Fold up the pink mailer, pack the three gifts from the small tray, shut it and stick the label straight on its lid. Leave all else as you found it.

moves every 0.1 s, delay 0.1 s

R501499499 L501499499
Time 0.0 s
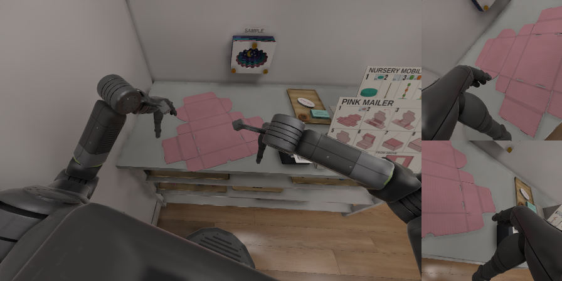C552 R541616335500600500533500594096t515488623i521606624m504606625r487607622l472604602e603580275 L455607354500600500466500406096t515512623i521394624m504394625r487393622l472396602e401609293 E520552

B499498504
B497492515
B495483531
B493475546
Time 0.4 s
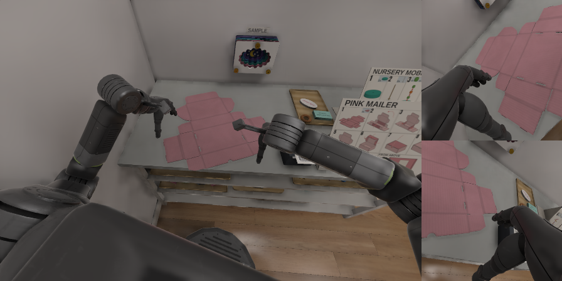C552 R541616334500600500533500594096t515488623i521606624m504606625r487607622l472604602e604580274 L456608354500600499467500406096t515512623i521394624m504394625r487393622l472396602e402609294 E520552

B491469557
B490464566
B490462571
B490461573
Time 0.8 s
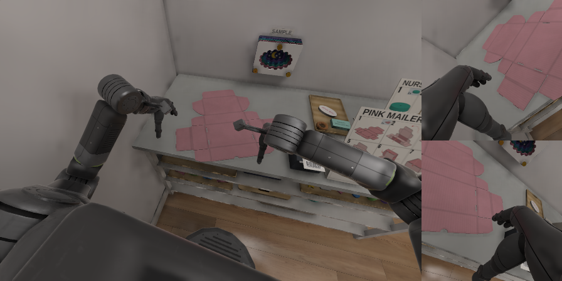C552 R541616334500600500533500594096t515488623i521606624m504606625r487607622l472604602e603580274 L456607354500600500466500406096t515512623i521394624m504394625r487393622l472396602e402609298 E520552

B490462570
B491465565
B492470557
B493477545
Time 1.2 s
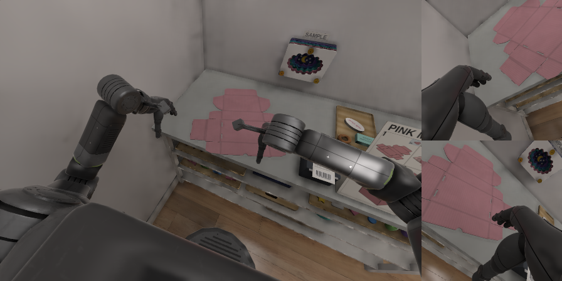C552 R541616335500600500533500594096t515488623i521606624m504606625r487607622l472604602e602580275 L455607354500600500466500406096t515512623i521394624m504394625r487393622l472396602e401609297 E520552

B495484530
B498492514
hold
hold
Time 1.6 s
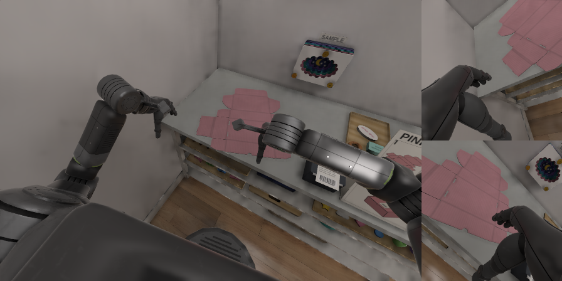C552 R541616335500600500533500594096t515488623i521606624m504606625r487607622l472604602e602580276 L455607355500600500466500406096t515512623i521394624m504394625r487393622l472396602e400609294 E520552

hold
hold
hold
hold
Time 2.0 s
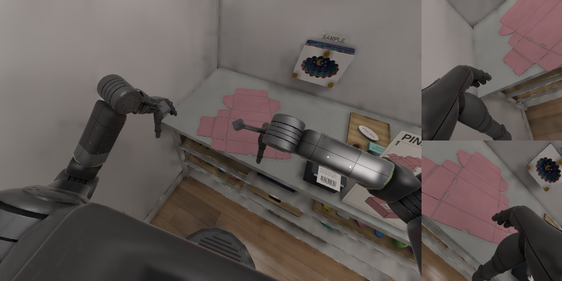C552 R541616335500600500533500594096t515488623i521606624m504606625r487607622l472604602e603580275 L455607354500600500466500406096t515512623i521394624m504394625r487393622l472396602e401609293 E520552

hold
hold
hold
hold
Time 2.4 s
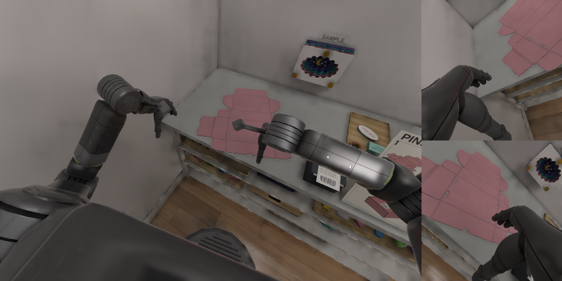C552 R541616335500600500533500594096t515488623i521606624m504606625r487607622l472604602e603580275 L455607354500600500466500406096t515512623i521394624m504394625r487393622l472396602e401609293 E520552

R498500498500500502500
R495502498499500505500e501500499
R492504497497500508500e502499499
R488505496496501512500e502500498
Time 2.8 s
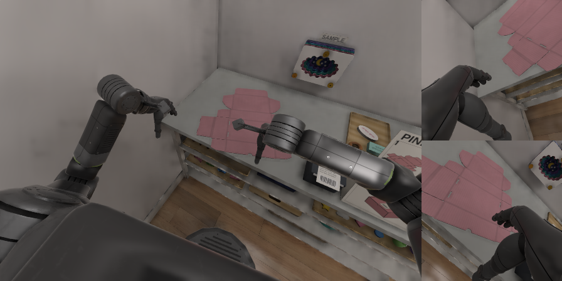C552 R539617334496600499533503594096t515488623i521606624m504606625r487607622l472604602e603580275 L455607354500600500466500406096t515512623i521394624m504394625r487393622l472396602e401609293 E520552

R484506495495502515500e503501497
R480506493494503518500e503500497
R477505492493504521500e504500496
R475502491492506525500e505501494
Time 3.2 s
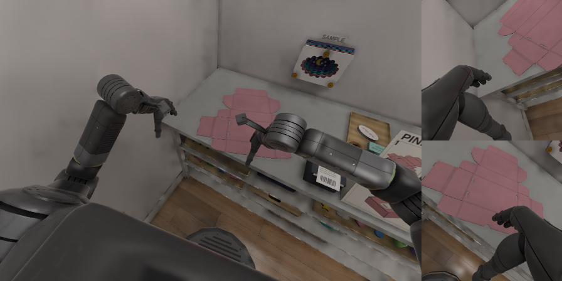C552 R530620332473596491534519592096t515488623i521606624m504606625r487607622l472604602e604580274 L455607354500600500466500406096t515512623i521394624m504394625r487393622l472396602e401609293 E520552

R472498491490508528500e505501494
R470493491487510531500e505501494
R469487493485512534500e506501494
R471481496483515536500e507501493
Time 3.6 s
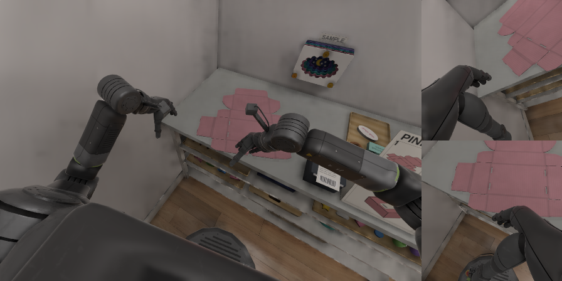C552 R516618328434573483531547582096t515488623i521606624m504606625r487607622l472604602e606581272 L455607354500600500466500406096t515512623i521394624m504394625r487393622l472396602e401609293 E520552

R474474499481517538500e507500492
R479467505479520541500e507500491
R486462512477523542500e508501491
R495458520474526544500e507501491
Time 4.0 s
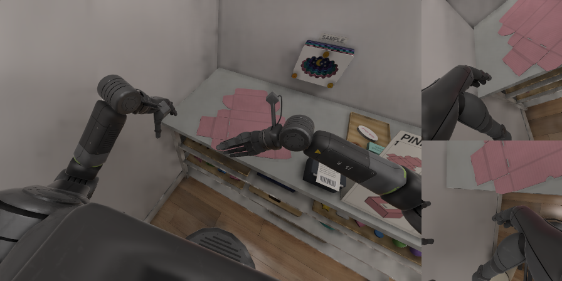C552 R504605329403521491513581557096t515488623i521606624m504606625r487607622l472604602e608581269 L455607354500600500466500406096t515512623i521394624m504394625r487393622l472396602e401609293 E520552

R507456529472528545500e507501491
R520457537470530547500e507501490
R534463543469531547500e507502490
R548470547469532548500e507501490
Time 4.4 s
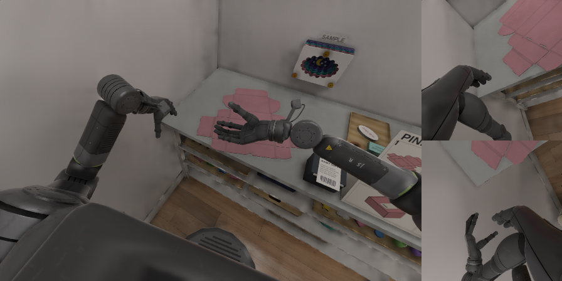C552 R509584345415463536469592522096t515488623i521606624m504606625r487607622l472604602e611581266 L455607354500600500466500406096t515512623i521394624m504394625r487393622l472396602e401609293 E520552

R562480549468534549500
R574492547468536549500
R582506541470537549500
R589519533471538549500
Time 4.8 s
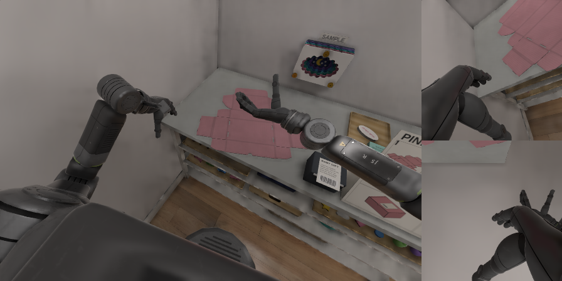C552 R538577367481453586420558514096t515488623i521606624m504606625r487607622l472604602e614580262 L455607354500600500466500406096t515512623i521394624m504394625r487393622l472396602e401609293 E520552

R591531522473539548500
R588538510475540546500e505499492
R581542499476540545500e505496495
R570540491479538542500e504495497
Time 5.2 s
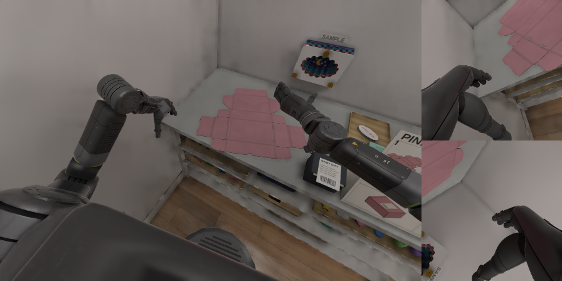C552 R578593376551502586414509551096t515488623i521606624m504606625r487607622l472604602e616581257 L455607354500600500466500406096t515512623i521394624m504394625r487393622l472396602e401609293 E520552

R557537485482537540500e502496500
R542529483486535538500e500495504
R528522484488533536500e498494507
R515514486490530534500e497493510
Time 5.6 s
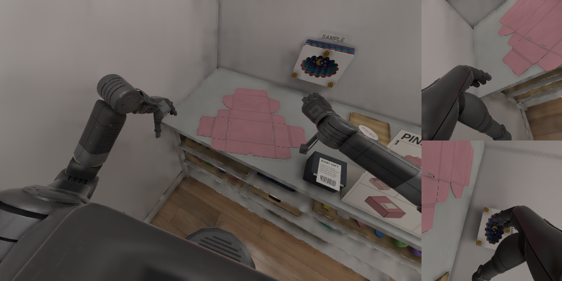C552 R602610368569557545455486588096t515488623i521606624m504606625r487607622l472604602e618579257 L455607354500600500466500406096t515512623i521394624m504394625r487393622l472396602e401609293 E520552

R503505489492526532500e496492511
R495499491493523530500e496492512
R489493495494521528500e495491513
R484490497495518525500e494492514
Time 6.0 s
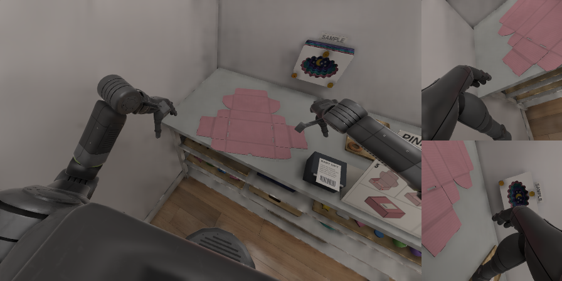C552 R602614363546588513497486599096t515488623i521606624m504606625r487607622l472604602e616576261 L455607354500600500466500406096t515512623i521394624m504394625r487393622l472396602e401609293 E520552

R482486498496515522500e495491512
R481486498496513520500e495491511
R482485499496511518500e495492510
R483486499497508515500e495493510
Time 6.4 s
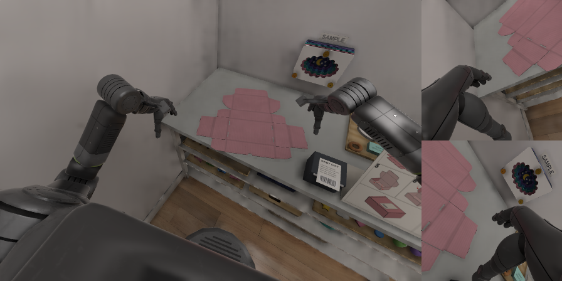C552 R593610362517599500522496597096t515488623i521606624m504606625r487607622l472604602e614572266 L455607354500600500466500406096t515512623i521394624m504394625r487393622l472396602e401609293 E520552

R486487499497506512500e497494506
R489489499498505509500e498495504
R492493498498504506500
R496495499499502503500
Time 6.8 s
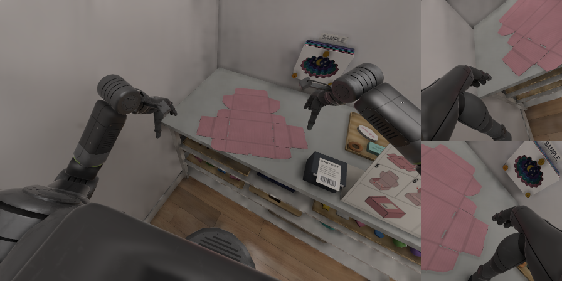C552 R587605362500600495531504595096t515488623i521606624m504606625r487607622l472604602e612570269 L455607354500600500466500406096t515512623i521394624m504394625r487393622l472396602e401609293 E520552

R499497499
hold
hold
hold
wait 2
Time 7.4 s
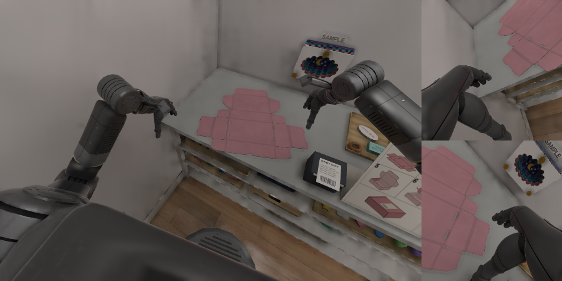C552 R586605362499600495532505595096t515488623i521606624m504606625r487607622l472604602e612569270 L455607354500600500466500406096t515512623i521394624m504394625r487393622l472396602e401609293 E520552

R500498498
hold
R501498498
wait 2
R500500499
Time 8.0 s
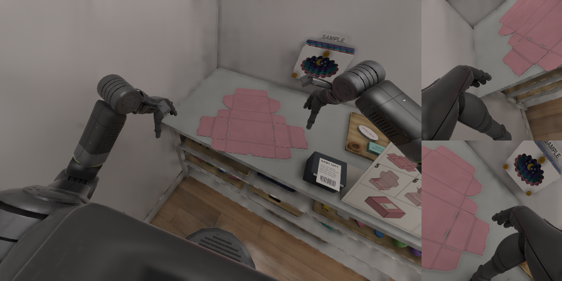C552 R586604361499600495532505595096t515488623i521606624m504606625r487607622l472604602e612569270 L455607354500600500466500406096t515512623i521394624m504394625r487393622l472396602e401609293 E520552

R500504499e497513501 L500504499e496502500
R500512499e494529502 L500512499e493507501
R499522499e493541502 L500521499e491513501
R500526499e493544503 L500525499e491516500
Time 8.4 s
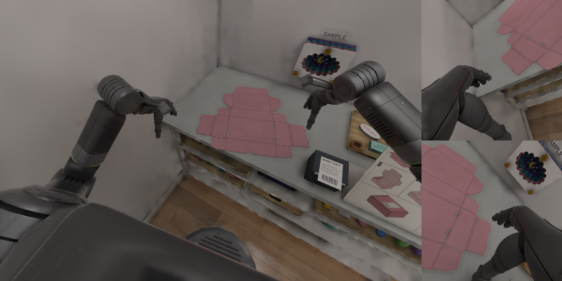C553 R586605361499600495532505595096t515488623i521606624m504606625r487607622l472604602e611572270 L455608354500600500466500406096t515512623i521394624m504394625r487393622l472396602e399607292 E520552

R500528499e493543502 L501527499500500500500e491517499
R500524499e494538503 L500523499e493516501
R500520499e495535504 L500520499e494516502
R501519499e495535504 L500519499e493515503
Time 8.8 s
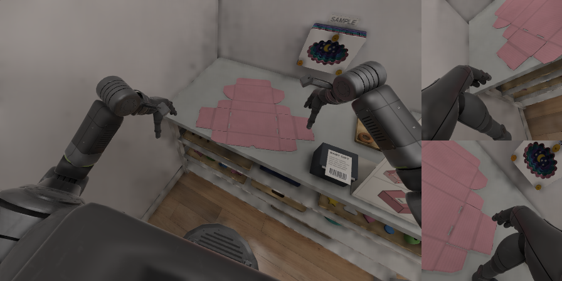C554 R585606358499600495532505595096t515488623i521606624m504606625r487607622l472604602e607582268 L454609351500600499467499406096t515512623i521394624m504394625r487393622l472396602e394604289 E520552

R501515499e495533505 L500515499e492513505
R500506499e494526506 Le493506507
Re495514504
R500497499
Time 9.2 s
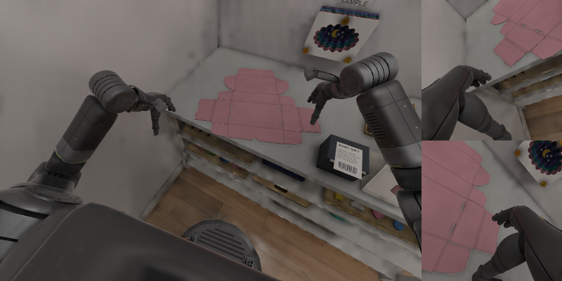C555 R584603355499600495531505595096t515488623i521606624m504606625r487607622l472604602e604584267 L453606348500600500467500406096t515512623i521394624m504394625r487393622l472396602e390600288 E520552

L501499498
L501500498
hold
R504503505500499501500 L510501509500499500500
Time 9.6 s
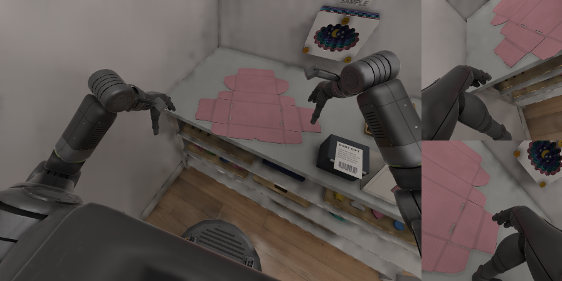C555 R584603355499600495531505595096t515488623i521606624m504606625r487607622l472604602e603585268 L453606348500600500467500406096t515512623i521394624m504394625r487393622l472396602e390600289 E520552

R509508513499497501500 L525504524499497500500
R513511520499495501500 L536506536498495501500
R514513522499494500500 L540506539497495501500
R513513522499494500500 L540506539497495501500
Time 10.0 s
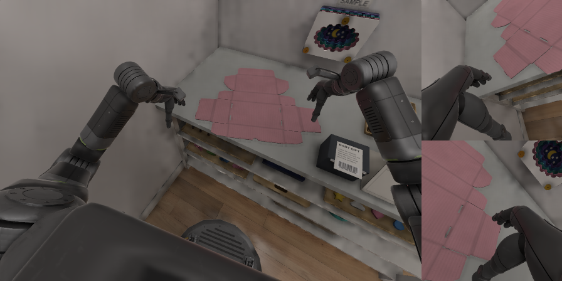C555 R587606361498600493526507596096t515488623i521606624m504606625r487607622l472604602e602584269 L464608359499600497471497404096t515512623i521394624m504394625r487393622l472396602e400601299 E520552

R512512521499494501500 L539506538498495500500
R511514519499494501500 L539505537499495500500
R510515519499495500500 L539506538499495500500
R509518519499496500500 L538509539498495501500
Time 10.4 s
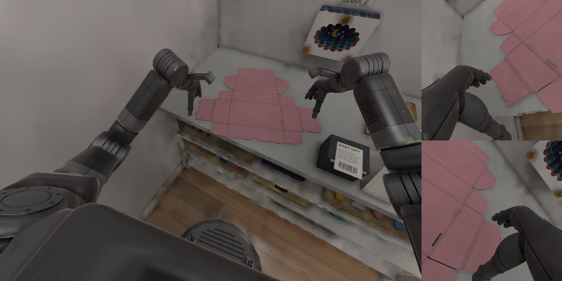C555 R592613370498600490518510598096t515488623i521606624m504606625r487607622l472604602e598581275 L480610375499600493478493403096t515512623i521394624m504394625r487393622l472396602e419601312 E520552

R507519518 L534515539498495501500
R506520516 L528523536499496500500
R504520514 L519532533
R502516509 L511529523
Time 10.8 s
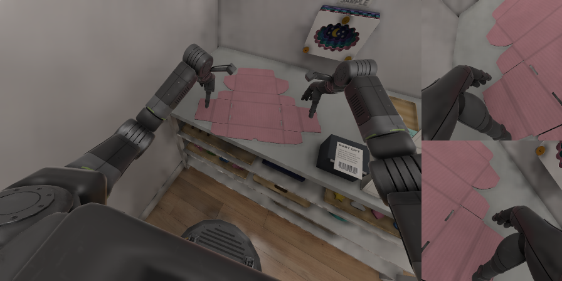C555 R595622379497599489515511598096t515488623i521606624m504606625r487607622l472604602e589578282 L494620393498599489484489402096t515512623i521394624m504394625r487393622l472396602e439596321 E520552

R500507503 L503515509
L500503501
hold
hold
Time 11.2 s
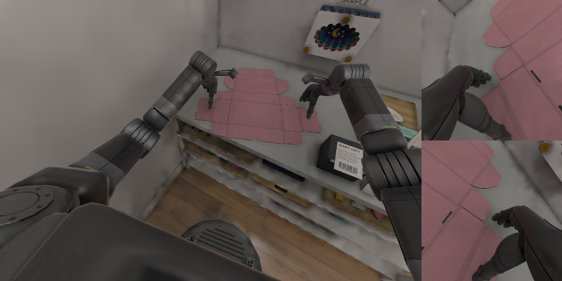C555 R595624380498599490515510598096t515488623i521606624m504606625r487607622l472604602e588578283 L495624396498599490484490402096t515512623i521394624m504394625r487393622l472396602e441597321 E520552

hold
R500506499 L500506500
R500512499 L500512500
R500515499 L500515500
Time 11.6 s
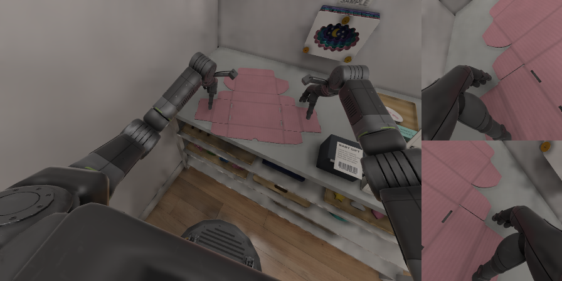C555 R596627380498599490515511598096t515488623i521606624m504606625r487607622l472604602e587578283 L495627396498599490484490402096t515512623i521394624m504394625r487393622l472396602e441597320 E520552

R499513498 L499513499
R497508495 L500508495
R494502490500501500500 L501502491
R489501483500503500500 L497501491500502500500
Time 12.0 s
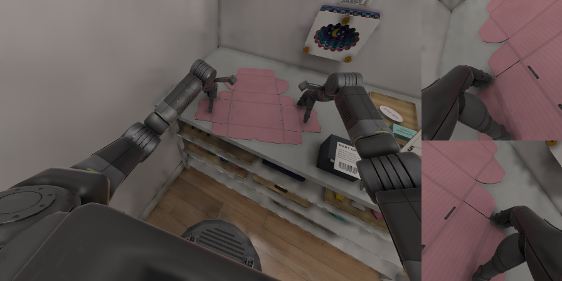C555 R595631379498600490515510598096t515488623i521606624m504608625r487607622l472604602e587580282 L495631395499600490484490402096t515512623i521394624m504393625r487393622l472396602e441599319 E520552

R484501478499505500500 L492500494499504500500
R481501475499506500500 L488500496499505500500
R480501475499507500500m501497501 L487500497499506500500m500502501
R480501475499506501500e509513484 L488500497500505500500m500502501
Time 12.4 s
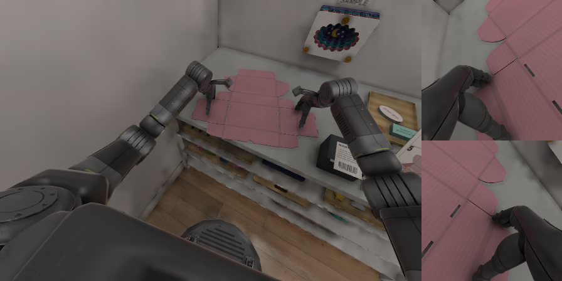C555 R588631371498600491523509597096t515488623i521606624m504608625r487607622l472604602e592588275 L492631393498600490479490403096t515512623i521394624m504392625r487393622l472396602e437600318 E520552

R480500475499505501500 L488500497499505500500m499503501
R481501475498505500500m500497501 L489501497499505500500
R480501475498506500500m500497501 L488501497499504500500
R481501474499506501500 L488501496499505501500
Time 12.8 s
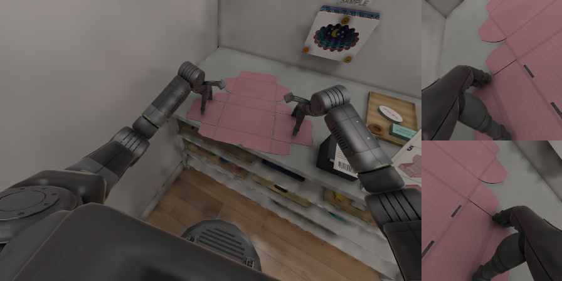C555 R581631362497600491531509595096t515488623i521606624m504608625r487607622l472604602e595594268 L487631393498600491471491405096t515512623i521394624m504393625r487393622l472396602e432601317 E520552

R483501473499506501500m500496501 L488501495499506501500m499503500
R485501472498506501500i501499501 L489501493499506500500
R486501472498506500500 L490501491499506500500m499504500
R486501472498506500500m500496500 L492500490499507500500m499504501
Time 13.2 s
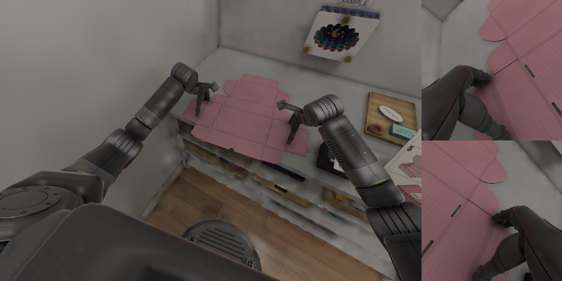C555 R574631351496600492539509592096t515488623i521605624m504607625r487607622l472604602e597599262 L483631391497600491463490407096t515512623i521394624m504393625r487393622l472396602e427601315 E520552

R487501472499506501500m500496500 L493500489499507501500
R487501472499506501500 L494500489499507501500m500503501
R488501473498506500500i500502499 L495500489499507500500
R490501479498504500500i499502499m500498500 L496501492499505500500
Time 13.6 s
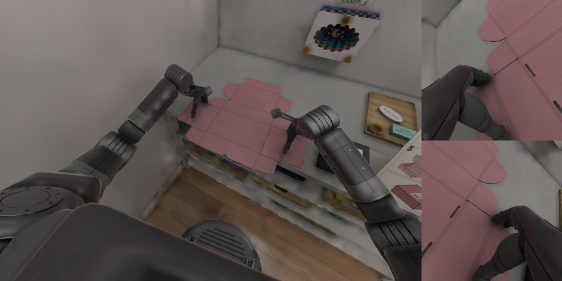C555 R568631340495600492547509588096t515488623i522604625m504605625r487607622l472604602e597603257 L480631387495600491454490412096t515512623i521394624m503394625r487393622l472396602e422602313 E520552

R493501486i499503499e502502496 L497501495499503500500m501502501
R495501489499502501500m500499501 L499501497499502500500
R496501491i500504499m500499501 L499501497
R498501493499502500500 L500501497499501501500m501503501
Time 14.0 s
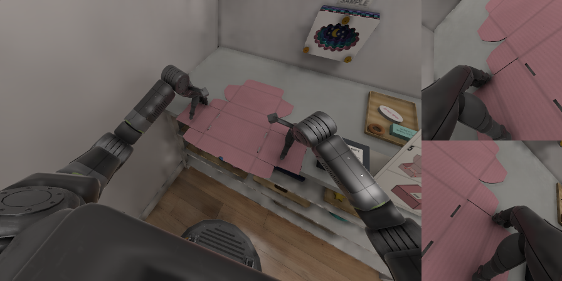C555 R565631335495600492550509586096t515488623i521606624m504607625r487607622l472604602e597605255 L479631385495600492450491414096t515512623i521394624m503394625r487393622l472396602e420602312 E520552

R500500496 L500500498
R503497499 L500497500
R505493501 L501493503m501503501
R504493501i500501499 L501493503
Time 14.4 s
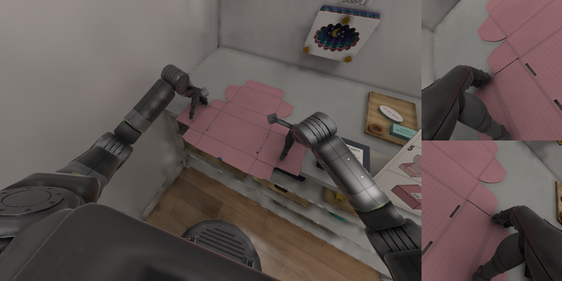C555 R566630334495600492551510586096t515488623i521606624m504605626r487607622l472604602e597605254 L479630385495599491450490414096t515512623i521394624m504395626r487393622l472396602e420602312 E520552

Ri500501500m500501500 Lm500499500
R500499499i500501500 Lm500498499
Rm500502499
hold
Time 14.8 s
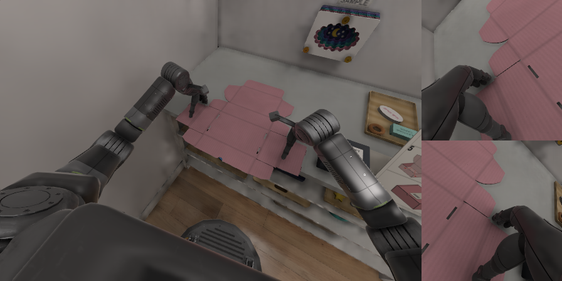C555 R566629335495599491551510586096t515488623i521605624m504606625r487607622l472604602e597604255 L479629386494599491450489414096t515512623i521394624m504394625r487393622l472396602e420601313 E520552

hold
Ri500501500
L500498499
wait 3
Lt505497501i500498499m500499500
Lt534476502i501491496m500492499r500497499
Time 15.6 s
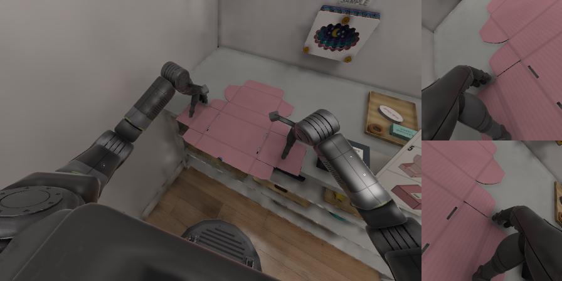C555 R566629335495599491551510586096t515488623i521606624m504606625r487607622l472604602e597604255 L479629386495599491450489414096t515512623i521394624m504394625r487393622l472396602e420601313 E520552

Lt557446489i503474485m500480495r499488496l498496497
Lt553420469i505465476m500466487r497475488l494493495
Lt517411453i505471477m500466483r496472484l491487489
Lt488433461i503484484m500477485r497480486l490484486
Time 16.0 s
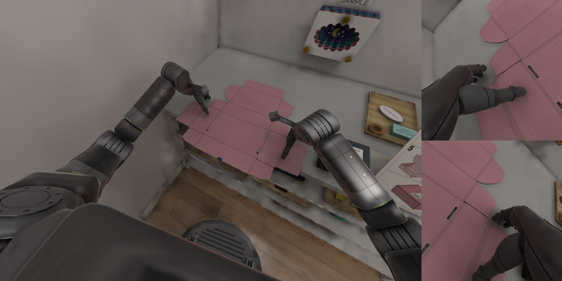C555 R566629335495599491551510586096t515488623i521606624m504606625r487607622l472604602e597604255 L479629386494599491450489414069t577450607i525366607m504367617r486375614l469393601e420601313 E520552

Lt479463478i501495494m500489491r498490491l493489489
Lt488488493i500497496m500493493r499494494l496494493
Lt491495498r499494493l499497496
R506495507502501503500t500505501i500491501m500494500r500494500l500496502 L506499491502502498500l500498498
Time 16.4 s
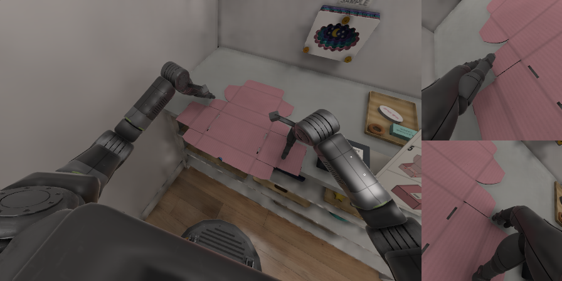C555 R566629335495599491551510586096t515488623i521606624m504606625r487607622l472604602e597604255 L479629386495599491450489414030t560398575i526359600m504348604r483359601l461382591e420601313 E520552

R515488521505503509500t500511501i500485501m500488500r500489500l500492504 L517502477505505495500l499495494
R522483531508505513500t500512501i500486501m500487500r500488500l500492504 L524504466508507493500l499496495
R524482533510506514500t500513500i500488500m500487500r500488500 L526504463508508493500
R524482534510506514500t500512500i500488500m500487500r500488500l501494503 L526504462508508492500e489514478
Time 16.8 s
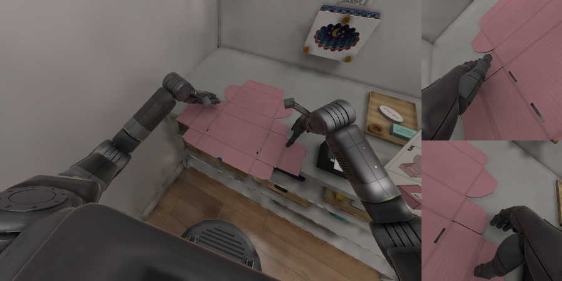C555 R572624345481598500554511584079t515499624i521591625m504594625r488595622l472597606e598603256 L487630376501600499443500418028t555396574i526359600m504347602r483355597l461379588e418605308 E520552

R524482535510506514500t500513500i500489500m500488500r500488500l501491503 L526504462508508492500e491514477
R524484534510506514500t500513500i500488500m500488500r500488500l500486502 L526505463508508492500
R523486533510506514500t500511500i500488500m500488500r500488500l500485501 L527505463508508492500
R521490528510506513500t500510500i500495500m500489500r500488500l500489500 L526505464508508492500
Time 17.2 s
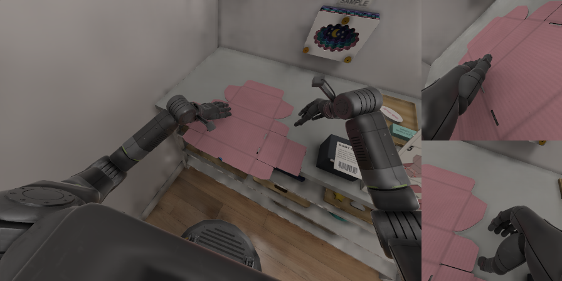C555 R582617360462591515558511580048t515514624i521576626m504579625r488580622l473584609e598600259 L499632361513599511435517426028t555396574i526359600m504347602r483355597l461379588e414612298 E520552

R517495522511506513500t500508500i500495500m500495500r500495500l500491500 L525505464508508492500
R513499516511505514500t500502500m500496500r500495500l500495500 L526505463508508493500
R511502511511504514500t500503500r500498500l500496500 L526505463508508493500
R509504507511504513500t500503499i500497499m500499500 L524507465508508492500
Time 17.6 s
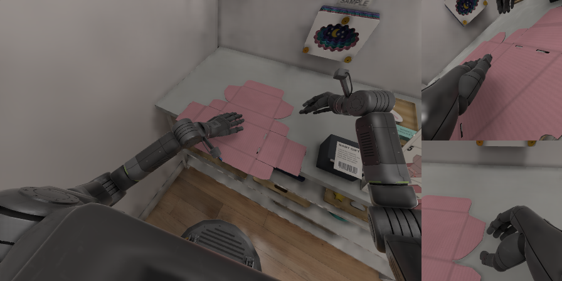C555 R588615370446578531562512578033t515522624i521570626m504571625r488571622l472573609e596601261 L510635347525595520429532437029t555396574i526359600m504347602r483355597l461379588e414618287 E520552

R508506506512504513500t501513497i500493498m500497499e497511490 L522510467508509491500
R507507506512504513500t500502500i500499500m499500500 L519517472507507493500
R507507505511503513500t500507499i500497500m500498500 L515527479504504496500
R504507503509503510500t499494502i500504501m500501501 L510526486
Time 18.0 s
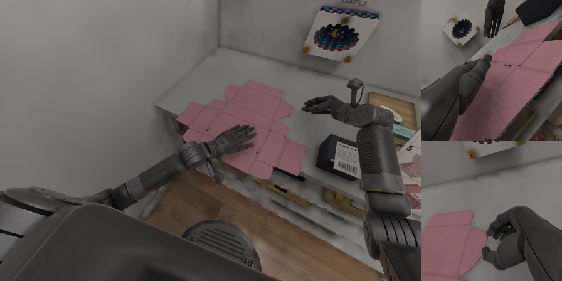C555 R591618374434560546564511576023t516529623i521566625m504569625r488570622l472572609e594605258 L519640334538589527427546449029t555396574i526359600m504347602r483355597l461379588e414623277 E520552

R502503501505502505500 L504513494
hold
hold
hold
hold
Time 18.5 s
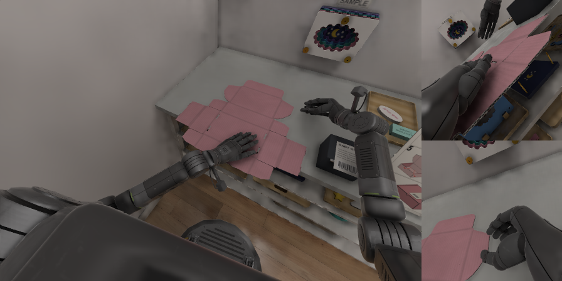C555 R592619375431552551564511576030t515525625i521569625m504569625r488570622l472572609e593608256 L521646332539588527427547450029t555396574i526359600m504347602r483355597l461379588e416625272 E520552

hold
R499499500 L499499500
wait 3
Re505497499
Re514492496
Re520488495
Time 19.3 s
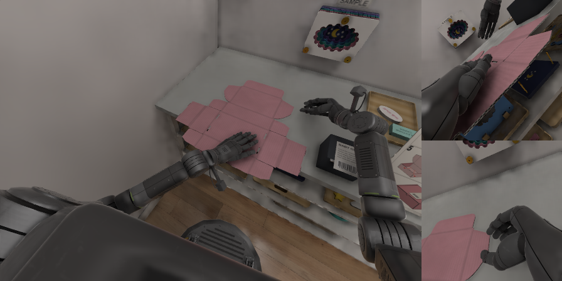C555 R591619375431552551564511576030t515524625i521569625m504569625r488570622l472572609e593607256 L521646332539588527427547450029t555396574i526359600m504347602r483355597l461379588e416625272 E520552

Re521485495
Re520484496 Li501498497
Re518483497
Re517483498
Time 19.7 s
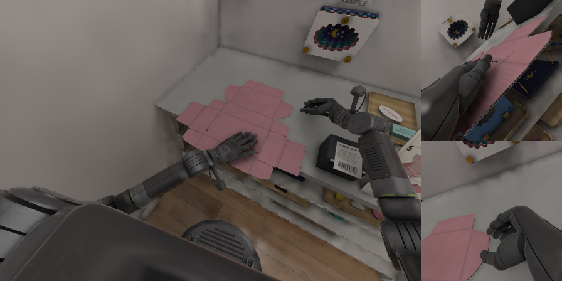C555 R591619375432552551564511576030t515524625i521569625m504569625r488570622l472572609e601601254 L521646332538588527427547450029t555396574i526359600m504347602r483355597l461379588e415624272 E520552

Re513486499
hold
Ll500501500
hold
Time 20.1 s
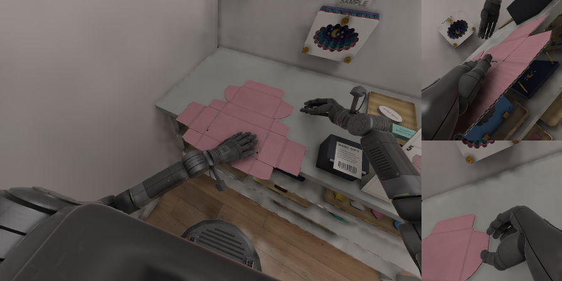C555 R592619375432552551565511576030t515524625i521569625m504569625r488570622l472572609e606596253 L521646332538588527427547450028t555396574i527359601m504347602r483355597l461379587e415625272 E520552

hold
L500504500l499496495
L500509500
L500511499l499496495
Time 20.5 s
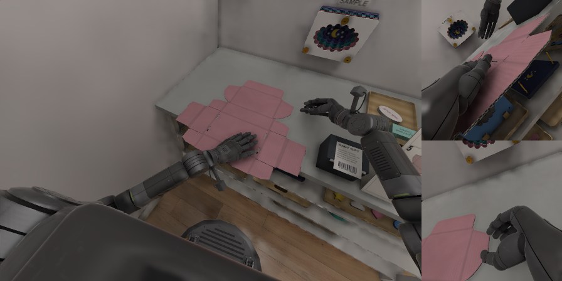C555 R592619375431552551564511576030t515524625i521569625m504569625r488570622l472572609e607596253 L521647332538588527427547450028t555396574i527359601m504347602r483355597l461381590e416625272 E520552

L500509499501500499500
L501508501506500497500
L502508504510500495500t499499500i501498497l500498497
L502508505512500494500l500498496
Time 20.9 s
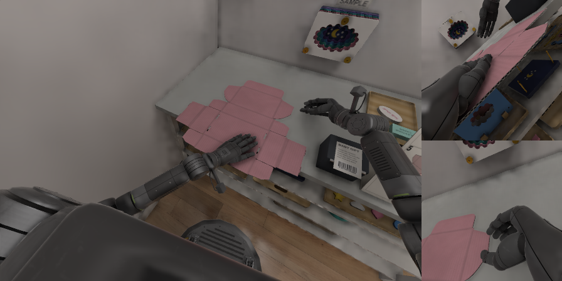C555 R592619375432552551564511576030t515524625i521569625m504569625r488570622l472572609e607596253 L522650333541586530429551452029t555396574i526358599m504347602r483355597l461379588e416625270 E520552

L502508505512500493500t500500501i501498497
L503507506512500493500i501498496l499498496
L503507507513500493500t501501501i501498496l499498496
L503506507513500494500t498500500i501498496l499498495
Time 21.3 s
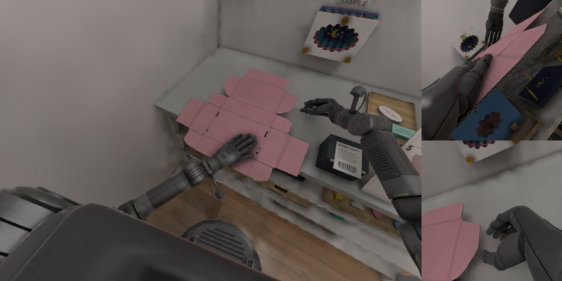C555 R592619375431552551564511576030t515524625i521569625m504569625r488570622l472572609e607596253 L523651336550574544435566462029t556396574i526357598m504347602r483355597l460378587e418627264 E520552

R498500501 L503506507512499494500t501501500i501499496l500498495
R488501505501500502500 Lt500500501i501499496
R477503510502500503500 L501503502503500499500t500500501r500501501l500500498
R472504513503500504500 Lt499500501l500500501
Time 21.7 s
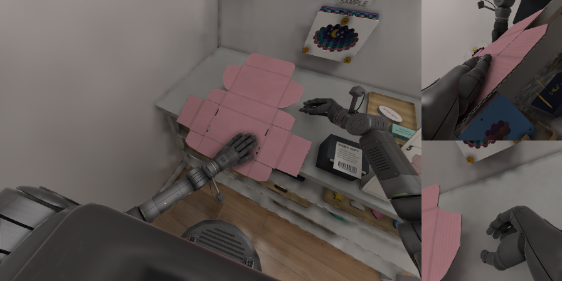C555 R590619376431551551564511576030t515524625i521569625m504569625r488570622l472572609e606597254 L525652338556562555442577473030t555396574i527356595m504346601r482355596l460377584e422629260 E520552

R472504513503501504500 Lt501501501i500501503r500501502l500501503
R473504514503501503500 Li500501503r500501502
R475504513503500503500 L499501501498500502500i500502504m501501502l500501501
R484502509 L498500498494500505500i500500501
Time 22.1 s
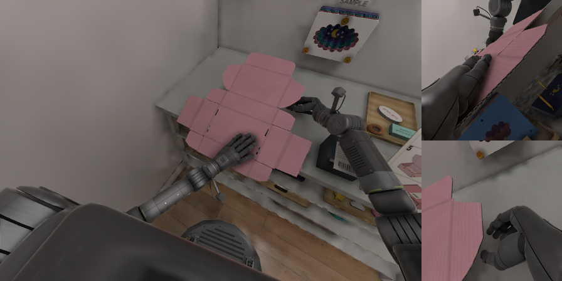C555 R578621381429545553564511576030t515524625i521569625m504569625r488570622l472572609e599601259 L525652338556561556442577474030t555396574i527356596m504346601r482355597l460377585e422629260 E520552

L497499496489499508500t502501501i500501501
L496498494486499509500i499500501m500500499
L496498494485500509500m500501500r500501501
L495498494484500510500
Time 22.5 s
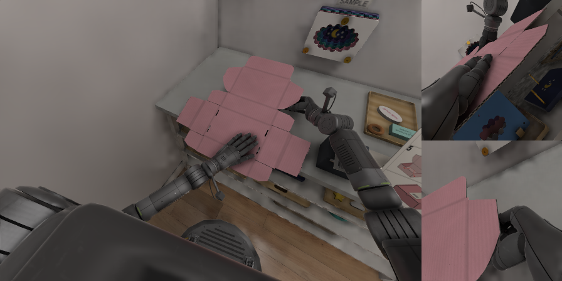C555 R574622384428543554564511576030t514525625i521569625m504569625r488570622l472572609e596602261 L524652336551572548436569465031t556396575i527356596m505346601r482354597l460377585e419628262 E520552

L495498494484500511500t499499500i500501501m500502502
Rt501500499 L496498494483500511500m500501500l500501501
Rt502499499 L496500495483500511500t500500499i500501501m499503502r500503504
L496501495482500511500i500500499m499501500l500501502
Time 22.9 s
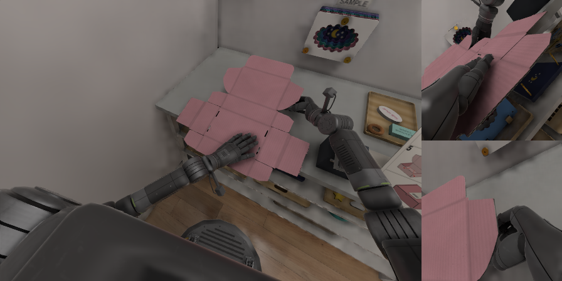C555 R574622384428543554564511576029t514525624i521569625m504569625r488570622l472572609e596602261 L522649333542585532430553453031t556397575i527357597m505345600r482353595l460377585e416625270 E520552

L496502495483500512500t500500499i500501500m499503502
Rt503499501 L497505496487500510500i500500499m499502501r500503504l500501501
L498508498t499499500i500500498m499503502l500500501
Lm499503501r500504505
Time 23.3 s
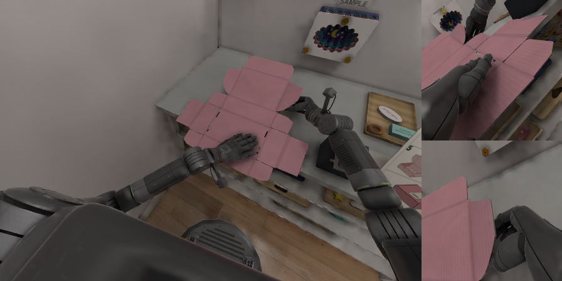C555 R574622384428543554564511576030t514524624i521569625m504569625r488570622l472572609e596602261 L521647331534592517425538445031t556396574i527357598m505344599r482352594l460377585e416624277 E520552

Li500500498m499502501r500505505l500501501
R500496499t503499500 Li500500497m499501499l500501501
R497487494499498497500 L499511499t501501500i500500498m499501499r500506506l500501501
R494477489499496494500 L499513499i500499496m499502501r500507508l500502502
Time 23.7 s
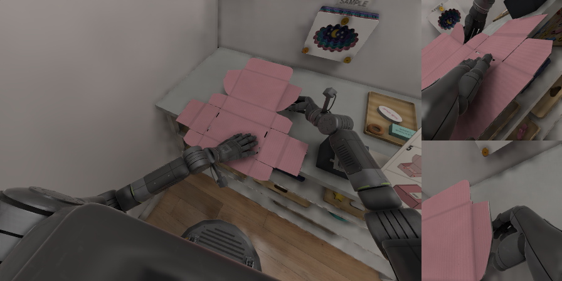C555 R574621384428543554564511576030t515524624i521569625m504569625r488570622l472572609e596602260 L521647331534593517425537445032t556396574i527355596m505343596r482351593l460376584e416624277 E520552

R491473485498494494500e516491493 Lt500500501i501498496m499504504r500508508l500503503
R488475482497493496500e517489493 Lm499505506r499509510l500504505
R485481479495493499500t503498501 Li500503505m499505507r499510511l500504504
R484485477493493501500 L498511499494500504500i499504507m499506508r500511513l500504505
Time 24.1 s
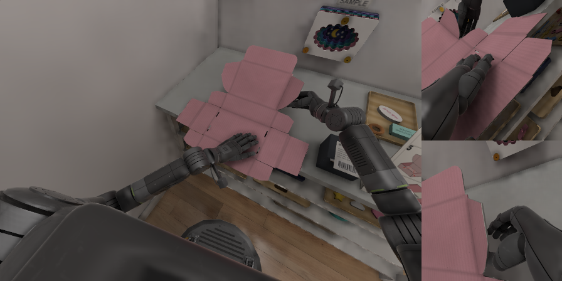C555 R570612377427550548558508581029t515525624i521569625m504569625r488570622l472572609e602599257 L521647331534592518425538446034t556396575i527354591m504342594r482351590l460375582e416624276 E520552

R483490476492494503500 Lm499506508r500511513l500505506
R482493475492495503500t503496501 L498510499i500501502m499506508r500511513l500504505
R481497474495496501500 Li500501502m499506508l501504505
R481501473497497499500t503494501 Li500501502m500505507r500511511
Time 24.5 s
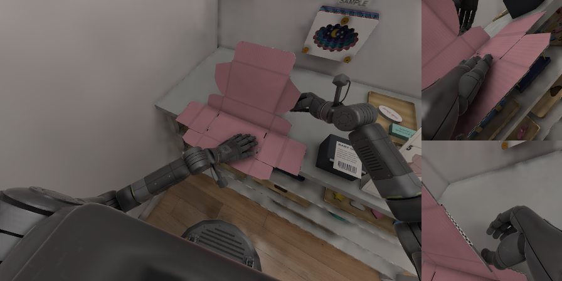C555 R563607366423552536551518584027t515527624i521569625m504569625r488570622l472572609e606597253 L520648331533593517425537445031t555396575i527356596m504345598r482354595l460377585e416624276 E520552

R481506472498499497500 Li499502502m500505507r501511512
R482509473500499495500 Lm500506507
R482512475502499491500t500495500 Li499502502m500506507r501511512
R483514477503499487500 Li500501501m500506507
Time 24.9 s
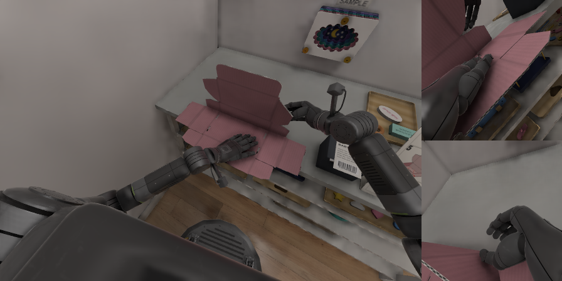C555 R556609355424556533550518585029t518525625i521569625m504569625r488570622l472572609e608599247 L521648331534593517425537445030t555396575i527356597m504346601r482355597l460378586e416624277 E520552

R483517478503499484500t498496500
R485518480503499484500 Lr501511511
R491511489503499490500t497497500
R496505497501499496500t497498500 Lm500506507l500502502
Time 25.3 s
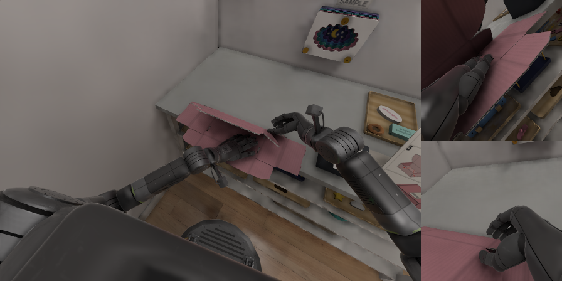C555 R550615345436569535551503586031t518523624i521569625m504569625r488570622l472572609e607603241 L521648331534593517425537445030t555396575i527357597m504346601r482355597l460378586e416624277 E520552

R499502500 Lr501511510
R501500503499500501500t496496501 Lm500506506l500502501
R509491513498500506500e505491508 Lm500507507r501510509l500501501
R518482524497501511500t496497501e508484515 Lm500506506r501510510
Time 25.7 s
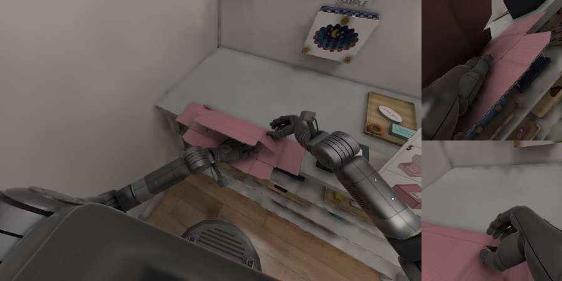C555 R550616345438570536550500587030t517524624i521569625m504569625r488570622l472572609e607604241 L521647331534593517425538445030t555396575i527357597m504346602r482355597l460378586e416624277 E520552

R524478531497501512500t497499500e506483518 Ll500501501
R525481532497501511500
R527487532499501508500t499500500 Lm500507507l501501501
R531494530501500504500
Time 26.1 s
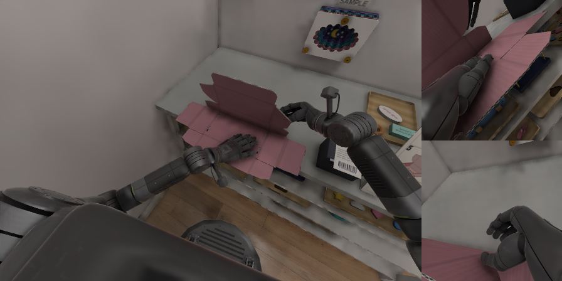C555 R558608356428561533550512586032t513522625i521569625m504569625r488570622l472572609e609597248 L521648331534593517425537445030t555396575i527357597m504346601r482355597l460378586e416624277 E520552

R536498520501498500500t501501500 Li499500500
R541500509500496496500t502502500 Lr501511511
R543499496500494492500 Ll500501501
R537498489500493490500
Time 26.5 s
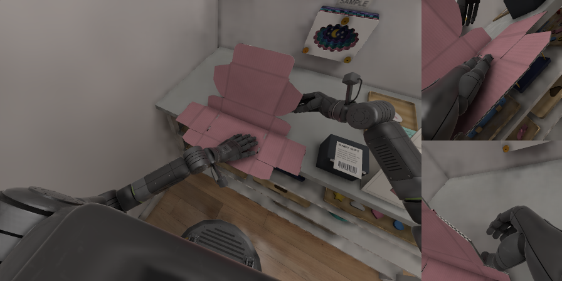C555 R573606364426560531547513587032t513523625i521569625m504569625r488570622l472572609e611592252 L521648331534593517425537445030t555396575i527357597m504346601r483355597l461378586e416624277 E520552

R523499490 Lm500507508
R508499496
R500500500
Li501500500
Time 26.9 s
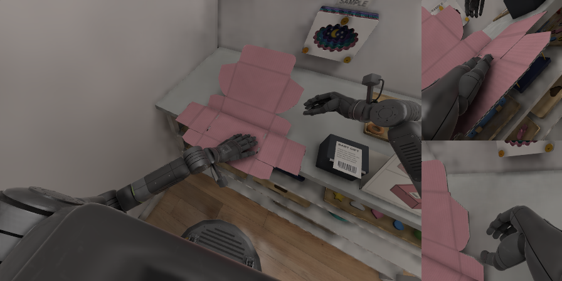C555 R583606361430566527542509590031t514524625i521569625m504569625r488570622l472572609e614589249 L521648331534593517425537445030t555396575i526357597m504346601r482355597l460378586e416624277 E520552

hold
Lm500508508
R500500502 Lr500512511
hold
Ll500501502
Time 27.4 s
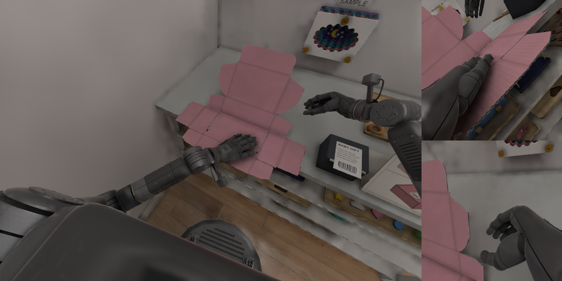C555 R583606361430566527543509590031t514524625i521569625m504569625r488570622l472572609e614589249 L521648331534593517425538445030t555396575i527357597m504346602r482355597l460378586e416624277 E520552

hold
Ll500500501
hold
R496499494500497497500t501507500i500495500m500495500r500495500l500495500 L497505498l499499499
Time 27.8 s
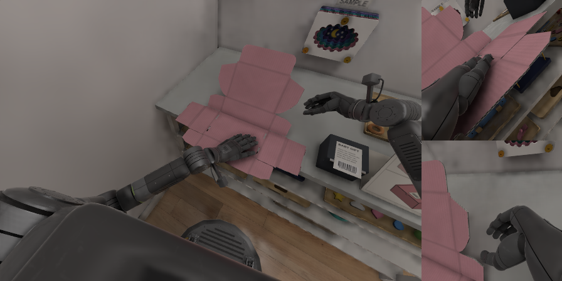C555 R583606361430566527543509590031t514524625i521569625m504569625r488570622l472572609e614589249 L521648331534593517425538445030t555396575i527357597m504347602r482355597l460377586e416624277 E520552

R489498481500491492500 L497495498l499500500
R485497470500488488500t500507500i500495500m500494500r500495500l500495500 L496487498r501511511l500499498
R483496467500487487500t500505500i500495500m500495500r500495500l500495500 L494481497497499502500
R481496469500486488500t500506498i500498499m500498499r500496500e510491486 L491479497499498499500
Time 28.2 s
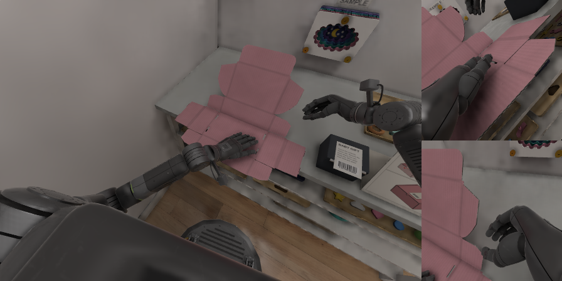C555 R579606352436575519532504595018t515531625i521564625m504564626r488565622l472567609e616588245 L519644330531594515424534444027t555396575i527357597m504353608r483363605l460378586e416623278 E520552

R478498474500486488500t502517494i500491497m500495498r500497500e507491492 L489480498501496496500m500495495r500496496
R476501481501486488500t500503499i500499500m500499500e503494500 L488483498502495495500m500493493r500492493l500498498
R473504489500485489500t501509497i500495499m500497499 L487484497503495494500r499491492
R471506496500485489500t501513495i499493498m500496499 L485485497503495493500r499493493
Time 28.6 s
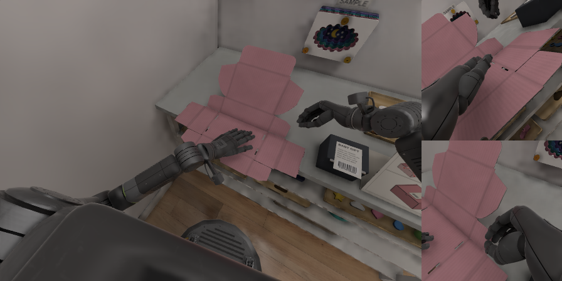C555 R570607342448585507512499599003t516541622i521558624m504560625r488561622l472563609e619585242 L515636329536592518430539441029t555396575i527357597m504348604r483360603l461378587e413623276 E520552

R470507500500485489500t499493502i500502501m500500501 L484485497503495493500l499499498
R469509501500485489500i500504502m500502501 L485485497504495494500l499499498
R469510502500485489500 L485485497504495494500
R468511505501485490500 L485485497503495493500l500499499
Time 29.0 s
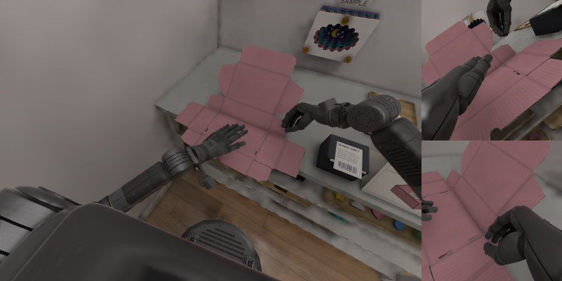C555 R558610341462592497490499599008t515537623i521560625m504560625r488561622l472563609e616585249 L510629328543586526438549438030t555396575i527357597m504347602r482355597l460378586e408622267 E520552

R466515510502485490500 L485485497503495493500
R463519515503485490500 L485486497504495494500l500498498
R462522519503485491500 L485486497503495494500l500498498
R461524522503484491500 L485485497503495493500
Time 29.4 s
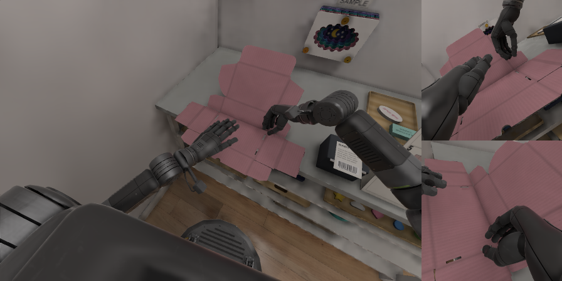C555 R542619347478597493465499594011t515534624i521560626m504560625r488561622l472563609e605587264 L503622327550580534450559437030t555396575i527357597m504347602r482355597l460376585e403621256 E520552

R463524522504484491500 L486485497503495493500
R471521516504488493500 L489489497503496495500
R485517508 L495494498l500501500
R497513502
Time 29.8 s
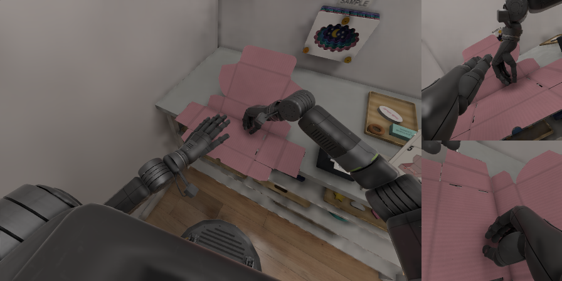C555 R531628353489599494450500586011t515534624i521560626m504560625r488561622l472563609e596589273 L498618326553575540458564436030t555396575i527357597m504347602r482355597l460376584e402619248 E520552

R501513500 Ll500501501
R501512500500500500500
R500513500 L500500500
R500514499
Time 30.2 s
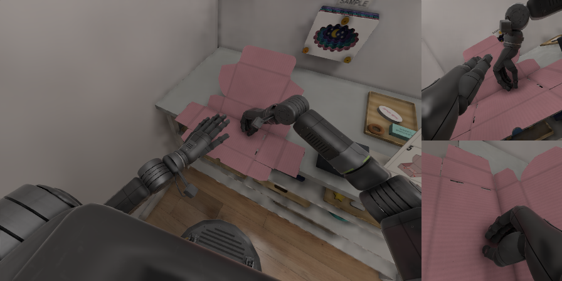C555 R531631354489599495450499586011t515533624i521560626m504559624r488561622l472563609e594591273 L498617327553575540457564436030t555396575i527357597m504347602r482355597l460377585e401619248 E520552

Rm500502502
Rm500503502
hold
R501515498m500504503
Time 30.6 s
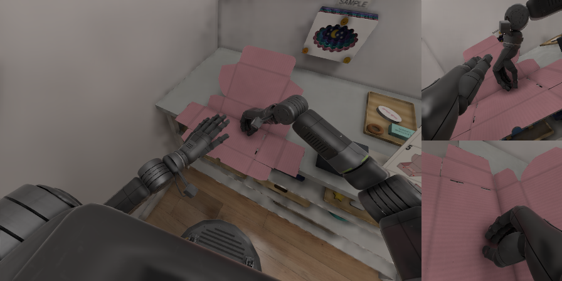C555 R531632355490599495450499586011t515533624i521560625m504558624r488561622l472563609e593591274 L498617327553575540457564436030t555396575i527357597m504347602r482355597l460377585e401619249 E520552

Rt501501501
Rm500505503
L502501503
R501515498m499506503
hold
Rm499507503
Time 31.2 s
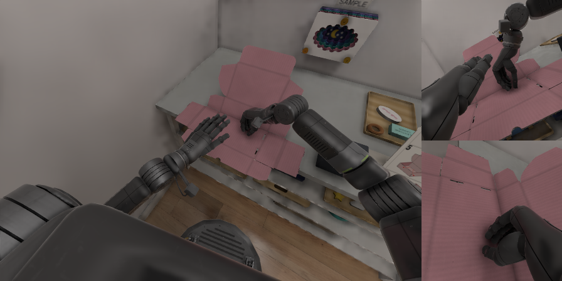C555 R531631355490599495450499586011t515533625i521560625m504558624r488561622l472563609e593591274 L499618327553575540457564436030t555396575i527357597m504347602r482355597l460377585e402620250 E520552

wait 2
Rm500508504 Lt511508504i499505506m500502502r500501500
Lt523532520i497514514m500511510r501506506l501501502
Rm500509504 Lt514562538i495529523m500524517r503516514l503506507
Lt480586545i495530520m499534517r504522517l508512513
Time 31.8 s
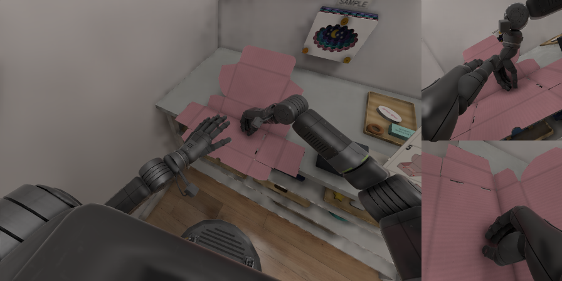C555 R531631355490599495450499586011t515533625i521560625m504558624r488561622l472563609e593591274 L499618327553575540457564436038t572412585i525365606m504353609r482358601l461377586e402620250 E520552

Rm500510504 Lt442587531i497520512m500534513r504526516l509514513
Lt446559513i499512506l507509508
Rt502501500 Lt469527501m500512503r502515506
Rm499511505 Lt491512497l502505503
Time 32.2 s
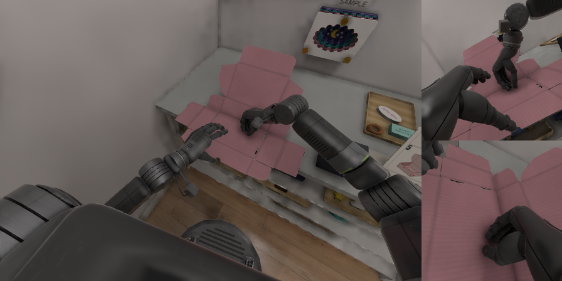C555 R531631355490599495450499586011t515533625i521560625m504558625r488561622l472563609e593591274 L499618327553575540457564436096t521507625i521393624m504392625r487388620l470392600e402620250 E520552

Lt494505498
L500501502t495497500i500506501m500503500r500505501l501502502
Rm499512505 L498508502500500499500t496489501i500512501m500508500r500509500l501504502
L495516503t499484501i500515501m500512500r500513500l500508504
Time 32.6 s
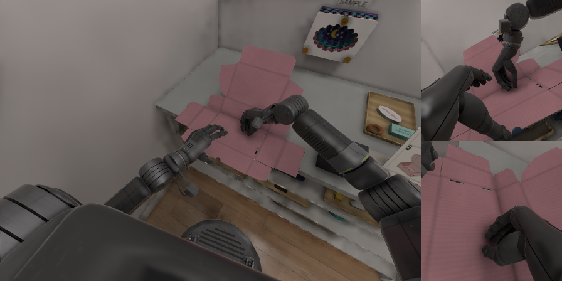C555 R531631355490599495450499586011t515533625i521560625m504558625r488561622l472563609e593591274 L499618327553574540458565437096t516509624i521398625m504395625r488395621l472398604e402620250 E520552

Rt502501499m499513505 L494520503500499499500t499487500i500513500m500512500r500512500l500507503
L494521503501499499500t500489500i500512500m500512500r500513500l500507503
Rm500514505 L494520503501499498500t500488500i500512500m500512500r500513500l501509502
L495520503500499498500t500486500i500512500m500512500r500512500l500511501
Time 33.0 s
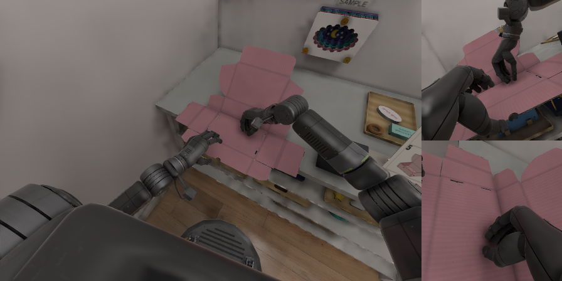C555 R531632355490599496450499586012t515533624i521560625m504558624r488561622l472563609e593591274 L496626328554573541459566437065t515492624i521415625m504410625r488411621l473409609e400618245 E520552

Rm500515506 L497518506t500488500i500512500m500512500r500512500l500510500
L500516509500499499500t500490500i500507500m500512500r500512500
Rm499516506 L504510513t500498500i500505500m500511500r500507500l500508499
Rt502502501 L507505514t500498500i500503500m500505500r500505500l500504500
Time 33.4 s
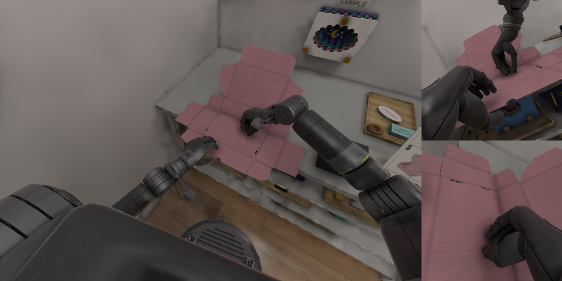C555 R531632355490599496450499586012t515533624i521560625m504558624r488561622l472563609e593591274 L495633330556572542462567436037t515478625i521428625m504426625r488426621l473421609e401618243 E520552

Rt501503500i500498500m500506503 L509502516t500498499m500501499r500503500l500506500
Rt501507498i500496498m500501501 L508500515t501484496i499509498m500503499
Rt501510497i500495498m500499500 L505493510t502472492i499514496m500506498r500505500l500507500
Rt501507498i500498499 L503487505t503470490i499515496m500507498
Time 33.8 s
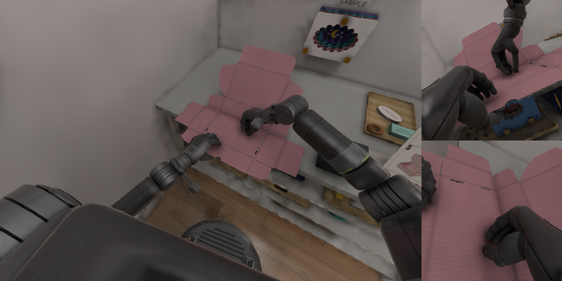C555 R531632355490599496450499586009t515534624i521557624m504559624r488561622l472563609e593591274 L498634336556572542462567436026t515473623i521434624m504430625r488430621l473428609e404621249 E520552

Rt501507498i500499500 L502482504t500508502i501493502m500499501r500499500l500499500
Rt501507498i500498499m500499501 L503480504499500501500t499518505i501488503l500497500
Rm500499501 L504479504497500502500t500519504i501488503
L504481505494500503500t500510502
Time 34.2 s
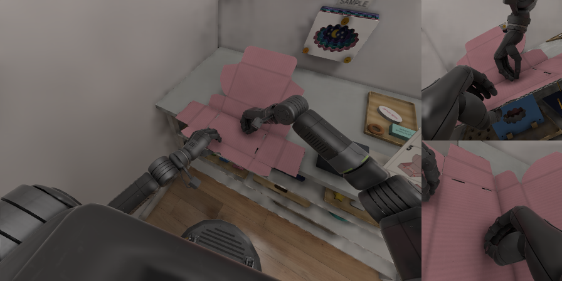C555 R531632355489599496450498586000t516542621i521555623m504557623r488559621l472563609e593591274 L499628336555573541461566435030t514477625i521432625m504431625r488430621l473429609e404621251 E520552

Rt500501500 L504482507493500504500i500499500
Ri500500501m500501502 L505484508492500505500t501498500
Rt500499501 L506486510491500506500t501493500
Rt500498501i500501501 L508488512491500506500t502491499
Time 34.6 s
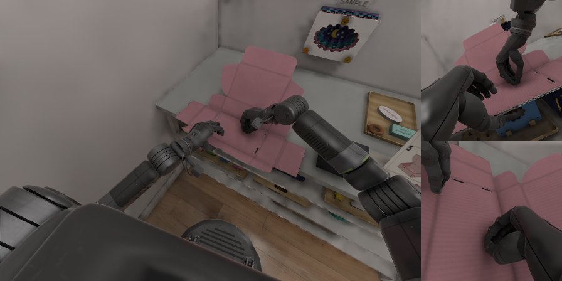C555 R531632355489599496450498586000t516543621i521555623m504556623r488559621l472563609e593591273 L500621339550580533458557429041t514487626i521430625m504431625r488430622l473428609e405621261 E520552

Rt499497501i500502501m500502502 L509490514492500505500t502489499e510498537
Rt499495501i500503501m500503502 L509492515492500505500t502487498
Rt499494502i500504501 L509494516492500505500t502485498
Rt499494502 L510497517492500505500t502484498
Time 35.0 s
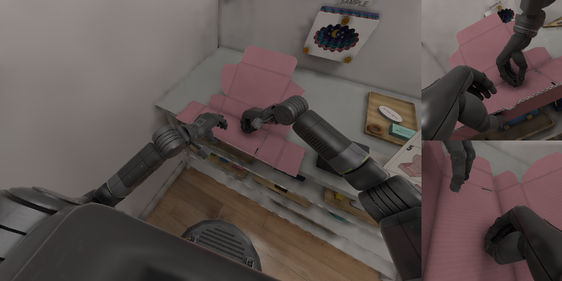C555 R531632355489599497450498586000t516542622i521555624m504556623r488560621l472563609e593591273 L504618344543587522453543423039t515484625i521430625m504431625r488430622l473428609e410620279 E520552

Rt499494502 L511500518492500504500t501483498
L511502518493500504500t501483497
Rt499495502 L511504518493500505500t501483497
L511505518493499505500t501485497
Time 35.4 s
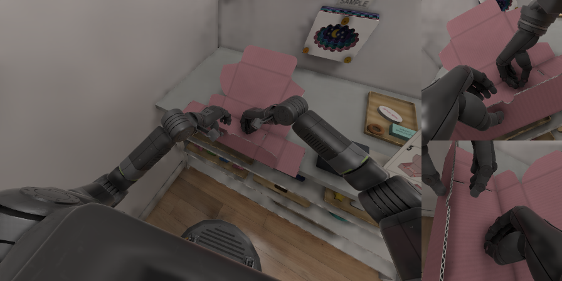C555 R531632355490599497450498586001t516541622i521556624m504557623r488560621l472563609e593591273 L507619351537592512451531419031t516476624i521430625m504431625r488430622l473428609e417619290 E520552

Ri500502501 L508504512495499503500
hold
L501502502500500500500t500493498
Rt499495501i500503501
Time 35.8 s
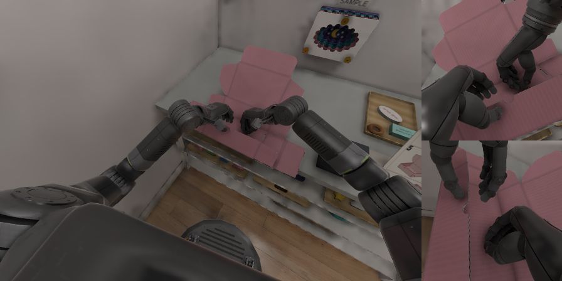C555 R530632355490599497450498586001t516541622i521556624m504557623r488560621l472563609e593591273 L509620353535593508450526417025t516471624i521430625m504431625r488430622l473428609e421618293 E520552

Rt499494502 Lt500496499
Lt499497499
Lt500509500i500492500m500491500r500492500l500491500
Lt502524501i500484501m500487501r500485501l503495500
Rm500503502 Lt504531500i500483500m500487500r500485500l503495500
Rt499493502 Lt505524500i500488500m500487500r500487500l502498501
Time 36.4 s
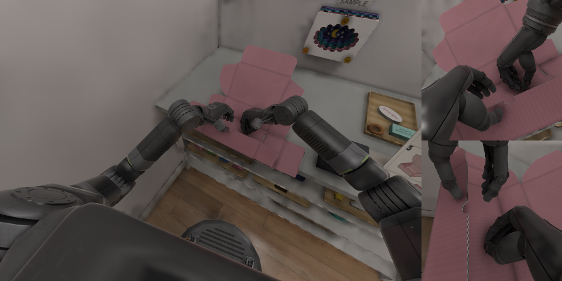C555 R530632355490599497450498586001t516541622i521556624m504557623r488560621l472563609e593591273 L509619353535593508450526417040t517479624i521423626m504424626r488423622l473422609e420618293 E520552

Lt502516498l500497501
Lt497505499l499496500
Lt492495499l499494500
Lt490485499
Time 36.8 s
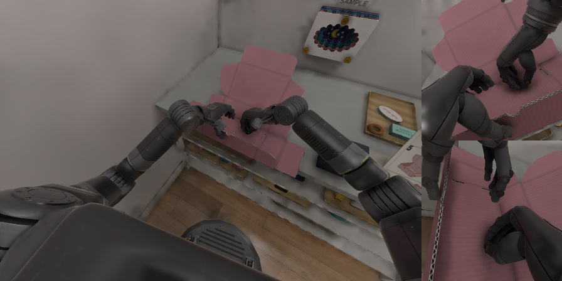C555 R530632355490599496450498586001t516541622i521556624m504557623r488560621l472563609e593591273 L509620353535593508450526417080t520507623i521411626m504411626r488410622l475419610e420618293 E520552

Lt490486499l499495499
Lt492490499l499494498
hold
Lt498496500
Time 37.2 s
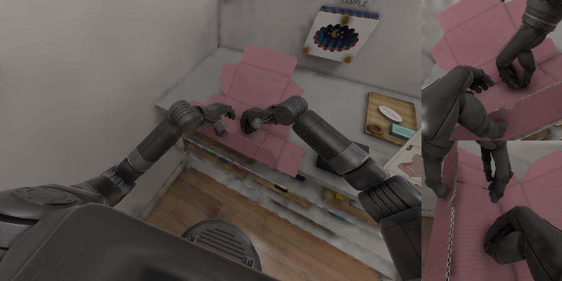C555 R530632355490599497450498586001t516541622i521556624m504557623r488560621l472563609e593591273 L509620353535593508450526417070t512495622i521411626m504411626r488410622l474414610e420618293 E520552

Lt501497500
L500499502500500501500t503498500l499497499
L499499501497500505500t505498500
L499500499495500509500t506499500
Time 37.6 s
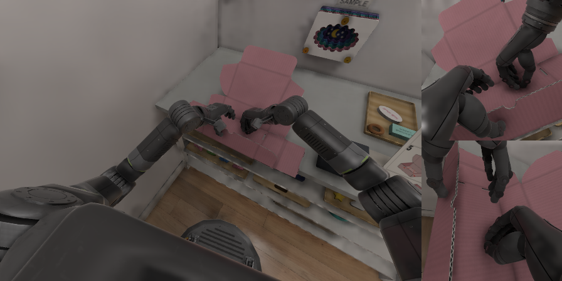C555 R530632355490599496450498586001t516541622i521556624m504557623r488560621l472563609e593591273 L509620353535593508450525417069t513494623i521411626m504411626r488410622l473411609e421618293 E520552

L500500498494501510500t506499500
L500502497493501511500
L499506495492500511500t502499500
L498511492492500511500t500498500
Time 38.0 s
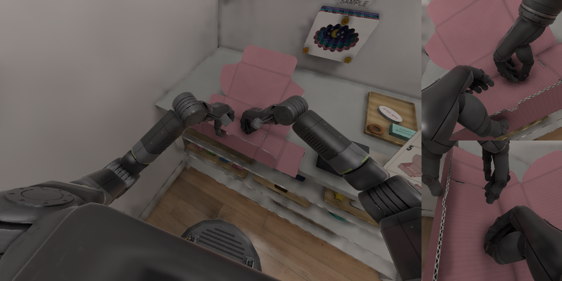C555 R530632355490599496450498586001t516541622i521556624m504557623r488560621l472563609e593591273 L508621352519598498447509416069t519495623i521411626m504411626r488410622l473411609e425615301 E520552

L498515491493500509500t497498500
L498519493495500507500t495498500
L499519496t494499499
L500517499499500501500t494499499
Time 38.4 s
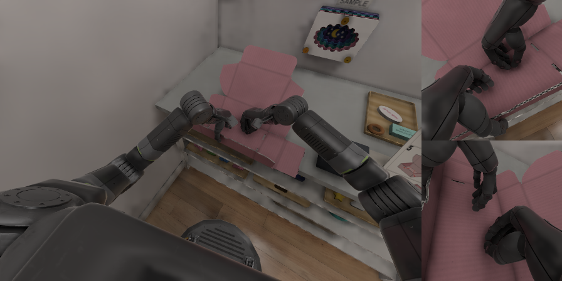C555 R530632355490599496450498586001t516541622i521556624m504557623r488560621l472563609e593591273 L506627348509599490447496415067t517493623i521411626m504411626r488410622l473410609e427614302 E520552

L500515500
L500515501t499500500
L499515500t503500500m499498501
L499513499t506501501m499495503
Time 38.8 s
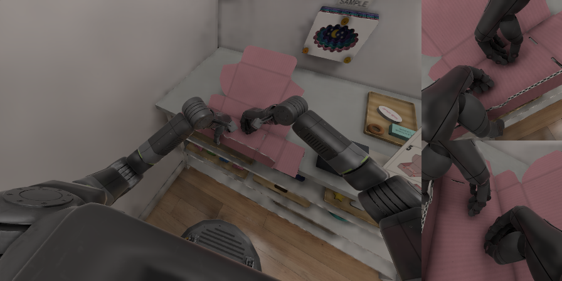C555 R530632356490599497450498586002t516541622i521557624m504557623r488560621l472563609e593591274 L506631349509599491447497415065t512492622i521411626m504413624r488410622l473410609e426616300 E520552

Lt508501501m498496503r499500500
Lt507501500
R502510496497501501500 Lr499499499
R504494493496507502500e508496496 Lt501500500
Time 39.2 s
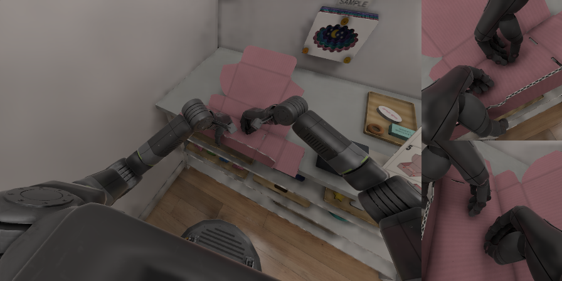C555 R530632356490599497450498586002t516540622i521557624m504558623r488561621l472563609e593591274 L507631349510599493447499415066t519493623i521411626m504413624r487410622l473410609e425616299 E520552

R508476489495514504500 Lt496500500m500496502
R514462489498517506500i500501500m500501501 Lt493499500m500495503r501500501
R519464487499517507500 Lt491499500m501494503
R525470484500516508500t500499500 Lt492499500
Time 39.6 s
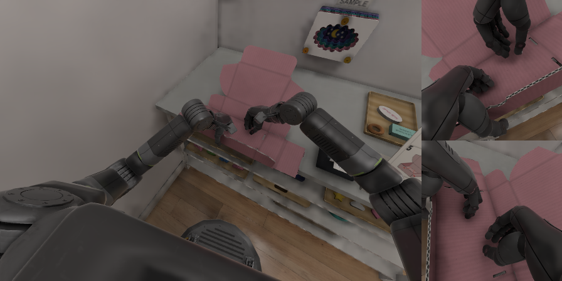C555 R533623351484599495464499593010t515534624i521559625m504560625r488561622l472563609e598589271 L506631348510599493447499415066t517493623i521411626m504414623r487409621l473410609e425616299 E520552

R530477483501516509500 Lr500501500
R535483484502516509500 Lt499499500m499494503r500502500
R535489486502516508500
R535493489503516507500 Lt506500500m499496502r500501500
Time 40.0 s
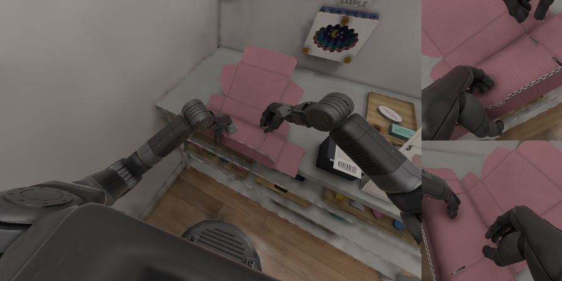C555 R545613345472596503488494599012t515533624i521560625m504560625r488561622l472563609e608589259 L506631349509599493447499415065t510492623i521411626m505414624r488410622l473410609e425616299 E520552

R534496492504516506500 Lt508501501m499495503
R532500495504516505500 Lt510501501
R532504497504516505500e510502473 Lt509501500m498495503r499500500
R530508501504517505500e507504477 Lt505500500r499499500
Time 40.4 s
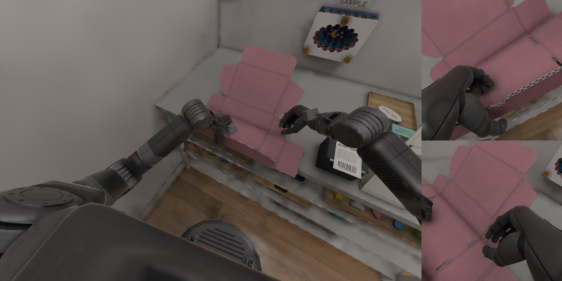C555 R559610341465592516513488598012t515533624i521560625m504560625r488561622l472563609e615590246 L506631349509599493447499415066t518493623i521411626m504414623r488410622l473410609e425616299 E520552

R529512506504517505500 Lt499499500
R527521515505516504500
R527529523505515503500
R522535528505513503500 Lm501496502r501500500
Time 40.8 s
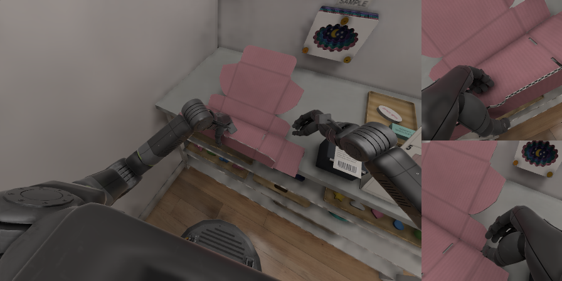C555 R572615344464588531537483591012t515533624i521560625m504560625r488561622l472563609e616594238 L506631349509599493447499415066t521493623i521411626m503413624r487410622l473410609e425616299 E520552

R517534529505511502500 Lm502495503r502500500
R509522519503507501500
R503509508 Lm502496503r502500500
Lm500496503
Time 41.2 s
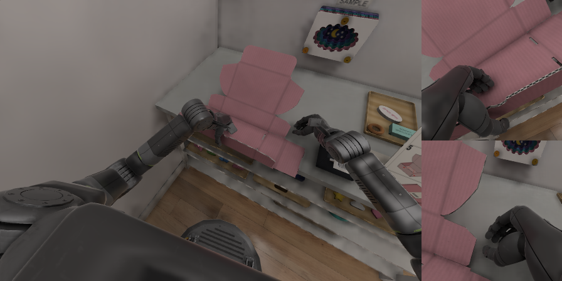C555 R579628354466585541551480583012t515533624i521560625m504560625r488561622l472563609e609602239 L506631349509599493447499415066t520493623i521411626m505414623r488410621l473410609e425616299 E520552

Lr499500500
R497500502
R488500508
R478499512
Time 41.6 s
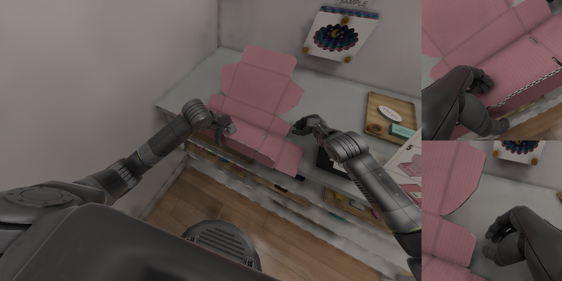C555 R579628355467584542552479583012t515533624i521560625m504560625r488561622l472563609e609602240 L506631349509599493447499415066t520493623i521411626m505414623r488410621l473410609e425616299 E520552

R473495507
R474490498
R474486491500500500500t505499500
R473485489501500499500t507498501e496504501
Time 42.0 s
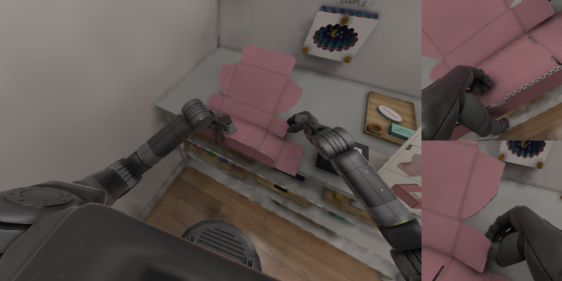C555 R569625355467585542552479583010t509535623i521560625m504560625r488561622l472563609e604605244 L506631349509599493448499415066t520493623i521411626m504414623r488410621l473410609e425616299 E520552

R471487491503500498500t508498501e493506502
R470489495505501497500t505498501e488509504
R469492501507501495500
R469495507508500494500t502499501
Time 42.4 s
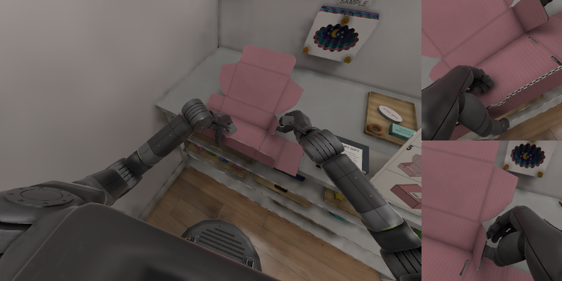C555 R558619352470583547552473581012t517533624i521560625m504560625r488561622l472563609e602607245 L506631349509599493447499415066t520493623i521411626m505413623r488410621l473410609e425616299 E520552

R471500513508500492500t501499501
R474504518507502491500t498500500
R476508521507503489500
R479510521506503489500t497501499i501501501
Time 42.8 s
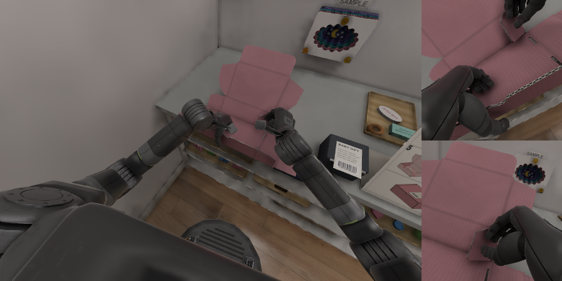C555 R547619358481580557548458576012t517533625i521559625m504560625r488561622l472563609e591613250 L506631349509599493447499415066t520493623i521411626m505413623r488410621l473410609e425616299 E520552

R487507514503502492500e484502512
R497500505500501498500
R505489496496499506500
R508479487492497512500i500501500
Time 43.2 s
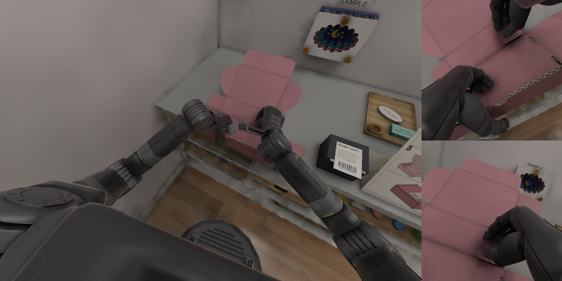C555 R543621362489580559546451574012t515533624i521560626m504560625r488561622l472563609e584614255 L506632349509599493447499415066t520493623i521411626m505413623r488410621l473410609e425616299 E520552

R507474476489497514500
R505476467487498513500
R504480460487499512500e518493492
R504486456487499511500i500499500e518494488
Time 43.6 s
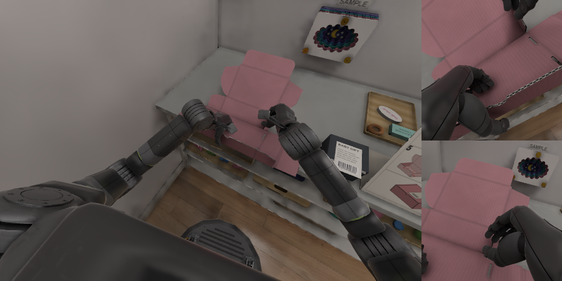C555 R545610348469584544552476582012t515533624i521561626m504560625r488561622l472563609e593611252 L506631349509599493447499415066t520493623i521411626m505413623r488410621l473410609e425616299 E520552

R506494453489501508500e516499481
R507500452491503506500e513502474
R509505452493504505500e512504469
R510508452494504504500e513503465
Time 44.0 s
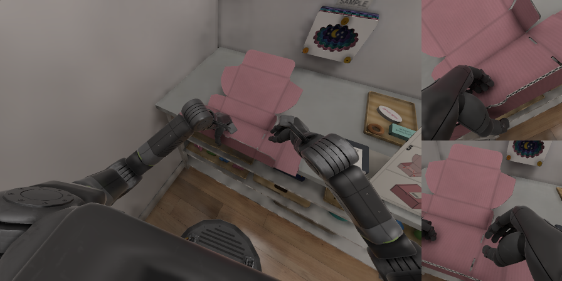C555 R547609327462586534556492582012t515533624i521560626m504560625r488561622l472563609e599611242 L506631349509599493447499415066t520493623i521411626m505413623r488410621l473410609e425616299 E520552

R509514453494505503500e511503461
R506519457495505503500e508503458
R501529462496505502500e503505454
R496535471498505501500e497507457
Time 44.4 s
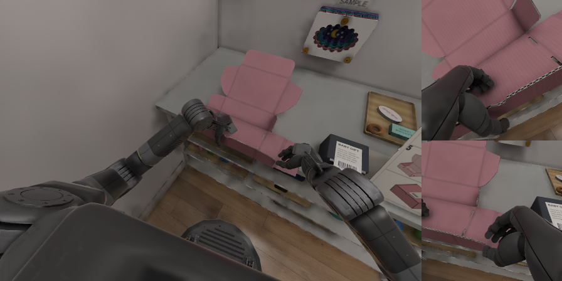C555 R550615310461586532561499579012t515533624i521560626m504560625r488561622l472563609e602612229 L506631349509599493447499415066t520493623i521411626m505413623r488410621l473410609e425616299 E520552

R488527490 Lm499497502
R481514508 Lm499496503
R480506520 Lm498497503
R485504524 Lm499499503
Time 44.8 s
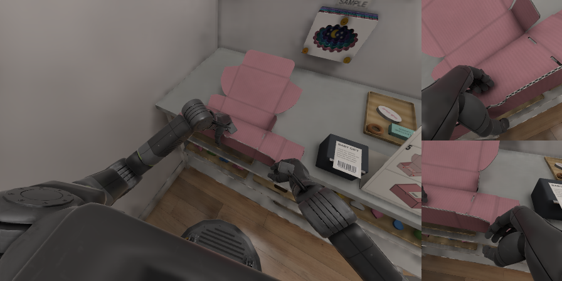C555 R543624308461586532564500577012t515533624i521560626m504560625r488561622l472563609e596618223 L506631349509599493447499415067t520493623i521411626m504413623r488410621l473410609e425616299 E520552

R498503526 Lm499499503
R509502527500501500500 Lm499500503
R512501529498503502500
R509501530496504504500e497497524 Lm501496503
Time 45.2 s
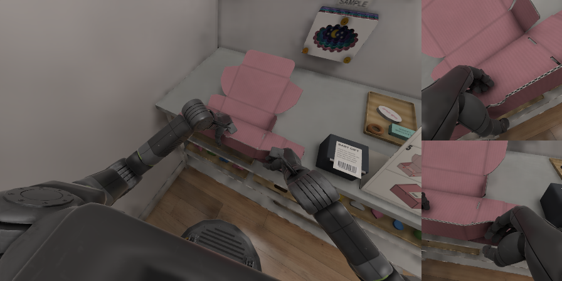C555 R544625318462587532565500576011t515533624i521559625m504560625r488561622l472563609e593619229 L506631349510599493447499415066t520493624i521411626m503413623r488410621l473410609e425616299 E520552

R503500531495504504500i500502500 Lt499500500
R498500531496504504500 Lt498499500m502495503
R490500528495504505500i499503500
R485500525494503505500 Lt497499500m501496503
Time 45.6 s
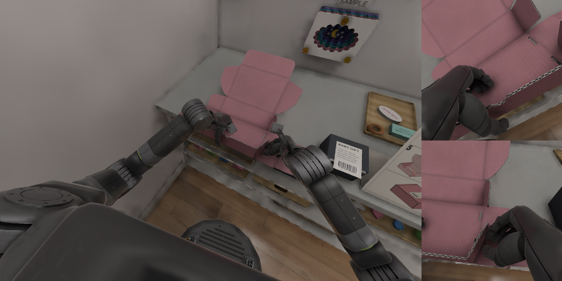C555 R544626330458586529569509572011t515533624i521559625m504560625r488561622l472563609e590618240 L506631349509599493447499415066t519493623i521411626m505413623r488410621l473410609e425616299 E520552

R480500521494503505500
R477500517495502505500i501500500 Lt497499500m499497503
R474500511497501503500t502499501i501499500 Lm498497503
R474500506e489497515
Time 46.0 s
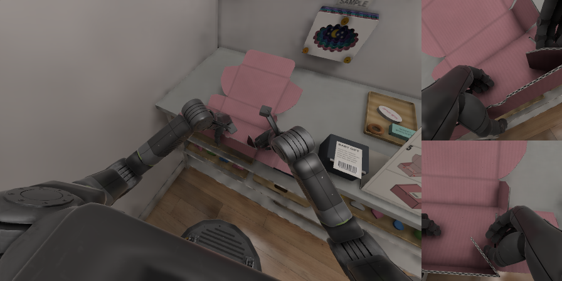C555 R535625337453585524570520568011t514534624i521561625m504560625r488561622l472563609e581618251 L506631349509599493447499415065t516492623i521411626m505413623r488410621l473410609e425616299 E520552

R483500503t502498501e498496510 Lm498497503
hold
Rt501499500
Rt501499500
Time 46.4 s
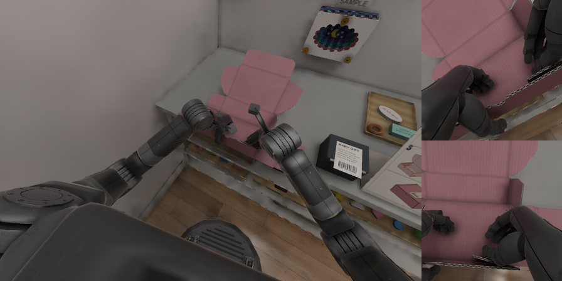C555 R529625338453585523570521568012t516533625i521560625m504560625r488561622l472563609e578617255 L506631349510599493447499415065t515492623i521411626m503413624r488410621l473410609e425616299 E520552

hold
hold
Rt500499500
hold
R501501501t499499500
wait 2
R500500501t499499500
R504490501502498498500t499492500i500506500m500506500r500506500l500506500
R511473500506495494500t499485500i500511500m500512500r500510500l500510500
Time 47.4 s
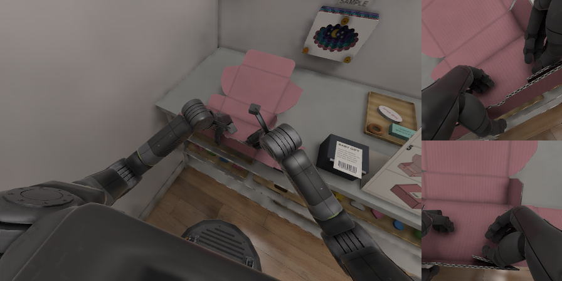C555 R529625338453585523570520568012t516533624i521561625m504560625r488561622l472563609e578617255 L507631349510599493447499415065t515492623i521411626m503413624r488410621l473410609e425616299 E520552

R518462495509491495500t499478499i500516500m500516500r500516500l500513500
R523462485510489500500t500475498i500518500m500517500l500514500e532491485
R526470474510490505500t500474498i500518500m500518500r500517500l501516500e536496468
R527482464509494508500t500483500i500518500m500518500r500517500l501516498e535501451
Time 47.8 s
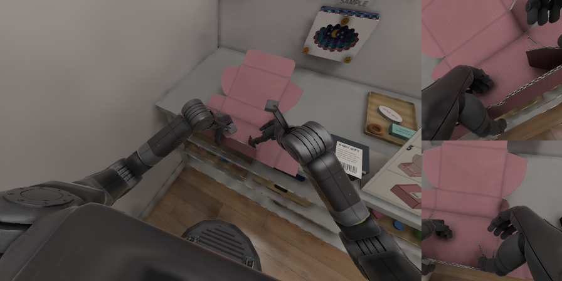C555 R537610334452583529561508579056t515509624i521579625m504579625r488577622l472579610e587614254 L507631348510599493447499415065t515492623i521411626m503413624r488410621l473410609e425616299 E520552

R527494456507497510500t500489501i500515500m500518500r500520500l501514496e531502435
R526504453506499510500t500492501i500514500m500518500r500520499l500511495e528499422
R524511455507501509500t500492499i500509500m500513500e523492414
R523517460508503509500i500508499r500508499e521481411
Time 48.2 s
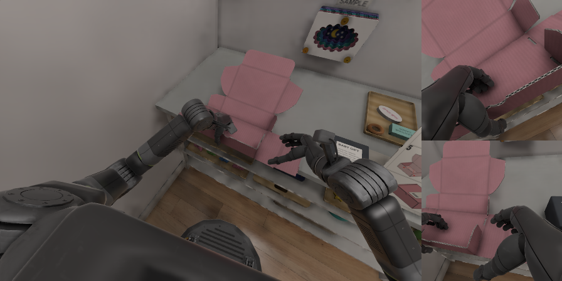C555 R548608315441572535557507582095t515491624i521600626m504602626r487602622l474594607e600614228 L506631349510599493447499415065t515492623i521411626m503413624r488410621l473410609e425616299 E520552

R521520464508503509500r500503500l499507497e514472414
R519523469508504509500 Lm502496503
R519526472509504510500l499507497 Lm503496503
R517533476510506510500l499505497 Lm504496503
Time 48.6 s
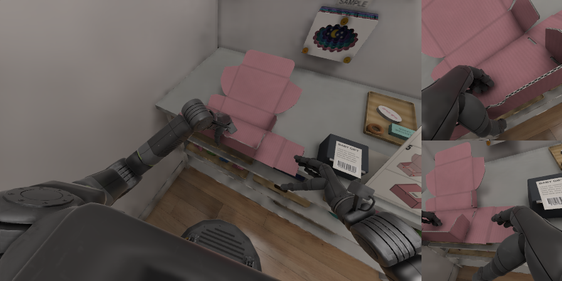C555 R557616301434559547561505579096t515488623i521604625m504606625r487607621l473601604e606604193 L506631349509599493447499415065t515492623i521411626m504413624r488410621l473410609e425616299 E520552

R512541481511509509500
R507549487510512508500 Lm501497503
R502554494509513507500 Lm500497503
R495541505507511504500l500499501
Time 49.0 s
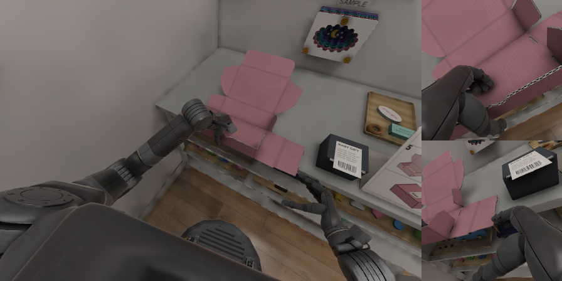C555 R562634294436542564571501571096t515488623i521604625m504606625r487607621l472605602e590604171 L506631349509599493448499415065t515492623i521411626m506413624r488410621l473410609e425616300 E520552

R491519519
R490499527l501500500
R491489525
R492481517l500501500
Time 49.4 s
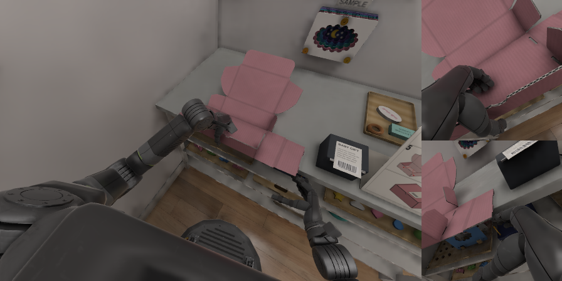C555 R559640301440538570576500565096t515488623i521604625m504606625r487607621l472604603e573615174 L506631349509599493447499415065t515492623i521411626m505413624r488410621l473410609e425616300 E520552

R493472509498499499500
R492468506496496497500i500502499e517499509
R490468508494494494500i500503499e529499517
R489472510492492492500e532500526
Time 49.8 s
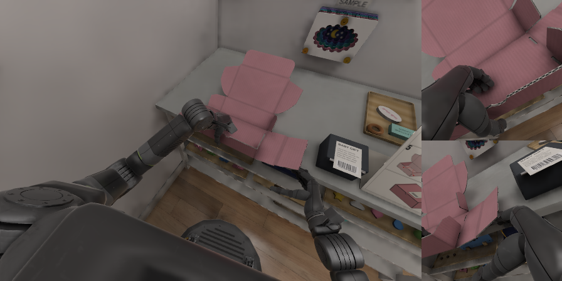C555 R555629305438542567573500568096t515488623i521604625m504606625r487607621l472604602e575617178 L506631349509599493447499415065t515492623i521411626m505413624r488410621l473410609e425616300 E520552

R488477511490491489500e532502534
R487481511489490488500
R487483512489490488500
R490488509492493491500
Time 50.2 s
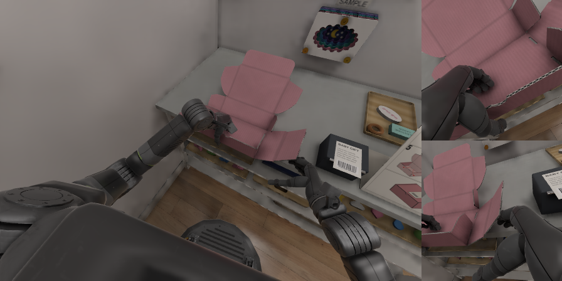C555 R549619309440562549563500578096t515488623i520608623m504606625r487607621l472605602e590618198 L506631349509599494448499415065t515492623i521411626m505413624r488410621l473410609e425616300 E520552

R495494505496496495500
hold
Ri501498501
hold
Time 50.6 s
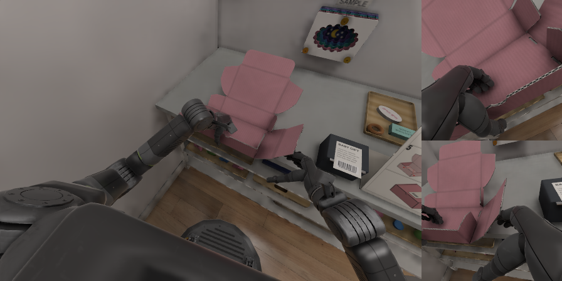C555 R548618309441567545561500580096t515487623i520608623m504606625r487607621l472605602e592619202 L506631349509599493447499415065t515492623i521411626m505413624r488410621l473410609e425616299 E520552

R503500510498497497500
R508498525494493492500i502497501
R514497539493491490500
R520498546495491493500
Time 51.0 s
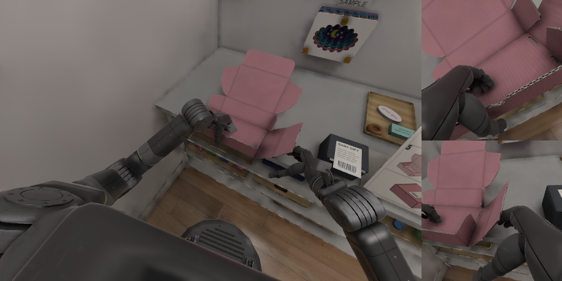C555 R550618316443573538555500583096t515487623i521604625m504606625r487607621l472605602e596618210 L506631349509599493448499415065t515492623i521411626m505413624r488410621l473410609e425616300 E520552

R523500547497493496500i501502500
R526501547499495498500
R526501548500496499500i501503499
R527502549500496499500
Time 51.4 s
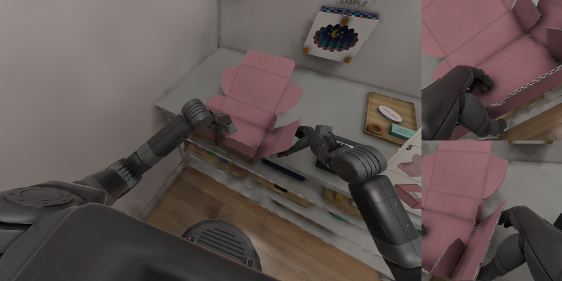C555 R560618334444578529547500588096t515488623i521603625m504606625r487607621l472605602e602613229 L506631349509599494447499415065t515492623i521411626m505413624r488410621l473410609e425616299 E520552

R527502550500496499500
R527502549500496498500i500503499
R518501540501496502500i499502499
R500499524504496510500
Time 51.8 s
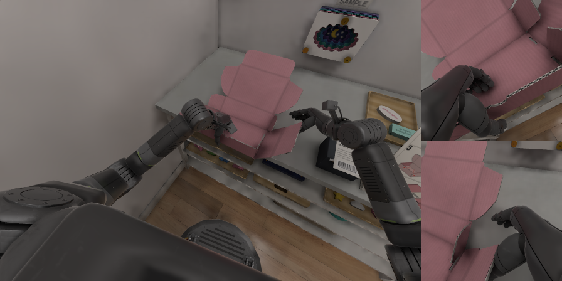C555 R571618356442577525540500592096t515487623i522606624m504606625r487607621l472605602e602606247 L506631349509599493447499415065t515492623i521411626m505414624r488410621l473410609e425616299 E520552

R486497511505497516500t501501500
R482495506505498518500
R481494504502499518500
R480494502499500519500
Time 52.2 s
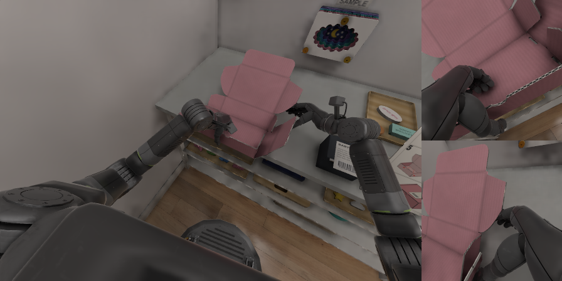C555 R566616359426562527536503593096t513489623i521606624m504606625r487607621l472605602e599608248 L506631349509599494448499415065t515492623i521411626m505414624r488410621l473410609e425616299 E520552

R479494501498501520500t503499500
R481494499497503519500i501499501
R486496498497502515500t504499500
Rt503500500
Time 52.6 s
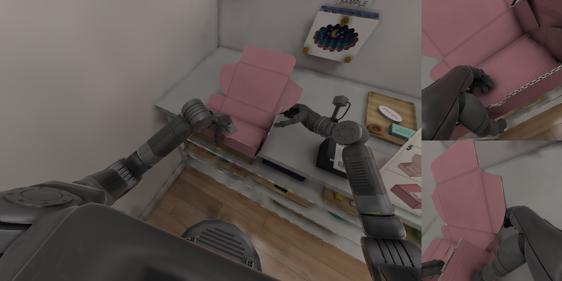C555 R557613359412540527536516592096t514488623i521606624m504606625r487607621l472605602e594612248 L506631349509599493447499415065t515492623i521411626m505414624r488410621l473410609e425616299 E520552

Rt503501500i500499500
Rt502503500
hold
Rt502503501
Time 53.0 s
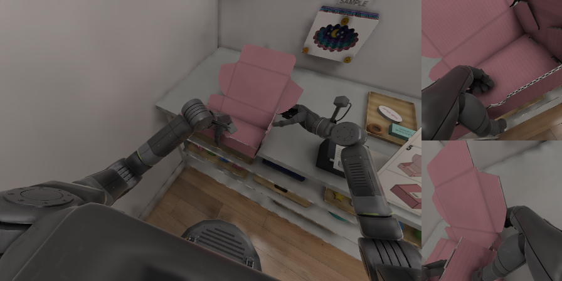C555 R556613358411537527535517592096t516490623i521605624m504606625r487607621l472605602e593613247 L506631349509599493447499415065t515492623i521411626m505414624r488410621l473410609e425616299 E520552

R498500500t499512503i499494502m500496500r500495500l500497502
R494499498498501501500t499517502i500495501m500490500r500490500l500493504
R491499496t499517501i500496501m500488500r500488500l501492504
R489499497498500501500m500488500r500488500l501492504
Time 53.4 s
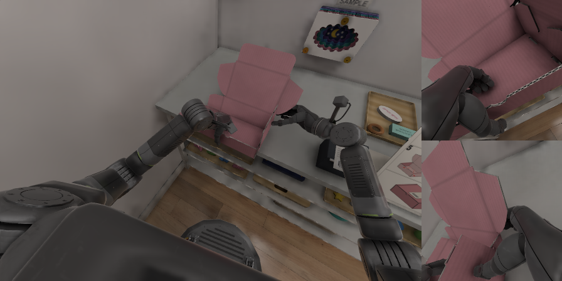C555 R555612357411537527536519592085t515501625i521601625m504600625r487600622l472600605e593613247 L506631349509599493447499415065t515492623i521411626m505414624r488410621l473410609e425616299 E520552

R488499499t500503500m500488500r500488500l501491504
R488499501t500503500m500501500r500495500
R487500502499500500500t501511500i500492502m500499500r500501500l500499500
R487501503500500500500t503529496i499483502m500495499
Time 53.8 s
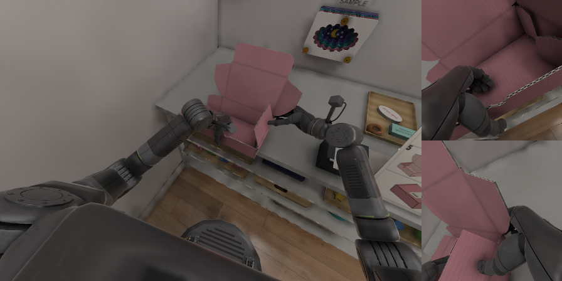C555 R551612357411537526535520591073t514508624i521600625m504592626r488588622l473590609e592614247 L506631349509599493448499415065t515492623i521411626m505414624r488410621l473410609e425616299 E520552

R487501503t505545489i499473501m500486499r500501500l500501500e497501501
R489502503502500499500i499478500m500487499 Lm499495503
R491504502503500498500t503529489i500480496m500486498r500496500l500497501 Lm498495503
R491505501503500498500t500513496i500481495m500483498r500491500l500491501 Lm497495503
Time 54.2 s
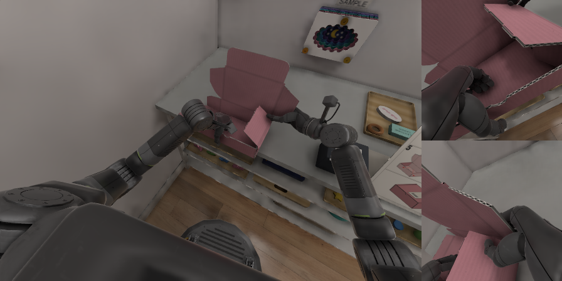C555 R548612357411537527535518592016t519547616i520577627m504580624r487590622l473592608e591614247 L506631349509599493447499415065t515492623i521411626m504413624r488410621l473410609e425616299 E520552

R492505500503500499500t498499503i501489496m500487499r500486500l500487501
R492505500503500499500t497488508i501497499m500494501r500483500l500484500
R491506499503499499500t497484508i501502501m500498501r500487500l500488500 Lm500495503
R490507498503499499500t497484507i500503501
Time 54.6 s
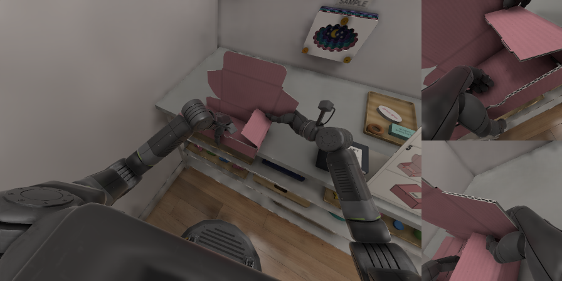C555 R546612357412537530537512592006t519549617i521570624m504571624r487574622l473575609e589616246 L506631349509599493447499415065t515492623i521411626m503414624r488410621l473410609e425616299 E520552

R489508497502499499500t496486504i500503500r500499500
R490510498502499499500t497489503i500503500m500498500
R490510499501499499500t497491502 L498506498
Rt497493502r500499500 L497489496
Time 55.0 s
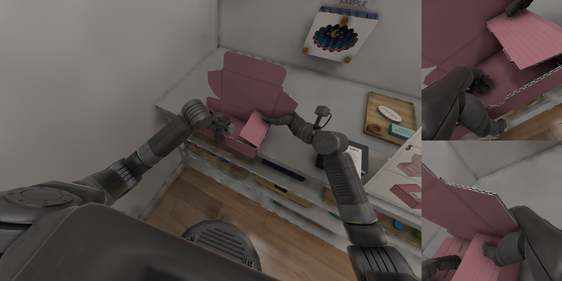C555 R545614357413537532537507593023t518536622i521575625m504574625r487573622l473571609e588617244 L506631349509599493447499415065t515492623i521411626m503413624r488410621l473410609e425616299 E520552

R494505499499499500500i500501500 L497472496497502502500m501497502
R497503499t497496501m500498500 L500459499500506501500t499500500
Ri500501500m500499500r500499500 L502456501502510501500m501501499
L503457503504513501500m500501499
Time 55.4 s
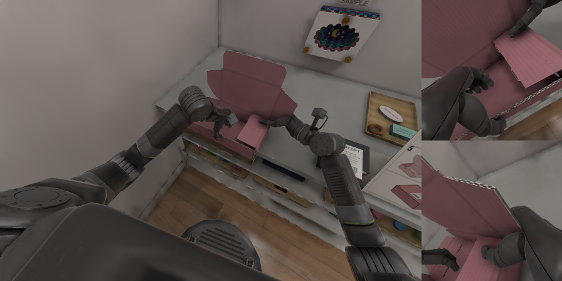C555 R543615356412537531536507593027t518532624i521576625m504572625r487572622l473571609e588618243 L506619347507599491443497418067t515492623i521411626m504410626r488410621l473410609e427613303 E520552

L503464503505513500500
L502481501t499499500
Rt497497500 L500494500
hold
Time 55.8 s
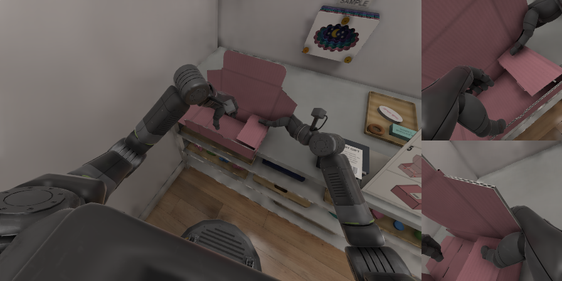C555 R543615356412537531536507593028t518531624i521576625m504572626r487572622l473571609e587618243 L507608348505600495432500427066t514492623i521411626m504410625r488410621l473410609e429607311 E520552

R500502499r500499500 L500499500500500500500
Ri500501500
L502499498500503500500t502494501i500503500m500504500r500505500l500504500
L505499496501510498500t502489501i500509500m500510500r500510500l500509500
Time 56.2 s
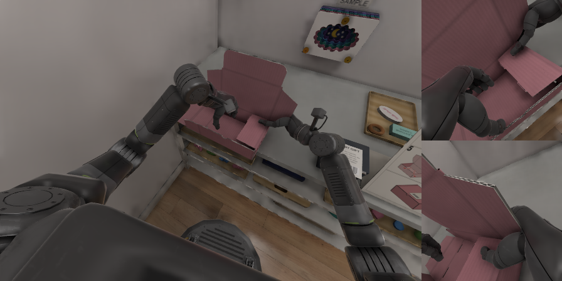C555 R543615356412537531536507593029t518530624i521577625m504572625r487571622l473571609e587618243 L507608348505600495431500428065t514491624i521412626m504411625r488411621l473411609e429607311 E520552

L508498494502515497500t501487501i500511500m500512500r500512500l500510500
L510498493502517496500i500511500m500512500r500512500
L510497493502518496500t500498500m500505500r500505500l499507499
L510498494502518496500t500498500i500506500m500505500r500505500l500504500
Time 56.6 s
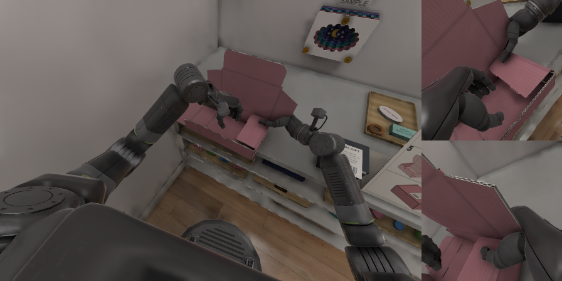C555 R543615356412537531536507593030t518530624i521577625m504572626r487571622l473571609e587618243 L511607346509600496417505444041t515479625i521423626m504424625r488424622l473421609e428606311 E520552

L510498494502518496500t500498499i500503499m500501499r500503500l500504500
L510497494502518496500t501485497i499508498m500505499r500503500
L510497494502518496500t501500500i500501500m500501500
L510498493502517496500t501490498i500506499m500503500
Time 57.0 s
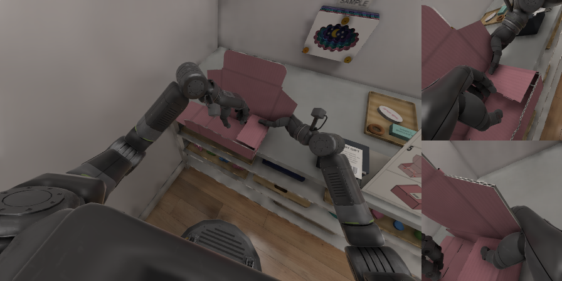C555 R543615356412537531536507593030t518530624i521577625m504572625r487571622l473571609e587618243 L516607344514599496405512471027t516471623i521431624m504428625r488428622l473426609e429605312 E520552

L511498493502517496500t499507502i500498501m500500501
L510498494502518496500t499505501
L510497494502518496500
L510497493502518496500t500503500
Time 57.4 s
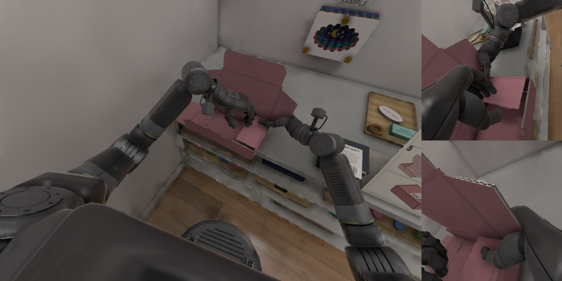C555 R543615356412537531536507593030t518530624i521577625m504572625r487571622l473571609e587618243 L520606342518598495402517494032t515476624i521430625m504428626r488428622l473426609e431605313 E520552

Rr500499500 L510497493501518496500
L510498494501518496500
L510498494502518496500
L510498494502517496500
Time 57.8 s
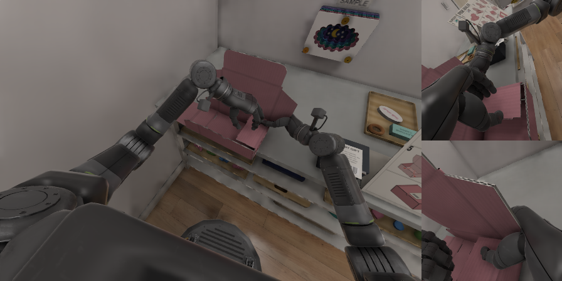C555 R543615356412537531536507593030t518530624i521577625m504572625r487571622l473571609e587618243 L524605339522597492405523520034t515478624i521429625m504428626r488428622l473426609e435603315 E520552

L511498493502516496500
L513502491500512496500
L514506489499508496500
L513510489498507496500
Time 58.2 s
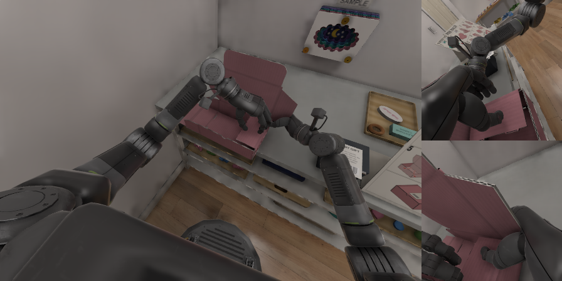C555 R543615356412537531536507593030t518530624i521577625m504572625r487571622l473571609e587618243 L530606336525596488412528539034t515478624i521429625m504428626r488428622l473426609e441602317 E520552

L509513491497508495500
L504517495497508494500
L500516498497507495500
L499509499498504497500
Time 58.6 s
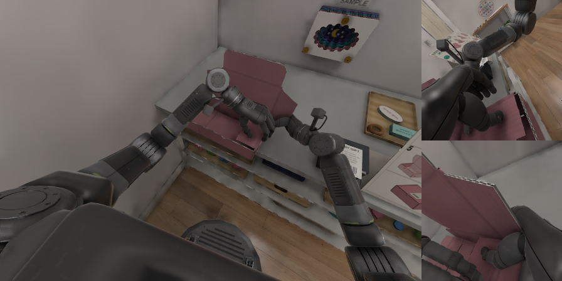C555 R543615356412537531536507593031t516529624i521577625m504572625r488571622l473571609e587618243 L533612333531593482420536548034t515478624i521429625m504428626r488428622l473426609e444605314 E520552

Rt500490501i500498500m500504500r500506500l500506500
Rt500484501i500504500m500511500r500512499l500512500
Rt500482500i500508500m500516499r500514499l500514500
Rm500511499
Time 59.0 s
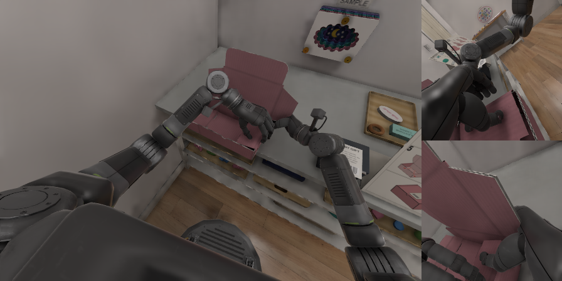C555 R543616356412537531536507593051t515515625i521580625m504582625r487581621l473582610e587618243 L533613333532593480422538549034t515477624i521429625m504428626r488428622l473426609e445606314 E520552

Rm500503500r500504500l500505499
Rt500499500i499500500m500497500r500500501l500500499 Lt500501501
R500497500t500498500i500502500m500500501r500502500l500502500
R501496501500501500500m500501500r500502500l500500501
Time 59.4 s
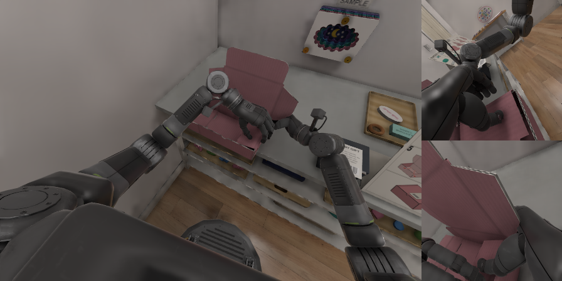C555 R543616356412537531536507593060t515509624i521584625m504584625r487585622l473587609e587618243 L533613333532593480422538549034t515477625i521429625m504428626r488428622l473426609e445606314 E520552

R502495501t500498500 Lt499502500
R503495500500502500500l500501500
R514492494500501498500
R527489486500500495500
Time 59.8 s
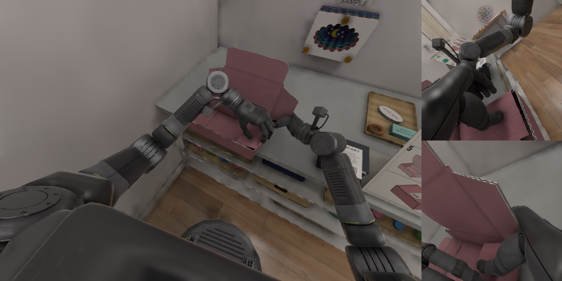C555 R546614356413538533538507592063t515508624i521586625m504586625r487587621l473589609e589617242 L533613333532593480422538549034t515477624i521429625m504428626r488428622l473426609e445606314 E520552

R534487479499499491500
R534487476498498487500
R532486475498497484500
R530485475498497484500 Lt500502500
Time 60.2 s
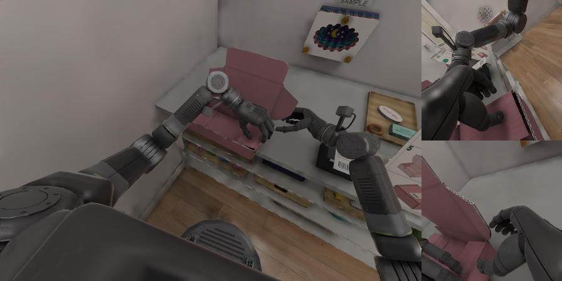C555 R559610348419551530537503593064t515508624i521586625m504586625r487587621l473589609e598613238 L533613333532593480422538549034t515478624i521429625m504428626r488428622l473426609e445606314 E520552

R521489482499498489500 L501504501504500505500
L504508501508500512500
R500499499500499499500 L506511502510500515500
L506513503510500515500
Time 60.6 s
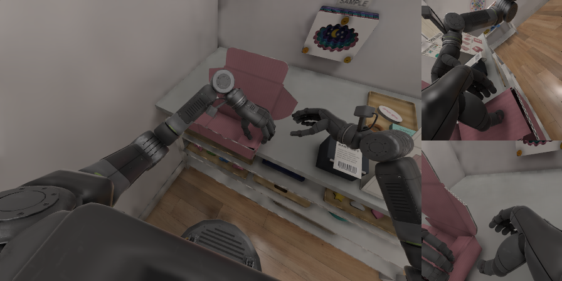C555 R566607342426561528535500594064t515508624i521586625m504586625r487587621l473589609e606607233 L534615334522597486418526552034t516477624i521429625m504428626r488428622l473426609e446604316 E520552

L505514503509500514500t498502501
L504516502508500513500t498501500
L502517501506500509500t498500500
L500518501503500504500t498499500
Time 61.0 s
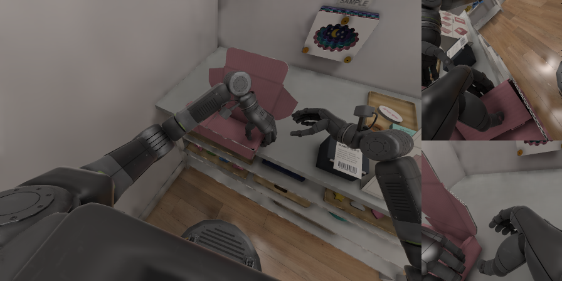C555 R566607342426561527535500594064t515508624i521586625m504586625r487587621l473589609e606607233 L535622335502600498416503554037t515480625i521429625m504428626r488428622l473426609e451600319 E520552

L499518500
L499517499t499498500
L499512499t500497500
hold
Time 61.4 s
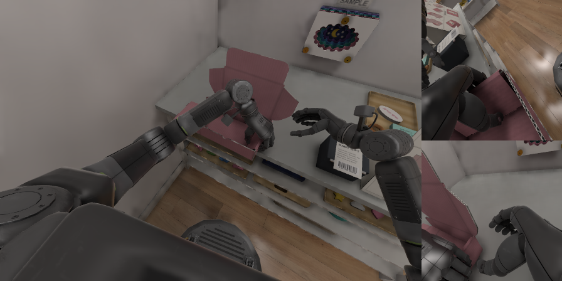C555 R566607342426561527535500594064t515508624i521586625m504586625r487587621l473589609e606607233 L535629335500600500416501554037t514480625i521429625m504428626r488428622l473426609e451601317 E520552

Lt501497500
Lt501497500
hold
hold
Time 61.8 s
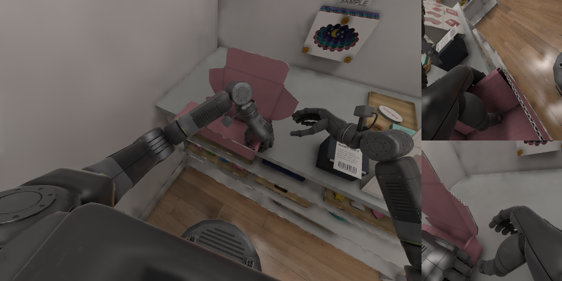C555 R566607342426561528535500594064t515508624i521586625m504586625r487587621l473589609e606607233 L535630335500600500416501554035t514478625i521428625m504428626r488428622l473426609e451602317 E520552

R499499499
R498498498 L499499499500500501500t501497499i501501500
hold
hold
Lt502497500
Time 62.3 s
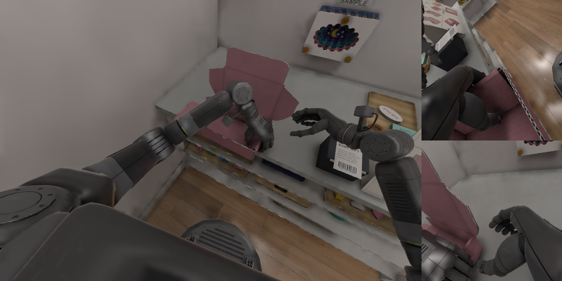C555 R566607342426561528535500594064t515508624i521586625m504586625r487587621l473589609e606607233 L535630335499600500416500554035t514478624i521428626m504428626r488428622l473426609e451601317 E520552

hold
L500499499t501499500i499501500m500505500r500504500l500504500
L500499498t501500500m500506500r500505500l500505500
L501499496t500496499i499502499m500501499r500506500l500506500
L501498496t502477495i500511498m500503498r500502499
L501498496500499499500t504461486i500518495m500507497r500504499
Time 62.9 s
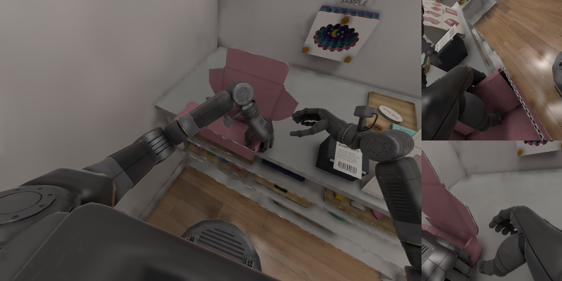C555 R566607342426561527535500594064t515508624i521586625m504586625r487587621l473589609e606607233 L536630335499600500416500554034t515479625i521429625m504431626r488431622l472431609e452601317 E520552

L501498496t505457481i499522493m500511496r500506498
L501498495t504467484i499522492m500511496
L501498495t504469485i499525491m501513496r500506498l500503500
L501498495t503478489i500522492m501510497r500503500
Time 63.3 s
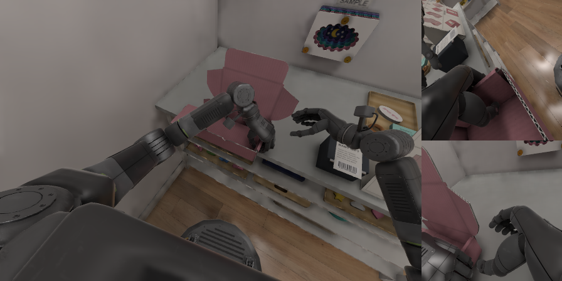C555 R566607342426561527535500594064t515508624i521586625m504586625r487587621l473589609e606607233 L537629333500600500415500553004t516456619i520438624m504437623r488436620l472433609e452602317 E520552

L501498496t503477488i499523491m501511497
L501498496t503475486i498523490m500511496l500503499
L500498496t503473486i498523490m500512496r500503499
L500498496
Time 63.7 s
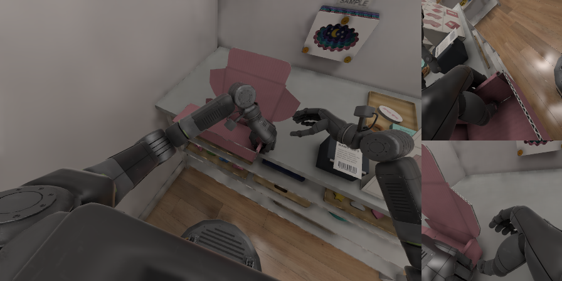C555 R566607342426561528535500594064t515508624i521586625m504586625r487587621l473589609e606607233 L538629331500600499415500553003t516458621i521440624m504440624r488439620l472437609e452602316 E520552

L499500497
L499502499t505471484i503523490
L499503500
L499503500
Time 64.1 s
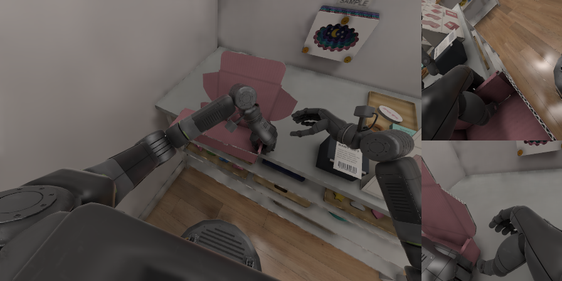C555 R566607342426561528535500594064t515508624i521586625m504586625r487587621l473589609e606607233 L538629331500600499415500553003t515459621i517441624m504441624r488441619l472438608e452603316 E520552

hold
hold
R503498493499499498500 L505501498
R508496487499497496500 L511501496500501501500t502470484i497523489m500511495r500502500
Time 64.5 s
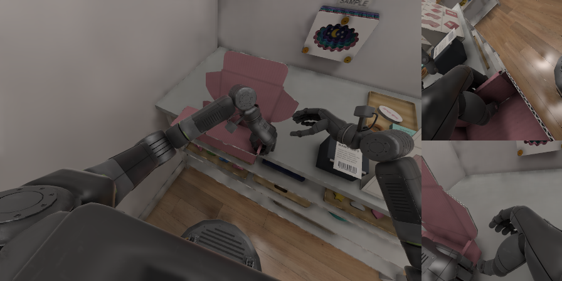C555 R566607342426561528535500594064t515508624i521586625m504586625r487587621l473589609e606607233 L538630331500600500415501553003t516459621i522441624m504441624r488441619l472438608e452603316 E520552

R510495484499497494500 L515501495
R511496484498497494500 L515501495501501500500
R510496484498496495500 L515501495500501500500
R509496485499496495500 L514501495500502500500
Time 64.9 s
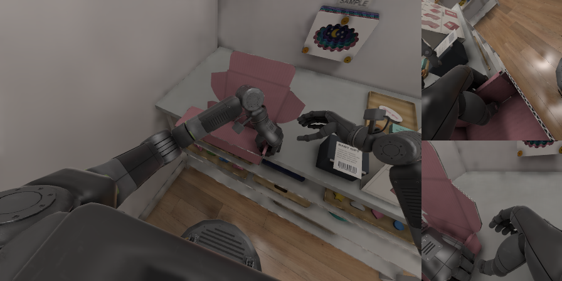C555 R570606336430567523531500595064t515508624i521586625m504586625r487587621l473589609e610603229 L543630329500600500416500554003t516460622i523442624m504442624r488442620l472438608e457602316 E520552

R509495485499496495500 L515501495
R509495485498497495500 L515501495
R510496485498497495500 L515501495500501500500
R509496485499497495500 L514501495500502500500t502470484r501502500
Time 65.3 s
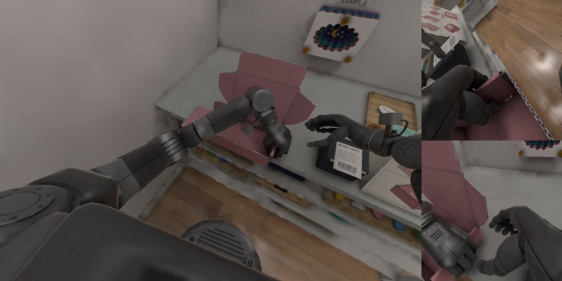C555 R575605329434573518526500597064t515508624i521586625m504586625r487587621l473589609e614599225 L550630328500600500417500555003t516460622i523442624m504442624r488442620l472438608e463601315 E520552

R509496484499496494500 L514501495
R509496484498496494500 L514501496500501500500
R510496485498496495500 L515501495500501500500t502470485i497523489r500503499
R509496486499497495500 L514501496500501500500e512493501
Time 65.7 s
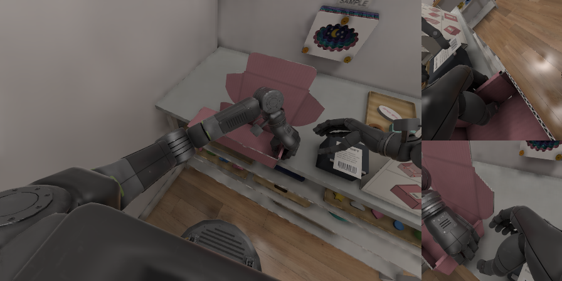C555 R579604323439578514521500598064t515508624i521586625m504586625r487587621l473589609e618594220 L556630326500600500418500557003t516460622i523442624m504442624r488442620l472438608e469599315 E520552

R505497491499498497500 L508501496e505494503
L502502497500499500500e499496503
L499502498500498500500
hold
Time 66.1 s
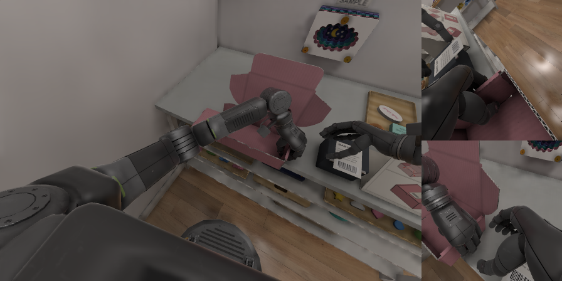C555 R582603319442581510518500598064t515508624i521586625m504586625r487587621l473589609e620592217 L560630325500600500418500557003t516460622i521442624m504443624r488443620l472438608e471597316 E520552

hold
hold
Lt500484494i499512496m501505498
Lt500499500i500500501m500501500r500500501
Lt500501500i500499500m500499500r500499500l500499500
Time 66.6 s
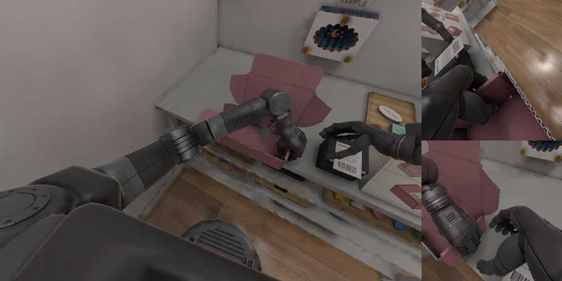C555 R582603319442581510518500598064t515508624i521586625m504586625r487587621l473589609e620592217 L560630325500600500417500556004t516461623i521442625m504442624r488443620l472438608e471597316 E520552

Lt500501500i500498500m500498500r500498500l500498500
Lt500501499i500498499m500498499r500497500l500497500
Lt500502500i500497500m500497500r500497500l500496500
Lt500509501i500493500m500493501r500493501l500494500
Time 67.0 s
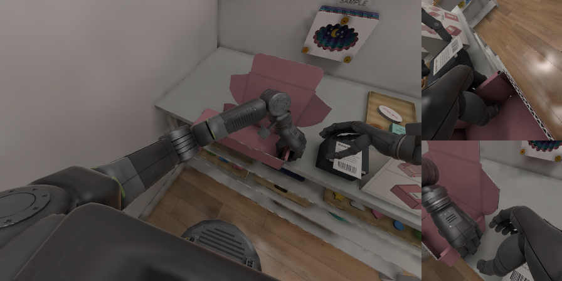C555 R582603319442581510518500598064t515508624i521586625m504586625r487587621l473589609e620592217 L560631325500600500417500556009t515463623i521439625m504440624r488440620l472435608e471597316 E520552

Lt500511501r500493501l500496501
Lt500508501i500496500
hold
Lr500499500
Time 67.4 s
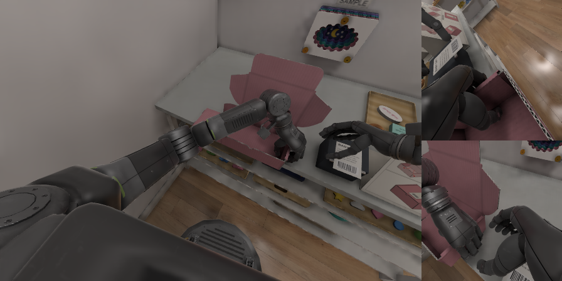C555 R582603319442581510518500598064t515508624i521586625m504586625r487587621l473589609e620592217 L560631325500600500417500556025t515473624i521433625m504434625r488433621l472431609e471597316 E520552

Lm500499500r500499500
L499488501500498500500
L499470504500493500500
L500456506499491501500
L499452505497493501500
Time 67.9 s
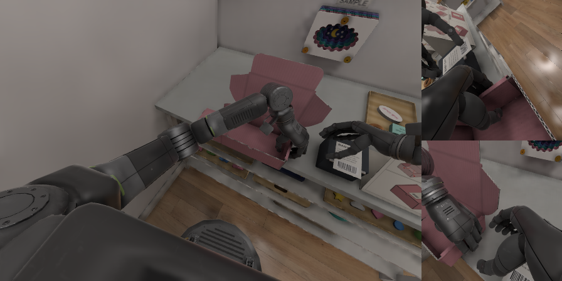C555 R582603319442581510518500598064t515508624i521586625m504586625r487587621l473589609e620592217 L560620326499600499413500550026t515474624i521433625m504433625r488432621l472431609e471593318 E520552

L500462503497496501500
L499481501
hold
hold
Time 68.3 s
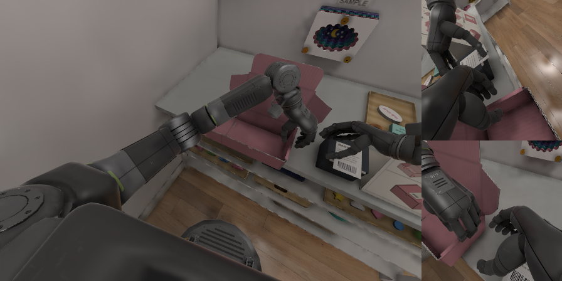C555 R582603319442581510518500598064t515508624i521586625m504586625r487587621l473589609e619592217 L560611327498600497411500546026t515474624i521433625m504433625r488432621l472431609e472589320 E520552

L499499500
hold
Rt500506500i500494500m500494500r500494500l500496500 L492496504499496501500t500496500i500503500m500504500r500504500l500505500
Ri500489500m500489500r500489500l500491500 L480492511497490502500
Rt500506500i500495500m500495500r500494500l500490500 L469490518495485501500i500503500m500504500r500504500l500505500
Rt500505500i500495500m500495500r500495500l499497499 L464491521494483500500t500497500i500503500m500504500r500504500l500503500
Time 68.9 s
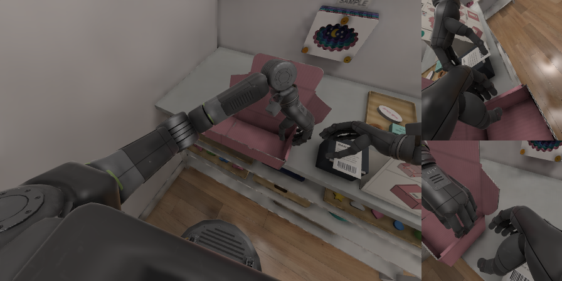C555 R582603319442581510518500598054t515511624i521581625m504581625r487582621l473584610e619592217 L556609329497600494408500540021t515471624i521435625m504435625r488435621l472434609e469589321 E520552

Rt500504500r500497500l500498500 L462493522494483499500i500503500
Rt500504500i500497500m500497500 L461495522494483499500t499497500i500503500
R496498494500497497500t500504500i500498500l500498500 L460497522495483498500t500492498i500504499m500502499
R490497486500490493500t501514498i500492499m500496499 L458498523495482497500t500500501i500500501m500501500
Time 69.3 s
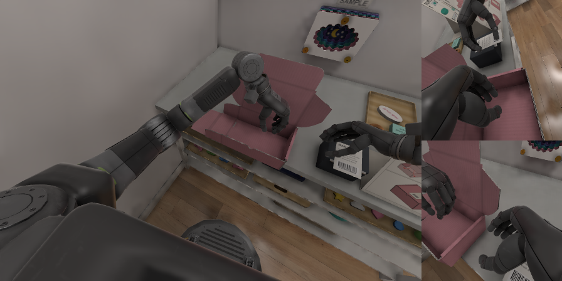C555 R582603319442581510518500598045t515516624i521576625m504576625r487576622l473579609e620592217 L541607338501599486401503516014t515468624i521438625m504439625r488439621l472437609e455593323 E520552

R484496483500485491500t500502500i500498500m500499500 L457498524495483497500t501493498i500503499m500502499
R481496486499483490500t500498500i500502500m500501500 L457499524495483498500t502483494i500509497m500505499
R481497491500483490500 L459500526495483498500t500502501i500501500m500499501
R482498497501482491500m500501500 L462501527495483497500i500497501
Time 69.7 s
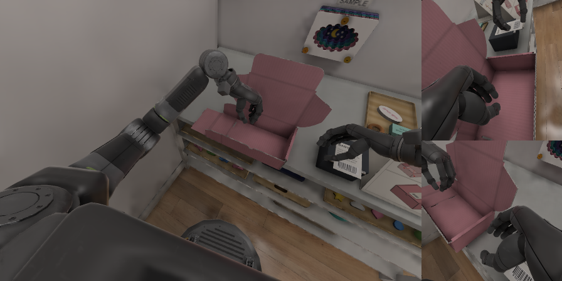C555 R577603313451587500500500600037t515522624i521573625m504574625r487576622l473578609e621589218 L524606348509597480401507490002t516459622i521443624m504442624r488439621l472437609e438597321 E520552

R482499503501482492500 L466501526496483497500i500496502
R482499507502482493500 L472502524496483496500
R481500510502482493500 L476502523496483495500
R479501513502482492500 L478503523497483495500
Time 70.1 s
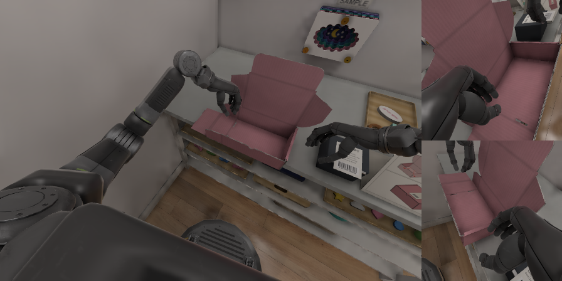C555 R571603313463592491474499597042t515519624i521576625m504575625r487576622l473578609e620590228 L511607359520595477407511465012t515466625i521440625m504440625r488439621l472437609e427599318 E520552

R474503519503484491500 L480504523497483495500
R466505526505485491500 L482505523497483494500
R459507532506486491500 L485507524497483494500
R458508534507486490500 L488508524497483495500
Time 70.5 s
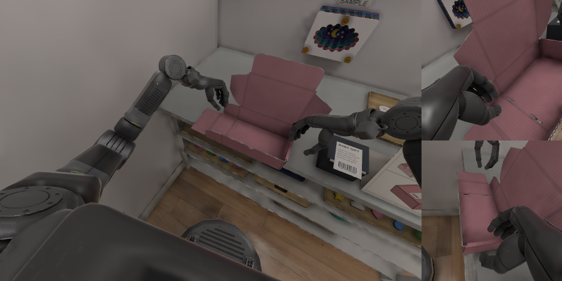C555 R558605323479597488448500586042t515519624i521576625m504575625r487576622l473578609e611592249 L502609370535591479422516440012t515467625i521440626m504440625r488439621l472437609e420602313 E520552

R465516531506488492500 L494512526497483495500
R475529525505491494500 L501519530498483494500
R487541517503496497500 L508524533499484494500
R496549510 L516527533499486495500
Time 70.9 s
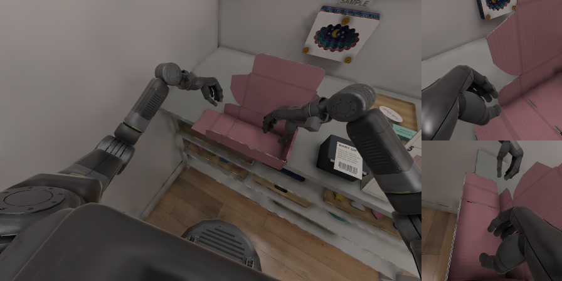C555 R546612335491599492436501577042t515519624i521576625m504575625r487576622l473578609e604594259 L501614381545588484438518424012t515467625i521440626m504440625r488439621l472437609e422604311 E520552

R501543504 L517522525500489496500
R502527500 L510511511
R501513499501500500500
R500509499
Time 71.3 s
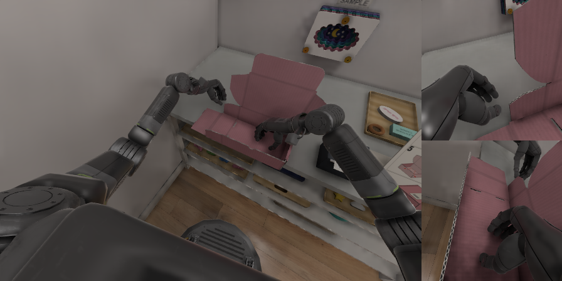C555 R545629338492599493435500576042t515519624i521576625m504575625r487576622l473578609e600600257 L506623392552585490451520415012t515467625i521440626m504439625r488439621l472437609e429606311 E520552

R500509499 L500498499
R500510499
R501511498
R501511498t500500501m500502502
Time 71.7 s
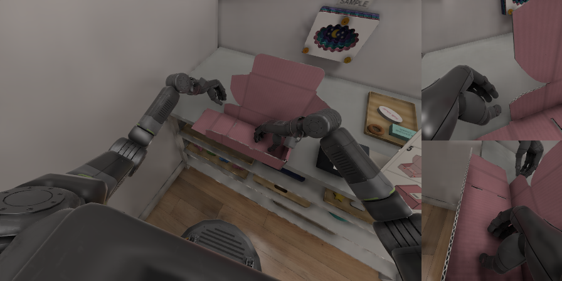C555 R545632339492600494435499576042t515518624i521576625m504574624r487576622l473578609e600601257 L506623392552585491451521415012t515467625i521440626m504439625r488439621l472437609e430607311 E520552

hold
Rm500503502
Rt500501501m500504502
hold
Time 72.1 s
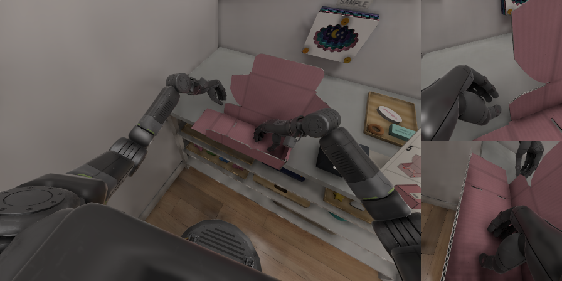C555 R545631339493600494435500576041t515518625i521576625m504574624r487576622l473578609e600601257 L506623392552585491451521415012t515467625i521440626m504439625r488439621l472437609e430607312 E520552

Rm500505502
L501499500
Rm499505502
Rt499500500m499506503
hold
L500499500
Rm499507503 L502499499
Rm500508503 L511500494
L521501487
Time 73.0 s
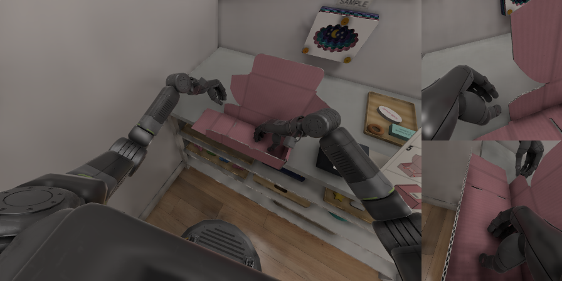C555 R545631339492600495435499576042t515518625i521576625m504573625r487576622l473578609e600601257 L506623392552585491451521415012t515467625i521440626m504439625r488439621l472437609e430607312 E520552

Rt500501500m500509503 L518501480
L510499474
Rt499501500m499510503 L501499471500499499500
L497498470501499499500t501501500
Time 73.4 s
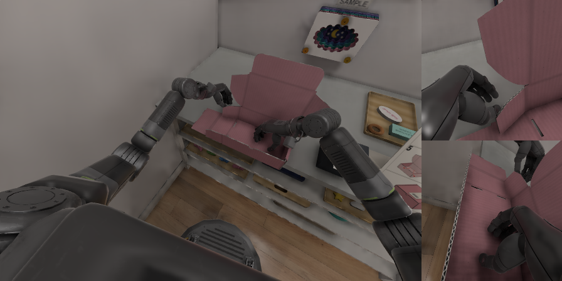C555 R545631339492600495435499576041t515518624i521576625m504573625r487576622l473578609e600601257 L512623382552585491451521415012t514466625i521440626m504439625r488439621l472437609e429611306 E520552

Rm499510503 L499498471503500498500
Rm499510503 L505498471505501497500
Rm499511503 L514499473507500496500
L520500476509500496500
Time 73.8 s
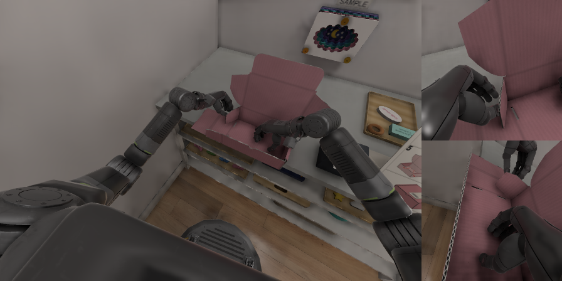C555 R545631339492600495435499576041t515518624i521576625m504574625r487576622l473578609e600601257 L513622370555583496453528416011t515466624i521440626m504439625r488439621l472437609e425617297 E520552

L526502481510500497500
Rm500512503 L529503487511499498500
L531504493513497499500
L530504496513497500500
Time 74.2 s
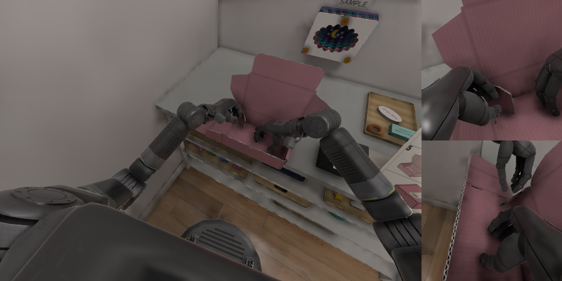C555 R545632339492600495435499576041t515519624i521576625m504574625r487576622l473578609e600601257 L522622364558581508455540420012t515467624i521441625m504439625r488439621l472437609e430622292 E520552

L519503498508498500500i500499500
Rm500512503 L506500500501499500500
Rt499499500 L492492499493501501500
L482482496486503502500m500497501
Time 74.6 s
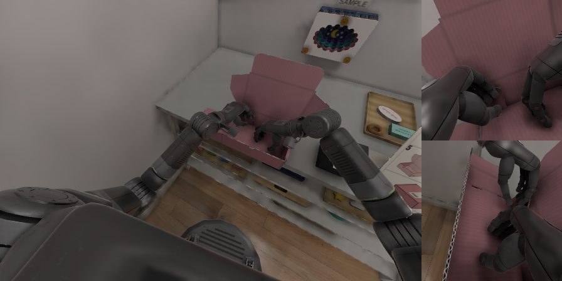C555 R545631339492600495436498577041t515520624i521576625m504575625r487576622l473578609e600601257 L530623362558579518457549424012t515467624i521440625m504441625r488439621l472437609e436624288 E520552

Rt499498500 L475475496483503503500
Rm499512504 L472474498482502505500
L470475499482501506500
Rt499498501m499513504 L467479499483501507500m500501500
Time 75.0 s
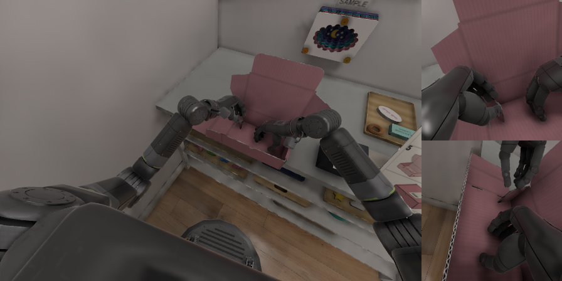C555 R545632339492600495436498577041t515519624i521576625m504575625r487576622l473578609e600601257 L521614360555584500453530417013t515467624i521440625m504439626r488439621l472437609e431620295 E520552

L462487496487499506500
L456496492491497504500
L453503488493496504500
Rt499497500 L453507487493496504500
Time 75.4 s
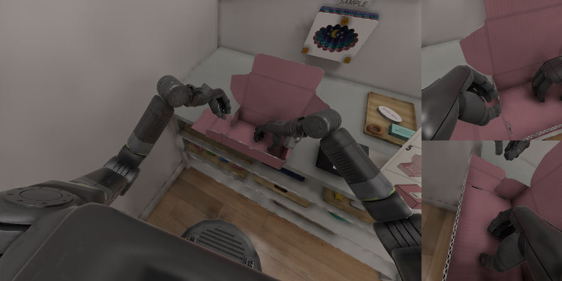C555 R545631339492600495436498576041t515519625i521576625m504574625r487576622l473578609e600601257 L505608357549586484453510412013t515467625i521440625m504440626r488439621l472437609e422615300 E520552

Rm500514503 L456513487494496503500
L459519486495496502500
L466529484497495502500
Rm500515504 L477534484499495501500
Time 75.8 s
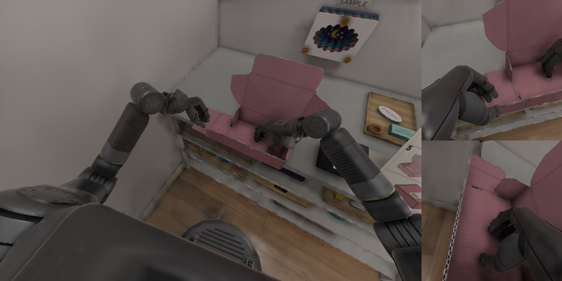C555 R545631339492600495436498576041t515519624i521576625m504574625r487576622l473578609e600601257 L486614350546586480459501409013t515467625i521440625m504440626r488439621l472437609e407614290 E520552

L498526485
L517513487
Rm500516504 L527506492
L528504499
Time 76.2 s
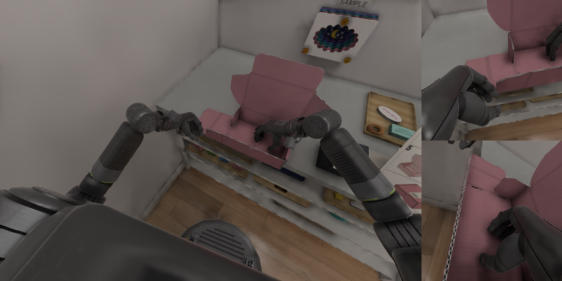C555 R545631339492600496436498577041t515519624i521576625m504574625r487576622l473578609e600601257 L483624344547587482463500407013t515467625i521440625m504440626r488439621l472437609e404617278 E520552

Rt499497501 L523503511
Rt499496501 L519502521499499500500
Rm500517503 L519502525497497501500
L522501524495496502500
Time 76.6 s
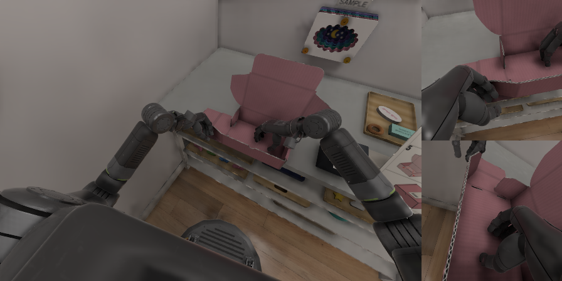C555 R545631339492600496436498577041t515519625i521576625m504575625r487576622l473578609e600601257 L492625347547587482463500407012t515467625i521440625m504440626r488439621l472437609e412619283 E520552

L526500518495496502500
L528500513494496502500
Rm499516503 L529501505493496502500
Rt499495500m499515503 L529500498493497503500
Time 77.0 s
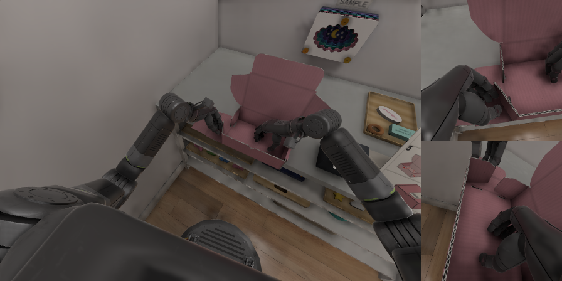C555 R545631339492600496436498577042t515519625i521576625m504576625r487576622l473578609e600601257 L503625354545586477469492405012t515467625i521441625m504440626r488439621l472437609e423619293 E520552

L528500492493497503500
L526500489493498502500
L522501483495499501500t501500500
L517501480
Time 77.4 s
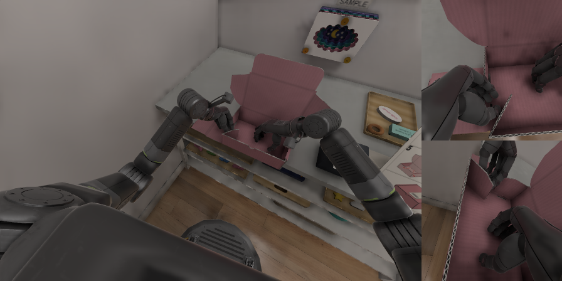C555 R545631339492600496436498576042t515519624i521576625m504576625r487576622l473578609e600601257 L514625351544585470473481406012t514466624i521440625m504440626r488439621l472437609e434619297 E520552

L510501486
Lt501501500
hold
Rm500514503
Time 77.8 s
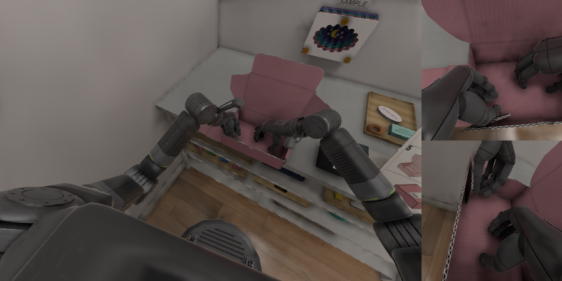C555 R545631339492600496436498576042t515519624i521576625m504576625r487576622l473578609e600601257 L519625345543585469473479406011t515466624i521440625m504440626r488439621l472437609e437621296 E520552

hold
Rt499495500
hold
L500501502
Rm499514504 Lt500501501
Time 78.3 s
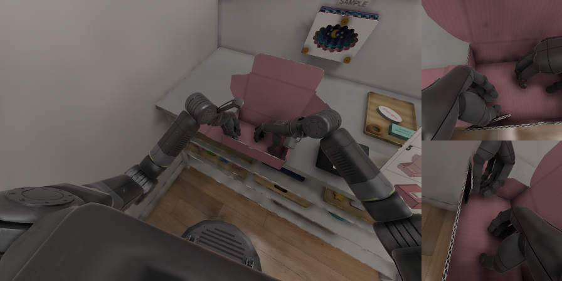C555 R545631339492600496436498576042t515518624i521576625m504576625r487576622l473578609e600601257 L518625345543585469473479406012t515466624i521440625m504440626r488439621l472437609e437621296 E520552

Rt499495501
hold
Lt500501500
L500501501
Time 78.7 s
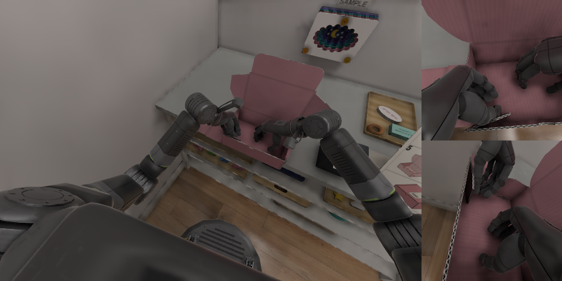C555 R545631339492600496436498576043t515518624i521576625m504576625r487576622l473578609e600601257 L518626345543585469473479406012t515467625i521440625m504440626r488439621l472437609e437621296 E520552

L497491504503501499500t500506500i500496500m500495500r500496500l500495500
L493473509509505497500t500513500i500490500m500490500r500490500l500491500
L484461513510508494500t500520499i500485500m500485500r500486500l500486500
L474460513505510491500t500524498i500483500m500484500r500487501l500487500
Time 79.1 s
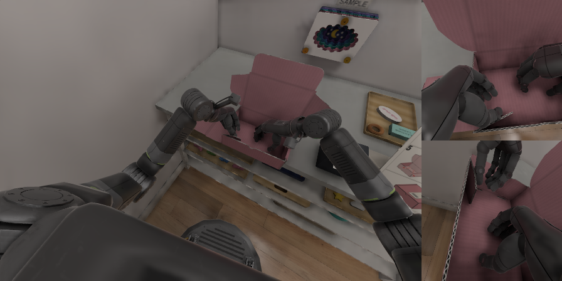C555 R545631339492600496436498576043t515518624i521576625m504576625r487576622l473578609e600601257 L516618347544586474468488406026t516474625i521433625m504433626r488433621l472431609e436620297 E520552

L464470510499509489500t500525498i500482500m500482500r500485501l500482499e475494503
Rm499514503 L455482506496506489500t499517500i500482500m500482500r500483501l500482498e470499491
L448495502495503489500t499511501i500484500m500483500r500482500l500484496e466503479
L446504500496501489500t500504501r500487499
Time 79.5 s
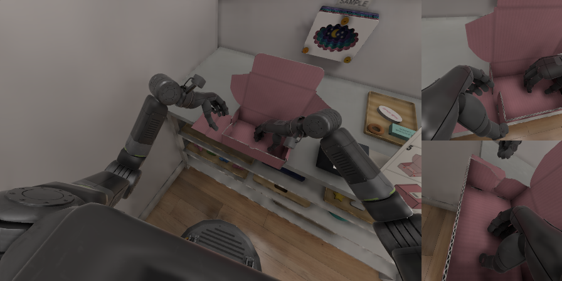C555 R545631339492600496436498576043t515518625i521576625m504576625r487576622l473578609e600601257 L500607350554578468457493410075t515501624i521411626m504411626r488413623l472408608e425617298 E520552

L447513500495499489500
L449519501495497488500r500497499
L451525503495496486500e485510462
Rm500514503 L455531505495495485500e495511465
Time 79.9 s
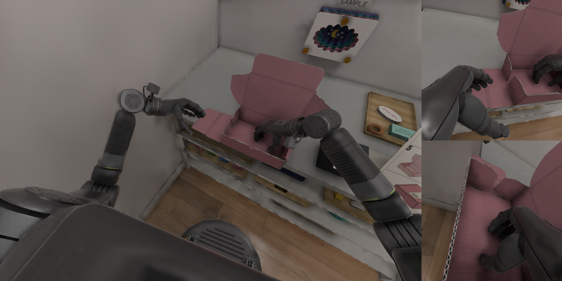C555 R545631339492600496436498576043t515518625i521576625m504576625r487576622l473578609e600601257 L478612350568565465458495409085t515503624i521404626m504403626r488403622l473406607e412619284 E520552

L463537504495493485500e503511466
L474544503497491486500e511512466
L485550501498489487500e520514467
L495553499499487488500
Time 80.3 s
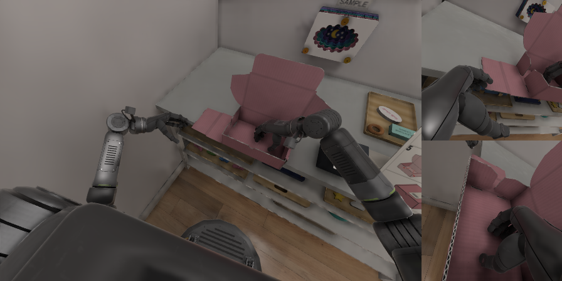C555 R545631339492600496436498576043t515518625i521576625m504576625r487576622l473578609e600601257 L464628351584546471468498405085t515503624i521404626m504403626r488403621l473406607e413624269 E520552

L506542500499489492500
Rt500496500 L520520502
Rm500513503 L526500505500499500500
L526491505
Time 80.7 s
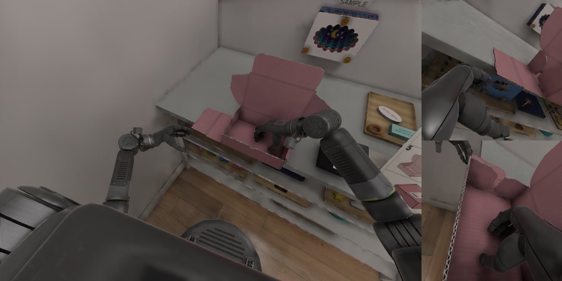C555 R545631339492600496436498576043t515518624i521576625m504576625r487576622l473578609e600601257 L468641352591537481479500402085t515503624i521404626m504403626r488403621l473406607e422629260 E520552

L519483502
L511475499
L505471498501502500500
L504470498502505499500
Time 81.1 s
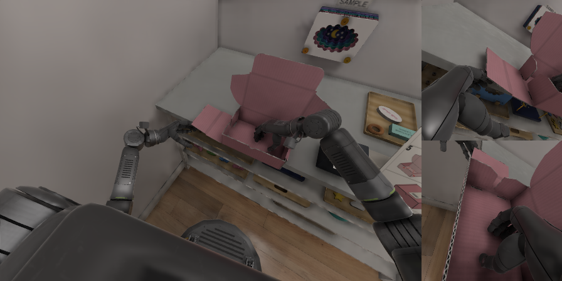C555 R545631339492600496436498576043t515518624i521576625m504576625r487576622l473578609e600601257 L475633352591538481479500402085t515503624i521403626m504403626r488403621l473406607e424629261 E520552

L505471498504508499500
L507474498507510500500
L509477499510512501500i501500500
L512478500511513501500
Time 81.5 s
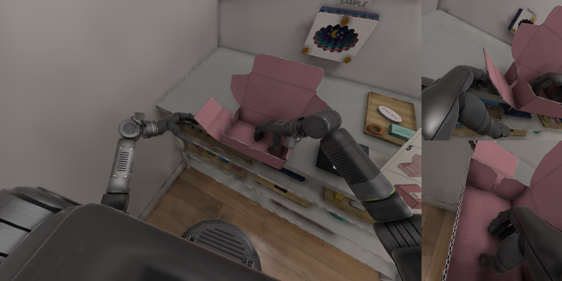C555 R545631339492600496436498576043t515518624i521576625m504576625r487576622l473578609e600601257 L477621350587540472465510407085t515503624i520403625m504403626r488403621l473406607e421627268 E520552

L510484501509510501500
Rm499513503 L506492501
Li501499500
hold
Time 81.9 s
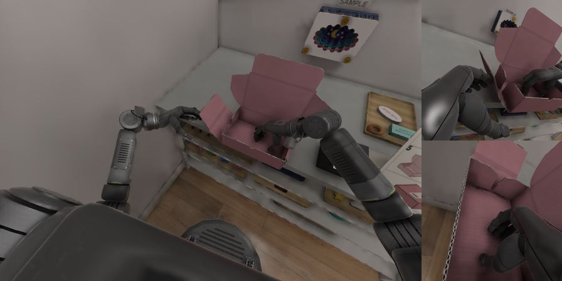C555 R545631339492600496436498576043t515518624i521576625m504576625r487576622l473578609e600601257 L480617350584544468457517411085t515503624i521404626m504403626r488403621l473406607e421626272 E520552

Rt500497501
hold
Li501499499
L502499501
hold
Li501499500
hold
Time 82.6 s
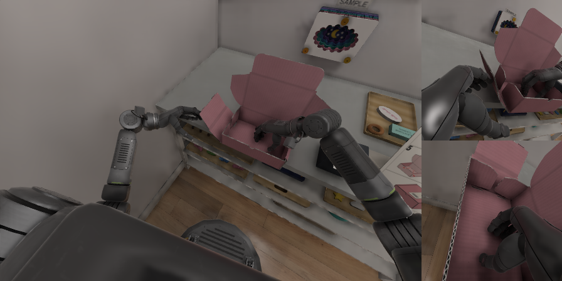C555 R545631339492600496436498576042t515518625i521576625m504576625r487576622l473578609e600601257 L480616350584543468457517411085t515503624i521403625m504403626r488403621l473406607e421626272 E520552

hold
L507497502506506500500i501499500
L512494503512511500500
Rt500496500m500512503 L515492503514513500500
L516493503514514501500
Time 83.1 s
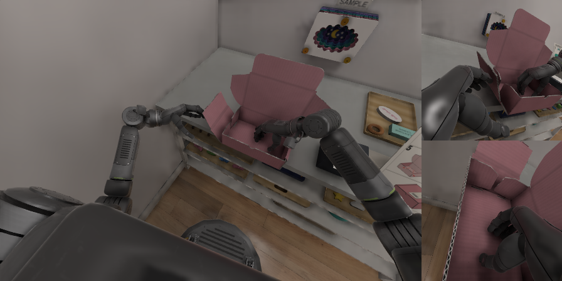C555 R545631339492600496436498576042t515518625i521576625m504576625r487576622l473578609e600601257 L483615350581547464449526418085t515503624i522403625m504403626r488403621l473406607e422626275 E520552

L516494503514513501500
L516495502515512500500
L517496502516511500500i500499501
Rt500497500 L517497502516510501500
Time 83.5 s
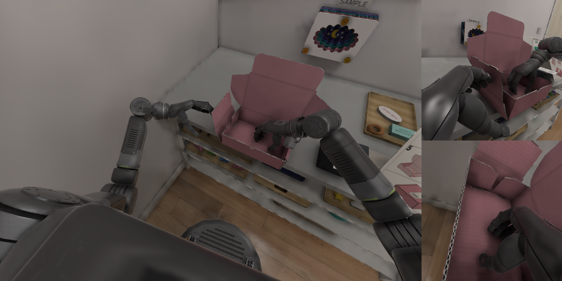C555 R545631339492600496436498576043t515518624i521576625m504576625r487576622l473578609e600601257 L489613350573556461435542437085t515503624i522403625m504403626r488403621l473406607e424624284 E520552

L517498502516510501500e513498513
L518500502516510501500i499500500
L519501502517510501500i499500499
L518502502516510501500
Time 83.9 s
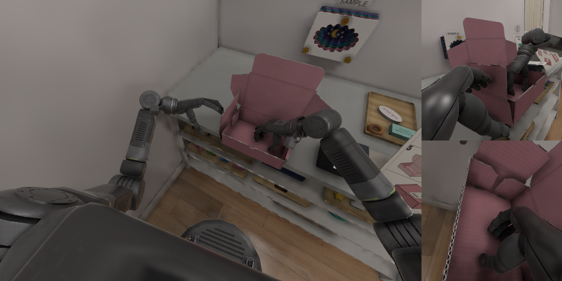C555 R545631339492600496436498576043t515518624i521576625m504576625r487576622l473578609e600601257 L496612351567565465426554459085t515503624i521403626m504403626r488403621l473406607e429622290 E520552

L518503502516510501500i500500499
L519503502516510502500
L519504502516511503500
Rt500498501 L518504502514510503500
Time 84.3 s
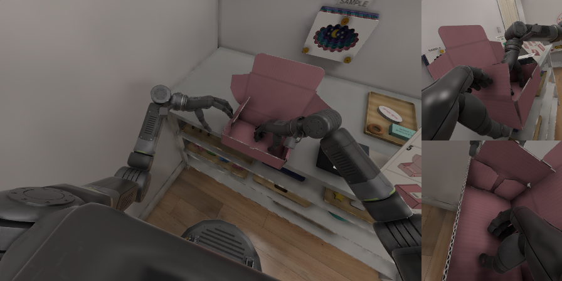C555 R545631339492600496436498576043t515518624i521576625m504575625r487576622l473578609e600601257 L503614352561574473421559484084t515503624i521405625m504403626r488403621l473406607e433620295 E520552

L512503501509506502500
Li500498500
Lm500499500
hold
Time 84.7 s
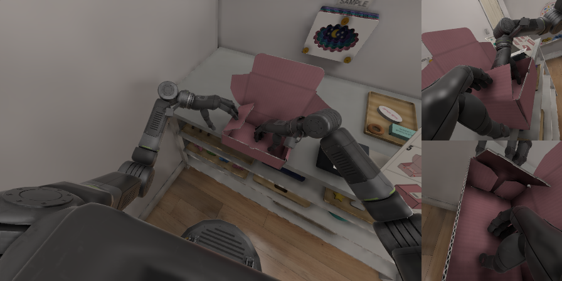C555 R545631339492600496436498576043t515518624i521576625m504576625r487576622l473578609e600601257 L506614352558578477419559497085t515503624i521403625m504404625r488403621l473406607e435618299 E520552

hold
L505502501502504503500t500497500i500504500m500502500r500503500l500504502
L509502502505508506500t500492500i500509500m500508500r500509500l500509502
L511502502507509508500t500488500i500513500m500512500r500513500l500512501
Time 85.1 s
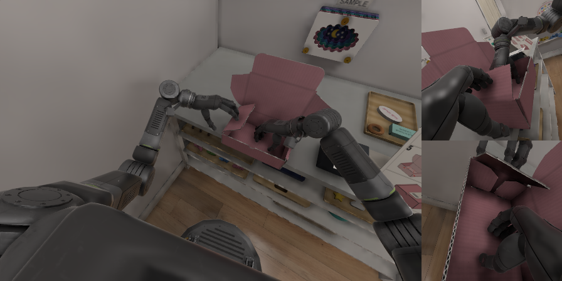C555 R545631339492600496436498576043t515518625i521576625m504576625r487576622l473578609e600601257 L507615352555580477418557502081t516502624i521405625m504406625r488404621l473408608e436618300 E520552

L511503501507509509500t499489500i500513500m500512500r500513500l500512500
L511503501507509508500t499489500i500512500m500512500r500512500l500511500
L511504501507509508500t500490500i500512500m501512500r500512500l500505500
L510504500507508508500t500490500i500511500m501512500r500511500l500505500
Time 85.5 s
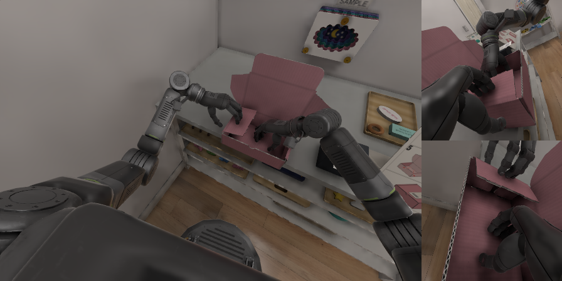C555 R545631339492600495436498576042t515518625i521576625m504576625r487576622l473578609e600601257 L511616353543588479414547519053t515488625i521421625m504419625r488420621l473424609e438613307 E520552

L510504500507508508500t500490500i500505500m500506500r500505500
Rm499511503 L508505500506509508500t500497500i500503500m500504500r500503500
L505506500506508508500t500496500m500500501
L504508500505508509500t501494499i500504500m500500501r500505500l500504500
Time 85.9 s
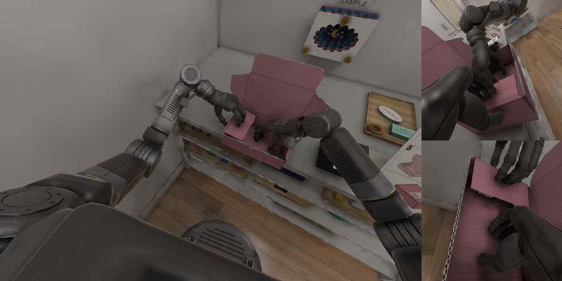C555 R545631339492600496436498576042t515518625i521576625m504576625r487576622l473578609e600601257 L514617353531594484412534534036t515479625i521429625m504428624r488428621l473427609e442609312 E520552

L504508500505508509500r500504500
L503509500506506509500
Rt500497500m499511504 L502510499506505510500t499496499r499500500
L502511499506504510500t499494499i500503499m500503500l500501500
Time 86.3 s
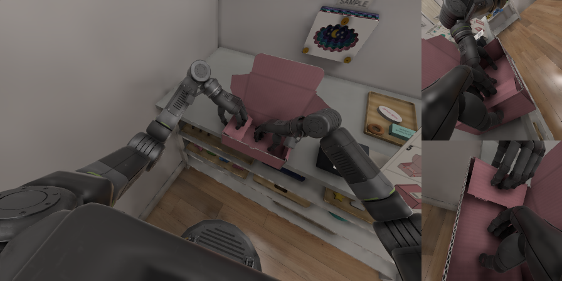C555 R545631339492600495435498576043t515518625i521576625m504576625r487576622l473578609e600601257 L514620353517598490413520545033t516477624i521432625m504427625r488432621l473431609e444605315 E520552

L501511499506504510500r500501500l500502500
L500511499505502508500r501501500
Rt500498500 L500510499503501506500t500495499l500502500
L499512499502500504500t501493499i500503500m500502500l500502500
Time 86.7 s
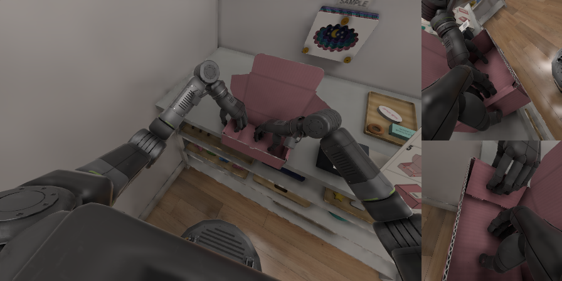C555 R545631339492600496435498576043t515518624i521576625m504575625r487576622l473578609e600601257 L514624353503600498414504550029t515475624i521433624m504430625r488433621l473433609e445603317 E520552

Rm500512503 L499512500502500503500
Rt500499500 L499514500501500502500t501496500i500502500m500501500
L500515500t500499500m500499500
L500512500t500501500i500500501
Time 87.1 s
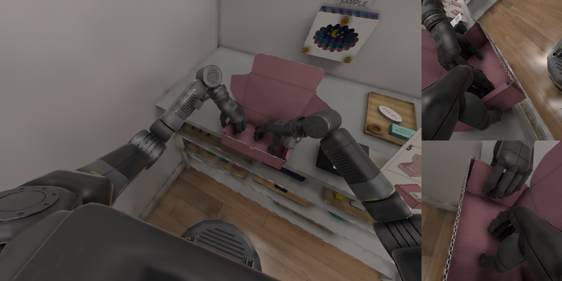C555 R545631339492600496435497576043t515518624i521576625m504576625r487576622l473578609e600601257 L513628353500600500414500550026t515474624i521434625m504432625r488433621l473434609e444604316 E520552

hold
hold
Lt501500500
Rt499497501i500502500m499513503r500502500l500502500 Lt501497500i500502499
Rm499514503 L499500502t502483496i500509497m500504499r500502500
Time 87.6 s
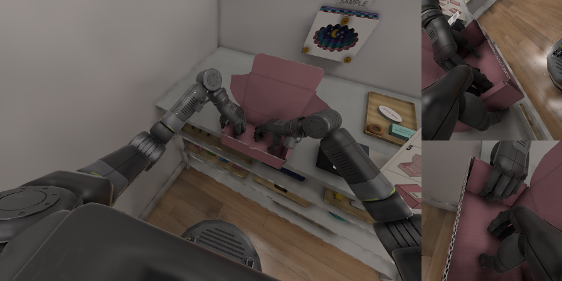C555 R545631339491600496435497576043t515518624i521576625m504576625r487576622l473578609e600601257 L513630352500600500414500550029t515475624i521433626m504431625r488433621l473434609e444605316 E520552

Rt499496501i500501500 L498500503t501481495i500510497
L497499503t501481495i500512497m500506499l500502500
R500509498m499515502 L498498502t501483495i500512497m500505499r500502499l500503500
R501491498t499495500m499515503 L498498502t501483495i499514496m500505499
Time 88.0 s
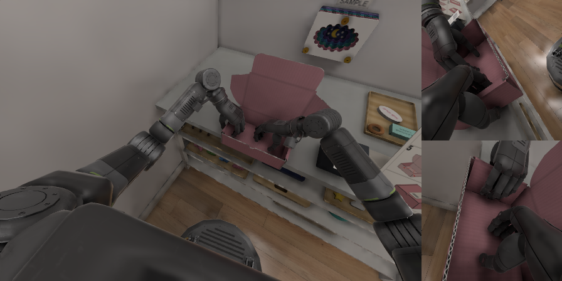C555 R545631339492600496436498576043t515518625i521577625m504576625r487577621l473580609e600601257 L512630353500600500413500550019t515469623i521435625m504434625r488434621l473435609e444604316 E520552

R501470498 L497498502t502482494i499515495m500506498l500503500
R501452499t500499499m500504500 L497498502t502480493i499515495m500506498
R503450496499499500500t501502500m501491498 L496498500t502480493i500515495m501506498r500501500l500502500
R511462489500493499500m501488497 L496498500t502481492i500515495m501506498
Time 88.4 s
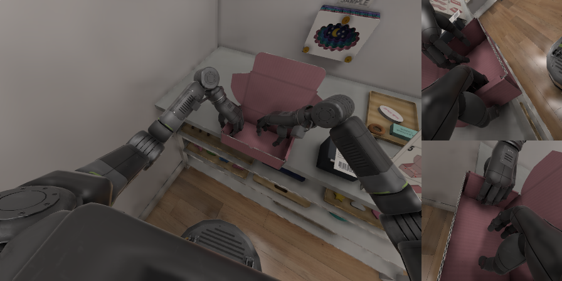C555 R545618337492599494435500576054t514514624i521577625m503589628r487577621l473580609e601597259 L511629353500600500413500550011t515464622i521439624m504438624r488436620l473438609e443604315 E520552

R520475483502486498500 L497499500t502482493i499515495m500506499l500502500
R526484479503483498500m500495499 L498499500t502484494i499515495m500505499r500501500
R528488479503482498500 L499499500t502482493i499516494m500506498l500502500
R524499481502484498500 L499500500t503479492i500517494m500507498r500501500l500503500
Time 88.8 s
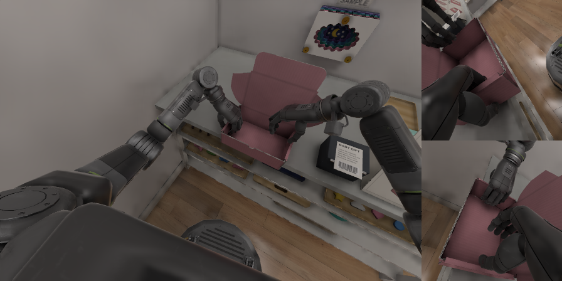C555 R554608331496600496422499562047t515516625i521577625m504578625r487577621l473580609e607591257 L510629354500600500413500550005t515461622i521442624m504441624r488437620l472440609e442604315 E520552

R519508485501488498500 L499502499t503477490i499518493m500507497r500502500l500503500
R510509491500493499500 L499503499t503476489i498519492m500508497
L499503499t503474487i498520491m501509496r500502500l501503499
R499500499500500500500 Lt504473487r500502500
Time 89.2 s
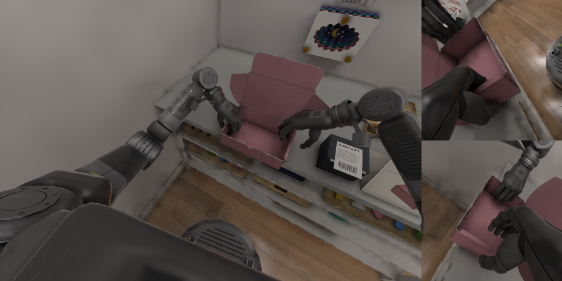C555 R561610326498600497413500550046t515516625i521577625m504577625r487577621l473580609e611590252 L510630354500600500414500550004t514461622i518443625m504442624r488439620l472442610e442604315 E520552

Lt506472486i503521491
Lt506471485r500502500l500501500
Lt506470484i501522490r500502500
R499501500t500503500i500498500m500497500r500497500l500497500
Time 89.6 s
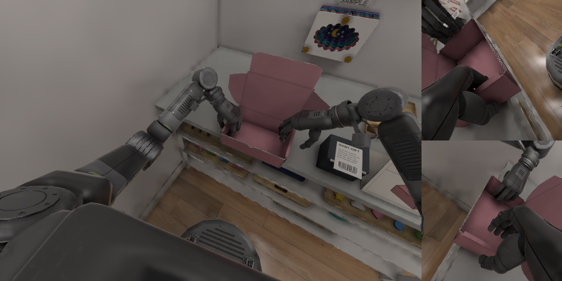C555 R561610326498600497413500550046t515516625i521577625m504577625r487577621l473580609e611590252 L510630354500600500413500550003t517461623i524443625m505443623r488441620l473443609e442604315 E520552

R500508502500499500500t500505500i500495500m500495500r500495500l500495500 Lt503468483i495522489m500509496r500503499
R500516503500498500500t500505500r500495500l500495500
R500520503500498500500t500505500i500495500m500495500r500495500l500495500 Lt503466481i496524488r500503499l500502499
R500521503500498500500t500505500i500496500m500495500r500495500l500495500
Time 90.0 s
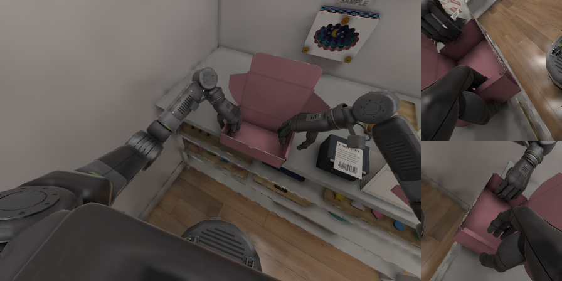C555 R561615327498600497412500548037t515520625i521573625m504573625r487573621l473575609e611591252 L510630354500600500413500550003t517461623i522443625m505443624r488442620l473443609e442604315 E520552

R500522502t500505500i500496500m500495500r500495500l500495500
R500521501t500505500i500496500m500495500r500495500l500495500
R500521500t500505500i500496500m500495500r500495500l500495500
R500520499t500506500i500496500m500495500r500495500l500495500
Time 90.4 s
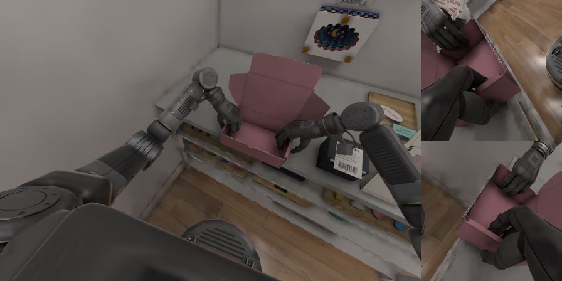C555 R562624328498600497412500547026t515526625i521568625m504566625r487567622l473569609e609595251 L510630354500600500414500550003t516461623i522443625m505443624r488443620l472444609e442604315 E520552

R499512499t500506500i500496500m500495500r500495500l500495500
Rt500505500i500495500m500495500r500495500l500495500
Rt500506500i500495500m500495500r500495500l500495500 Ll502501500
R500499500t500505500i500495500m500495500r500496500l500496500
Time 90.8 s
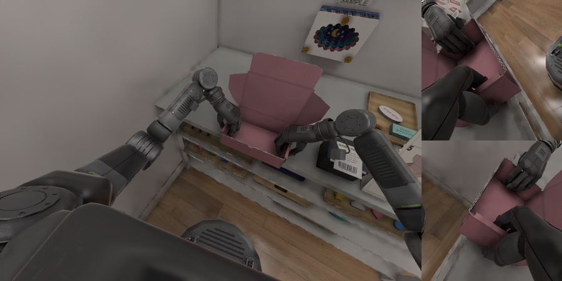C555 R561629328498600497412500547014t515533625i521562625m504560625r487560622l473562609e608597250 L510630354500600500414500550003t516461623i522443625m505443624r488443620l472444609e442604315 E520552

Ri500495500m500497500
Rt500506498i500498499m500499499r500496500l500496500
R500502499t501517493i499494497m500497498 Lt503467482m500510496r500503499l500501500
R500505499t502522490i499491496m500495497r500497499
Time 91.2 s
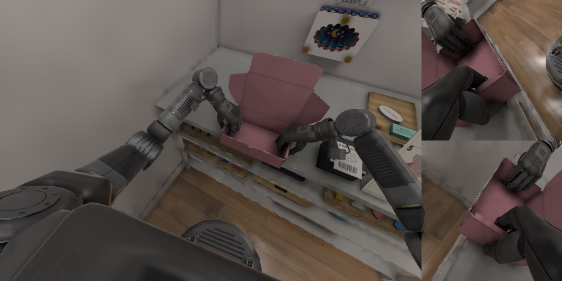C555 R562629328498600497412500547007t515536625i521558625m504558625r487557622l473558609e608597250 L510630354500600500414500550003t516461623i522443625m505443624r488443620l474443609e442604315 E520552

Rt502520492i499492497r501496498
R499504500t503525489i500489496m501493497r501494498l500498499 L500501500
Rt503528487i500487495m501492497
Rr501495498
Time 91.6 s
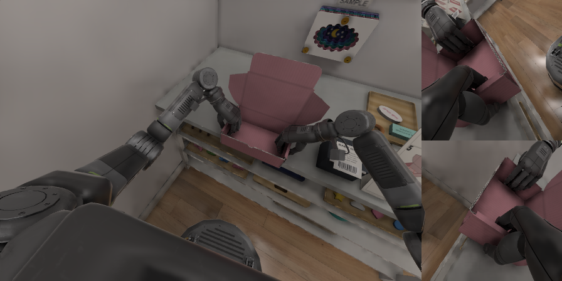C555 R562630329498600497412500547004t516538624i521556624m505557624r488556622l473556609e608597250 L510630354500600500414500550003t516461623i522443625m504443624r487443620l473443609e442604316 E520552

R500502500t503528487i499489495m500494497l500499500 L500500500
R501495502t503526488i499490496 L501494502500499500500
R502488506500500500500t502525489i499491496r500496498 L502489506
R505488513500499500500t502523490m500495498 L504489511500498500500i498524488r501504499l501502499
R508493518500498500500t502522491i499491497 L506494513500497500500
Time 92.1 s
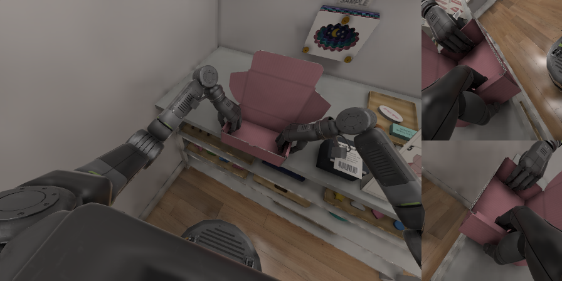C555 R562627330498600497411500546004t516538624i521557624m504557624r488557622l473557609e607595252 L511628356500600500413500550003t516461623i522444625m504443624r487443620l473443609e444602317 E520552

R508498521500498500500t502521491i499491497 L507498515
R509499521500498500500 L507498516501497500500
R509499521500498500500i500492497 L507499517501497500500
R508498521501498500500t502520492 L507499516500497500500
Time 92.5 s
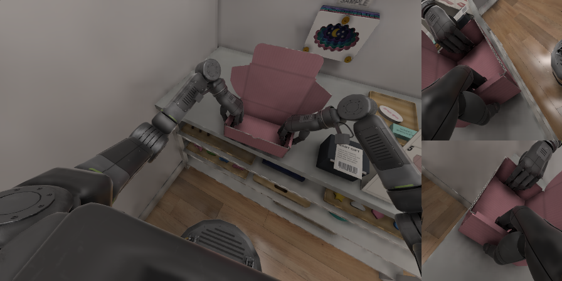C555 R566627338498600496410500543004t516538624i521557624m504557625r487557622l473557609e605593258 L513627362500600500412500547003t516462623i520444625m504443624r488443621l473444609e447599319 E520552

R508499521501498499500m500495498l501498500 L507499516500497500500
R509499521500498499500t501519492i499493497 L507499516501497500500
R509499521500498500500 L507499516501497500500
R508500520 L506500515
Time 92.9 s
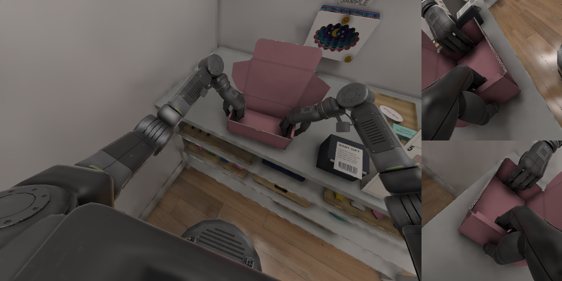C555 R570627347499600496408500540004t516538624i521557624m504557625r487557622l473556609e600589267 L516627369500600499410500543003t516462623i520444625m504443624r488443621l473444609e452594322 E520552

R505502512501499500500 L503502509500498500500t503467483m500509495r500504498
R502504504t502522491i500492497l500499499 L501504503
R500506499 L500506499
R499506498 L500506499
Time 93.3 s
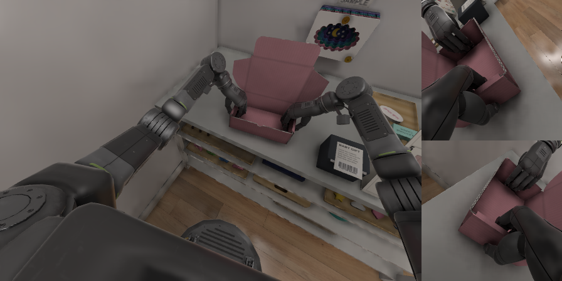C555 R572628353498600497407500537004t515538624i521557624m504557625r487557622l473556609e597586272 L518629373500600499409500541003t515462623i520444625m504443624r488443620l473444609e456590324 E520552

L499503499
R499500499500501500500 Ll500501500
hold
hold
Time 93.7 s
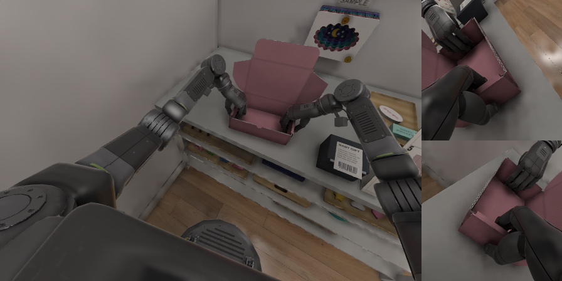C555 R572629353498600497407500538005t515538624i521557624m504557625r487557621l473556609e597587272 L518630374500600500409500541004t515462623i520444625m504444624r488443620l472444609e456590324 E520552

Rt501511496i500496499m500497499r500498499 Lt501482493i500512495m501505498r501502499
Rt501500500i500499500m500499500r500499500l500499500 Lt501500500i500501500m500501500r500501500l501500500
Rt500499500i500501500m500501500r500501500l500501500 Lt500501500i500499500m500499500r500499500l500499500
Rt500499500i500502500m500502500r500502500l500502500 Lt500501500i500498500m500498500r500498500l500498500
Rt500499500i500503500m500503500r500503500l500503500 Lt500501500i500498500m500498500r500497500l500497500
R500500499t500498500i500503500m500503500r500503500l500504500 Lt500502500i500498500m500497500r500497500l500497500
Rt500490500i500510500m500509500r500510500l500511500 Lt500510500i500491500m500490500r500491501l499489500
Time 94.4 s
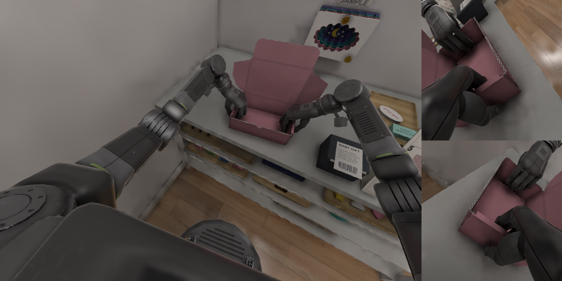C555 R572630353498600497408500538009t515535624i521559624m504559625r487559622l473558609e597587272 L518630373500600499409500541009t515464623i520441625m504441624r488441620l472442609e456590324 E520552

Ri500509501l499511500 Li501489500m500489501l499489500
Ri500506501l500509500 L500499499t500508501i501492500m500493501r500493501l500491500
Lt500503501i501497500l501496500
Li500501500m500501500
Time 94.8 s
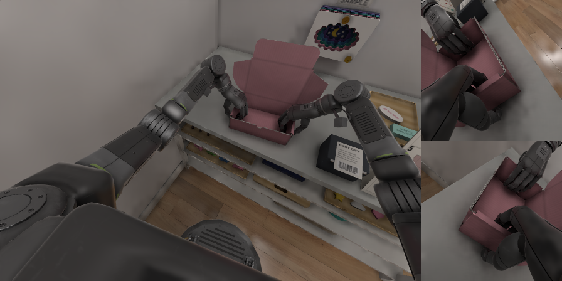C555 R572630353498600497408500538028t515526624i521569625m504568625r487569622l473570609e597587272 L518631373500600499409500541029t515474624i521431625m504431625r488432622l472430609e456591324 E520552

hold
R499492500 L500492501
R499482500 L502482504499498500500
R500473501 L503473505497497501500
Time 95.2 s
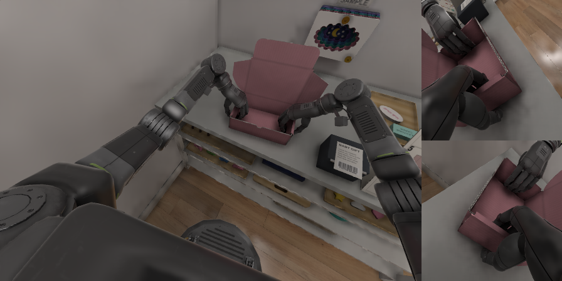C555 R572628353498600497408500538028t515525624i521568625m504568625r487569622l473571609e597587272 L519629374500600499409500541028t515475624i521432625m504432625r488432622l472430609e456590324 E520552

R500471500499500500500 L502470504497498501500
R500471501498500501500 L501470502497499501500
R501471500498500501500 L500471501498500501500
R504475498498500501500 L496474502498500501500e501480508
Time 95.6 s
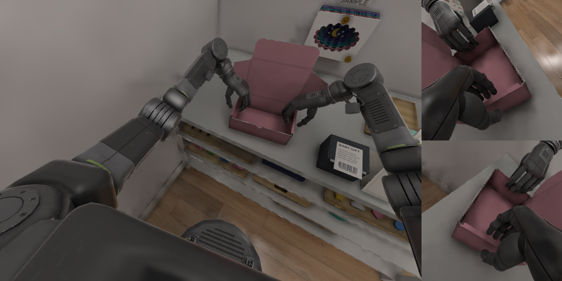C555 R572616353497600495408500538028t515525624i521568625m504568625r487569622l473571609e598582274 L519617376498600495408500538028t515475624i521432625m504432625r488432622l472430609e459583327 E520552

R510483494497500501500 L488482504497500501500e495483508
R511490494 L486490504e495488506
R506496496
hold
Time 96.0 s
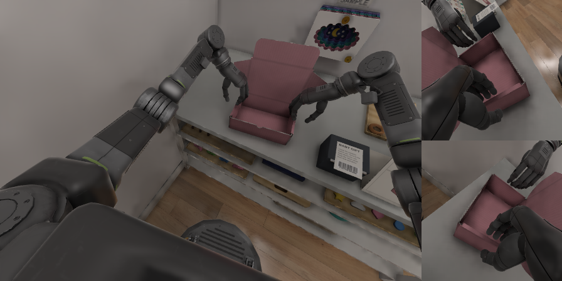C555 R576610352496600492408500538028t515525624i521568625m504568625r487569622l473571609e599578275 L516611377497600492408500538028t515475624i521432625m504432625r488432622l472430609e457577330 E520552

hold
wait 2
L499498498
L498498497
L497498497
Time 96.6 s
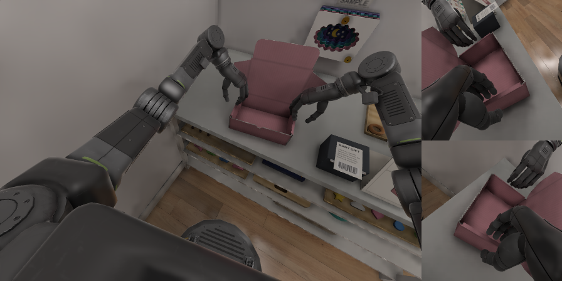C555 R576610352496600492408500538028t515525624i521568625m504568625r487569622l473571609e599578275 L516611377497600492408500538028t515475624i521432625m504432625r488432622l472430609e457577330 E520552

hold
L499499498
hold
hold
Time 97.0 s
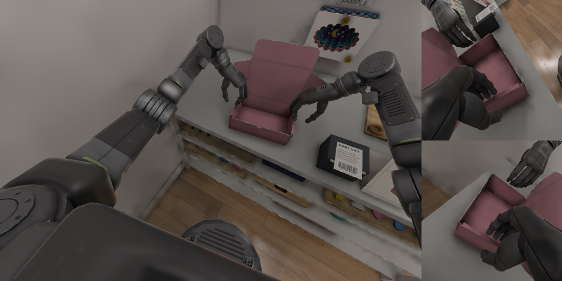C555 R576610352496600492408500538028t515525624i521568625m504568625r487569622l473571609e599578275 L515610377497600492408500538028t515475624i521432625m504432625r488432622l472430609e456578329 E520552

R500502498 L499500500
R500505497 L499503500500501501500
R500506497500501500500 L500504500e501494502
R500506497 L500504499500501500500e499495502
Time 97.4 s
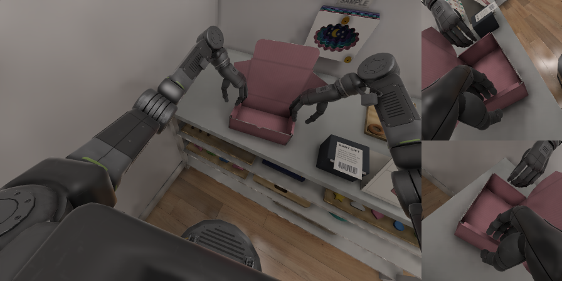C555 R576612351497600492408500538028t515525624i521568625m504568625r487569622l473571609e600579274 L515611377496600492408500539028t515475624i521432625m504432625r488432622l472430609e457578329 E520552

L499506500e500498501
L499509499
Rm501501501 L499512499m500499501
L498515499
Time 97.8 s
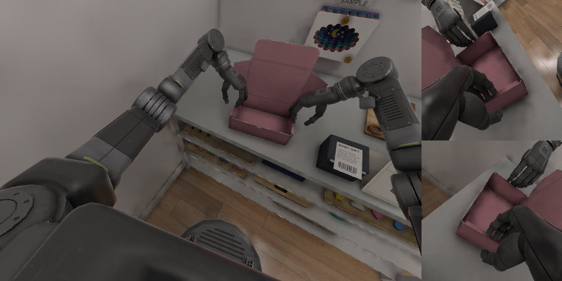C555 R577613351496600492408500539028t515525624i521568625m504568624r487569622l473571609e600580274 L516614377497600492408501540027t515475624i521432625m504434623r488432622l472430609e456577330 E520552

L497519500m500496504
Rm500501502 L496521500
Rm500502502 L495521500
L494520501m500491507
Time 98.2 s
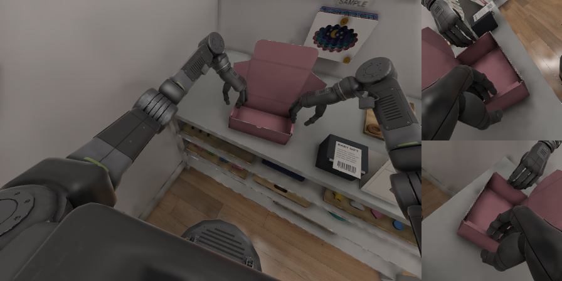C555 R577613352496600492408499539028t515525624i521569626m504568625r487569622l473571609e600580275 L517615378499600493408502540025t515475624i521432625m504438619r488432622l472430609e457578331 E520552

Rm500502501 Lm499489508
Lm499488509
Lm499486510
Lm499485511
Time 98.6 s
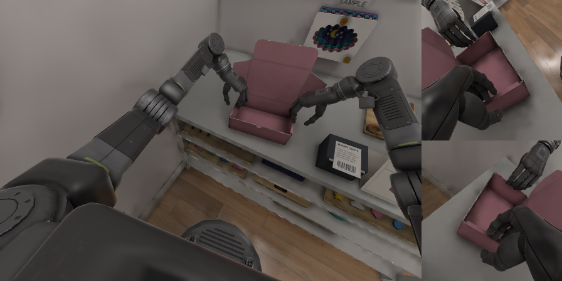C555 R577613352496600493408499539028t515525624i521569625m504567625r487569622l473571609e600580275 L517615378500600494409502540024t515475624i521432625m504439619r488432622l472430609e457578331 E520552

Rm500503501
L494518501m499484511
L493513501
R499500502 L493507501m499483510
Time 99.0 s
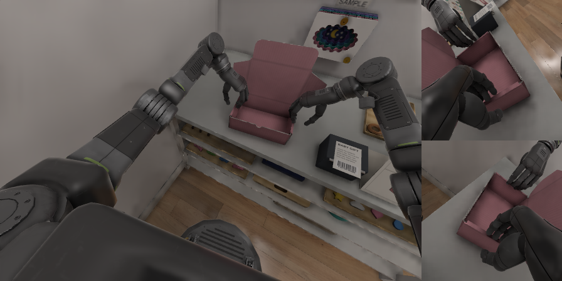C555 R577613352496600493408499539028t515525624i521569625m504568625r487569622l473571609e600580275 L517615378500600494409502540024t515475624i521432625m504439620r488432622l472430609e457578331 E520552

R498499502m499503501 L494503501m499482509
L495500500m499482508
R498503501 L497500499m499484506
R499508500m500504501
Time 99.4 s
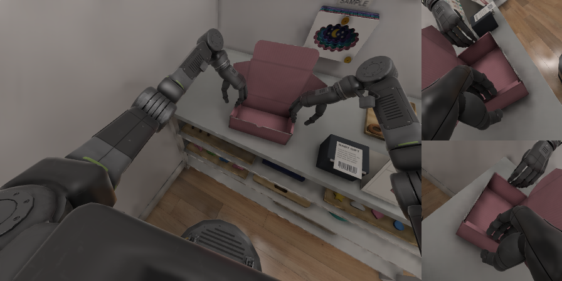C555 R576613351496600492408500539028t515525624i521569625m504567625r487569622l473571609e600580274 L515613378498600493408501540028t515475624i521432625m504432627r488432622l472430609e456577331 E520552

R500512499
R501516498 Lm500489502
R501519498m499508505 Lm500489501
R502521498m499509506 Lm501491501
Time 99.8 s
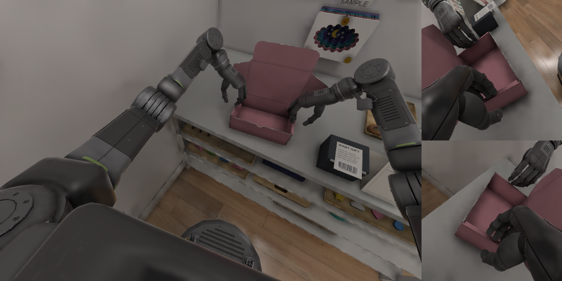C555 R576614352496600494408498539026t515525624i521568625m504564621r487569622l473571609e600581274 L515612378497600493408501539029t515475624i521432625m503429628r488432622l472430609e457576331 E520552

R503521497e501504498 Lm501492500
Rm499513508 Lm501495500
Rm499515510 Lm500506498
Rm500517510 Lm500510497
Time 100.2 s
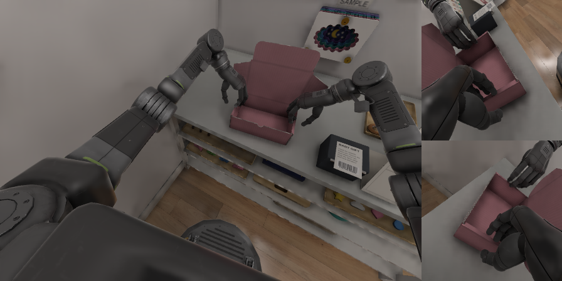C555 R575615353495600495408497538025t515525624i521568625m504561618r487569622l473571609e601581274 L515613378497600492408500539033t515475624i521433625m504421628r488432622l472430609e457577331 E520552

Rm500518511 Li501499501m500509498
Rm500519511 Lm500507498
Lm500506498
R504518497 Lm500507498
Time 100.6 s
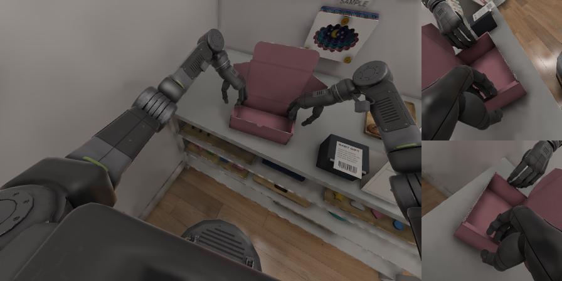C555 R575615353495600496408497539025t515525624i521568625m505562619r487569622l473571609e600581274 L515613378497600492408500540030t515475624i521432626m504428626r488432622l472430609e457577331 E520552

R504512497m499518511 Li499500499m500507498
R503505497 Lm500507498
R502499497m499518509 Lm500508498
R501494498m499518508 L499498501
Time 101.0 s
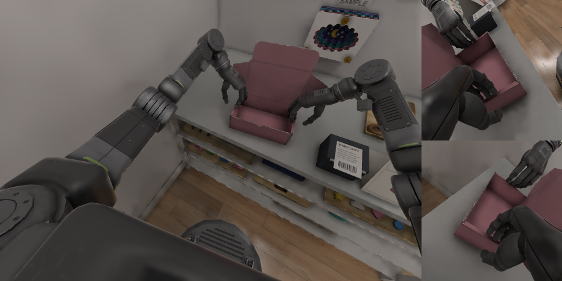C555 R576614352496600495408498539027t515525624i521569626m504565623r487569622l473571609e601580274 L515613378497600492408500540029t515475624i521432625m504429626r488432622l472430609e457577331 E520552

R499487499 L499489501m500507498
R497483499 L500479499m500502499
R497485498m500497499 L500482498m500497501
Rm501488495 Lm500495501
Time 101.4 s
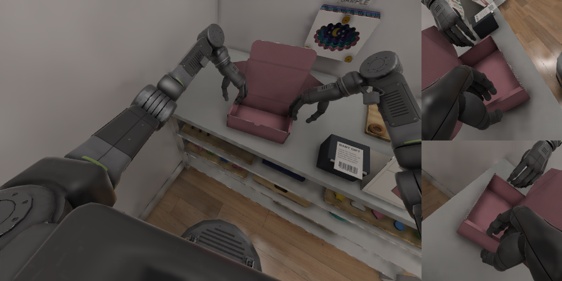C555 R576609351496600492408500539036t515525624i521569625m503583631r487569622l473571609e600578273 L515609377496600492408500540026t515475624i521432625m504437624r488432622l472430609e456575330 E520552

Rm501487495 Lm500496501
hold
hold
Rm500498499 L500499498
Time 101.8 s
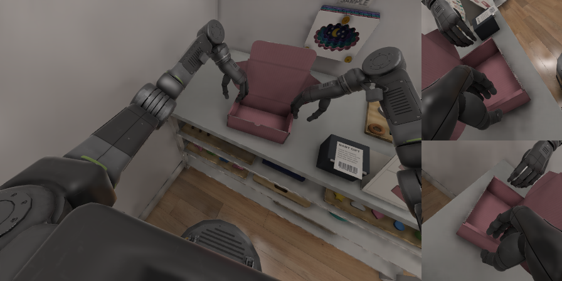C555 R576607351496600492408500539029t515525624i521569625m504570626r487569622l473571609e601577274 L515607377496600492408500539028t515475624i521432625m504432625r488432622l472430609e456575331 E520552

R497502500 L498502500
R493507503500501500500 L494507503500501500500
R493509504 L494508504
R496504502500501499500 L496505502
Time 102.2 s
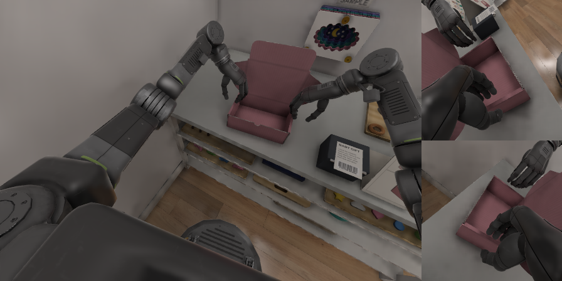C555 R575609352496600492408500540028t515525624i521569625m504568625r487569622l473571609e600578275 L514609378496600492408500540028t515475624i521432625m504432625r488432622l472430609e456574331 E520552

hold
hold
hold
R499500499
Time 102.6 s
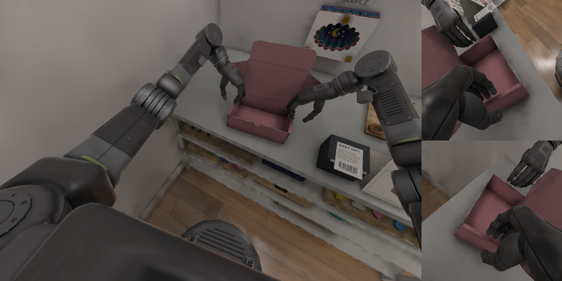C555 R574610352497600492409501540028t515525624i521569625m504568625r487569622l473571609e599578275 L514610379496600492408500540028t515475624i521432625m504432625r488432622l472430609e456574331 E520552

hold
R499500499
hold
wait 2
R500502499 L500501499
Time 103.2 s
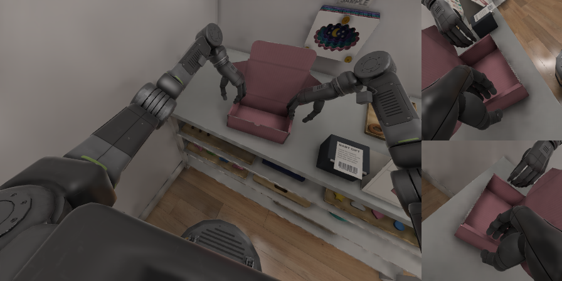C555 R574610352497600492408501540028t515525624i521569625m504568625r487569622l473571609e599578275 L514610379496600492408500540028t515475624i521432625m504432625r488432622l472430609e456574331 E520552

R500505498 L499503500
R500506498500500501500 L499504500
R501505498 L499504499
L500506498
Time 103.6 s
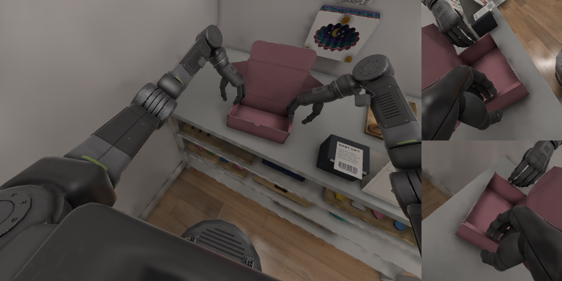C555 R574613352496600492408500540028t515525624i521569625m504568625r487569622l473571609e599579274 L514612379496600492409500540028t515475624i521432625m504432625r488432622l472430609e457574331 E520552

R500501499 L499508499
L499509499
Rm500500501 L499512499500500500500
L498515500m500498503
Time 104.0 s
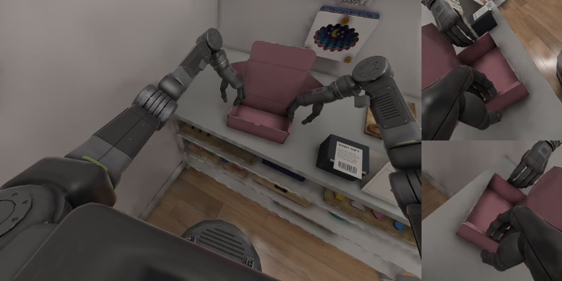C555 R574613353496600492409499540028t515525624i521569625m504568625r487569622l473571609e599580275 L514613379497600493409501541027t515475624i521432625m504434623r488432622l472430609e457575331 E520552

L497517500m499496504
Rm499501501 L496520501m499495505
L495522501m499494506
L494522502
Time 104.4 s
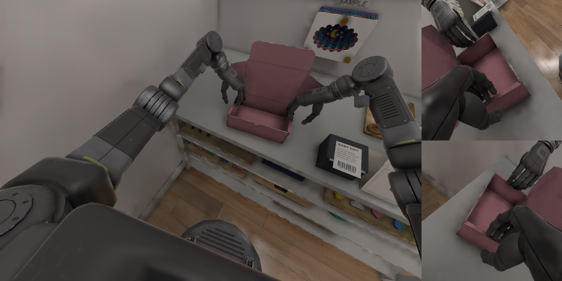C555 R574613353496600493409499540028t515525624i521569625m504568626r487569622l473571609e599580276 L515615380500600493409502541025t515475624i521432625m505438619r488432622l472430609e458576332 E520552

Lm499491508
Rm501500500 Lm499489509
Lm499487510
Lm498486510
hold
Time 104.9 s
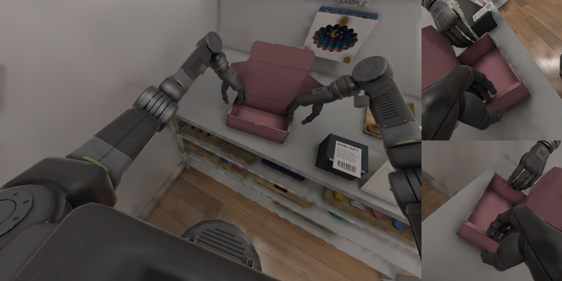C555 R574613353496600493409499540028t515525624i521569625m504568625r487569622l473571609e599580276 L515615380500600494409503542025t515475624i521432625m505438619r488432622l472430609e457576332 E520552

L493519502m498486510
L494512502
L494505502m499486510
L495499502m499485509
R500499501 L497493501m499486508
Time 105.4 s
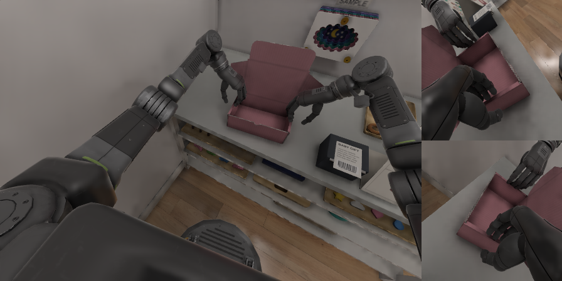C555 R574613353496600492408499540028t515525624i521569625m504567625r487569622l473571609e599580276 L515614380499600493409502541027t515475624i521432625m504435623r488432622l472430609e457576331 E520552

R499489501m500503501 L499487500m499488505
R498480500 L500482498m500499500
R498481499 L500484497m501507496
Rm499500500 L498492497m501509496
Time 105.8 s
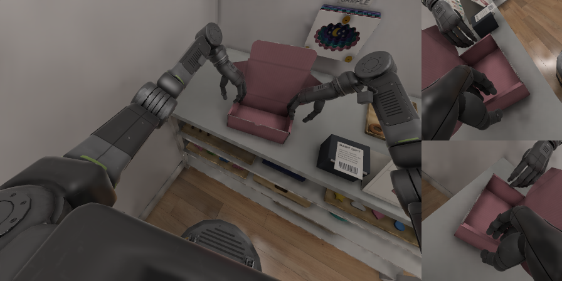C555 R574609352496600492409500540029t515525624i521569625m504569625r487569622l473571609e599578274 L514609379497600492409500540033t515474624i521432625m503422630r488432622l472430609e457574330 E520552

Rm500499500 Lm501507496
R499500499m500499500
hold
R499500499 L500500499
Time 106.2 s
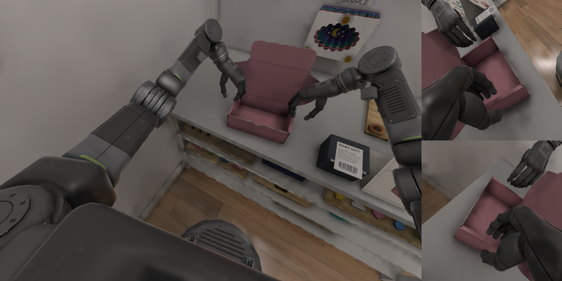C555 R574607352496600492409500540029t515525624i521569625m504569625r487569622l473571609e599577275 L513607379497600492409500540028t515475624i521432625m504431625r488432622l472430609e457573331 E520552

R499505500 L500505498
R499509500 L500509498
R499507499 L500508498
R500502499
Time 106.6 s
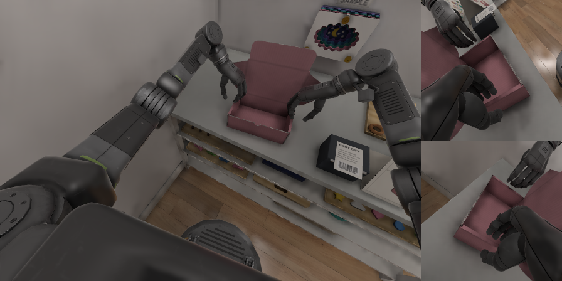C555 R574610353496600492409500540028t515525624i521569625m504568625r487569622l473571609e599578275 L514610379497600492409500540028t515475624i521432625m504432625r488432622l472430609e457574331 E520552

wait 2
L499499499
hold
R499498499
R500498499
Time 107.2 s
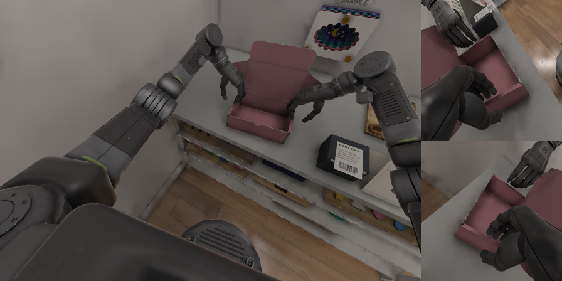C555 R574610353496600492408500540028t515525624i521569625m504568625r487569622l473571609e599578275 L514610379497600492409500540028t515475624i521432625m504432625r488432622l472430609e457574331 E520552

R500498499
hold
hold
R499501499 L499502499
R499503499500500499500 L498504499
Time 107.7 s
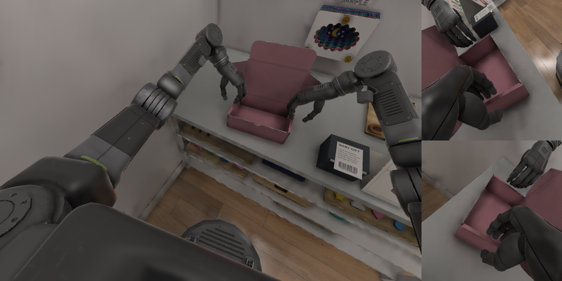C555 R574610353496600492409500540028t515525624i521569625m504568625r487569622l473571609e599578275 L514610379497600492409500540028t515475624i521432625m504432625r488432622l472430609e457574331 E520552

R499505499 L497506499
R499504499 L497505500500499500500
R499506499 L498503499
R499507499
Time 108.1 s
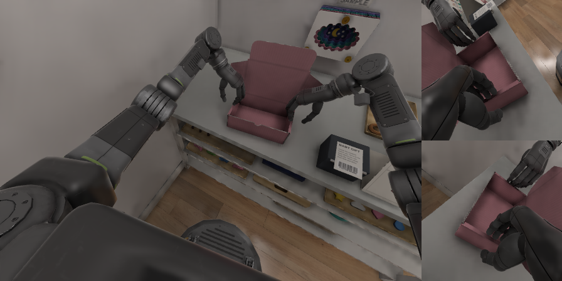C555 R574612353497600492408501540028t515525624i521569625m504568625r487569622l473571609e599579275 L513613379497600492408500540028t515475624i521432625m504432625r488432622l472430609e456575330 E520552

R499508499
R500511499 L499500499
R501513498 Lm499500501
R502516498m499504503
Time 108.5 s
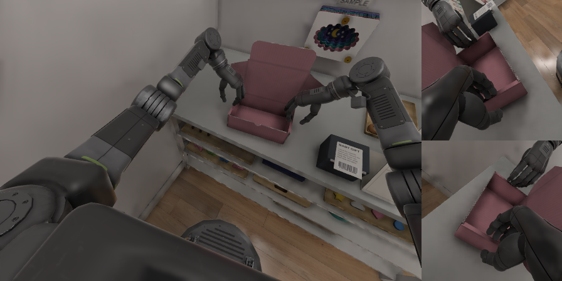C555 R573614354496600493408499540027t515525624i521569625m504565622r487569622l473571609e599580275 L513613379497600492408500540028t515475624i521432625m504432625r488432622l472430609e457576331 E520552

R503518498
R504520497m499506505
R505519497
R505518497m499509507
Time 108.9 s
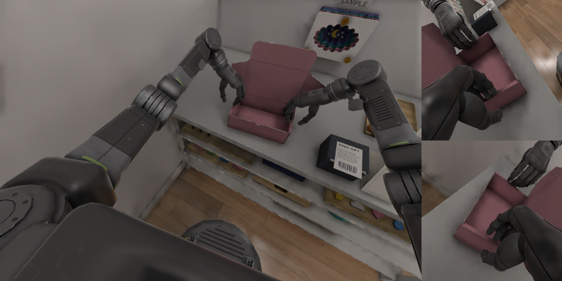C555 R573615354496600495408498540025t515525624i521569625m504562619r487569622l473571609e599581276 L513613380497600492408501540028t515475624i521432625m503431626r488432622l472430609e458575331 E520552

Rm499510508 Lm501501500
Rm499512509
Rm499513510
Rm499515511
R506517497
R506511497m499516510
R505504497m499517510 Lm500499500
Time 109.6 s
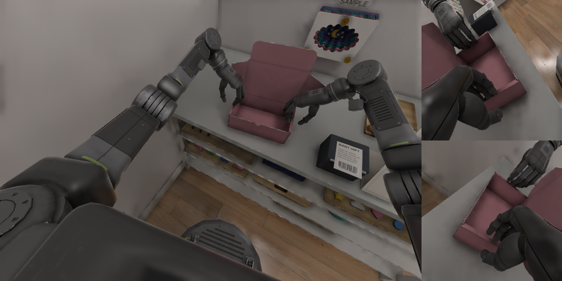C555 R573615354496600495408498540025t515525624i521569625m504562620r487569622l473571609e599581276 L513613380497600492408500540028t515475624i521432625m504432625r488432622l472430609e458575331 E520552

R504497497m499518509
R502491498m499517507 L501498501
R500481499m500499499 L501488499m500497501
R498477498m501491496 L501479497
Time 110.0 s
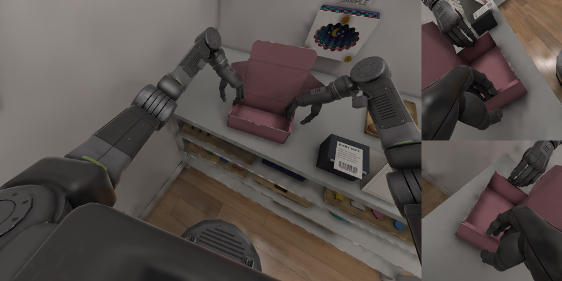C555 R574613353497600492408500540034t515525624i521569626m503579631r487569622l473571609e598580275 L513613379497600492408500540027t515475624i521432625m504433625r488432622l472430609e456575330 E520552

R499485497m501490495 L500482497m500499500
Rm500494497 L500492497
Lm500501500
hold
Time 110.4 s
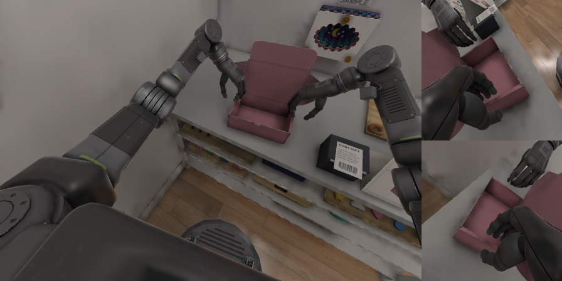C555 R574607353497600492408501540029t515525624i521569625m504570626r487569622l473571609e599577275 L513607379497600492408500540028t515475624i521432625m504431625r488432622l472430609e456574331 E520552

hold
hold
R499496499501500500500 L499496499
R499489499e495493501 L499490499e505487498
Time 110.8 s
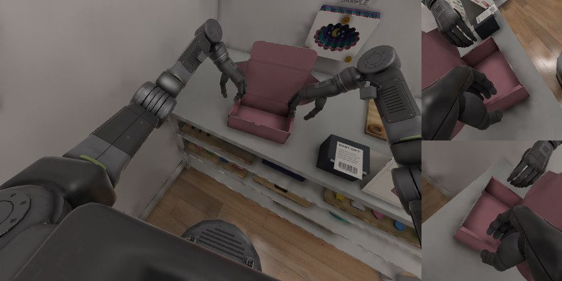C555 R574607352497600492408501540029t515525624i521569625m504569625r487569622l473571609e599577275 L514607379497600492408500540028t515475624i521432625m504432625r488432622l472430609e456574331 E520552

R499480499e490485501 L499481499e508476496
R499473498e488479502 L500474498e510470495
R500474498e488479503 L500474497e510471495
R499476499e489478503 L499476498e509471496
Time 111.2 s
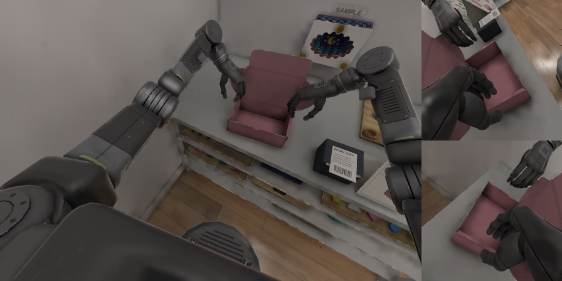C554 R574606355497600493409500541029t515525624i521569625m504569625r487569622l473571609e597578278 L514606381497600492408500540028t515475624i521432625m504432625r488432622l472430609e459572332 E520552

R499478500e490478502 L499477499e509470496
R500481499e491479502 L500480499e508471496
R500482499e491480502 L500481499e508471496
R499486499e491482501 L499487498e508474496
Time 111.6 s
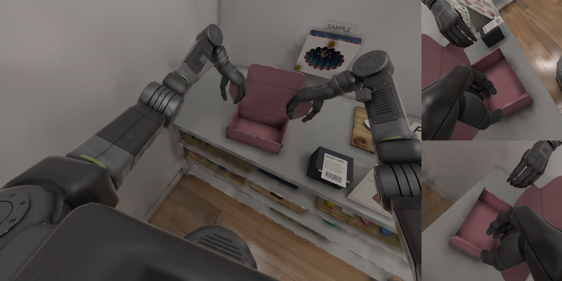C553 R575606357497600493409500540029t515525624i521569625m504569625r487569622l473571609e594579281 L515606384497600492408500540028t515475624i521432625m504432625r488432622l472430609e463570333 E520552

Re492490502 L499494498e506486498
R500499499
hold
hold
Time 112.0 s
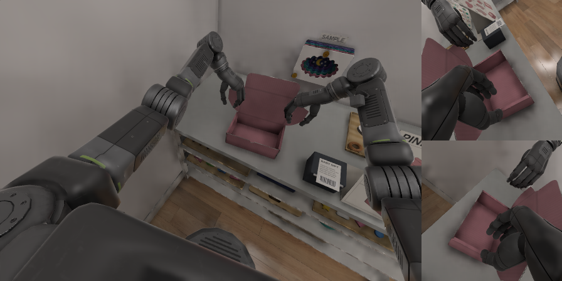C552 R576610359497600492409500540029t515525624i521569625m504569625r487569622l473571609e592581282 L516610385497600492408500540028t515475624i521432625m504432625r488432622l472430609e466570333 E520552

hold
R501500482500506500500 L513502490501493500500t500503500i500497500m500497500r500497500l500497500
R503503465500511500500 L526506481502486500500t500509500i500492500m500491500r500491500l500491500e493538490
R506506454500514500500 L535509474502483500500t500514500i500486500m500486500r500487500l500486500e490539489
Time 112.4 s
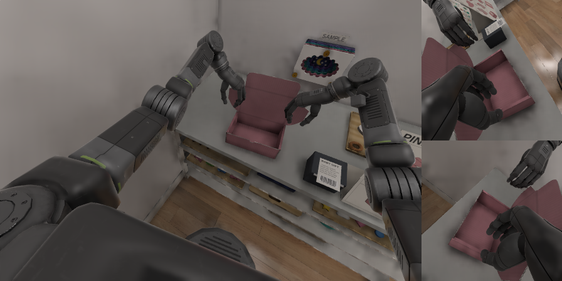C552 R576609356497600493410500543029t515525624i521569625m504569625r487569622l473571609e594584279 L518610384497600492407500536029t515475624i521431625m504431625r488431622l472429609e466573331 E520552

R506506452500516500500 L538509472502482500500t500517500i500483500m500483500r500486500l500483500e496532487
R505506452499516501500 L540510473501482499500t500518500i500482500m500483500r500483500l500485498
R505506453499516501500 L542510474502483499500t500516500i500485500m500485500r500484500l500488497
R505507453499516500500 L543511474502485499500l500492497
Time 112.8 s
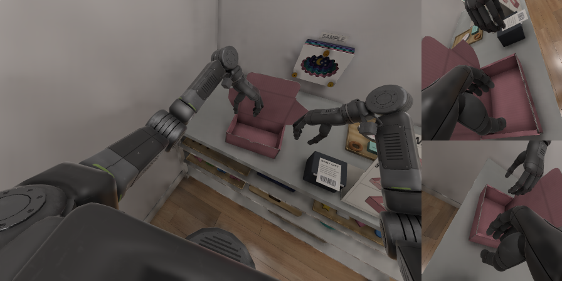C552 R578612338495600494422500562029t515525624i521569625m504569625r487569622l473571609e602599260 L533614374498600495401499512066t515493625i521413625m504413626r488414622l472410609e464588326 E520552

R505506453500516500500e509520449 L544511474502487500500l500496498
R504506452500516500500 L545510475502488500500e519507489
R504506452500516500500 L546511474502488500500r500499500e514499495
R504506454499515500500 L545509475502488499500e513492499
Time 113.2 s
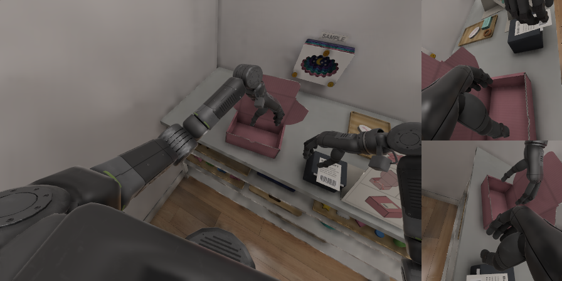C552 R581615318493600495439500579029t515525624i521569625m504569625r487569622l473571609e606607237 L553619363499600497400499491085t515503625i521404625m504404626r488403622l472403606e471594320 E520552

R504506454499515500500 L545510475502488499500l500501501e516488500
R502504467499511500500 L532507482502492499500e513490500
R500501485 Ll501500500
L500500500l500499500
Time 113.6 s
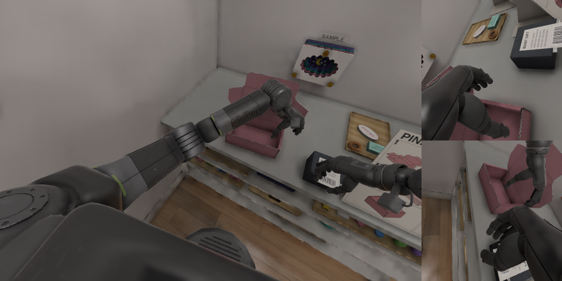C552 R583618300492600496457500590029t515525624i521569625m504569625r487569622l473571609e606610216 L571623354500600500403500476085t515503625i521404625m504403626r487403622l472403606e477591321 E520552

hold
L498499501500500500500
R499499499500500500500
hold
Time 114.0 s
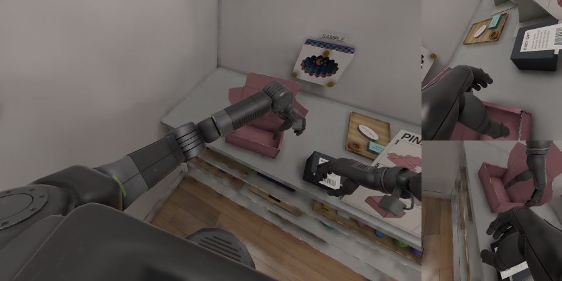C552 R583618300492600496457500590029t515525624i521569625m504569625r487569622l473571609e607609215 L571624354500600500403500476085t515503625i521404625m504403626r487403622l472402606e477591320 E520552

R499499499 L497499499 B500500499
L494499500500499500500 B501499497
L492499502 B502498495
L491499502500499500500 B502498494
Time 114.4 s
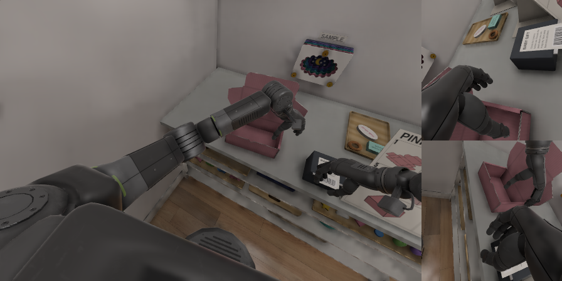C552 R583618300492600496457500590029t515525624i521569625m504569625r487569622l473571609e607609216 L570624354500600500403500475085t515503625i521404625m504403626r487403622l472402606e476591321 E520552

L489499502500498500500 B503497492
L485499503500497500500 B503496490
L483499503 B504496488
L482499503500498500500 B504496487
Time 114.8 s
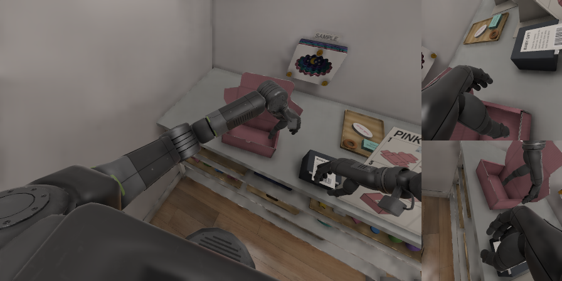C552 R583618300492600496457500590029t515525624i521569625m504569625r487569622l473571609e607609215 L566624356500600500404500472085t515503625i521404625m504403626r487403622l472402606e473593321 E520552

L480498503500497500500 B505495485
L477499504500496500500 B505494484
L476499504500496500500 B506494483
L475499504500496500500 B506494482
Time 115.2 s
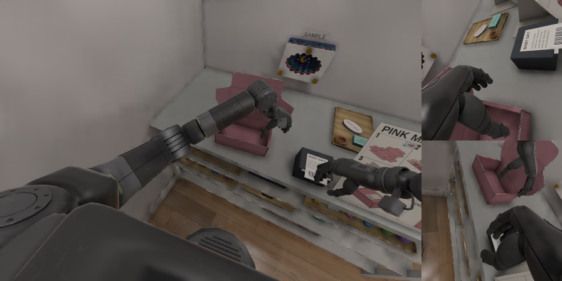C552 R583618300492600496457500590029t515525624i521569625m504569625r487569622l473571609e607610215 L558624357500600500405500468085t515503625i521404625m504403626r487403622l472402606e465596322 E520552

L472499503499496500500 B506493480
L471499503499496500500 B506493479
L471499503500496500500 B507493478
L469499503500495500500 B507492478
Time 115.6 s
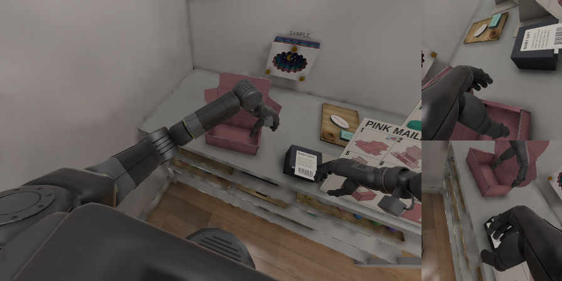C552 R583618300492600496457500590029t515525624i521569625m504569625r487569622l473571609e607610215 L547624359500600500407500463085t515503625i521404625m504403626r487403622l472402606e456599322 E520552

L467499503500495500500 B508491477
L467499502500495500500 B508492476
L467499501500495500500 B508492475
L466500501500495500500 B508491475
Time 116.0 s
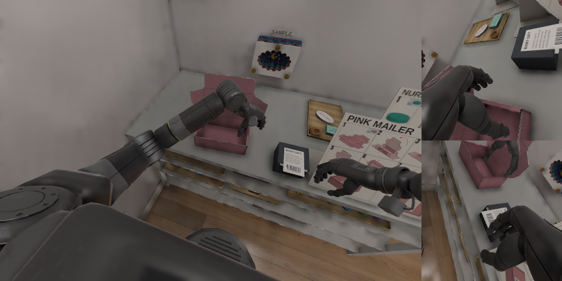C552 R583618300492600496457500590029t515525624i521569625m504569625r487569622l473571609e607609215 L532623360500600500411500455085t515503625i521404625m504403626r487403622l472402606e443602321 E520552

L465499500500495500500 B508491476
L466499499500495501500 B508492475
L466499499499495501500 B507492475
L467499498499495500500 B507491476
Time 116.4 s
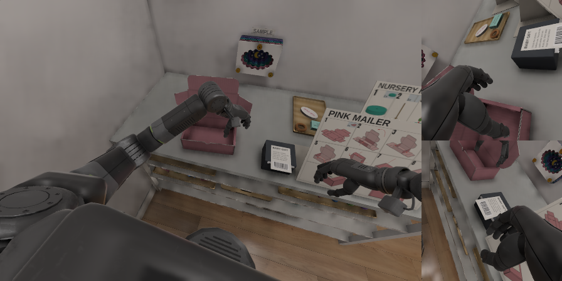C552 R583618300492600496457500590029t515525624i521569625m504569625r487569622l473571609e607609215 L520623360500600501414500449085t515503625i521404625m504403626r487403622l472402606e432603318 E520552

L467499497500495500500 B508491476
L468500496500496500500 B508492476
L469500497500496500500 B507492477
L470500497500495500500 B507492478
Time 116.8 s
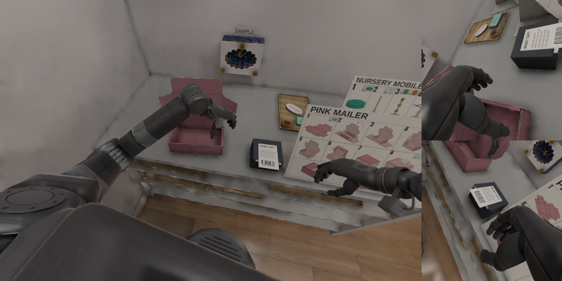C552 R583618300492600496457500590029t515525624i521569625m504569625r487569622l473571609e607610216 L506623359500600500417500444085t515503625i521404625m504403626r487403622l472402606e420603315 E520552

L471499496500495500500 B507493479
L473499495499496500500 B507493479
L474499496499496500500 B506493481
L476499496500496500500 B506494482
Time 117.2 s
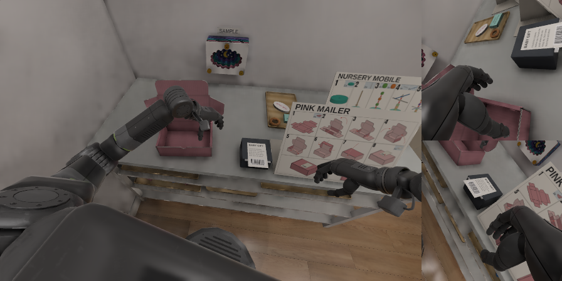C552 R583618300492600496457500590029t515525624i521569625m504569625r487569622l473571609e607610215 L494624357500600500421500438085t515503625i521404625m504403626r487403622l472402606e410602310 E520552

L478500495500497500500e478492491 B505494483
L479499495500497500500 B505495484
L481499496500497500500 B505495486
L484499496500497500500 B504496487
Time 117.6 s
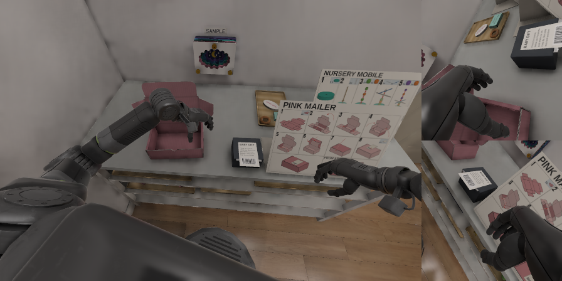C552 R583618300492600496457500590029t515525624i521569625m504569625r487569622l473571609e608609215 L484623355500600500425500434085t515503625i521404625m504403626r487403622l472402606e399598305 E520552

L486500497 B503496489
L488499497500499501500 B503497490
L490499497500498501500 B503497492
L492500498 B502498494
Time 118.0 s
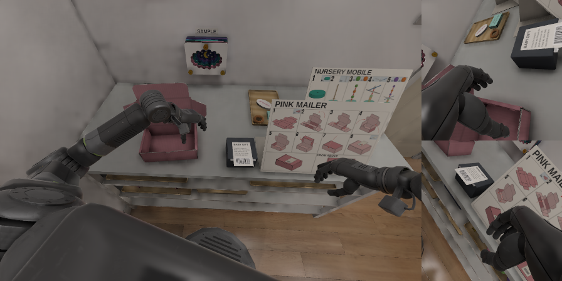C552 R583618300492600496457500590029t515525624i521569625m504569625r487569622l473571609e608609216 L479623354500600500427500432085t515503625i521404625m504403626r487403622l472402606e395597302 E520552

L495500499 B501498496
L497499499
L498499499
hold
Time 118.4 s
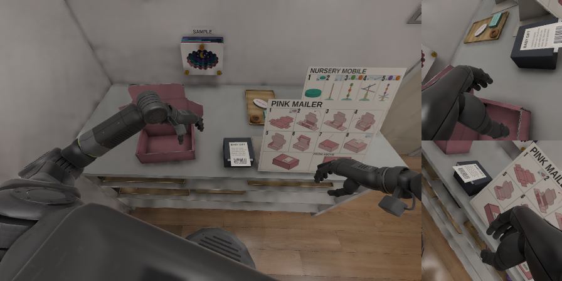C552 R583618300492600496457500590029t515525624i521569625m504569625r487569622l473571609e607609216 L476623354499600500428500431085t515503625i521404625m504403626r487403622l472402606e392595301 E520552

hold
hold
hold
E505499
E527495
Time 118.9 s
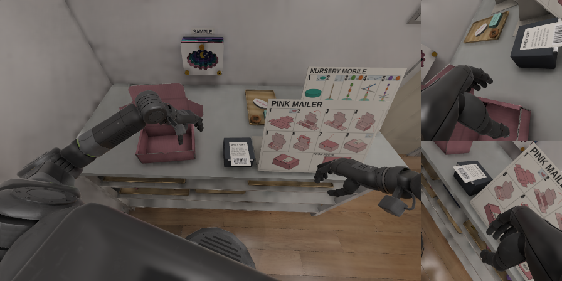C552 R583618300492600496457500590029t515525624i521569625m504569625r487569622l473571609e608609216 L476623354499600500428500431085t515503625i521404625m504403626r487403622l472402606e393595301 E520552

E558488
E590482
E608478
E607479
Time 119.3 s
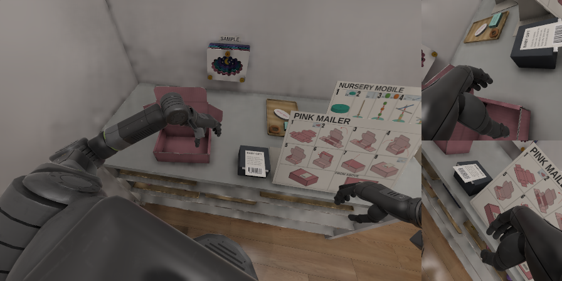C550 R594619281492600497475500597029t515525624i521569625m504569625r487569622l473571609e602610194 L499624355499600500416500446085t515503625i521404625m504403626r487403622l472402606e407596319 E531550

E586483
hold
hold
hold
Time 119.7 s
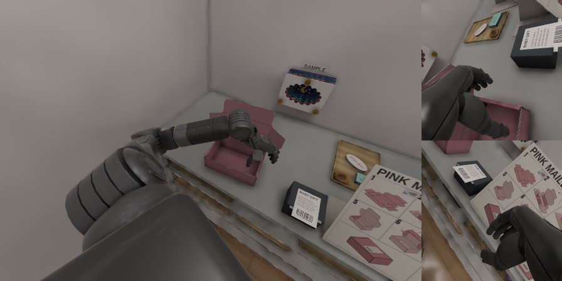C545 R605620239491600501514500599029t515525624i521569625m504569625r487569622l473571609e579611156 L546625343500600500402500482085t515503625i521404625m504403626r487403622l472402606e447597345 E553545

hold
hold
hold
hold
L519504491t500502500i500498500m500498500r500498500l500498499
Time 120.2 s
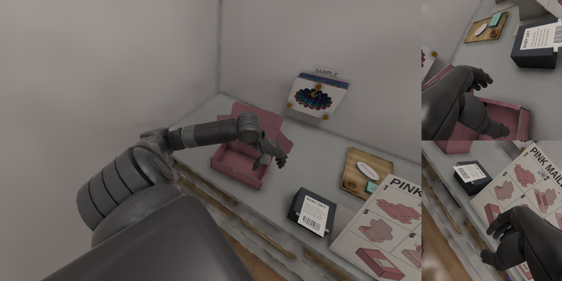C545 R605620236491600501517500599029t515525624i521569625m504569625r487569622l473571609e577612153 L549625342500600500401500485085t515503625i521404625m504403626r487403622l472402606e450598347 E555545

L538508483
L550508483
L551506491
L551505501500499499500
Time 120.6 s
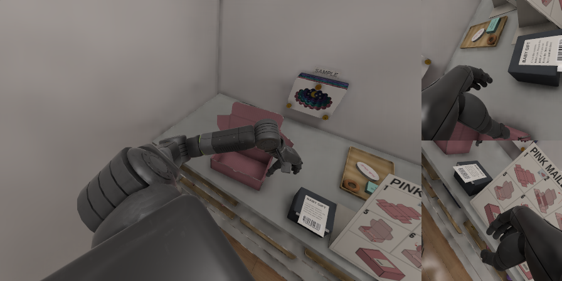C545 R605620236491600501517500599029t515525624i521569625m504569625r487569622l473571609e577612153 L565628336499600500401499485089t515505625i521401625m504402626r487401622l472400605e465604344 E555545

L549503511
L547501517
L547500520500499499500
L548500522
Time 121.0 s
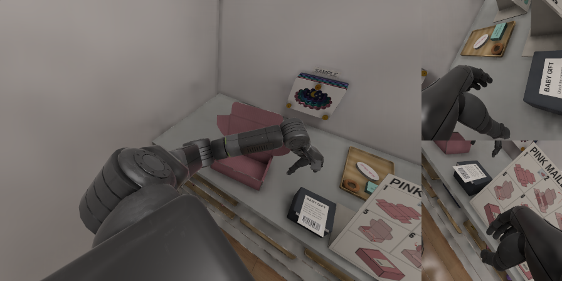C545 R605620236491600501517500599029t515525624i521569625m504569625r487569622l473571609e576612153 L585630341500600500401500484089t515505625i521401625m504402626r487401622l472400605e485605341 E555545

L547500522
L547500522500499499500
L544500520
L528499513501499499500
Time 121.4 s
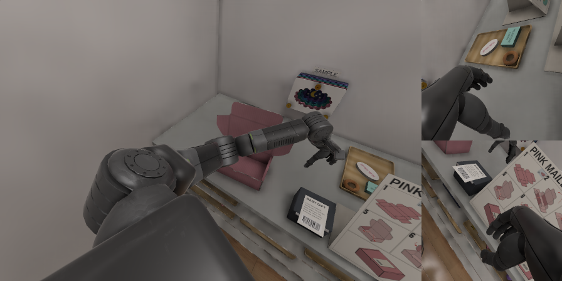C545 R605620236491600501517500599029t515525624i521569625m504569625r487569622l473571609e576612153 L606630350499600499401499483089t515505625i521401625m504402626r487401622l472400605e504599338 E555545

hold
hold
hold
hold
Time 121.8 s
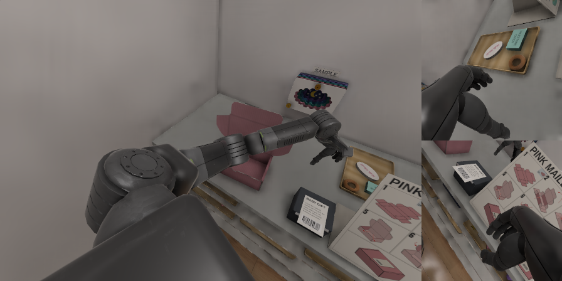C545 R605620236491600501517500599029t515525624i521569625m504569625r487569622l473571609e576612153 L610630352500600500402500483089t515505625i521401625m504402626r487401622l472400605e511595336 E555545

hold
L500500501
L500499501
hold
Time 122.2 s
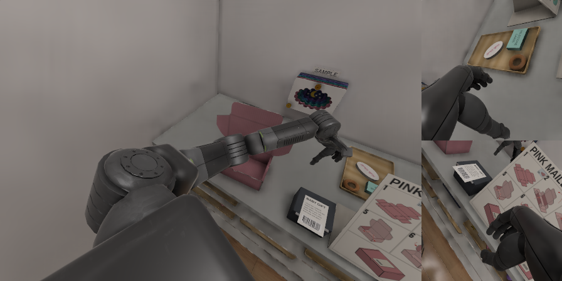C545 R605620236491600501517500599029t515525624i521569625m504569625r487569622l473571609e576612153 L611631352500600500402500482089t515505625i521401625m504402626r487401622l472400605e511595336 E555545

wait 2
L498499501
L496499502 B501499498
L493499504500499500500 B501499496
L490499506500498500500 B502498494
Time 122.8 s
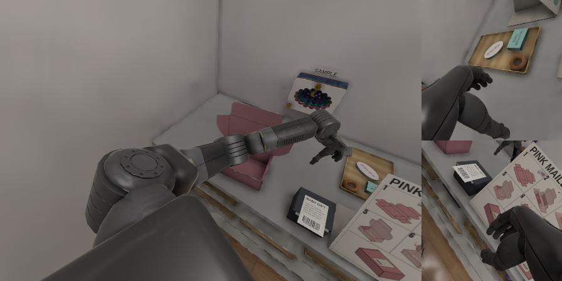C545 R605620236491600501517500599029t515525624i521569625m504569625r487569622l473571609e576612153 L610630353500600500402500482089t515505625i521401625m504402626r487401622l472400605e510595336 E555545

L488499508500498500500 B503497492
L485499509500498500500 B503496489
L484499509500498500500 B504496487
L481499511500497500500 B504496486
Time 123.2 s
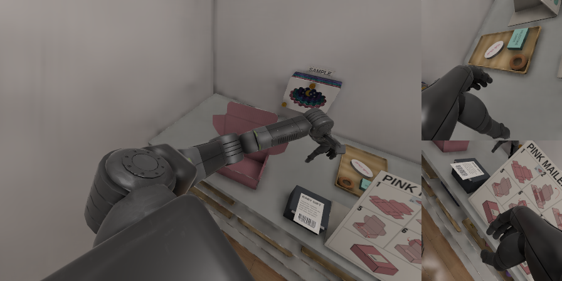C545 R605620236491600501517500599029t515525624i521569625m504569625r487569622l473571609e576612153 L606630356500600500402500480089t515505625i521401625m504402626r487401622l472400605e506596338 E555545

L478499513500497500500 B505495485
L475500514500496500500 B505495483
L473499515500496500500 B506494481
L472499515499496500500 B506494479
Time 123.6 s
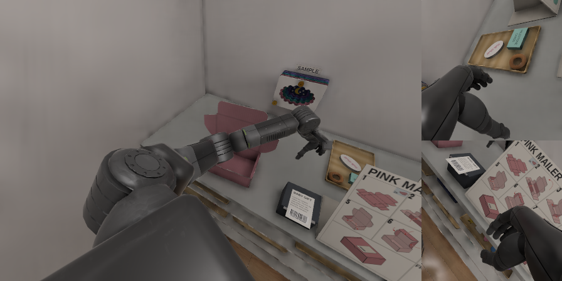C545 R605620236491600501517500599029t515525624i521569625m504569625r487569622l473571609e576612152 L596631362500600500403500474089t515505625i521401625m504402626r487401622l472400605e497599342 E555545

L471499515499496500500 B507493479
L469499516500495500500 B507493478
L467499516500495500500 B507492477
L466499515500496500500 B507492476
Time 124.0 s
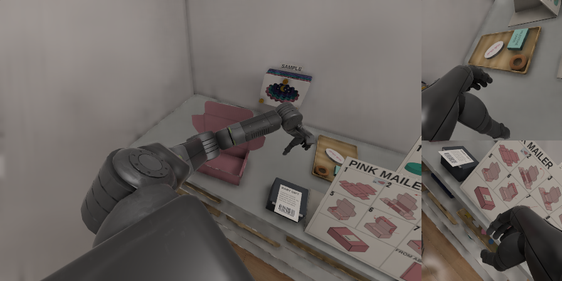C545 R605620236491600501517500599029t515525624i521569625m504569625r487569622l473571609e576612153 L585631368500600500405500469089t515505625i521401625m504402626r487401622l472400605e487600344 E555545

L465499514500496501500 B508492476
L465499515500495501500 B508492476
L465499515500495500500 B508492475
L465499513500495500500e466494505 B507493476
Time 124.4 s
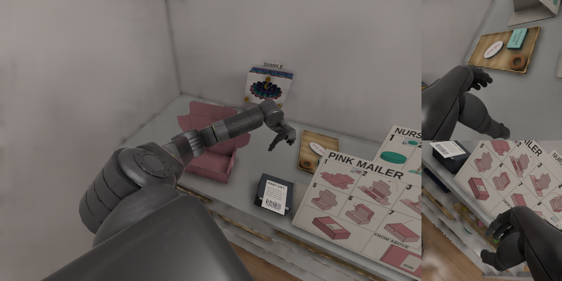C545 R605620236491600501517500599029t515525624i521569625m504569625r487569622l473571609e576612153 L570630374500600500407500463089t515505625i521401625m504402626r487401622l472400605e474600347 E555545

L464499512500495500500 B507493476
L465499512500495500500 B507492477
L466499511500495500500 B507492477
L469499509500496501500 B507493478
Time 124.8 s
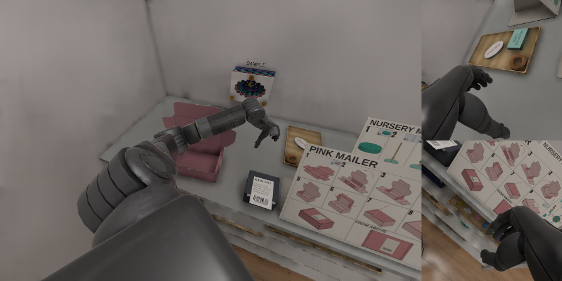C545 R605620236491600501517500599029t515525624i521569625m504569625r487569622l473571609e577612153 L556630380501600500410501456089t515505625i521401625m504402626r487401622l472400605e460598348 E555545

L470500508500496501500 B507494479
L471500508500496500500 B506494480
L473500507499496500500 B505494482
L475499506499497500500 B505495483
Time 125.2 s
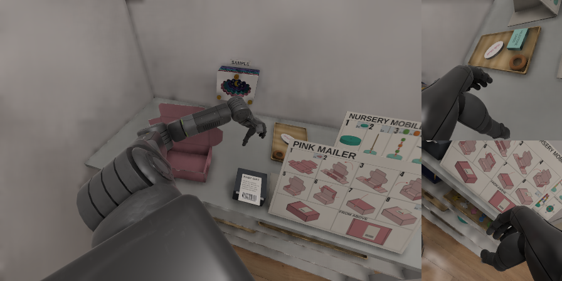C545 R605620236491600501517500599029t515525624i521569625m504569625r487569622l473571609e576612153 L543631383500600500413500450089t515505625i521401625m504402626r487401622l472400605e447594348 E555545

L477498504500497500500 B505495485
L480499504 B504496487
L484500503500498500500 B504496489
L487499503500498500500 B503497490
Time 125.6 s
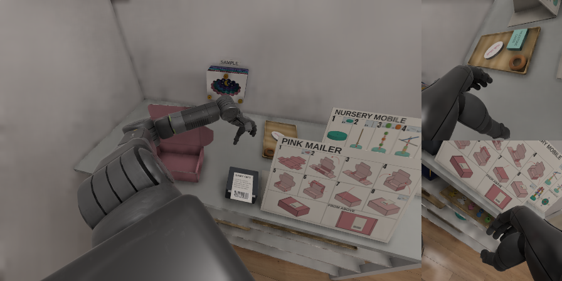C545 R605620236491600501517500599029t515525624i521569625m504569625r487569622l473571609e577612153 L533631386500600500415500447089t515505625i521401625m504402626r487401622l472400605e439589348 E555545

L489499502 B502498492
L492499501500499500500 B501499495
L495499500500499500500 B501499497
hold
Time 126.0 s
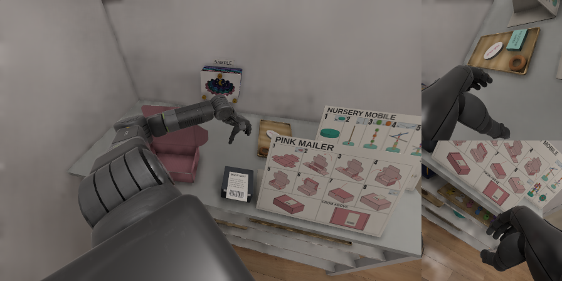C545 R605620236491600501517500599029t515525624i521569625m504569625r487569622l473571609e576612153 L528630387500600500416500445089t515505625i521401625m504402626r487401622l472400605e434586347 E555545

hold
hold
L518502509
L536504519
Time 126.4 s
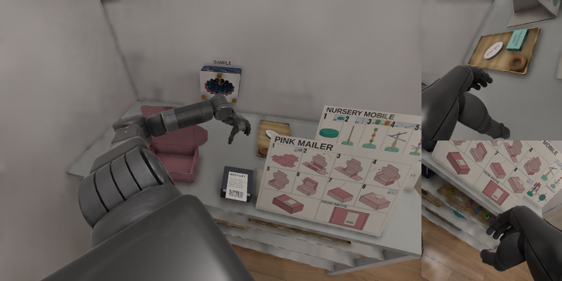C545 R605620236491600501517500599029t515525624i521569625m504569625r487569622l473571609e577612153 L528630387500600500417500445089t515505625i521401625m504402626r487401622l472400605e434586347 E555545

L546505523
L546505522500499500500
L545505521
L544504522
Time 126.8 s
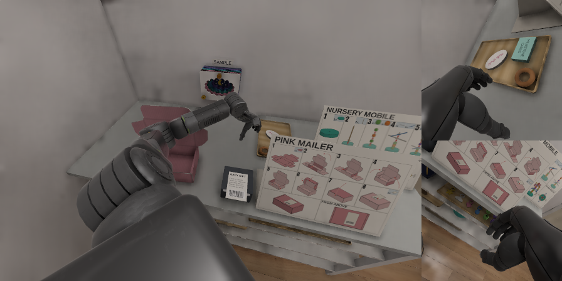C545 R605620236491600501517500599029t515525624i521569625m504569625r487569622l473571609e577612153 L544633395500600499417500444089t515505625i521402625m504402626r487401622l472400605e454595349 E555545

L543504522
L543505522
L543505522501499500500
L540504521
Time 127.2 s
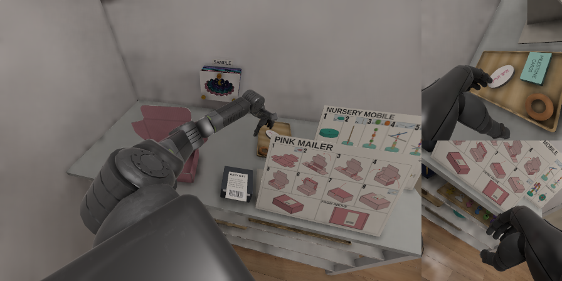C545 R605620236492600501517500599029t515525624i521569625m504569625r487569622l473571609e576612153 L563635405500600499417499444089t515505625i521402625m504402626r487401622l472400605e478595350 E555545

L526502513
hold
hold
hold
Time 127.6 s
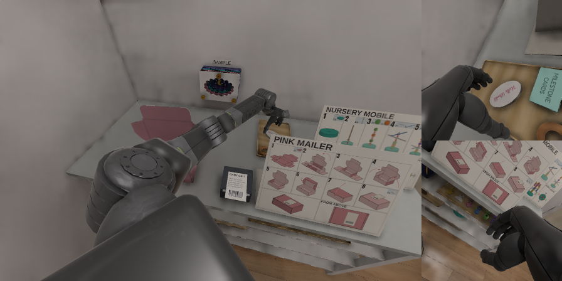C545 R605620236491600501517500599029t515525624i521569625m504569625r487569622l473571609e576612153 L574636410500600499418499443089t515505625i521402625m504402626r487401622l472400605e493590349 E555545

hold
hold
L501499499
hold
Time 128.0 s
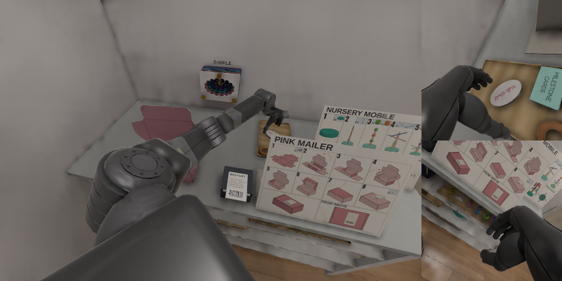C545 R605620236491600501517500599029t515525624i521569625m504569625r487569622l473571609e576612153 L574636411500600500418500443089t515505625i521402625m504402626r487401622l472400605e493590349 E555545

L500499499
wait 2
L498498500
L495498501 B501499498
L489499503500499500500 B502498495
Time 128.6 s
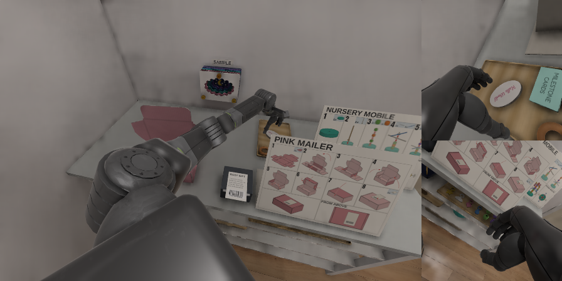C545 R605620236491600501517500599029t515525624i521569625m504569625r487569622l473571609e576612153 L574636411500600500418500443089t515505625i521402625m504402626r487401622l472400605e493590349 E555545

L484499504500498500500 B504496492
L478499506500497500500 B505495489
L472499508500497500500 B506494485
L467499509500497500500 B507493482
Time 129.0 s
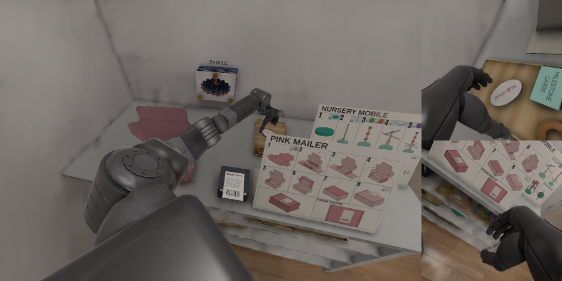C545 R605620236491600501517500599029t515525624i521569625m504569625r487569622l473571609e577612153 L568636413500600500419500441089t515505625i521402625m504402626r487401622l472400605e488591350 E555545

L462499510500496500500 B508492481
L459499510500495500500 B509491479
L457499510500495500500 B509490478
L457499510500496500500 B510490477
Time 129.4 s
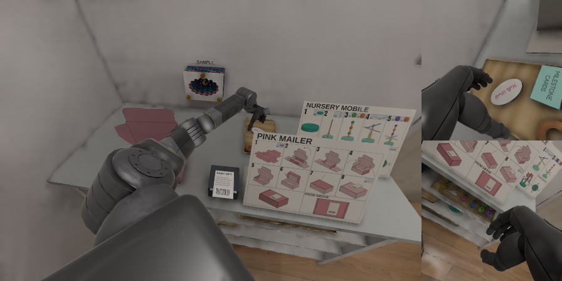C545 R605620236491600501517500599029t515525624i521569625m504569625r487569622l473571609e577612153 L552637417500600500423500436089t515505625i521402625m504402626r487401622l472400605e475593351 E555545

L456498509500496500500 B510490478
L458498508500495500500 B509490478
L460499507500495500500 B508491479
L463499505500496500500 B508492480
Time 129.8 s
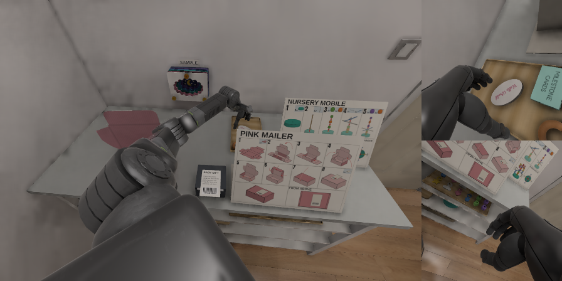C545 R605620236491600501517500599029t515525624i521569625m504569625r487569622l473571609e576612153 L534636421500600500427501431089t515505625i521402625m504402626r487401622l472400605e459593351 E555545

L466499504500497501500 B507493483
L471499504499497500500 B506494486
L478499503500498500500e482492499 B505495489
L484499502500498500500 B504496491
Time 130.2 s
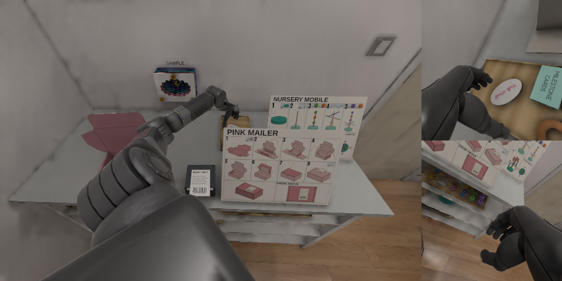C545 R605620236491600501517500599029t515525624i521569625m504569625r487569622l473571609e576612153 L520636423500600500431500428089t515505625i521402625m504402626r487401622l472400605e448590350 E555545

L491499500 B502498495
L496499499
hold
hold
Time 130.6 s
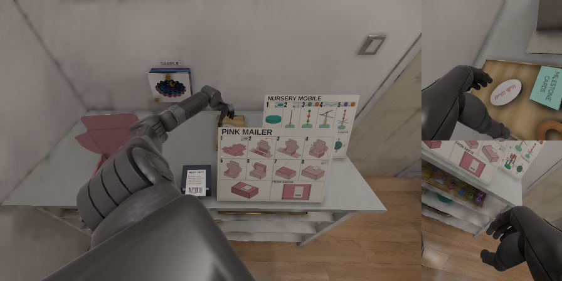C545 R605620236491600501517500599029t515525624i521569625m504569625r487569622l473571609e576612153 L515637424500600500432500426089t515505625i521402625m504402626r487401622l472400605e444589350 E555545

hold
hold
L509505505i500502500l500498499
L516512511t500494500i500506500m500506500r500506500l500503501
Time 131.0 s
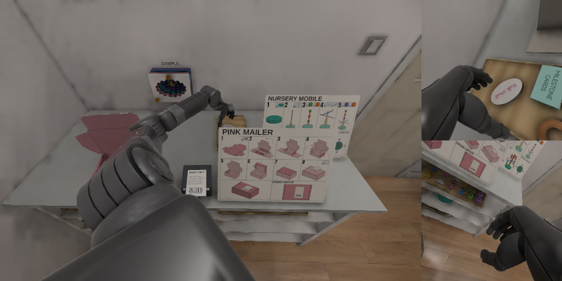C545 R605620236491600501517500599029t515525624i521569625m504569625r487569622l473571609e577612153 L515637424500600500432500427089t515505625i521402625m504402626r487401622l472400605e445589350 E555545

L520517512t500490500m500510500r500510500l501507503
L519518511i500505500m500504500r500504500
L513522508t500497499i500505500m500504499r500504500l500506503
L507524504t500501500i500502500m500501500r500502500
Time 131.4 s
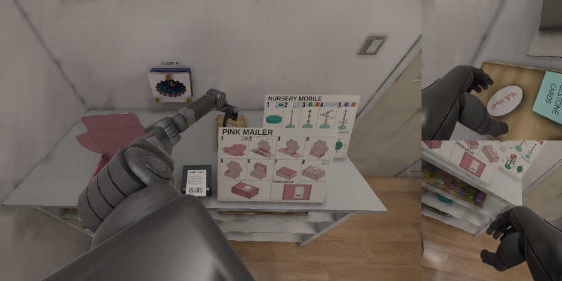C545 R605620236491600501517500599029t515525624i521569625m504569625r487569622l473571609e577612153 L522643429500600499432500427074t515497625i521408625m504409626r487409622l473406607e457592351 E555545

L503524501t500496500i500504500m500504499l500502501
L501520500t500498500i500501500m500501500
L500512499t500493500i500504500m500501500
L500504499t500501500i500499500
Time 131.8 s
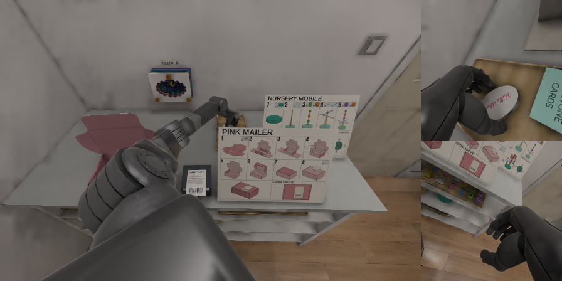C545 R605620236491600501517500599029t515525624i521569625m504569625r487569622l473571609e577612153 L524653430500600500432500427068t515494625i521412625m504411625r488410622l472409609e463595350 E555545

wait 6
L500498499
hold
hold
hold
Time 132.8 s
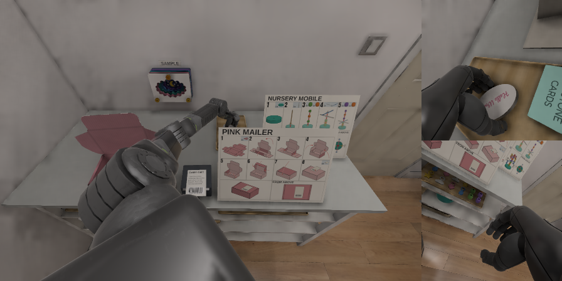C545 R605620236491600501517500599029t515525624i521569625m504569625r487569622l473571609e577612153 L524654430500600500432500427069t515495625i521411625m504411625r488410622l472409609e463595350 E555545

Lt500496500i500506500m500505500r500504500l500505501
hold
Lt500496500m500505500r500504500l500505500
Lt500496500i500505500m500505500r500505500l500504500
Lt500496500i500505500m500505500r500505500l500504500
Lt500496500i500505500m500505500r500505500l500505500
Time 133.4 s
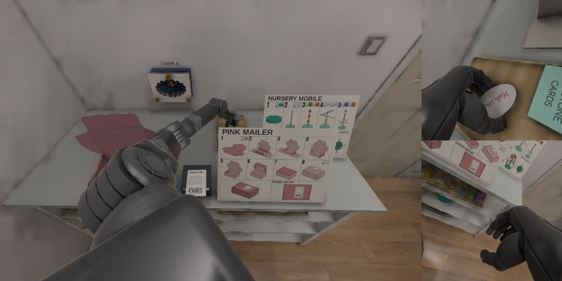C545 R605620236491600501517500599029t515525624i521569625m504569625r487569622l473571609e577612153 L524654430500600500432500427059t515491625i521417625m504417625r488415622l473416609e463595350 E555545

Lt500501500i501500500m500505500r500505500
Lt500496500i500501500m499500500r500506500l500504500
Lt500491500i500503500
Lt501486499i500506500m500501500
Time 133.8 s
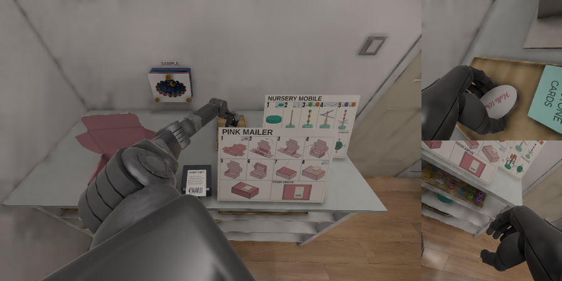C545 R605620236491600501517500599029t515525624i521569625m504569625r487569622l473571609e577612153 L524654430500600500432500427056t515491625i521420625m504421625r488422622l473421609e463595350 E555545

Lt500488499m500503499r500502499
Li500508499m501505499l500502500
L500493499t500489499
L500482499
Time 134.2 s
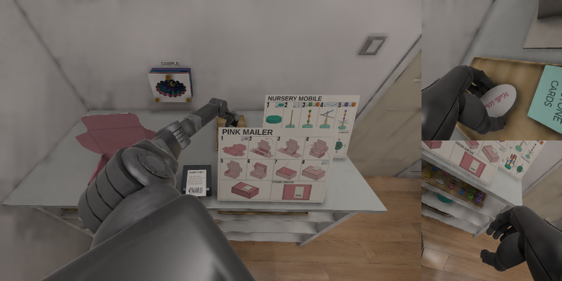C545 R605620236491600501517500599029t515525624i521569625m504569625r487569622l473571609e577612153 L524654430500600500432500427053t515488625i521420626m504420625r487423621l472423609e463595350 E555545

L500473500t500488499r500501500
L500470499
L500476499
L500488499
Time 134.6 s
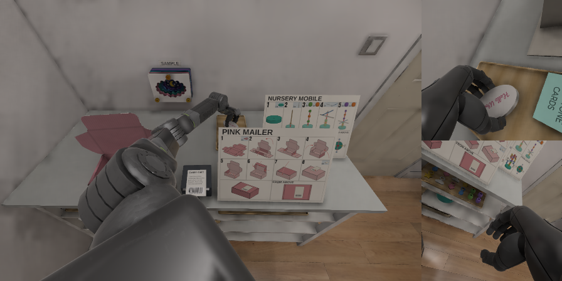C545 R605620236491600501517500599029t515525624i521569625m504569625r487569622l473571609e577612153 L524644430500600500432500427053t515488625i521421625m504420625r487424621l472424609e460592351 E555545

hold
hold
L483495485
L467491470
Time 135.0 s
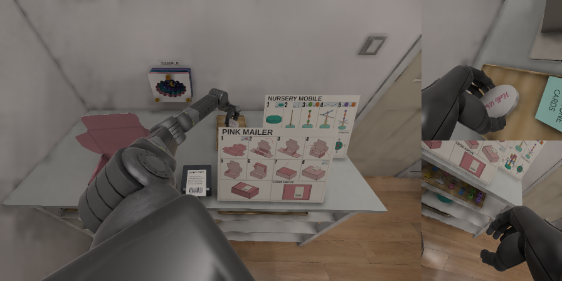C545 R605620236491600501517500599029t515525624i521569625m504569625r487569622l473571609e577612153 L524643430500600500432500427053t515488625i521421625m504420625r487423621l472424609e459592352 E555545

L458488463
L459488464500500500500e436466491
L466490469e448457494
L475492474e463462494
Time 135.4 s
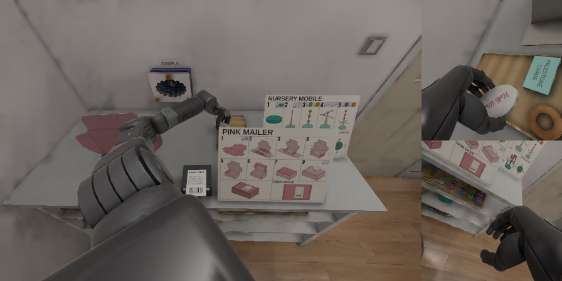C545 R605620236491600501517500599029t515525624i521569625m504569625r487569622l473571609e577612153 L509639417500600501432501426053t515488625i521421625m504420625r487423621l472424609e434585347 E555545

L480493477e471473491
L480494477e474493484
L476493475e473511475
L471493474
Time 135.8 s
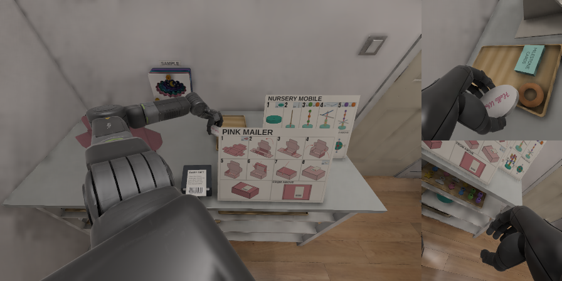C545 R605620236491600501517500599029t515525624i521569625m504569625r487569622l473571609e577612153 L499636407500600501432501426053t515488625i521421625m504420625r487423621l472424609e420575343 E555545

L467491472
L464489468
L462490463
L462491461
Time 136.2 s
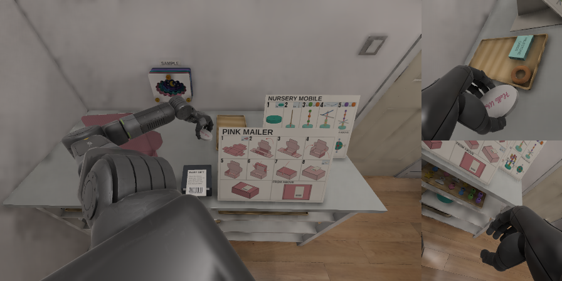C545 R605620236491600501517500599029t515525624i521569625m504569625r487569622l473571609e577612153 L485633395501600501432501426053t515488625i521421625m504420625r487423621l472424609e409583327 E555545

L465493458e482521446
L468495456e491528442
L471497454e497528440
L474498454e502525440
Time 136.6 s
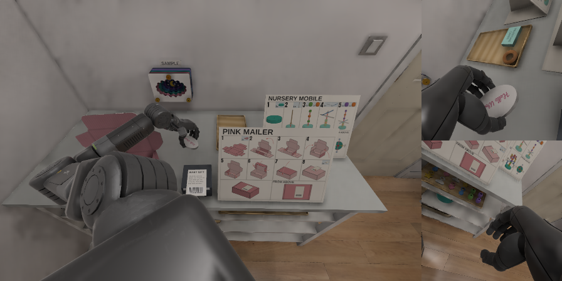C545 R605620236492600501517500599029t515525624i521569625m504569625r487569622l473571609e577612153 L470630378500600501433501426053t515488625i521421625m504420625r487423621l472424609e401593304 E555545

L473499453e507524437
L472499454e511520437
L467500461e514515443
L459500471e510503452
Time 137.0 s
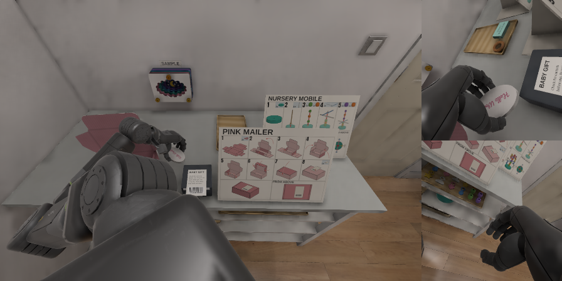C545 R605620236492600501517500599029t515525624i521569625m504569625r487569622l473571609e577612153 L457629359500600501433501426053t515488625i521421625m504420625r487423621l472424609e403602278 E555545

L453501484e501492466
L448501496e498491481
L447501504e502501495
L447501507e501502502
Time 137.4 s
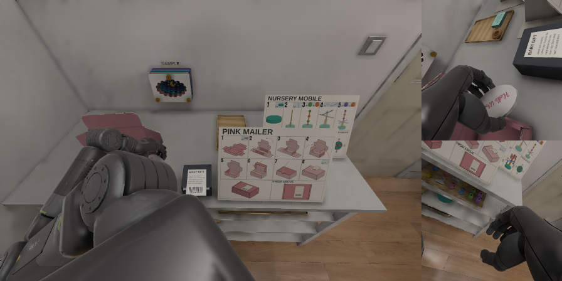C545 R605620236491600501517500599029t515525624i521569625m504569625r487569622l473571609e577612154 L437629351500600501432501426053t515488625i521421625m504420625r487423621l472424609e405601263 E555545

L457513506t499488498
L471529504
L485544502
L495551501
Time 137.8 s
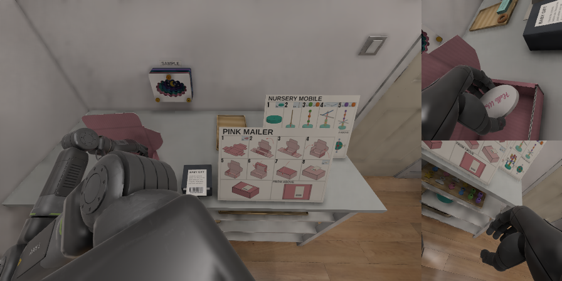C545 R606620236492600501517500599029t515525624i521569625m504569625r487569622l473571609e578612154 L419635353501600500432501426053t514489624i521421625m504420625r487423621l472424609e406603263 E555545

L500541500
L502523500
L502511500
L501507500
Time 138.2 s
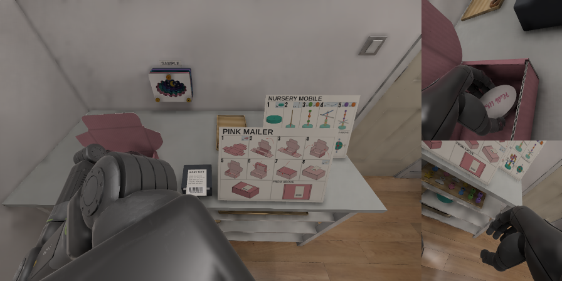C545 R606620236491600501517500599029t515525624i521569625m504569625r487569622l473571609e577612154 L417652353500600500432500426053t514489624i521421625m504420625r487423621l472424609e411608262 E555545

L501505500
hold
Lt501487499i499506499
hold
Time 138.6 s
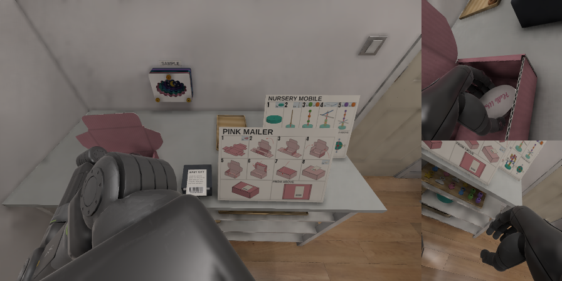C545 R606620236492600501517500599029t515525624i521569625m504569625r487569622l473571609e577612154 L417654353500600500432500426053t514489624i521421625m504420625r487423621l472424609e411609262 E555545

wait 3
L501499501
hold
hold
Lt501488499
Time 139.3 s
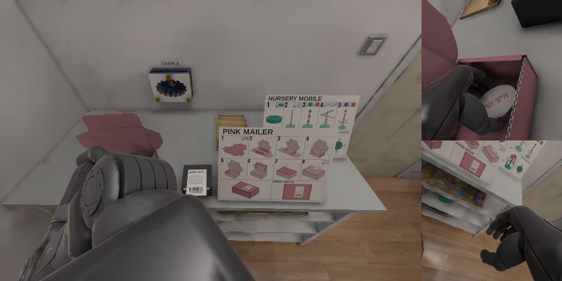C545 R606620236492600501517500599029t515525624i521569625m504569625r487569622l473571609e577612154 L417654353500600500432500426053t515488624i521421625m504420625r487423621l472424609e411609262 E555545

Lt500494500i500503500m500502500r500501500
L501500501500501500500t499500500i500499500m500499500r500499500
Lt500501500l500499500
Lt500501500i500498500m500498500r500498500l500498500
L501499500t500502500i500498500m500498500r500497500l500497500
L501495500t500503500i500497500m500496500r500496500l500496500
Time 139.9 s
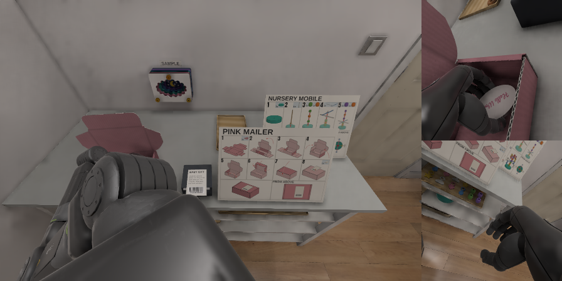C545 R606620236492600501517500599029t515525624i521569625m504569625r487569622l473571609e577612154 L417654353500600500432500427057t515491624i521419625m504418625r487421621l472422609e411609263 E555545

L501476500t500508500i500491500m500491500r500488500l500489500
L501456500t500511500i500487500m500487500r500484500l500485498
L503446500m500490500
L508448500500499500500l500492497e488485503
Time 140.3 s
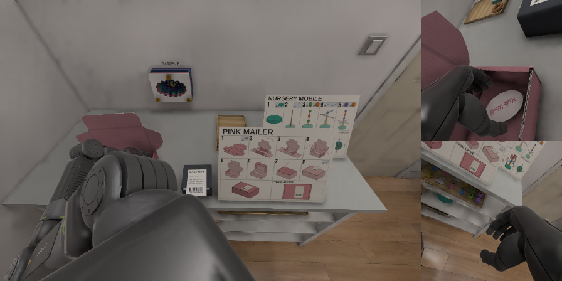C545 R606620236492600501517500599029t515525624i521569625m504569625r487569622l473571609e577612154 L417642353500600501432500427077t514499624i521408625m504408625r487408622l472409609e408605262 E555545

L526465498500498500500t501501500e497496500
L544482496499497500500e504505498
L554494494499497500500
L555497495500497500500
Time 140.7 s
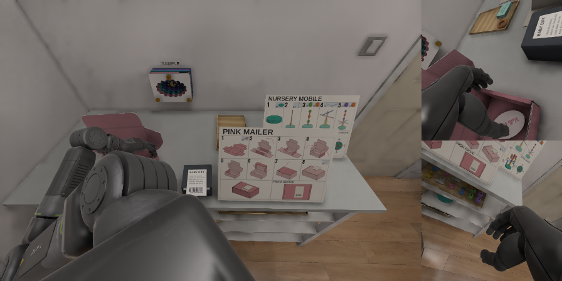C545 R606620236492600501517500599029t515525624i521569625m504569625r487569622l473571609e577612154 L433630352500600500434500424082t515502624i521405625m504405625r487404622l472403606e407604263 E555545

L554499502
L553499512500498499500
L546499526
L539500537499499499500
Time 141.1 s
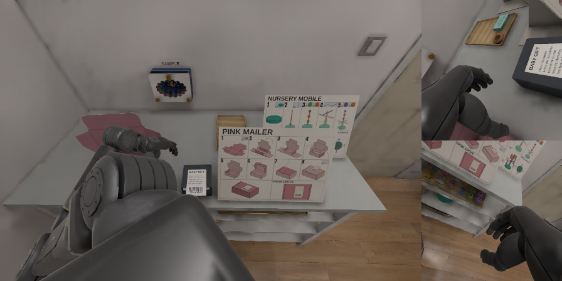C545 R606620236492600501517500599029t515525624i521569625m504569625r487569622l473571609e577612154 L452629354500600500437500423082t515502624i521405625m504405625r487404622l472403606e409608269 E555545

L532501544e509509556
L530501547499500499500
L530500547499500498500
L531500545
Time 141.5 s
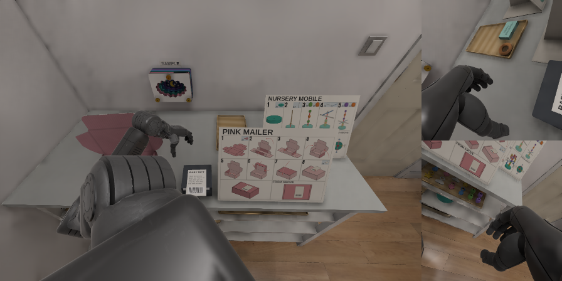C545 R605620236492600501517500599029t515525624i521569625m504569625r487569622l473571609e577612153 L466630373501600498437499422082t515502624i521405625m504405625r487404622l472403606e413612292 E555545

L534501543499499498500
L538503540499497497500
L541504535498496495500
L544504531497495494500
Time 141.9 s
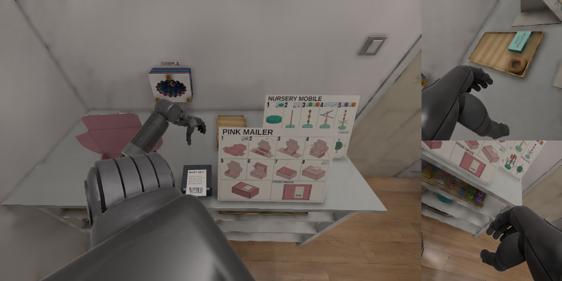C545 R605620236492600501517500599029t515525624i521569625m504569625r487569622l473571609e577612153 L481631390505600496439499421082t515502624i521405625m504405625r487404622l472403606e420610313 E555545

L546504530496494494500
L548505528496494494500
L549505524497493493500
L551506518498492493500
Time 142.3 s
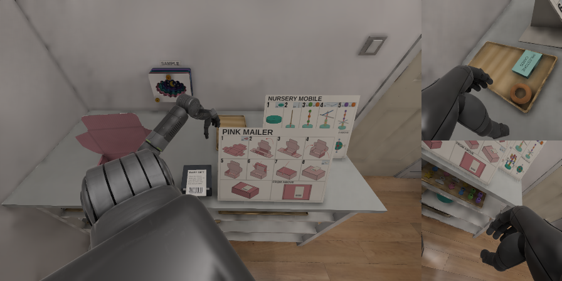C545 R605620236492600501517500599029t515525624i521569625m504569625r487569622l473571609e577612153 L500633402513599490446499416082t515502624i521405625m504405625r487404622l472403606e432610327 E555545

L553508510498489494500
L554508504499487495500e545514504
L556509500499487496500
L552508498500488496500
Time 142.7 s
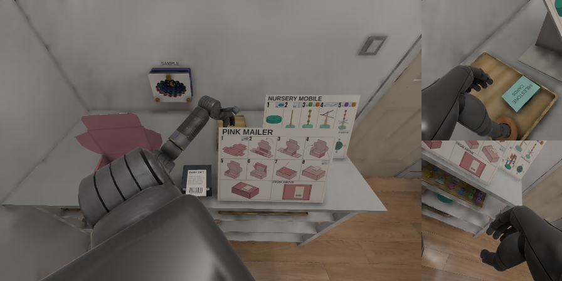C545 R605620236492600501517500599029t515525624i521569625m504569625r487569622l473571609e577612153 L522636407523597490460500408082t515502624i521405625m504405625r487404622l472403606e449613333 E555545

L533504498500492497500
L512501498
hold
hold
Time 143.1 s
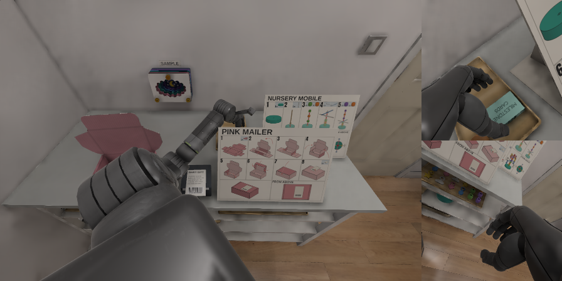C545 R605620236491600501517500599029t515525624i521569625m504569625r487569622l473571609e576612153 L533638406526596492469501405082t515502624i521405625m504405625r487404622l472403606e461616332 E555545

hold
hold
hold
L499500499
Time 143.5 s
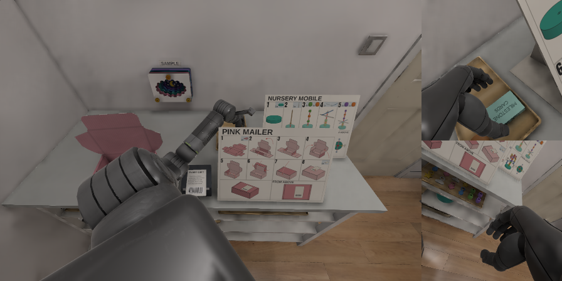C545 R605620236491600501517500599029t515525624i521569625m504569625r487569622l473571609e577612153 L533638406526596492469501405082t515502624i521405625m504405625r487404622l472403606e461616332 E555545

hold
hold
hold
L500509500t500498500i500502500r500503500l500503501
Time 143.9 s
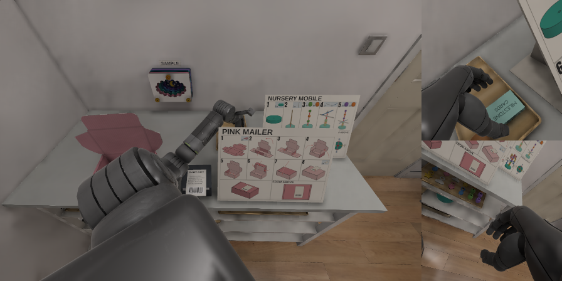C545 R605620236491600501517500599029t515525624i521569625m504569625r487569622l473571609e577612153 L533638406527596492469501405082t515502624i521405625m504405625r487404622l472403606e461616332 E555545

L500519500500499500500t500493501i500504501m500502500
L500524500t500497500i500503500r500502500l500501500
L500524500t500497500i500502500m500501500r500501500l500501500
L500524500t500494500i500504500m500502500
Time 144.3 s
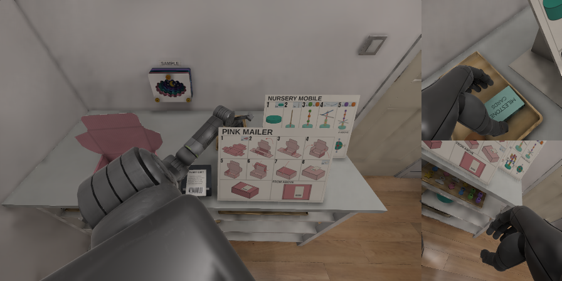C545 R605620236491600501517500599029t515525624i521569625m504569625r487569622l473571609e577612153 L533646406527596492470501405075t516497625i521408626m504406625r487407621l472406607e461617330 E555545

L500521500t499501500i501500500l500500501
L500512500i500499500
Li500498500
Ll501501501
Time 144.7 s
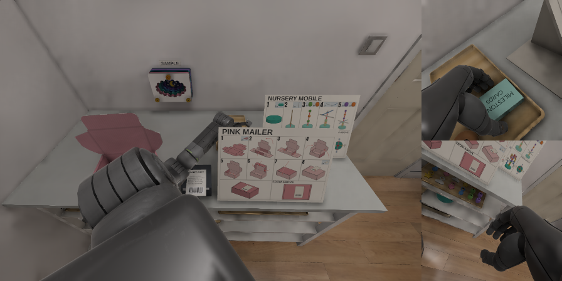C545 R605620236491600501517500599029t515525624i521569625m504569625r487569622l473571609e577612153 L533654407527596492470501405075t515498625i521409625m504408625r487407621l472406607e461619328 E555545

Ll501500500
Lt500498500i500502500m500503500r500503500l501508502
Lt500496500i500504500m500505500r500505500l500505501
Li500505500m500505500r500505500l499505501
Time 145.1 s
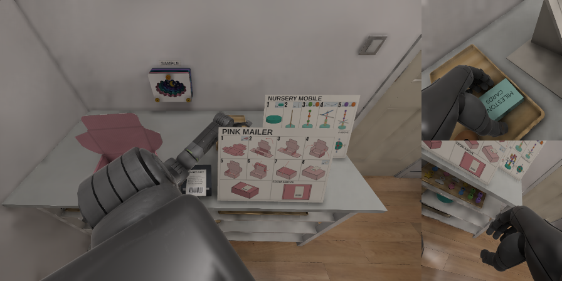C545 R605620236491600501517500599029t515525624i521569625m504569625r487569622l473571609e577612153 L533654407527596492470501405073t515497625i521409625m504409625r487409621l473412609e461619328 E555545

Lt500496500i500505500m500505500r500505500l499500499
Lt500496500i500505500m500505500r500505500l499498499
Lt500496500i500505500m500505500r500505500l499497498
Lt500496500i500505500m500505500r500505500l499497498
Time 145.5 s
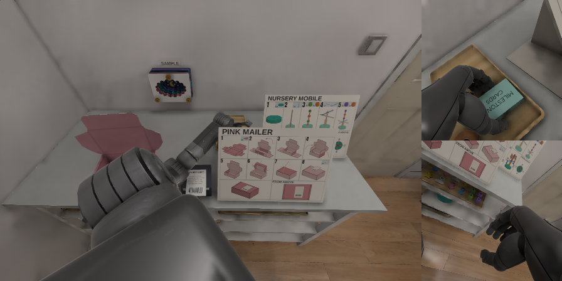C545 R605620236491600501517500599029t515525624i521569625m504569625r487569622l473571609e577612153 L533653407527596492470501405062t515492625i521416625m504416625r487415621l473417611e461619328 E555545

Lt500496500i500505500m500505500r500505500l499497498
Lt500496500i500505500m500505500r500505500l499492498
Lt500501500i501500500m500505500r500505500
Li500499500m500505500r500505500
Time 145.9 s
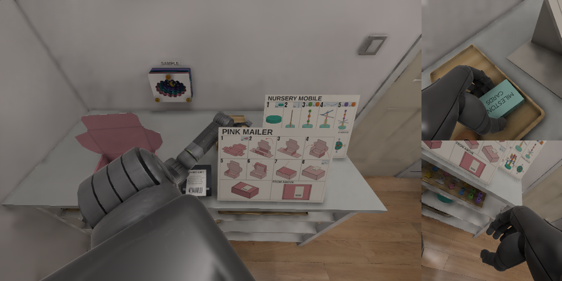C545 R605620236491600501517500599029t515525624i521569625m504569625r487569622l473571609e577612153 L533653407527596492470501405054t515490625i521419626m504422625r488421621l473412610e461619328 E555545

Lt501500500i500501500m499500500r500505500
Lt500493500i500503500m500500499
Lt500488499i500505499m500501499r500501500
Lt500487499i500506499m500503499r500502500
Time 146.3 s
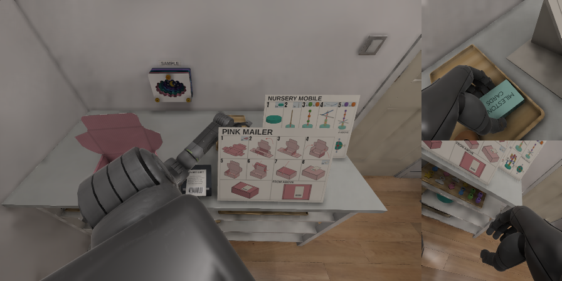C545 R605620236491600501517500599029t515525624i521569625m504569625r487569622l473571609e577612153 L533653407527596492470501405053t515489625i521420625m504423625r488425621l472410609e461619328 E555545

Lt501489499i500507499
L500498500t501489499i500508499m500506499r500503500
L500490500
L501480500
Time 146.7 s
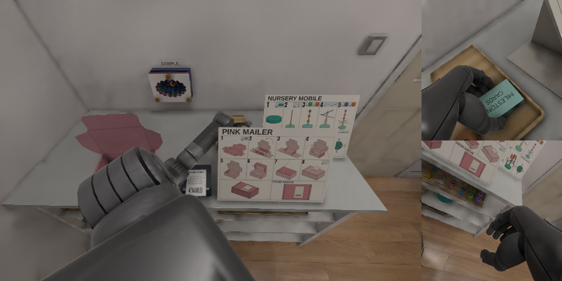C545 R605620236491600501517500599029t515525624i521569625m504569625r487569622l473571609e577612153 L533652406526596492470501405052t515489624i521420625m504424625r488426622l472410609e461619328 E555545

L501474500t501488499m500504500
L500475500
L500483500
L500493499
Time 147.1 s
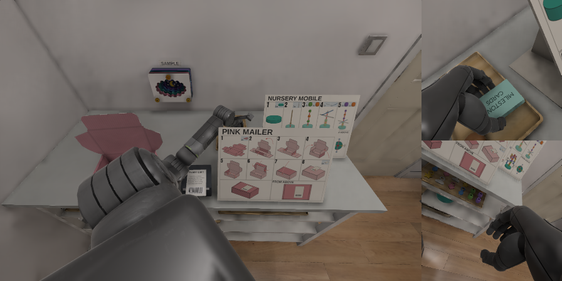C545 R605620236491600501517500599029t515525624i521569625m504569625r487569622l473571609e577612153 L533643407527596493470501405052t515489624i521421625m504424626r488427622l472410609e461617331 E555545

hold
hold
L479492500500506502500
L458484501501511503500
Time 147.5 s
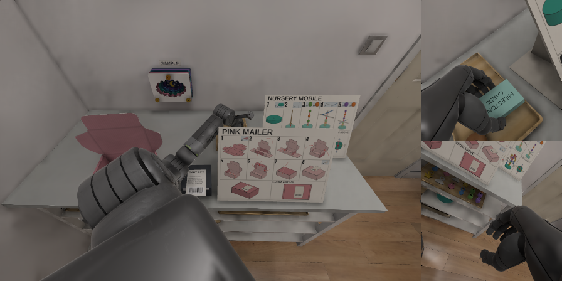C545 R605620236491600501517500599029t515525624i521569625m504569625r487569622l473571609e576612153 L532643406526596492469501405052t515489624i521421625m504424626r488427622l472410609e461617331 E555545

L447479501502513503500
L448481497501513504500
L449483491501512504500
L450486486501510503500
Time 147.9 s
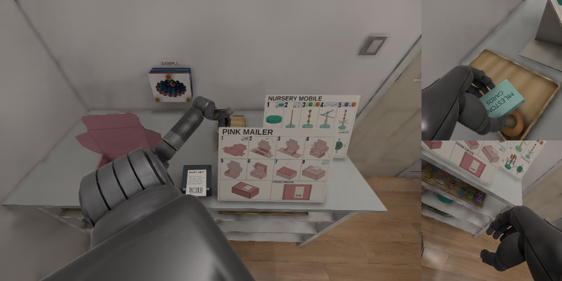C545 R605620236491600501517500599029t515525624i521569625m504569625r487569622l473571609e577612153 L511636406519598490452501412052t515489624i521421625m504424626r488427622l472410609e445612332 E555545

L452490479501508503500
L454492474501506503500
L454494471501506502500
L456495470501505502500
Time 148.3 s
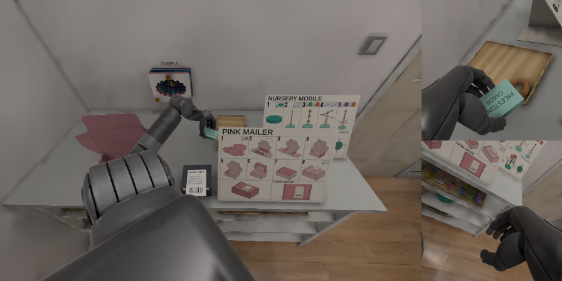C545 R605620236491600501517500599029t515525624i521569625m504569625r487569622l473571609e577612153 L490632397515598490443501418052t515489624i521421625m504424626r488427622l472410609e428609324 E555545

L458496467501505502500
L461496464500504502500
L464497459
L468498455
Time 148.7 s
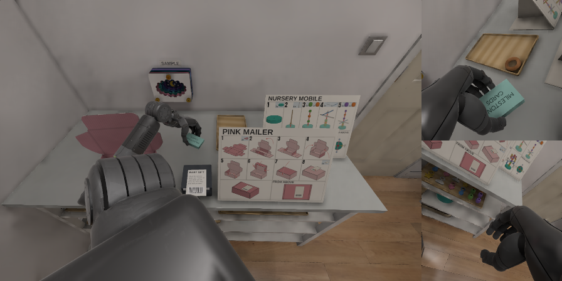C545 R605620236491600501517500599029t515525624i521569625m504569625r487569622l473571609e577612153 L472630382512599491437501422052t515489624i521421625m504424626r488427622l472410609e417610308 E555545

L471499453499500500500
L472499454
L471500454498500499500
L469500457e497497448
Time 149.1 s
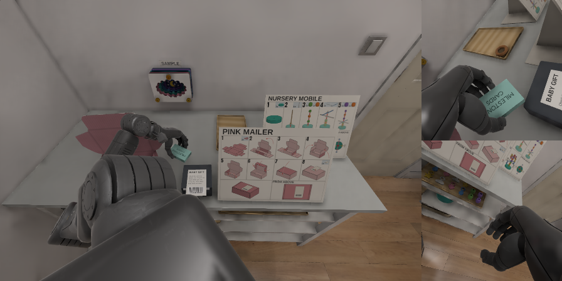C545 R605620236492600501517500599029t515525624i521569625m504569625r487569622l473571609e577612153 L459629363512599491437501422052t515489624i521421625m504424626r488427622l472410609e411611287 E555545

L462499465498499499500e498494453
L455499475498498498500
L449500487498498498500
L446500495498498498500
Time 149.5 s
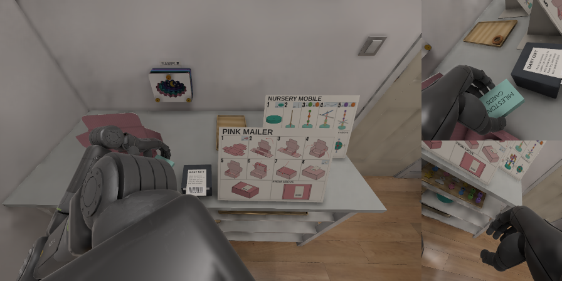C545 R606620236492600501517500599029t515525624i521569625m504569625r487569622l473571609e577612154 L442629350515598489438501421052t515489624i521421625m504424626r488427622l472410609e410608268 E555545

L446499500497498498500
L445499501497497498500
L446499501498497498500
L446499501498497498500
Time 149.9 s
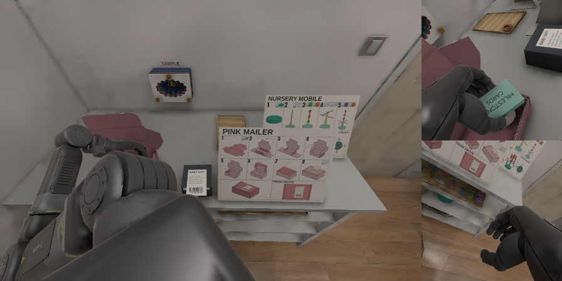C545 R606620236491600501517500599029t515525624i521569625m504569625r487569622l473571609e577612154 L419629349519597487441501419052t515489624i521421625m504424626r488427622l472410609e406603265 E555545

L446499501499498498500t499488499i499507500m500504499r500502499
L448502500499498498500
L462518500499498499500
L477536500499499500500
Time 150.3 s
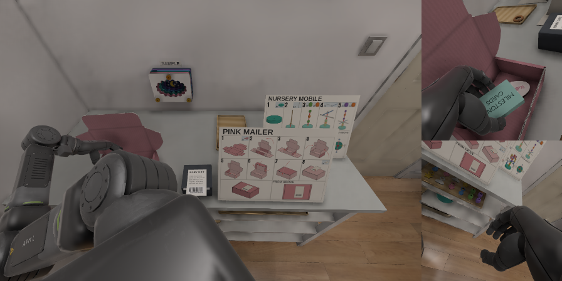C545 R606620236492600501517500599029t515525624i521569625m504569625r487569622l473571609e578612154 L396632349523596486444502417052t515489624i521421625m504424625r487427621l472410609e401597269 E555545

L490548501
L498548501
L501534500
L502518499
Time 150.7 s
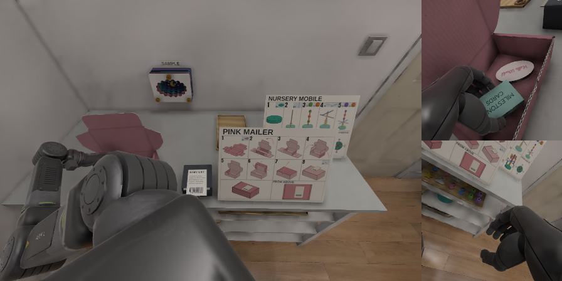C545 R606620236492600501517500599029t515525624i521569625m504569625r487569622l473571609e578612154 L393649349524596485444501417052t515489624i521421625m504424625r487427621l472410609e403601272 E555545

L501508500
L501506500
L501503500
hold
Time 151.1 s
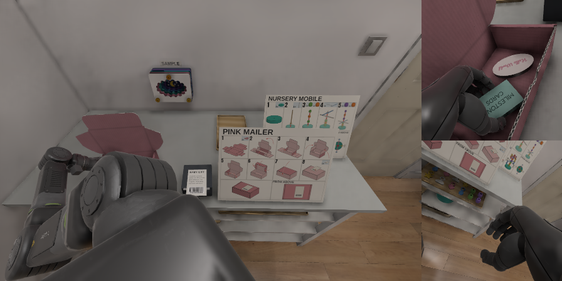C545 R606620236492600501517500599029t515525624i521569625m504569625r487569622l473571609e578612154 L393653349523596486444501417052t515489624i521421625m504424625r487427621l472410609e405603273 E555545

hold
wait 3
L502498500
hold
L502498500
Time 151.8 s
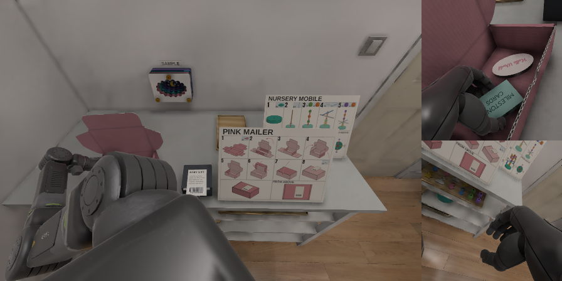C545 R606620236492600501517500599029t515525624i521569625m504569625r487569622l473571609e578612154 L393653349523596486444501417052t515489624i521421625m504424625r487427621l472410609e405604273 E555545

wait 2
Lt500491499i500505499m500503499r500501500
L501499500500501500500t500497500i500502500m500501500r500501500
Lt500501500i500499500m500499500r500499500
Lt500501500i500498500m500498500r500498500l500499499
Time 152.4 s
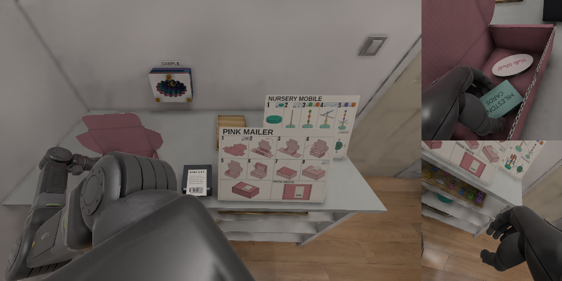C545 R606620236492600501517500599029t515525624i521569625m504569625r487569622l473571609e578612154 L393653349523596486444501417052t515490624i521421625m504424625r487427621l472410609e405604273 E555545

Lt500501500i500498500m500498500r500497500l500498499
L501495500t500502500i500497500m500497500r500497500l500497499
L501477500t500505500i500494500m500493500r500493500l499493497
L501458500500499500500t500509500i500490500m500487500r500484500l499490496
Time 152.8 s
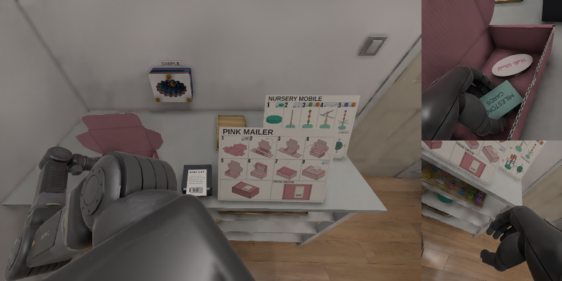C545 R606620236492600501517500599029t515525624i521569625m504569625r487569622l473571609e578612154 L393653349523596486443501418057t515491624i521418625m504421625r487424621l473411609e405603273 E555545

L502448500t500506500i500492500
L507449500t500503500l500496498
L523465500500501501500l500501500
L541482500501502501500l500503501
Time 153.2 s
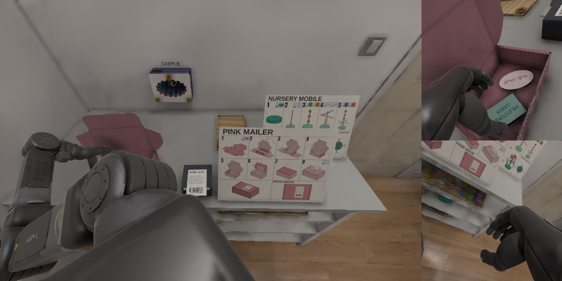C545 R606620236492600501517500599029t515525624i521569625m504569625r487569622l473571609e578612154 L394634349523596486444501417075t515498624i521409626m504409625r487409621l472402605e401597270 E555545

L552493500501503502500l500503501
L553497500501503502500l500502501e512514492
L553499500502503502500l500502501
L553499500502503502500
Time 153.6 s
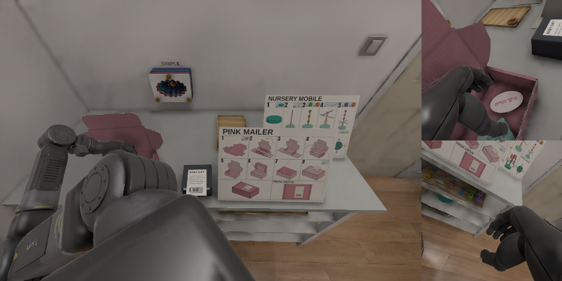C545 R606620236492600501517500599029t515525624i521569625m504569625r487569622l473571609e577612154 L413629349519597486441500419075t514498624i521409626m504409625r487408621l472405607e404601266 E555545

L553499500501503502500
L553499501501504502500
L553499504502504502500
L552499508502503502500
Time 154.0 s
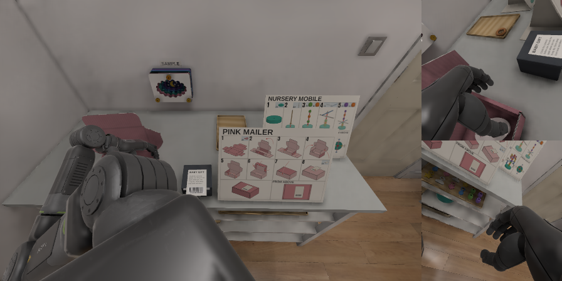C545 R606620236492600501517500599029t515525624i521569625m504569625r487569622l473571609e577612154 L435629349515598488437500422075t515498624i521409626m504409625r487408621l472406607e408605265 E555545

L548500517501503501500
L544501527501503501500e505511539
L536502536501502501500e506509546
L531502542501501501500e507505549
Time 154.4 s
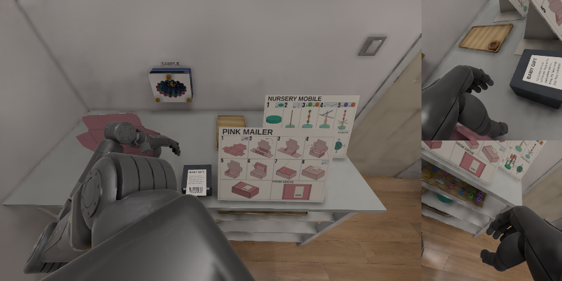C545 R606620236492600501517500599029t515525624i521569625m504569625r487569622l473571609e577612154 L455629356512599489433500425075t515498624i521409626m504409625r487408621l472406607e409610277 E555545

L529501544501502500500
L529501544501502500500
L530503543501502501500
L532504540
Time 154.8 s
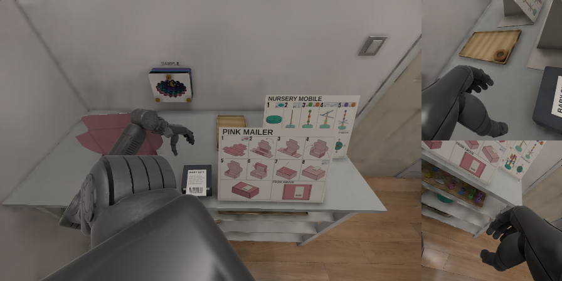C545 R605620236492600501517500599029t515525624i521569625m504569625r487569622l473571609e577612153 L467630374511599489432500427075t515498624i521409626m504409625r487408621l472406607e413610298 E555545

L536506538501502500500
L539508534501503500500
L542510530501503500500
L544511527501502500500
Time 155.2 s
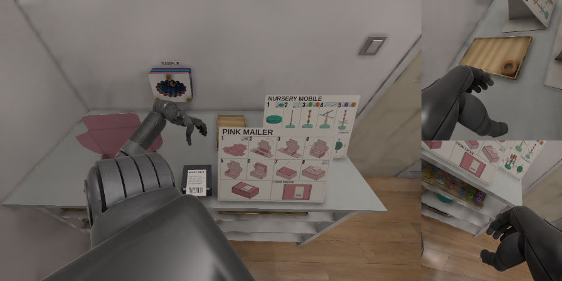C545 R605620236492600501517500599029t515525624i521569625m504569625r487569622l473571609e577612153 L481633390509599489429499429075t515498624i521409626m504409625r487408621l472406607e420608317 E555545

L546513522501502500500
L549513516501502499500
L551514509501502499500
L548514504501502499500
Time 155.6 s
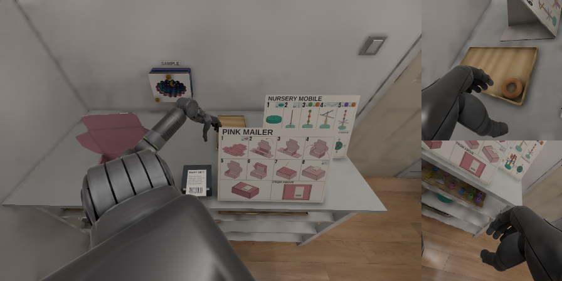C545 R605620236492600501517500599029t515525624i521569625m504569625r487569622l473571609e577612153 L500639399509599489427499432075t515498624i521409626m504409625r487408621l472406607e431607329 E555545

L531509501
L513503499
hold
hold
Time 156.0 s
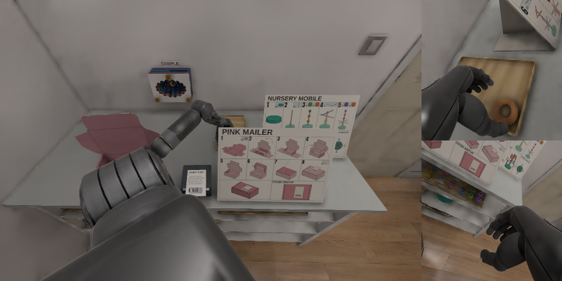C545 R605620236491600501517500599029t515525624i521569625m504569625r487569622l473571609e576612153 L513643401509599490426500433075t515498624i521409626m504409625r487408621l472406607e439608333 E555545

hold
hold
hold
L500500499
hold
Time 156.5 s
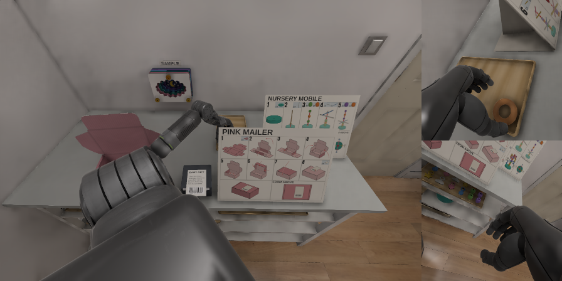C545 R605620236491600501517500599029t515525624i521569625m504569625r487569622l473571609e577612153 L513643401509599490426500433075t515498624i521409626m504409625r487408621l472406607e440609333 E555545

hold
hold
L501508500
L501516500
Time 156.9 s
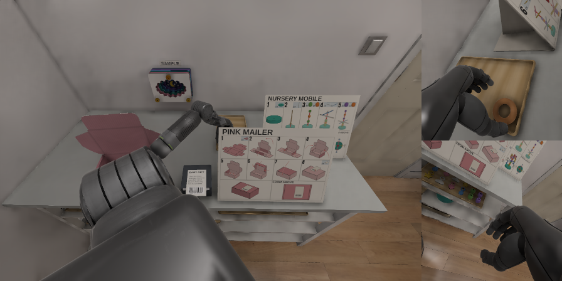C545 R605620236491600501517500599029t515525624i521569625m504569625r487569622l473571609e577612153 L513643401509599490426500433075t515498624i521409626m504409625r487408621l472406607e439609333 E555545

L501521499
L500520500
L501515501
L503509502
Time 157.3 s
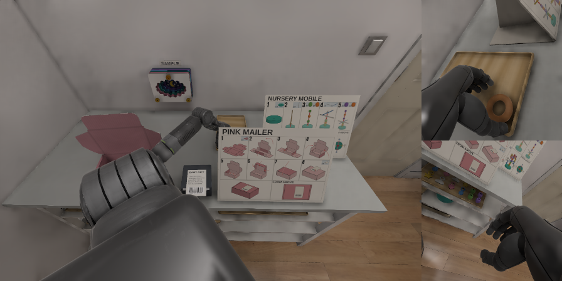C545 R605620236491600501517500599029t515525624i521569625m504569625r487569622l473571609e577612153 L513652401509599490426500433075t515498624i521409626m504409625r487408621l472406607e441611331 E555545

L505505503
L505506503t500497500
L503506502
Lt501492501
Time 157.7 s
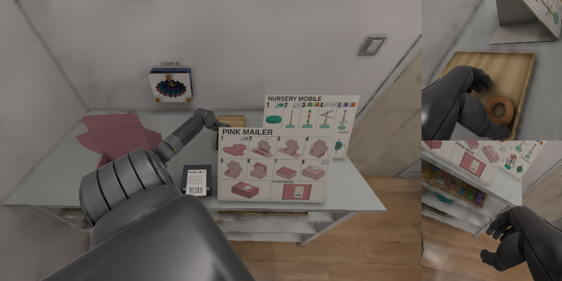C545 R605620236492600501517500599029t515525624i521569625m504569625r487569622l473571609e577612154 L514653403509599490426500433081t514504624i521409626m504409625r487408621l472406607e443611333 E555545

Lt501490501
Lt501489501
Lt500491501i500502500m500503500r500504500l501508502
Li500504500m500505500r500506500l501510502
Li500504500l500509501
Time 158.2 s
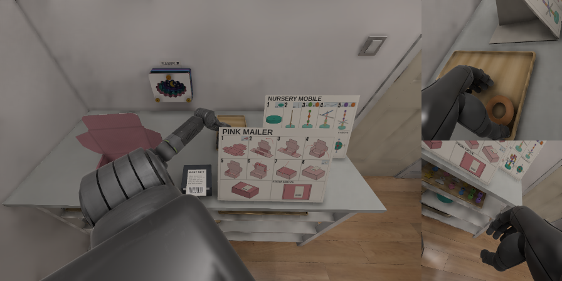C545 R605620236492600501517500599029t515525624i521569625m504569625r487569622l473571609e577612154 L514653403508599489426499433079t515504624i521410626m504410625r487410621l472411609e443611333 E555545

Lt500492501i500504500m500505500r500506500l500505500
Li500504500m500505500r500505500l500505500
Li500504500m500505500r500505500l500505500
Lt500497501i500504500m500505500r500505500l500505500
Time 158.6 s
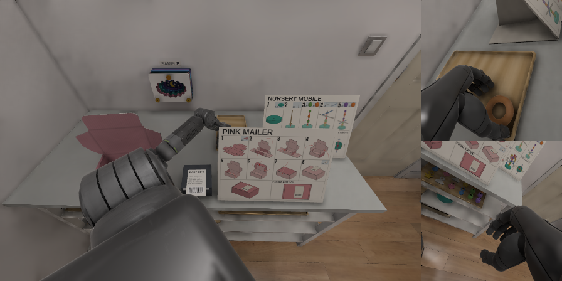C545 R605620236492600501517500599029t515525624i521569625m504569625r487569622l473571609e577612154 L514653403508599489426499433074t515504624i521415625m504416625r487418621l473419609e443611333 E555545

Li500505500m500505500r500505500l500505500
L501505500500500499500i500505500m500505500r500505500l500505500
Lt500497501i500505500m500505500r500505500l500505500
Lt500497501i500505500m500505500r500505500l500505500
Lt500497501i500505500m500505500r500505500l500505500
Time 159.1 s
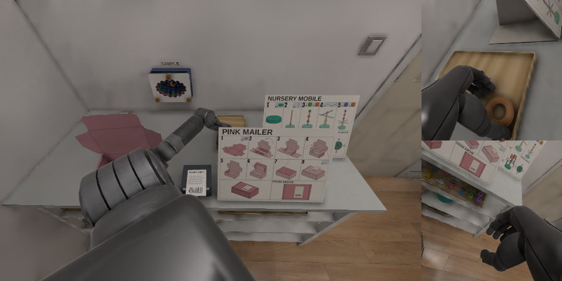C545 R605620236491600501517500599029t515525624i521569625m504569625r487569622l473571609e577612153 L515653403508599489426499433069t515506624i521421626m504423626r487424621l473427609e444611333 E555545

Lt500498501i500505500m500505500r500505500l500505500
Lt500499500i500505500m500506500r500504500l500505500
Li500506500m500506500r500504500l500505500
Li500506500m500506500r500504500l500505500
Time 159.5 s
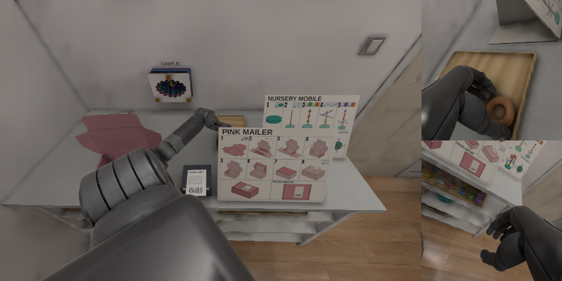C545 R605620236491600501517500599029t515525624i521569625m504569625r487569622l473571609e577612153 L515653403509599489426499433062t515506624i521428626m504431626r487431621l472433609e444611333 E555545

Li500506500m500506500r500504500l500505500
Lt500499501i500506500m500506500r500504500l500505500
Li500506500m500506500r500504500l500505500
Li500506500m500506500r500504500l500505500
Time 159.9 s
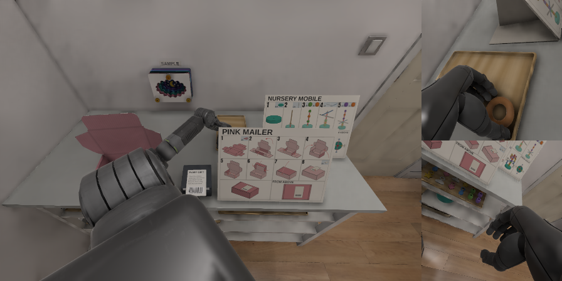C545 R605620236491600501517500599029t515525624i521569625m504569625r487569622l473571609e577612153 L515653403509599489426499433056t515506624i521435626m504437626r487435621l472439609e444611333 E555545

Li500506500m500501500r500504500l500505500
Lt500499500i500506500m500499499r500504500l500505500
Li500501499m500502499r500506500l500501500
Lt500492502i500503499m500504499r500507500
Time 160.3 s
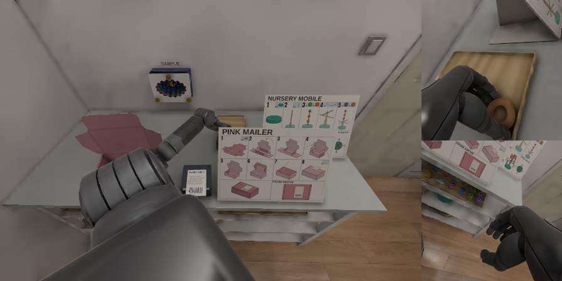C545 R605620236491600501517500599029t515525624i521569625m504569625r487569622l473571609e577612153 L515653403509599489426499433053t515508624i521441626m504440626r487440621l472445609e444611333 E555545

Lt501486503i500504498m501505499
Lt501485503i500505498
hold
hold
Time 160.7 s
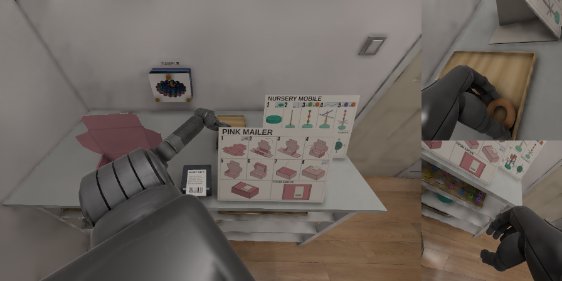C545 R605620236491600501517500599029t515525624i521569625m504569625r487569622l473571609e577612153 L515653403509599489426499433052t515508624i521441625m504442625r487447621l472445609e444611333 E555545

L501502499m500504499
L501494499
L500484499
L500476499e497497502
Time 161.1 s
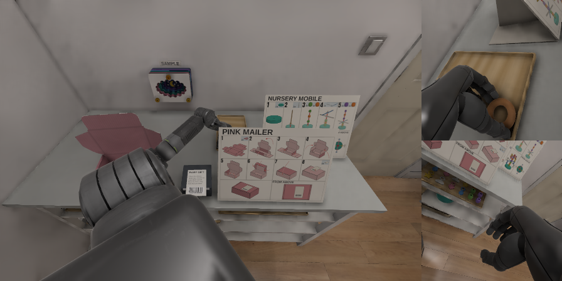C545 R605620236491600501517500599029t515525624i521569625m504569625r487569622l473571609e577612153 L515650402509599489426499433039t515498626i521444624m504444625r487447621l472445609e443610333 E555545

L500476499i500503499l500501500
L501483500t500498500i500502500r500501500
Lt499507498i500499502m500503501r500502500l500502500
Li500499502
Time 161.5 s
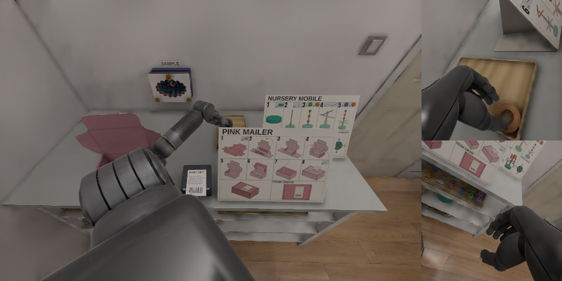C545 R605620236491600501517500599029t515525624i521569625m504569625r487569622l473571609e577612153 L515644402509599490426500433033t516494627i521447624m504446624r487447621l472445609e442609334 E555545

Lt499506498i500501501m500504500
Lt500501499i500504500m500502500
Lt500498499i500504500
Lt500496500
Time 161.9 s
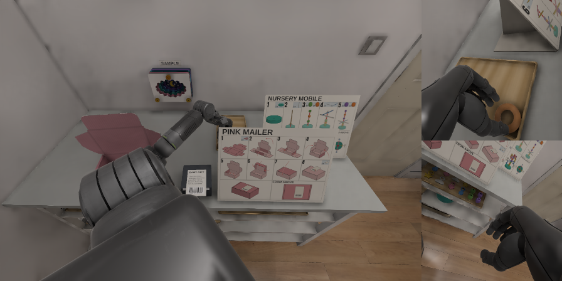C545 R605620236491600501517500599029t515525624i521569625m504569625r487569622l473571609e577612153 L515644402509599489426500433036t515500624i521448625m504449625r487449621l472447609e442609334 E555545

Lt500494500
Lt500492500
Lt500491500
Lt500488500
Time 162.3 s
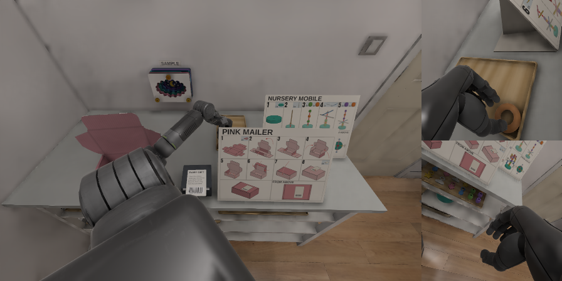C545 R605620236491600501517500599029t515525624i521569625m504569625r487569622l473571609e577612153 L515644402509599489426500433029t515493624i521450625m504449625r487449621l472447609e442609334 E555545

Lt500485500
Lt500486500
Lt500488500
Lt500490500
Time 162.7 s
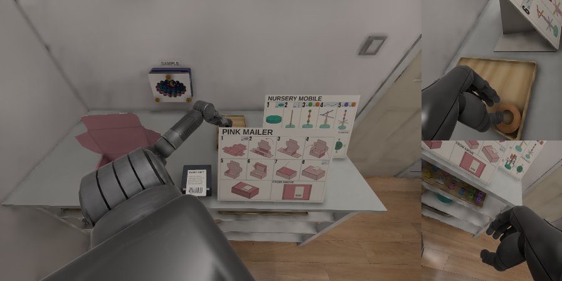C545 R605620236491600501517500599029t515525624i521569625m504569625r487569622l473571609e577612153 L515644402509599489426500433013t515477625i521450625m504449625r487449621l472447609e442609334 E555545

Lt500491500
Lt500492500i500497500m500495500r500496500l500498500
L501501499t500501500i500486501m500487500r501492499l500490500
L501504499501500501500t500508500i500482500m500484500r500487500l500485500
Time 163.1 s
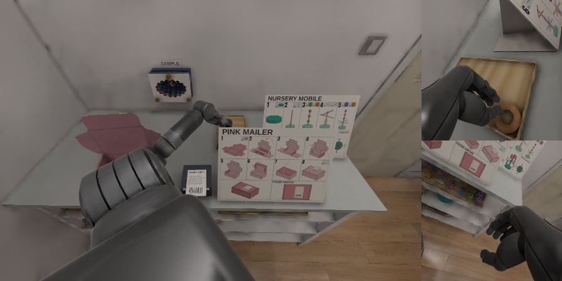C545 R605620236491600501517500599029t515525624i521569625m504569625r487569622l473571609e577612153 L515644402509599489426500433004t515467625i521448625m504447625r487447621l472446609e442609334 E555545

L501506499i500485500m500486500r500490500
L501506500502500501500r500489501l500491500
L501506500l501495500
L501506499501500501500
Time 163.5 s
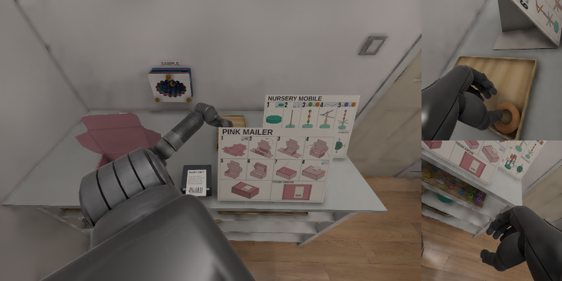C545 R605620236491600501517500599029t515525624i521569625m504569625r487569622l473571609e577612153 L515647402508599491426500433029t515475625i521432625m504431625r488433621l472431609e443610333 E555545

L501504499501500501500
Ll500499500
hold
hold
L501505499
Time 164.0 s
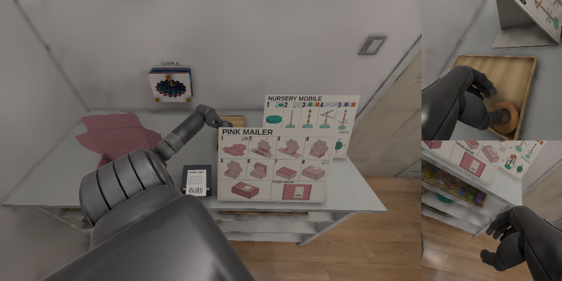C545 R605620236491600501517500599029t515525624i521569625m504569625r487569622l473571609e577612153 L515648402507599492426500433030t515476625i521431625m504431625r488431622l473428609e443611333 E555545

L501511499
L500515499
L500513500
L500508500
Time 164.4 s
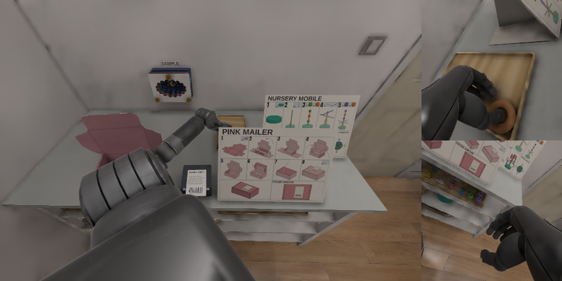C545 R605620236491600501517500599029t515525624i521569625m504569625r487569622l473571609e577612153 L515653402507599492426500433030t515476625i521431625m504431625r488431622l473428609e443612332 E555545

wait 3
Lm499500500
Lt500494500i500505500m500504500r500505500l500505500
hold
Lt500494500i500506500m500505500r500505500l500505500
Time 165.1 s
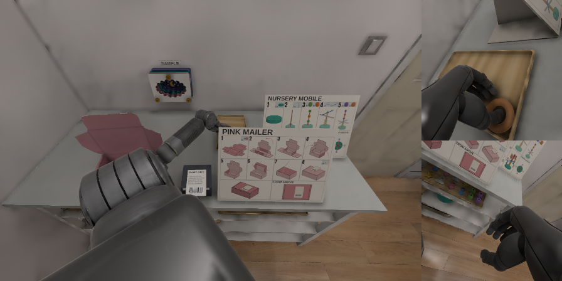C545 R605620236491600501517500599029t515525624i521569625m504569625r487569622l473571609e577612153 L515654402507599492426500433028t515475625i521432626m504431625r488431622l473429609e444612331 E555545

Lt500495500i500506500m500505500r500505500l500505500
Lt500495500i500506500m500505500r500505500l500505500
Lt500495500i500506500m500505500r500505500l500505500
Lt500495500i500506500m500505500r500505500l500505500
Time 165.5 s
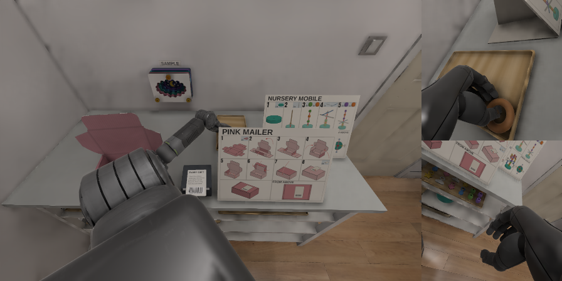C545 R605620236491600501517500599029t515525624i521569625m504569625r487569622l473571609e577612153 L515654402507599492426500433014t515467625i521440626m504437625r488438622l472436609e444612331 E555545

Lt500500499i500501500m500505500r500505500l500505500
Lt500500499m500505500r500505500l500506500
Lt500497499i500504499m500500499r500506500l500506500
Lt500491498i500506498m500500499
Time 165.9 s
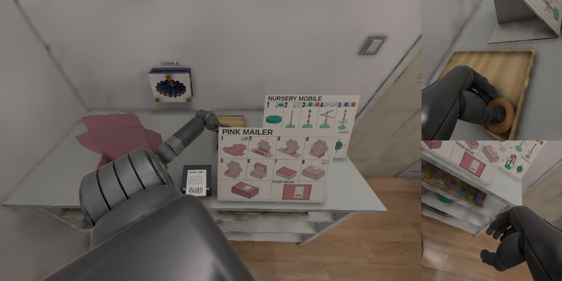C545 R605620236491600501517500599029t515525624i521569625m504569625r487569622l473571609e577612153 L515654402507599492426500433010t515467625i521442626m504442626r488444622l472442609e444612331 E555545

Lt501487497i500508498m500500499
Lt501486496i500509497m500502499
Lm500503499
L501499500i499509497
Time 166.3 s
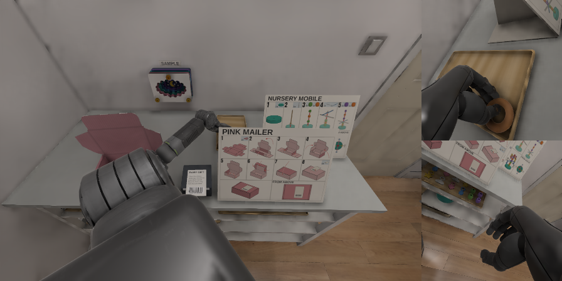C545 R605620236491600501517500599029t515525624i521569625m504569625r487569622l473571609e577612153 L515654402507599492426500433008t515465624i522443626m504441625r488449622l472446609e444612331 E555545

Lt502488496
L501494500
L501484500
L500476500
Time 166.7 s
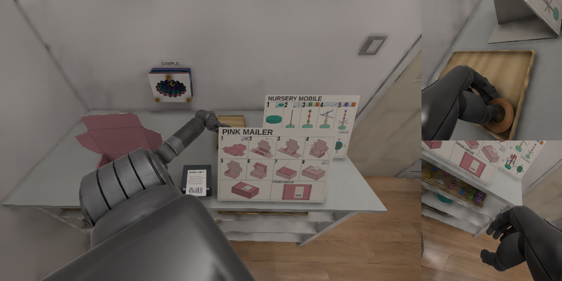C545 R605620236491600501517500599029t515525624i521569625m504569625r487569622l473571609e577612153 L515654402507599492426500433007t515464624i521442626m504442625r488449622l472447609e443612331 E555545

L500473500
L501479499
hold
hold
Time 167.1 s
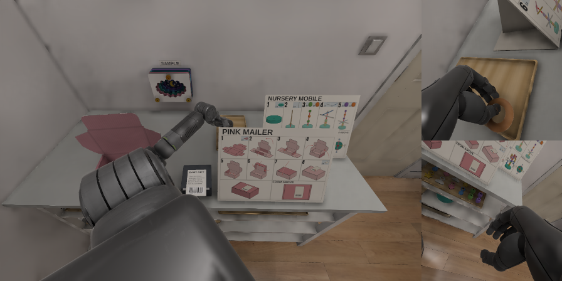C545 R605620236491600501517500599029t515525624i521569625m504569625r487569622l473571609e577612153 L515644402507599492426500433007t515464624i521442626m504441625r488449622l472447609e442609334 E555545

L500500500
hold
hold
L480491497499500500500
L460484494498499499500
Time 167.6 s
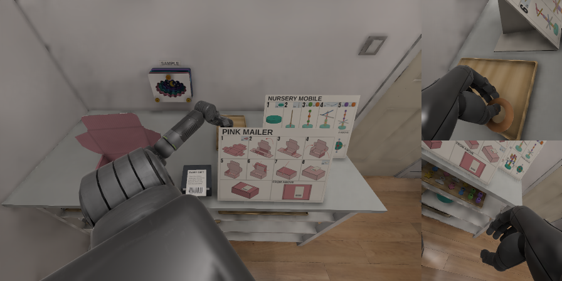C545 R605620236491600501517500599029t515525624i521569625m504569625r487569622l473571609e577612153 L515644402507599492426500433007t515464624i521442626m504441625r488449622l472447609e442609334 E555545

L451481489498499498500
L452483484499499499500
L455485478500499500500e470501472
L457487473500499501500
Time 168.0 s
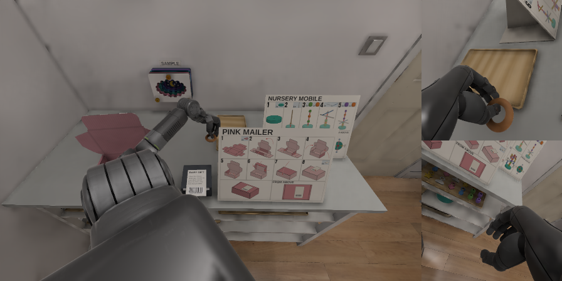C545 R605620236491600501517500599029t515525624i521569625m504569625r487569622l473571609e577612153 L497637398509599491427500432007t515464624i521442626m504441625r488449622l472447609e428607327 E555545

L459488470
L462490467500499501500
L465492463500499501500
L467494460
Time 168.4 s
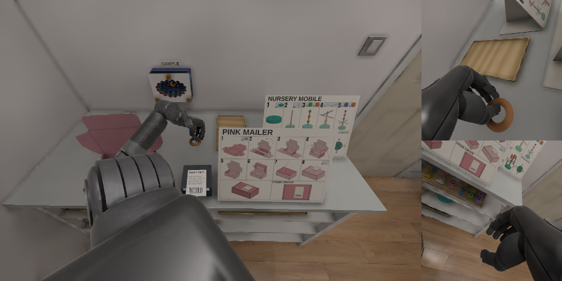C545 R605620236491600501517500599029t515525624i521569625m504569625r487569622l473571609e577612153 L479632386509599492428501431007t515464624i521442626m504441625r488449622l472447609e417608313 E555545

L469495457500500502500
L472497456
L474497455500499501500t503489497i499510497m500504499
L474497456500499501500
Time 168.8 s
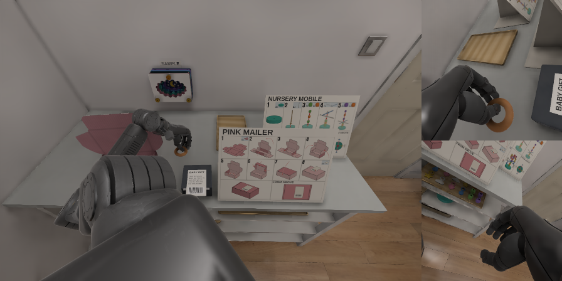C545 R605620236492600501517500599029t515525624i521569625m504569625r487569622l473571609e577612153 L465630368507599493428500430007t515464624i521442626m504441625r488449622l472447609e410609293 E555545

L469498460
L463498467500501501500
L456499478500502501500
L451499489500504500500e494488478
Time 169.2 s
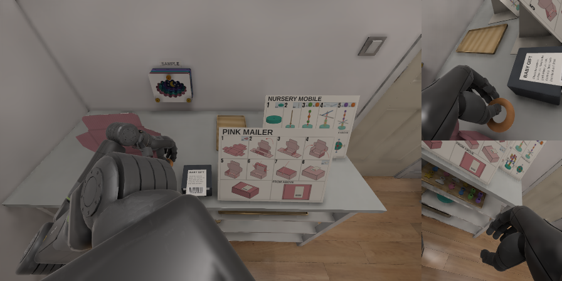C545 R606620236491600501517500599029t515525624i521569625m504569625r487569622l473571609e577612154 L452629352506600494429500430007t516465625i521443627m504443625r488449622l472447609e407606271 E555545

L449500499499505500500e498497494
L449500504499505500500e500501505
L450500505499504500500e495496508
L449499504499504500500e490489509
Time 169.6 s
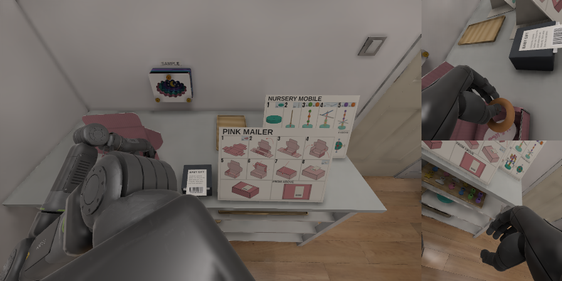C545 R606620236492600501517500599029t515525624i521569625m504569625r487569622l473571609e577612154 L427629350506600493424500435007t516465625i521443627m504443625r488449622l472447609e405603267 E555545

L449499504499504500500
L450501504499504500500
L457511503499504501500
L467523503500503501500
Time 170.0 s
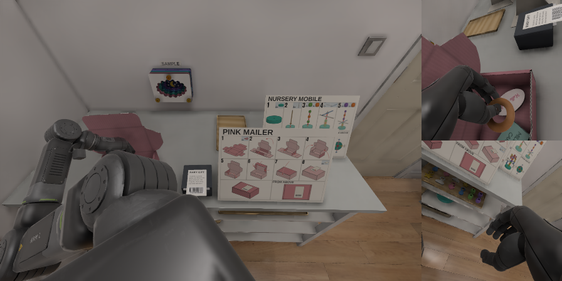C545 R606620236492600501517500599029t515525624i521569625m504569625r487569622l473571609e577612154 L408629351507599492421501439007t516465625i521443627m504443625r488449622l472447609e402599271 E555545

L482537502t501488496i499510496m500502499
L495544501
L501533500
L502517500
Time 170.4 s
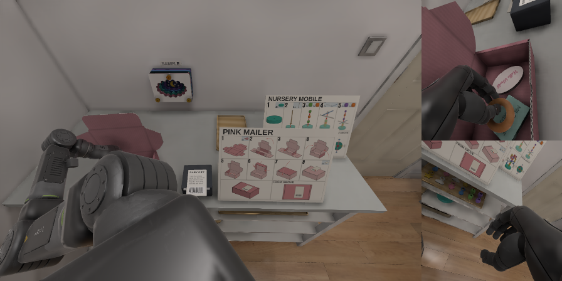C545 R606620236492600501517500599029t515525624i521569625m504569625r487569622l473571609e578612154 L399644352507599492419500441007t515465625i521443626m504443625r488449622l472447609e403601274 E555545

L502508500
L501506499
L501503500
hold
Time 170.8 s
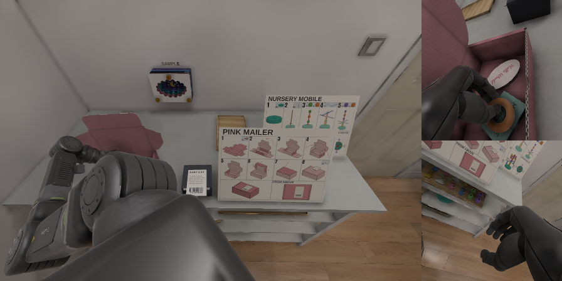C545 R606620236492600501517500599029t515525624i521569625m504569625r487569622l473571609e577612154 L399650352506599492419500441007t515465624i521443626m504443625r488449622l472447609e404603274 E555545

L501499500
hold
Lt501491497i500508497
L501499500500501500500t500497499i500503499m500501499
Lt500501500i500499500m500499500r500499500l500499500
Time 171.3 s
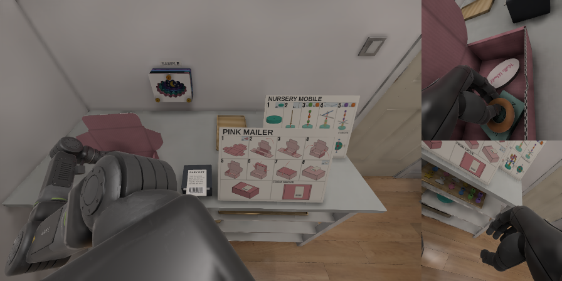C545 R606620236492600501517500599029t515525624i521569625m504569625r487569622l473571609e577612154 L399650351506599492419500441008t515465624i521443626m504443625r488449622l472447609e404603274 E555545

L501499501500501500500t500501500i500498500m500498500r500498500l500498500
Lt500501500i500498500m500498500r500497500l500497500
Lt500502500i500498500m500497500r500497500l500497500
L501495500t500505500i500494500m500494500r500493500l500493500
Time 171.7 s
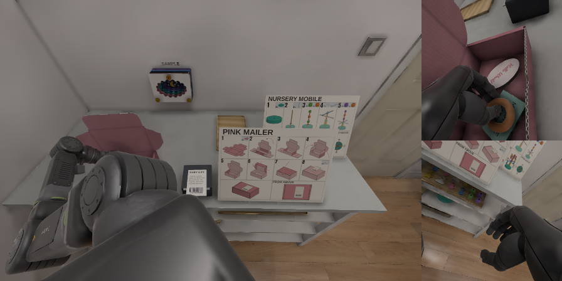C545 R606620236492600501517500599029t515525624i521569625m504569625r487569622l473571609e577612154 L399650352506599492418500442012t515467625i521440626m504441625r488447622l472444609e404603275 E555545

L501477500t500509499i500489499m500490500r500490499l499486500
L503458500i500491499l500487500
L511452499t500505500r500490500
L522458498500501501500i500499500r500492501l501496500
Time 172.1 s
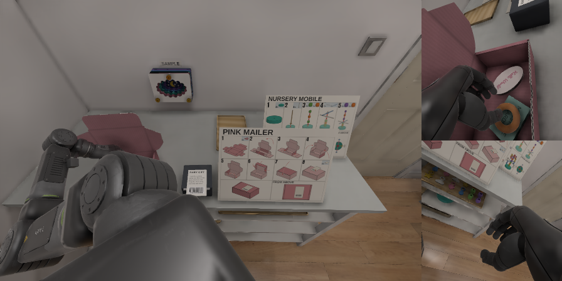C545 R606620236492600501517500599029t515525624i521569625m504569625r487569622l473571609e577612154 L399639352506599492418500442029t515475624i521431625m504431625r488437621l472431609e402600274 E555545

L536474498501503501500
L548490498502505501500
L554497498502506501500
L554498498502506501500
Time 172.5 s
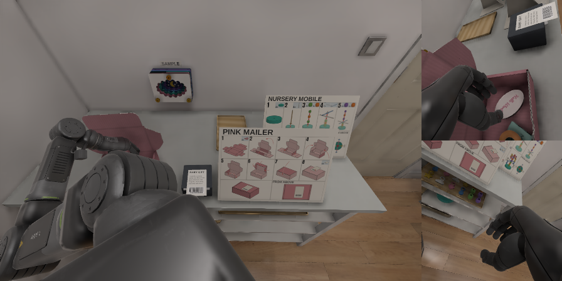C545 R606620236492600501517500599029t515525624i521569625m504569625r487569622l473571609e577612154 L416630351504600494415500447031t515476624i521431625m504430625r488430622l473428610e402599271 E555545

L554498497502505500500
L554498497503505501500
L553498497503506501500
L553498498502506501500
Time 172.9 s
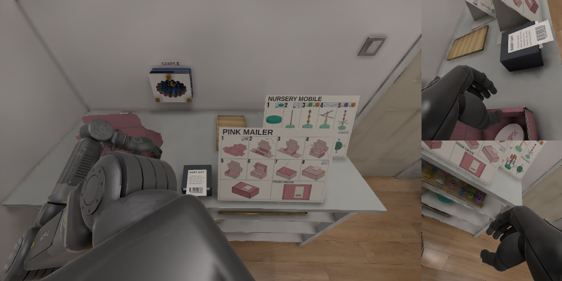C545 R606620236492600501517500599029t515525624i521569625m504569625r487569622l473571609e577612154 L440629350501600497411500455031t515476624i521431625m504430625r488430622l473428610e406605272 E555545

L554498498502506501500
L550498498502505500500
L532498498501503500500
L512498500
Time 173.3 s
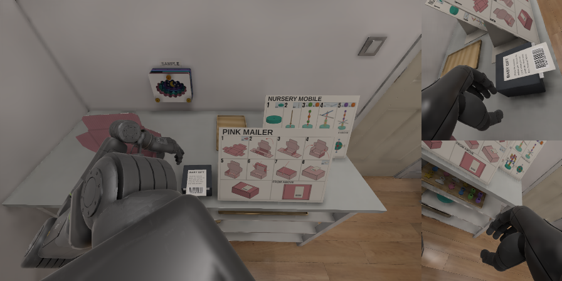C545 R606620236492600501517500599029t515525624i521569625m504569625r487569622l473571609e577612154 L459628349500600500408500461031t515476624i521431625m504430625r488430622l473428610e407607276 E555545

L501499500
hold
hold
hold
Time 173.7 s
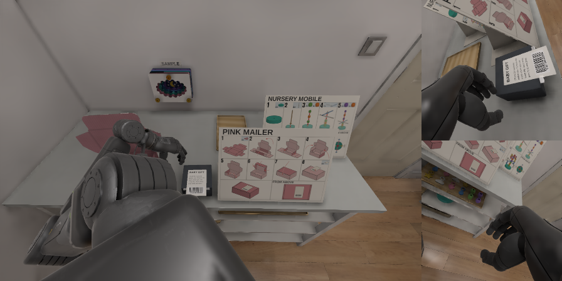C545 R606620236492600501517500599029t515525624i521569625m504569625r487569622l473571609e577612154 L460628349500600500408499461031t515476624i521431625m504430625r488430622l473428610e408608277 E555545

L501500501
L501500502
hold
hold
hold
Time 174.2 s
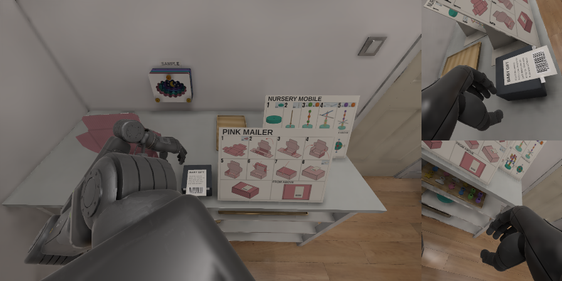C545 R606620236492600501517500599029t515525624i521569625m504569625r487569622l473571609e577612153 L460628349500600500408500461031t515476624i521431625m504430625r488430622l473428610e408608278 E555545

B499501502
B497504509
B493508520
B488512531
B484516540
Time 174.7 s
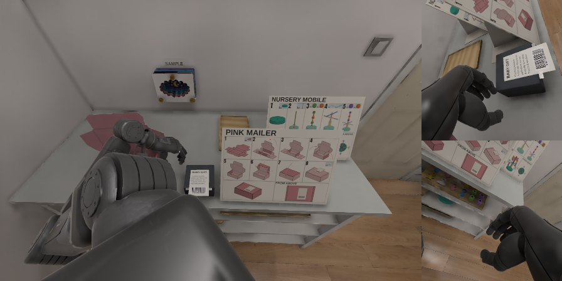C545 R605621236491600501517500599029t515525624i521569625m504569625r487569622l473571609e576612154 L459628349499600500408499461031t515476624i521431625m504430625r488430622l473428609e407608278 E555545

B480520549
B477523558
L500500501 B474525564
B472527569
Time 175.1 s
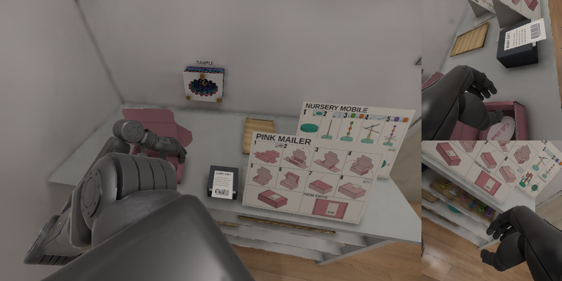C545 R605620236491600501517500599029t515525624i521569625m504569625r487569622l473571609e576612153 L459628349499600500408499461031t515476624i521431625m504430625r488430622l473428609e407608277 E555545

B470529574
B468530580
B467531582
B467531582
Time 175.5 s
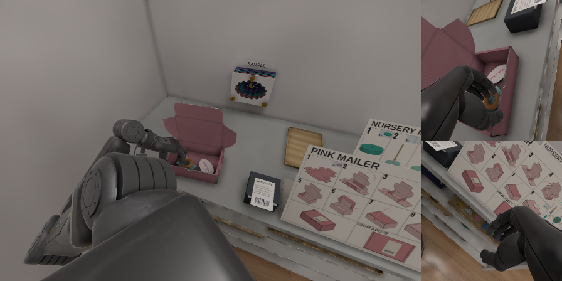C545 R605620236491600501517500599029t515525624i521569625m504569625r487569622l473571609e577612153 L459628349500600500408499461031t515476624i521431625m504430625r488430622l473428610e407608277 E555545

B468531580
B469530578
B470528574
B472527570
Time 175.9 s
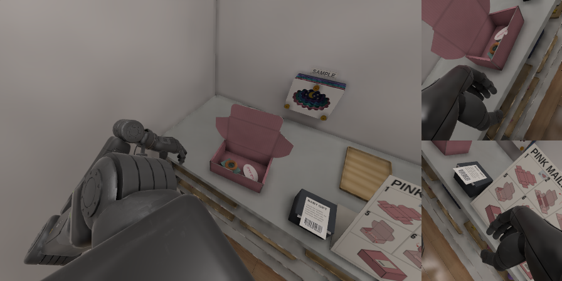C545 R606620236492600501517500599029t515525624i521569625m504569625r487569622l473571609e577612153 L460629349500600500408500461031t515476624i521431625m504430625r488430622l473428610e408608277 E555545

B475525563
B477522557
B480519549
B485516540
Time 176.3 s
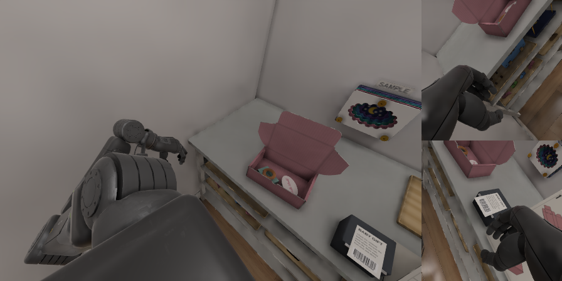C545 R606620236492600501517501599029t515525624i521569625m504569625r487569622l473571609e578612153 L460629349500600500408500461031t515476624i521431625m504430625r488430622l473428609e408608277 E555545

B489512529
B493508519
B497503509
hold
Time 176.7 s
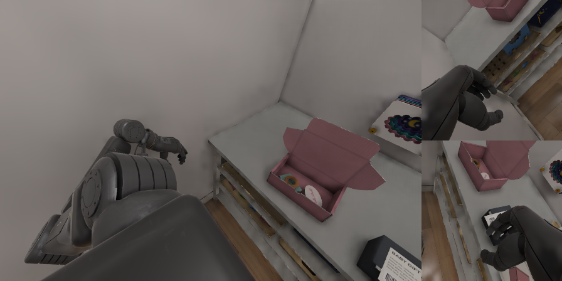C545 R606620236492600501517501599029t515525624i521569625m504569625r487569622l473571609e578612153 L460629349500600500408500461031t515476624i521431625m504430625r488430622l473428609e409608278 E555545

hold
hold
hold
hold
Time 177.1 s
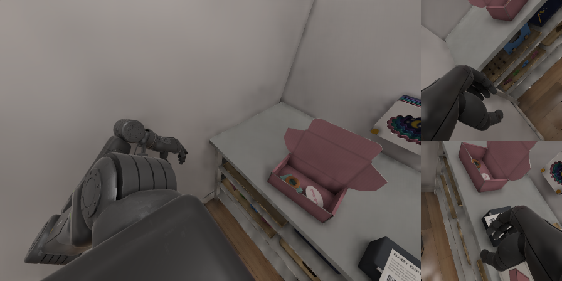C545 R605620236491600501517500599029t515525624i521569625m504569625r487569622l473571609e577612154 L460628349500600500408499461031t515476624i521431625m504430625r488430622l473428610e407608278 E555545

hold
hold
hold
E487501
E459504
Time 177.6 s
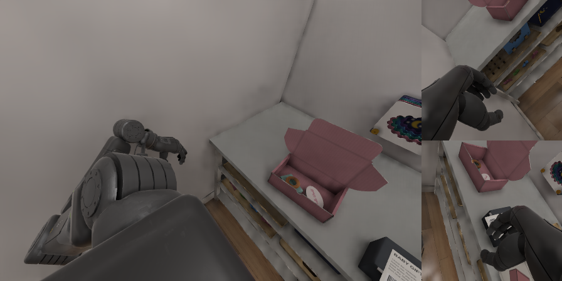C545 R606620236492600501517500599029t515525624i521569625m504569625r487569622l473571609e577612153 L460628349500600500408500461031t515476624i521431625m504430625r488430622l473428609e408608278 E555545

E424508
E394512
E377514
E376514
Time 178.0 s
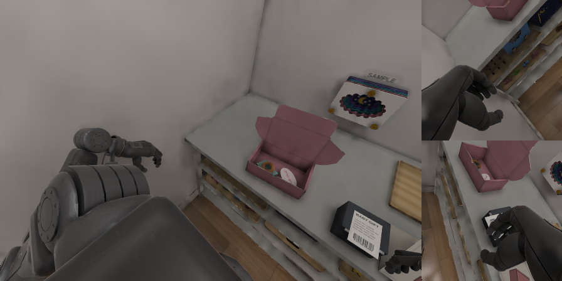C547 R601620264492600499492500600029t515525624i521569625m504569625r487569622l473571609e594611177 L432628336500600500421500439031t515476624i521431625m504430625r488430622l473428610e399607254 E540547

E394512
E427508
hold
hold
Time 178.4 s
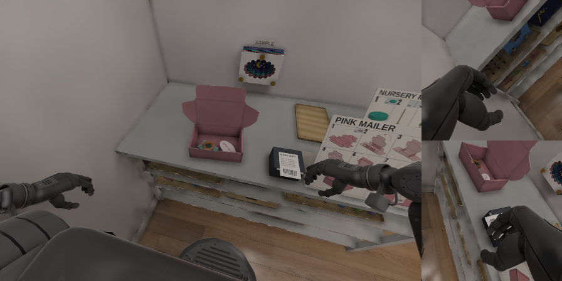C550 R575619309493600495447500585029t515525624i521569625m504569625r487569622l473571609e609610228 L391627296500600500457500410031t515476624i521431625m504430625r488430622l473428609e400606208 E513550

hold
hold
hold
hold
R499499503500501501500t500499500i500501500m500501500r500501500l500501500 L502499504
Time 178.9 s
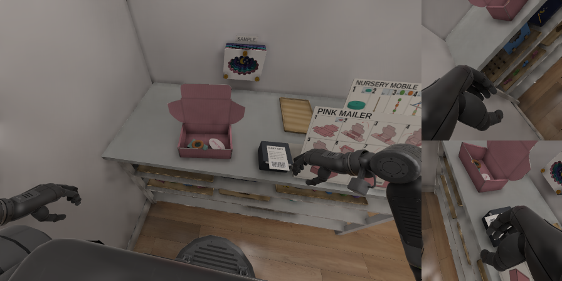C550 R571619313493600495442500582029t515525624i521569625m504569625r487569622l473571609e609610235 L388627290500600500462500407031t515476624i521431625m504430625r488430622l473428610e401606203 E510550

R495496514499504503500 L509494520499498496500
R491493527499507506500 L518489537498497493500
R488491534498509508500 L522487547498496491500
R487491534498510508500 L522488547498496491500
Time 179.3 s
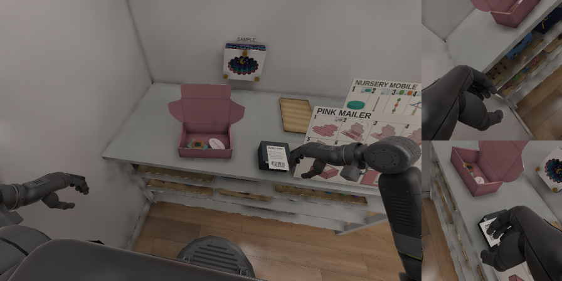C550 R568617321487599494448498586030t515524624i521569626m504570626r487570622l473572609e607611240 L393624300507600498465500406031t515476624i521431625m504430625r488430622l473428610e396607210 E510550

R487491533499510508500 L523487546499495491500
R488491532499510508500 L523487545499495492500
R488491532499510508500 L523487545499496491500
R488491532499510508500 L523487546498496491500
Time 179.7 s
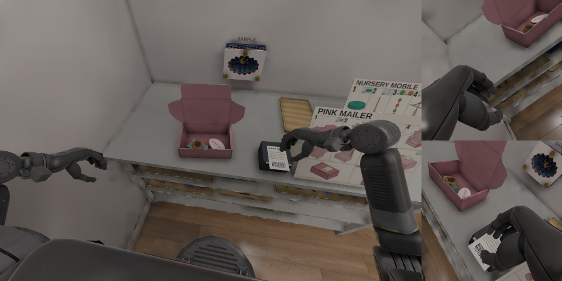C550 R562613334474597494462495592030t515524624i521569626m504570626r487570622l473572609e602612252 L403619319519598496471502404031t515476624i521431625m504430625r488430622l473428610e386608228 E510550

R488491533499510508500 L524487547498496491500e490497548
R488491533499510508500 L523487546499496491500
R488491532499510508500 L523487545499495491500
R488491531499510508500e480499523 L523487545499495491500
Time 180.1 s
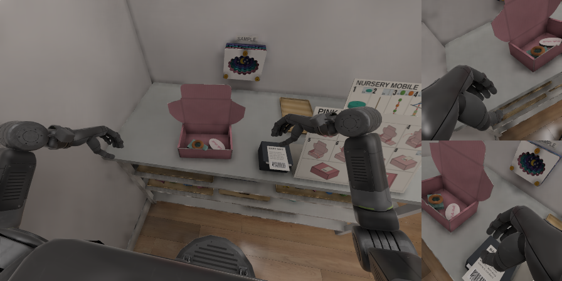C550 R556609347463593497476494597030t515524624i521569626m504570626r487570622l473572609e595612263 L413614338533594494477502403031t515476624i521431625m504430625r488430622l473428609e382606248 E510550

R489491531499510508500 L523487545499496491500
R488491531499510508500 L524487545499496491500
R488491531498510508500 L524487545499495491500
R488491531499510508500 L524487545499495491500e518500543
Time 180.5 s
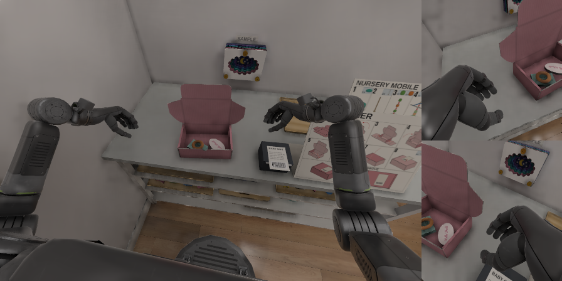C550 R550606361452588501491494599030t515524624i521569626m504570626r487570622l473572609e587611272 L423609357545589494484502401031t515476624i521431625m504430625r488430622l473428610e382603266 E510550

R489491530499510508500 L525487545499496491500e523501543
R489491530499510508500 L525487544499496491500e525500541
R488491530499510508500e491488517 L525487544499496491500
R487491530499510508500e495486516 L525487544499496491500
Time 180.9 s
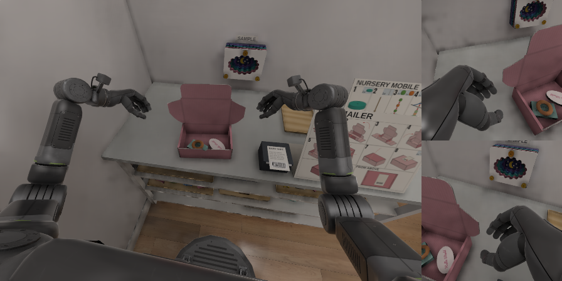C550 R544602374442581506506497600030t515524624i521569626m504570626r487570622l473572609e580607281 L433603376556582495490501400031t515476624i521431625m504430625r488430622l473428610e390601285 E510550

R489490530499510508500e498484516 L525487544500495491500
R489491527499509508500e499484515 L524488540500496492500
R493494517500506505500e501489509 L516492525500498495500
L507496508500499498500
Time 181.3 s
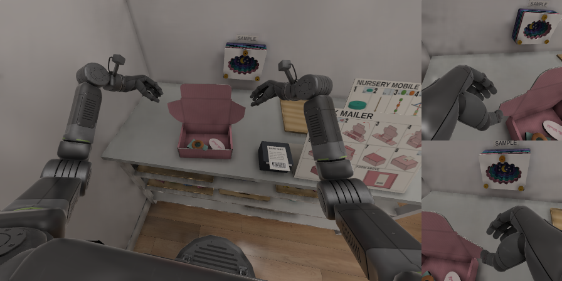C550 R539598387435575513519500598030t515524624i521569626m504570626r487570622l473572609e579600287 L443598394566575497495500400031t515476624i521431625m504430625r488430622l473428609e402598300 E510550

hold
hold
hold
hold
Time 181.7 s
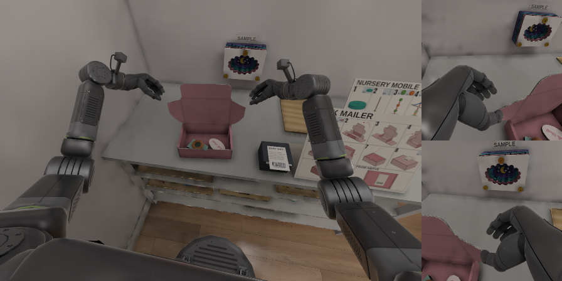C550 R538598387435574514520500598030t515524624i521569626m504570626r487570622l473572609e579600288 L443598395567574497496499400031t515476624i521431625m504430625r488430622l473428610e403597302 E510550

R502499500 L502499499
R503499499 L502498498
L502498497
hold
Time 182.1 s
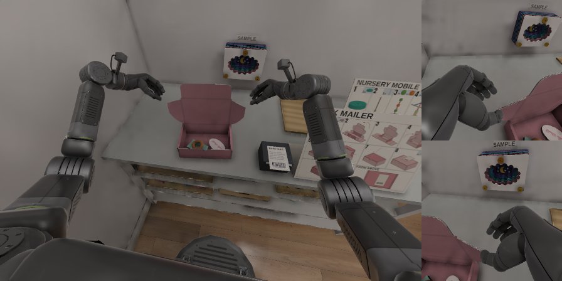C550 R539598388435574514520500598030t515524624i521569626m504570626r487570622l473572609e579599288 L443598395567574497496500400031t515476624i521431625m504430625r488430622l473428609e403597302 E510550

hold
hold
R492507500500501500500t500504501i500495500m500494500r500495500l500495500e500500499 L508507499500499500500t500494500i500505500m500504500r500505500l500505500
R484515501499502500500e499502498 L516516498500498500500
R481520502t500504500i500494500m500494500r500495500l500495500e496504499 L520521498t500494500i500505500m500504500r500506500l500505500
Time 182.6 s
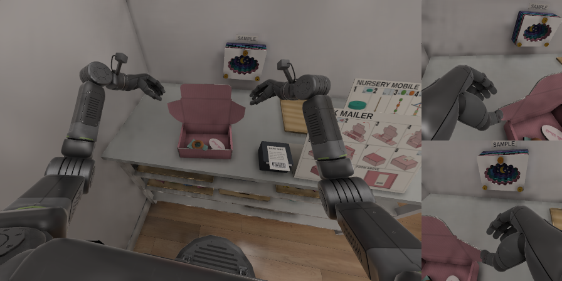C550 R538599388435574514521500598029t515525624i521569626m504569626r487569622l473571609e579600288 L444599395567574498497500400029t515475625i521431625m504431625r488431622l473429610e404598302 E510550

R481519502500501500500t500506500i500494500m500494500r500495500l500495500e496503499 L519520498t500495500i500505500m500505500r500506500l500506500
R481519503t500506500i500494500m500494500r500495500l500495500e498501500 L519519498t500496500i500505500r500505500l500506500
R483518503i500494500m500494500r500495500l500495500e499499501 L518517498t500495500i500505500m500505500r500506500l500506500
R490512501t500506500i500494500m500494500r500494500l500495500e500499501 L512511499t500495500i500505500m500505500r500506500l500506500
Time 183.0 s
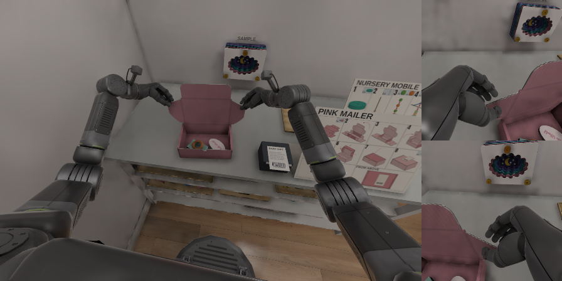C550 R529608389435575514522501597014t515531625i521561626m504560626r487562622l473564609e578601288 L452608394567574498498499400016t515468625i521438625m504437625r488439622l472437610e407603299 E510550

Rt500506500i500494500m500494500r500495500l500495500 Lt500495500i500505500m500505500r500506500l500506500
Rt500506500i500494500m500494500r500494500l500495500 Lt500495500i500506500m500505500r500506500l500506500
Rt500506499i500495499r500494500l500495500 Lt500495500i500506500m500505500r500505500l500505500
Rt500502499i500498499m501498499r500494500l500494500 Lt500495500i500505500m500505500
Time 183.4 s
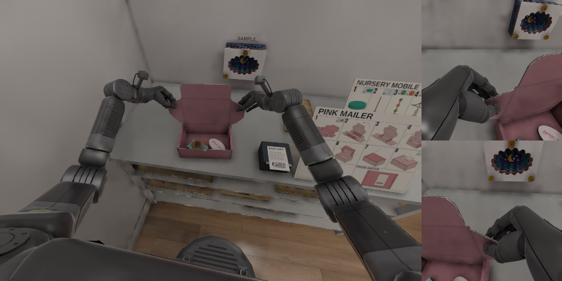C550 R527611390435575515522501597001t515538625i521554626m503553626r487555622l473557609e578600288 L455611394567574498498499400003t515462625i521445626m504444625r488446622l472445610e409605299 E510550

Rt500507497i499496498m501498498r500493500l500492500 Lt500500499m500505500r500500499
Rt500509497 Lt500494498i500503499m501500500r500502499l500503500
Rr501498499 Lt501489496i499505498m501500499
Ri500496499r501497499l500499500 L501499498r500501499
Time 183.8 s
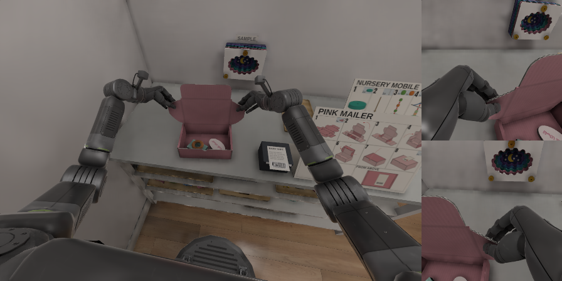C550 R526611390435575514522501597000t515538625i521553625m504552625r486549623l473549609e578601288 L455611395567574498498499400000t515462625i521447626m504447626r488447622l472448610e409605299 E510550

Lm500501499r500502499
Rr500498499 Li500506498
Rr501497499 Lr500501499
hold
R501498499 L500498498
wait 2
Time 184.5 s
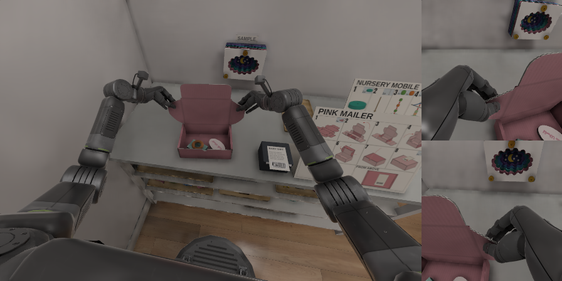C550 R526611390435575514522501597000t515538625i521553626m504552625r487549623l473549609e578600288 L455611394567574498498499400000t515461625i521447626m504446625r487447621l472450610e409605299 E510550

R501498498
hold
R500499497500504501500 L501498497500495500500
R499499494500510500500 L501498493500488500500
R497498491500515500500t501508497m500499500r500497498 L502499489500482500500
R496498490500517500500e499507494 L503498487500480501500
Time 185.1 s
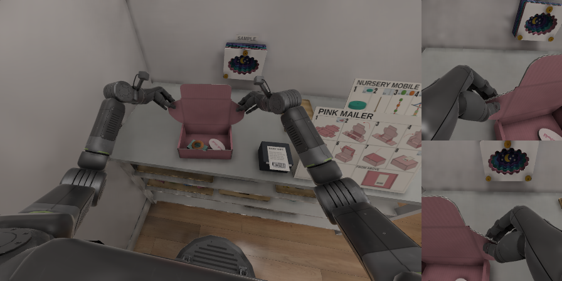C550 R526611389436575519529501596000t515538625i521553626m504552625r487549623l473549609e578602286 L455611393567574503506499400000t515461625i521447626m504446625r487446621l472450610e408607296 E510550

R495498491500517500500e502502497 L505499488500480500500
R495499492500516500500e500500500 L507499489500481500500
R493499493500516501500e494502501 L509500490500481500500
R492499493500516501500 L510499491500481500500
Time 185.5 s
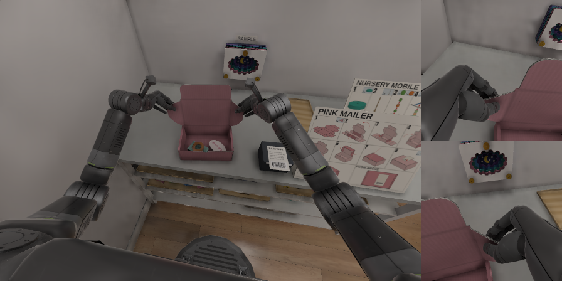C550 R525611386444575535554500584000t515538624i521553626m504552625r487549622l473549609e577605285 L456611389562575525538500407000t514461624i521448626m504445625r487444622l472450610e412615289 E510550

R490499493500516500500 L511499491500480500500t502492498
R489499494500516500500 L512499491500480500500
R488499494500516500500 L514499491500480500500
R487499495500516500500 L516499492500480499500
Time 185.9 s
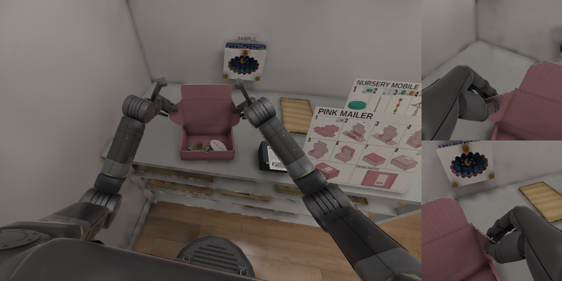C550 R523611385454575548573500569000t516539624i521555626m504552625r487547621l473549609e568607285 L458611387552575542563500422000t514460625i521447626m504445625r487445622l472450610e422620287 E510550

R484499496500516500500 L519499494499481499500
R480499498500515500500m499500500e472494510 L523500496499481500500e529500510
R482502493503512500500e486495506 L521503493503485500500e515500503
R488507484508506500500e503506493 L513508484508493500500e499509484
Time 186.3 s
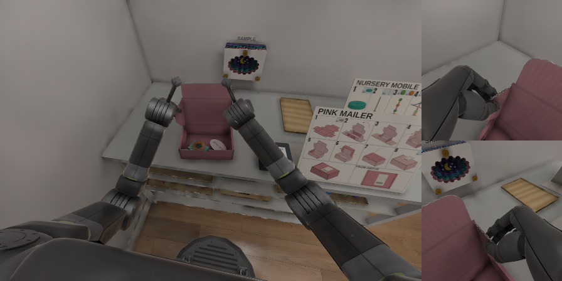C550 R519611384466575557586500551001t517540624i521559627m504553626r487546621l473549609e560607288 L462611386539574554581500441000t516459625i522443627m504446625r487448621l472450610e431621289 E510550

R492512476511501500500t497504499i500488496e511518481 L508513476511499499500e495517466
R494516474512498500500e513522475 L506516474512501499500e495519458
R494518476512498500500e512521474 L505519476512501499500
R495521479512498500500e511519474 L505522479512502500500
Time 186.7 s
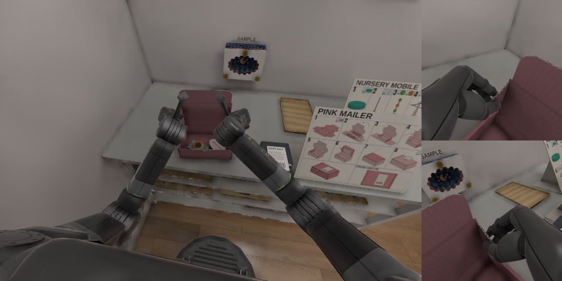C550 R517614377471565570589492545002t517540624i522561628m503553626r487546621l473549609e563612282 L464614379535564568586508449000t517459625i522441628m504446625r487448621l472450610e430626278 E510550

R496524482512498500500t497504499m501497499e511517474 L504524482512502500500t498494498i498513496r500499500
R496526484512498499500e510514475 L503527484512502500500
R498528486512497499500e511512477 L501528487511503500500
R501529488512495498500 L499529489511504501500
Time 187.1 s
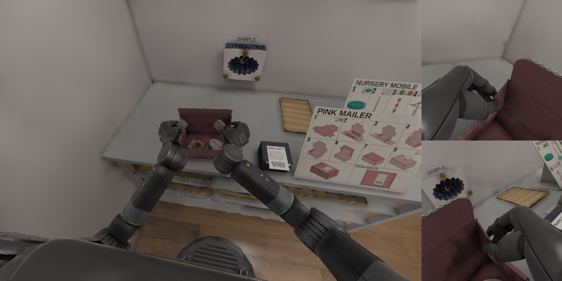C550 R517621369471550581589483542002t516539625i523560627m504552625r487546621l473549609e568619272 L464621371535550579586517451001t516459625i521441628m504447625r487447621l472450610e425630261 E510550

R501523491508495498500 L499523492508504501500
R500512496503497499500t500506498m500499499 L501514496504503501500
R499505500
hold
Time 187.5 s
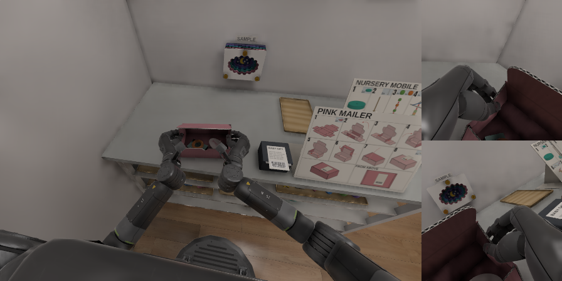C550 R517628365468540586587476543002t515538625i522558627m504552625r487546621l473549609e571622265 L462628367538539584584524451001t516461625i521442627m504447624r487447621l472450610e422631251 E510550

hold
R499502502t501503499i499495498
R500502502t500500501i500499500m500500501
R501501503499499499500t500499500i500501500m500501500r500501500l500501500
R502500502t500498500i500502500m500502500r500502500l500502500
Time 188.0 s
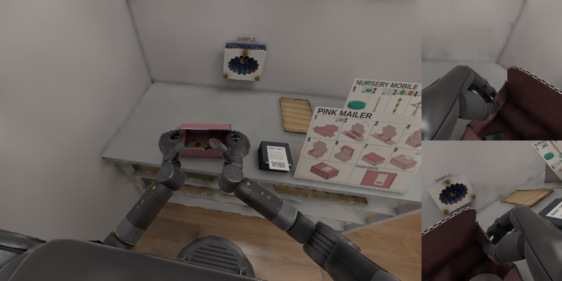C550 R517628365468540586587476543003t515537625i522558627m504552625r487546621l473549609e572622265 L463628367538539584584524451001t516461625i521442627m504447624r487447621l472450610e422631251 E510550

R501497496499498498500t500498499i500502499m500503499r500503500l500503500
R500493489499495498500t500497500i500503500m500504500r500504500l500504500
R502491485499493497500t500493499i500508499m500510500r500511501l500511500
R506490484499491495500t500488500i499512499m500515501r500516501l498518500
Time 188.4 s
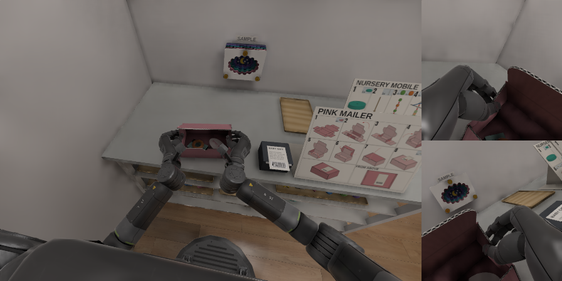C550 R518627362465541584584475548009t515534625i522562627m504555625r487550621l473553609e577622263 L463628367538539584584524451002t516461625i521443627m504447624r487447621l472450610e422631251 E510550

R510492486499489494500t500484500i499514499m500518501r500519501l500522500e533490493
R512492488499488494500t500482500i499514499m500518500r500518500l499517501e536486495 Lt498493498i500511496
R512491495495489492500t500482500i499514500m500517500r500519500l500520500
R510491502490491489500t500482500i500516500m500518500r500521500l500519498
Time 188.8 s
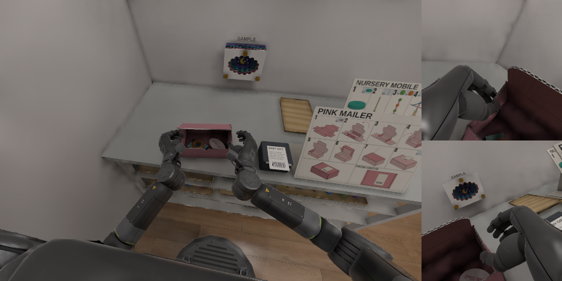C550 R520624357457545578575470559041t515519625i521576625m504574626r487569622l472574610e587618261 L463628367538539584584524451002t516461625i521443627m504447624r487447621l472450610e422631251 E510550

R508491506488493488500t500482500i500517500m500518500r500518501l501518495
R508491506488494488500t500482499i500514500m500518499r500520500l500515494
R508490505488493488500t500485498i500514498m500516499r500516499l500511495
R507490505488493488500i500509499r500512499l499509495
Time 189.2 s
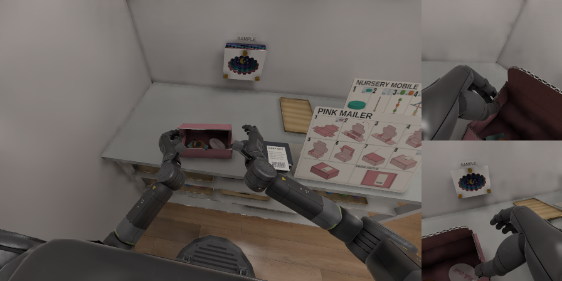C550 R524621357458563565563468571085t515496625i521596626m504596626r487594623l473595607e595610266 L463628367538539584584524451002t516462625i522443627m504447624r487447621l472450610e422631251 E510550

R506490506487493488500i500506499m500505500r500507499e509474522
R505490506487493488500e507473523
R505488506488493488500l500500501
R504485506489492488500
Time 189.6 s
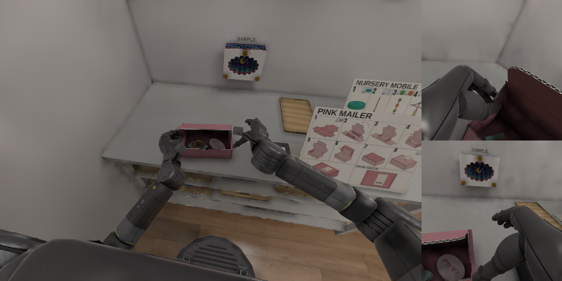C550 R527617359465580548549472583096t515488623i521606624m504606625r487606621l472604602e599600275 L463629367538539584584524451002t516462625i522443627m504447624r487447621l472450610e422631251 E510550

R501475505491490489500l500500501
R498467504492489489500
R494464503492488489500l500502499
R488466504492488489500e492467526
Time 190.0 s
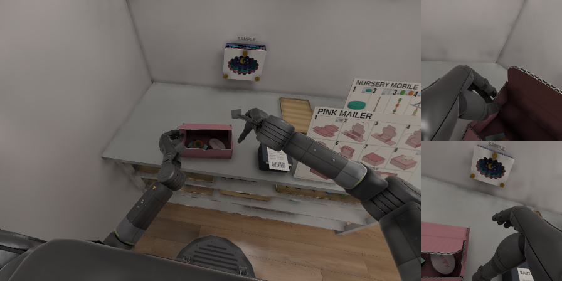C550 R528606360475592530530478593096t515487623i521606624m504606625r487607621l472603603e599586286 L463628367538539584584524451002t516462625i522443627m504447624r487447621l472450610e422631251 E510550

R477472507495490489500e481471529
R466479511498492489500e469478530
R457489515501495491500e459486528
R453495517502496492500e455490525
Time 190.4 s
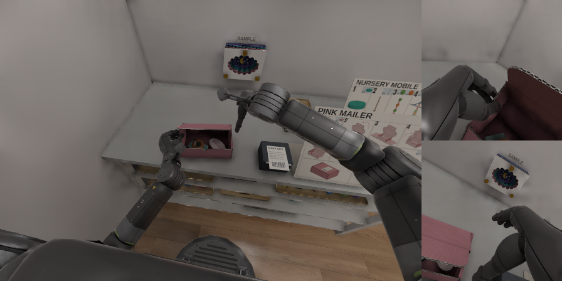C550 R519597363485597521515481597096t515487623i521606624m504606625r487607621l472605602e591577295 L463628367538539584584524451002t516462625i522443627m504447624r487447621l472450610e422631251 E510550

R452497517503496492500e453490522
R452498515503497492500e452489519 L501502500
R458506507503497493500e458495512
R465514499502497494500e468501506
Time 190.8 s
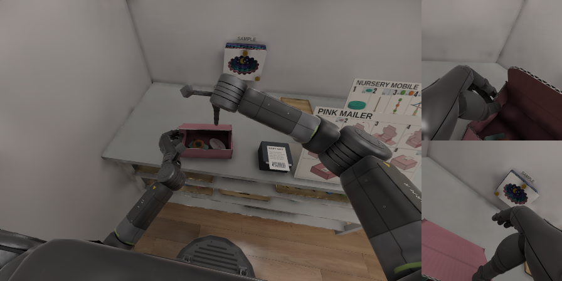C550 R500595370496597524507477597096t515487623i521606624m504606625r487607621l472605602e571572305 L463628367538539584584524451002t516462625i522443627m504447624r487447621l472450610e422631250 E510550

R480511497
hold
hold
hold
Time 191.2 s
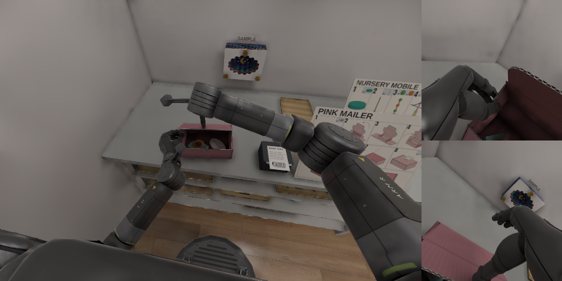C550 R490599370501597525503475597096t515487623i521606624m504606625r487607621l472605602e563573306 L463628367538539584584524451002t516462625i522443627m504447624r487447621l472450610e423631251 E510550

hold
hold
R500499500
R500500500
hold
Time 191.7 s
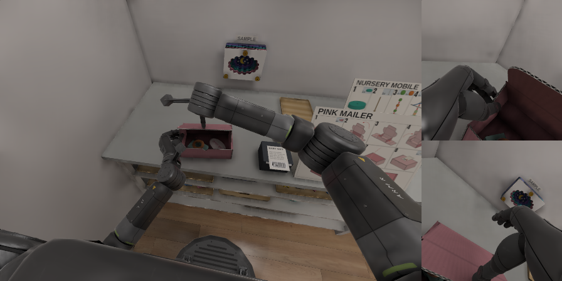C550 R490599370501597525504475597096t515487623i521606624m504606625r487607621l472605602e563573306 L463628367538539584584524451002t516462625i522443627m504447624r487447621l472450610e422631251 E510550

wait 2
Lt499496499i499505499
Lt501500500i500501500
Lt500501500i500499500m500499500r500499500l500499500
Lt500502500i500499499m500498500r500498500l500498500
Lt499502499i500498499m500497500r500497500l500497500
Lt499503500i500497500m500496500r500496500l500496500
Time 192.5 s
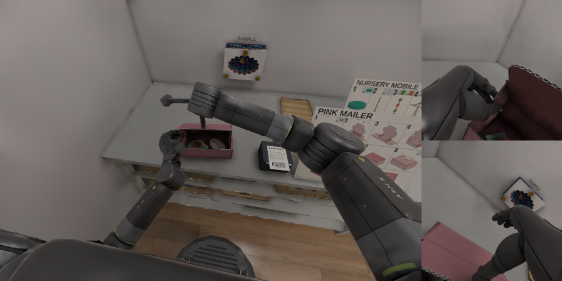C550 R490600370501597525504475597096t515487623i521606624m504606625r487607621l472605602e563573306 L463629367538540583583524450005t517464625i522441627m504446624r487446621l472449610e422631250 E510550

Lt499507499i500493499m500492500r500492500l501492500
Rt500501500 Lt499505500i500496499m500494501r500494501l500488500
Li499498499l500491500
Lt499500500i499501500r500498501l500494500
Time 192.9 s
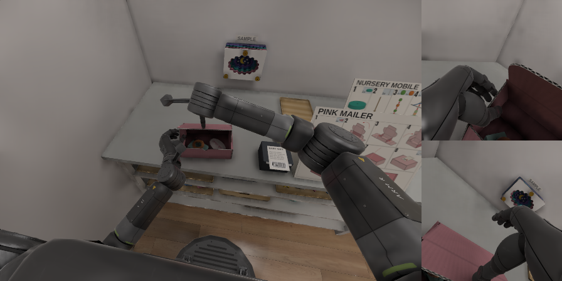C550 R490600370501597525504475597096t515488623i521606624m504606625r487607621l472605602e563573306 L463629367538540583583524450017t516469625i522436626m504439625r487438621l472439610e422631250 E510550

Rt500499500 Lm500499500r500499500
hold
L501497495500501501500
L501492488499503502500
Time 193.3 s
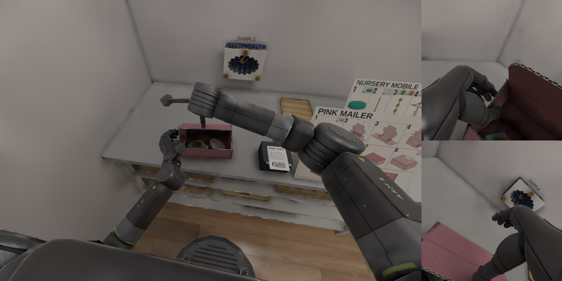C550 R490600370501597525504475597096t515488623i521606624m504606625r487607621l472605602e563573306 L463629367538540583583524450017t515469625i521437626m504438625r487437622l473435610e422631250 E510550

L500490483499506503500
L497490483500508504500
Rt501499500 L493490484500510505500
L491490484500512506500
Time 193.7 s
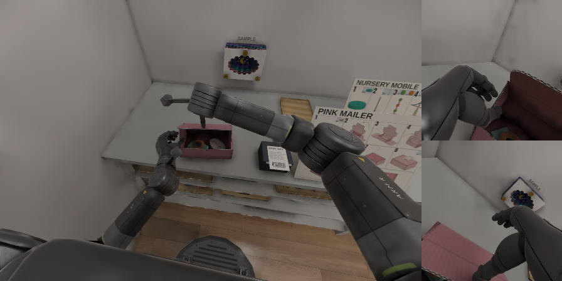C550 R490600370501597525504475597096t515488623i521606624m504606625r487607621l472605602e563573306 L462626360544543579577528442017t515469625i521437626m504437625r487437622l473435610e415629247 E510550

L490491489498513507500e455477503
L490492498494512509500e453472518
L491492505491511511500e455468529
Rt500498499 L491492507490511512500
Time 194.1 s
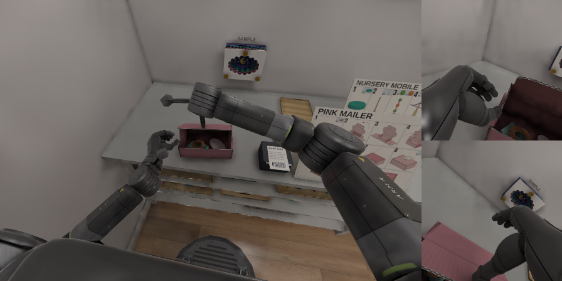C550 R490600370501597525503475597096t515488623i521606624m504606625r487607621l472605602e563573306 L458623357552553568562532428017t515469625i521437626m504437625r487437622l473435610e398620249 E510550

L491492507490512513500
L493492507490512512500
L494493507490512512500
L495494508490512512500
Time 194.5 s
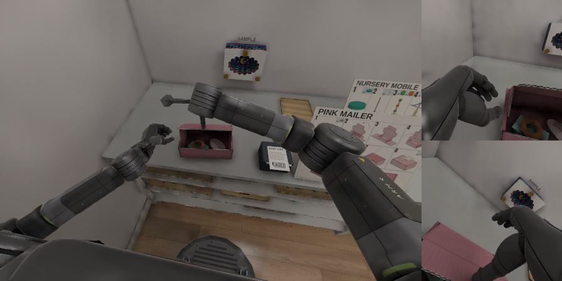C550 R490600370501597525504475597096t516487622i521606624m504606625r487607621l472605602e563573306 L454621360550573547540529413017t515469625i521437626m504437625r487437622l473435610e380601265 E510550

Rt499500500 L496494509490512512500
L496494509490511512500
Rt499501500 L497495510492513511500
Rt500502500 L498497511495516509500
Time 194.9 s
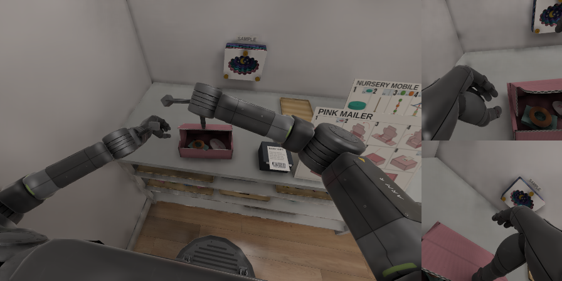C550 R490600370501597525504475597096t515487622i521606624m504606625r487607621l472605602e563573306 L452620363543585530523523405017t515469625i521437626m504437625r487437622l473435610e376591273 E510550

Rt500501500 L499498512497517508500
L500499513499518507500
Rt500499500 L502499515499518507500
L504500516499518507500
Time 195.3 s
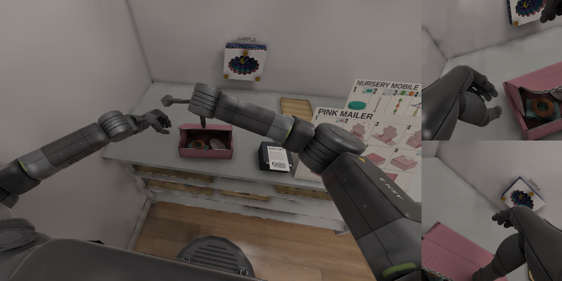C550 R490600370501597525504475597096t515489623i521606624m504606625r487607621l472605602e563573306 L451620368539591516495520402017t515469625i521437626m504437625r487437622l473435610e375583280 E510550

L506501516499518507500
L506502516499518507500
L507502516499518507500
L507501516499518507500
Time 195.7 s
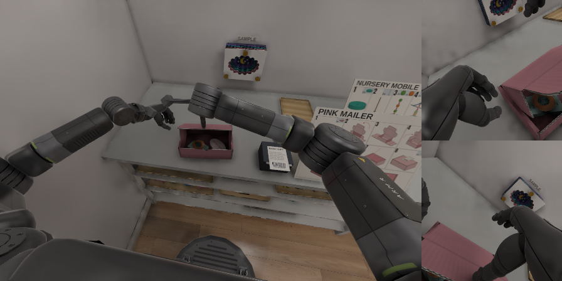C550 R490600370501597525504475597096t515489623i521606624m504606625r487607621l472605602e563573306 L453621375533594505468516406017t515469625i521437626m504437625r487437622l473435610e379581288 E510550

R501503497499500500500 L508501515499519507500
R501512494495500500500t500500499 L509502514499519507500
R501519491492500500500 L510502513500518507500
R501521490491500501500t500501500 L511502512500518507500
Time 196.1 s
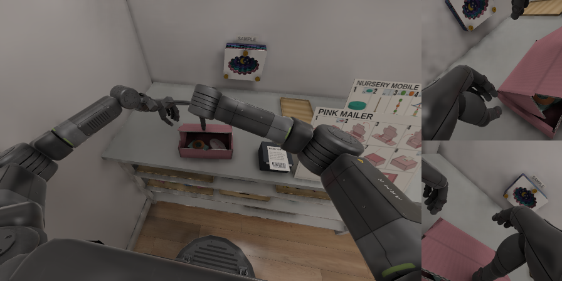C550 R490603368501598520504479598096t515489623i521606624m504606625r487607621l472605602e563574306 L456623381523597495443510418017t515469625i521437626m504437625r487437622l473435610e387582298 E510550

R502520490491500501500t501502501 L515503512501519507500
R502521491491500500500t501503501 L520504513502519505500
R502521491491500500500 L524504512504518504500
R501521491491500500500 L527505509504518504500
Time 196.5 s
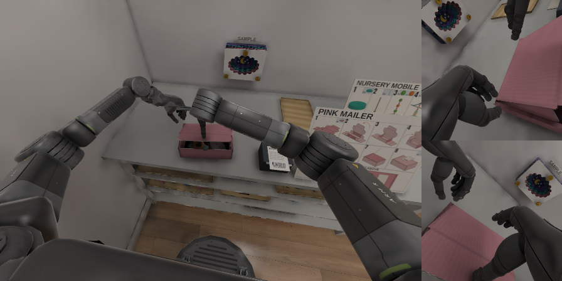C550 R490613364500600507504493600096t516491623i521606624m504606625r487607621l472605602e562578304 L462625387514599492423505437017t515469625i521437626m504437625r487437622l473435610e398583308 E510550

R501520491491500500500t499501500 L529505508504519504500
R501520491491500500500e497506498 L530505507505519504500
R501520491e501507497 L530505507505519504500
R501518492502500500500 L530505506504518504500
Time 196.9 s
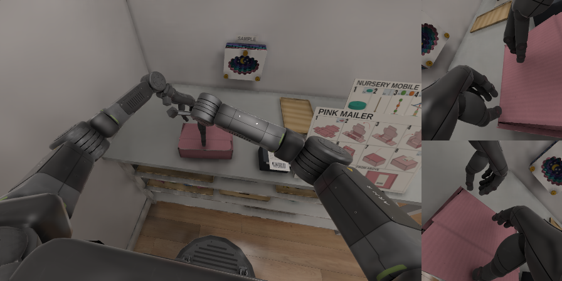C550 R491621360500600493504507600096t517493623i521606624m504606625r487607621l472605602e561581303 L474627391506600495408504461017t515469625i521437626m504437625r487437622l473435610e413582316 E510550

R501515492506500500500t498501500 L528508505504517503500
R501514493508500500500 L524515502504515503500
R501515493510500500500 L516516499503511503500
R500515493510499500500 L508511499
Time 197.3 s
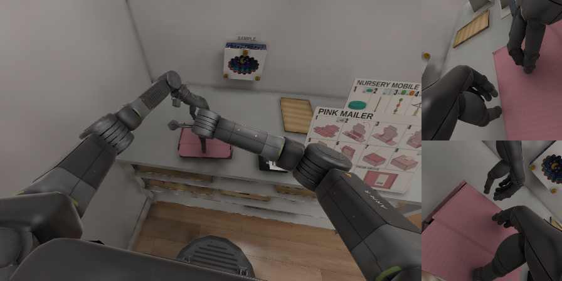C550 R490628358500600502504498600096t516493623i521606624m504606625r487607621l472605602e562586301 L484633393501600499401501484017t515469625i521437626m504437625r487437622l473435610e428580322 E510550

R499514493510499500500 L502507499
R500514493509500500500 L500507498
R500511494507500500500 L500506498
R501506497504500500500
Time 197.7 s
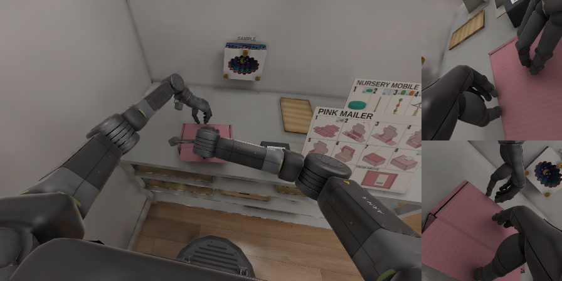C550 R490635356500599515503485599096t515494623i521606624m504606625r487607621l472605602e565591298 L485635394500600501401500486017t515469625i521438626m504437625r487437622l473435610e432581323 E510550

R501502500 Li501500499
hold
Rt501499500 Lt500499499
hold
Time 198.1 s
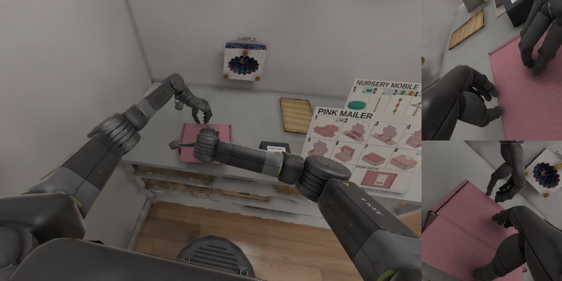C550 R490635356500599517503483598096t515494623i521606624m504606625r487607621l472605602e565592298 L485635394500600500401500486017t515469624i521438625m504437625r487437622l473435610e433581323 E510550

hold
Li500498501
Lt500497499i499500500
Lt501492498i499502499m500502499
Rt502499500
R501501499501500500500 Li500502500
R501503498505500499500
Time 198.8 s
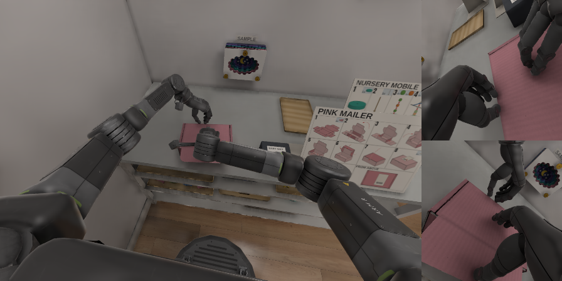C550 R490635356500599517503483598096t515493623i521606624m504606625r487607621l472605602e565592298 L486636394500600500401500486010t516464622i521439624m504439624r487437622l473435610e433581323 E510550

R500505497509500499500e502504497
R500507496511500500500e502506496 Lt500499500
R500509496511500500500 Lm500501500
R501511494512501499500 Lt499507502i500496501m500498501
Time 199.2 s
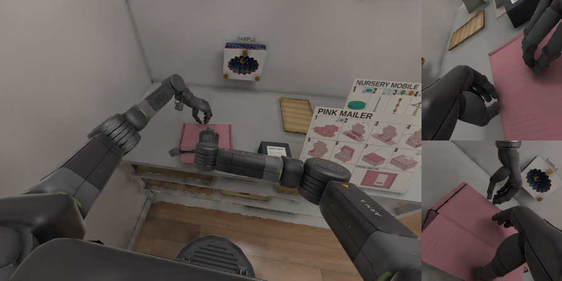C550 R490637356500596529503471596096t516494623i521606624m504606625r487607621l472605602e566594297 L486636394501600501401501486007t516462622i521441624m504439624r487437622l473435610e433581323 E510550

R501511494513501499500 Li500496502m500498501
R501508495 Li500495502
R501504498504500500500 Lt499506502
Lt499505502i501495502
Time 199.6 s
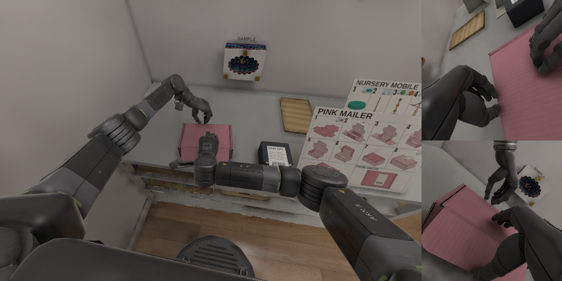C550 R490640354501591541504459591096t516494623i521606624m504606625r487607621l472605602e566598294 L486635394501600501401501486012t515466623i521440625m504438625r487437622l473435610e433581323 E510550

Lt500505502i501494502
Lt499506502
hold
Lt499508501i500493501
hold
Lt499509501
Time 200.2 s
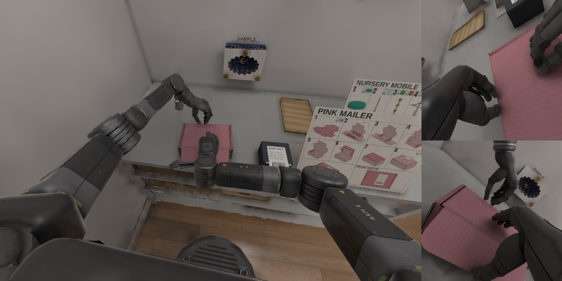C550 R490640354501591541503459591096t516494623i521606624m504606625r487607621l472605602e566598294 L486635394500600501401500486013t515466624i521439625m504438625r487437622l473435610e433581323 E510550

L498505498t499508502
Li501494502
Lt499507502
hold
Rt500499500 Li500496501
hold
hold
Li500497501
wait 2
Li500498500
hold
Lt500504500
hold
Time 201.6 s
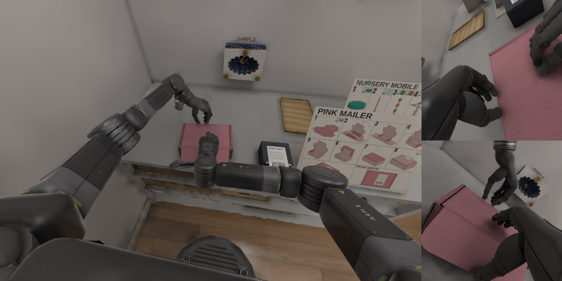C550 R490640354501591541504459591096t516494624i521606624m504606625r487607621l472605602e566598294 L486635394500600501401500486019t515471625i521436626m504438625r487437622l473435610e432581323 E510550

hold
Li501500500
Lt500502500
hold
Lt500501501i500501500
Lt500500501
hold
Lt499500500i499502500
Lt499500500
Lt500499500
Li500502499
hold
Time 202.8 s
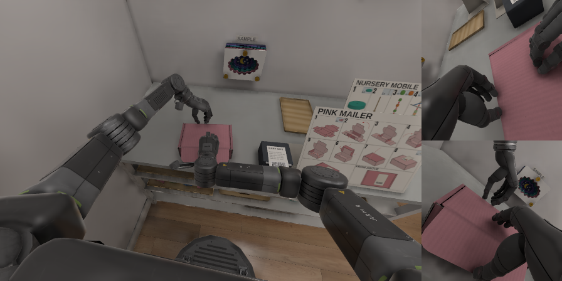C550 R490640354501591542504458591096t516494624i521606624m504606625r487607621l472605602e566598294 L486635394500600501401500486018t514470625i521437626m504438625r487437622l473435610e432581323 E510550

hold
Lt500499500
Li500499500
hold
Lt500499500
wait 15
R501503495502500499500
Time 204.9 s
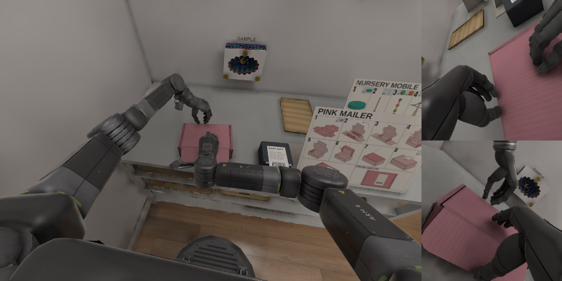C550 R490640354501591542504458591096t516494624i521606624m504606625r487607621l472605602e566598294 L485635394499600501401500486016t515469624i521438625m504438625r487437622l473435610e433581323 E510550

R501505491504500499500 Lt501499500
R501504492504500500500
hold
Rt499496500
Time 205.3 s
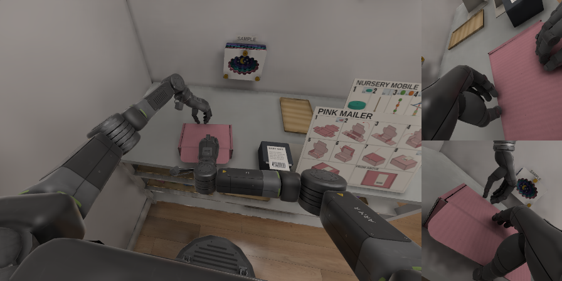C550 R490641352501589545503455589096t516493623i521606624m504606625r487607621l472605602e566600293 L485635394499600501401500486016t515469624i521438625m504438625r487437622l473435610e433581323 E510550

Rt499495500 Lt500499500
hold
R500499500501500500500
R501495503506500500500
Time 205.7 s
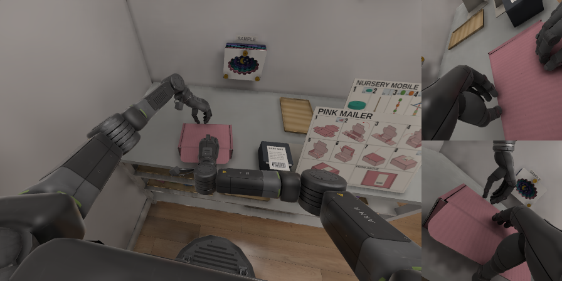C550 R490641352501589546503454589096t515487623i521606624m504606625r487607621l472605602e566600292 L485635394499600501401500486016t515469624i521438625m504438625r487437622l473435610e433581323 E510550

R501491507512500499500e498498502
R501488512513500499500e498495504
R501486516510500500500t500505502
R502489513t501507503 Li500500501
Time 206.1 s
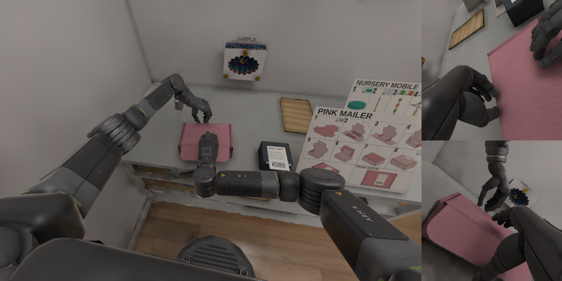C550 R490638355502582558502442582096t514482621i521606624m504606625r487607621l472605602e566599293 L485635394500600501401500486015t512468624i521438625m504438625r487437622l473435610e433581323 E510550

R502494507503501500500t501510503 Lt505501501
Rt501511504 Li501499501
Rt502513505 Lt506501501i501498501
R502498503t502514505
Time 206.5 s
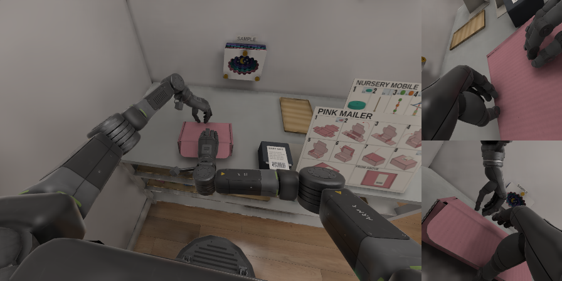C550 R490636357502580560502440580096t514483621i521606624m504606625r487607621l472605602e565599294 L485635395500600501401501486014t512467624i520439625m504438625r487437622l473435610e433581323 E510550

R502498504t501509503i500498501m500497500r500497500l500498501 Lt506502500i501497501
R502496506500500500500t501504501i500492501m500492500r500491500l500494503 Lt506502500
Rt500502501i500489501m500488500r500487500l500492504 Lt506502500i501497501
R502497504500501501500t500509503i500492501m501500500r500494500l500496502 Lt506502501
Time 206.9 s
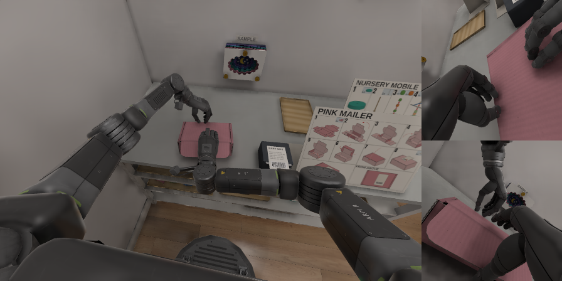C550 R490635358502580560502440580096t515484621i521600625m504601625r487601621l472601604e566598294 L485635395500600501401501486015t515468624i521439625m504438625r487437622l473435610e433581323 E510550

Rt500517505i500500501m500502501l500498501 Lt505502501i501496501
Rt501526506i500499501m500502500
R501499500500500500500t501531506i499494502m500496501 L501499499500500500500t505503501
Rm500496500
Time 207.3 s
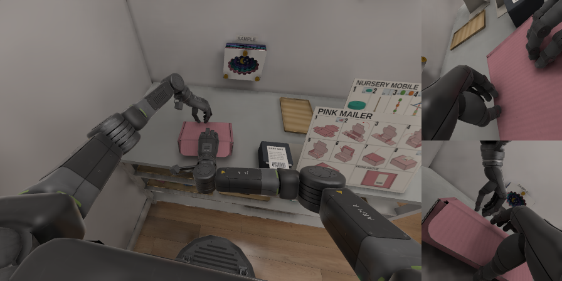C550 R490635358502581559503441581091t514492624i521596627m504600626r487597621l472597606e566598294 L485635395500600501401501486015t515467624i521438625m504438625r487437622l473435610e433580323 E510550

Rt502520501i500494500m500496500r500499500l500499501 Lt504503501
Ri500497500 Lt503502500
Rt502511500i500498500m500498500r500498500l500498501
Rt501510499i500496500m500497500r500496500l500497501 L499505496t502501500i499500500
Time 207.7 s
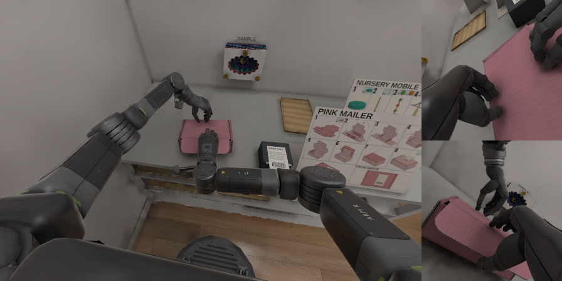C550 R490636357502581559502441581067t514511626i521590627m504596626r487596621l472597606e566598294 L486634395501600502401501486018t517470625i522436626m504438625r487437622l473435610e433580323 E510550

Rt501510499i500495499m500496500l500497501 L498511494498500501500
R501496505499501500500 L497515492497500501500i500501500
R503489515497501500500t502512498i500495499m500495499r500496500l500497502 Lt502501501
R504483523494501500500t501509499i500498499r500495500l500496502 Lt502501501i501502500
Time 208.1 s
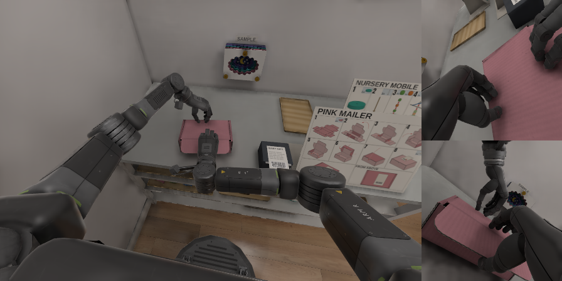C550 R490635358502582558503442581063t514511625i520585627m504592626r487592621l472594607e565598294 L486634395501600501401501486018t515469624i520436626m504438625r487437622l473435610e433580324 E510550

R504484522493501500500t501489499i501508499m500501500r500501500l500501500 Lt503501501
R502488517493501500500t500483499l500502499 Li501502499
R502493511495501500500t500482499r500503500 Li500503499
Rt500492499 Li500503499
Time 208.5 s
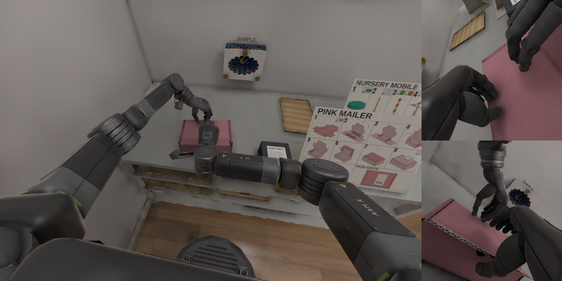C550 R490630365502586551503449586077t515499624i521591626m504592625r487592621l473592608e565594297 L486634394501600501401501486017t515469624i521437626m504438625r487437622l473435610e433581324 E510550

hold
R501500501t500500501 L501500501500500500500
Rt500502501
Rt500505501
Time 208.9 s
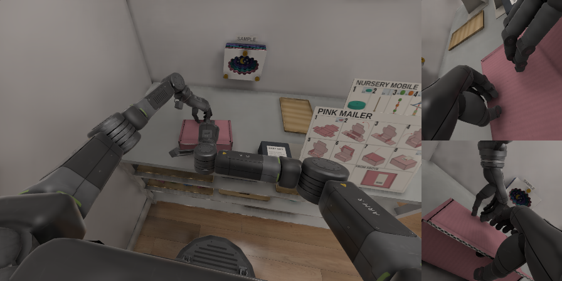C550 R490630364502587550503450587083t515493623i521592626m504592625r487592621l473591609e565593297 L486634394500600501401500487016t515469625i521439625m504438625r487437622l473435610e433580323 E510550

Rt501507501 Li500499500
Rt501508501 Lt502501500
Rt501507501 L499504497
R501497505498500500500t501507501 L498509496499499500500
R501496509495500500500 L498514495
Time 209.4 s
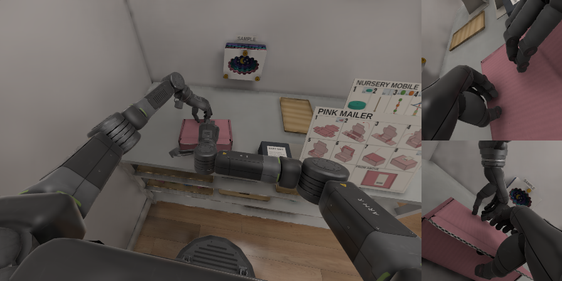C550 R490630364502587549503451587077t515499624i521592626m504592625r487592621l473591609e565593297 L486634394500600501401500487016t515469624i521438625m504438625r487437622l473435610e433580323 E510550

R502498512492500501500t500506501 L498514495
R502501512490500501500 L498513496
R501503510489500501500 Li500500501
R501504508488500500500 L498511498499499500500
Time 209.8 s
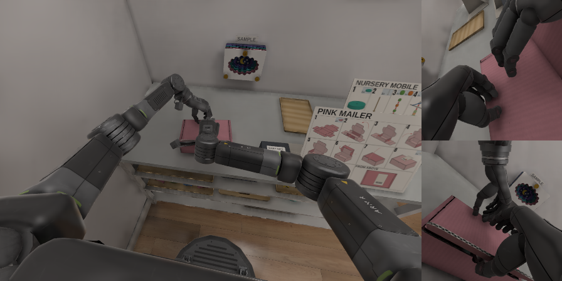C550 R491630368501592539503461592075t515502625i521592626m504592625r487592621l473591609e564591299 L485635394500600501401500486016t516469624i521438625m504438625r487437622l473435610e433581323 E510550

R502504507487500500500
R501503506486500501500
R501503504486500501500t500503500e494490506 Lt501501501
R501503502487500501500t500502500
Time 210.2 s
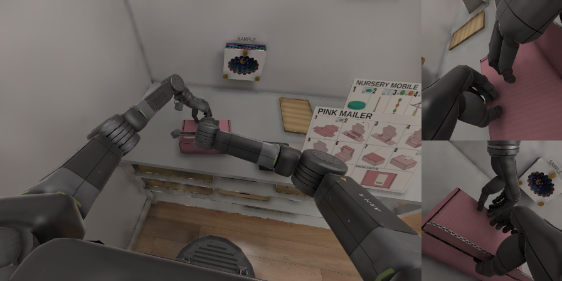C550 R490632369501598521503479598074t515503625i521592626m504592625r487592621l473591609e562589300 L485635394501600500401501486016t516469624i521439626m504438625r487437622l473435610e432581323 E510550

R501502501490500500500 Lt500501501i500498500
R501502500492500500500
Rt500501500
Lt499502500
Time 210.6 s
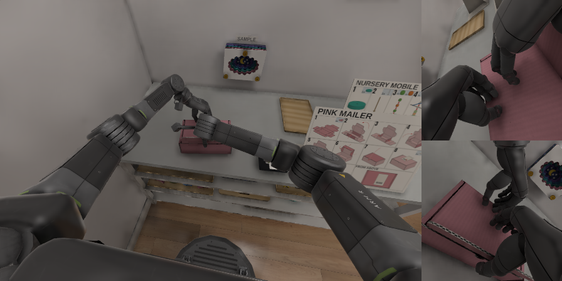C550 R490634368500600508503492600074t515503624i521592626m504592625r487592621l473591608e560587302 L485635394500600500401500486016t516468625i521437625m504438625r487437622l473435610e432581323 E510550

R501499501499501500500
Rt500501500 Li499500500
Lt498502501
R501497501t501501500
R501488500501499500500
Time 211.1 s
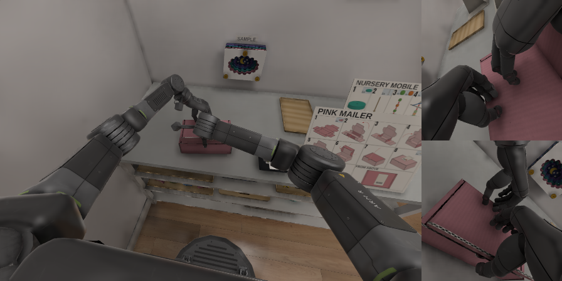C550 R490634368501600508504492600074t515503624i521592626m504592625r487592621l473591608e559587302 L485635394500600500401500486016t516469624i521438625m504438625r487437622l473435610e432581323 E510550

R500478499502499500500t501500500
R500473498503499500500 Lt498503500
R500472499503499500500 Lt497503500i501499500
R500471501503499500500t499501501
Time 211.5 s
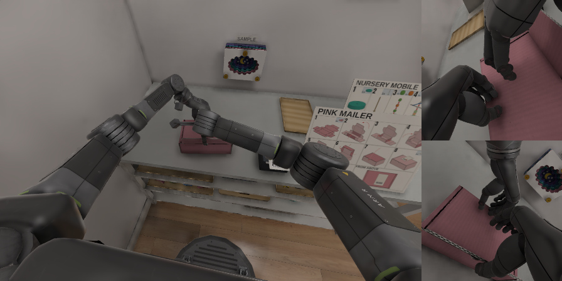C550 R490627368501599511502489599076t516501624i521592626m504592625r487592621l473591608e561585303 L485635394500600500401500486016t516468624i520438625m504438625r487437622l473435610e432581323 E510550

R500472501t499503501e503486505
R501482501501500500500e502489504
Rt500502500 Lt496502501i500499501
hold
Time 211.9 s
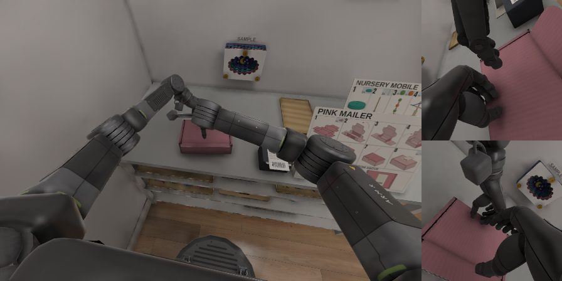C550 R490617368500599514501486599075t515502625i521592626m504592625r487592621l473591608e562580304 L485635394500600500401500486016t516469624i521438625m504438625r487437622l473435610e432581323 E510550

R501499500t500499500
R501500499t500499500
R501503494 L498509493
R501507488 L498509487t495503501
R500508485499500500500 L498509483t497503501
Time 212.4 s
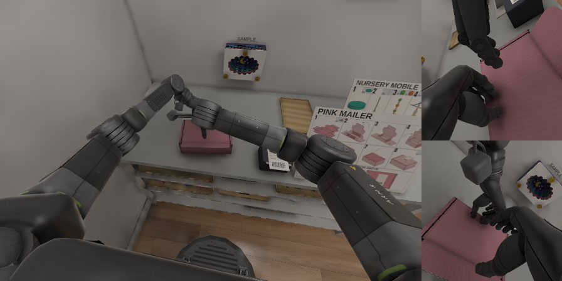C550 R490618367500599514501486599075t515502625i521592626m504592625r487592621l473592608e562580304 L485635393500600500401500486016t514468624i521438626m504438625r487437622l473435610e431582322 E510550

R500508484 L498509481
R500508483 L498509480t503504501i501498500
R500508484499500500500 L498509480t505504501
R500505490 L499509485t506504501
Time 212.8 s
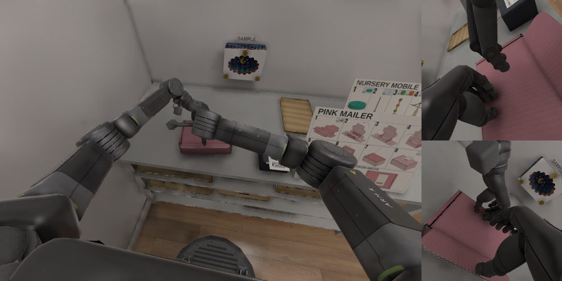C550 R490621360501599513501487599075t515502625i521592626m504592625r487592621l473592608e564584302 L485635387501600501401501486015t507468624i521438625m504438625r487437622l473435610e424585319 E510550

Lt507504501
Lt508504502
Lt510503502
R501499500 Lt511503502
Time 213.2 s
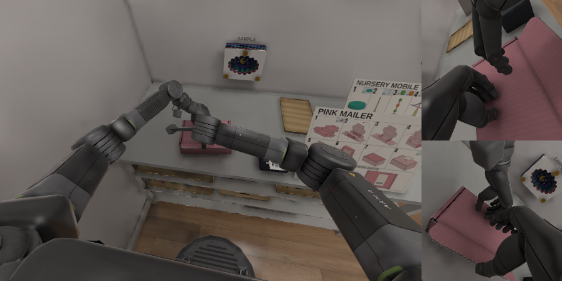C550 R490623358501599512501488599075t515502625i521592626m504592625r487592621l473592608e565585301 L485635385501600501401501486017t508469624i521438625m504438625r487437622l473435610e422587318 E510550

R501498503503500500500 Lt512503501i500499501
R501498507506500500500 L499508496t513503501
R501502508506500500500 L497504496499499500500i499500500
R501507507505500500500 L495499498499498500500t509502501
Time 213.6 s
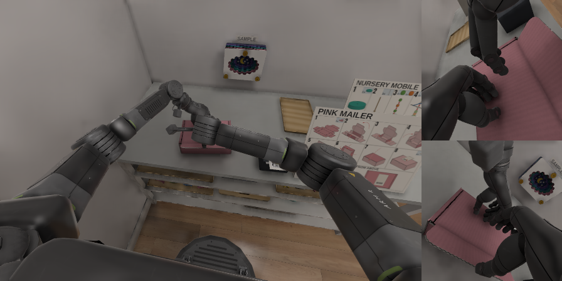C550 R490623360501599516501484599075t515502625i521592626m504592625r487592621l473592608e565585301 L485635385500600501401500486018t514470624i522437626m504438625r487437622l473435610e422586318 E510550

R500508503 L496497505501498500500t504501500i500501500
R501508500500500500500 L498496513504499500500t503500500
R501507498498500501500 L501496516506499500500t497499500i500501500
R501507498497500501500e500500500 L501497517506499500500t493498499
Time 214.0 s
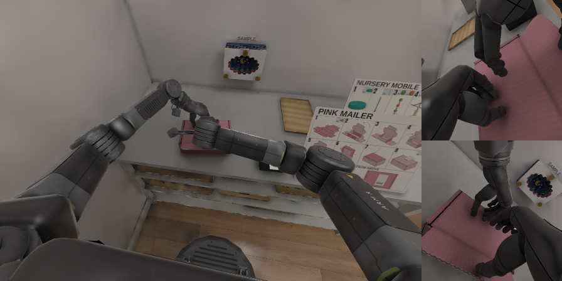C550 R490626362501598520501480598076t515501625i521592626m504592625r487592621l473592608e565587300 L484635387500600502401501484019t523471625i521437626m504438625r487437622l473435610e422586318 E510550

R501507498498500500500e499499501 L501498517505500500500t492498499
R501506498498500500500 L501499517505500500500
R501504498 L501501517504500500500
L501501515504500500500
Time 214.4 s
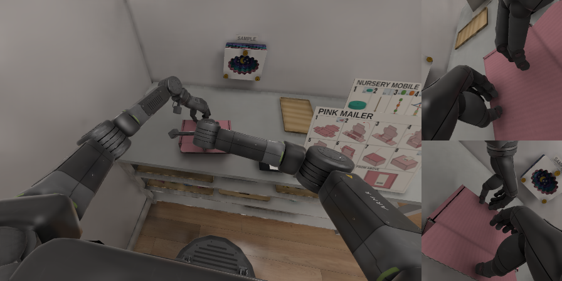C550 R490629361500599516501484599075t515502625i521592626m504592625r487592621l473592608e564587300 L484634396500599511401502484017t516469624i521438626m504438625r487437622l473435610e428583321 E510550

L501500509
Rt500501499
hold
hold
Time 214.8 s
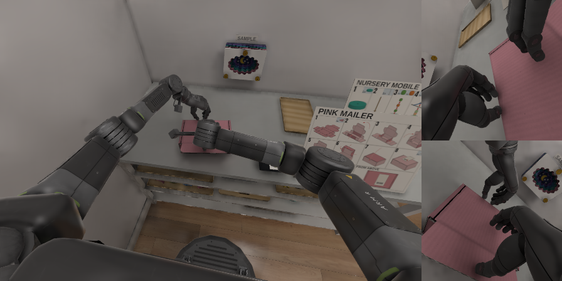C550 R490629361500599515502485599075t515502624i521592626m504592625r487592621l473592608e564587300 L484635400501599513401503484016t515469624i521438626m504438625r487437622l473435610e430582321 E510550

hold
R500507497502500500500t500498500i500501500m500502500r500502500l499503499 L502499501500500503500
R500514496504500500500t500491501i500507500m500507500r500507500l499507497 L503497503500499506500
R501517496506500500500t500484499i499509500m500512500r500512500l500508496 L503498502500499507500
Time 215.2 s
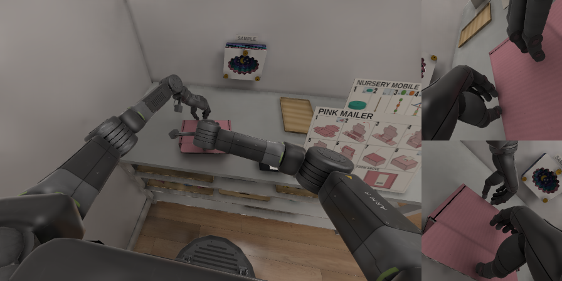C550 R490630361500599516501484599075t515502624i521592626m504592625r487592621l473592608e564588300 L484635400499599513401501484016t515469624i521438626m504438625r487437622l473435610e431582322 E510550

R501515497507500500500t501482497i499509500m500512500r500512500l500508496 L502500500500500505500
R501510498507500500500t501487495i500507498l500507496 L501502499500500503500
R501507498508500500500t500493497l499507497 L501503499
R501507499508500500500t500495497m500502500 L501504499
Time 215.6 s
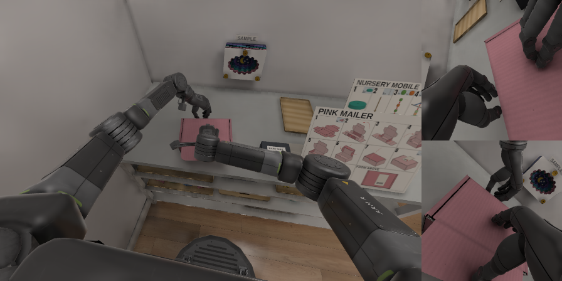C550 R490636361500597525502475597096t515486622i521603625m504605626r487606622l473600605e565592298 L484635401492599513402494483016t515469624i521438626m504438625r487437622l473435610e434580323 E510550

R500506499507500500500t501498499 L501504498
R501506499507500500500t501501501
R501505498507500500500t502504502i500505498
R501505497508500500500t501506502i500506498
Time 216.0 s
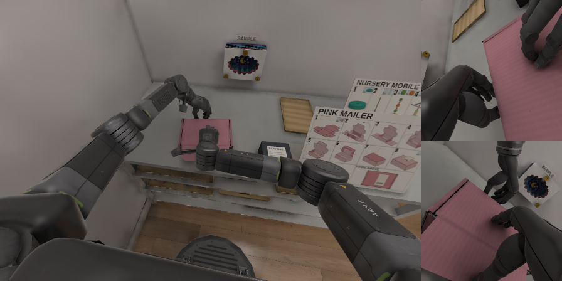C550 R490638361500594535502465594096t515483620i521602625m504607626r487606622l472604602e565595296 L484637401492599513402494483016t515469624i521438626m504438625r487437622l473435610e435581323 E510550

R500506497507500500500t501506502i500506498e500504497
R500504497505500500500t501506502i500505498
Rt501505502i500501500m500498500
Rt501505501i500499500
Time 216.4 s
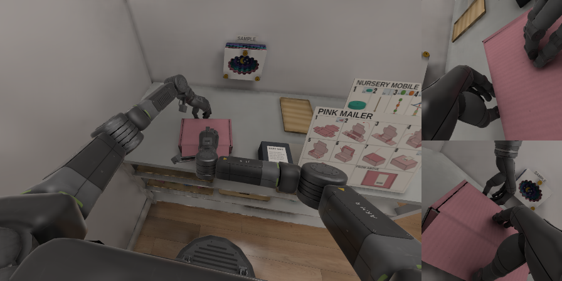C550 R490639361500590544501456590096t515488623i521607624m504608625r487606622l472604602e565596295 L484637401492599513402494483016t515469624i521438626m504438625r487437622l473435610e435581323 E510550

R501501500
hold
hold
Rt501500500
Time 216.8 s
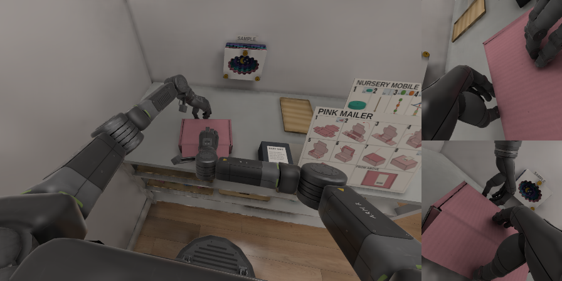C550 R490640361500590544501456590096t515492623i521606624m504606625r487606622l472604602e565596295 L484637401492599513402494483016t515469624i521438626m504438625r487437622l473435610e435581323 E510550

hold
Rt502500500
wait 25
Rt502499499
hold
hold
Rt503501501
Rt502501501
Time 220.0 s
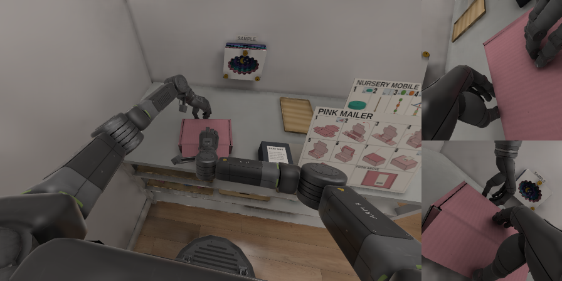C550 R490640361501590544501456590096t516491622i521606624m504606625r487606622l472604602e565597295 L484637401492599513402494483016t515469624i521438626m504438625r487437622l473435610e435581323 E510550

hold
Rt502501500
hold
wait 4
L501492500
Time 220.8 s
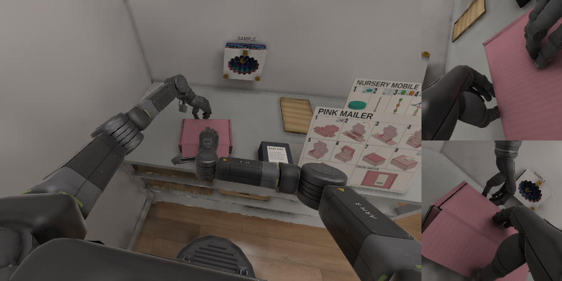C550 R490640361501590544501456590096t516492623i521606624m504606625r487606622l472604602e565597295 L484637401492599513402494483016t515469624i521438626m504438625r487437622l473435610e435581323 E510550

L501485500499500500500
Rt503501501 L500481498
L500482496
L500486493e487496499
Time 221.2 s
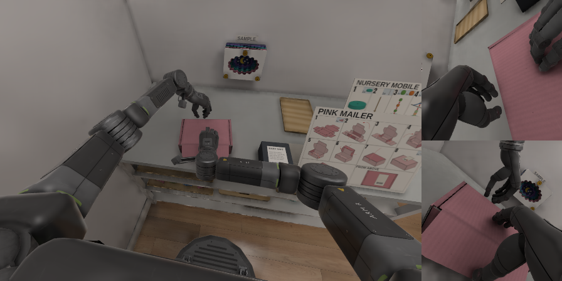C550 R490640361500590544501456590096t516492623i521606624m504606625r487606622l472604602e565597295 L484632401492599512402494483016t515469624i521438626m504438625r487437622l473435610e434579323 E510550

L500491490
L500499492
Rt502500500 L501507497
L501510502
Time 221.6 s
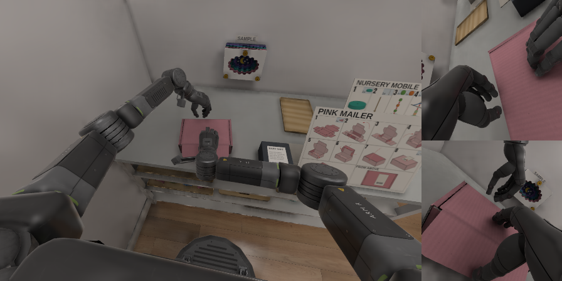C550 R490640361501590544501456590096t517492623i521606624m504606625r487606622l472604602e565597295 L484630398492599512402494483016t515469624i521438626m504438625r487437622l473435610e429579323 E510550

L501510505
L501509505
L501507504
hold
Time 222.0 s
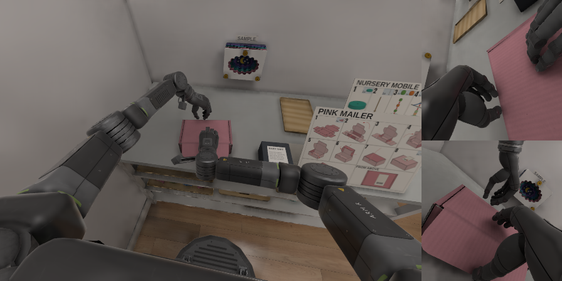C550 R490640361500590544501456590096t517493623i521606624m504606625r487606622l472604602e565596295 L484634400492599512402494483016t515469624i521438626m504438625r487437622l473435610e433579323 E510550

L500500500
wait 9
Li501500499
hold
hold
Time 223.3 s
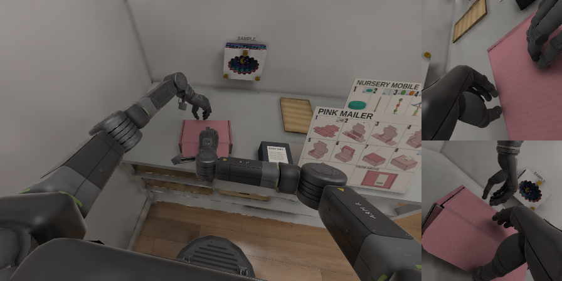C550 R490640361500590544501456590096t517493623i521606624m504606625r487606622l472604602e565596295 L484635401492599512402494483016t515469624i521438625m504438625r487437622l473435610e434579323 E510550

hold
Li500500501
Rt500500499 Li499500501
L501499498
Rt501500500
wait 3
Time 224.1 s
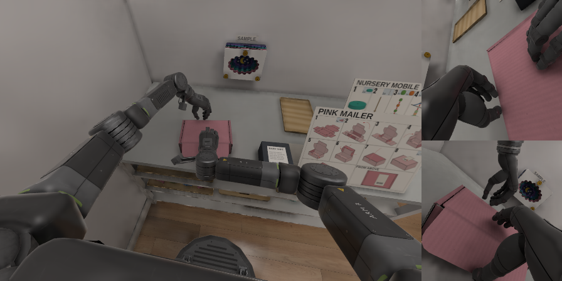C550 R490640361500590544501456590096t517493623i521606624m504606625r487606622l472604602e565597295 L484635401492599512402494483016t515469624i521438626m504438625r487437622l473435610e434579323 E510550

hold
Rt500499500 Li501499500
hold
L501501499
L501503499
L501504499
R501500499t500500499 L500506498
R501502496502500500500t499500500 Li500497501
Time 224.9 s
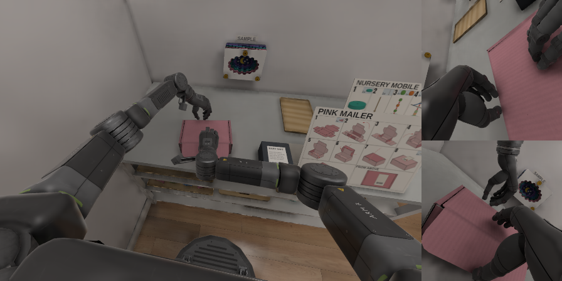C550 R490640361500590544501456590096t517493623i521606624m504606625r487606622l472604602e565597295 L485635401492599512402494483016t515469624i521439625m504438625r487437622l473435610e435579324 E510550

R501503494504500500500
R501505494506500500500t500499500 Li500495501
R501506496507500500500 Li500495502
Li500494502
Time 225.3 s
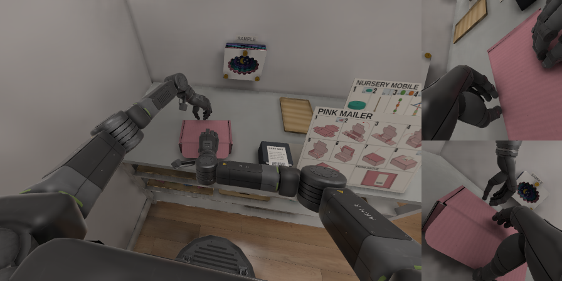C550 R490641359500587549501451587096t516492623i521606624m504606625r487606622l472604602e565599293 L485635401493599512402495483015t515469624i521440624m504438625r487437622l473435610e435579324 E510550

Rt499497501
Li501493502
Rt499496500 Li501492502
Rt499498500
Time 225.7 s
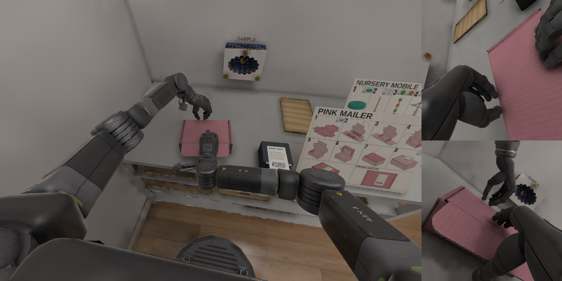C550 R490642359500586551501449586096t516489623i521606624m504606625r487606622l472604602e565599293 L485635401493599512402495483015t515469624i521440624m504438625r487437622l473435610e435579324 E510550

Li501491502
hold
R501497499497500500500 Li501491503
R501493497491500500500
R501489497486500500500t500501500 Li500491503
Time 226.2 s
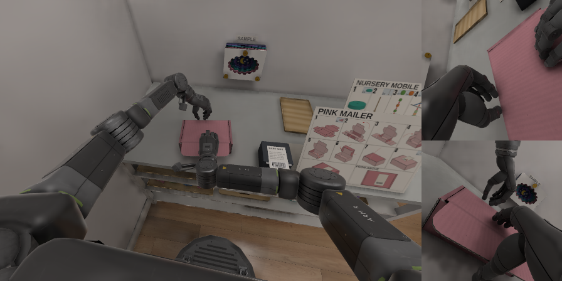C550 R490641359500587548501452587096t515487623i521606624m504606625r487606622l472604602e566599293 L485635401493599512402495483016t515469624i521439625m504438625r487437622l473435610e435579324 E510550

R501488501483500500500e500485510 Li500490502
R501491502486500500500e499486509 Li500490502
L499506499i501489502
R500498499
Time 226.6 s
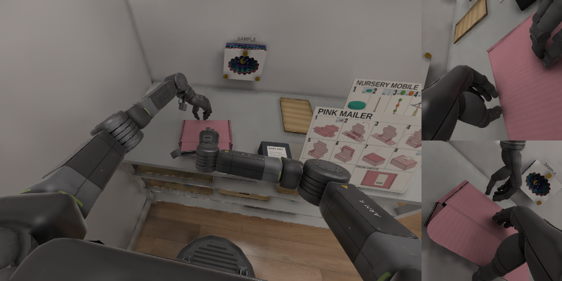C550 R490638358501595530501470595096t515488623i521606624m504606625r487606622l472604602e566594296 L485635401493599512402495483016t515469624i521439625m504438625r487437622l473435610e435579324 E510550

hold
R501499500
Li500489503
hold
hold
Li501488502
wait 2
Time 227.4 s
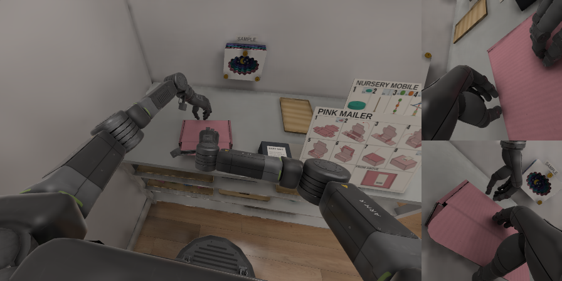C550 R490638358501595530501470595096t515488623i521606624m504606625r487606622l472604602e566594297 L485635401493599512402495483016t515469624i521439625m504438625r487437622l473435610e435579324 E510550

Li500488502
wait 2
Li501488503
hold
Li501487503
hold
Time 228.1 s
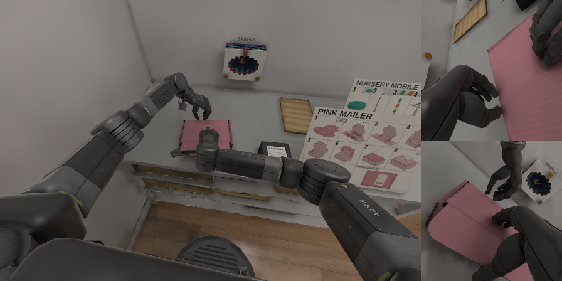C550 R490638358501595530501470595096t515488623i521606624m504606625r487606622l472604602e566594297 L484635401493599512402495483016t515469624i521438625m504438625r487437622l473435610e435579324 E510550

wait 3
R501499503
R501499506
R501500505504500500500
R501503503510500500500
R501505502513500500500 Li501487502
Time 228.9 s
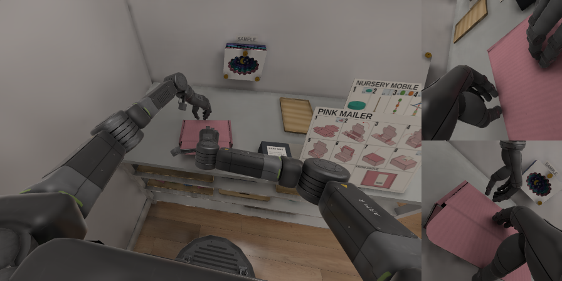C550 R490638360501595532501468595096t515486622i521606624m504606625r487606622l472604602e566594297 L484635402493599512402495483016t515469624i521438626m504438625r487437622l473435610e435579324 E510550

R502506503514500500500t500503501
R502505503515500500500t501504502
R502504504515500500500e498507496
R501502505514500500500t501506502
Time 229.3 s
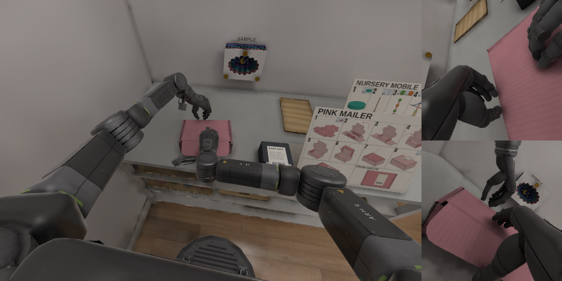C550 R490640361501587549501451587096t515484622i521606624m504606625r487606622l472604602e566598294 L484635402492599512402495483017t515469624i521437625m504438625r487437622l473435610e435579324 E510550

R501500507512500500500t501508502
R501499506508500500500
Rt501509502
Rt500507502
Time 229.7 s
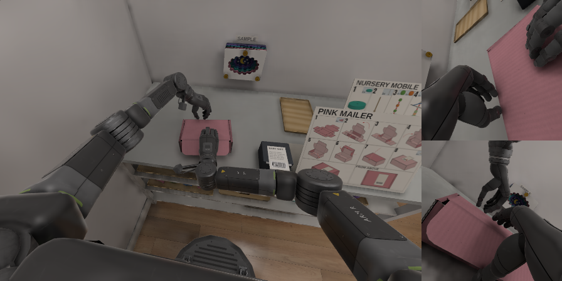C550 R490640364501578562500438578096t515487622i521606624m504606625r487606622l472604602e564600293 L484635402492599513402495483017t515469624i520437625m504438625r487437622l473435610e435579324 E510550

Rt500507502 Li502489502
Rt500504501
Rt500504501
hold
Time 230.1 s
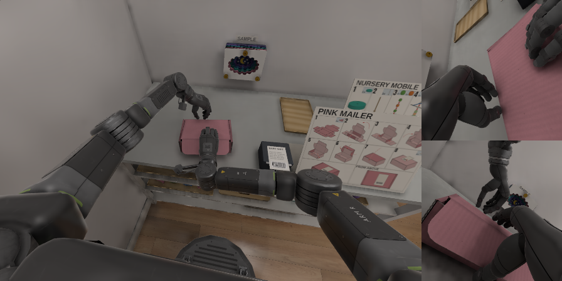C550 R490640364501578563500437578096t515489623i521606624m504606625r487606622l472604602e564600293 L484635402492599513402495482017t515469624i520437625m504438625r487437622l473435610e435579324 E510550

Li503489502
hold
Li503490502
hold
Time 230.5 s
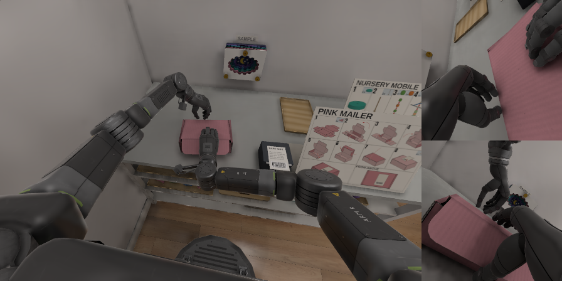C550 R490640364501578563500437578096t515489623i521606624m504606625r487606622l472604602e564600293 L484635402492599513402495483017t515469624i521437625m504438625r487437622l473435610e435579324 E510550

Li502490502
Rt501503500
Li501490502
hold
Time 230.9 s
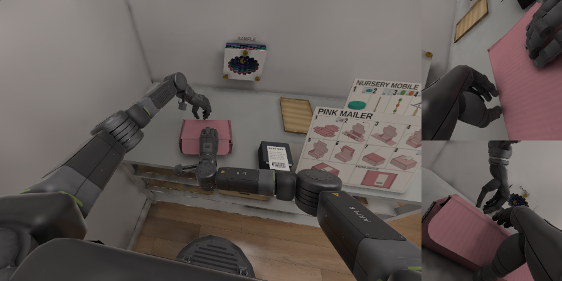C550 R490640364501578563501437578096t516490623i521606624m504606625r487606622l472604602e564600293 L484635402492599513402495483017t515469624i522437625m504438625r487437622l473435610e435579324 E510550

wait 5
Rt500502501
Li501490502
hold
hold
Rt500504501
Rt500504501
Li500490502
hold
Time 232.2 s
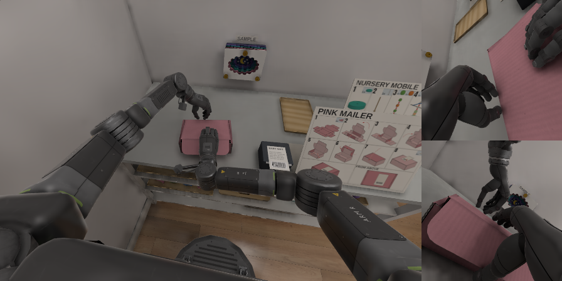C550 R490640364501578563501437578096t515490623i521606624m504606625r487606622l472604602e564600293 L484635402492599513402495483017t515469624i521437625m504438625r487437622l473435610e435579324 E510550

Li501491503
hold
hold
Li501490502
Li501489502
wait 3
Li502489501
hold
hold
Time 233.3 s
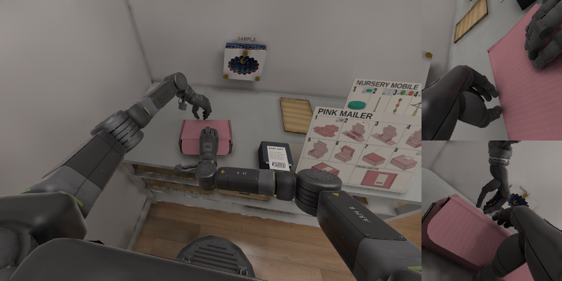C550 R490640364501578563501437578096t515490623i521606624m504606625r487606622l472604602e564600293 L484635402493599513402495483016t515469624i521438626m504438625r487437622l473435610e435579324 E510550

hold
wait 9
R502493503502500500500t500509503i500492502m500497500r500497500l500498501 Li501490503
R502487506503500500500t500508502i500489502m500492500r500492500l500494503
R502483509t500507502m500488500r500488500l500492504
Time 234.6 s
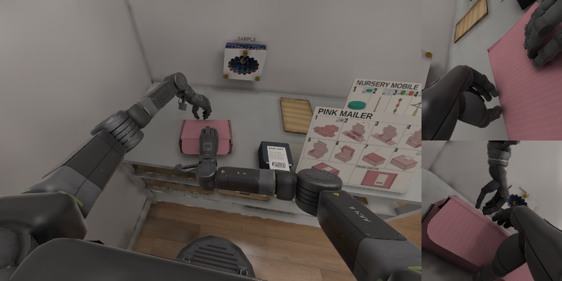C550 R490638365501577564500436577095t515491623i521600625m504603625r487603622l472602603e565599293 L484635402493599513402495483016t515469624i521438626m504438625r487437622l473435610e435579324 E510550

R502484511498500500500t500504501i500495500m500489500r500489500 Li501490502
R502484511496500500500i500501500m500495500r500495500l500495503
R502485510495501501500t500509502i500499500m500501500r500496500l500496502e500487508
R502486510495501500500t500521503i500493501m500499500
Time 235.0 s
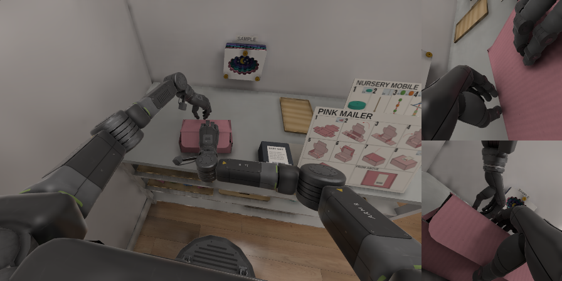C550 R490633368501579562500438579090t515490623i521596625m504594625r487593622l472595607e565597295 L484635402493599513402495483016t515469624i521437626m504438625r487437622l473435610e435579324 E510550

R502487510496500500500t500530502i500487501m500495500
R502492511t501529501i500487501m500494500r500496500 L501507496i502491502
R502499512i500484501m500491500r501494500l500499501
R502505513498500500500t500519499i500483500m500489500r501493500l500496501
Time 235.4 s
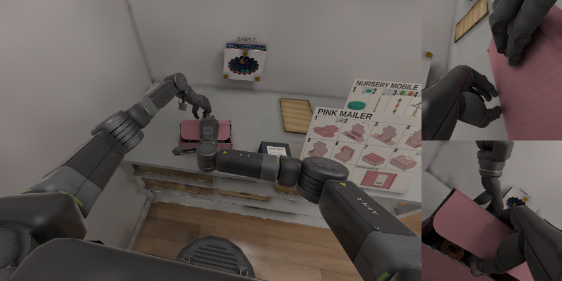C550 R490628373501581559501441581068t516510626i521592626m504592625r487591621l472593608e565593298 L484635402492599513402495482017t515469624i521437626m504438625r487437622l473435610e435579324 E510550

R502510514495500500500t500515499r501493500
R502514515493500500500t500510499i500491500m500495500r500494500l500499500 Li502491501
R502513514491501501500t499504499i500495500m500499500r500498500l499504499
R502509506488501501500t499499500i500498500r499498501l499503499
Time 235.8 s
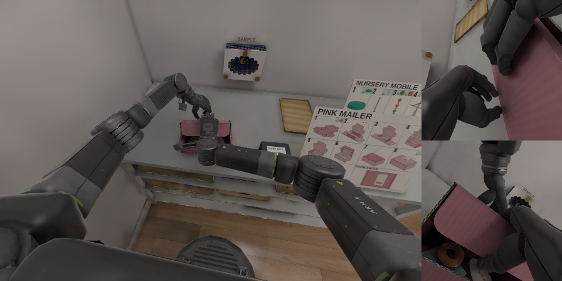C550 R490631378501584555501445584060t516513625i521588626m504588625r488587621l473587610e562592299 L484635402493599513402495483016t515469624i521438625m504438625r487437622l473435610e435579324 E510550

R501503498487500501500t499495500i500499500m500501500e500491506 Li502491502
R502501495484500500500t499495500i500500501m500501500r500499500
R502502495481500500500t500497500i500499500r500499500l500499500
R502504496480500501500i500498500r500499500
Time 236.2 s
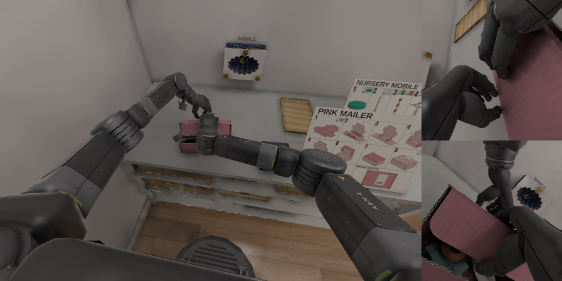C550 R490631377501591541501459591076t515502624i521593626m504592625r487590621l472590609e562589300 L484635402493599513402495483016t515469624i521438625m504438625r487437622l473435610e435579324 E510550

R502507497479500501500i500495500
R502509498481500500500t500512501i500491501m501494501l500499500
R501508499485500500500t500516501i500491501r500497500
R501505499491500501500t500509501i500498501m500498501r500499500 Li501491502
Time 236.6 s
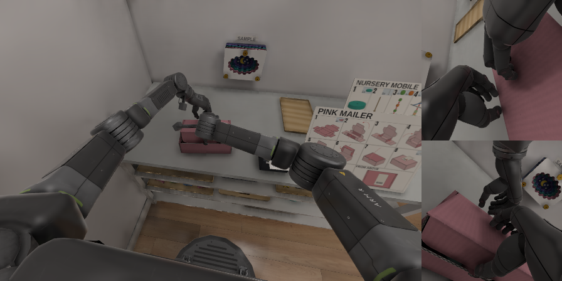C550 R490632375501598518501482598076t515500624i521589625m504591625r487589622l473588609e560585302 L484635402493599513402495483016t515469624i522438625m504438625r487437622l473435610e435579324 E510550

R501504499t500507500i500499500r500499500
R501505499497500500500t500507500i500498500r500499500 Li500491503
Rt500508500i500497500m500497500
Rt500507500i500498500r500499500
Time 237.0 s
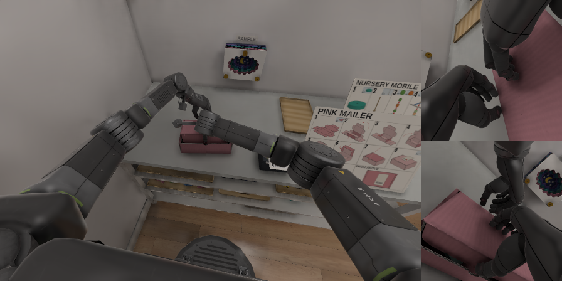C550 R490632375500599515501485599074t515502624i521589625m504592625r487587621l473588609e559584303 L484635402493599513402495483016t515469624i521438625m504438625r487437622l473435610e435579324 E510550

R501504499496500500500t500506500
R501503499492500500500t500501501i500503501m500502501r500504501l500504499e497489504
R502502499489500500500t500493500i500507501m500508501r500510501l500509497e496482507 Li501490502
R502502498488500500500t500488499i500514499m500513501r500519500l500515494
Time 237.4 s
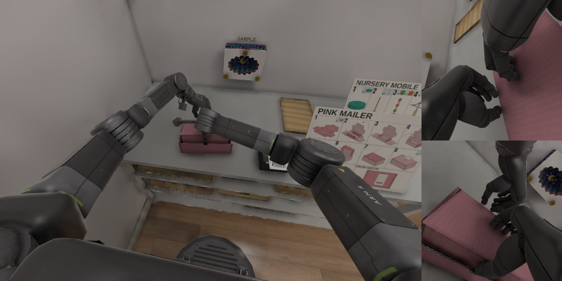C550 R490632375500600510501490600078t515499624i521591626m504593624r487589622l473590609e558583304 L484635402493599513402495483016t515469624i521438626m504438625r487437622l473435610e435579324 E510550

R502504497490500500500t501489498m500513500l500511495
R501503496492500501500t501493499i500510498m501510500l499508496
R501503495493500501500i500507497m501506500
R501504495494500500500r500501500 Li501489501
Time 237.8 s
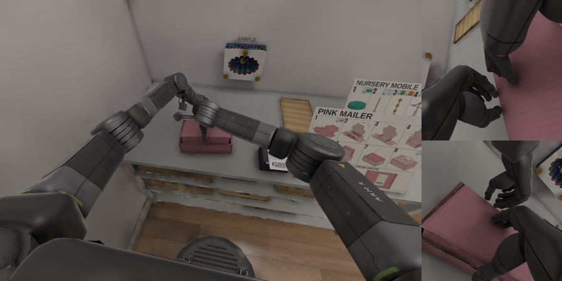C550 R491633373500600498501502600096t515488623i521606624m504608625r487606622l472604603e557579305 L485635402493599512402495483016t515469624i521439626m504438625r487437622l473435610e435579324 E510550

R501504495i500501500m501501500
R501503496497500500500i500501500m501499501
Ri501500500m500497501
Ri500499500m500495501
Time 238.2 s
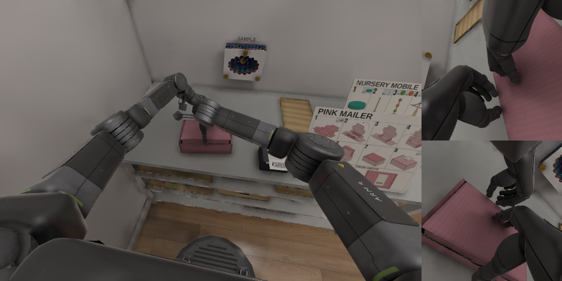C550 R491633372500600495501505600096t516488623i521607624m504612624r487607622l472605602e556579305 L484635401493599512402495483016t515469624i521438625m504438625r487437622l473435610e435579324 E510550

Rm500494501
R501503497m500493502 Li501490503
R501504493m500492502
R501505489m500492502
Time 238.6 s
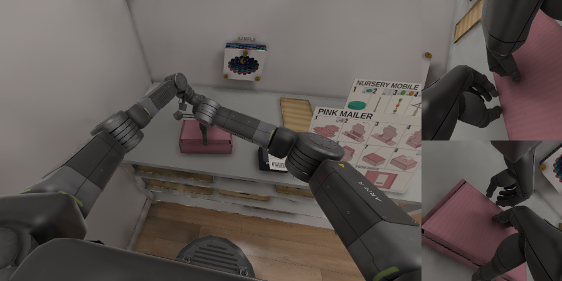C550 R491633372500600495501505600096t516488623i521604625m504611624r487607622l472605602e556579305 L485635401493599512402495483016t515469624i521438625m504438625r487437622l473435610e435579324 E510550

R501506488497500500500i500503499m500491502
R501506490m500491501
R501505492498500500500 Li501489502
R500504494i500502499m500492501
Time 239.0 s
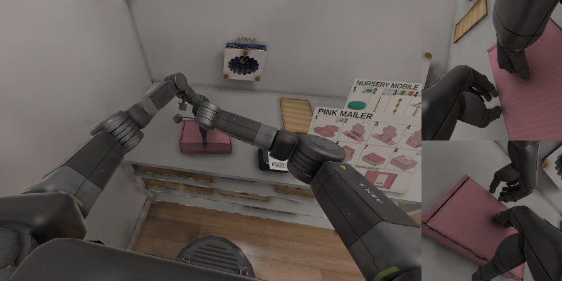C550 R491634369500600493501507600096t516488623i521605625m504607625r487607622l472605602e558580304 L485635401493599512402495483016t515469624i521438625m504438625r487437622l473435610e435579324 E510550

hold
R501503496
hold
Li500489503
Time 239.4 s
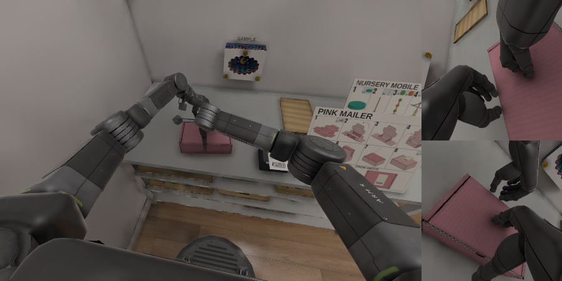C550 R491635368500600494501506600096t516488623i521602625m504606625r487607622l472605602e558581304 L484635401493599512402495483016t515469624i521438625m504438625r487437622l473435610e435579324 E510550

Rm500495502
hold
Li501488502
Li501488502
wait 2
Rm500496501
hold
Li501488502
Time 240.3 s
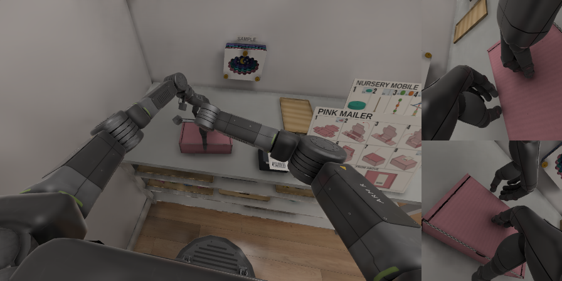C550 R491635368500600494501506600096t516488623i521602625m504606625r487607622l472605602e558581304 L484635401493599512402495483016t515469624i521438625m504438625r487437622l473435610e435579324 E510550

hold
Rm499496500
hold
hold
R501502498
Rm500497501
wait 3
Li500488502
Rm500498501
Li500488503
Rt499509501i500498500m500495500r500496500l500497502 L499502498
Rt499514501i500493500m500490500r500490500l501493504 L494488497499500500500
R502496497t500516501i500491500m500488500r500489500l501491504 L488477492497500499500
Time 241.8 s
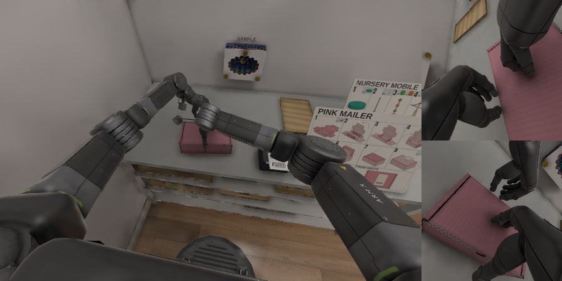C550 R491635368500600493501507600095t515492624i521599626m504605625r487604622l472603603e558581304 L484635401492599512402494483018t515469624i521434627m504438625r487437622l473435610e435579324 E510550

R504477493t500513501m500487501r500489500l501491504e508487504 L479475482495500497500i500502499
R510462488501500500500t500506500i500492499m500488500r500489500l500492503 L471482472494500496500i500509498
R524466480506501500500i500495500m500493500r500494500l500493503 L467487468493500496500i500510498
R537481474509502500500t500508500i500499500m500499500r500496500l500496502 L472489472493500496500
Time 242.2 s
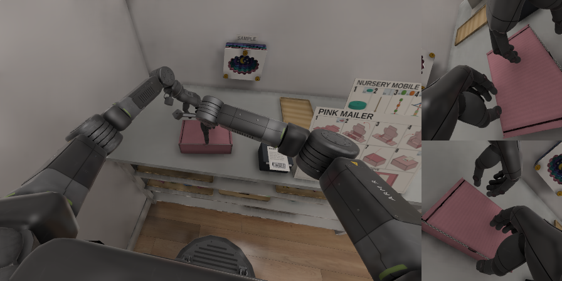C550 R493625364500600495501505600067t515507625i521589626m504590625r487590622l473592608e562577304 L474627392497600505401498484019t515469624i521433627m504438625r487437622l473435610e421580320 E510550

R546491473511502499500t500503500i501499500m500498500r500498500l500495501 L486493484i500503499
R547496473511501499500i501497500m500495500r500495500l500496500e550502481 L497498494
R547497473511501499500m500495500l500498500e548501478
R545496473511502499500i500496500l499501499e546502474
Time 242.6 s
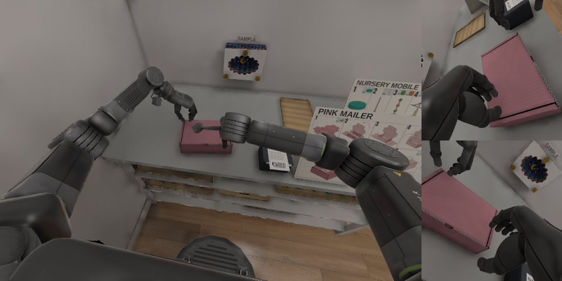C550 R512621354501599511504489599060t515511625i521586626m504585625r488586622l474583611e583578299 L469625387500600500401500484017t515469624i521437625m504438625r487437622l473435610e412581317 E510550

R545497472511502499500t500507500l499503498e545503470
R545497472510502499500t500499500i499500500m500499500l499504498e544501467
R545498471510502499500t500499500i500499500l499504499e542500463 L501499499
R545499470511502499500e540500458
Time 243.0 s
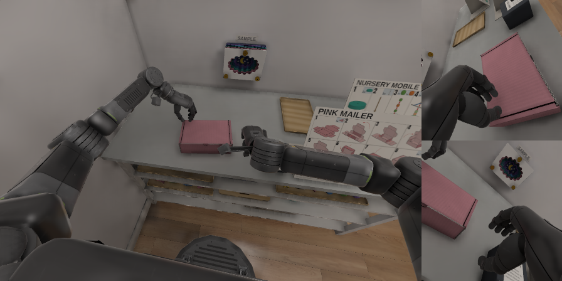C550 R531619343503596527506473596056t515513625i521584626m504584625r488584622l474583611e603578286 L468625387500600500401500484017t515469624i521437625m504438625r487437622l473435610e412581316 E510550

R543502468513502499500i500499500e537502454
R540506465514502499500l499503499
R536509461515502498500
R534511460516502498500
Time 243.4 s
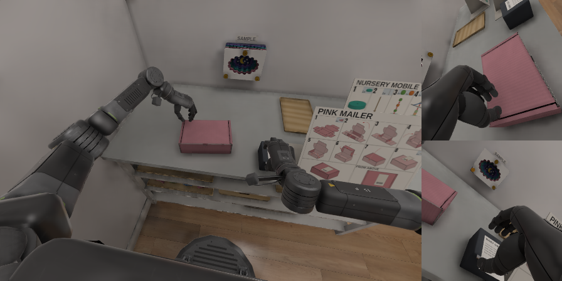C550 R548620330505589545508454589058t515511625i521583626m504583625r488584622l473583611e618579267 L468625387500600500401499484017t515469624i521437625m504438625r487437622l473435610e412581317 E510550

R532513459517502499500
R527512464515502499500e513498458
R515507480
R505502494
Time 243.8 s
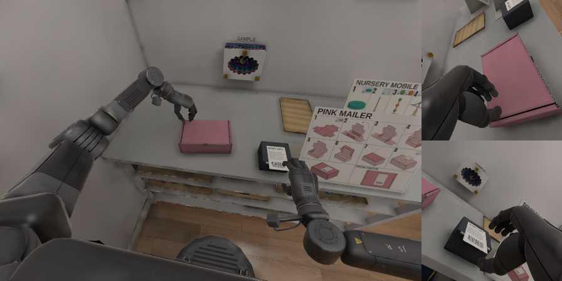C550 R561625316508577563510436577058t515511625i521583626m504583625r488584622l473583611e627580246 L468625387499600500401499484017t515469624i521437625m504438625r487437622l473435610e412581317 E510550

hold
hold
R499499500501500500500
hold
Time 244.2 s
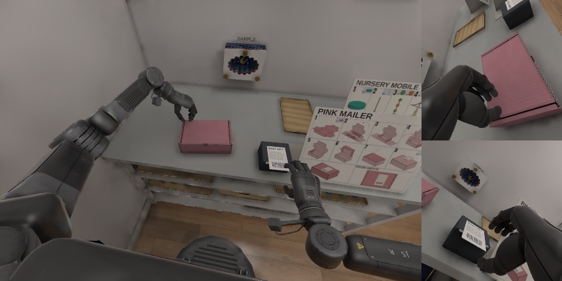C550 R561626315508577563510436576058t515511625i521583626m504583625r488584622l473583611e627580244 L468625387499600500401499484017t515469624i521437625m504438625r487437622l473435610e412581317 E510550

L499499499
L498499499
hold
hold
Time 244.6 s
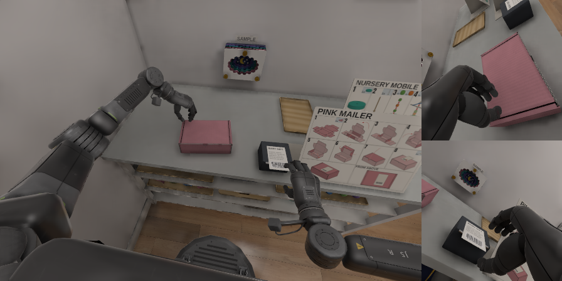C550 R561626315508576564510435576058t515511625i521583626m504583625r488584622l473583611e627580244 L468625387499600500401499484017t515469624i521437625m504438625r487437622l473435610e412581317 E510550

hold
R500506500506500499500t500504500i500497500m500496500r500496500l499504498
R500513501512500498500t500505500i500496500m500495500r500495500l499503498
R500517501514500498500i500496500m500495500r500495500l499503498
R500517502514500498500t500504500i500495500m500495500r500495500l499503498
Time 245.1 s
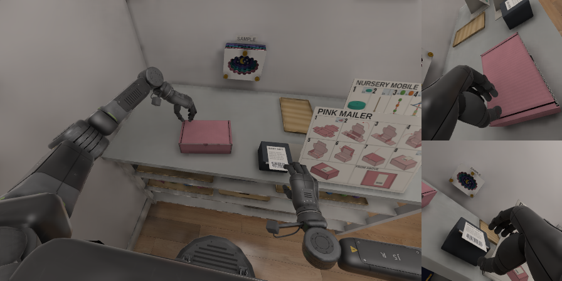C550 R561629316509569572509427568051t515514625i521580626m504579626r488580622l474583611e625585244 L468625387499600500401499484017t515469624i521437625m504438625r487437622l473435610e412581317 E510550

R500516505515500498500t500504500i500495500m500495500r500495500l499503498
R500515507515500498500t500504500i500494500m500495500r500495500l499504498
R501515512514500498500t500504500i500494500m500495500r500494500l499508498
R501514516513500498500t500504500i500494500m500495500r500494500
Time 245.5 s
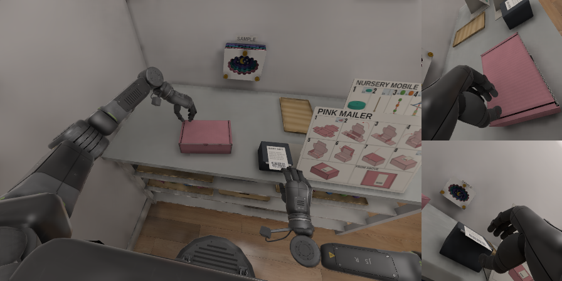C550 R562635319511554584507416553042t515518625i521575626m504574626r488575622l474582611e621592246 L468625387499600500401499484017t515469624i521437625m504438625r487437622l473435610e412581317 E510550

R501509516509500499500t500504500i500494500m500495500r500494500e490510513
R502503513t500504500i500494500m500495500r500494500
R502500512t500504500i500494500m500495500r500494500
R502500512t500505500i500493500m500495500r500494500
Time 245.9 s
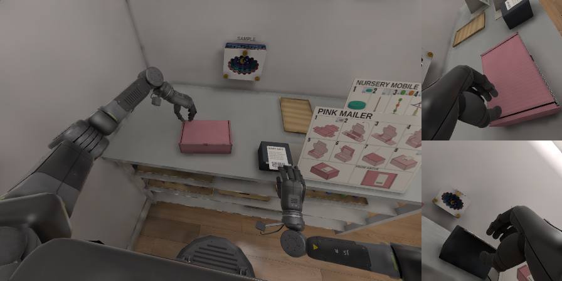C550 R562638326511542590505409542031t515522625i521567626m504568626r488568622l472590609e617596250 L468625387499600500401499484017t515469624i521437625m504438625r487437622l473435610e412581317 E510550

R501500512t500505500i500493500m500494500r500494500
R501500511t500505500i500493500m500494500r500494500
R501499506t499505500i500493500m500494500r500494500
Rt499505500i500493500m500494500r500494500
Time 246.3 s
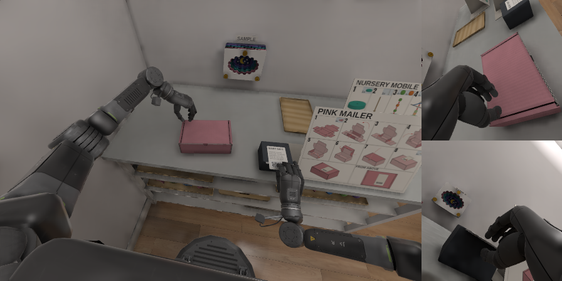C550 R563639331512542590505409542017t516528625i521559626m504561626r488560622l472590609e616596252 L468625387499600500401499484017t515469624i521437625m504438625r487437622l473435610e412581317 E510550

R500499499t500504500i500493500m500494500r500494500
Rt500505500i500497499m500494500r500494499
Rt500505500i500498499m500495500
Rt500505500i500499499m500499499
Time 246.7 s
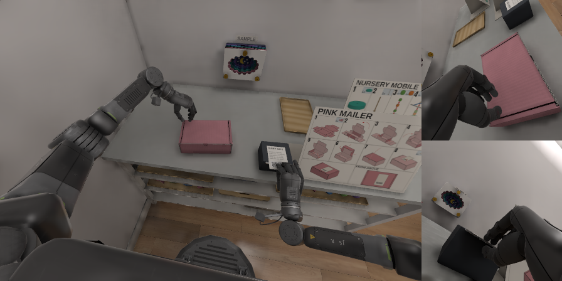C550 R563638332511542590505409542006t515533625i521554627m504555626r488553622l472590609e616596253 L468625387499600500401499484017t515469624i521437625m504438625r487437622l473435610e412581317 E510550

Rt500505500i500500499r500499500
Rt500505500i500500499
Rt500501499i500498499m500499499
Rt501507497i500492497m500497499
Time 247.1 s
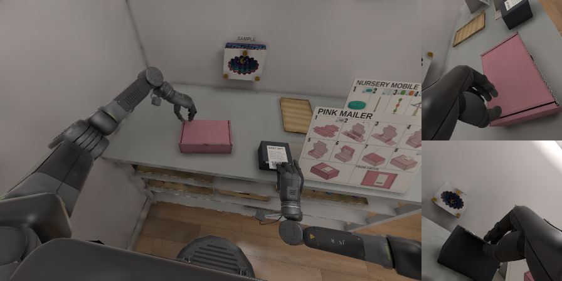C550 R563638332512542590505409542001t515538625i521553626m504554625r488552622l472590609e616596253 L468625387499600500401499484017t515469624i521437625m504438625r487437622l473435610e412581317 E510550

Rt501512495i499489496m500496498r500498499
R499500497t501515495i499489496m500496499r500498499
R499494494t501515495
R499488492
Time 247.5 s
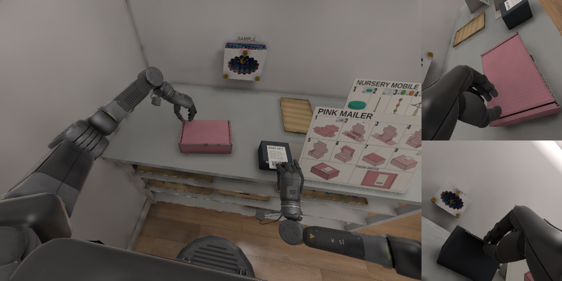C550 R563638332512542590505409541000t515539624i521551626m504553625r488551621l472590609e616596253 L468625387499600500401499484017t515469624i521437625m504438625r487437622l473435610e412581317 E510550

R498484490i499489496m500497498r500498499
R498483488i499491497 L500498498
R499483491i499493497m500496498r500499500
R499485493e506492498
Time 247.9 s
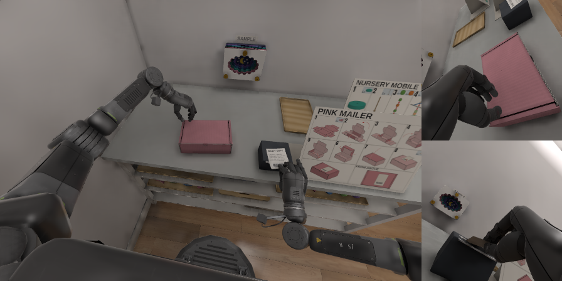C550 R563632328512542590505409542000t514540624i521549625m504553625r488549621l472590609e618594251 L468625387500600500401499484017t515469624i521437625m504438625r487437622l473435610e412581317 E510550

R499490496
hold
hold
Rt502511496i499490497m501496498r500499500
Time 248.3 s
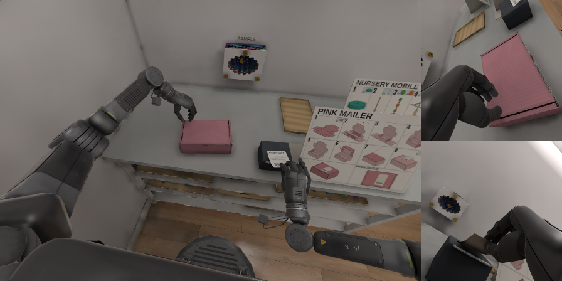C550 R562629327512542590505409542000t514540624i521550626m503553625r488549621l472590609e620592250 L468625387499600500401499484017t515469624i521437625m504438625r487437622l473435610e412581317 E510550

hold
hold
hold
R499499498
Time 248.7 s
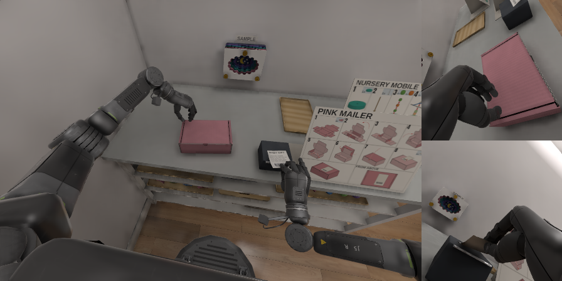C550 R562629327511542590505409542000t514539624i521549625m504552625r488549621l472590609e620592250 L468625387499600500401499484017t515469624i521437625m504438625r487437622l473435610e412581317 E510550

hold
hold
hold
R498481496t503513495i499493497r500499500
R494464494
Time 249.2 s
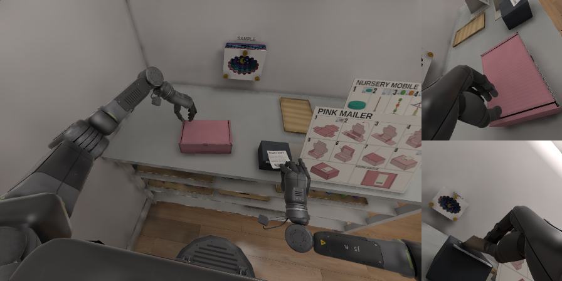C550 R562629327511542590505409542000t514539624i521549625m504552625r488549621l472590609e620592250 L468625387499600500401499484017t515469624i521437625m504438625r487437622l473435610e412581317 E510550

R483465502500499500500
R471477513e490505521
R464490522501498500500e480513531
R462497526501498500500e475517532
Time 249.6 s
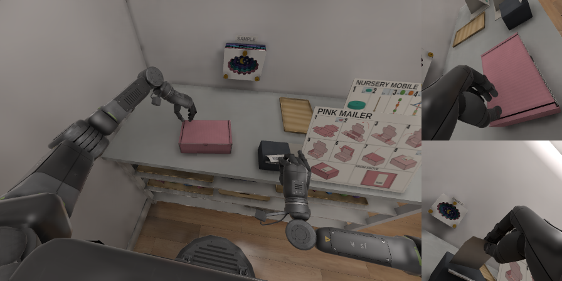C550 R556617329511543590505410542000t514539624i521548625m504552625r488548621l472590609e620591253 L468625387499600500401499484017t515469624i521437625m504438625r487437622l473435610e412581317 E510550

R462500526500498500500e473517530
R462499525e471515530
R463499525500498500500e471513528
R463500525500498500500e469511527
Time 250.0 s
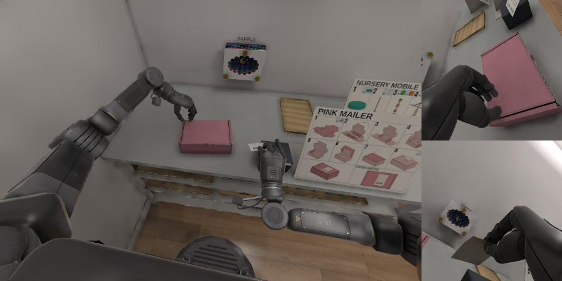C550 R540616339509542590504409542000t514539624i521548625m504552625r488548621l472590609e608597265 L468625387499600500401499484017t515469624i521437625m504438625r487437622l473435610e412581317 E510550

R462500525500498500500e468510525
R463499526e467508524
R463500525500498500500e467506522
R463500525i500494498m500495497r500499500e466504521
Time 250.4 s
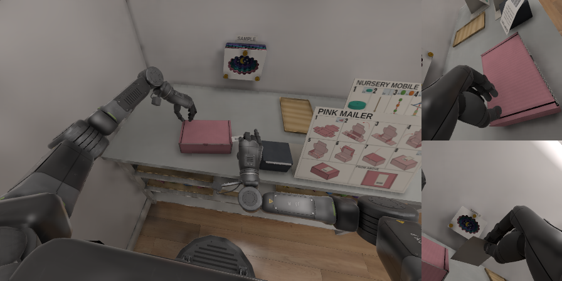C550 R524617351507542590503409542000t514539624i521548625m504552625r488548621l472590609e595602276 L468625387500600500401499484017t515469624i521437625m504438625r487437622l473435610e412581317 E510550

R464500525500498500500e465503520
R463499525500498500500e464502518
R463499525500498500500e463500517
R464500525500498500500e462498516
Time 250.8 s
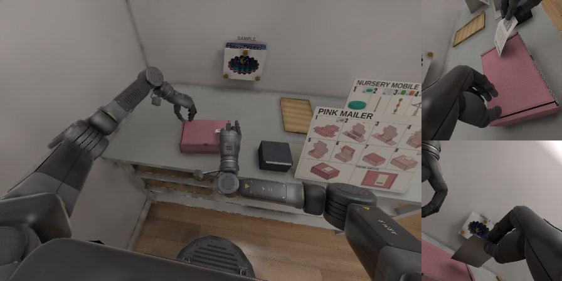C550 R507617362504542591501409542000t515539624i522549625m504552624r488547621l472590609e579603285 L468625387500600500401499484017t515469624i521437625m504438625r487437622l473435610e412581317 E510550

R464500525e461498514
R466499523500498501500e462497512
R479499514
R494499504
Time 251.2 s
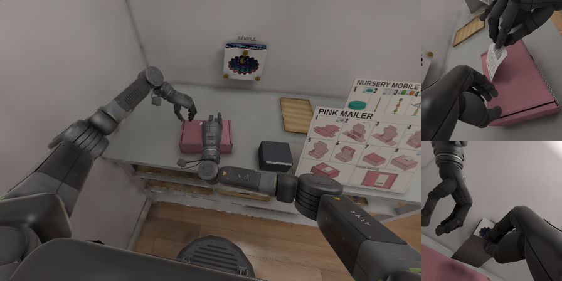C550 R492617373502542591501409542000t515539624i522549625m504552624r488547621l472590609e563602291 L468625387500600500401500484017t515469624i521437625m504438625r487437622l473435610e412581316 E510550

R501499498
hold
hold
hold
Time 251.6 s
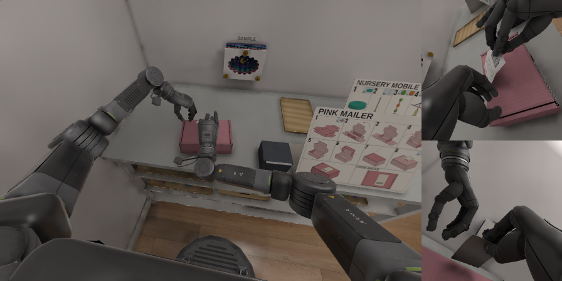C550 R490617374501542591501409542000t515539624i522549625m504552624r488547621l472590609e561602291 L468625387500600500401499484017t515469624i521437625m504438625r487437622l473435610e412581317 E510550

R501499499
hold
hold
R507498499500501502500t503512496i498492497r500499500 L507499498
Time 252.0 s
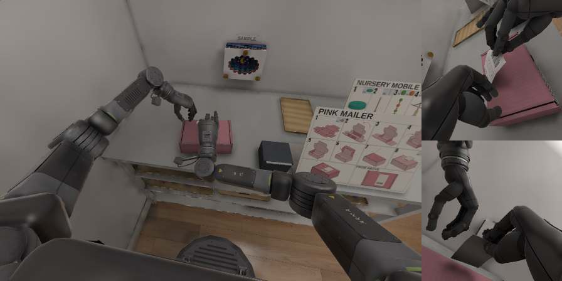C550 R490618374501542591501409542000t515539624i522549625m504552624r488547621l472590609e562602291 L468625387500600500401500484017t515469624i521437625m504438625r487437622l473435610e412581317 E510550

R512498499500501505500 L513499498
R515499498500501506500 L516499499
R514499498500501506500 L515499499
R509498499 L509499499
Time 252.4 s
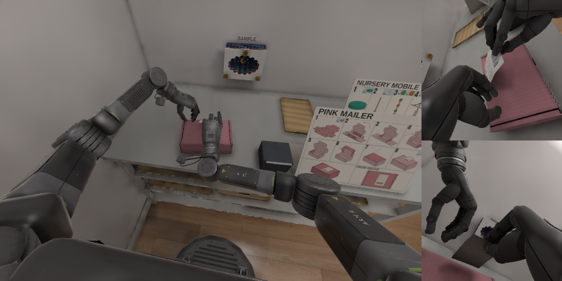C550 R494618374500543590506410543000t515539624i520549625m504551624r488546621l472590609e564603290 L472625387500600500401500484017t515469624i521437625m504438625r487437622l473435610e414582317 E510550

hold
hold
L500499499500501499500
hold
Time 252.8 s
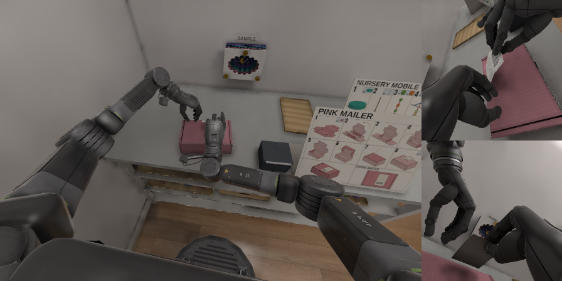C550 R496617374499543590509410543000t515539624i520549625m504551624r488546621l472590609e566603290 L474625387500600500401500484017t515469624i521437625m504438625r487437622l473435610e416582318 E510550

L502498498500500500500
hold
hold
R501504498501500501500 L506500500
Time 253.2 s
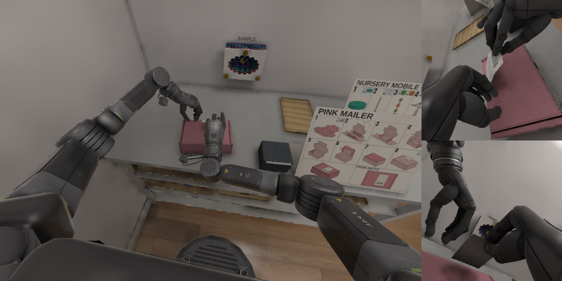C550 R496617374499543590509410542000t515539624i520549625m504551624r488546621l472590609e566603290 L474625387500600500401500484017t515469624i521437625m504438625r487437622l473435610e415582318 E510550

R500510498 L513501500e507497504
R500513497 L517501500e509497504
R501512496 L516501500
R501512495 L515501500
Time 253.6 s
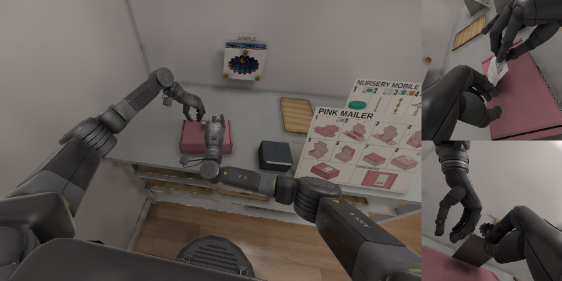C550 R496621374499542591510410542000t515539624i520549625m504551624r488546621l472590609e564604289 L479625387500600499401500484017t515469624i521437625m504438625r487437622l473435610e418581319 E510550

R500511494 L515503499501500500500
R500511493 L514504499
R500511492 L515506498
R501511493e499502498 L515506499
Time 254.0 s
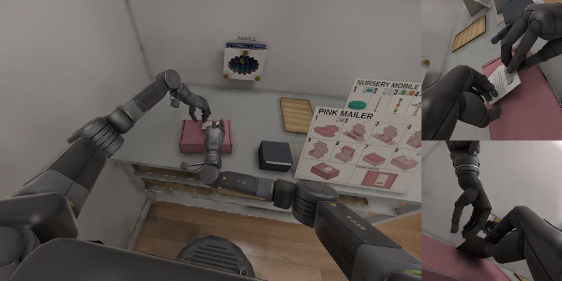C550 R495627372499542591510410542000t515539624i520549625m504551624r488546621l472590609e563607286 L485628387500600500401500484017t515469624i521437625m504438625r487437622l473435610e423582320 E510550

R501511494 L514506499
R501511495 L514506499
R500511495 L513506498
R501506497 L509508498
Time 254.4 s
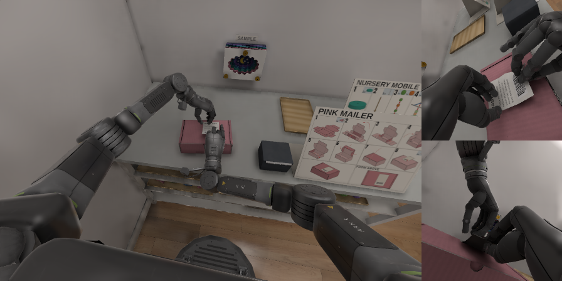C550 R495631370499542591510410542000t515539624i520549625m504551624r488546621l472590609e562608285 L490630387500600500401500484017t515469624i521437625m504438625r487437622l473435610e426583321 E510550

R501502498 L503510499
Ri500492497m500497499r501497498 L500511499
L501510499
L501506498
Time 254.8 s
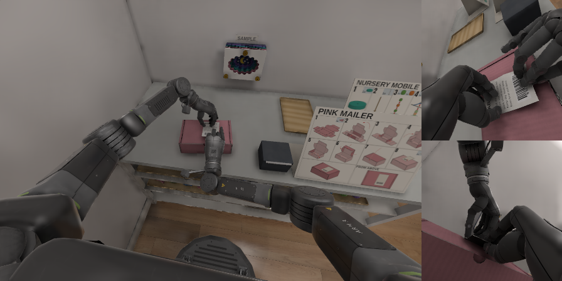C550 R495633369499542591510410542000t515539624i520549625m504551624r487547622l472590609e562609285 L492635387500600500401500484016t515469624i521438625m504438625r487437622l473435610e429584320 E510550

hold
Lt500497499i500500501m500501499
Lt501492498i500503499m500502499
Rt502510497i500494498m501498499r500499499 L499503498t501487496i500505498m500503499
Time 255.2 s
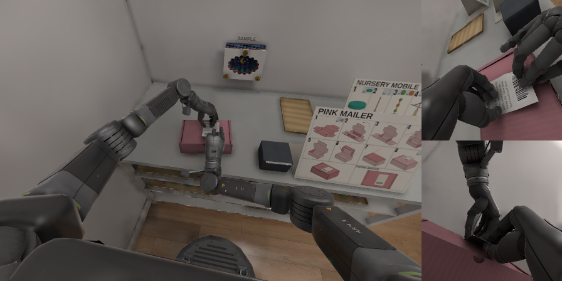C550 R495634369499542591510410542000t515539624i521549625m504551624r488546621l472590609e562609285 L493635388501600500401501484016t515469624i521439625m504438625r487437622l473435610e429585320 E510550

R501497500t501503499i500498499m500499499r500499500 L499499498t501489497i500505498
R501496500t500499500i500501500m500501500r500501500 L498495496t499507502i500497501m500498501
R501496501t500499500i500502500m499502500l500501499 L499493491i500494502
R501496500t500499500i500504501m500502500r500503500l500502499 L500495485t499510503
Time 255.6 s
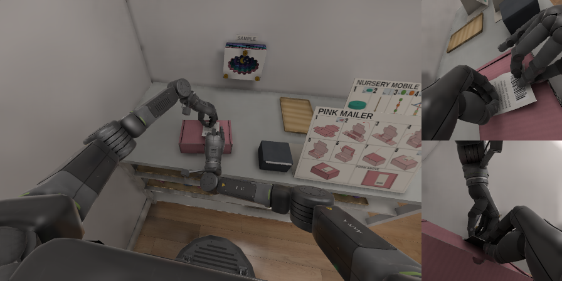C550 R495633369499542591510410542000t515537624i521548625m504551624r488546621l472590609e562609285 L492635387500600500401500484002t516459621i521443624m504440624r487437622l473435610e428585320 E510550

R501496500t500498500i500508502m500503500r500503500l500503499 L501498483
R501496500t500495500i500511502m500506501r500505500l501503499 L501500484
R502496501t500487500i500519501m500512501r498520502l500507497 L501503489
R502496500t500485499i500517500m500512501r499516502l500509496 L501506495
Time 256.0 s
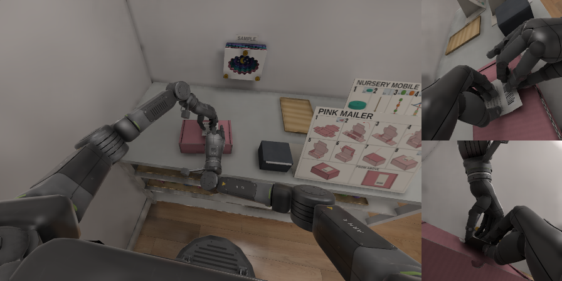C550 R496632370499542591510410542004t515534625i521551626m504555624r488550621l472591608e562609285 L492634381500600500401500484016t515468624i521437625m504438625r487437622l473435610e423587318 E510550

R501496500t501487498i500511498r500510500 L501507499i500501500
Rt501492499r501505499l500503499 L500507499
R500497499
Rt501499500l500498501
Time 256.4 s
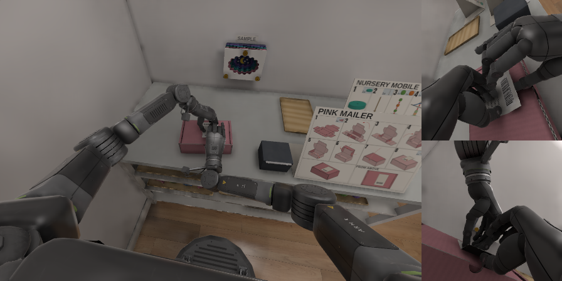C550 R496631371499542591510410542033t515519623i521567625m504567625r487565622l472599605e563608286 L492636380500600501401501484016t515469624i521438625m504438625r487437622l473435610e422588317 E510550

Rt501501500l500498501
R500500498t501502500l500497501
Rt501503501l501496502
R500499498t501503501l501496502
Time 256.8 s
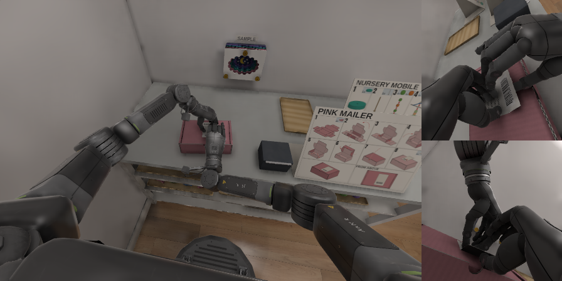C550 R496631371499542591510410542033t515519624i521567625m504567625r488568622l472596607e563608286 L492636381500600500401500484016t515469624i521438625m504438625r487437622l473435610e423588318 E510550

R500499493t501503501l500496502 Li500500501
R500499487t501503500l500496501 Lm499499501
R500498482t500505499
R500498479e509502496 L499507499t498499500i500498500
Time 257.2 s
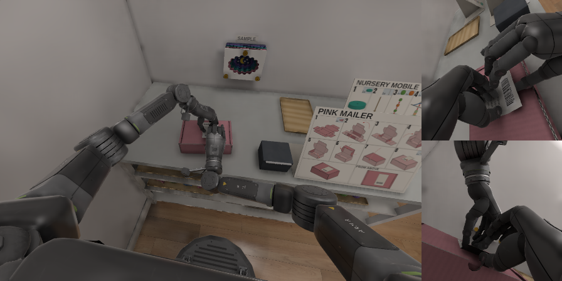C550 R496631368499542591510410542032t516521625i521567625m504567625r488568622l472590609e564609284 L493636380501600500401501484016t517469624i521440625m504438625r487437622l473435610e423588317 E510550

R502498477t500505499l500497500e510502495
R504498481t499502500l500496501 Lt497500500i500496500m500499501
R505499485t499502500l500496500
R506499485l500495500 Lt496501500m501499501
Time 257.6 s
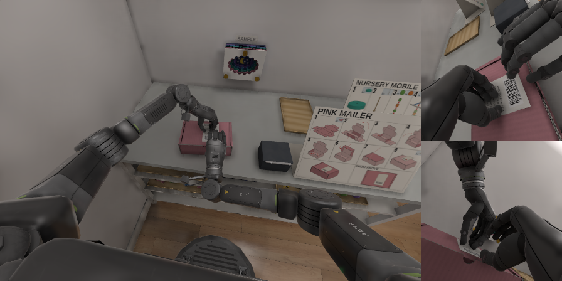C550 R497630361499542591510410542027t516525624i521567625m504567625r488568622l472587609e567610284 L493636381501600501401501484015t516468624i521438625m503438625r487437622l473435610e423588318 E510550

R512495483l500496500 Lt496501501
R520490480l500495500
R525487479l500495500e530495493 Lt496501501
R524487480l500494500 Li500501500m500499501
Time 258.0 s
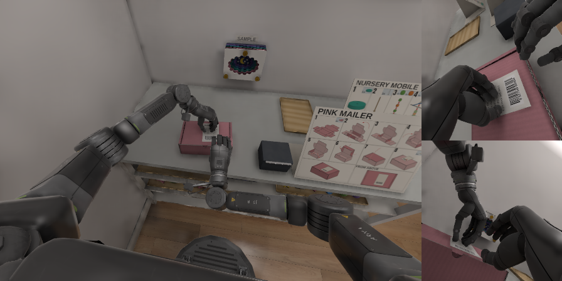C550 R502628354499542591510410542026t515526624i521567625m504567625r488568622l472582609e574611280 L493636381501600501401501484016t516468624i521436625m504438625r487437622l473435610e423588318 E510550

R516491488l500495500 Lt496502500
Rl500495500
Rl500496500 Li500501500
Rl500496500 Lt498502500
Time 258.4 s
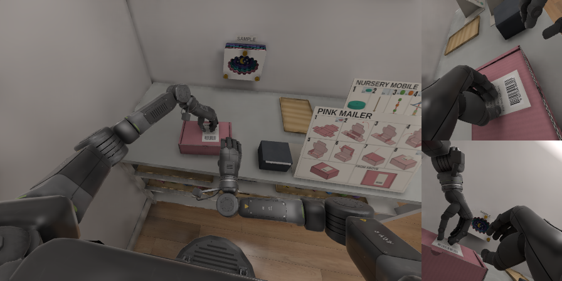C550 R508625348499542591510410542026t515526624i521567625m504567625r488568622l472575609e582609278 L492636381500600501401500484015t514468625i521437625m504438625r487437622l473435610e422588318 E510550

Rl500497500 Lm500498501
L500500500500500500500t499503500
hold
Lt500502501
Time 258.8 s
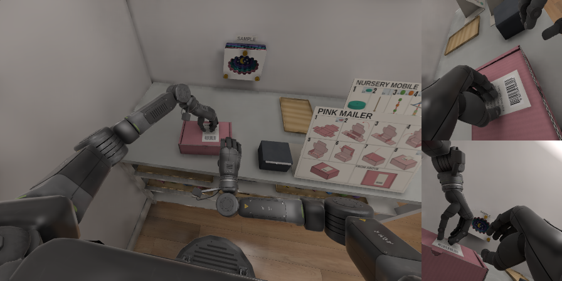C550 R508625348499542591510410542026t515526624i521567625m504567625r488568622l472570609e582609278 L492635381500600501401500484017t513469624i521438625m504438625r487437622l473435610e422588318 E510550

Lt502500500
L500500499t502499500
hold
L500504498
L499508498499500501500
Lt501499500
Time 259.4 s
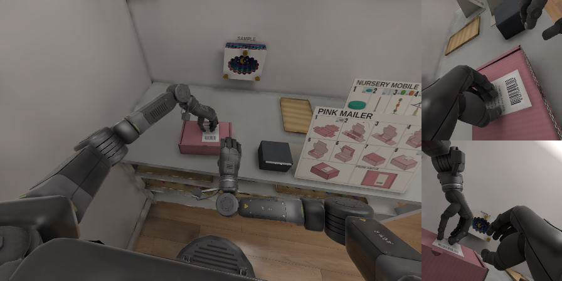C550 R508625348499542591510410542026t515526624i521567625m504567625r488568622l472570609e582609278 L493636381501600501401501484017t514470624i521438625m504438625r487437622l473435610e422588317 E510550

R500500499 L499508498
R500500499
Lt501499500m499498501
hold
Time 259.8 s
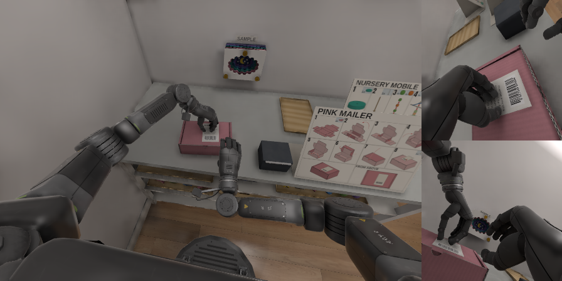C550 R508625348499542591510410542026t515526624i521567625m504567625r488568622l472570609e582609278 L493636381500600501401500484017t514469624i521438625m504438625r487437622l473435610e423588318 E510550

hold
Lt502499500
hold
R501500501 L499508498
Lt503498500
R500499501 Lm500499501
hold
Lm501499501
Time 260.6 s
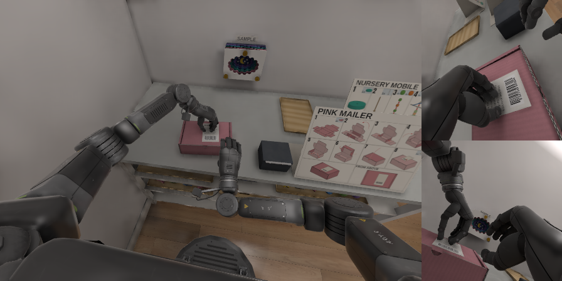C550 R508625348499542591510410542026t515526624i521567625m504567625r488568622l472570609e582609278 L492636381500600501401500484017t514469624i521438625m504437625r487437622l473435610e423588318 E510550

Li500499500
L499505496499501500500t503498500
L500502494499502500500t503498500
L501498493499503500500
L501495492t502500500
L500495489500501500500t499501500i500501500
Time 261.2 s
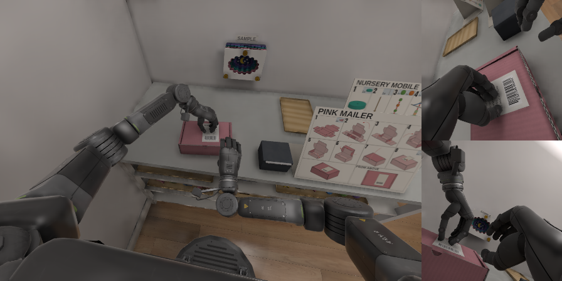C550 R508625348499542591510410542026t515526624i521567625m504567625r488568622l472570609e582609277 L492635379500600500401500486015t517467624i521437625m504438625r487437622l473435610e422588317 E510550

L500496485m499500500
L500498484t498501500m499501499
L500499483m500501499
L499500484t499501500
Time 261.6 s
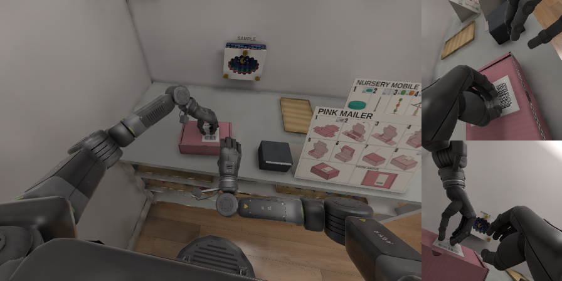C550 R508625348499542591510410542026t515526624i521567625m504567625r488568622l472570609e582609278 L492634374500600500401500487016t516468624i521438625m504437626r487437622l473435610e418589315 E510550

L500500485
L500502490
L501503496
L500504499
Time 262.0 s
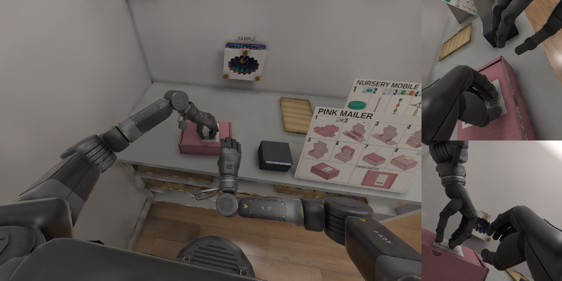C550 R508625348499542591510410542026t515526624i521567625m504567625r488568622l472570609e582609278 L492635368500600500401500487016t515469624i521438625m504438625r487437622l473435610e414591313 E510550

L500504499
L500504499
hold
hold
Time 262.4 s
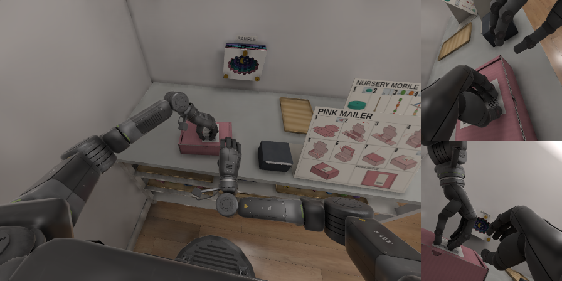C550 R508625348499542591510410542026t515526624i521567625m504567625r488568622l472570609e582609278 L492636369500600500401500487016t515469624i521438625m504438625r487437622l473435610e415591313 E510550

R503496497t500494500i500506500m500506500r500506500l500506500 L495484498t499507500i500493500m500493500r500494500l500494500
R505493493t500488500i500512500m500512500r500512500l500511500 L487466498t499514500i500485500m499486500r500489500l500490500
R507491491t500486500i500513500m500514500r500513500l501511500 L473460498t500517500i500482500m500483500r500485500l500484500
R506492491r500509500 L461469495t500514500i500486500m500486500r500487500l500486499
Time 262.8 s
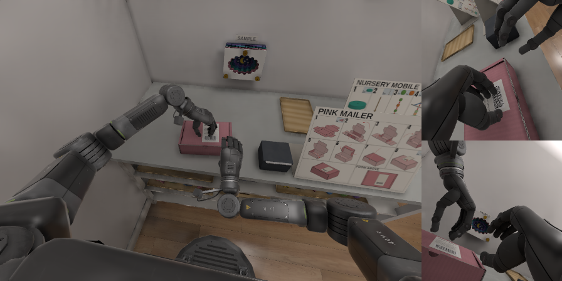C550 R509623346499542591510410542046t515517624i521578625m503578626r488578622l472580609e584609276 L486626368500600500401500487040t515480624i521425625m504425625r487427622l472425610e409587312 E510550

R506492491l500504500 L454475495i500493500m500493500r500491500e466484489
R506492491 L453476496
R506492491l500502500 L453476496
R506492492 L457478496
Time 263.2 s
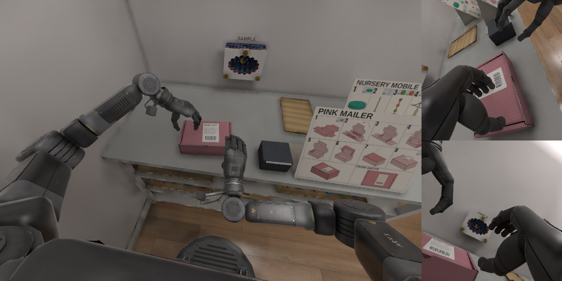C550 R512620343499542591510410542055t515512624i521581625m503582625r488582622l472584609e587608276 L469617367500600500401500487055t515488624i521418625m504418625r487418622l472416609e399583309 E510550

L473486497
L491494498
R502499499
hold
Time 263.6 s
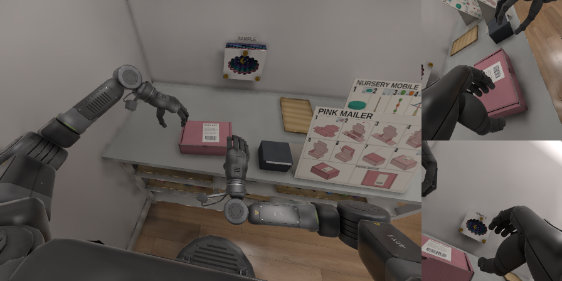C550 R513619342499542591510410542055t515511624i521581625m503582625r488582622l473585609e589608275 L459612366500600500401500487055t515489624i521418625m504418625r487418622l472416609e392579305 E510550

hold
R500499499
R499499498 L501499499
L502499499
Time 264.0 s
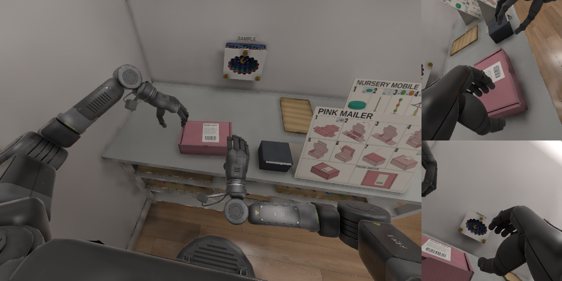C550 R513619342499542591510410542055t515511624i521581625m503582625r488582622l473585609e588608275 L459612366500600500401500487055t515489624i521418625m504418625r487418622l472416609e392579305 E510550

hold
hold
hold
hold
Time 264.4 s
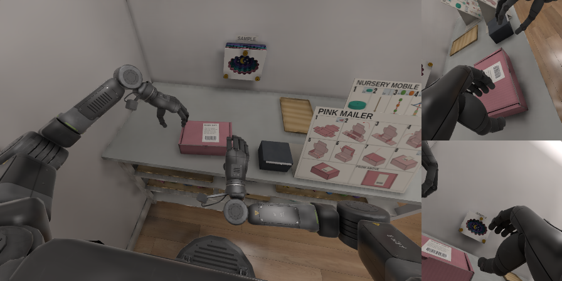C550 R513619341499542591510410542055t515511624i521581625m503582625r488582622l473585609e588608275 L460612366500600500401500487055t515489624i521418625m504418625r487418622l472416609e392579305 E510550

hold
hold
hold
hold
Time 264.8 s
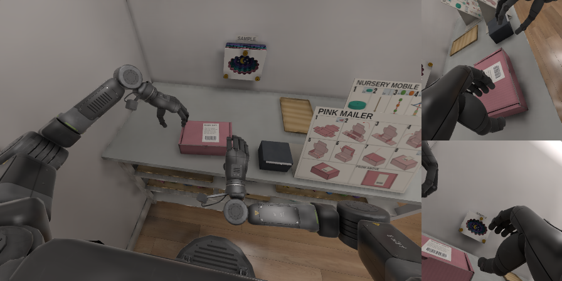C550 R513619341499542591510410542055t515511624i521581625m503582625r488582622l473585609e588608275 L460612366500600500401500487055t515489624i521418625m504418625r487418622l472416609e392579305 E510550

hold
hold
hold
hold
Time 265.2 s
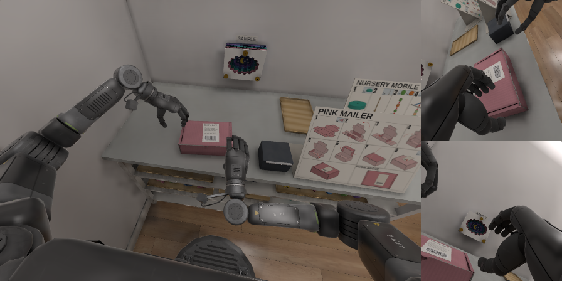C550 R513619341499542591510410542055t515511624i521581625m503582625r488582622l473585609e588608275 L460612366500600500401500487055t515489624i521418625m504418625r487418622l472416609e392579305 E510550

done
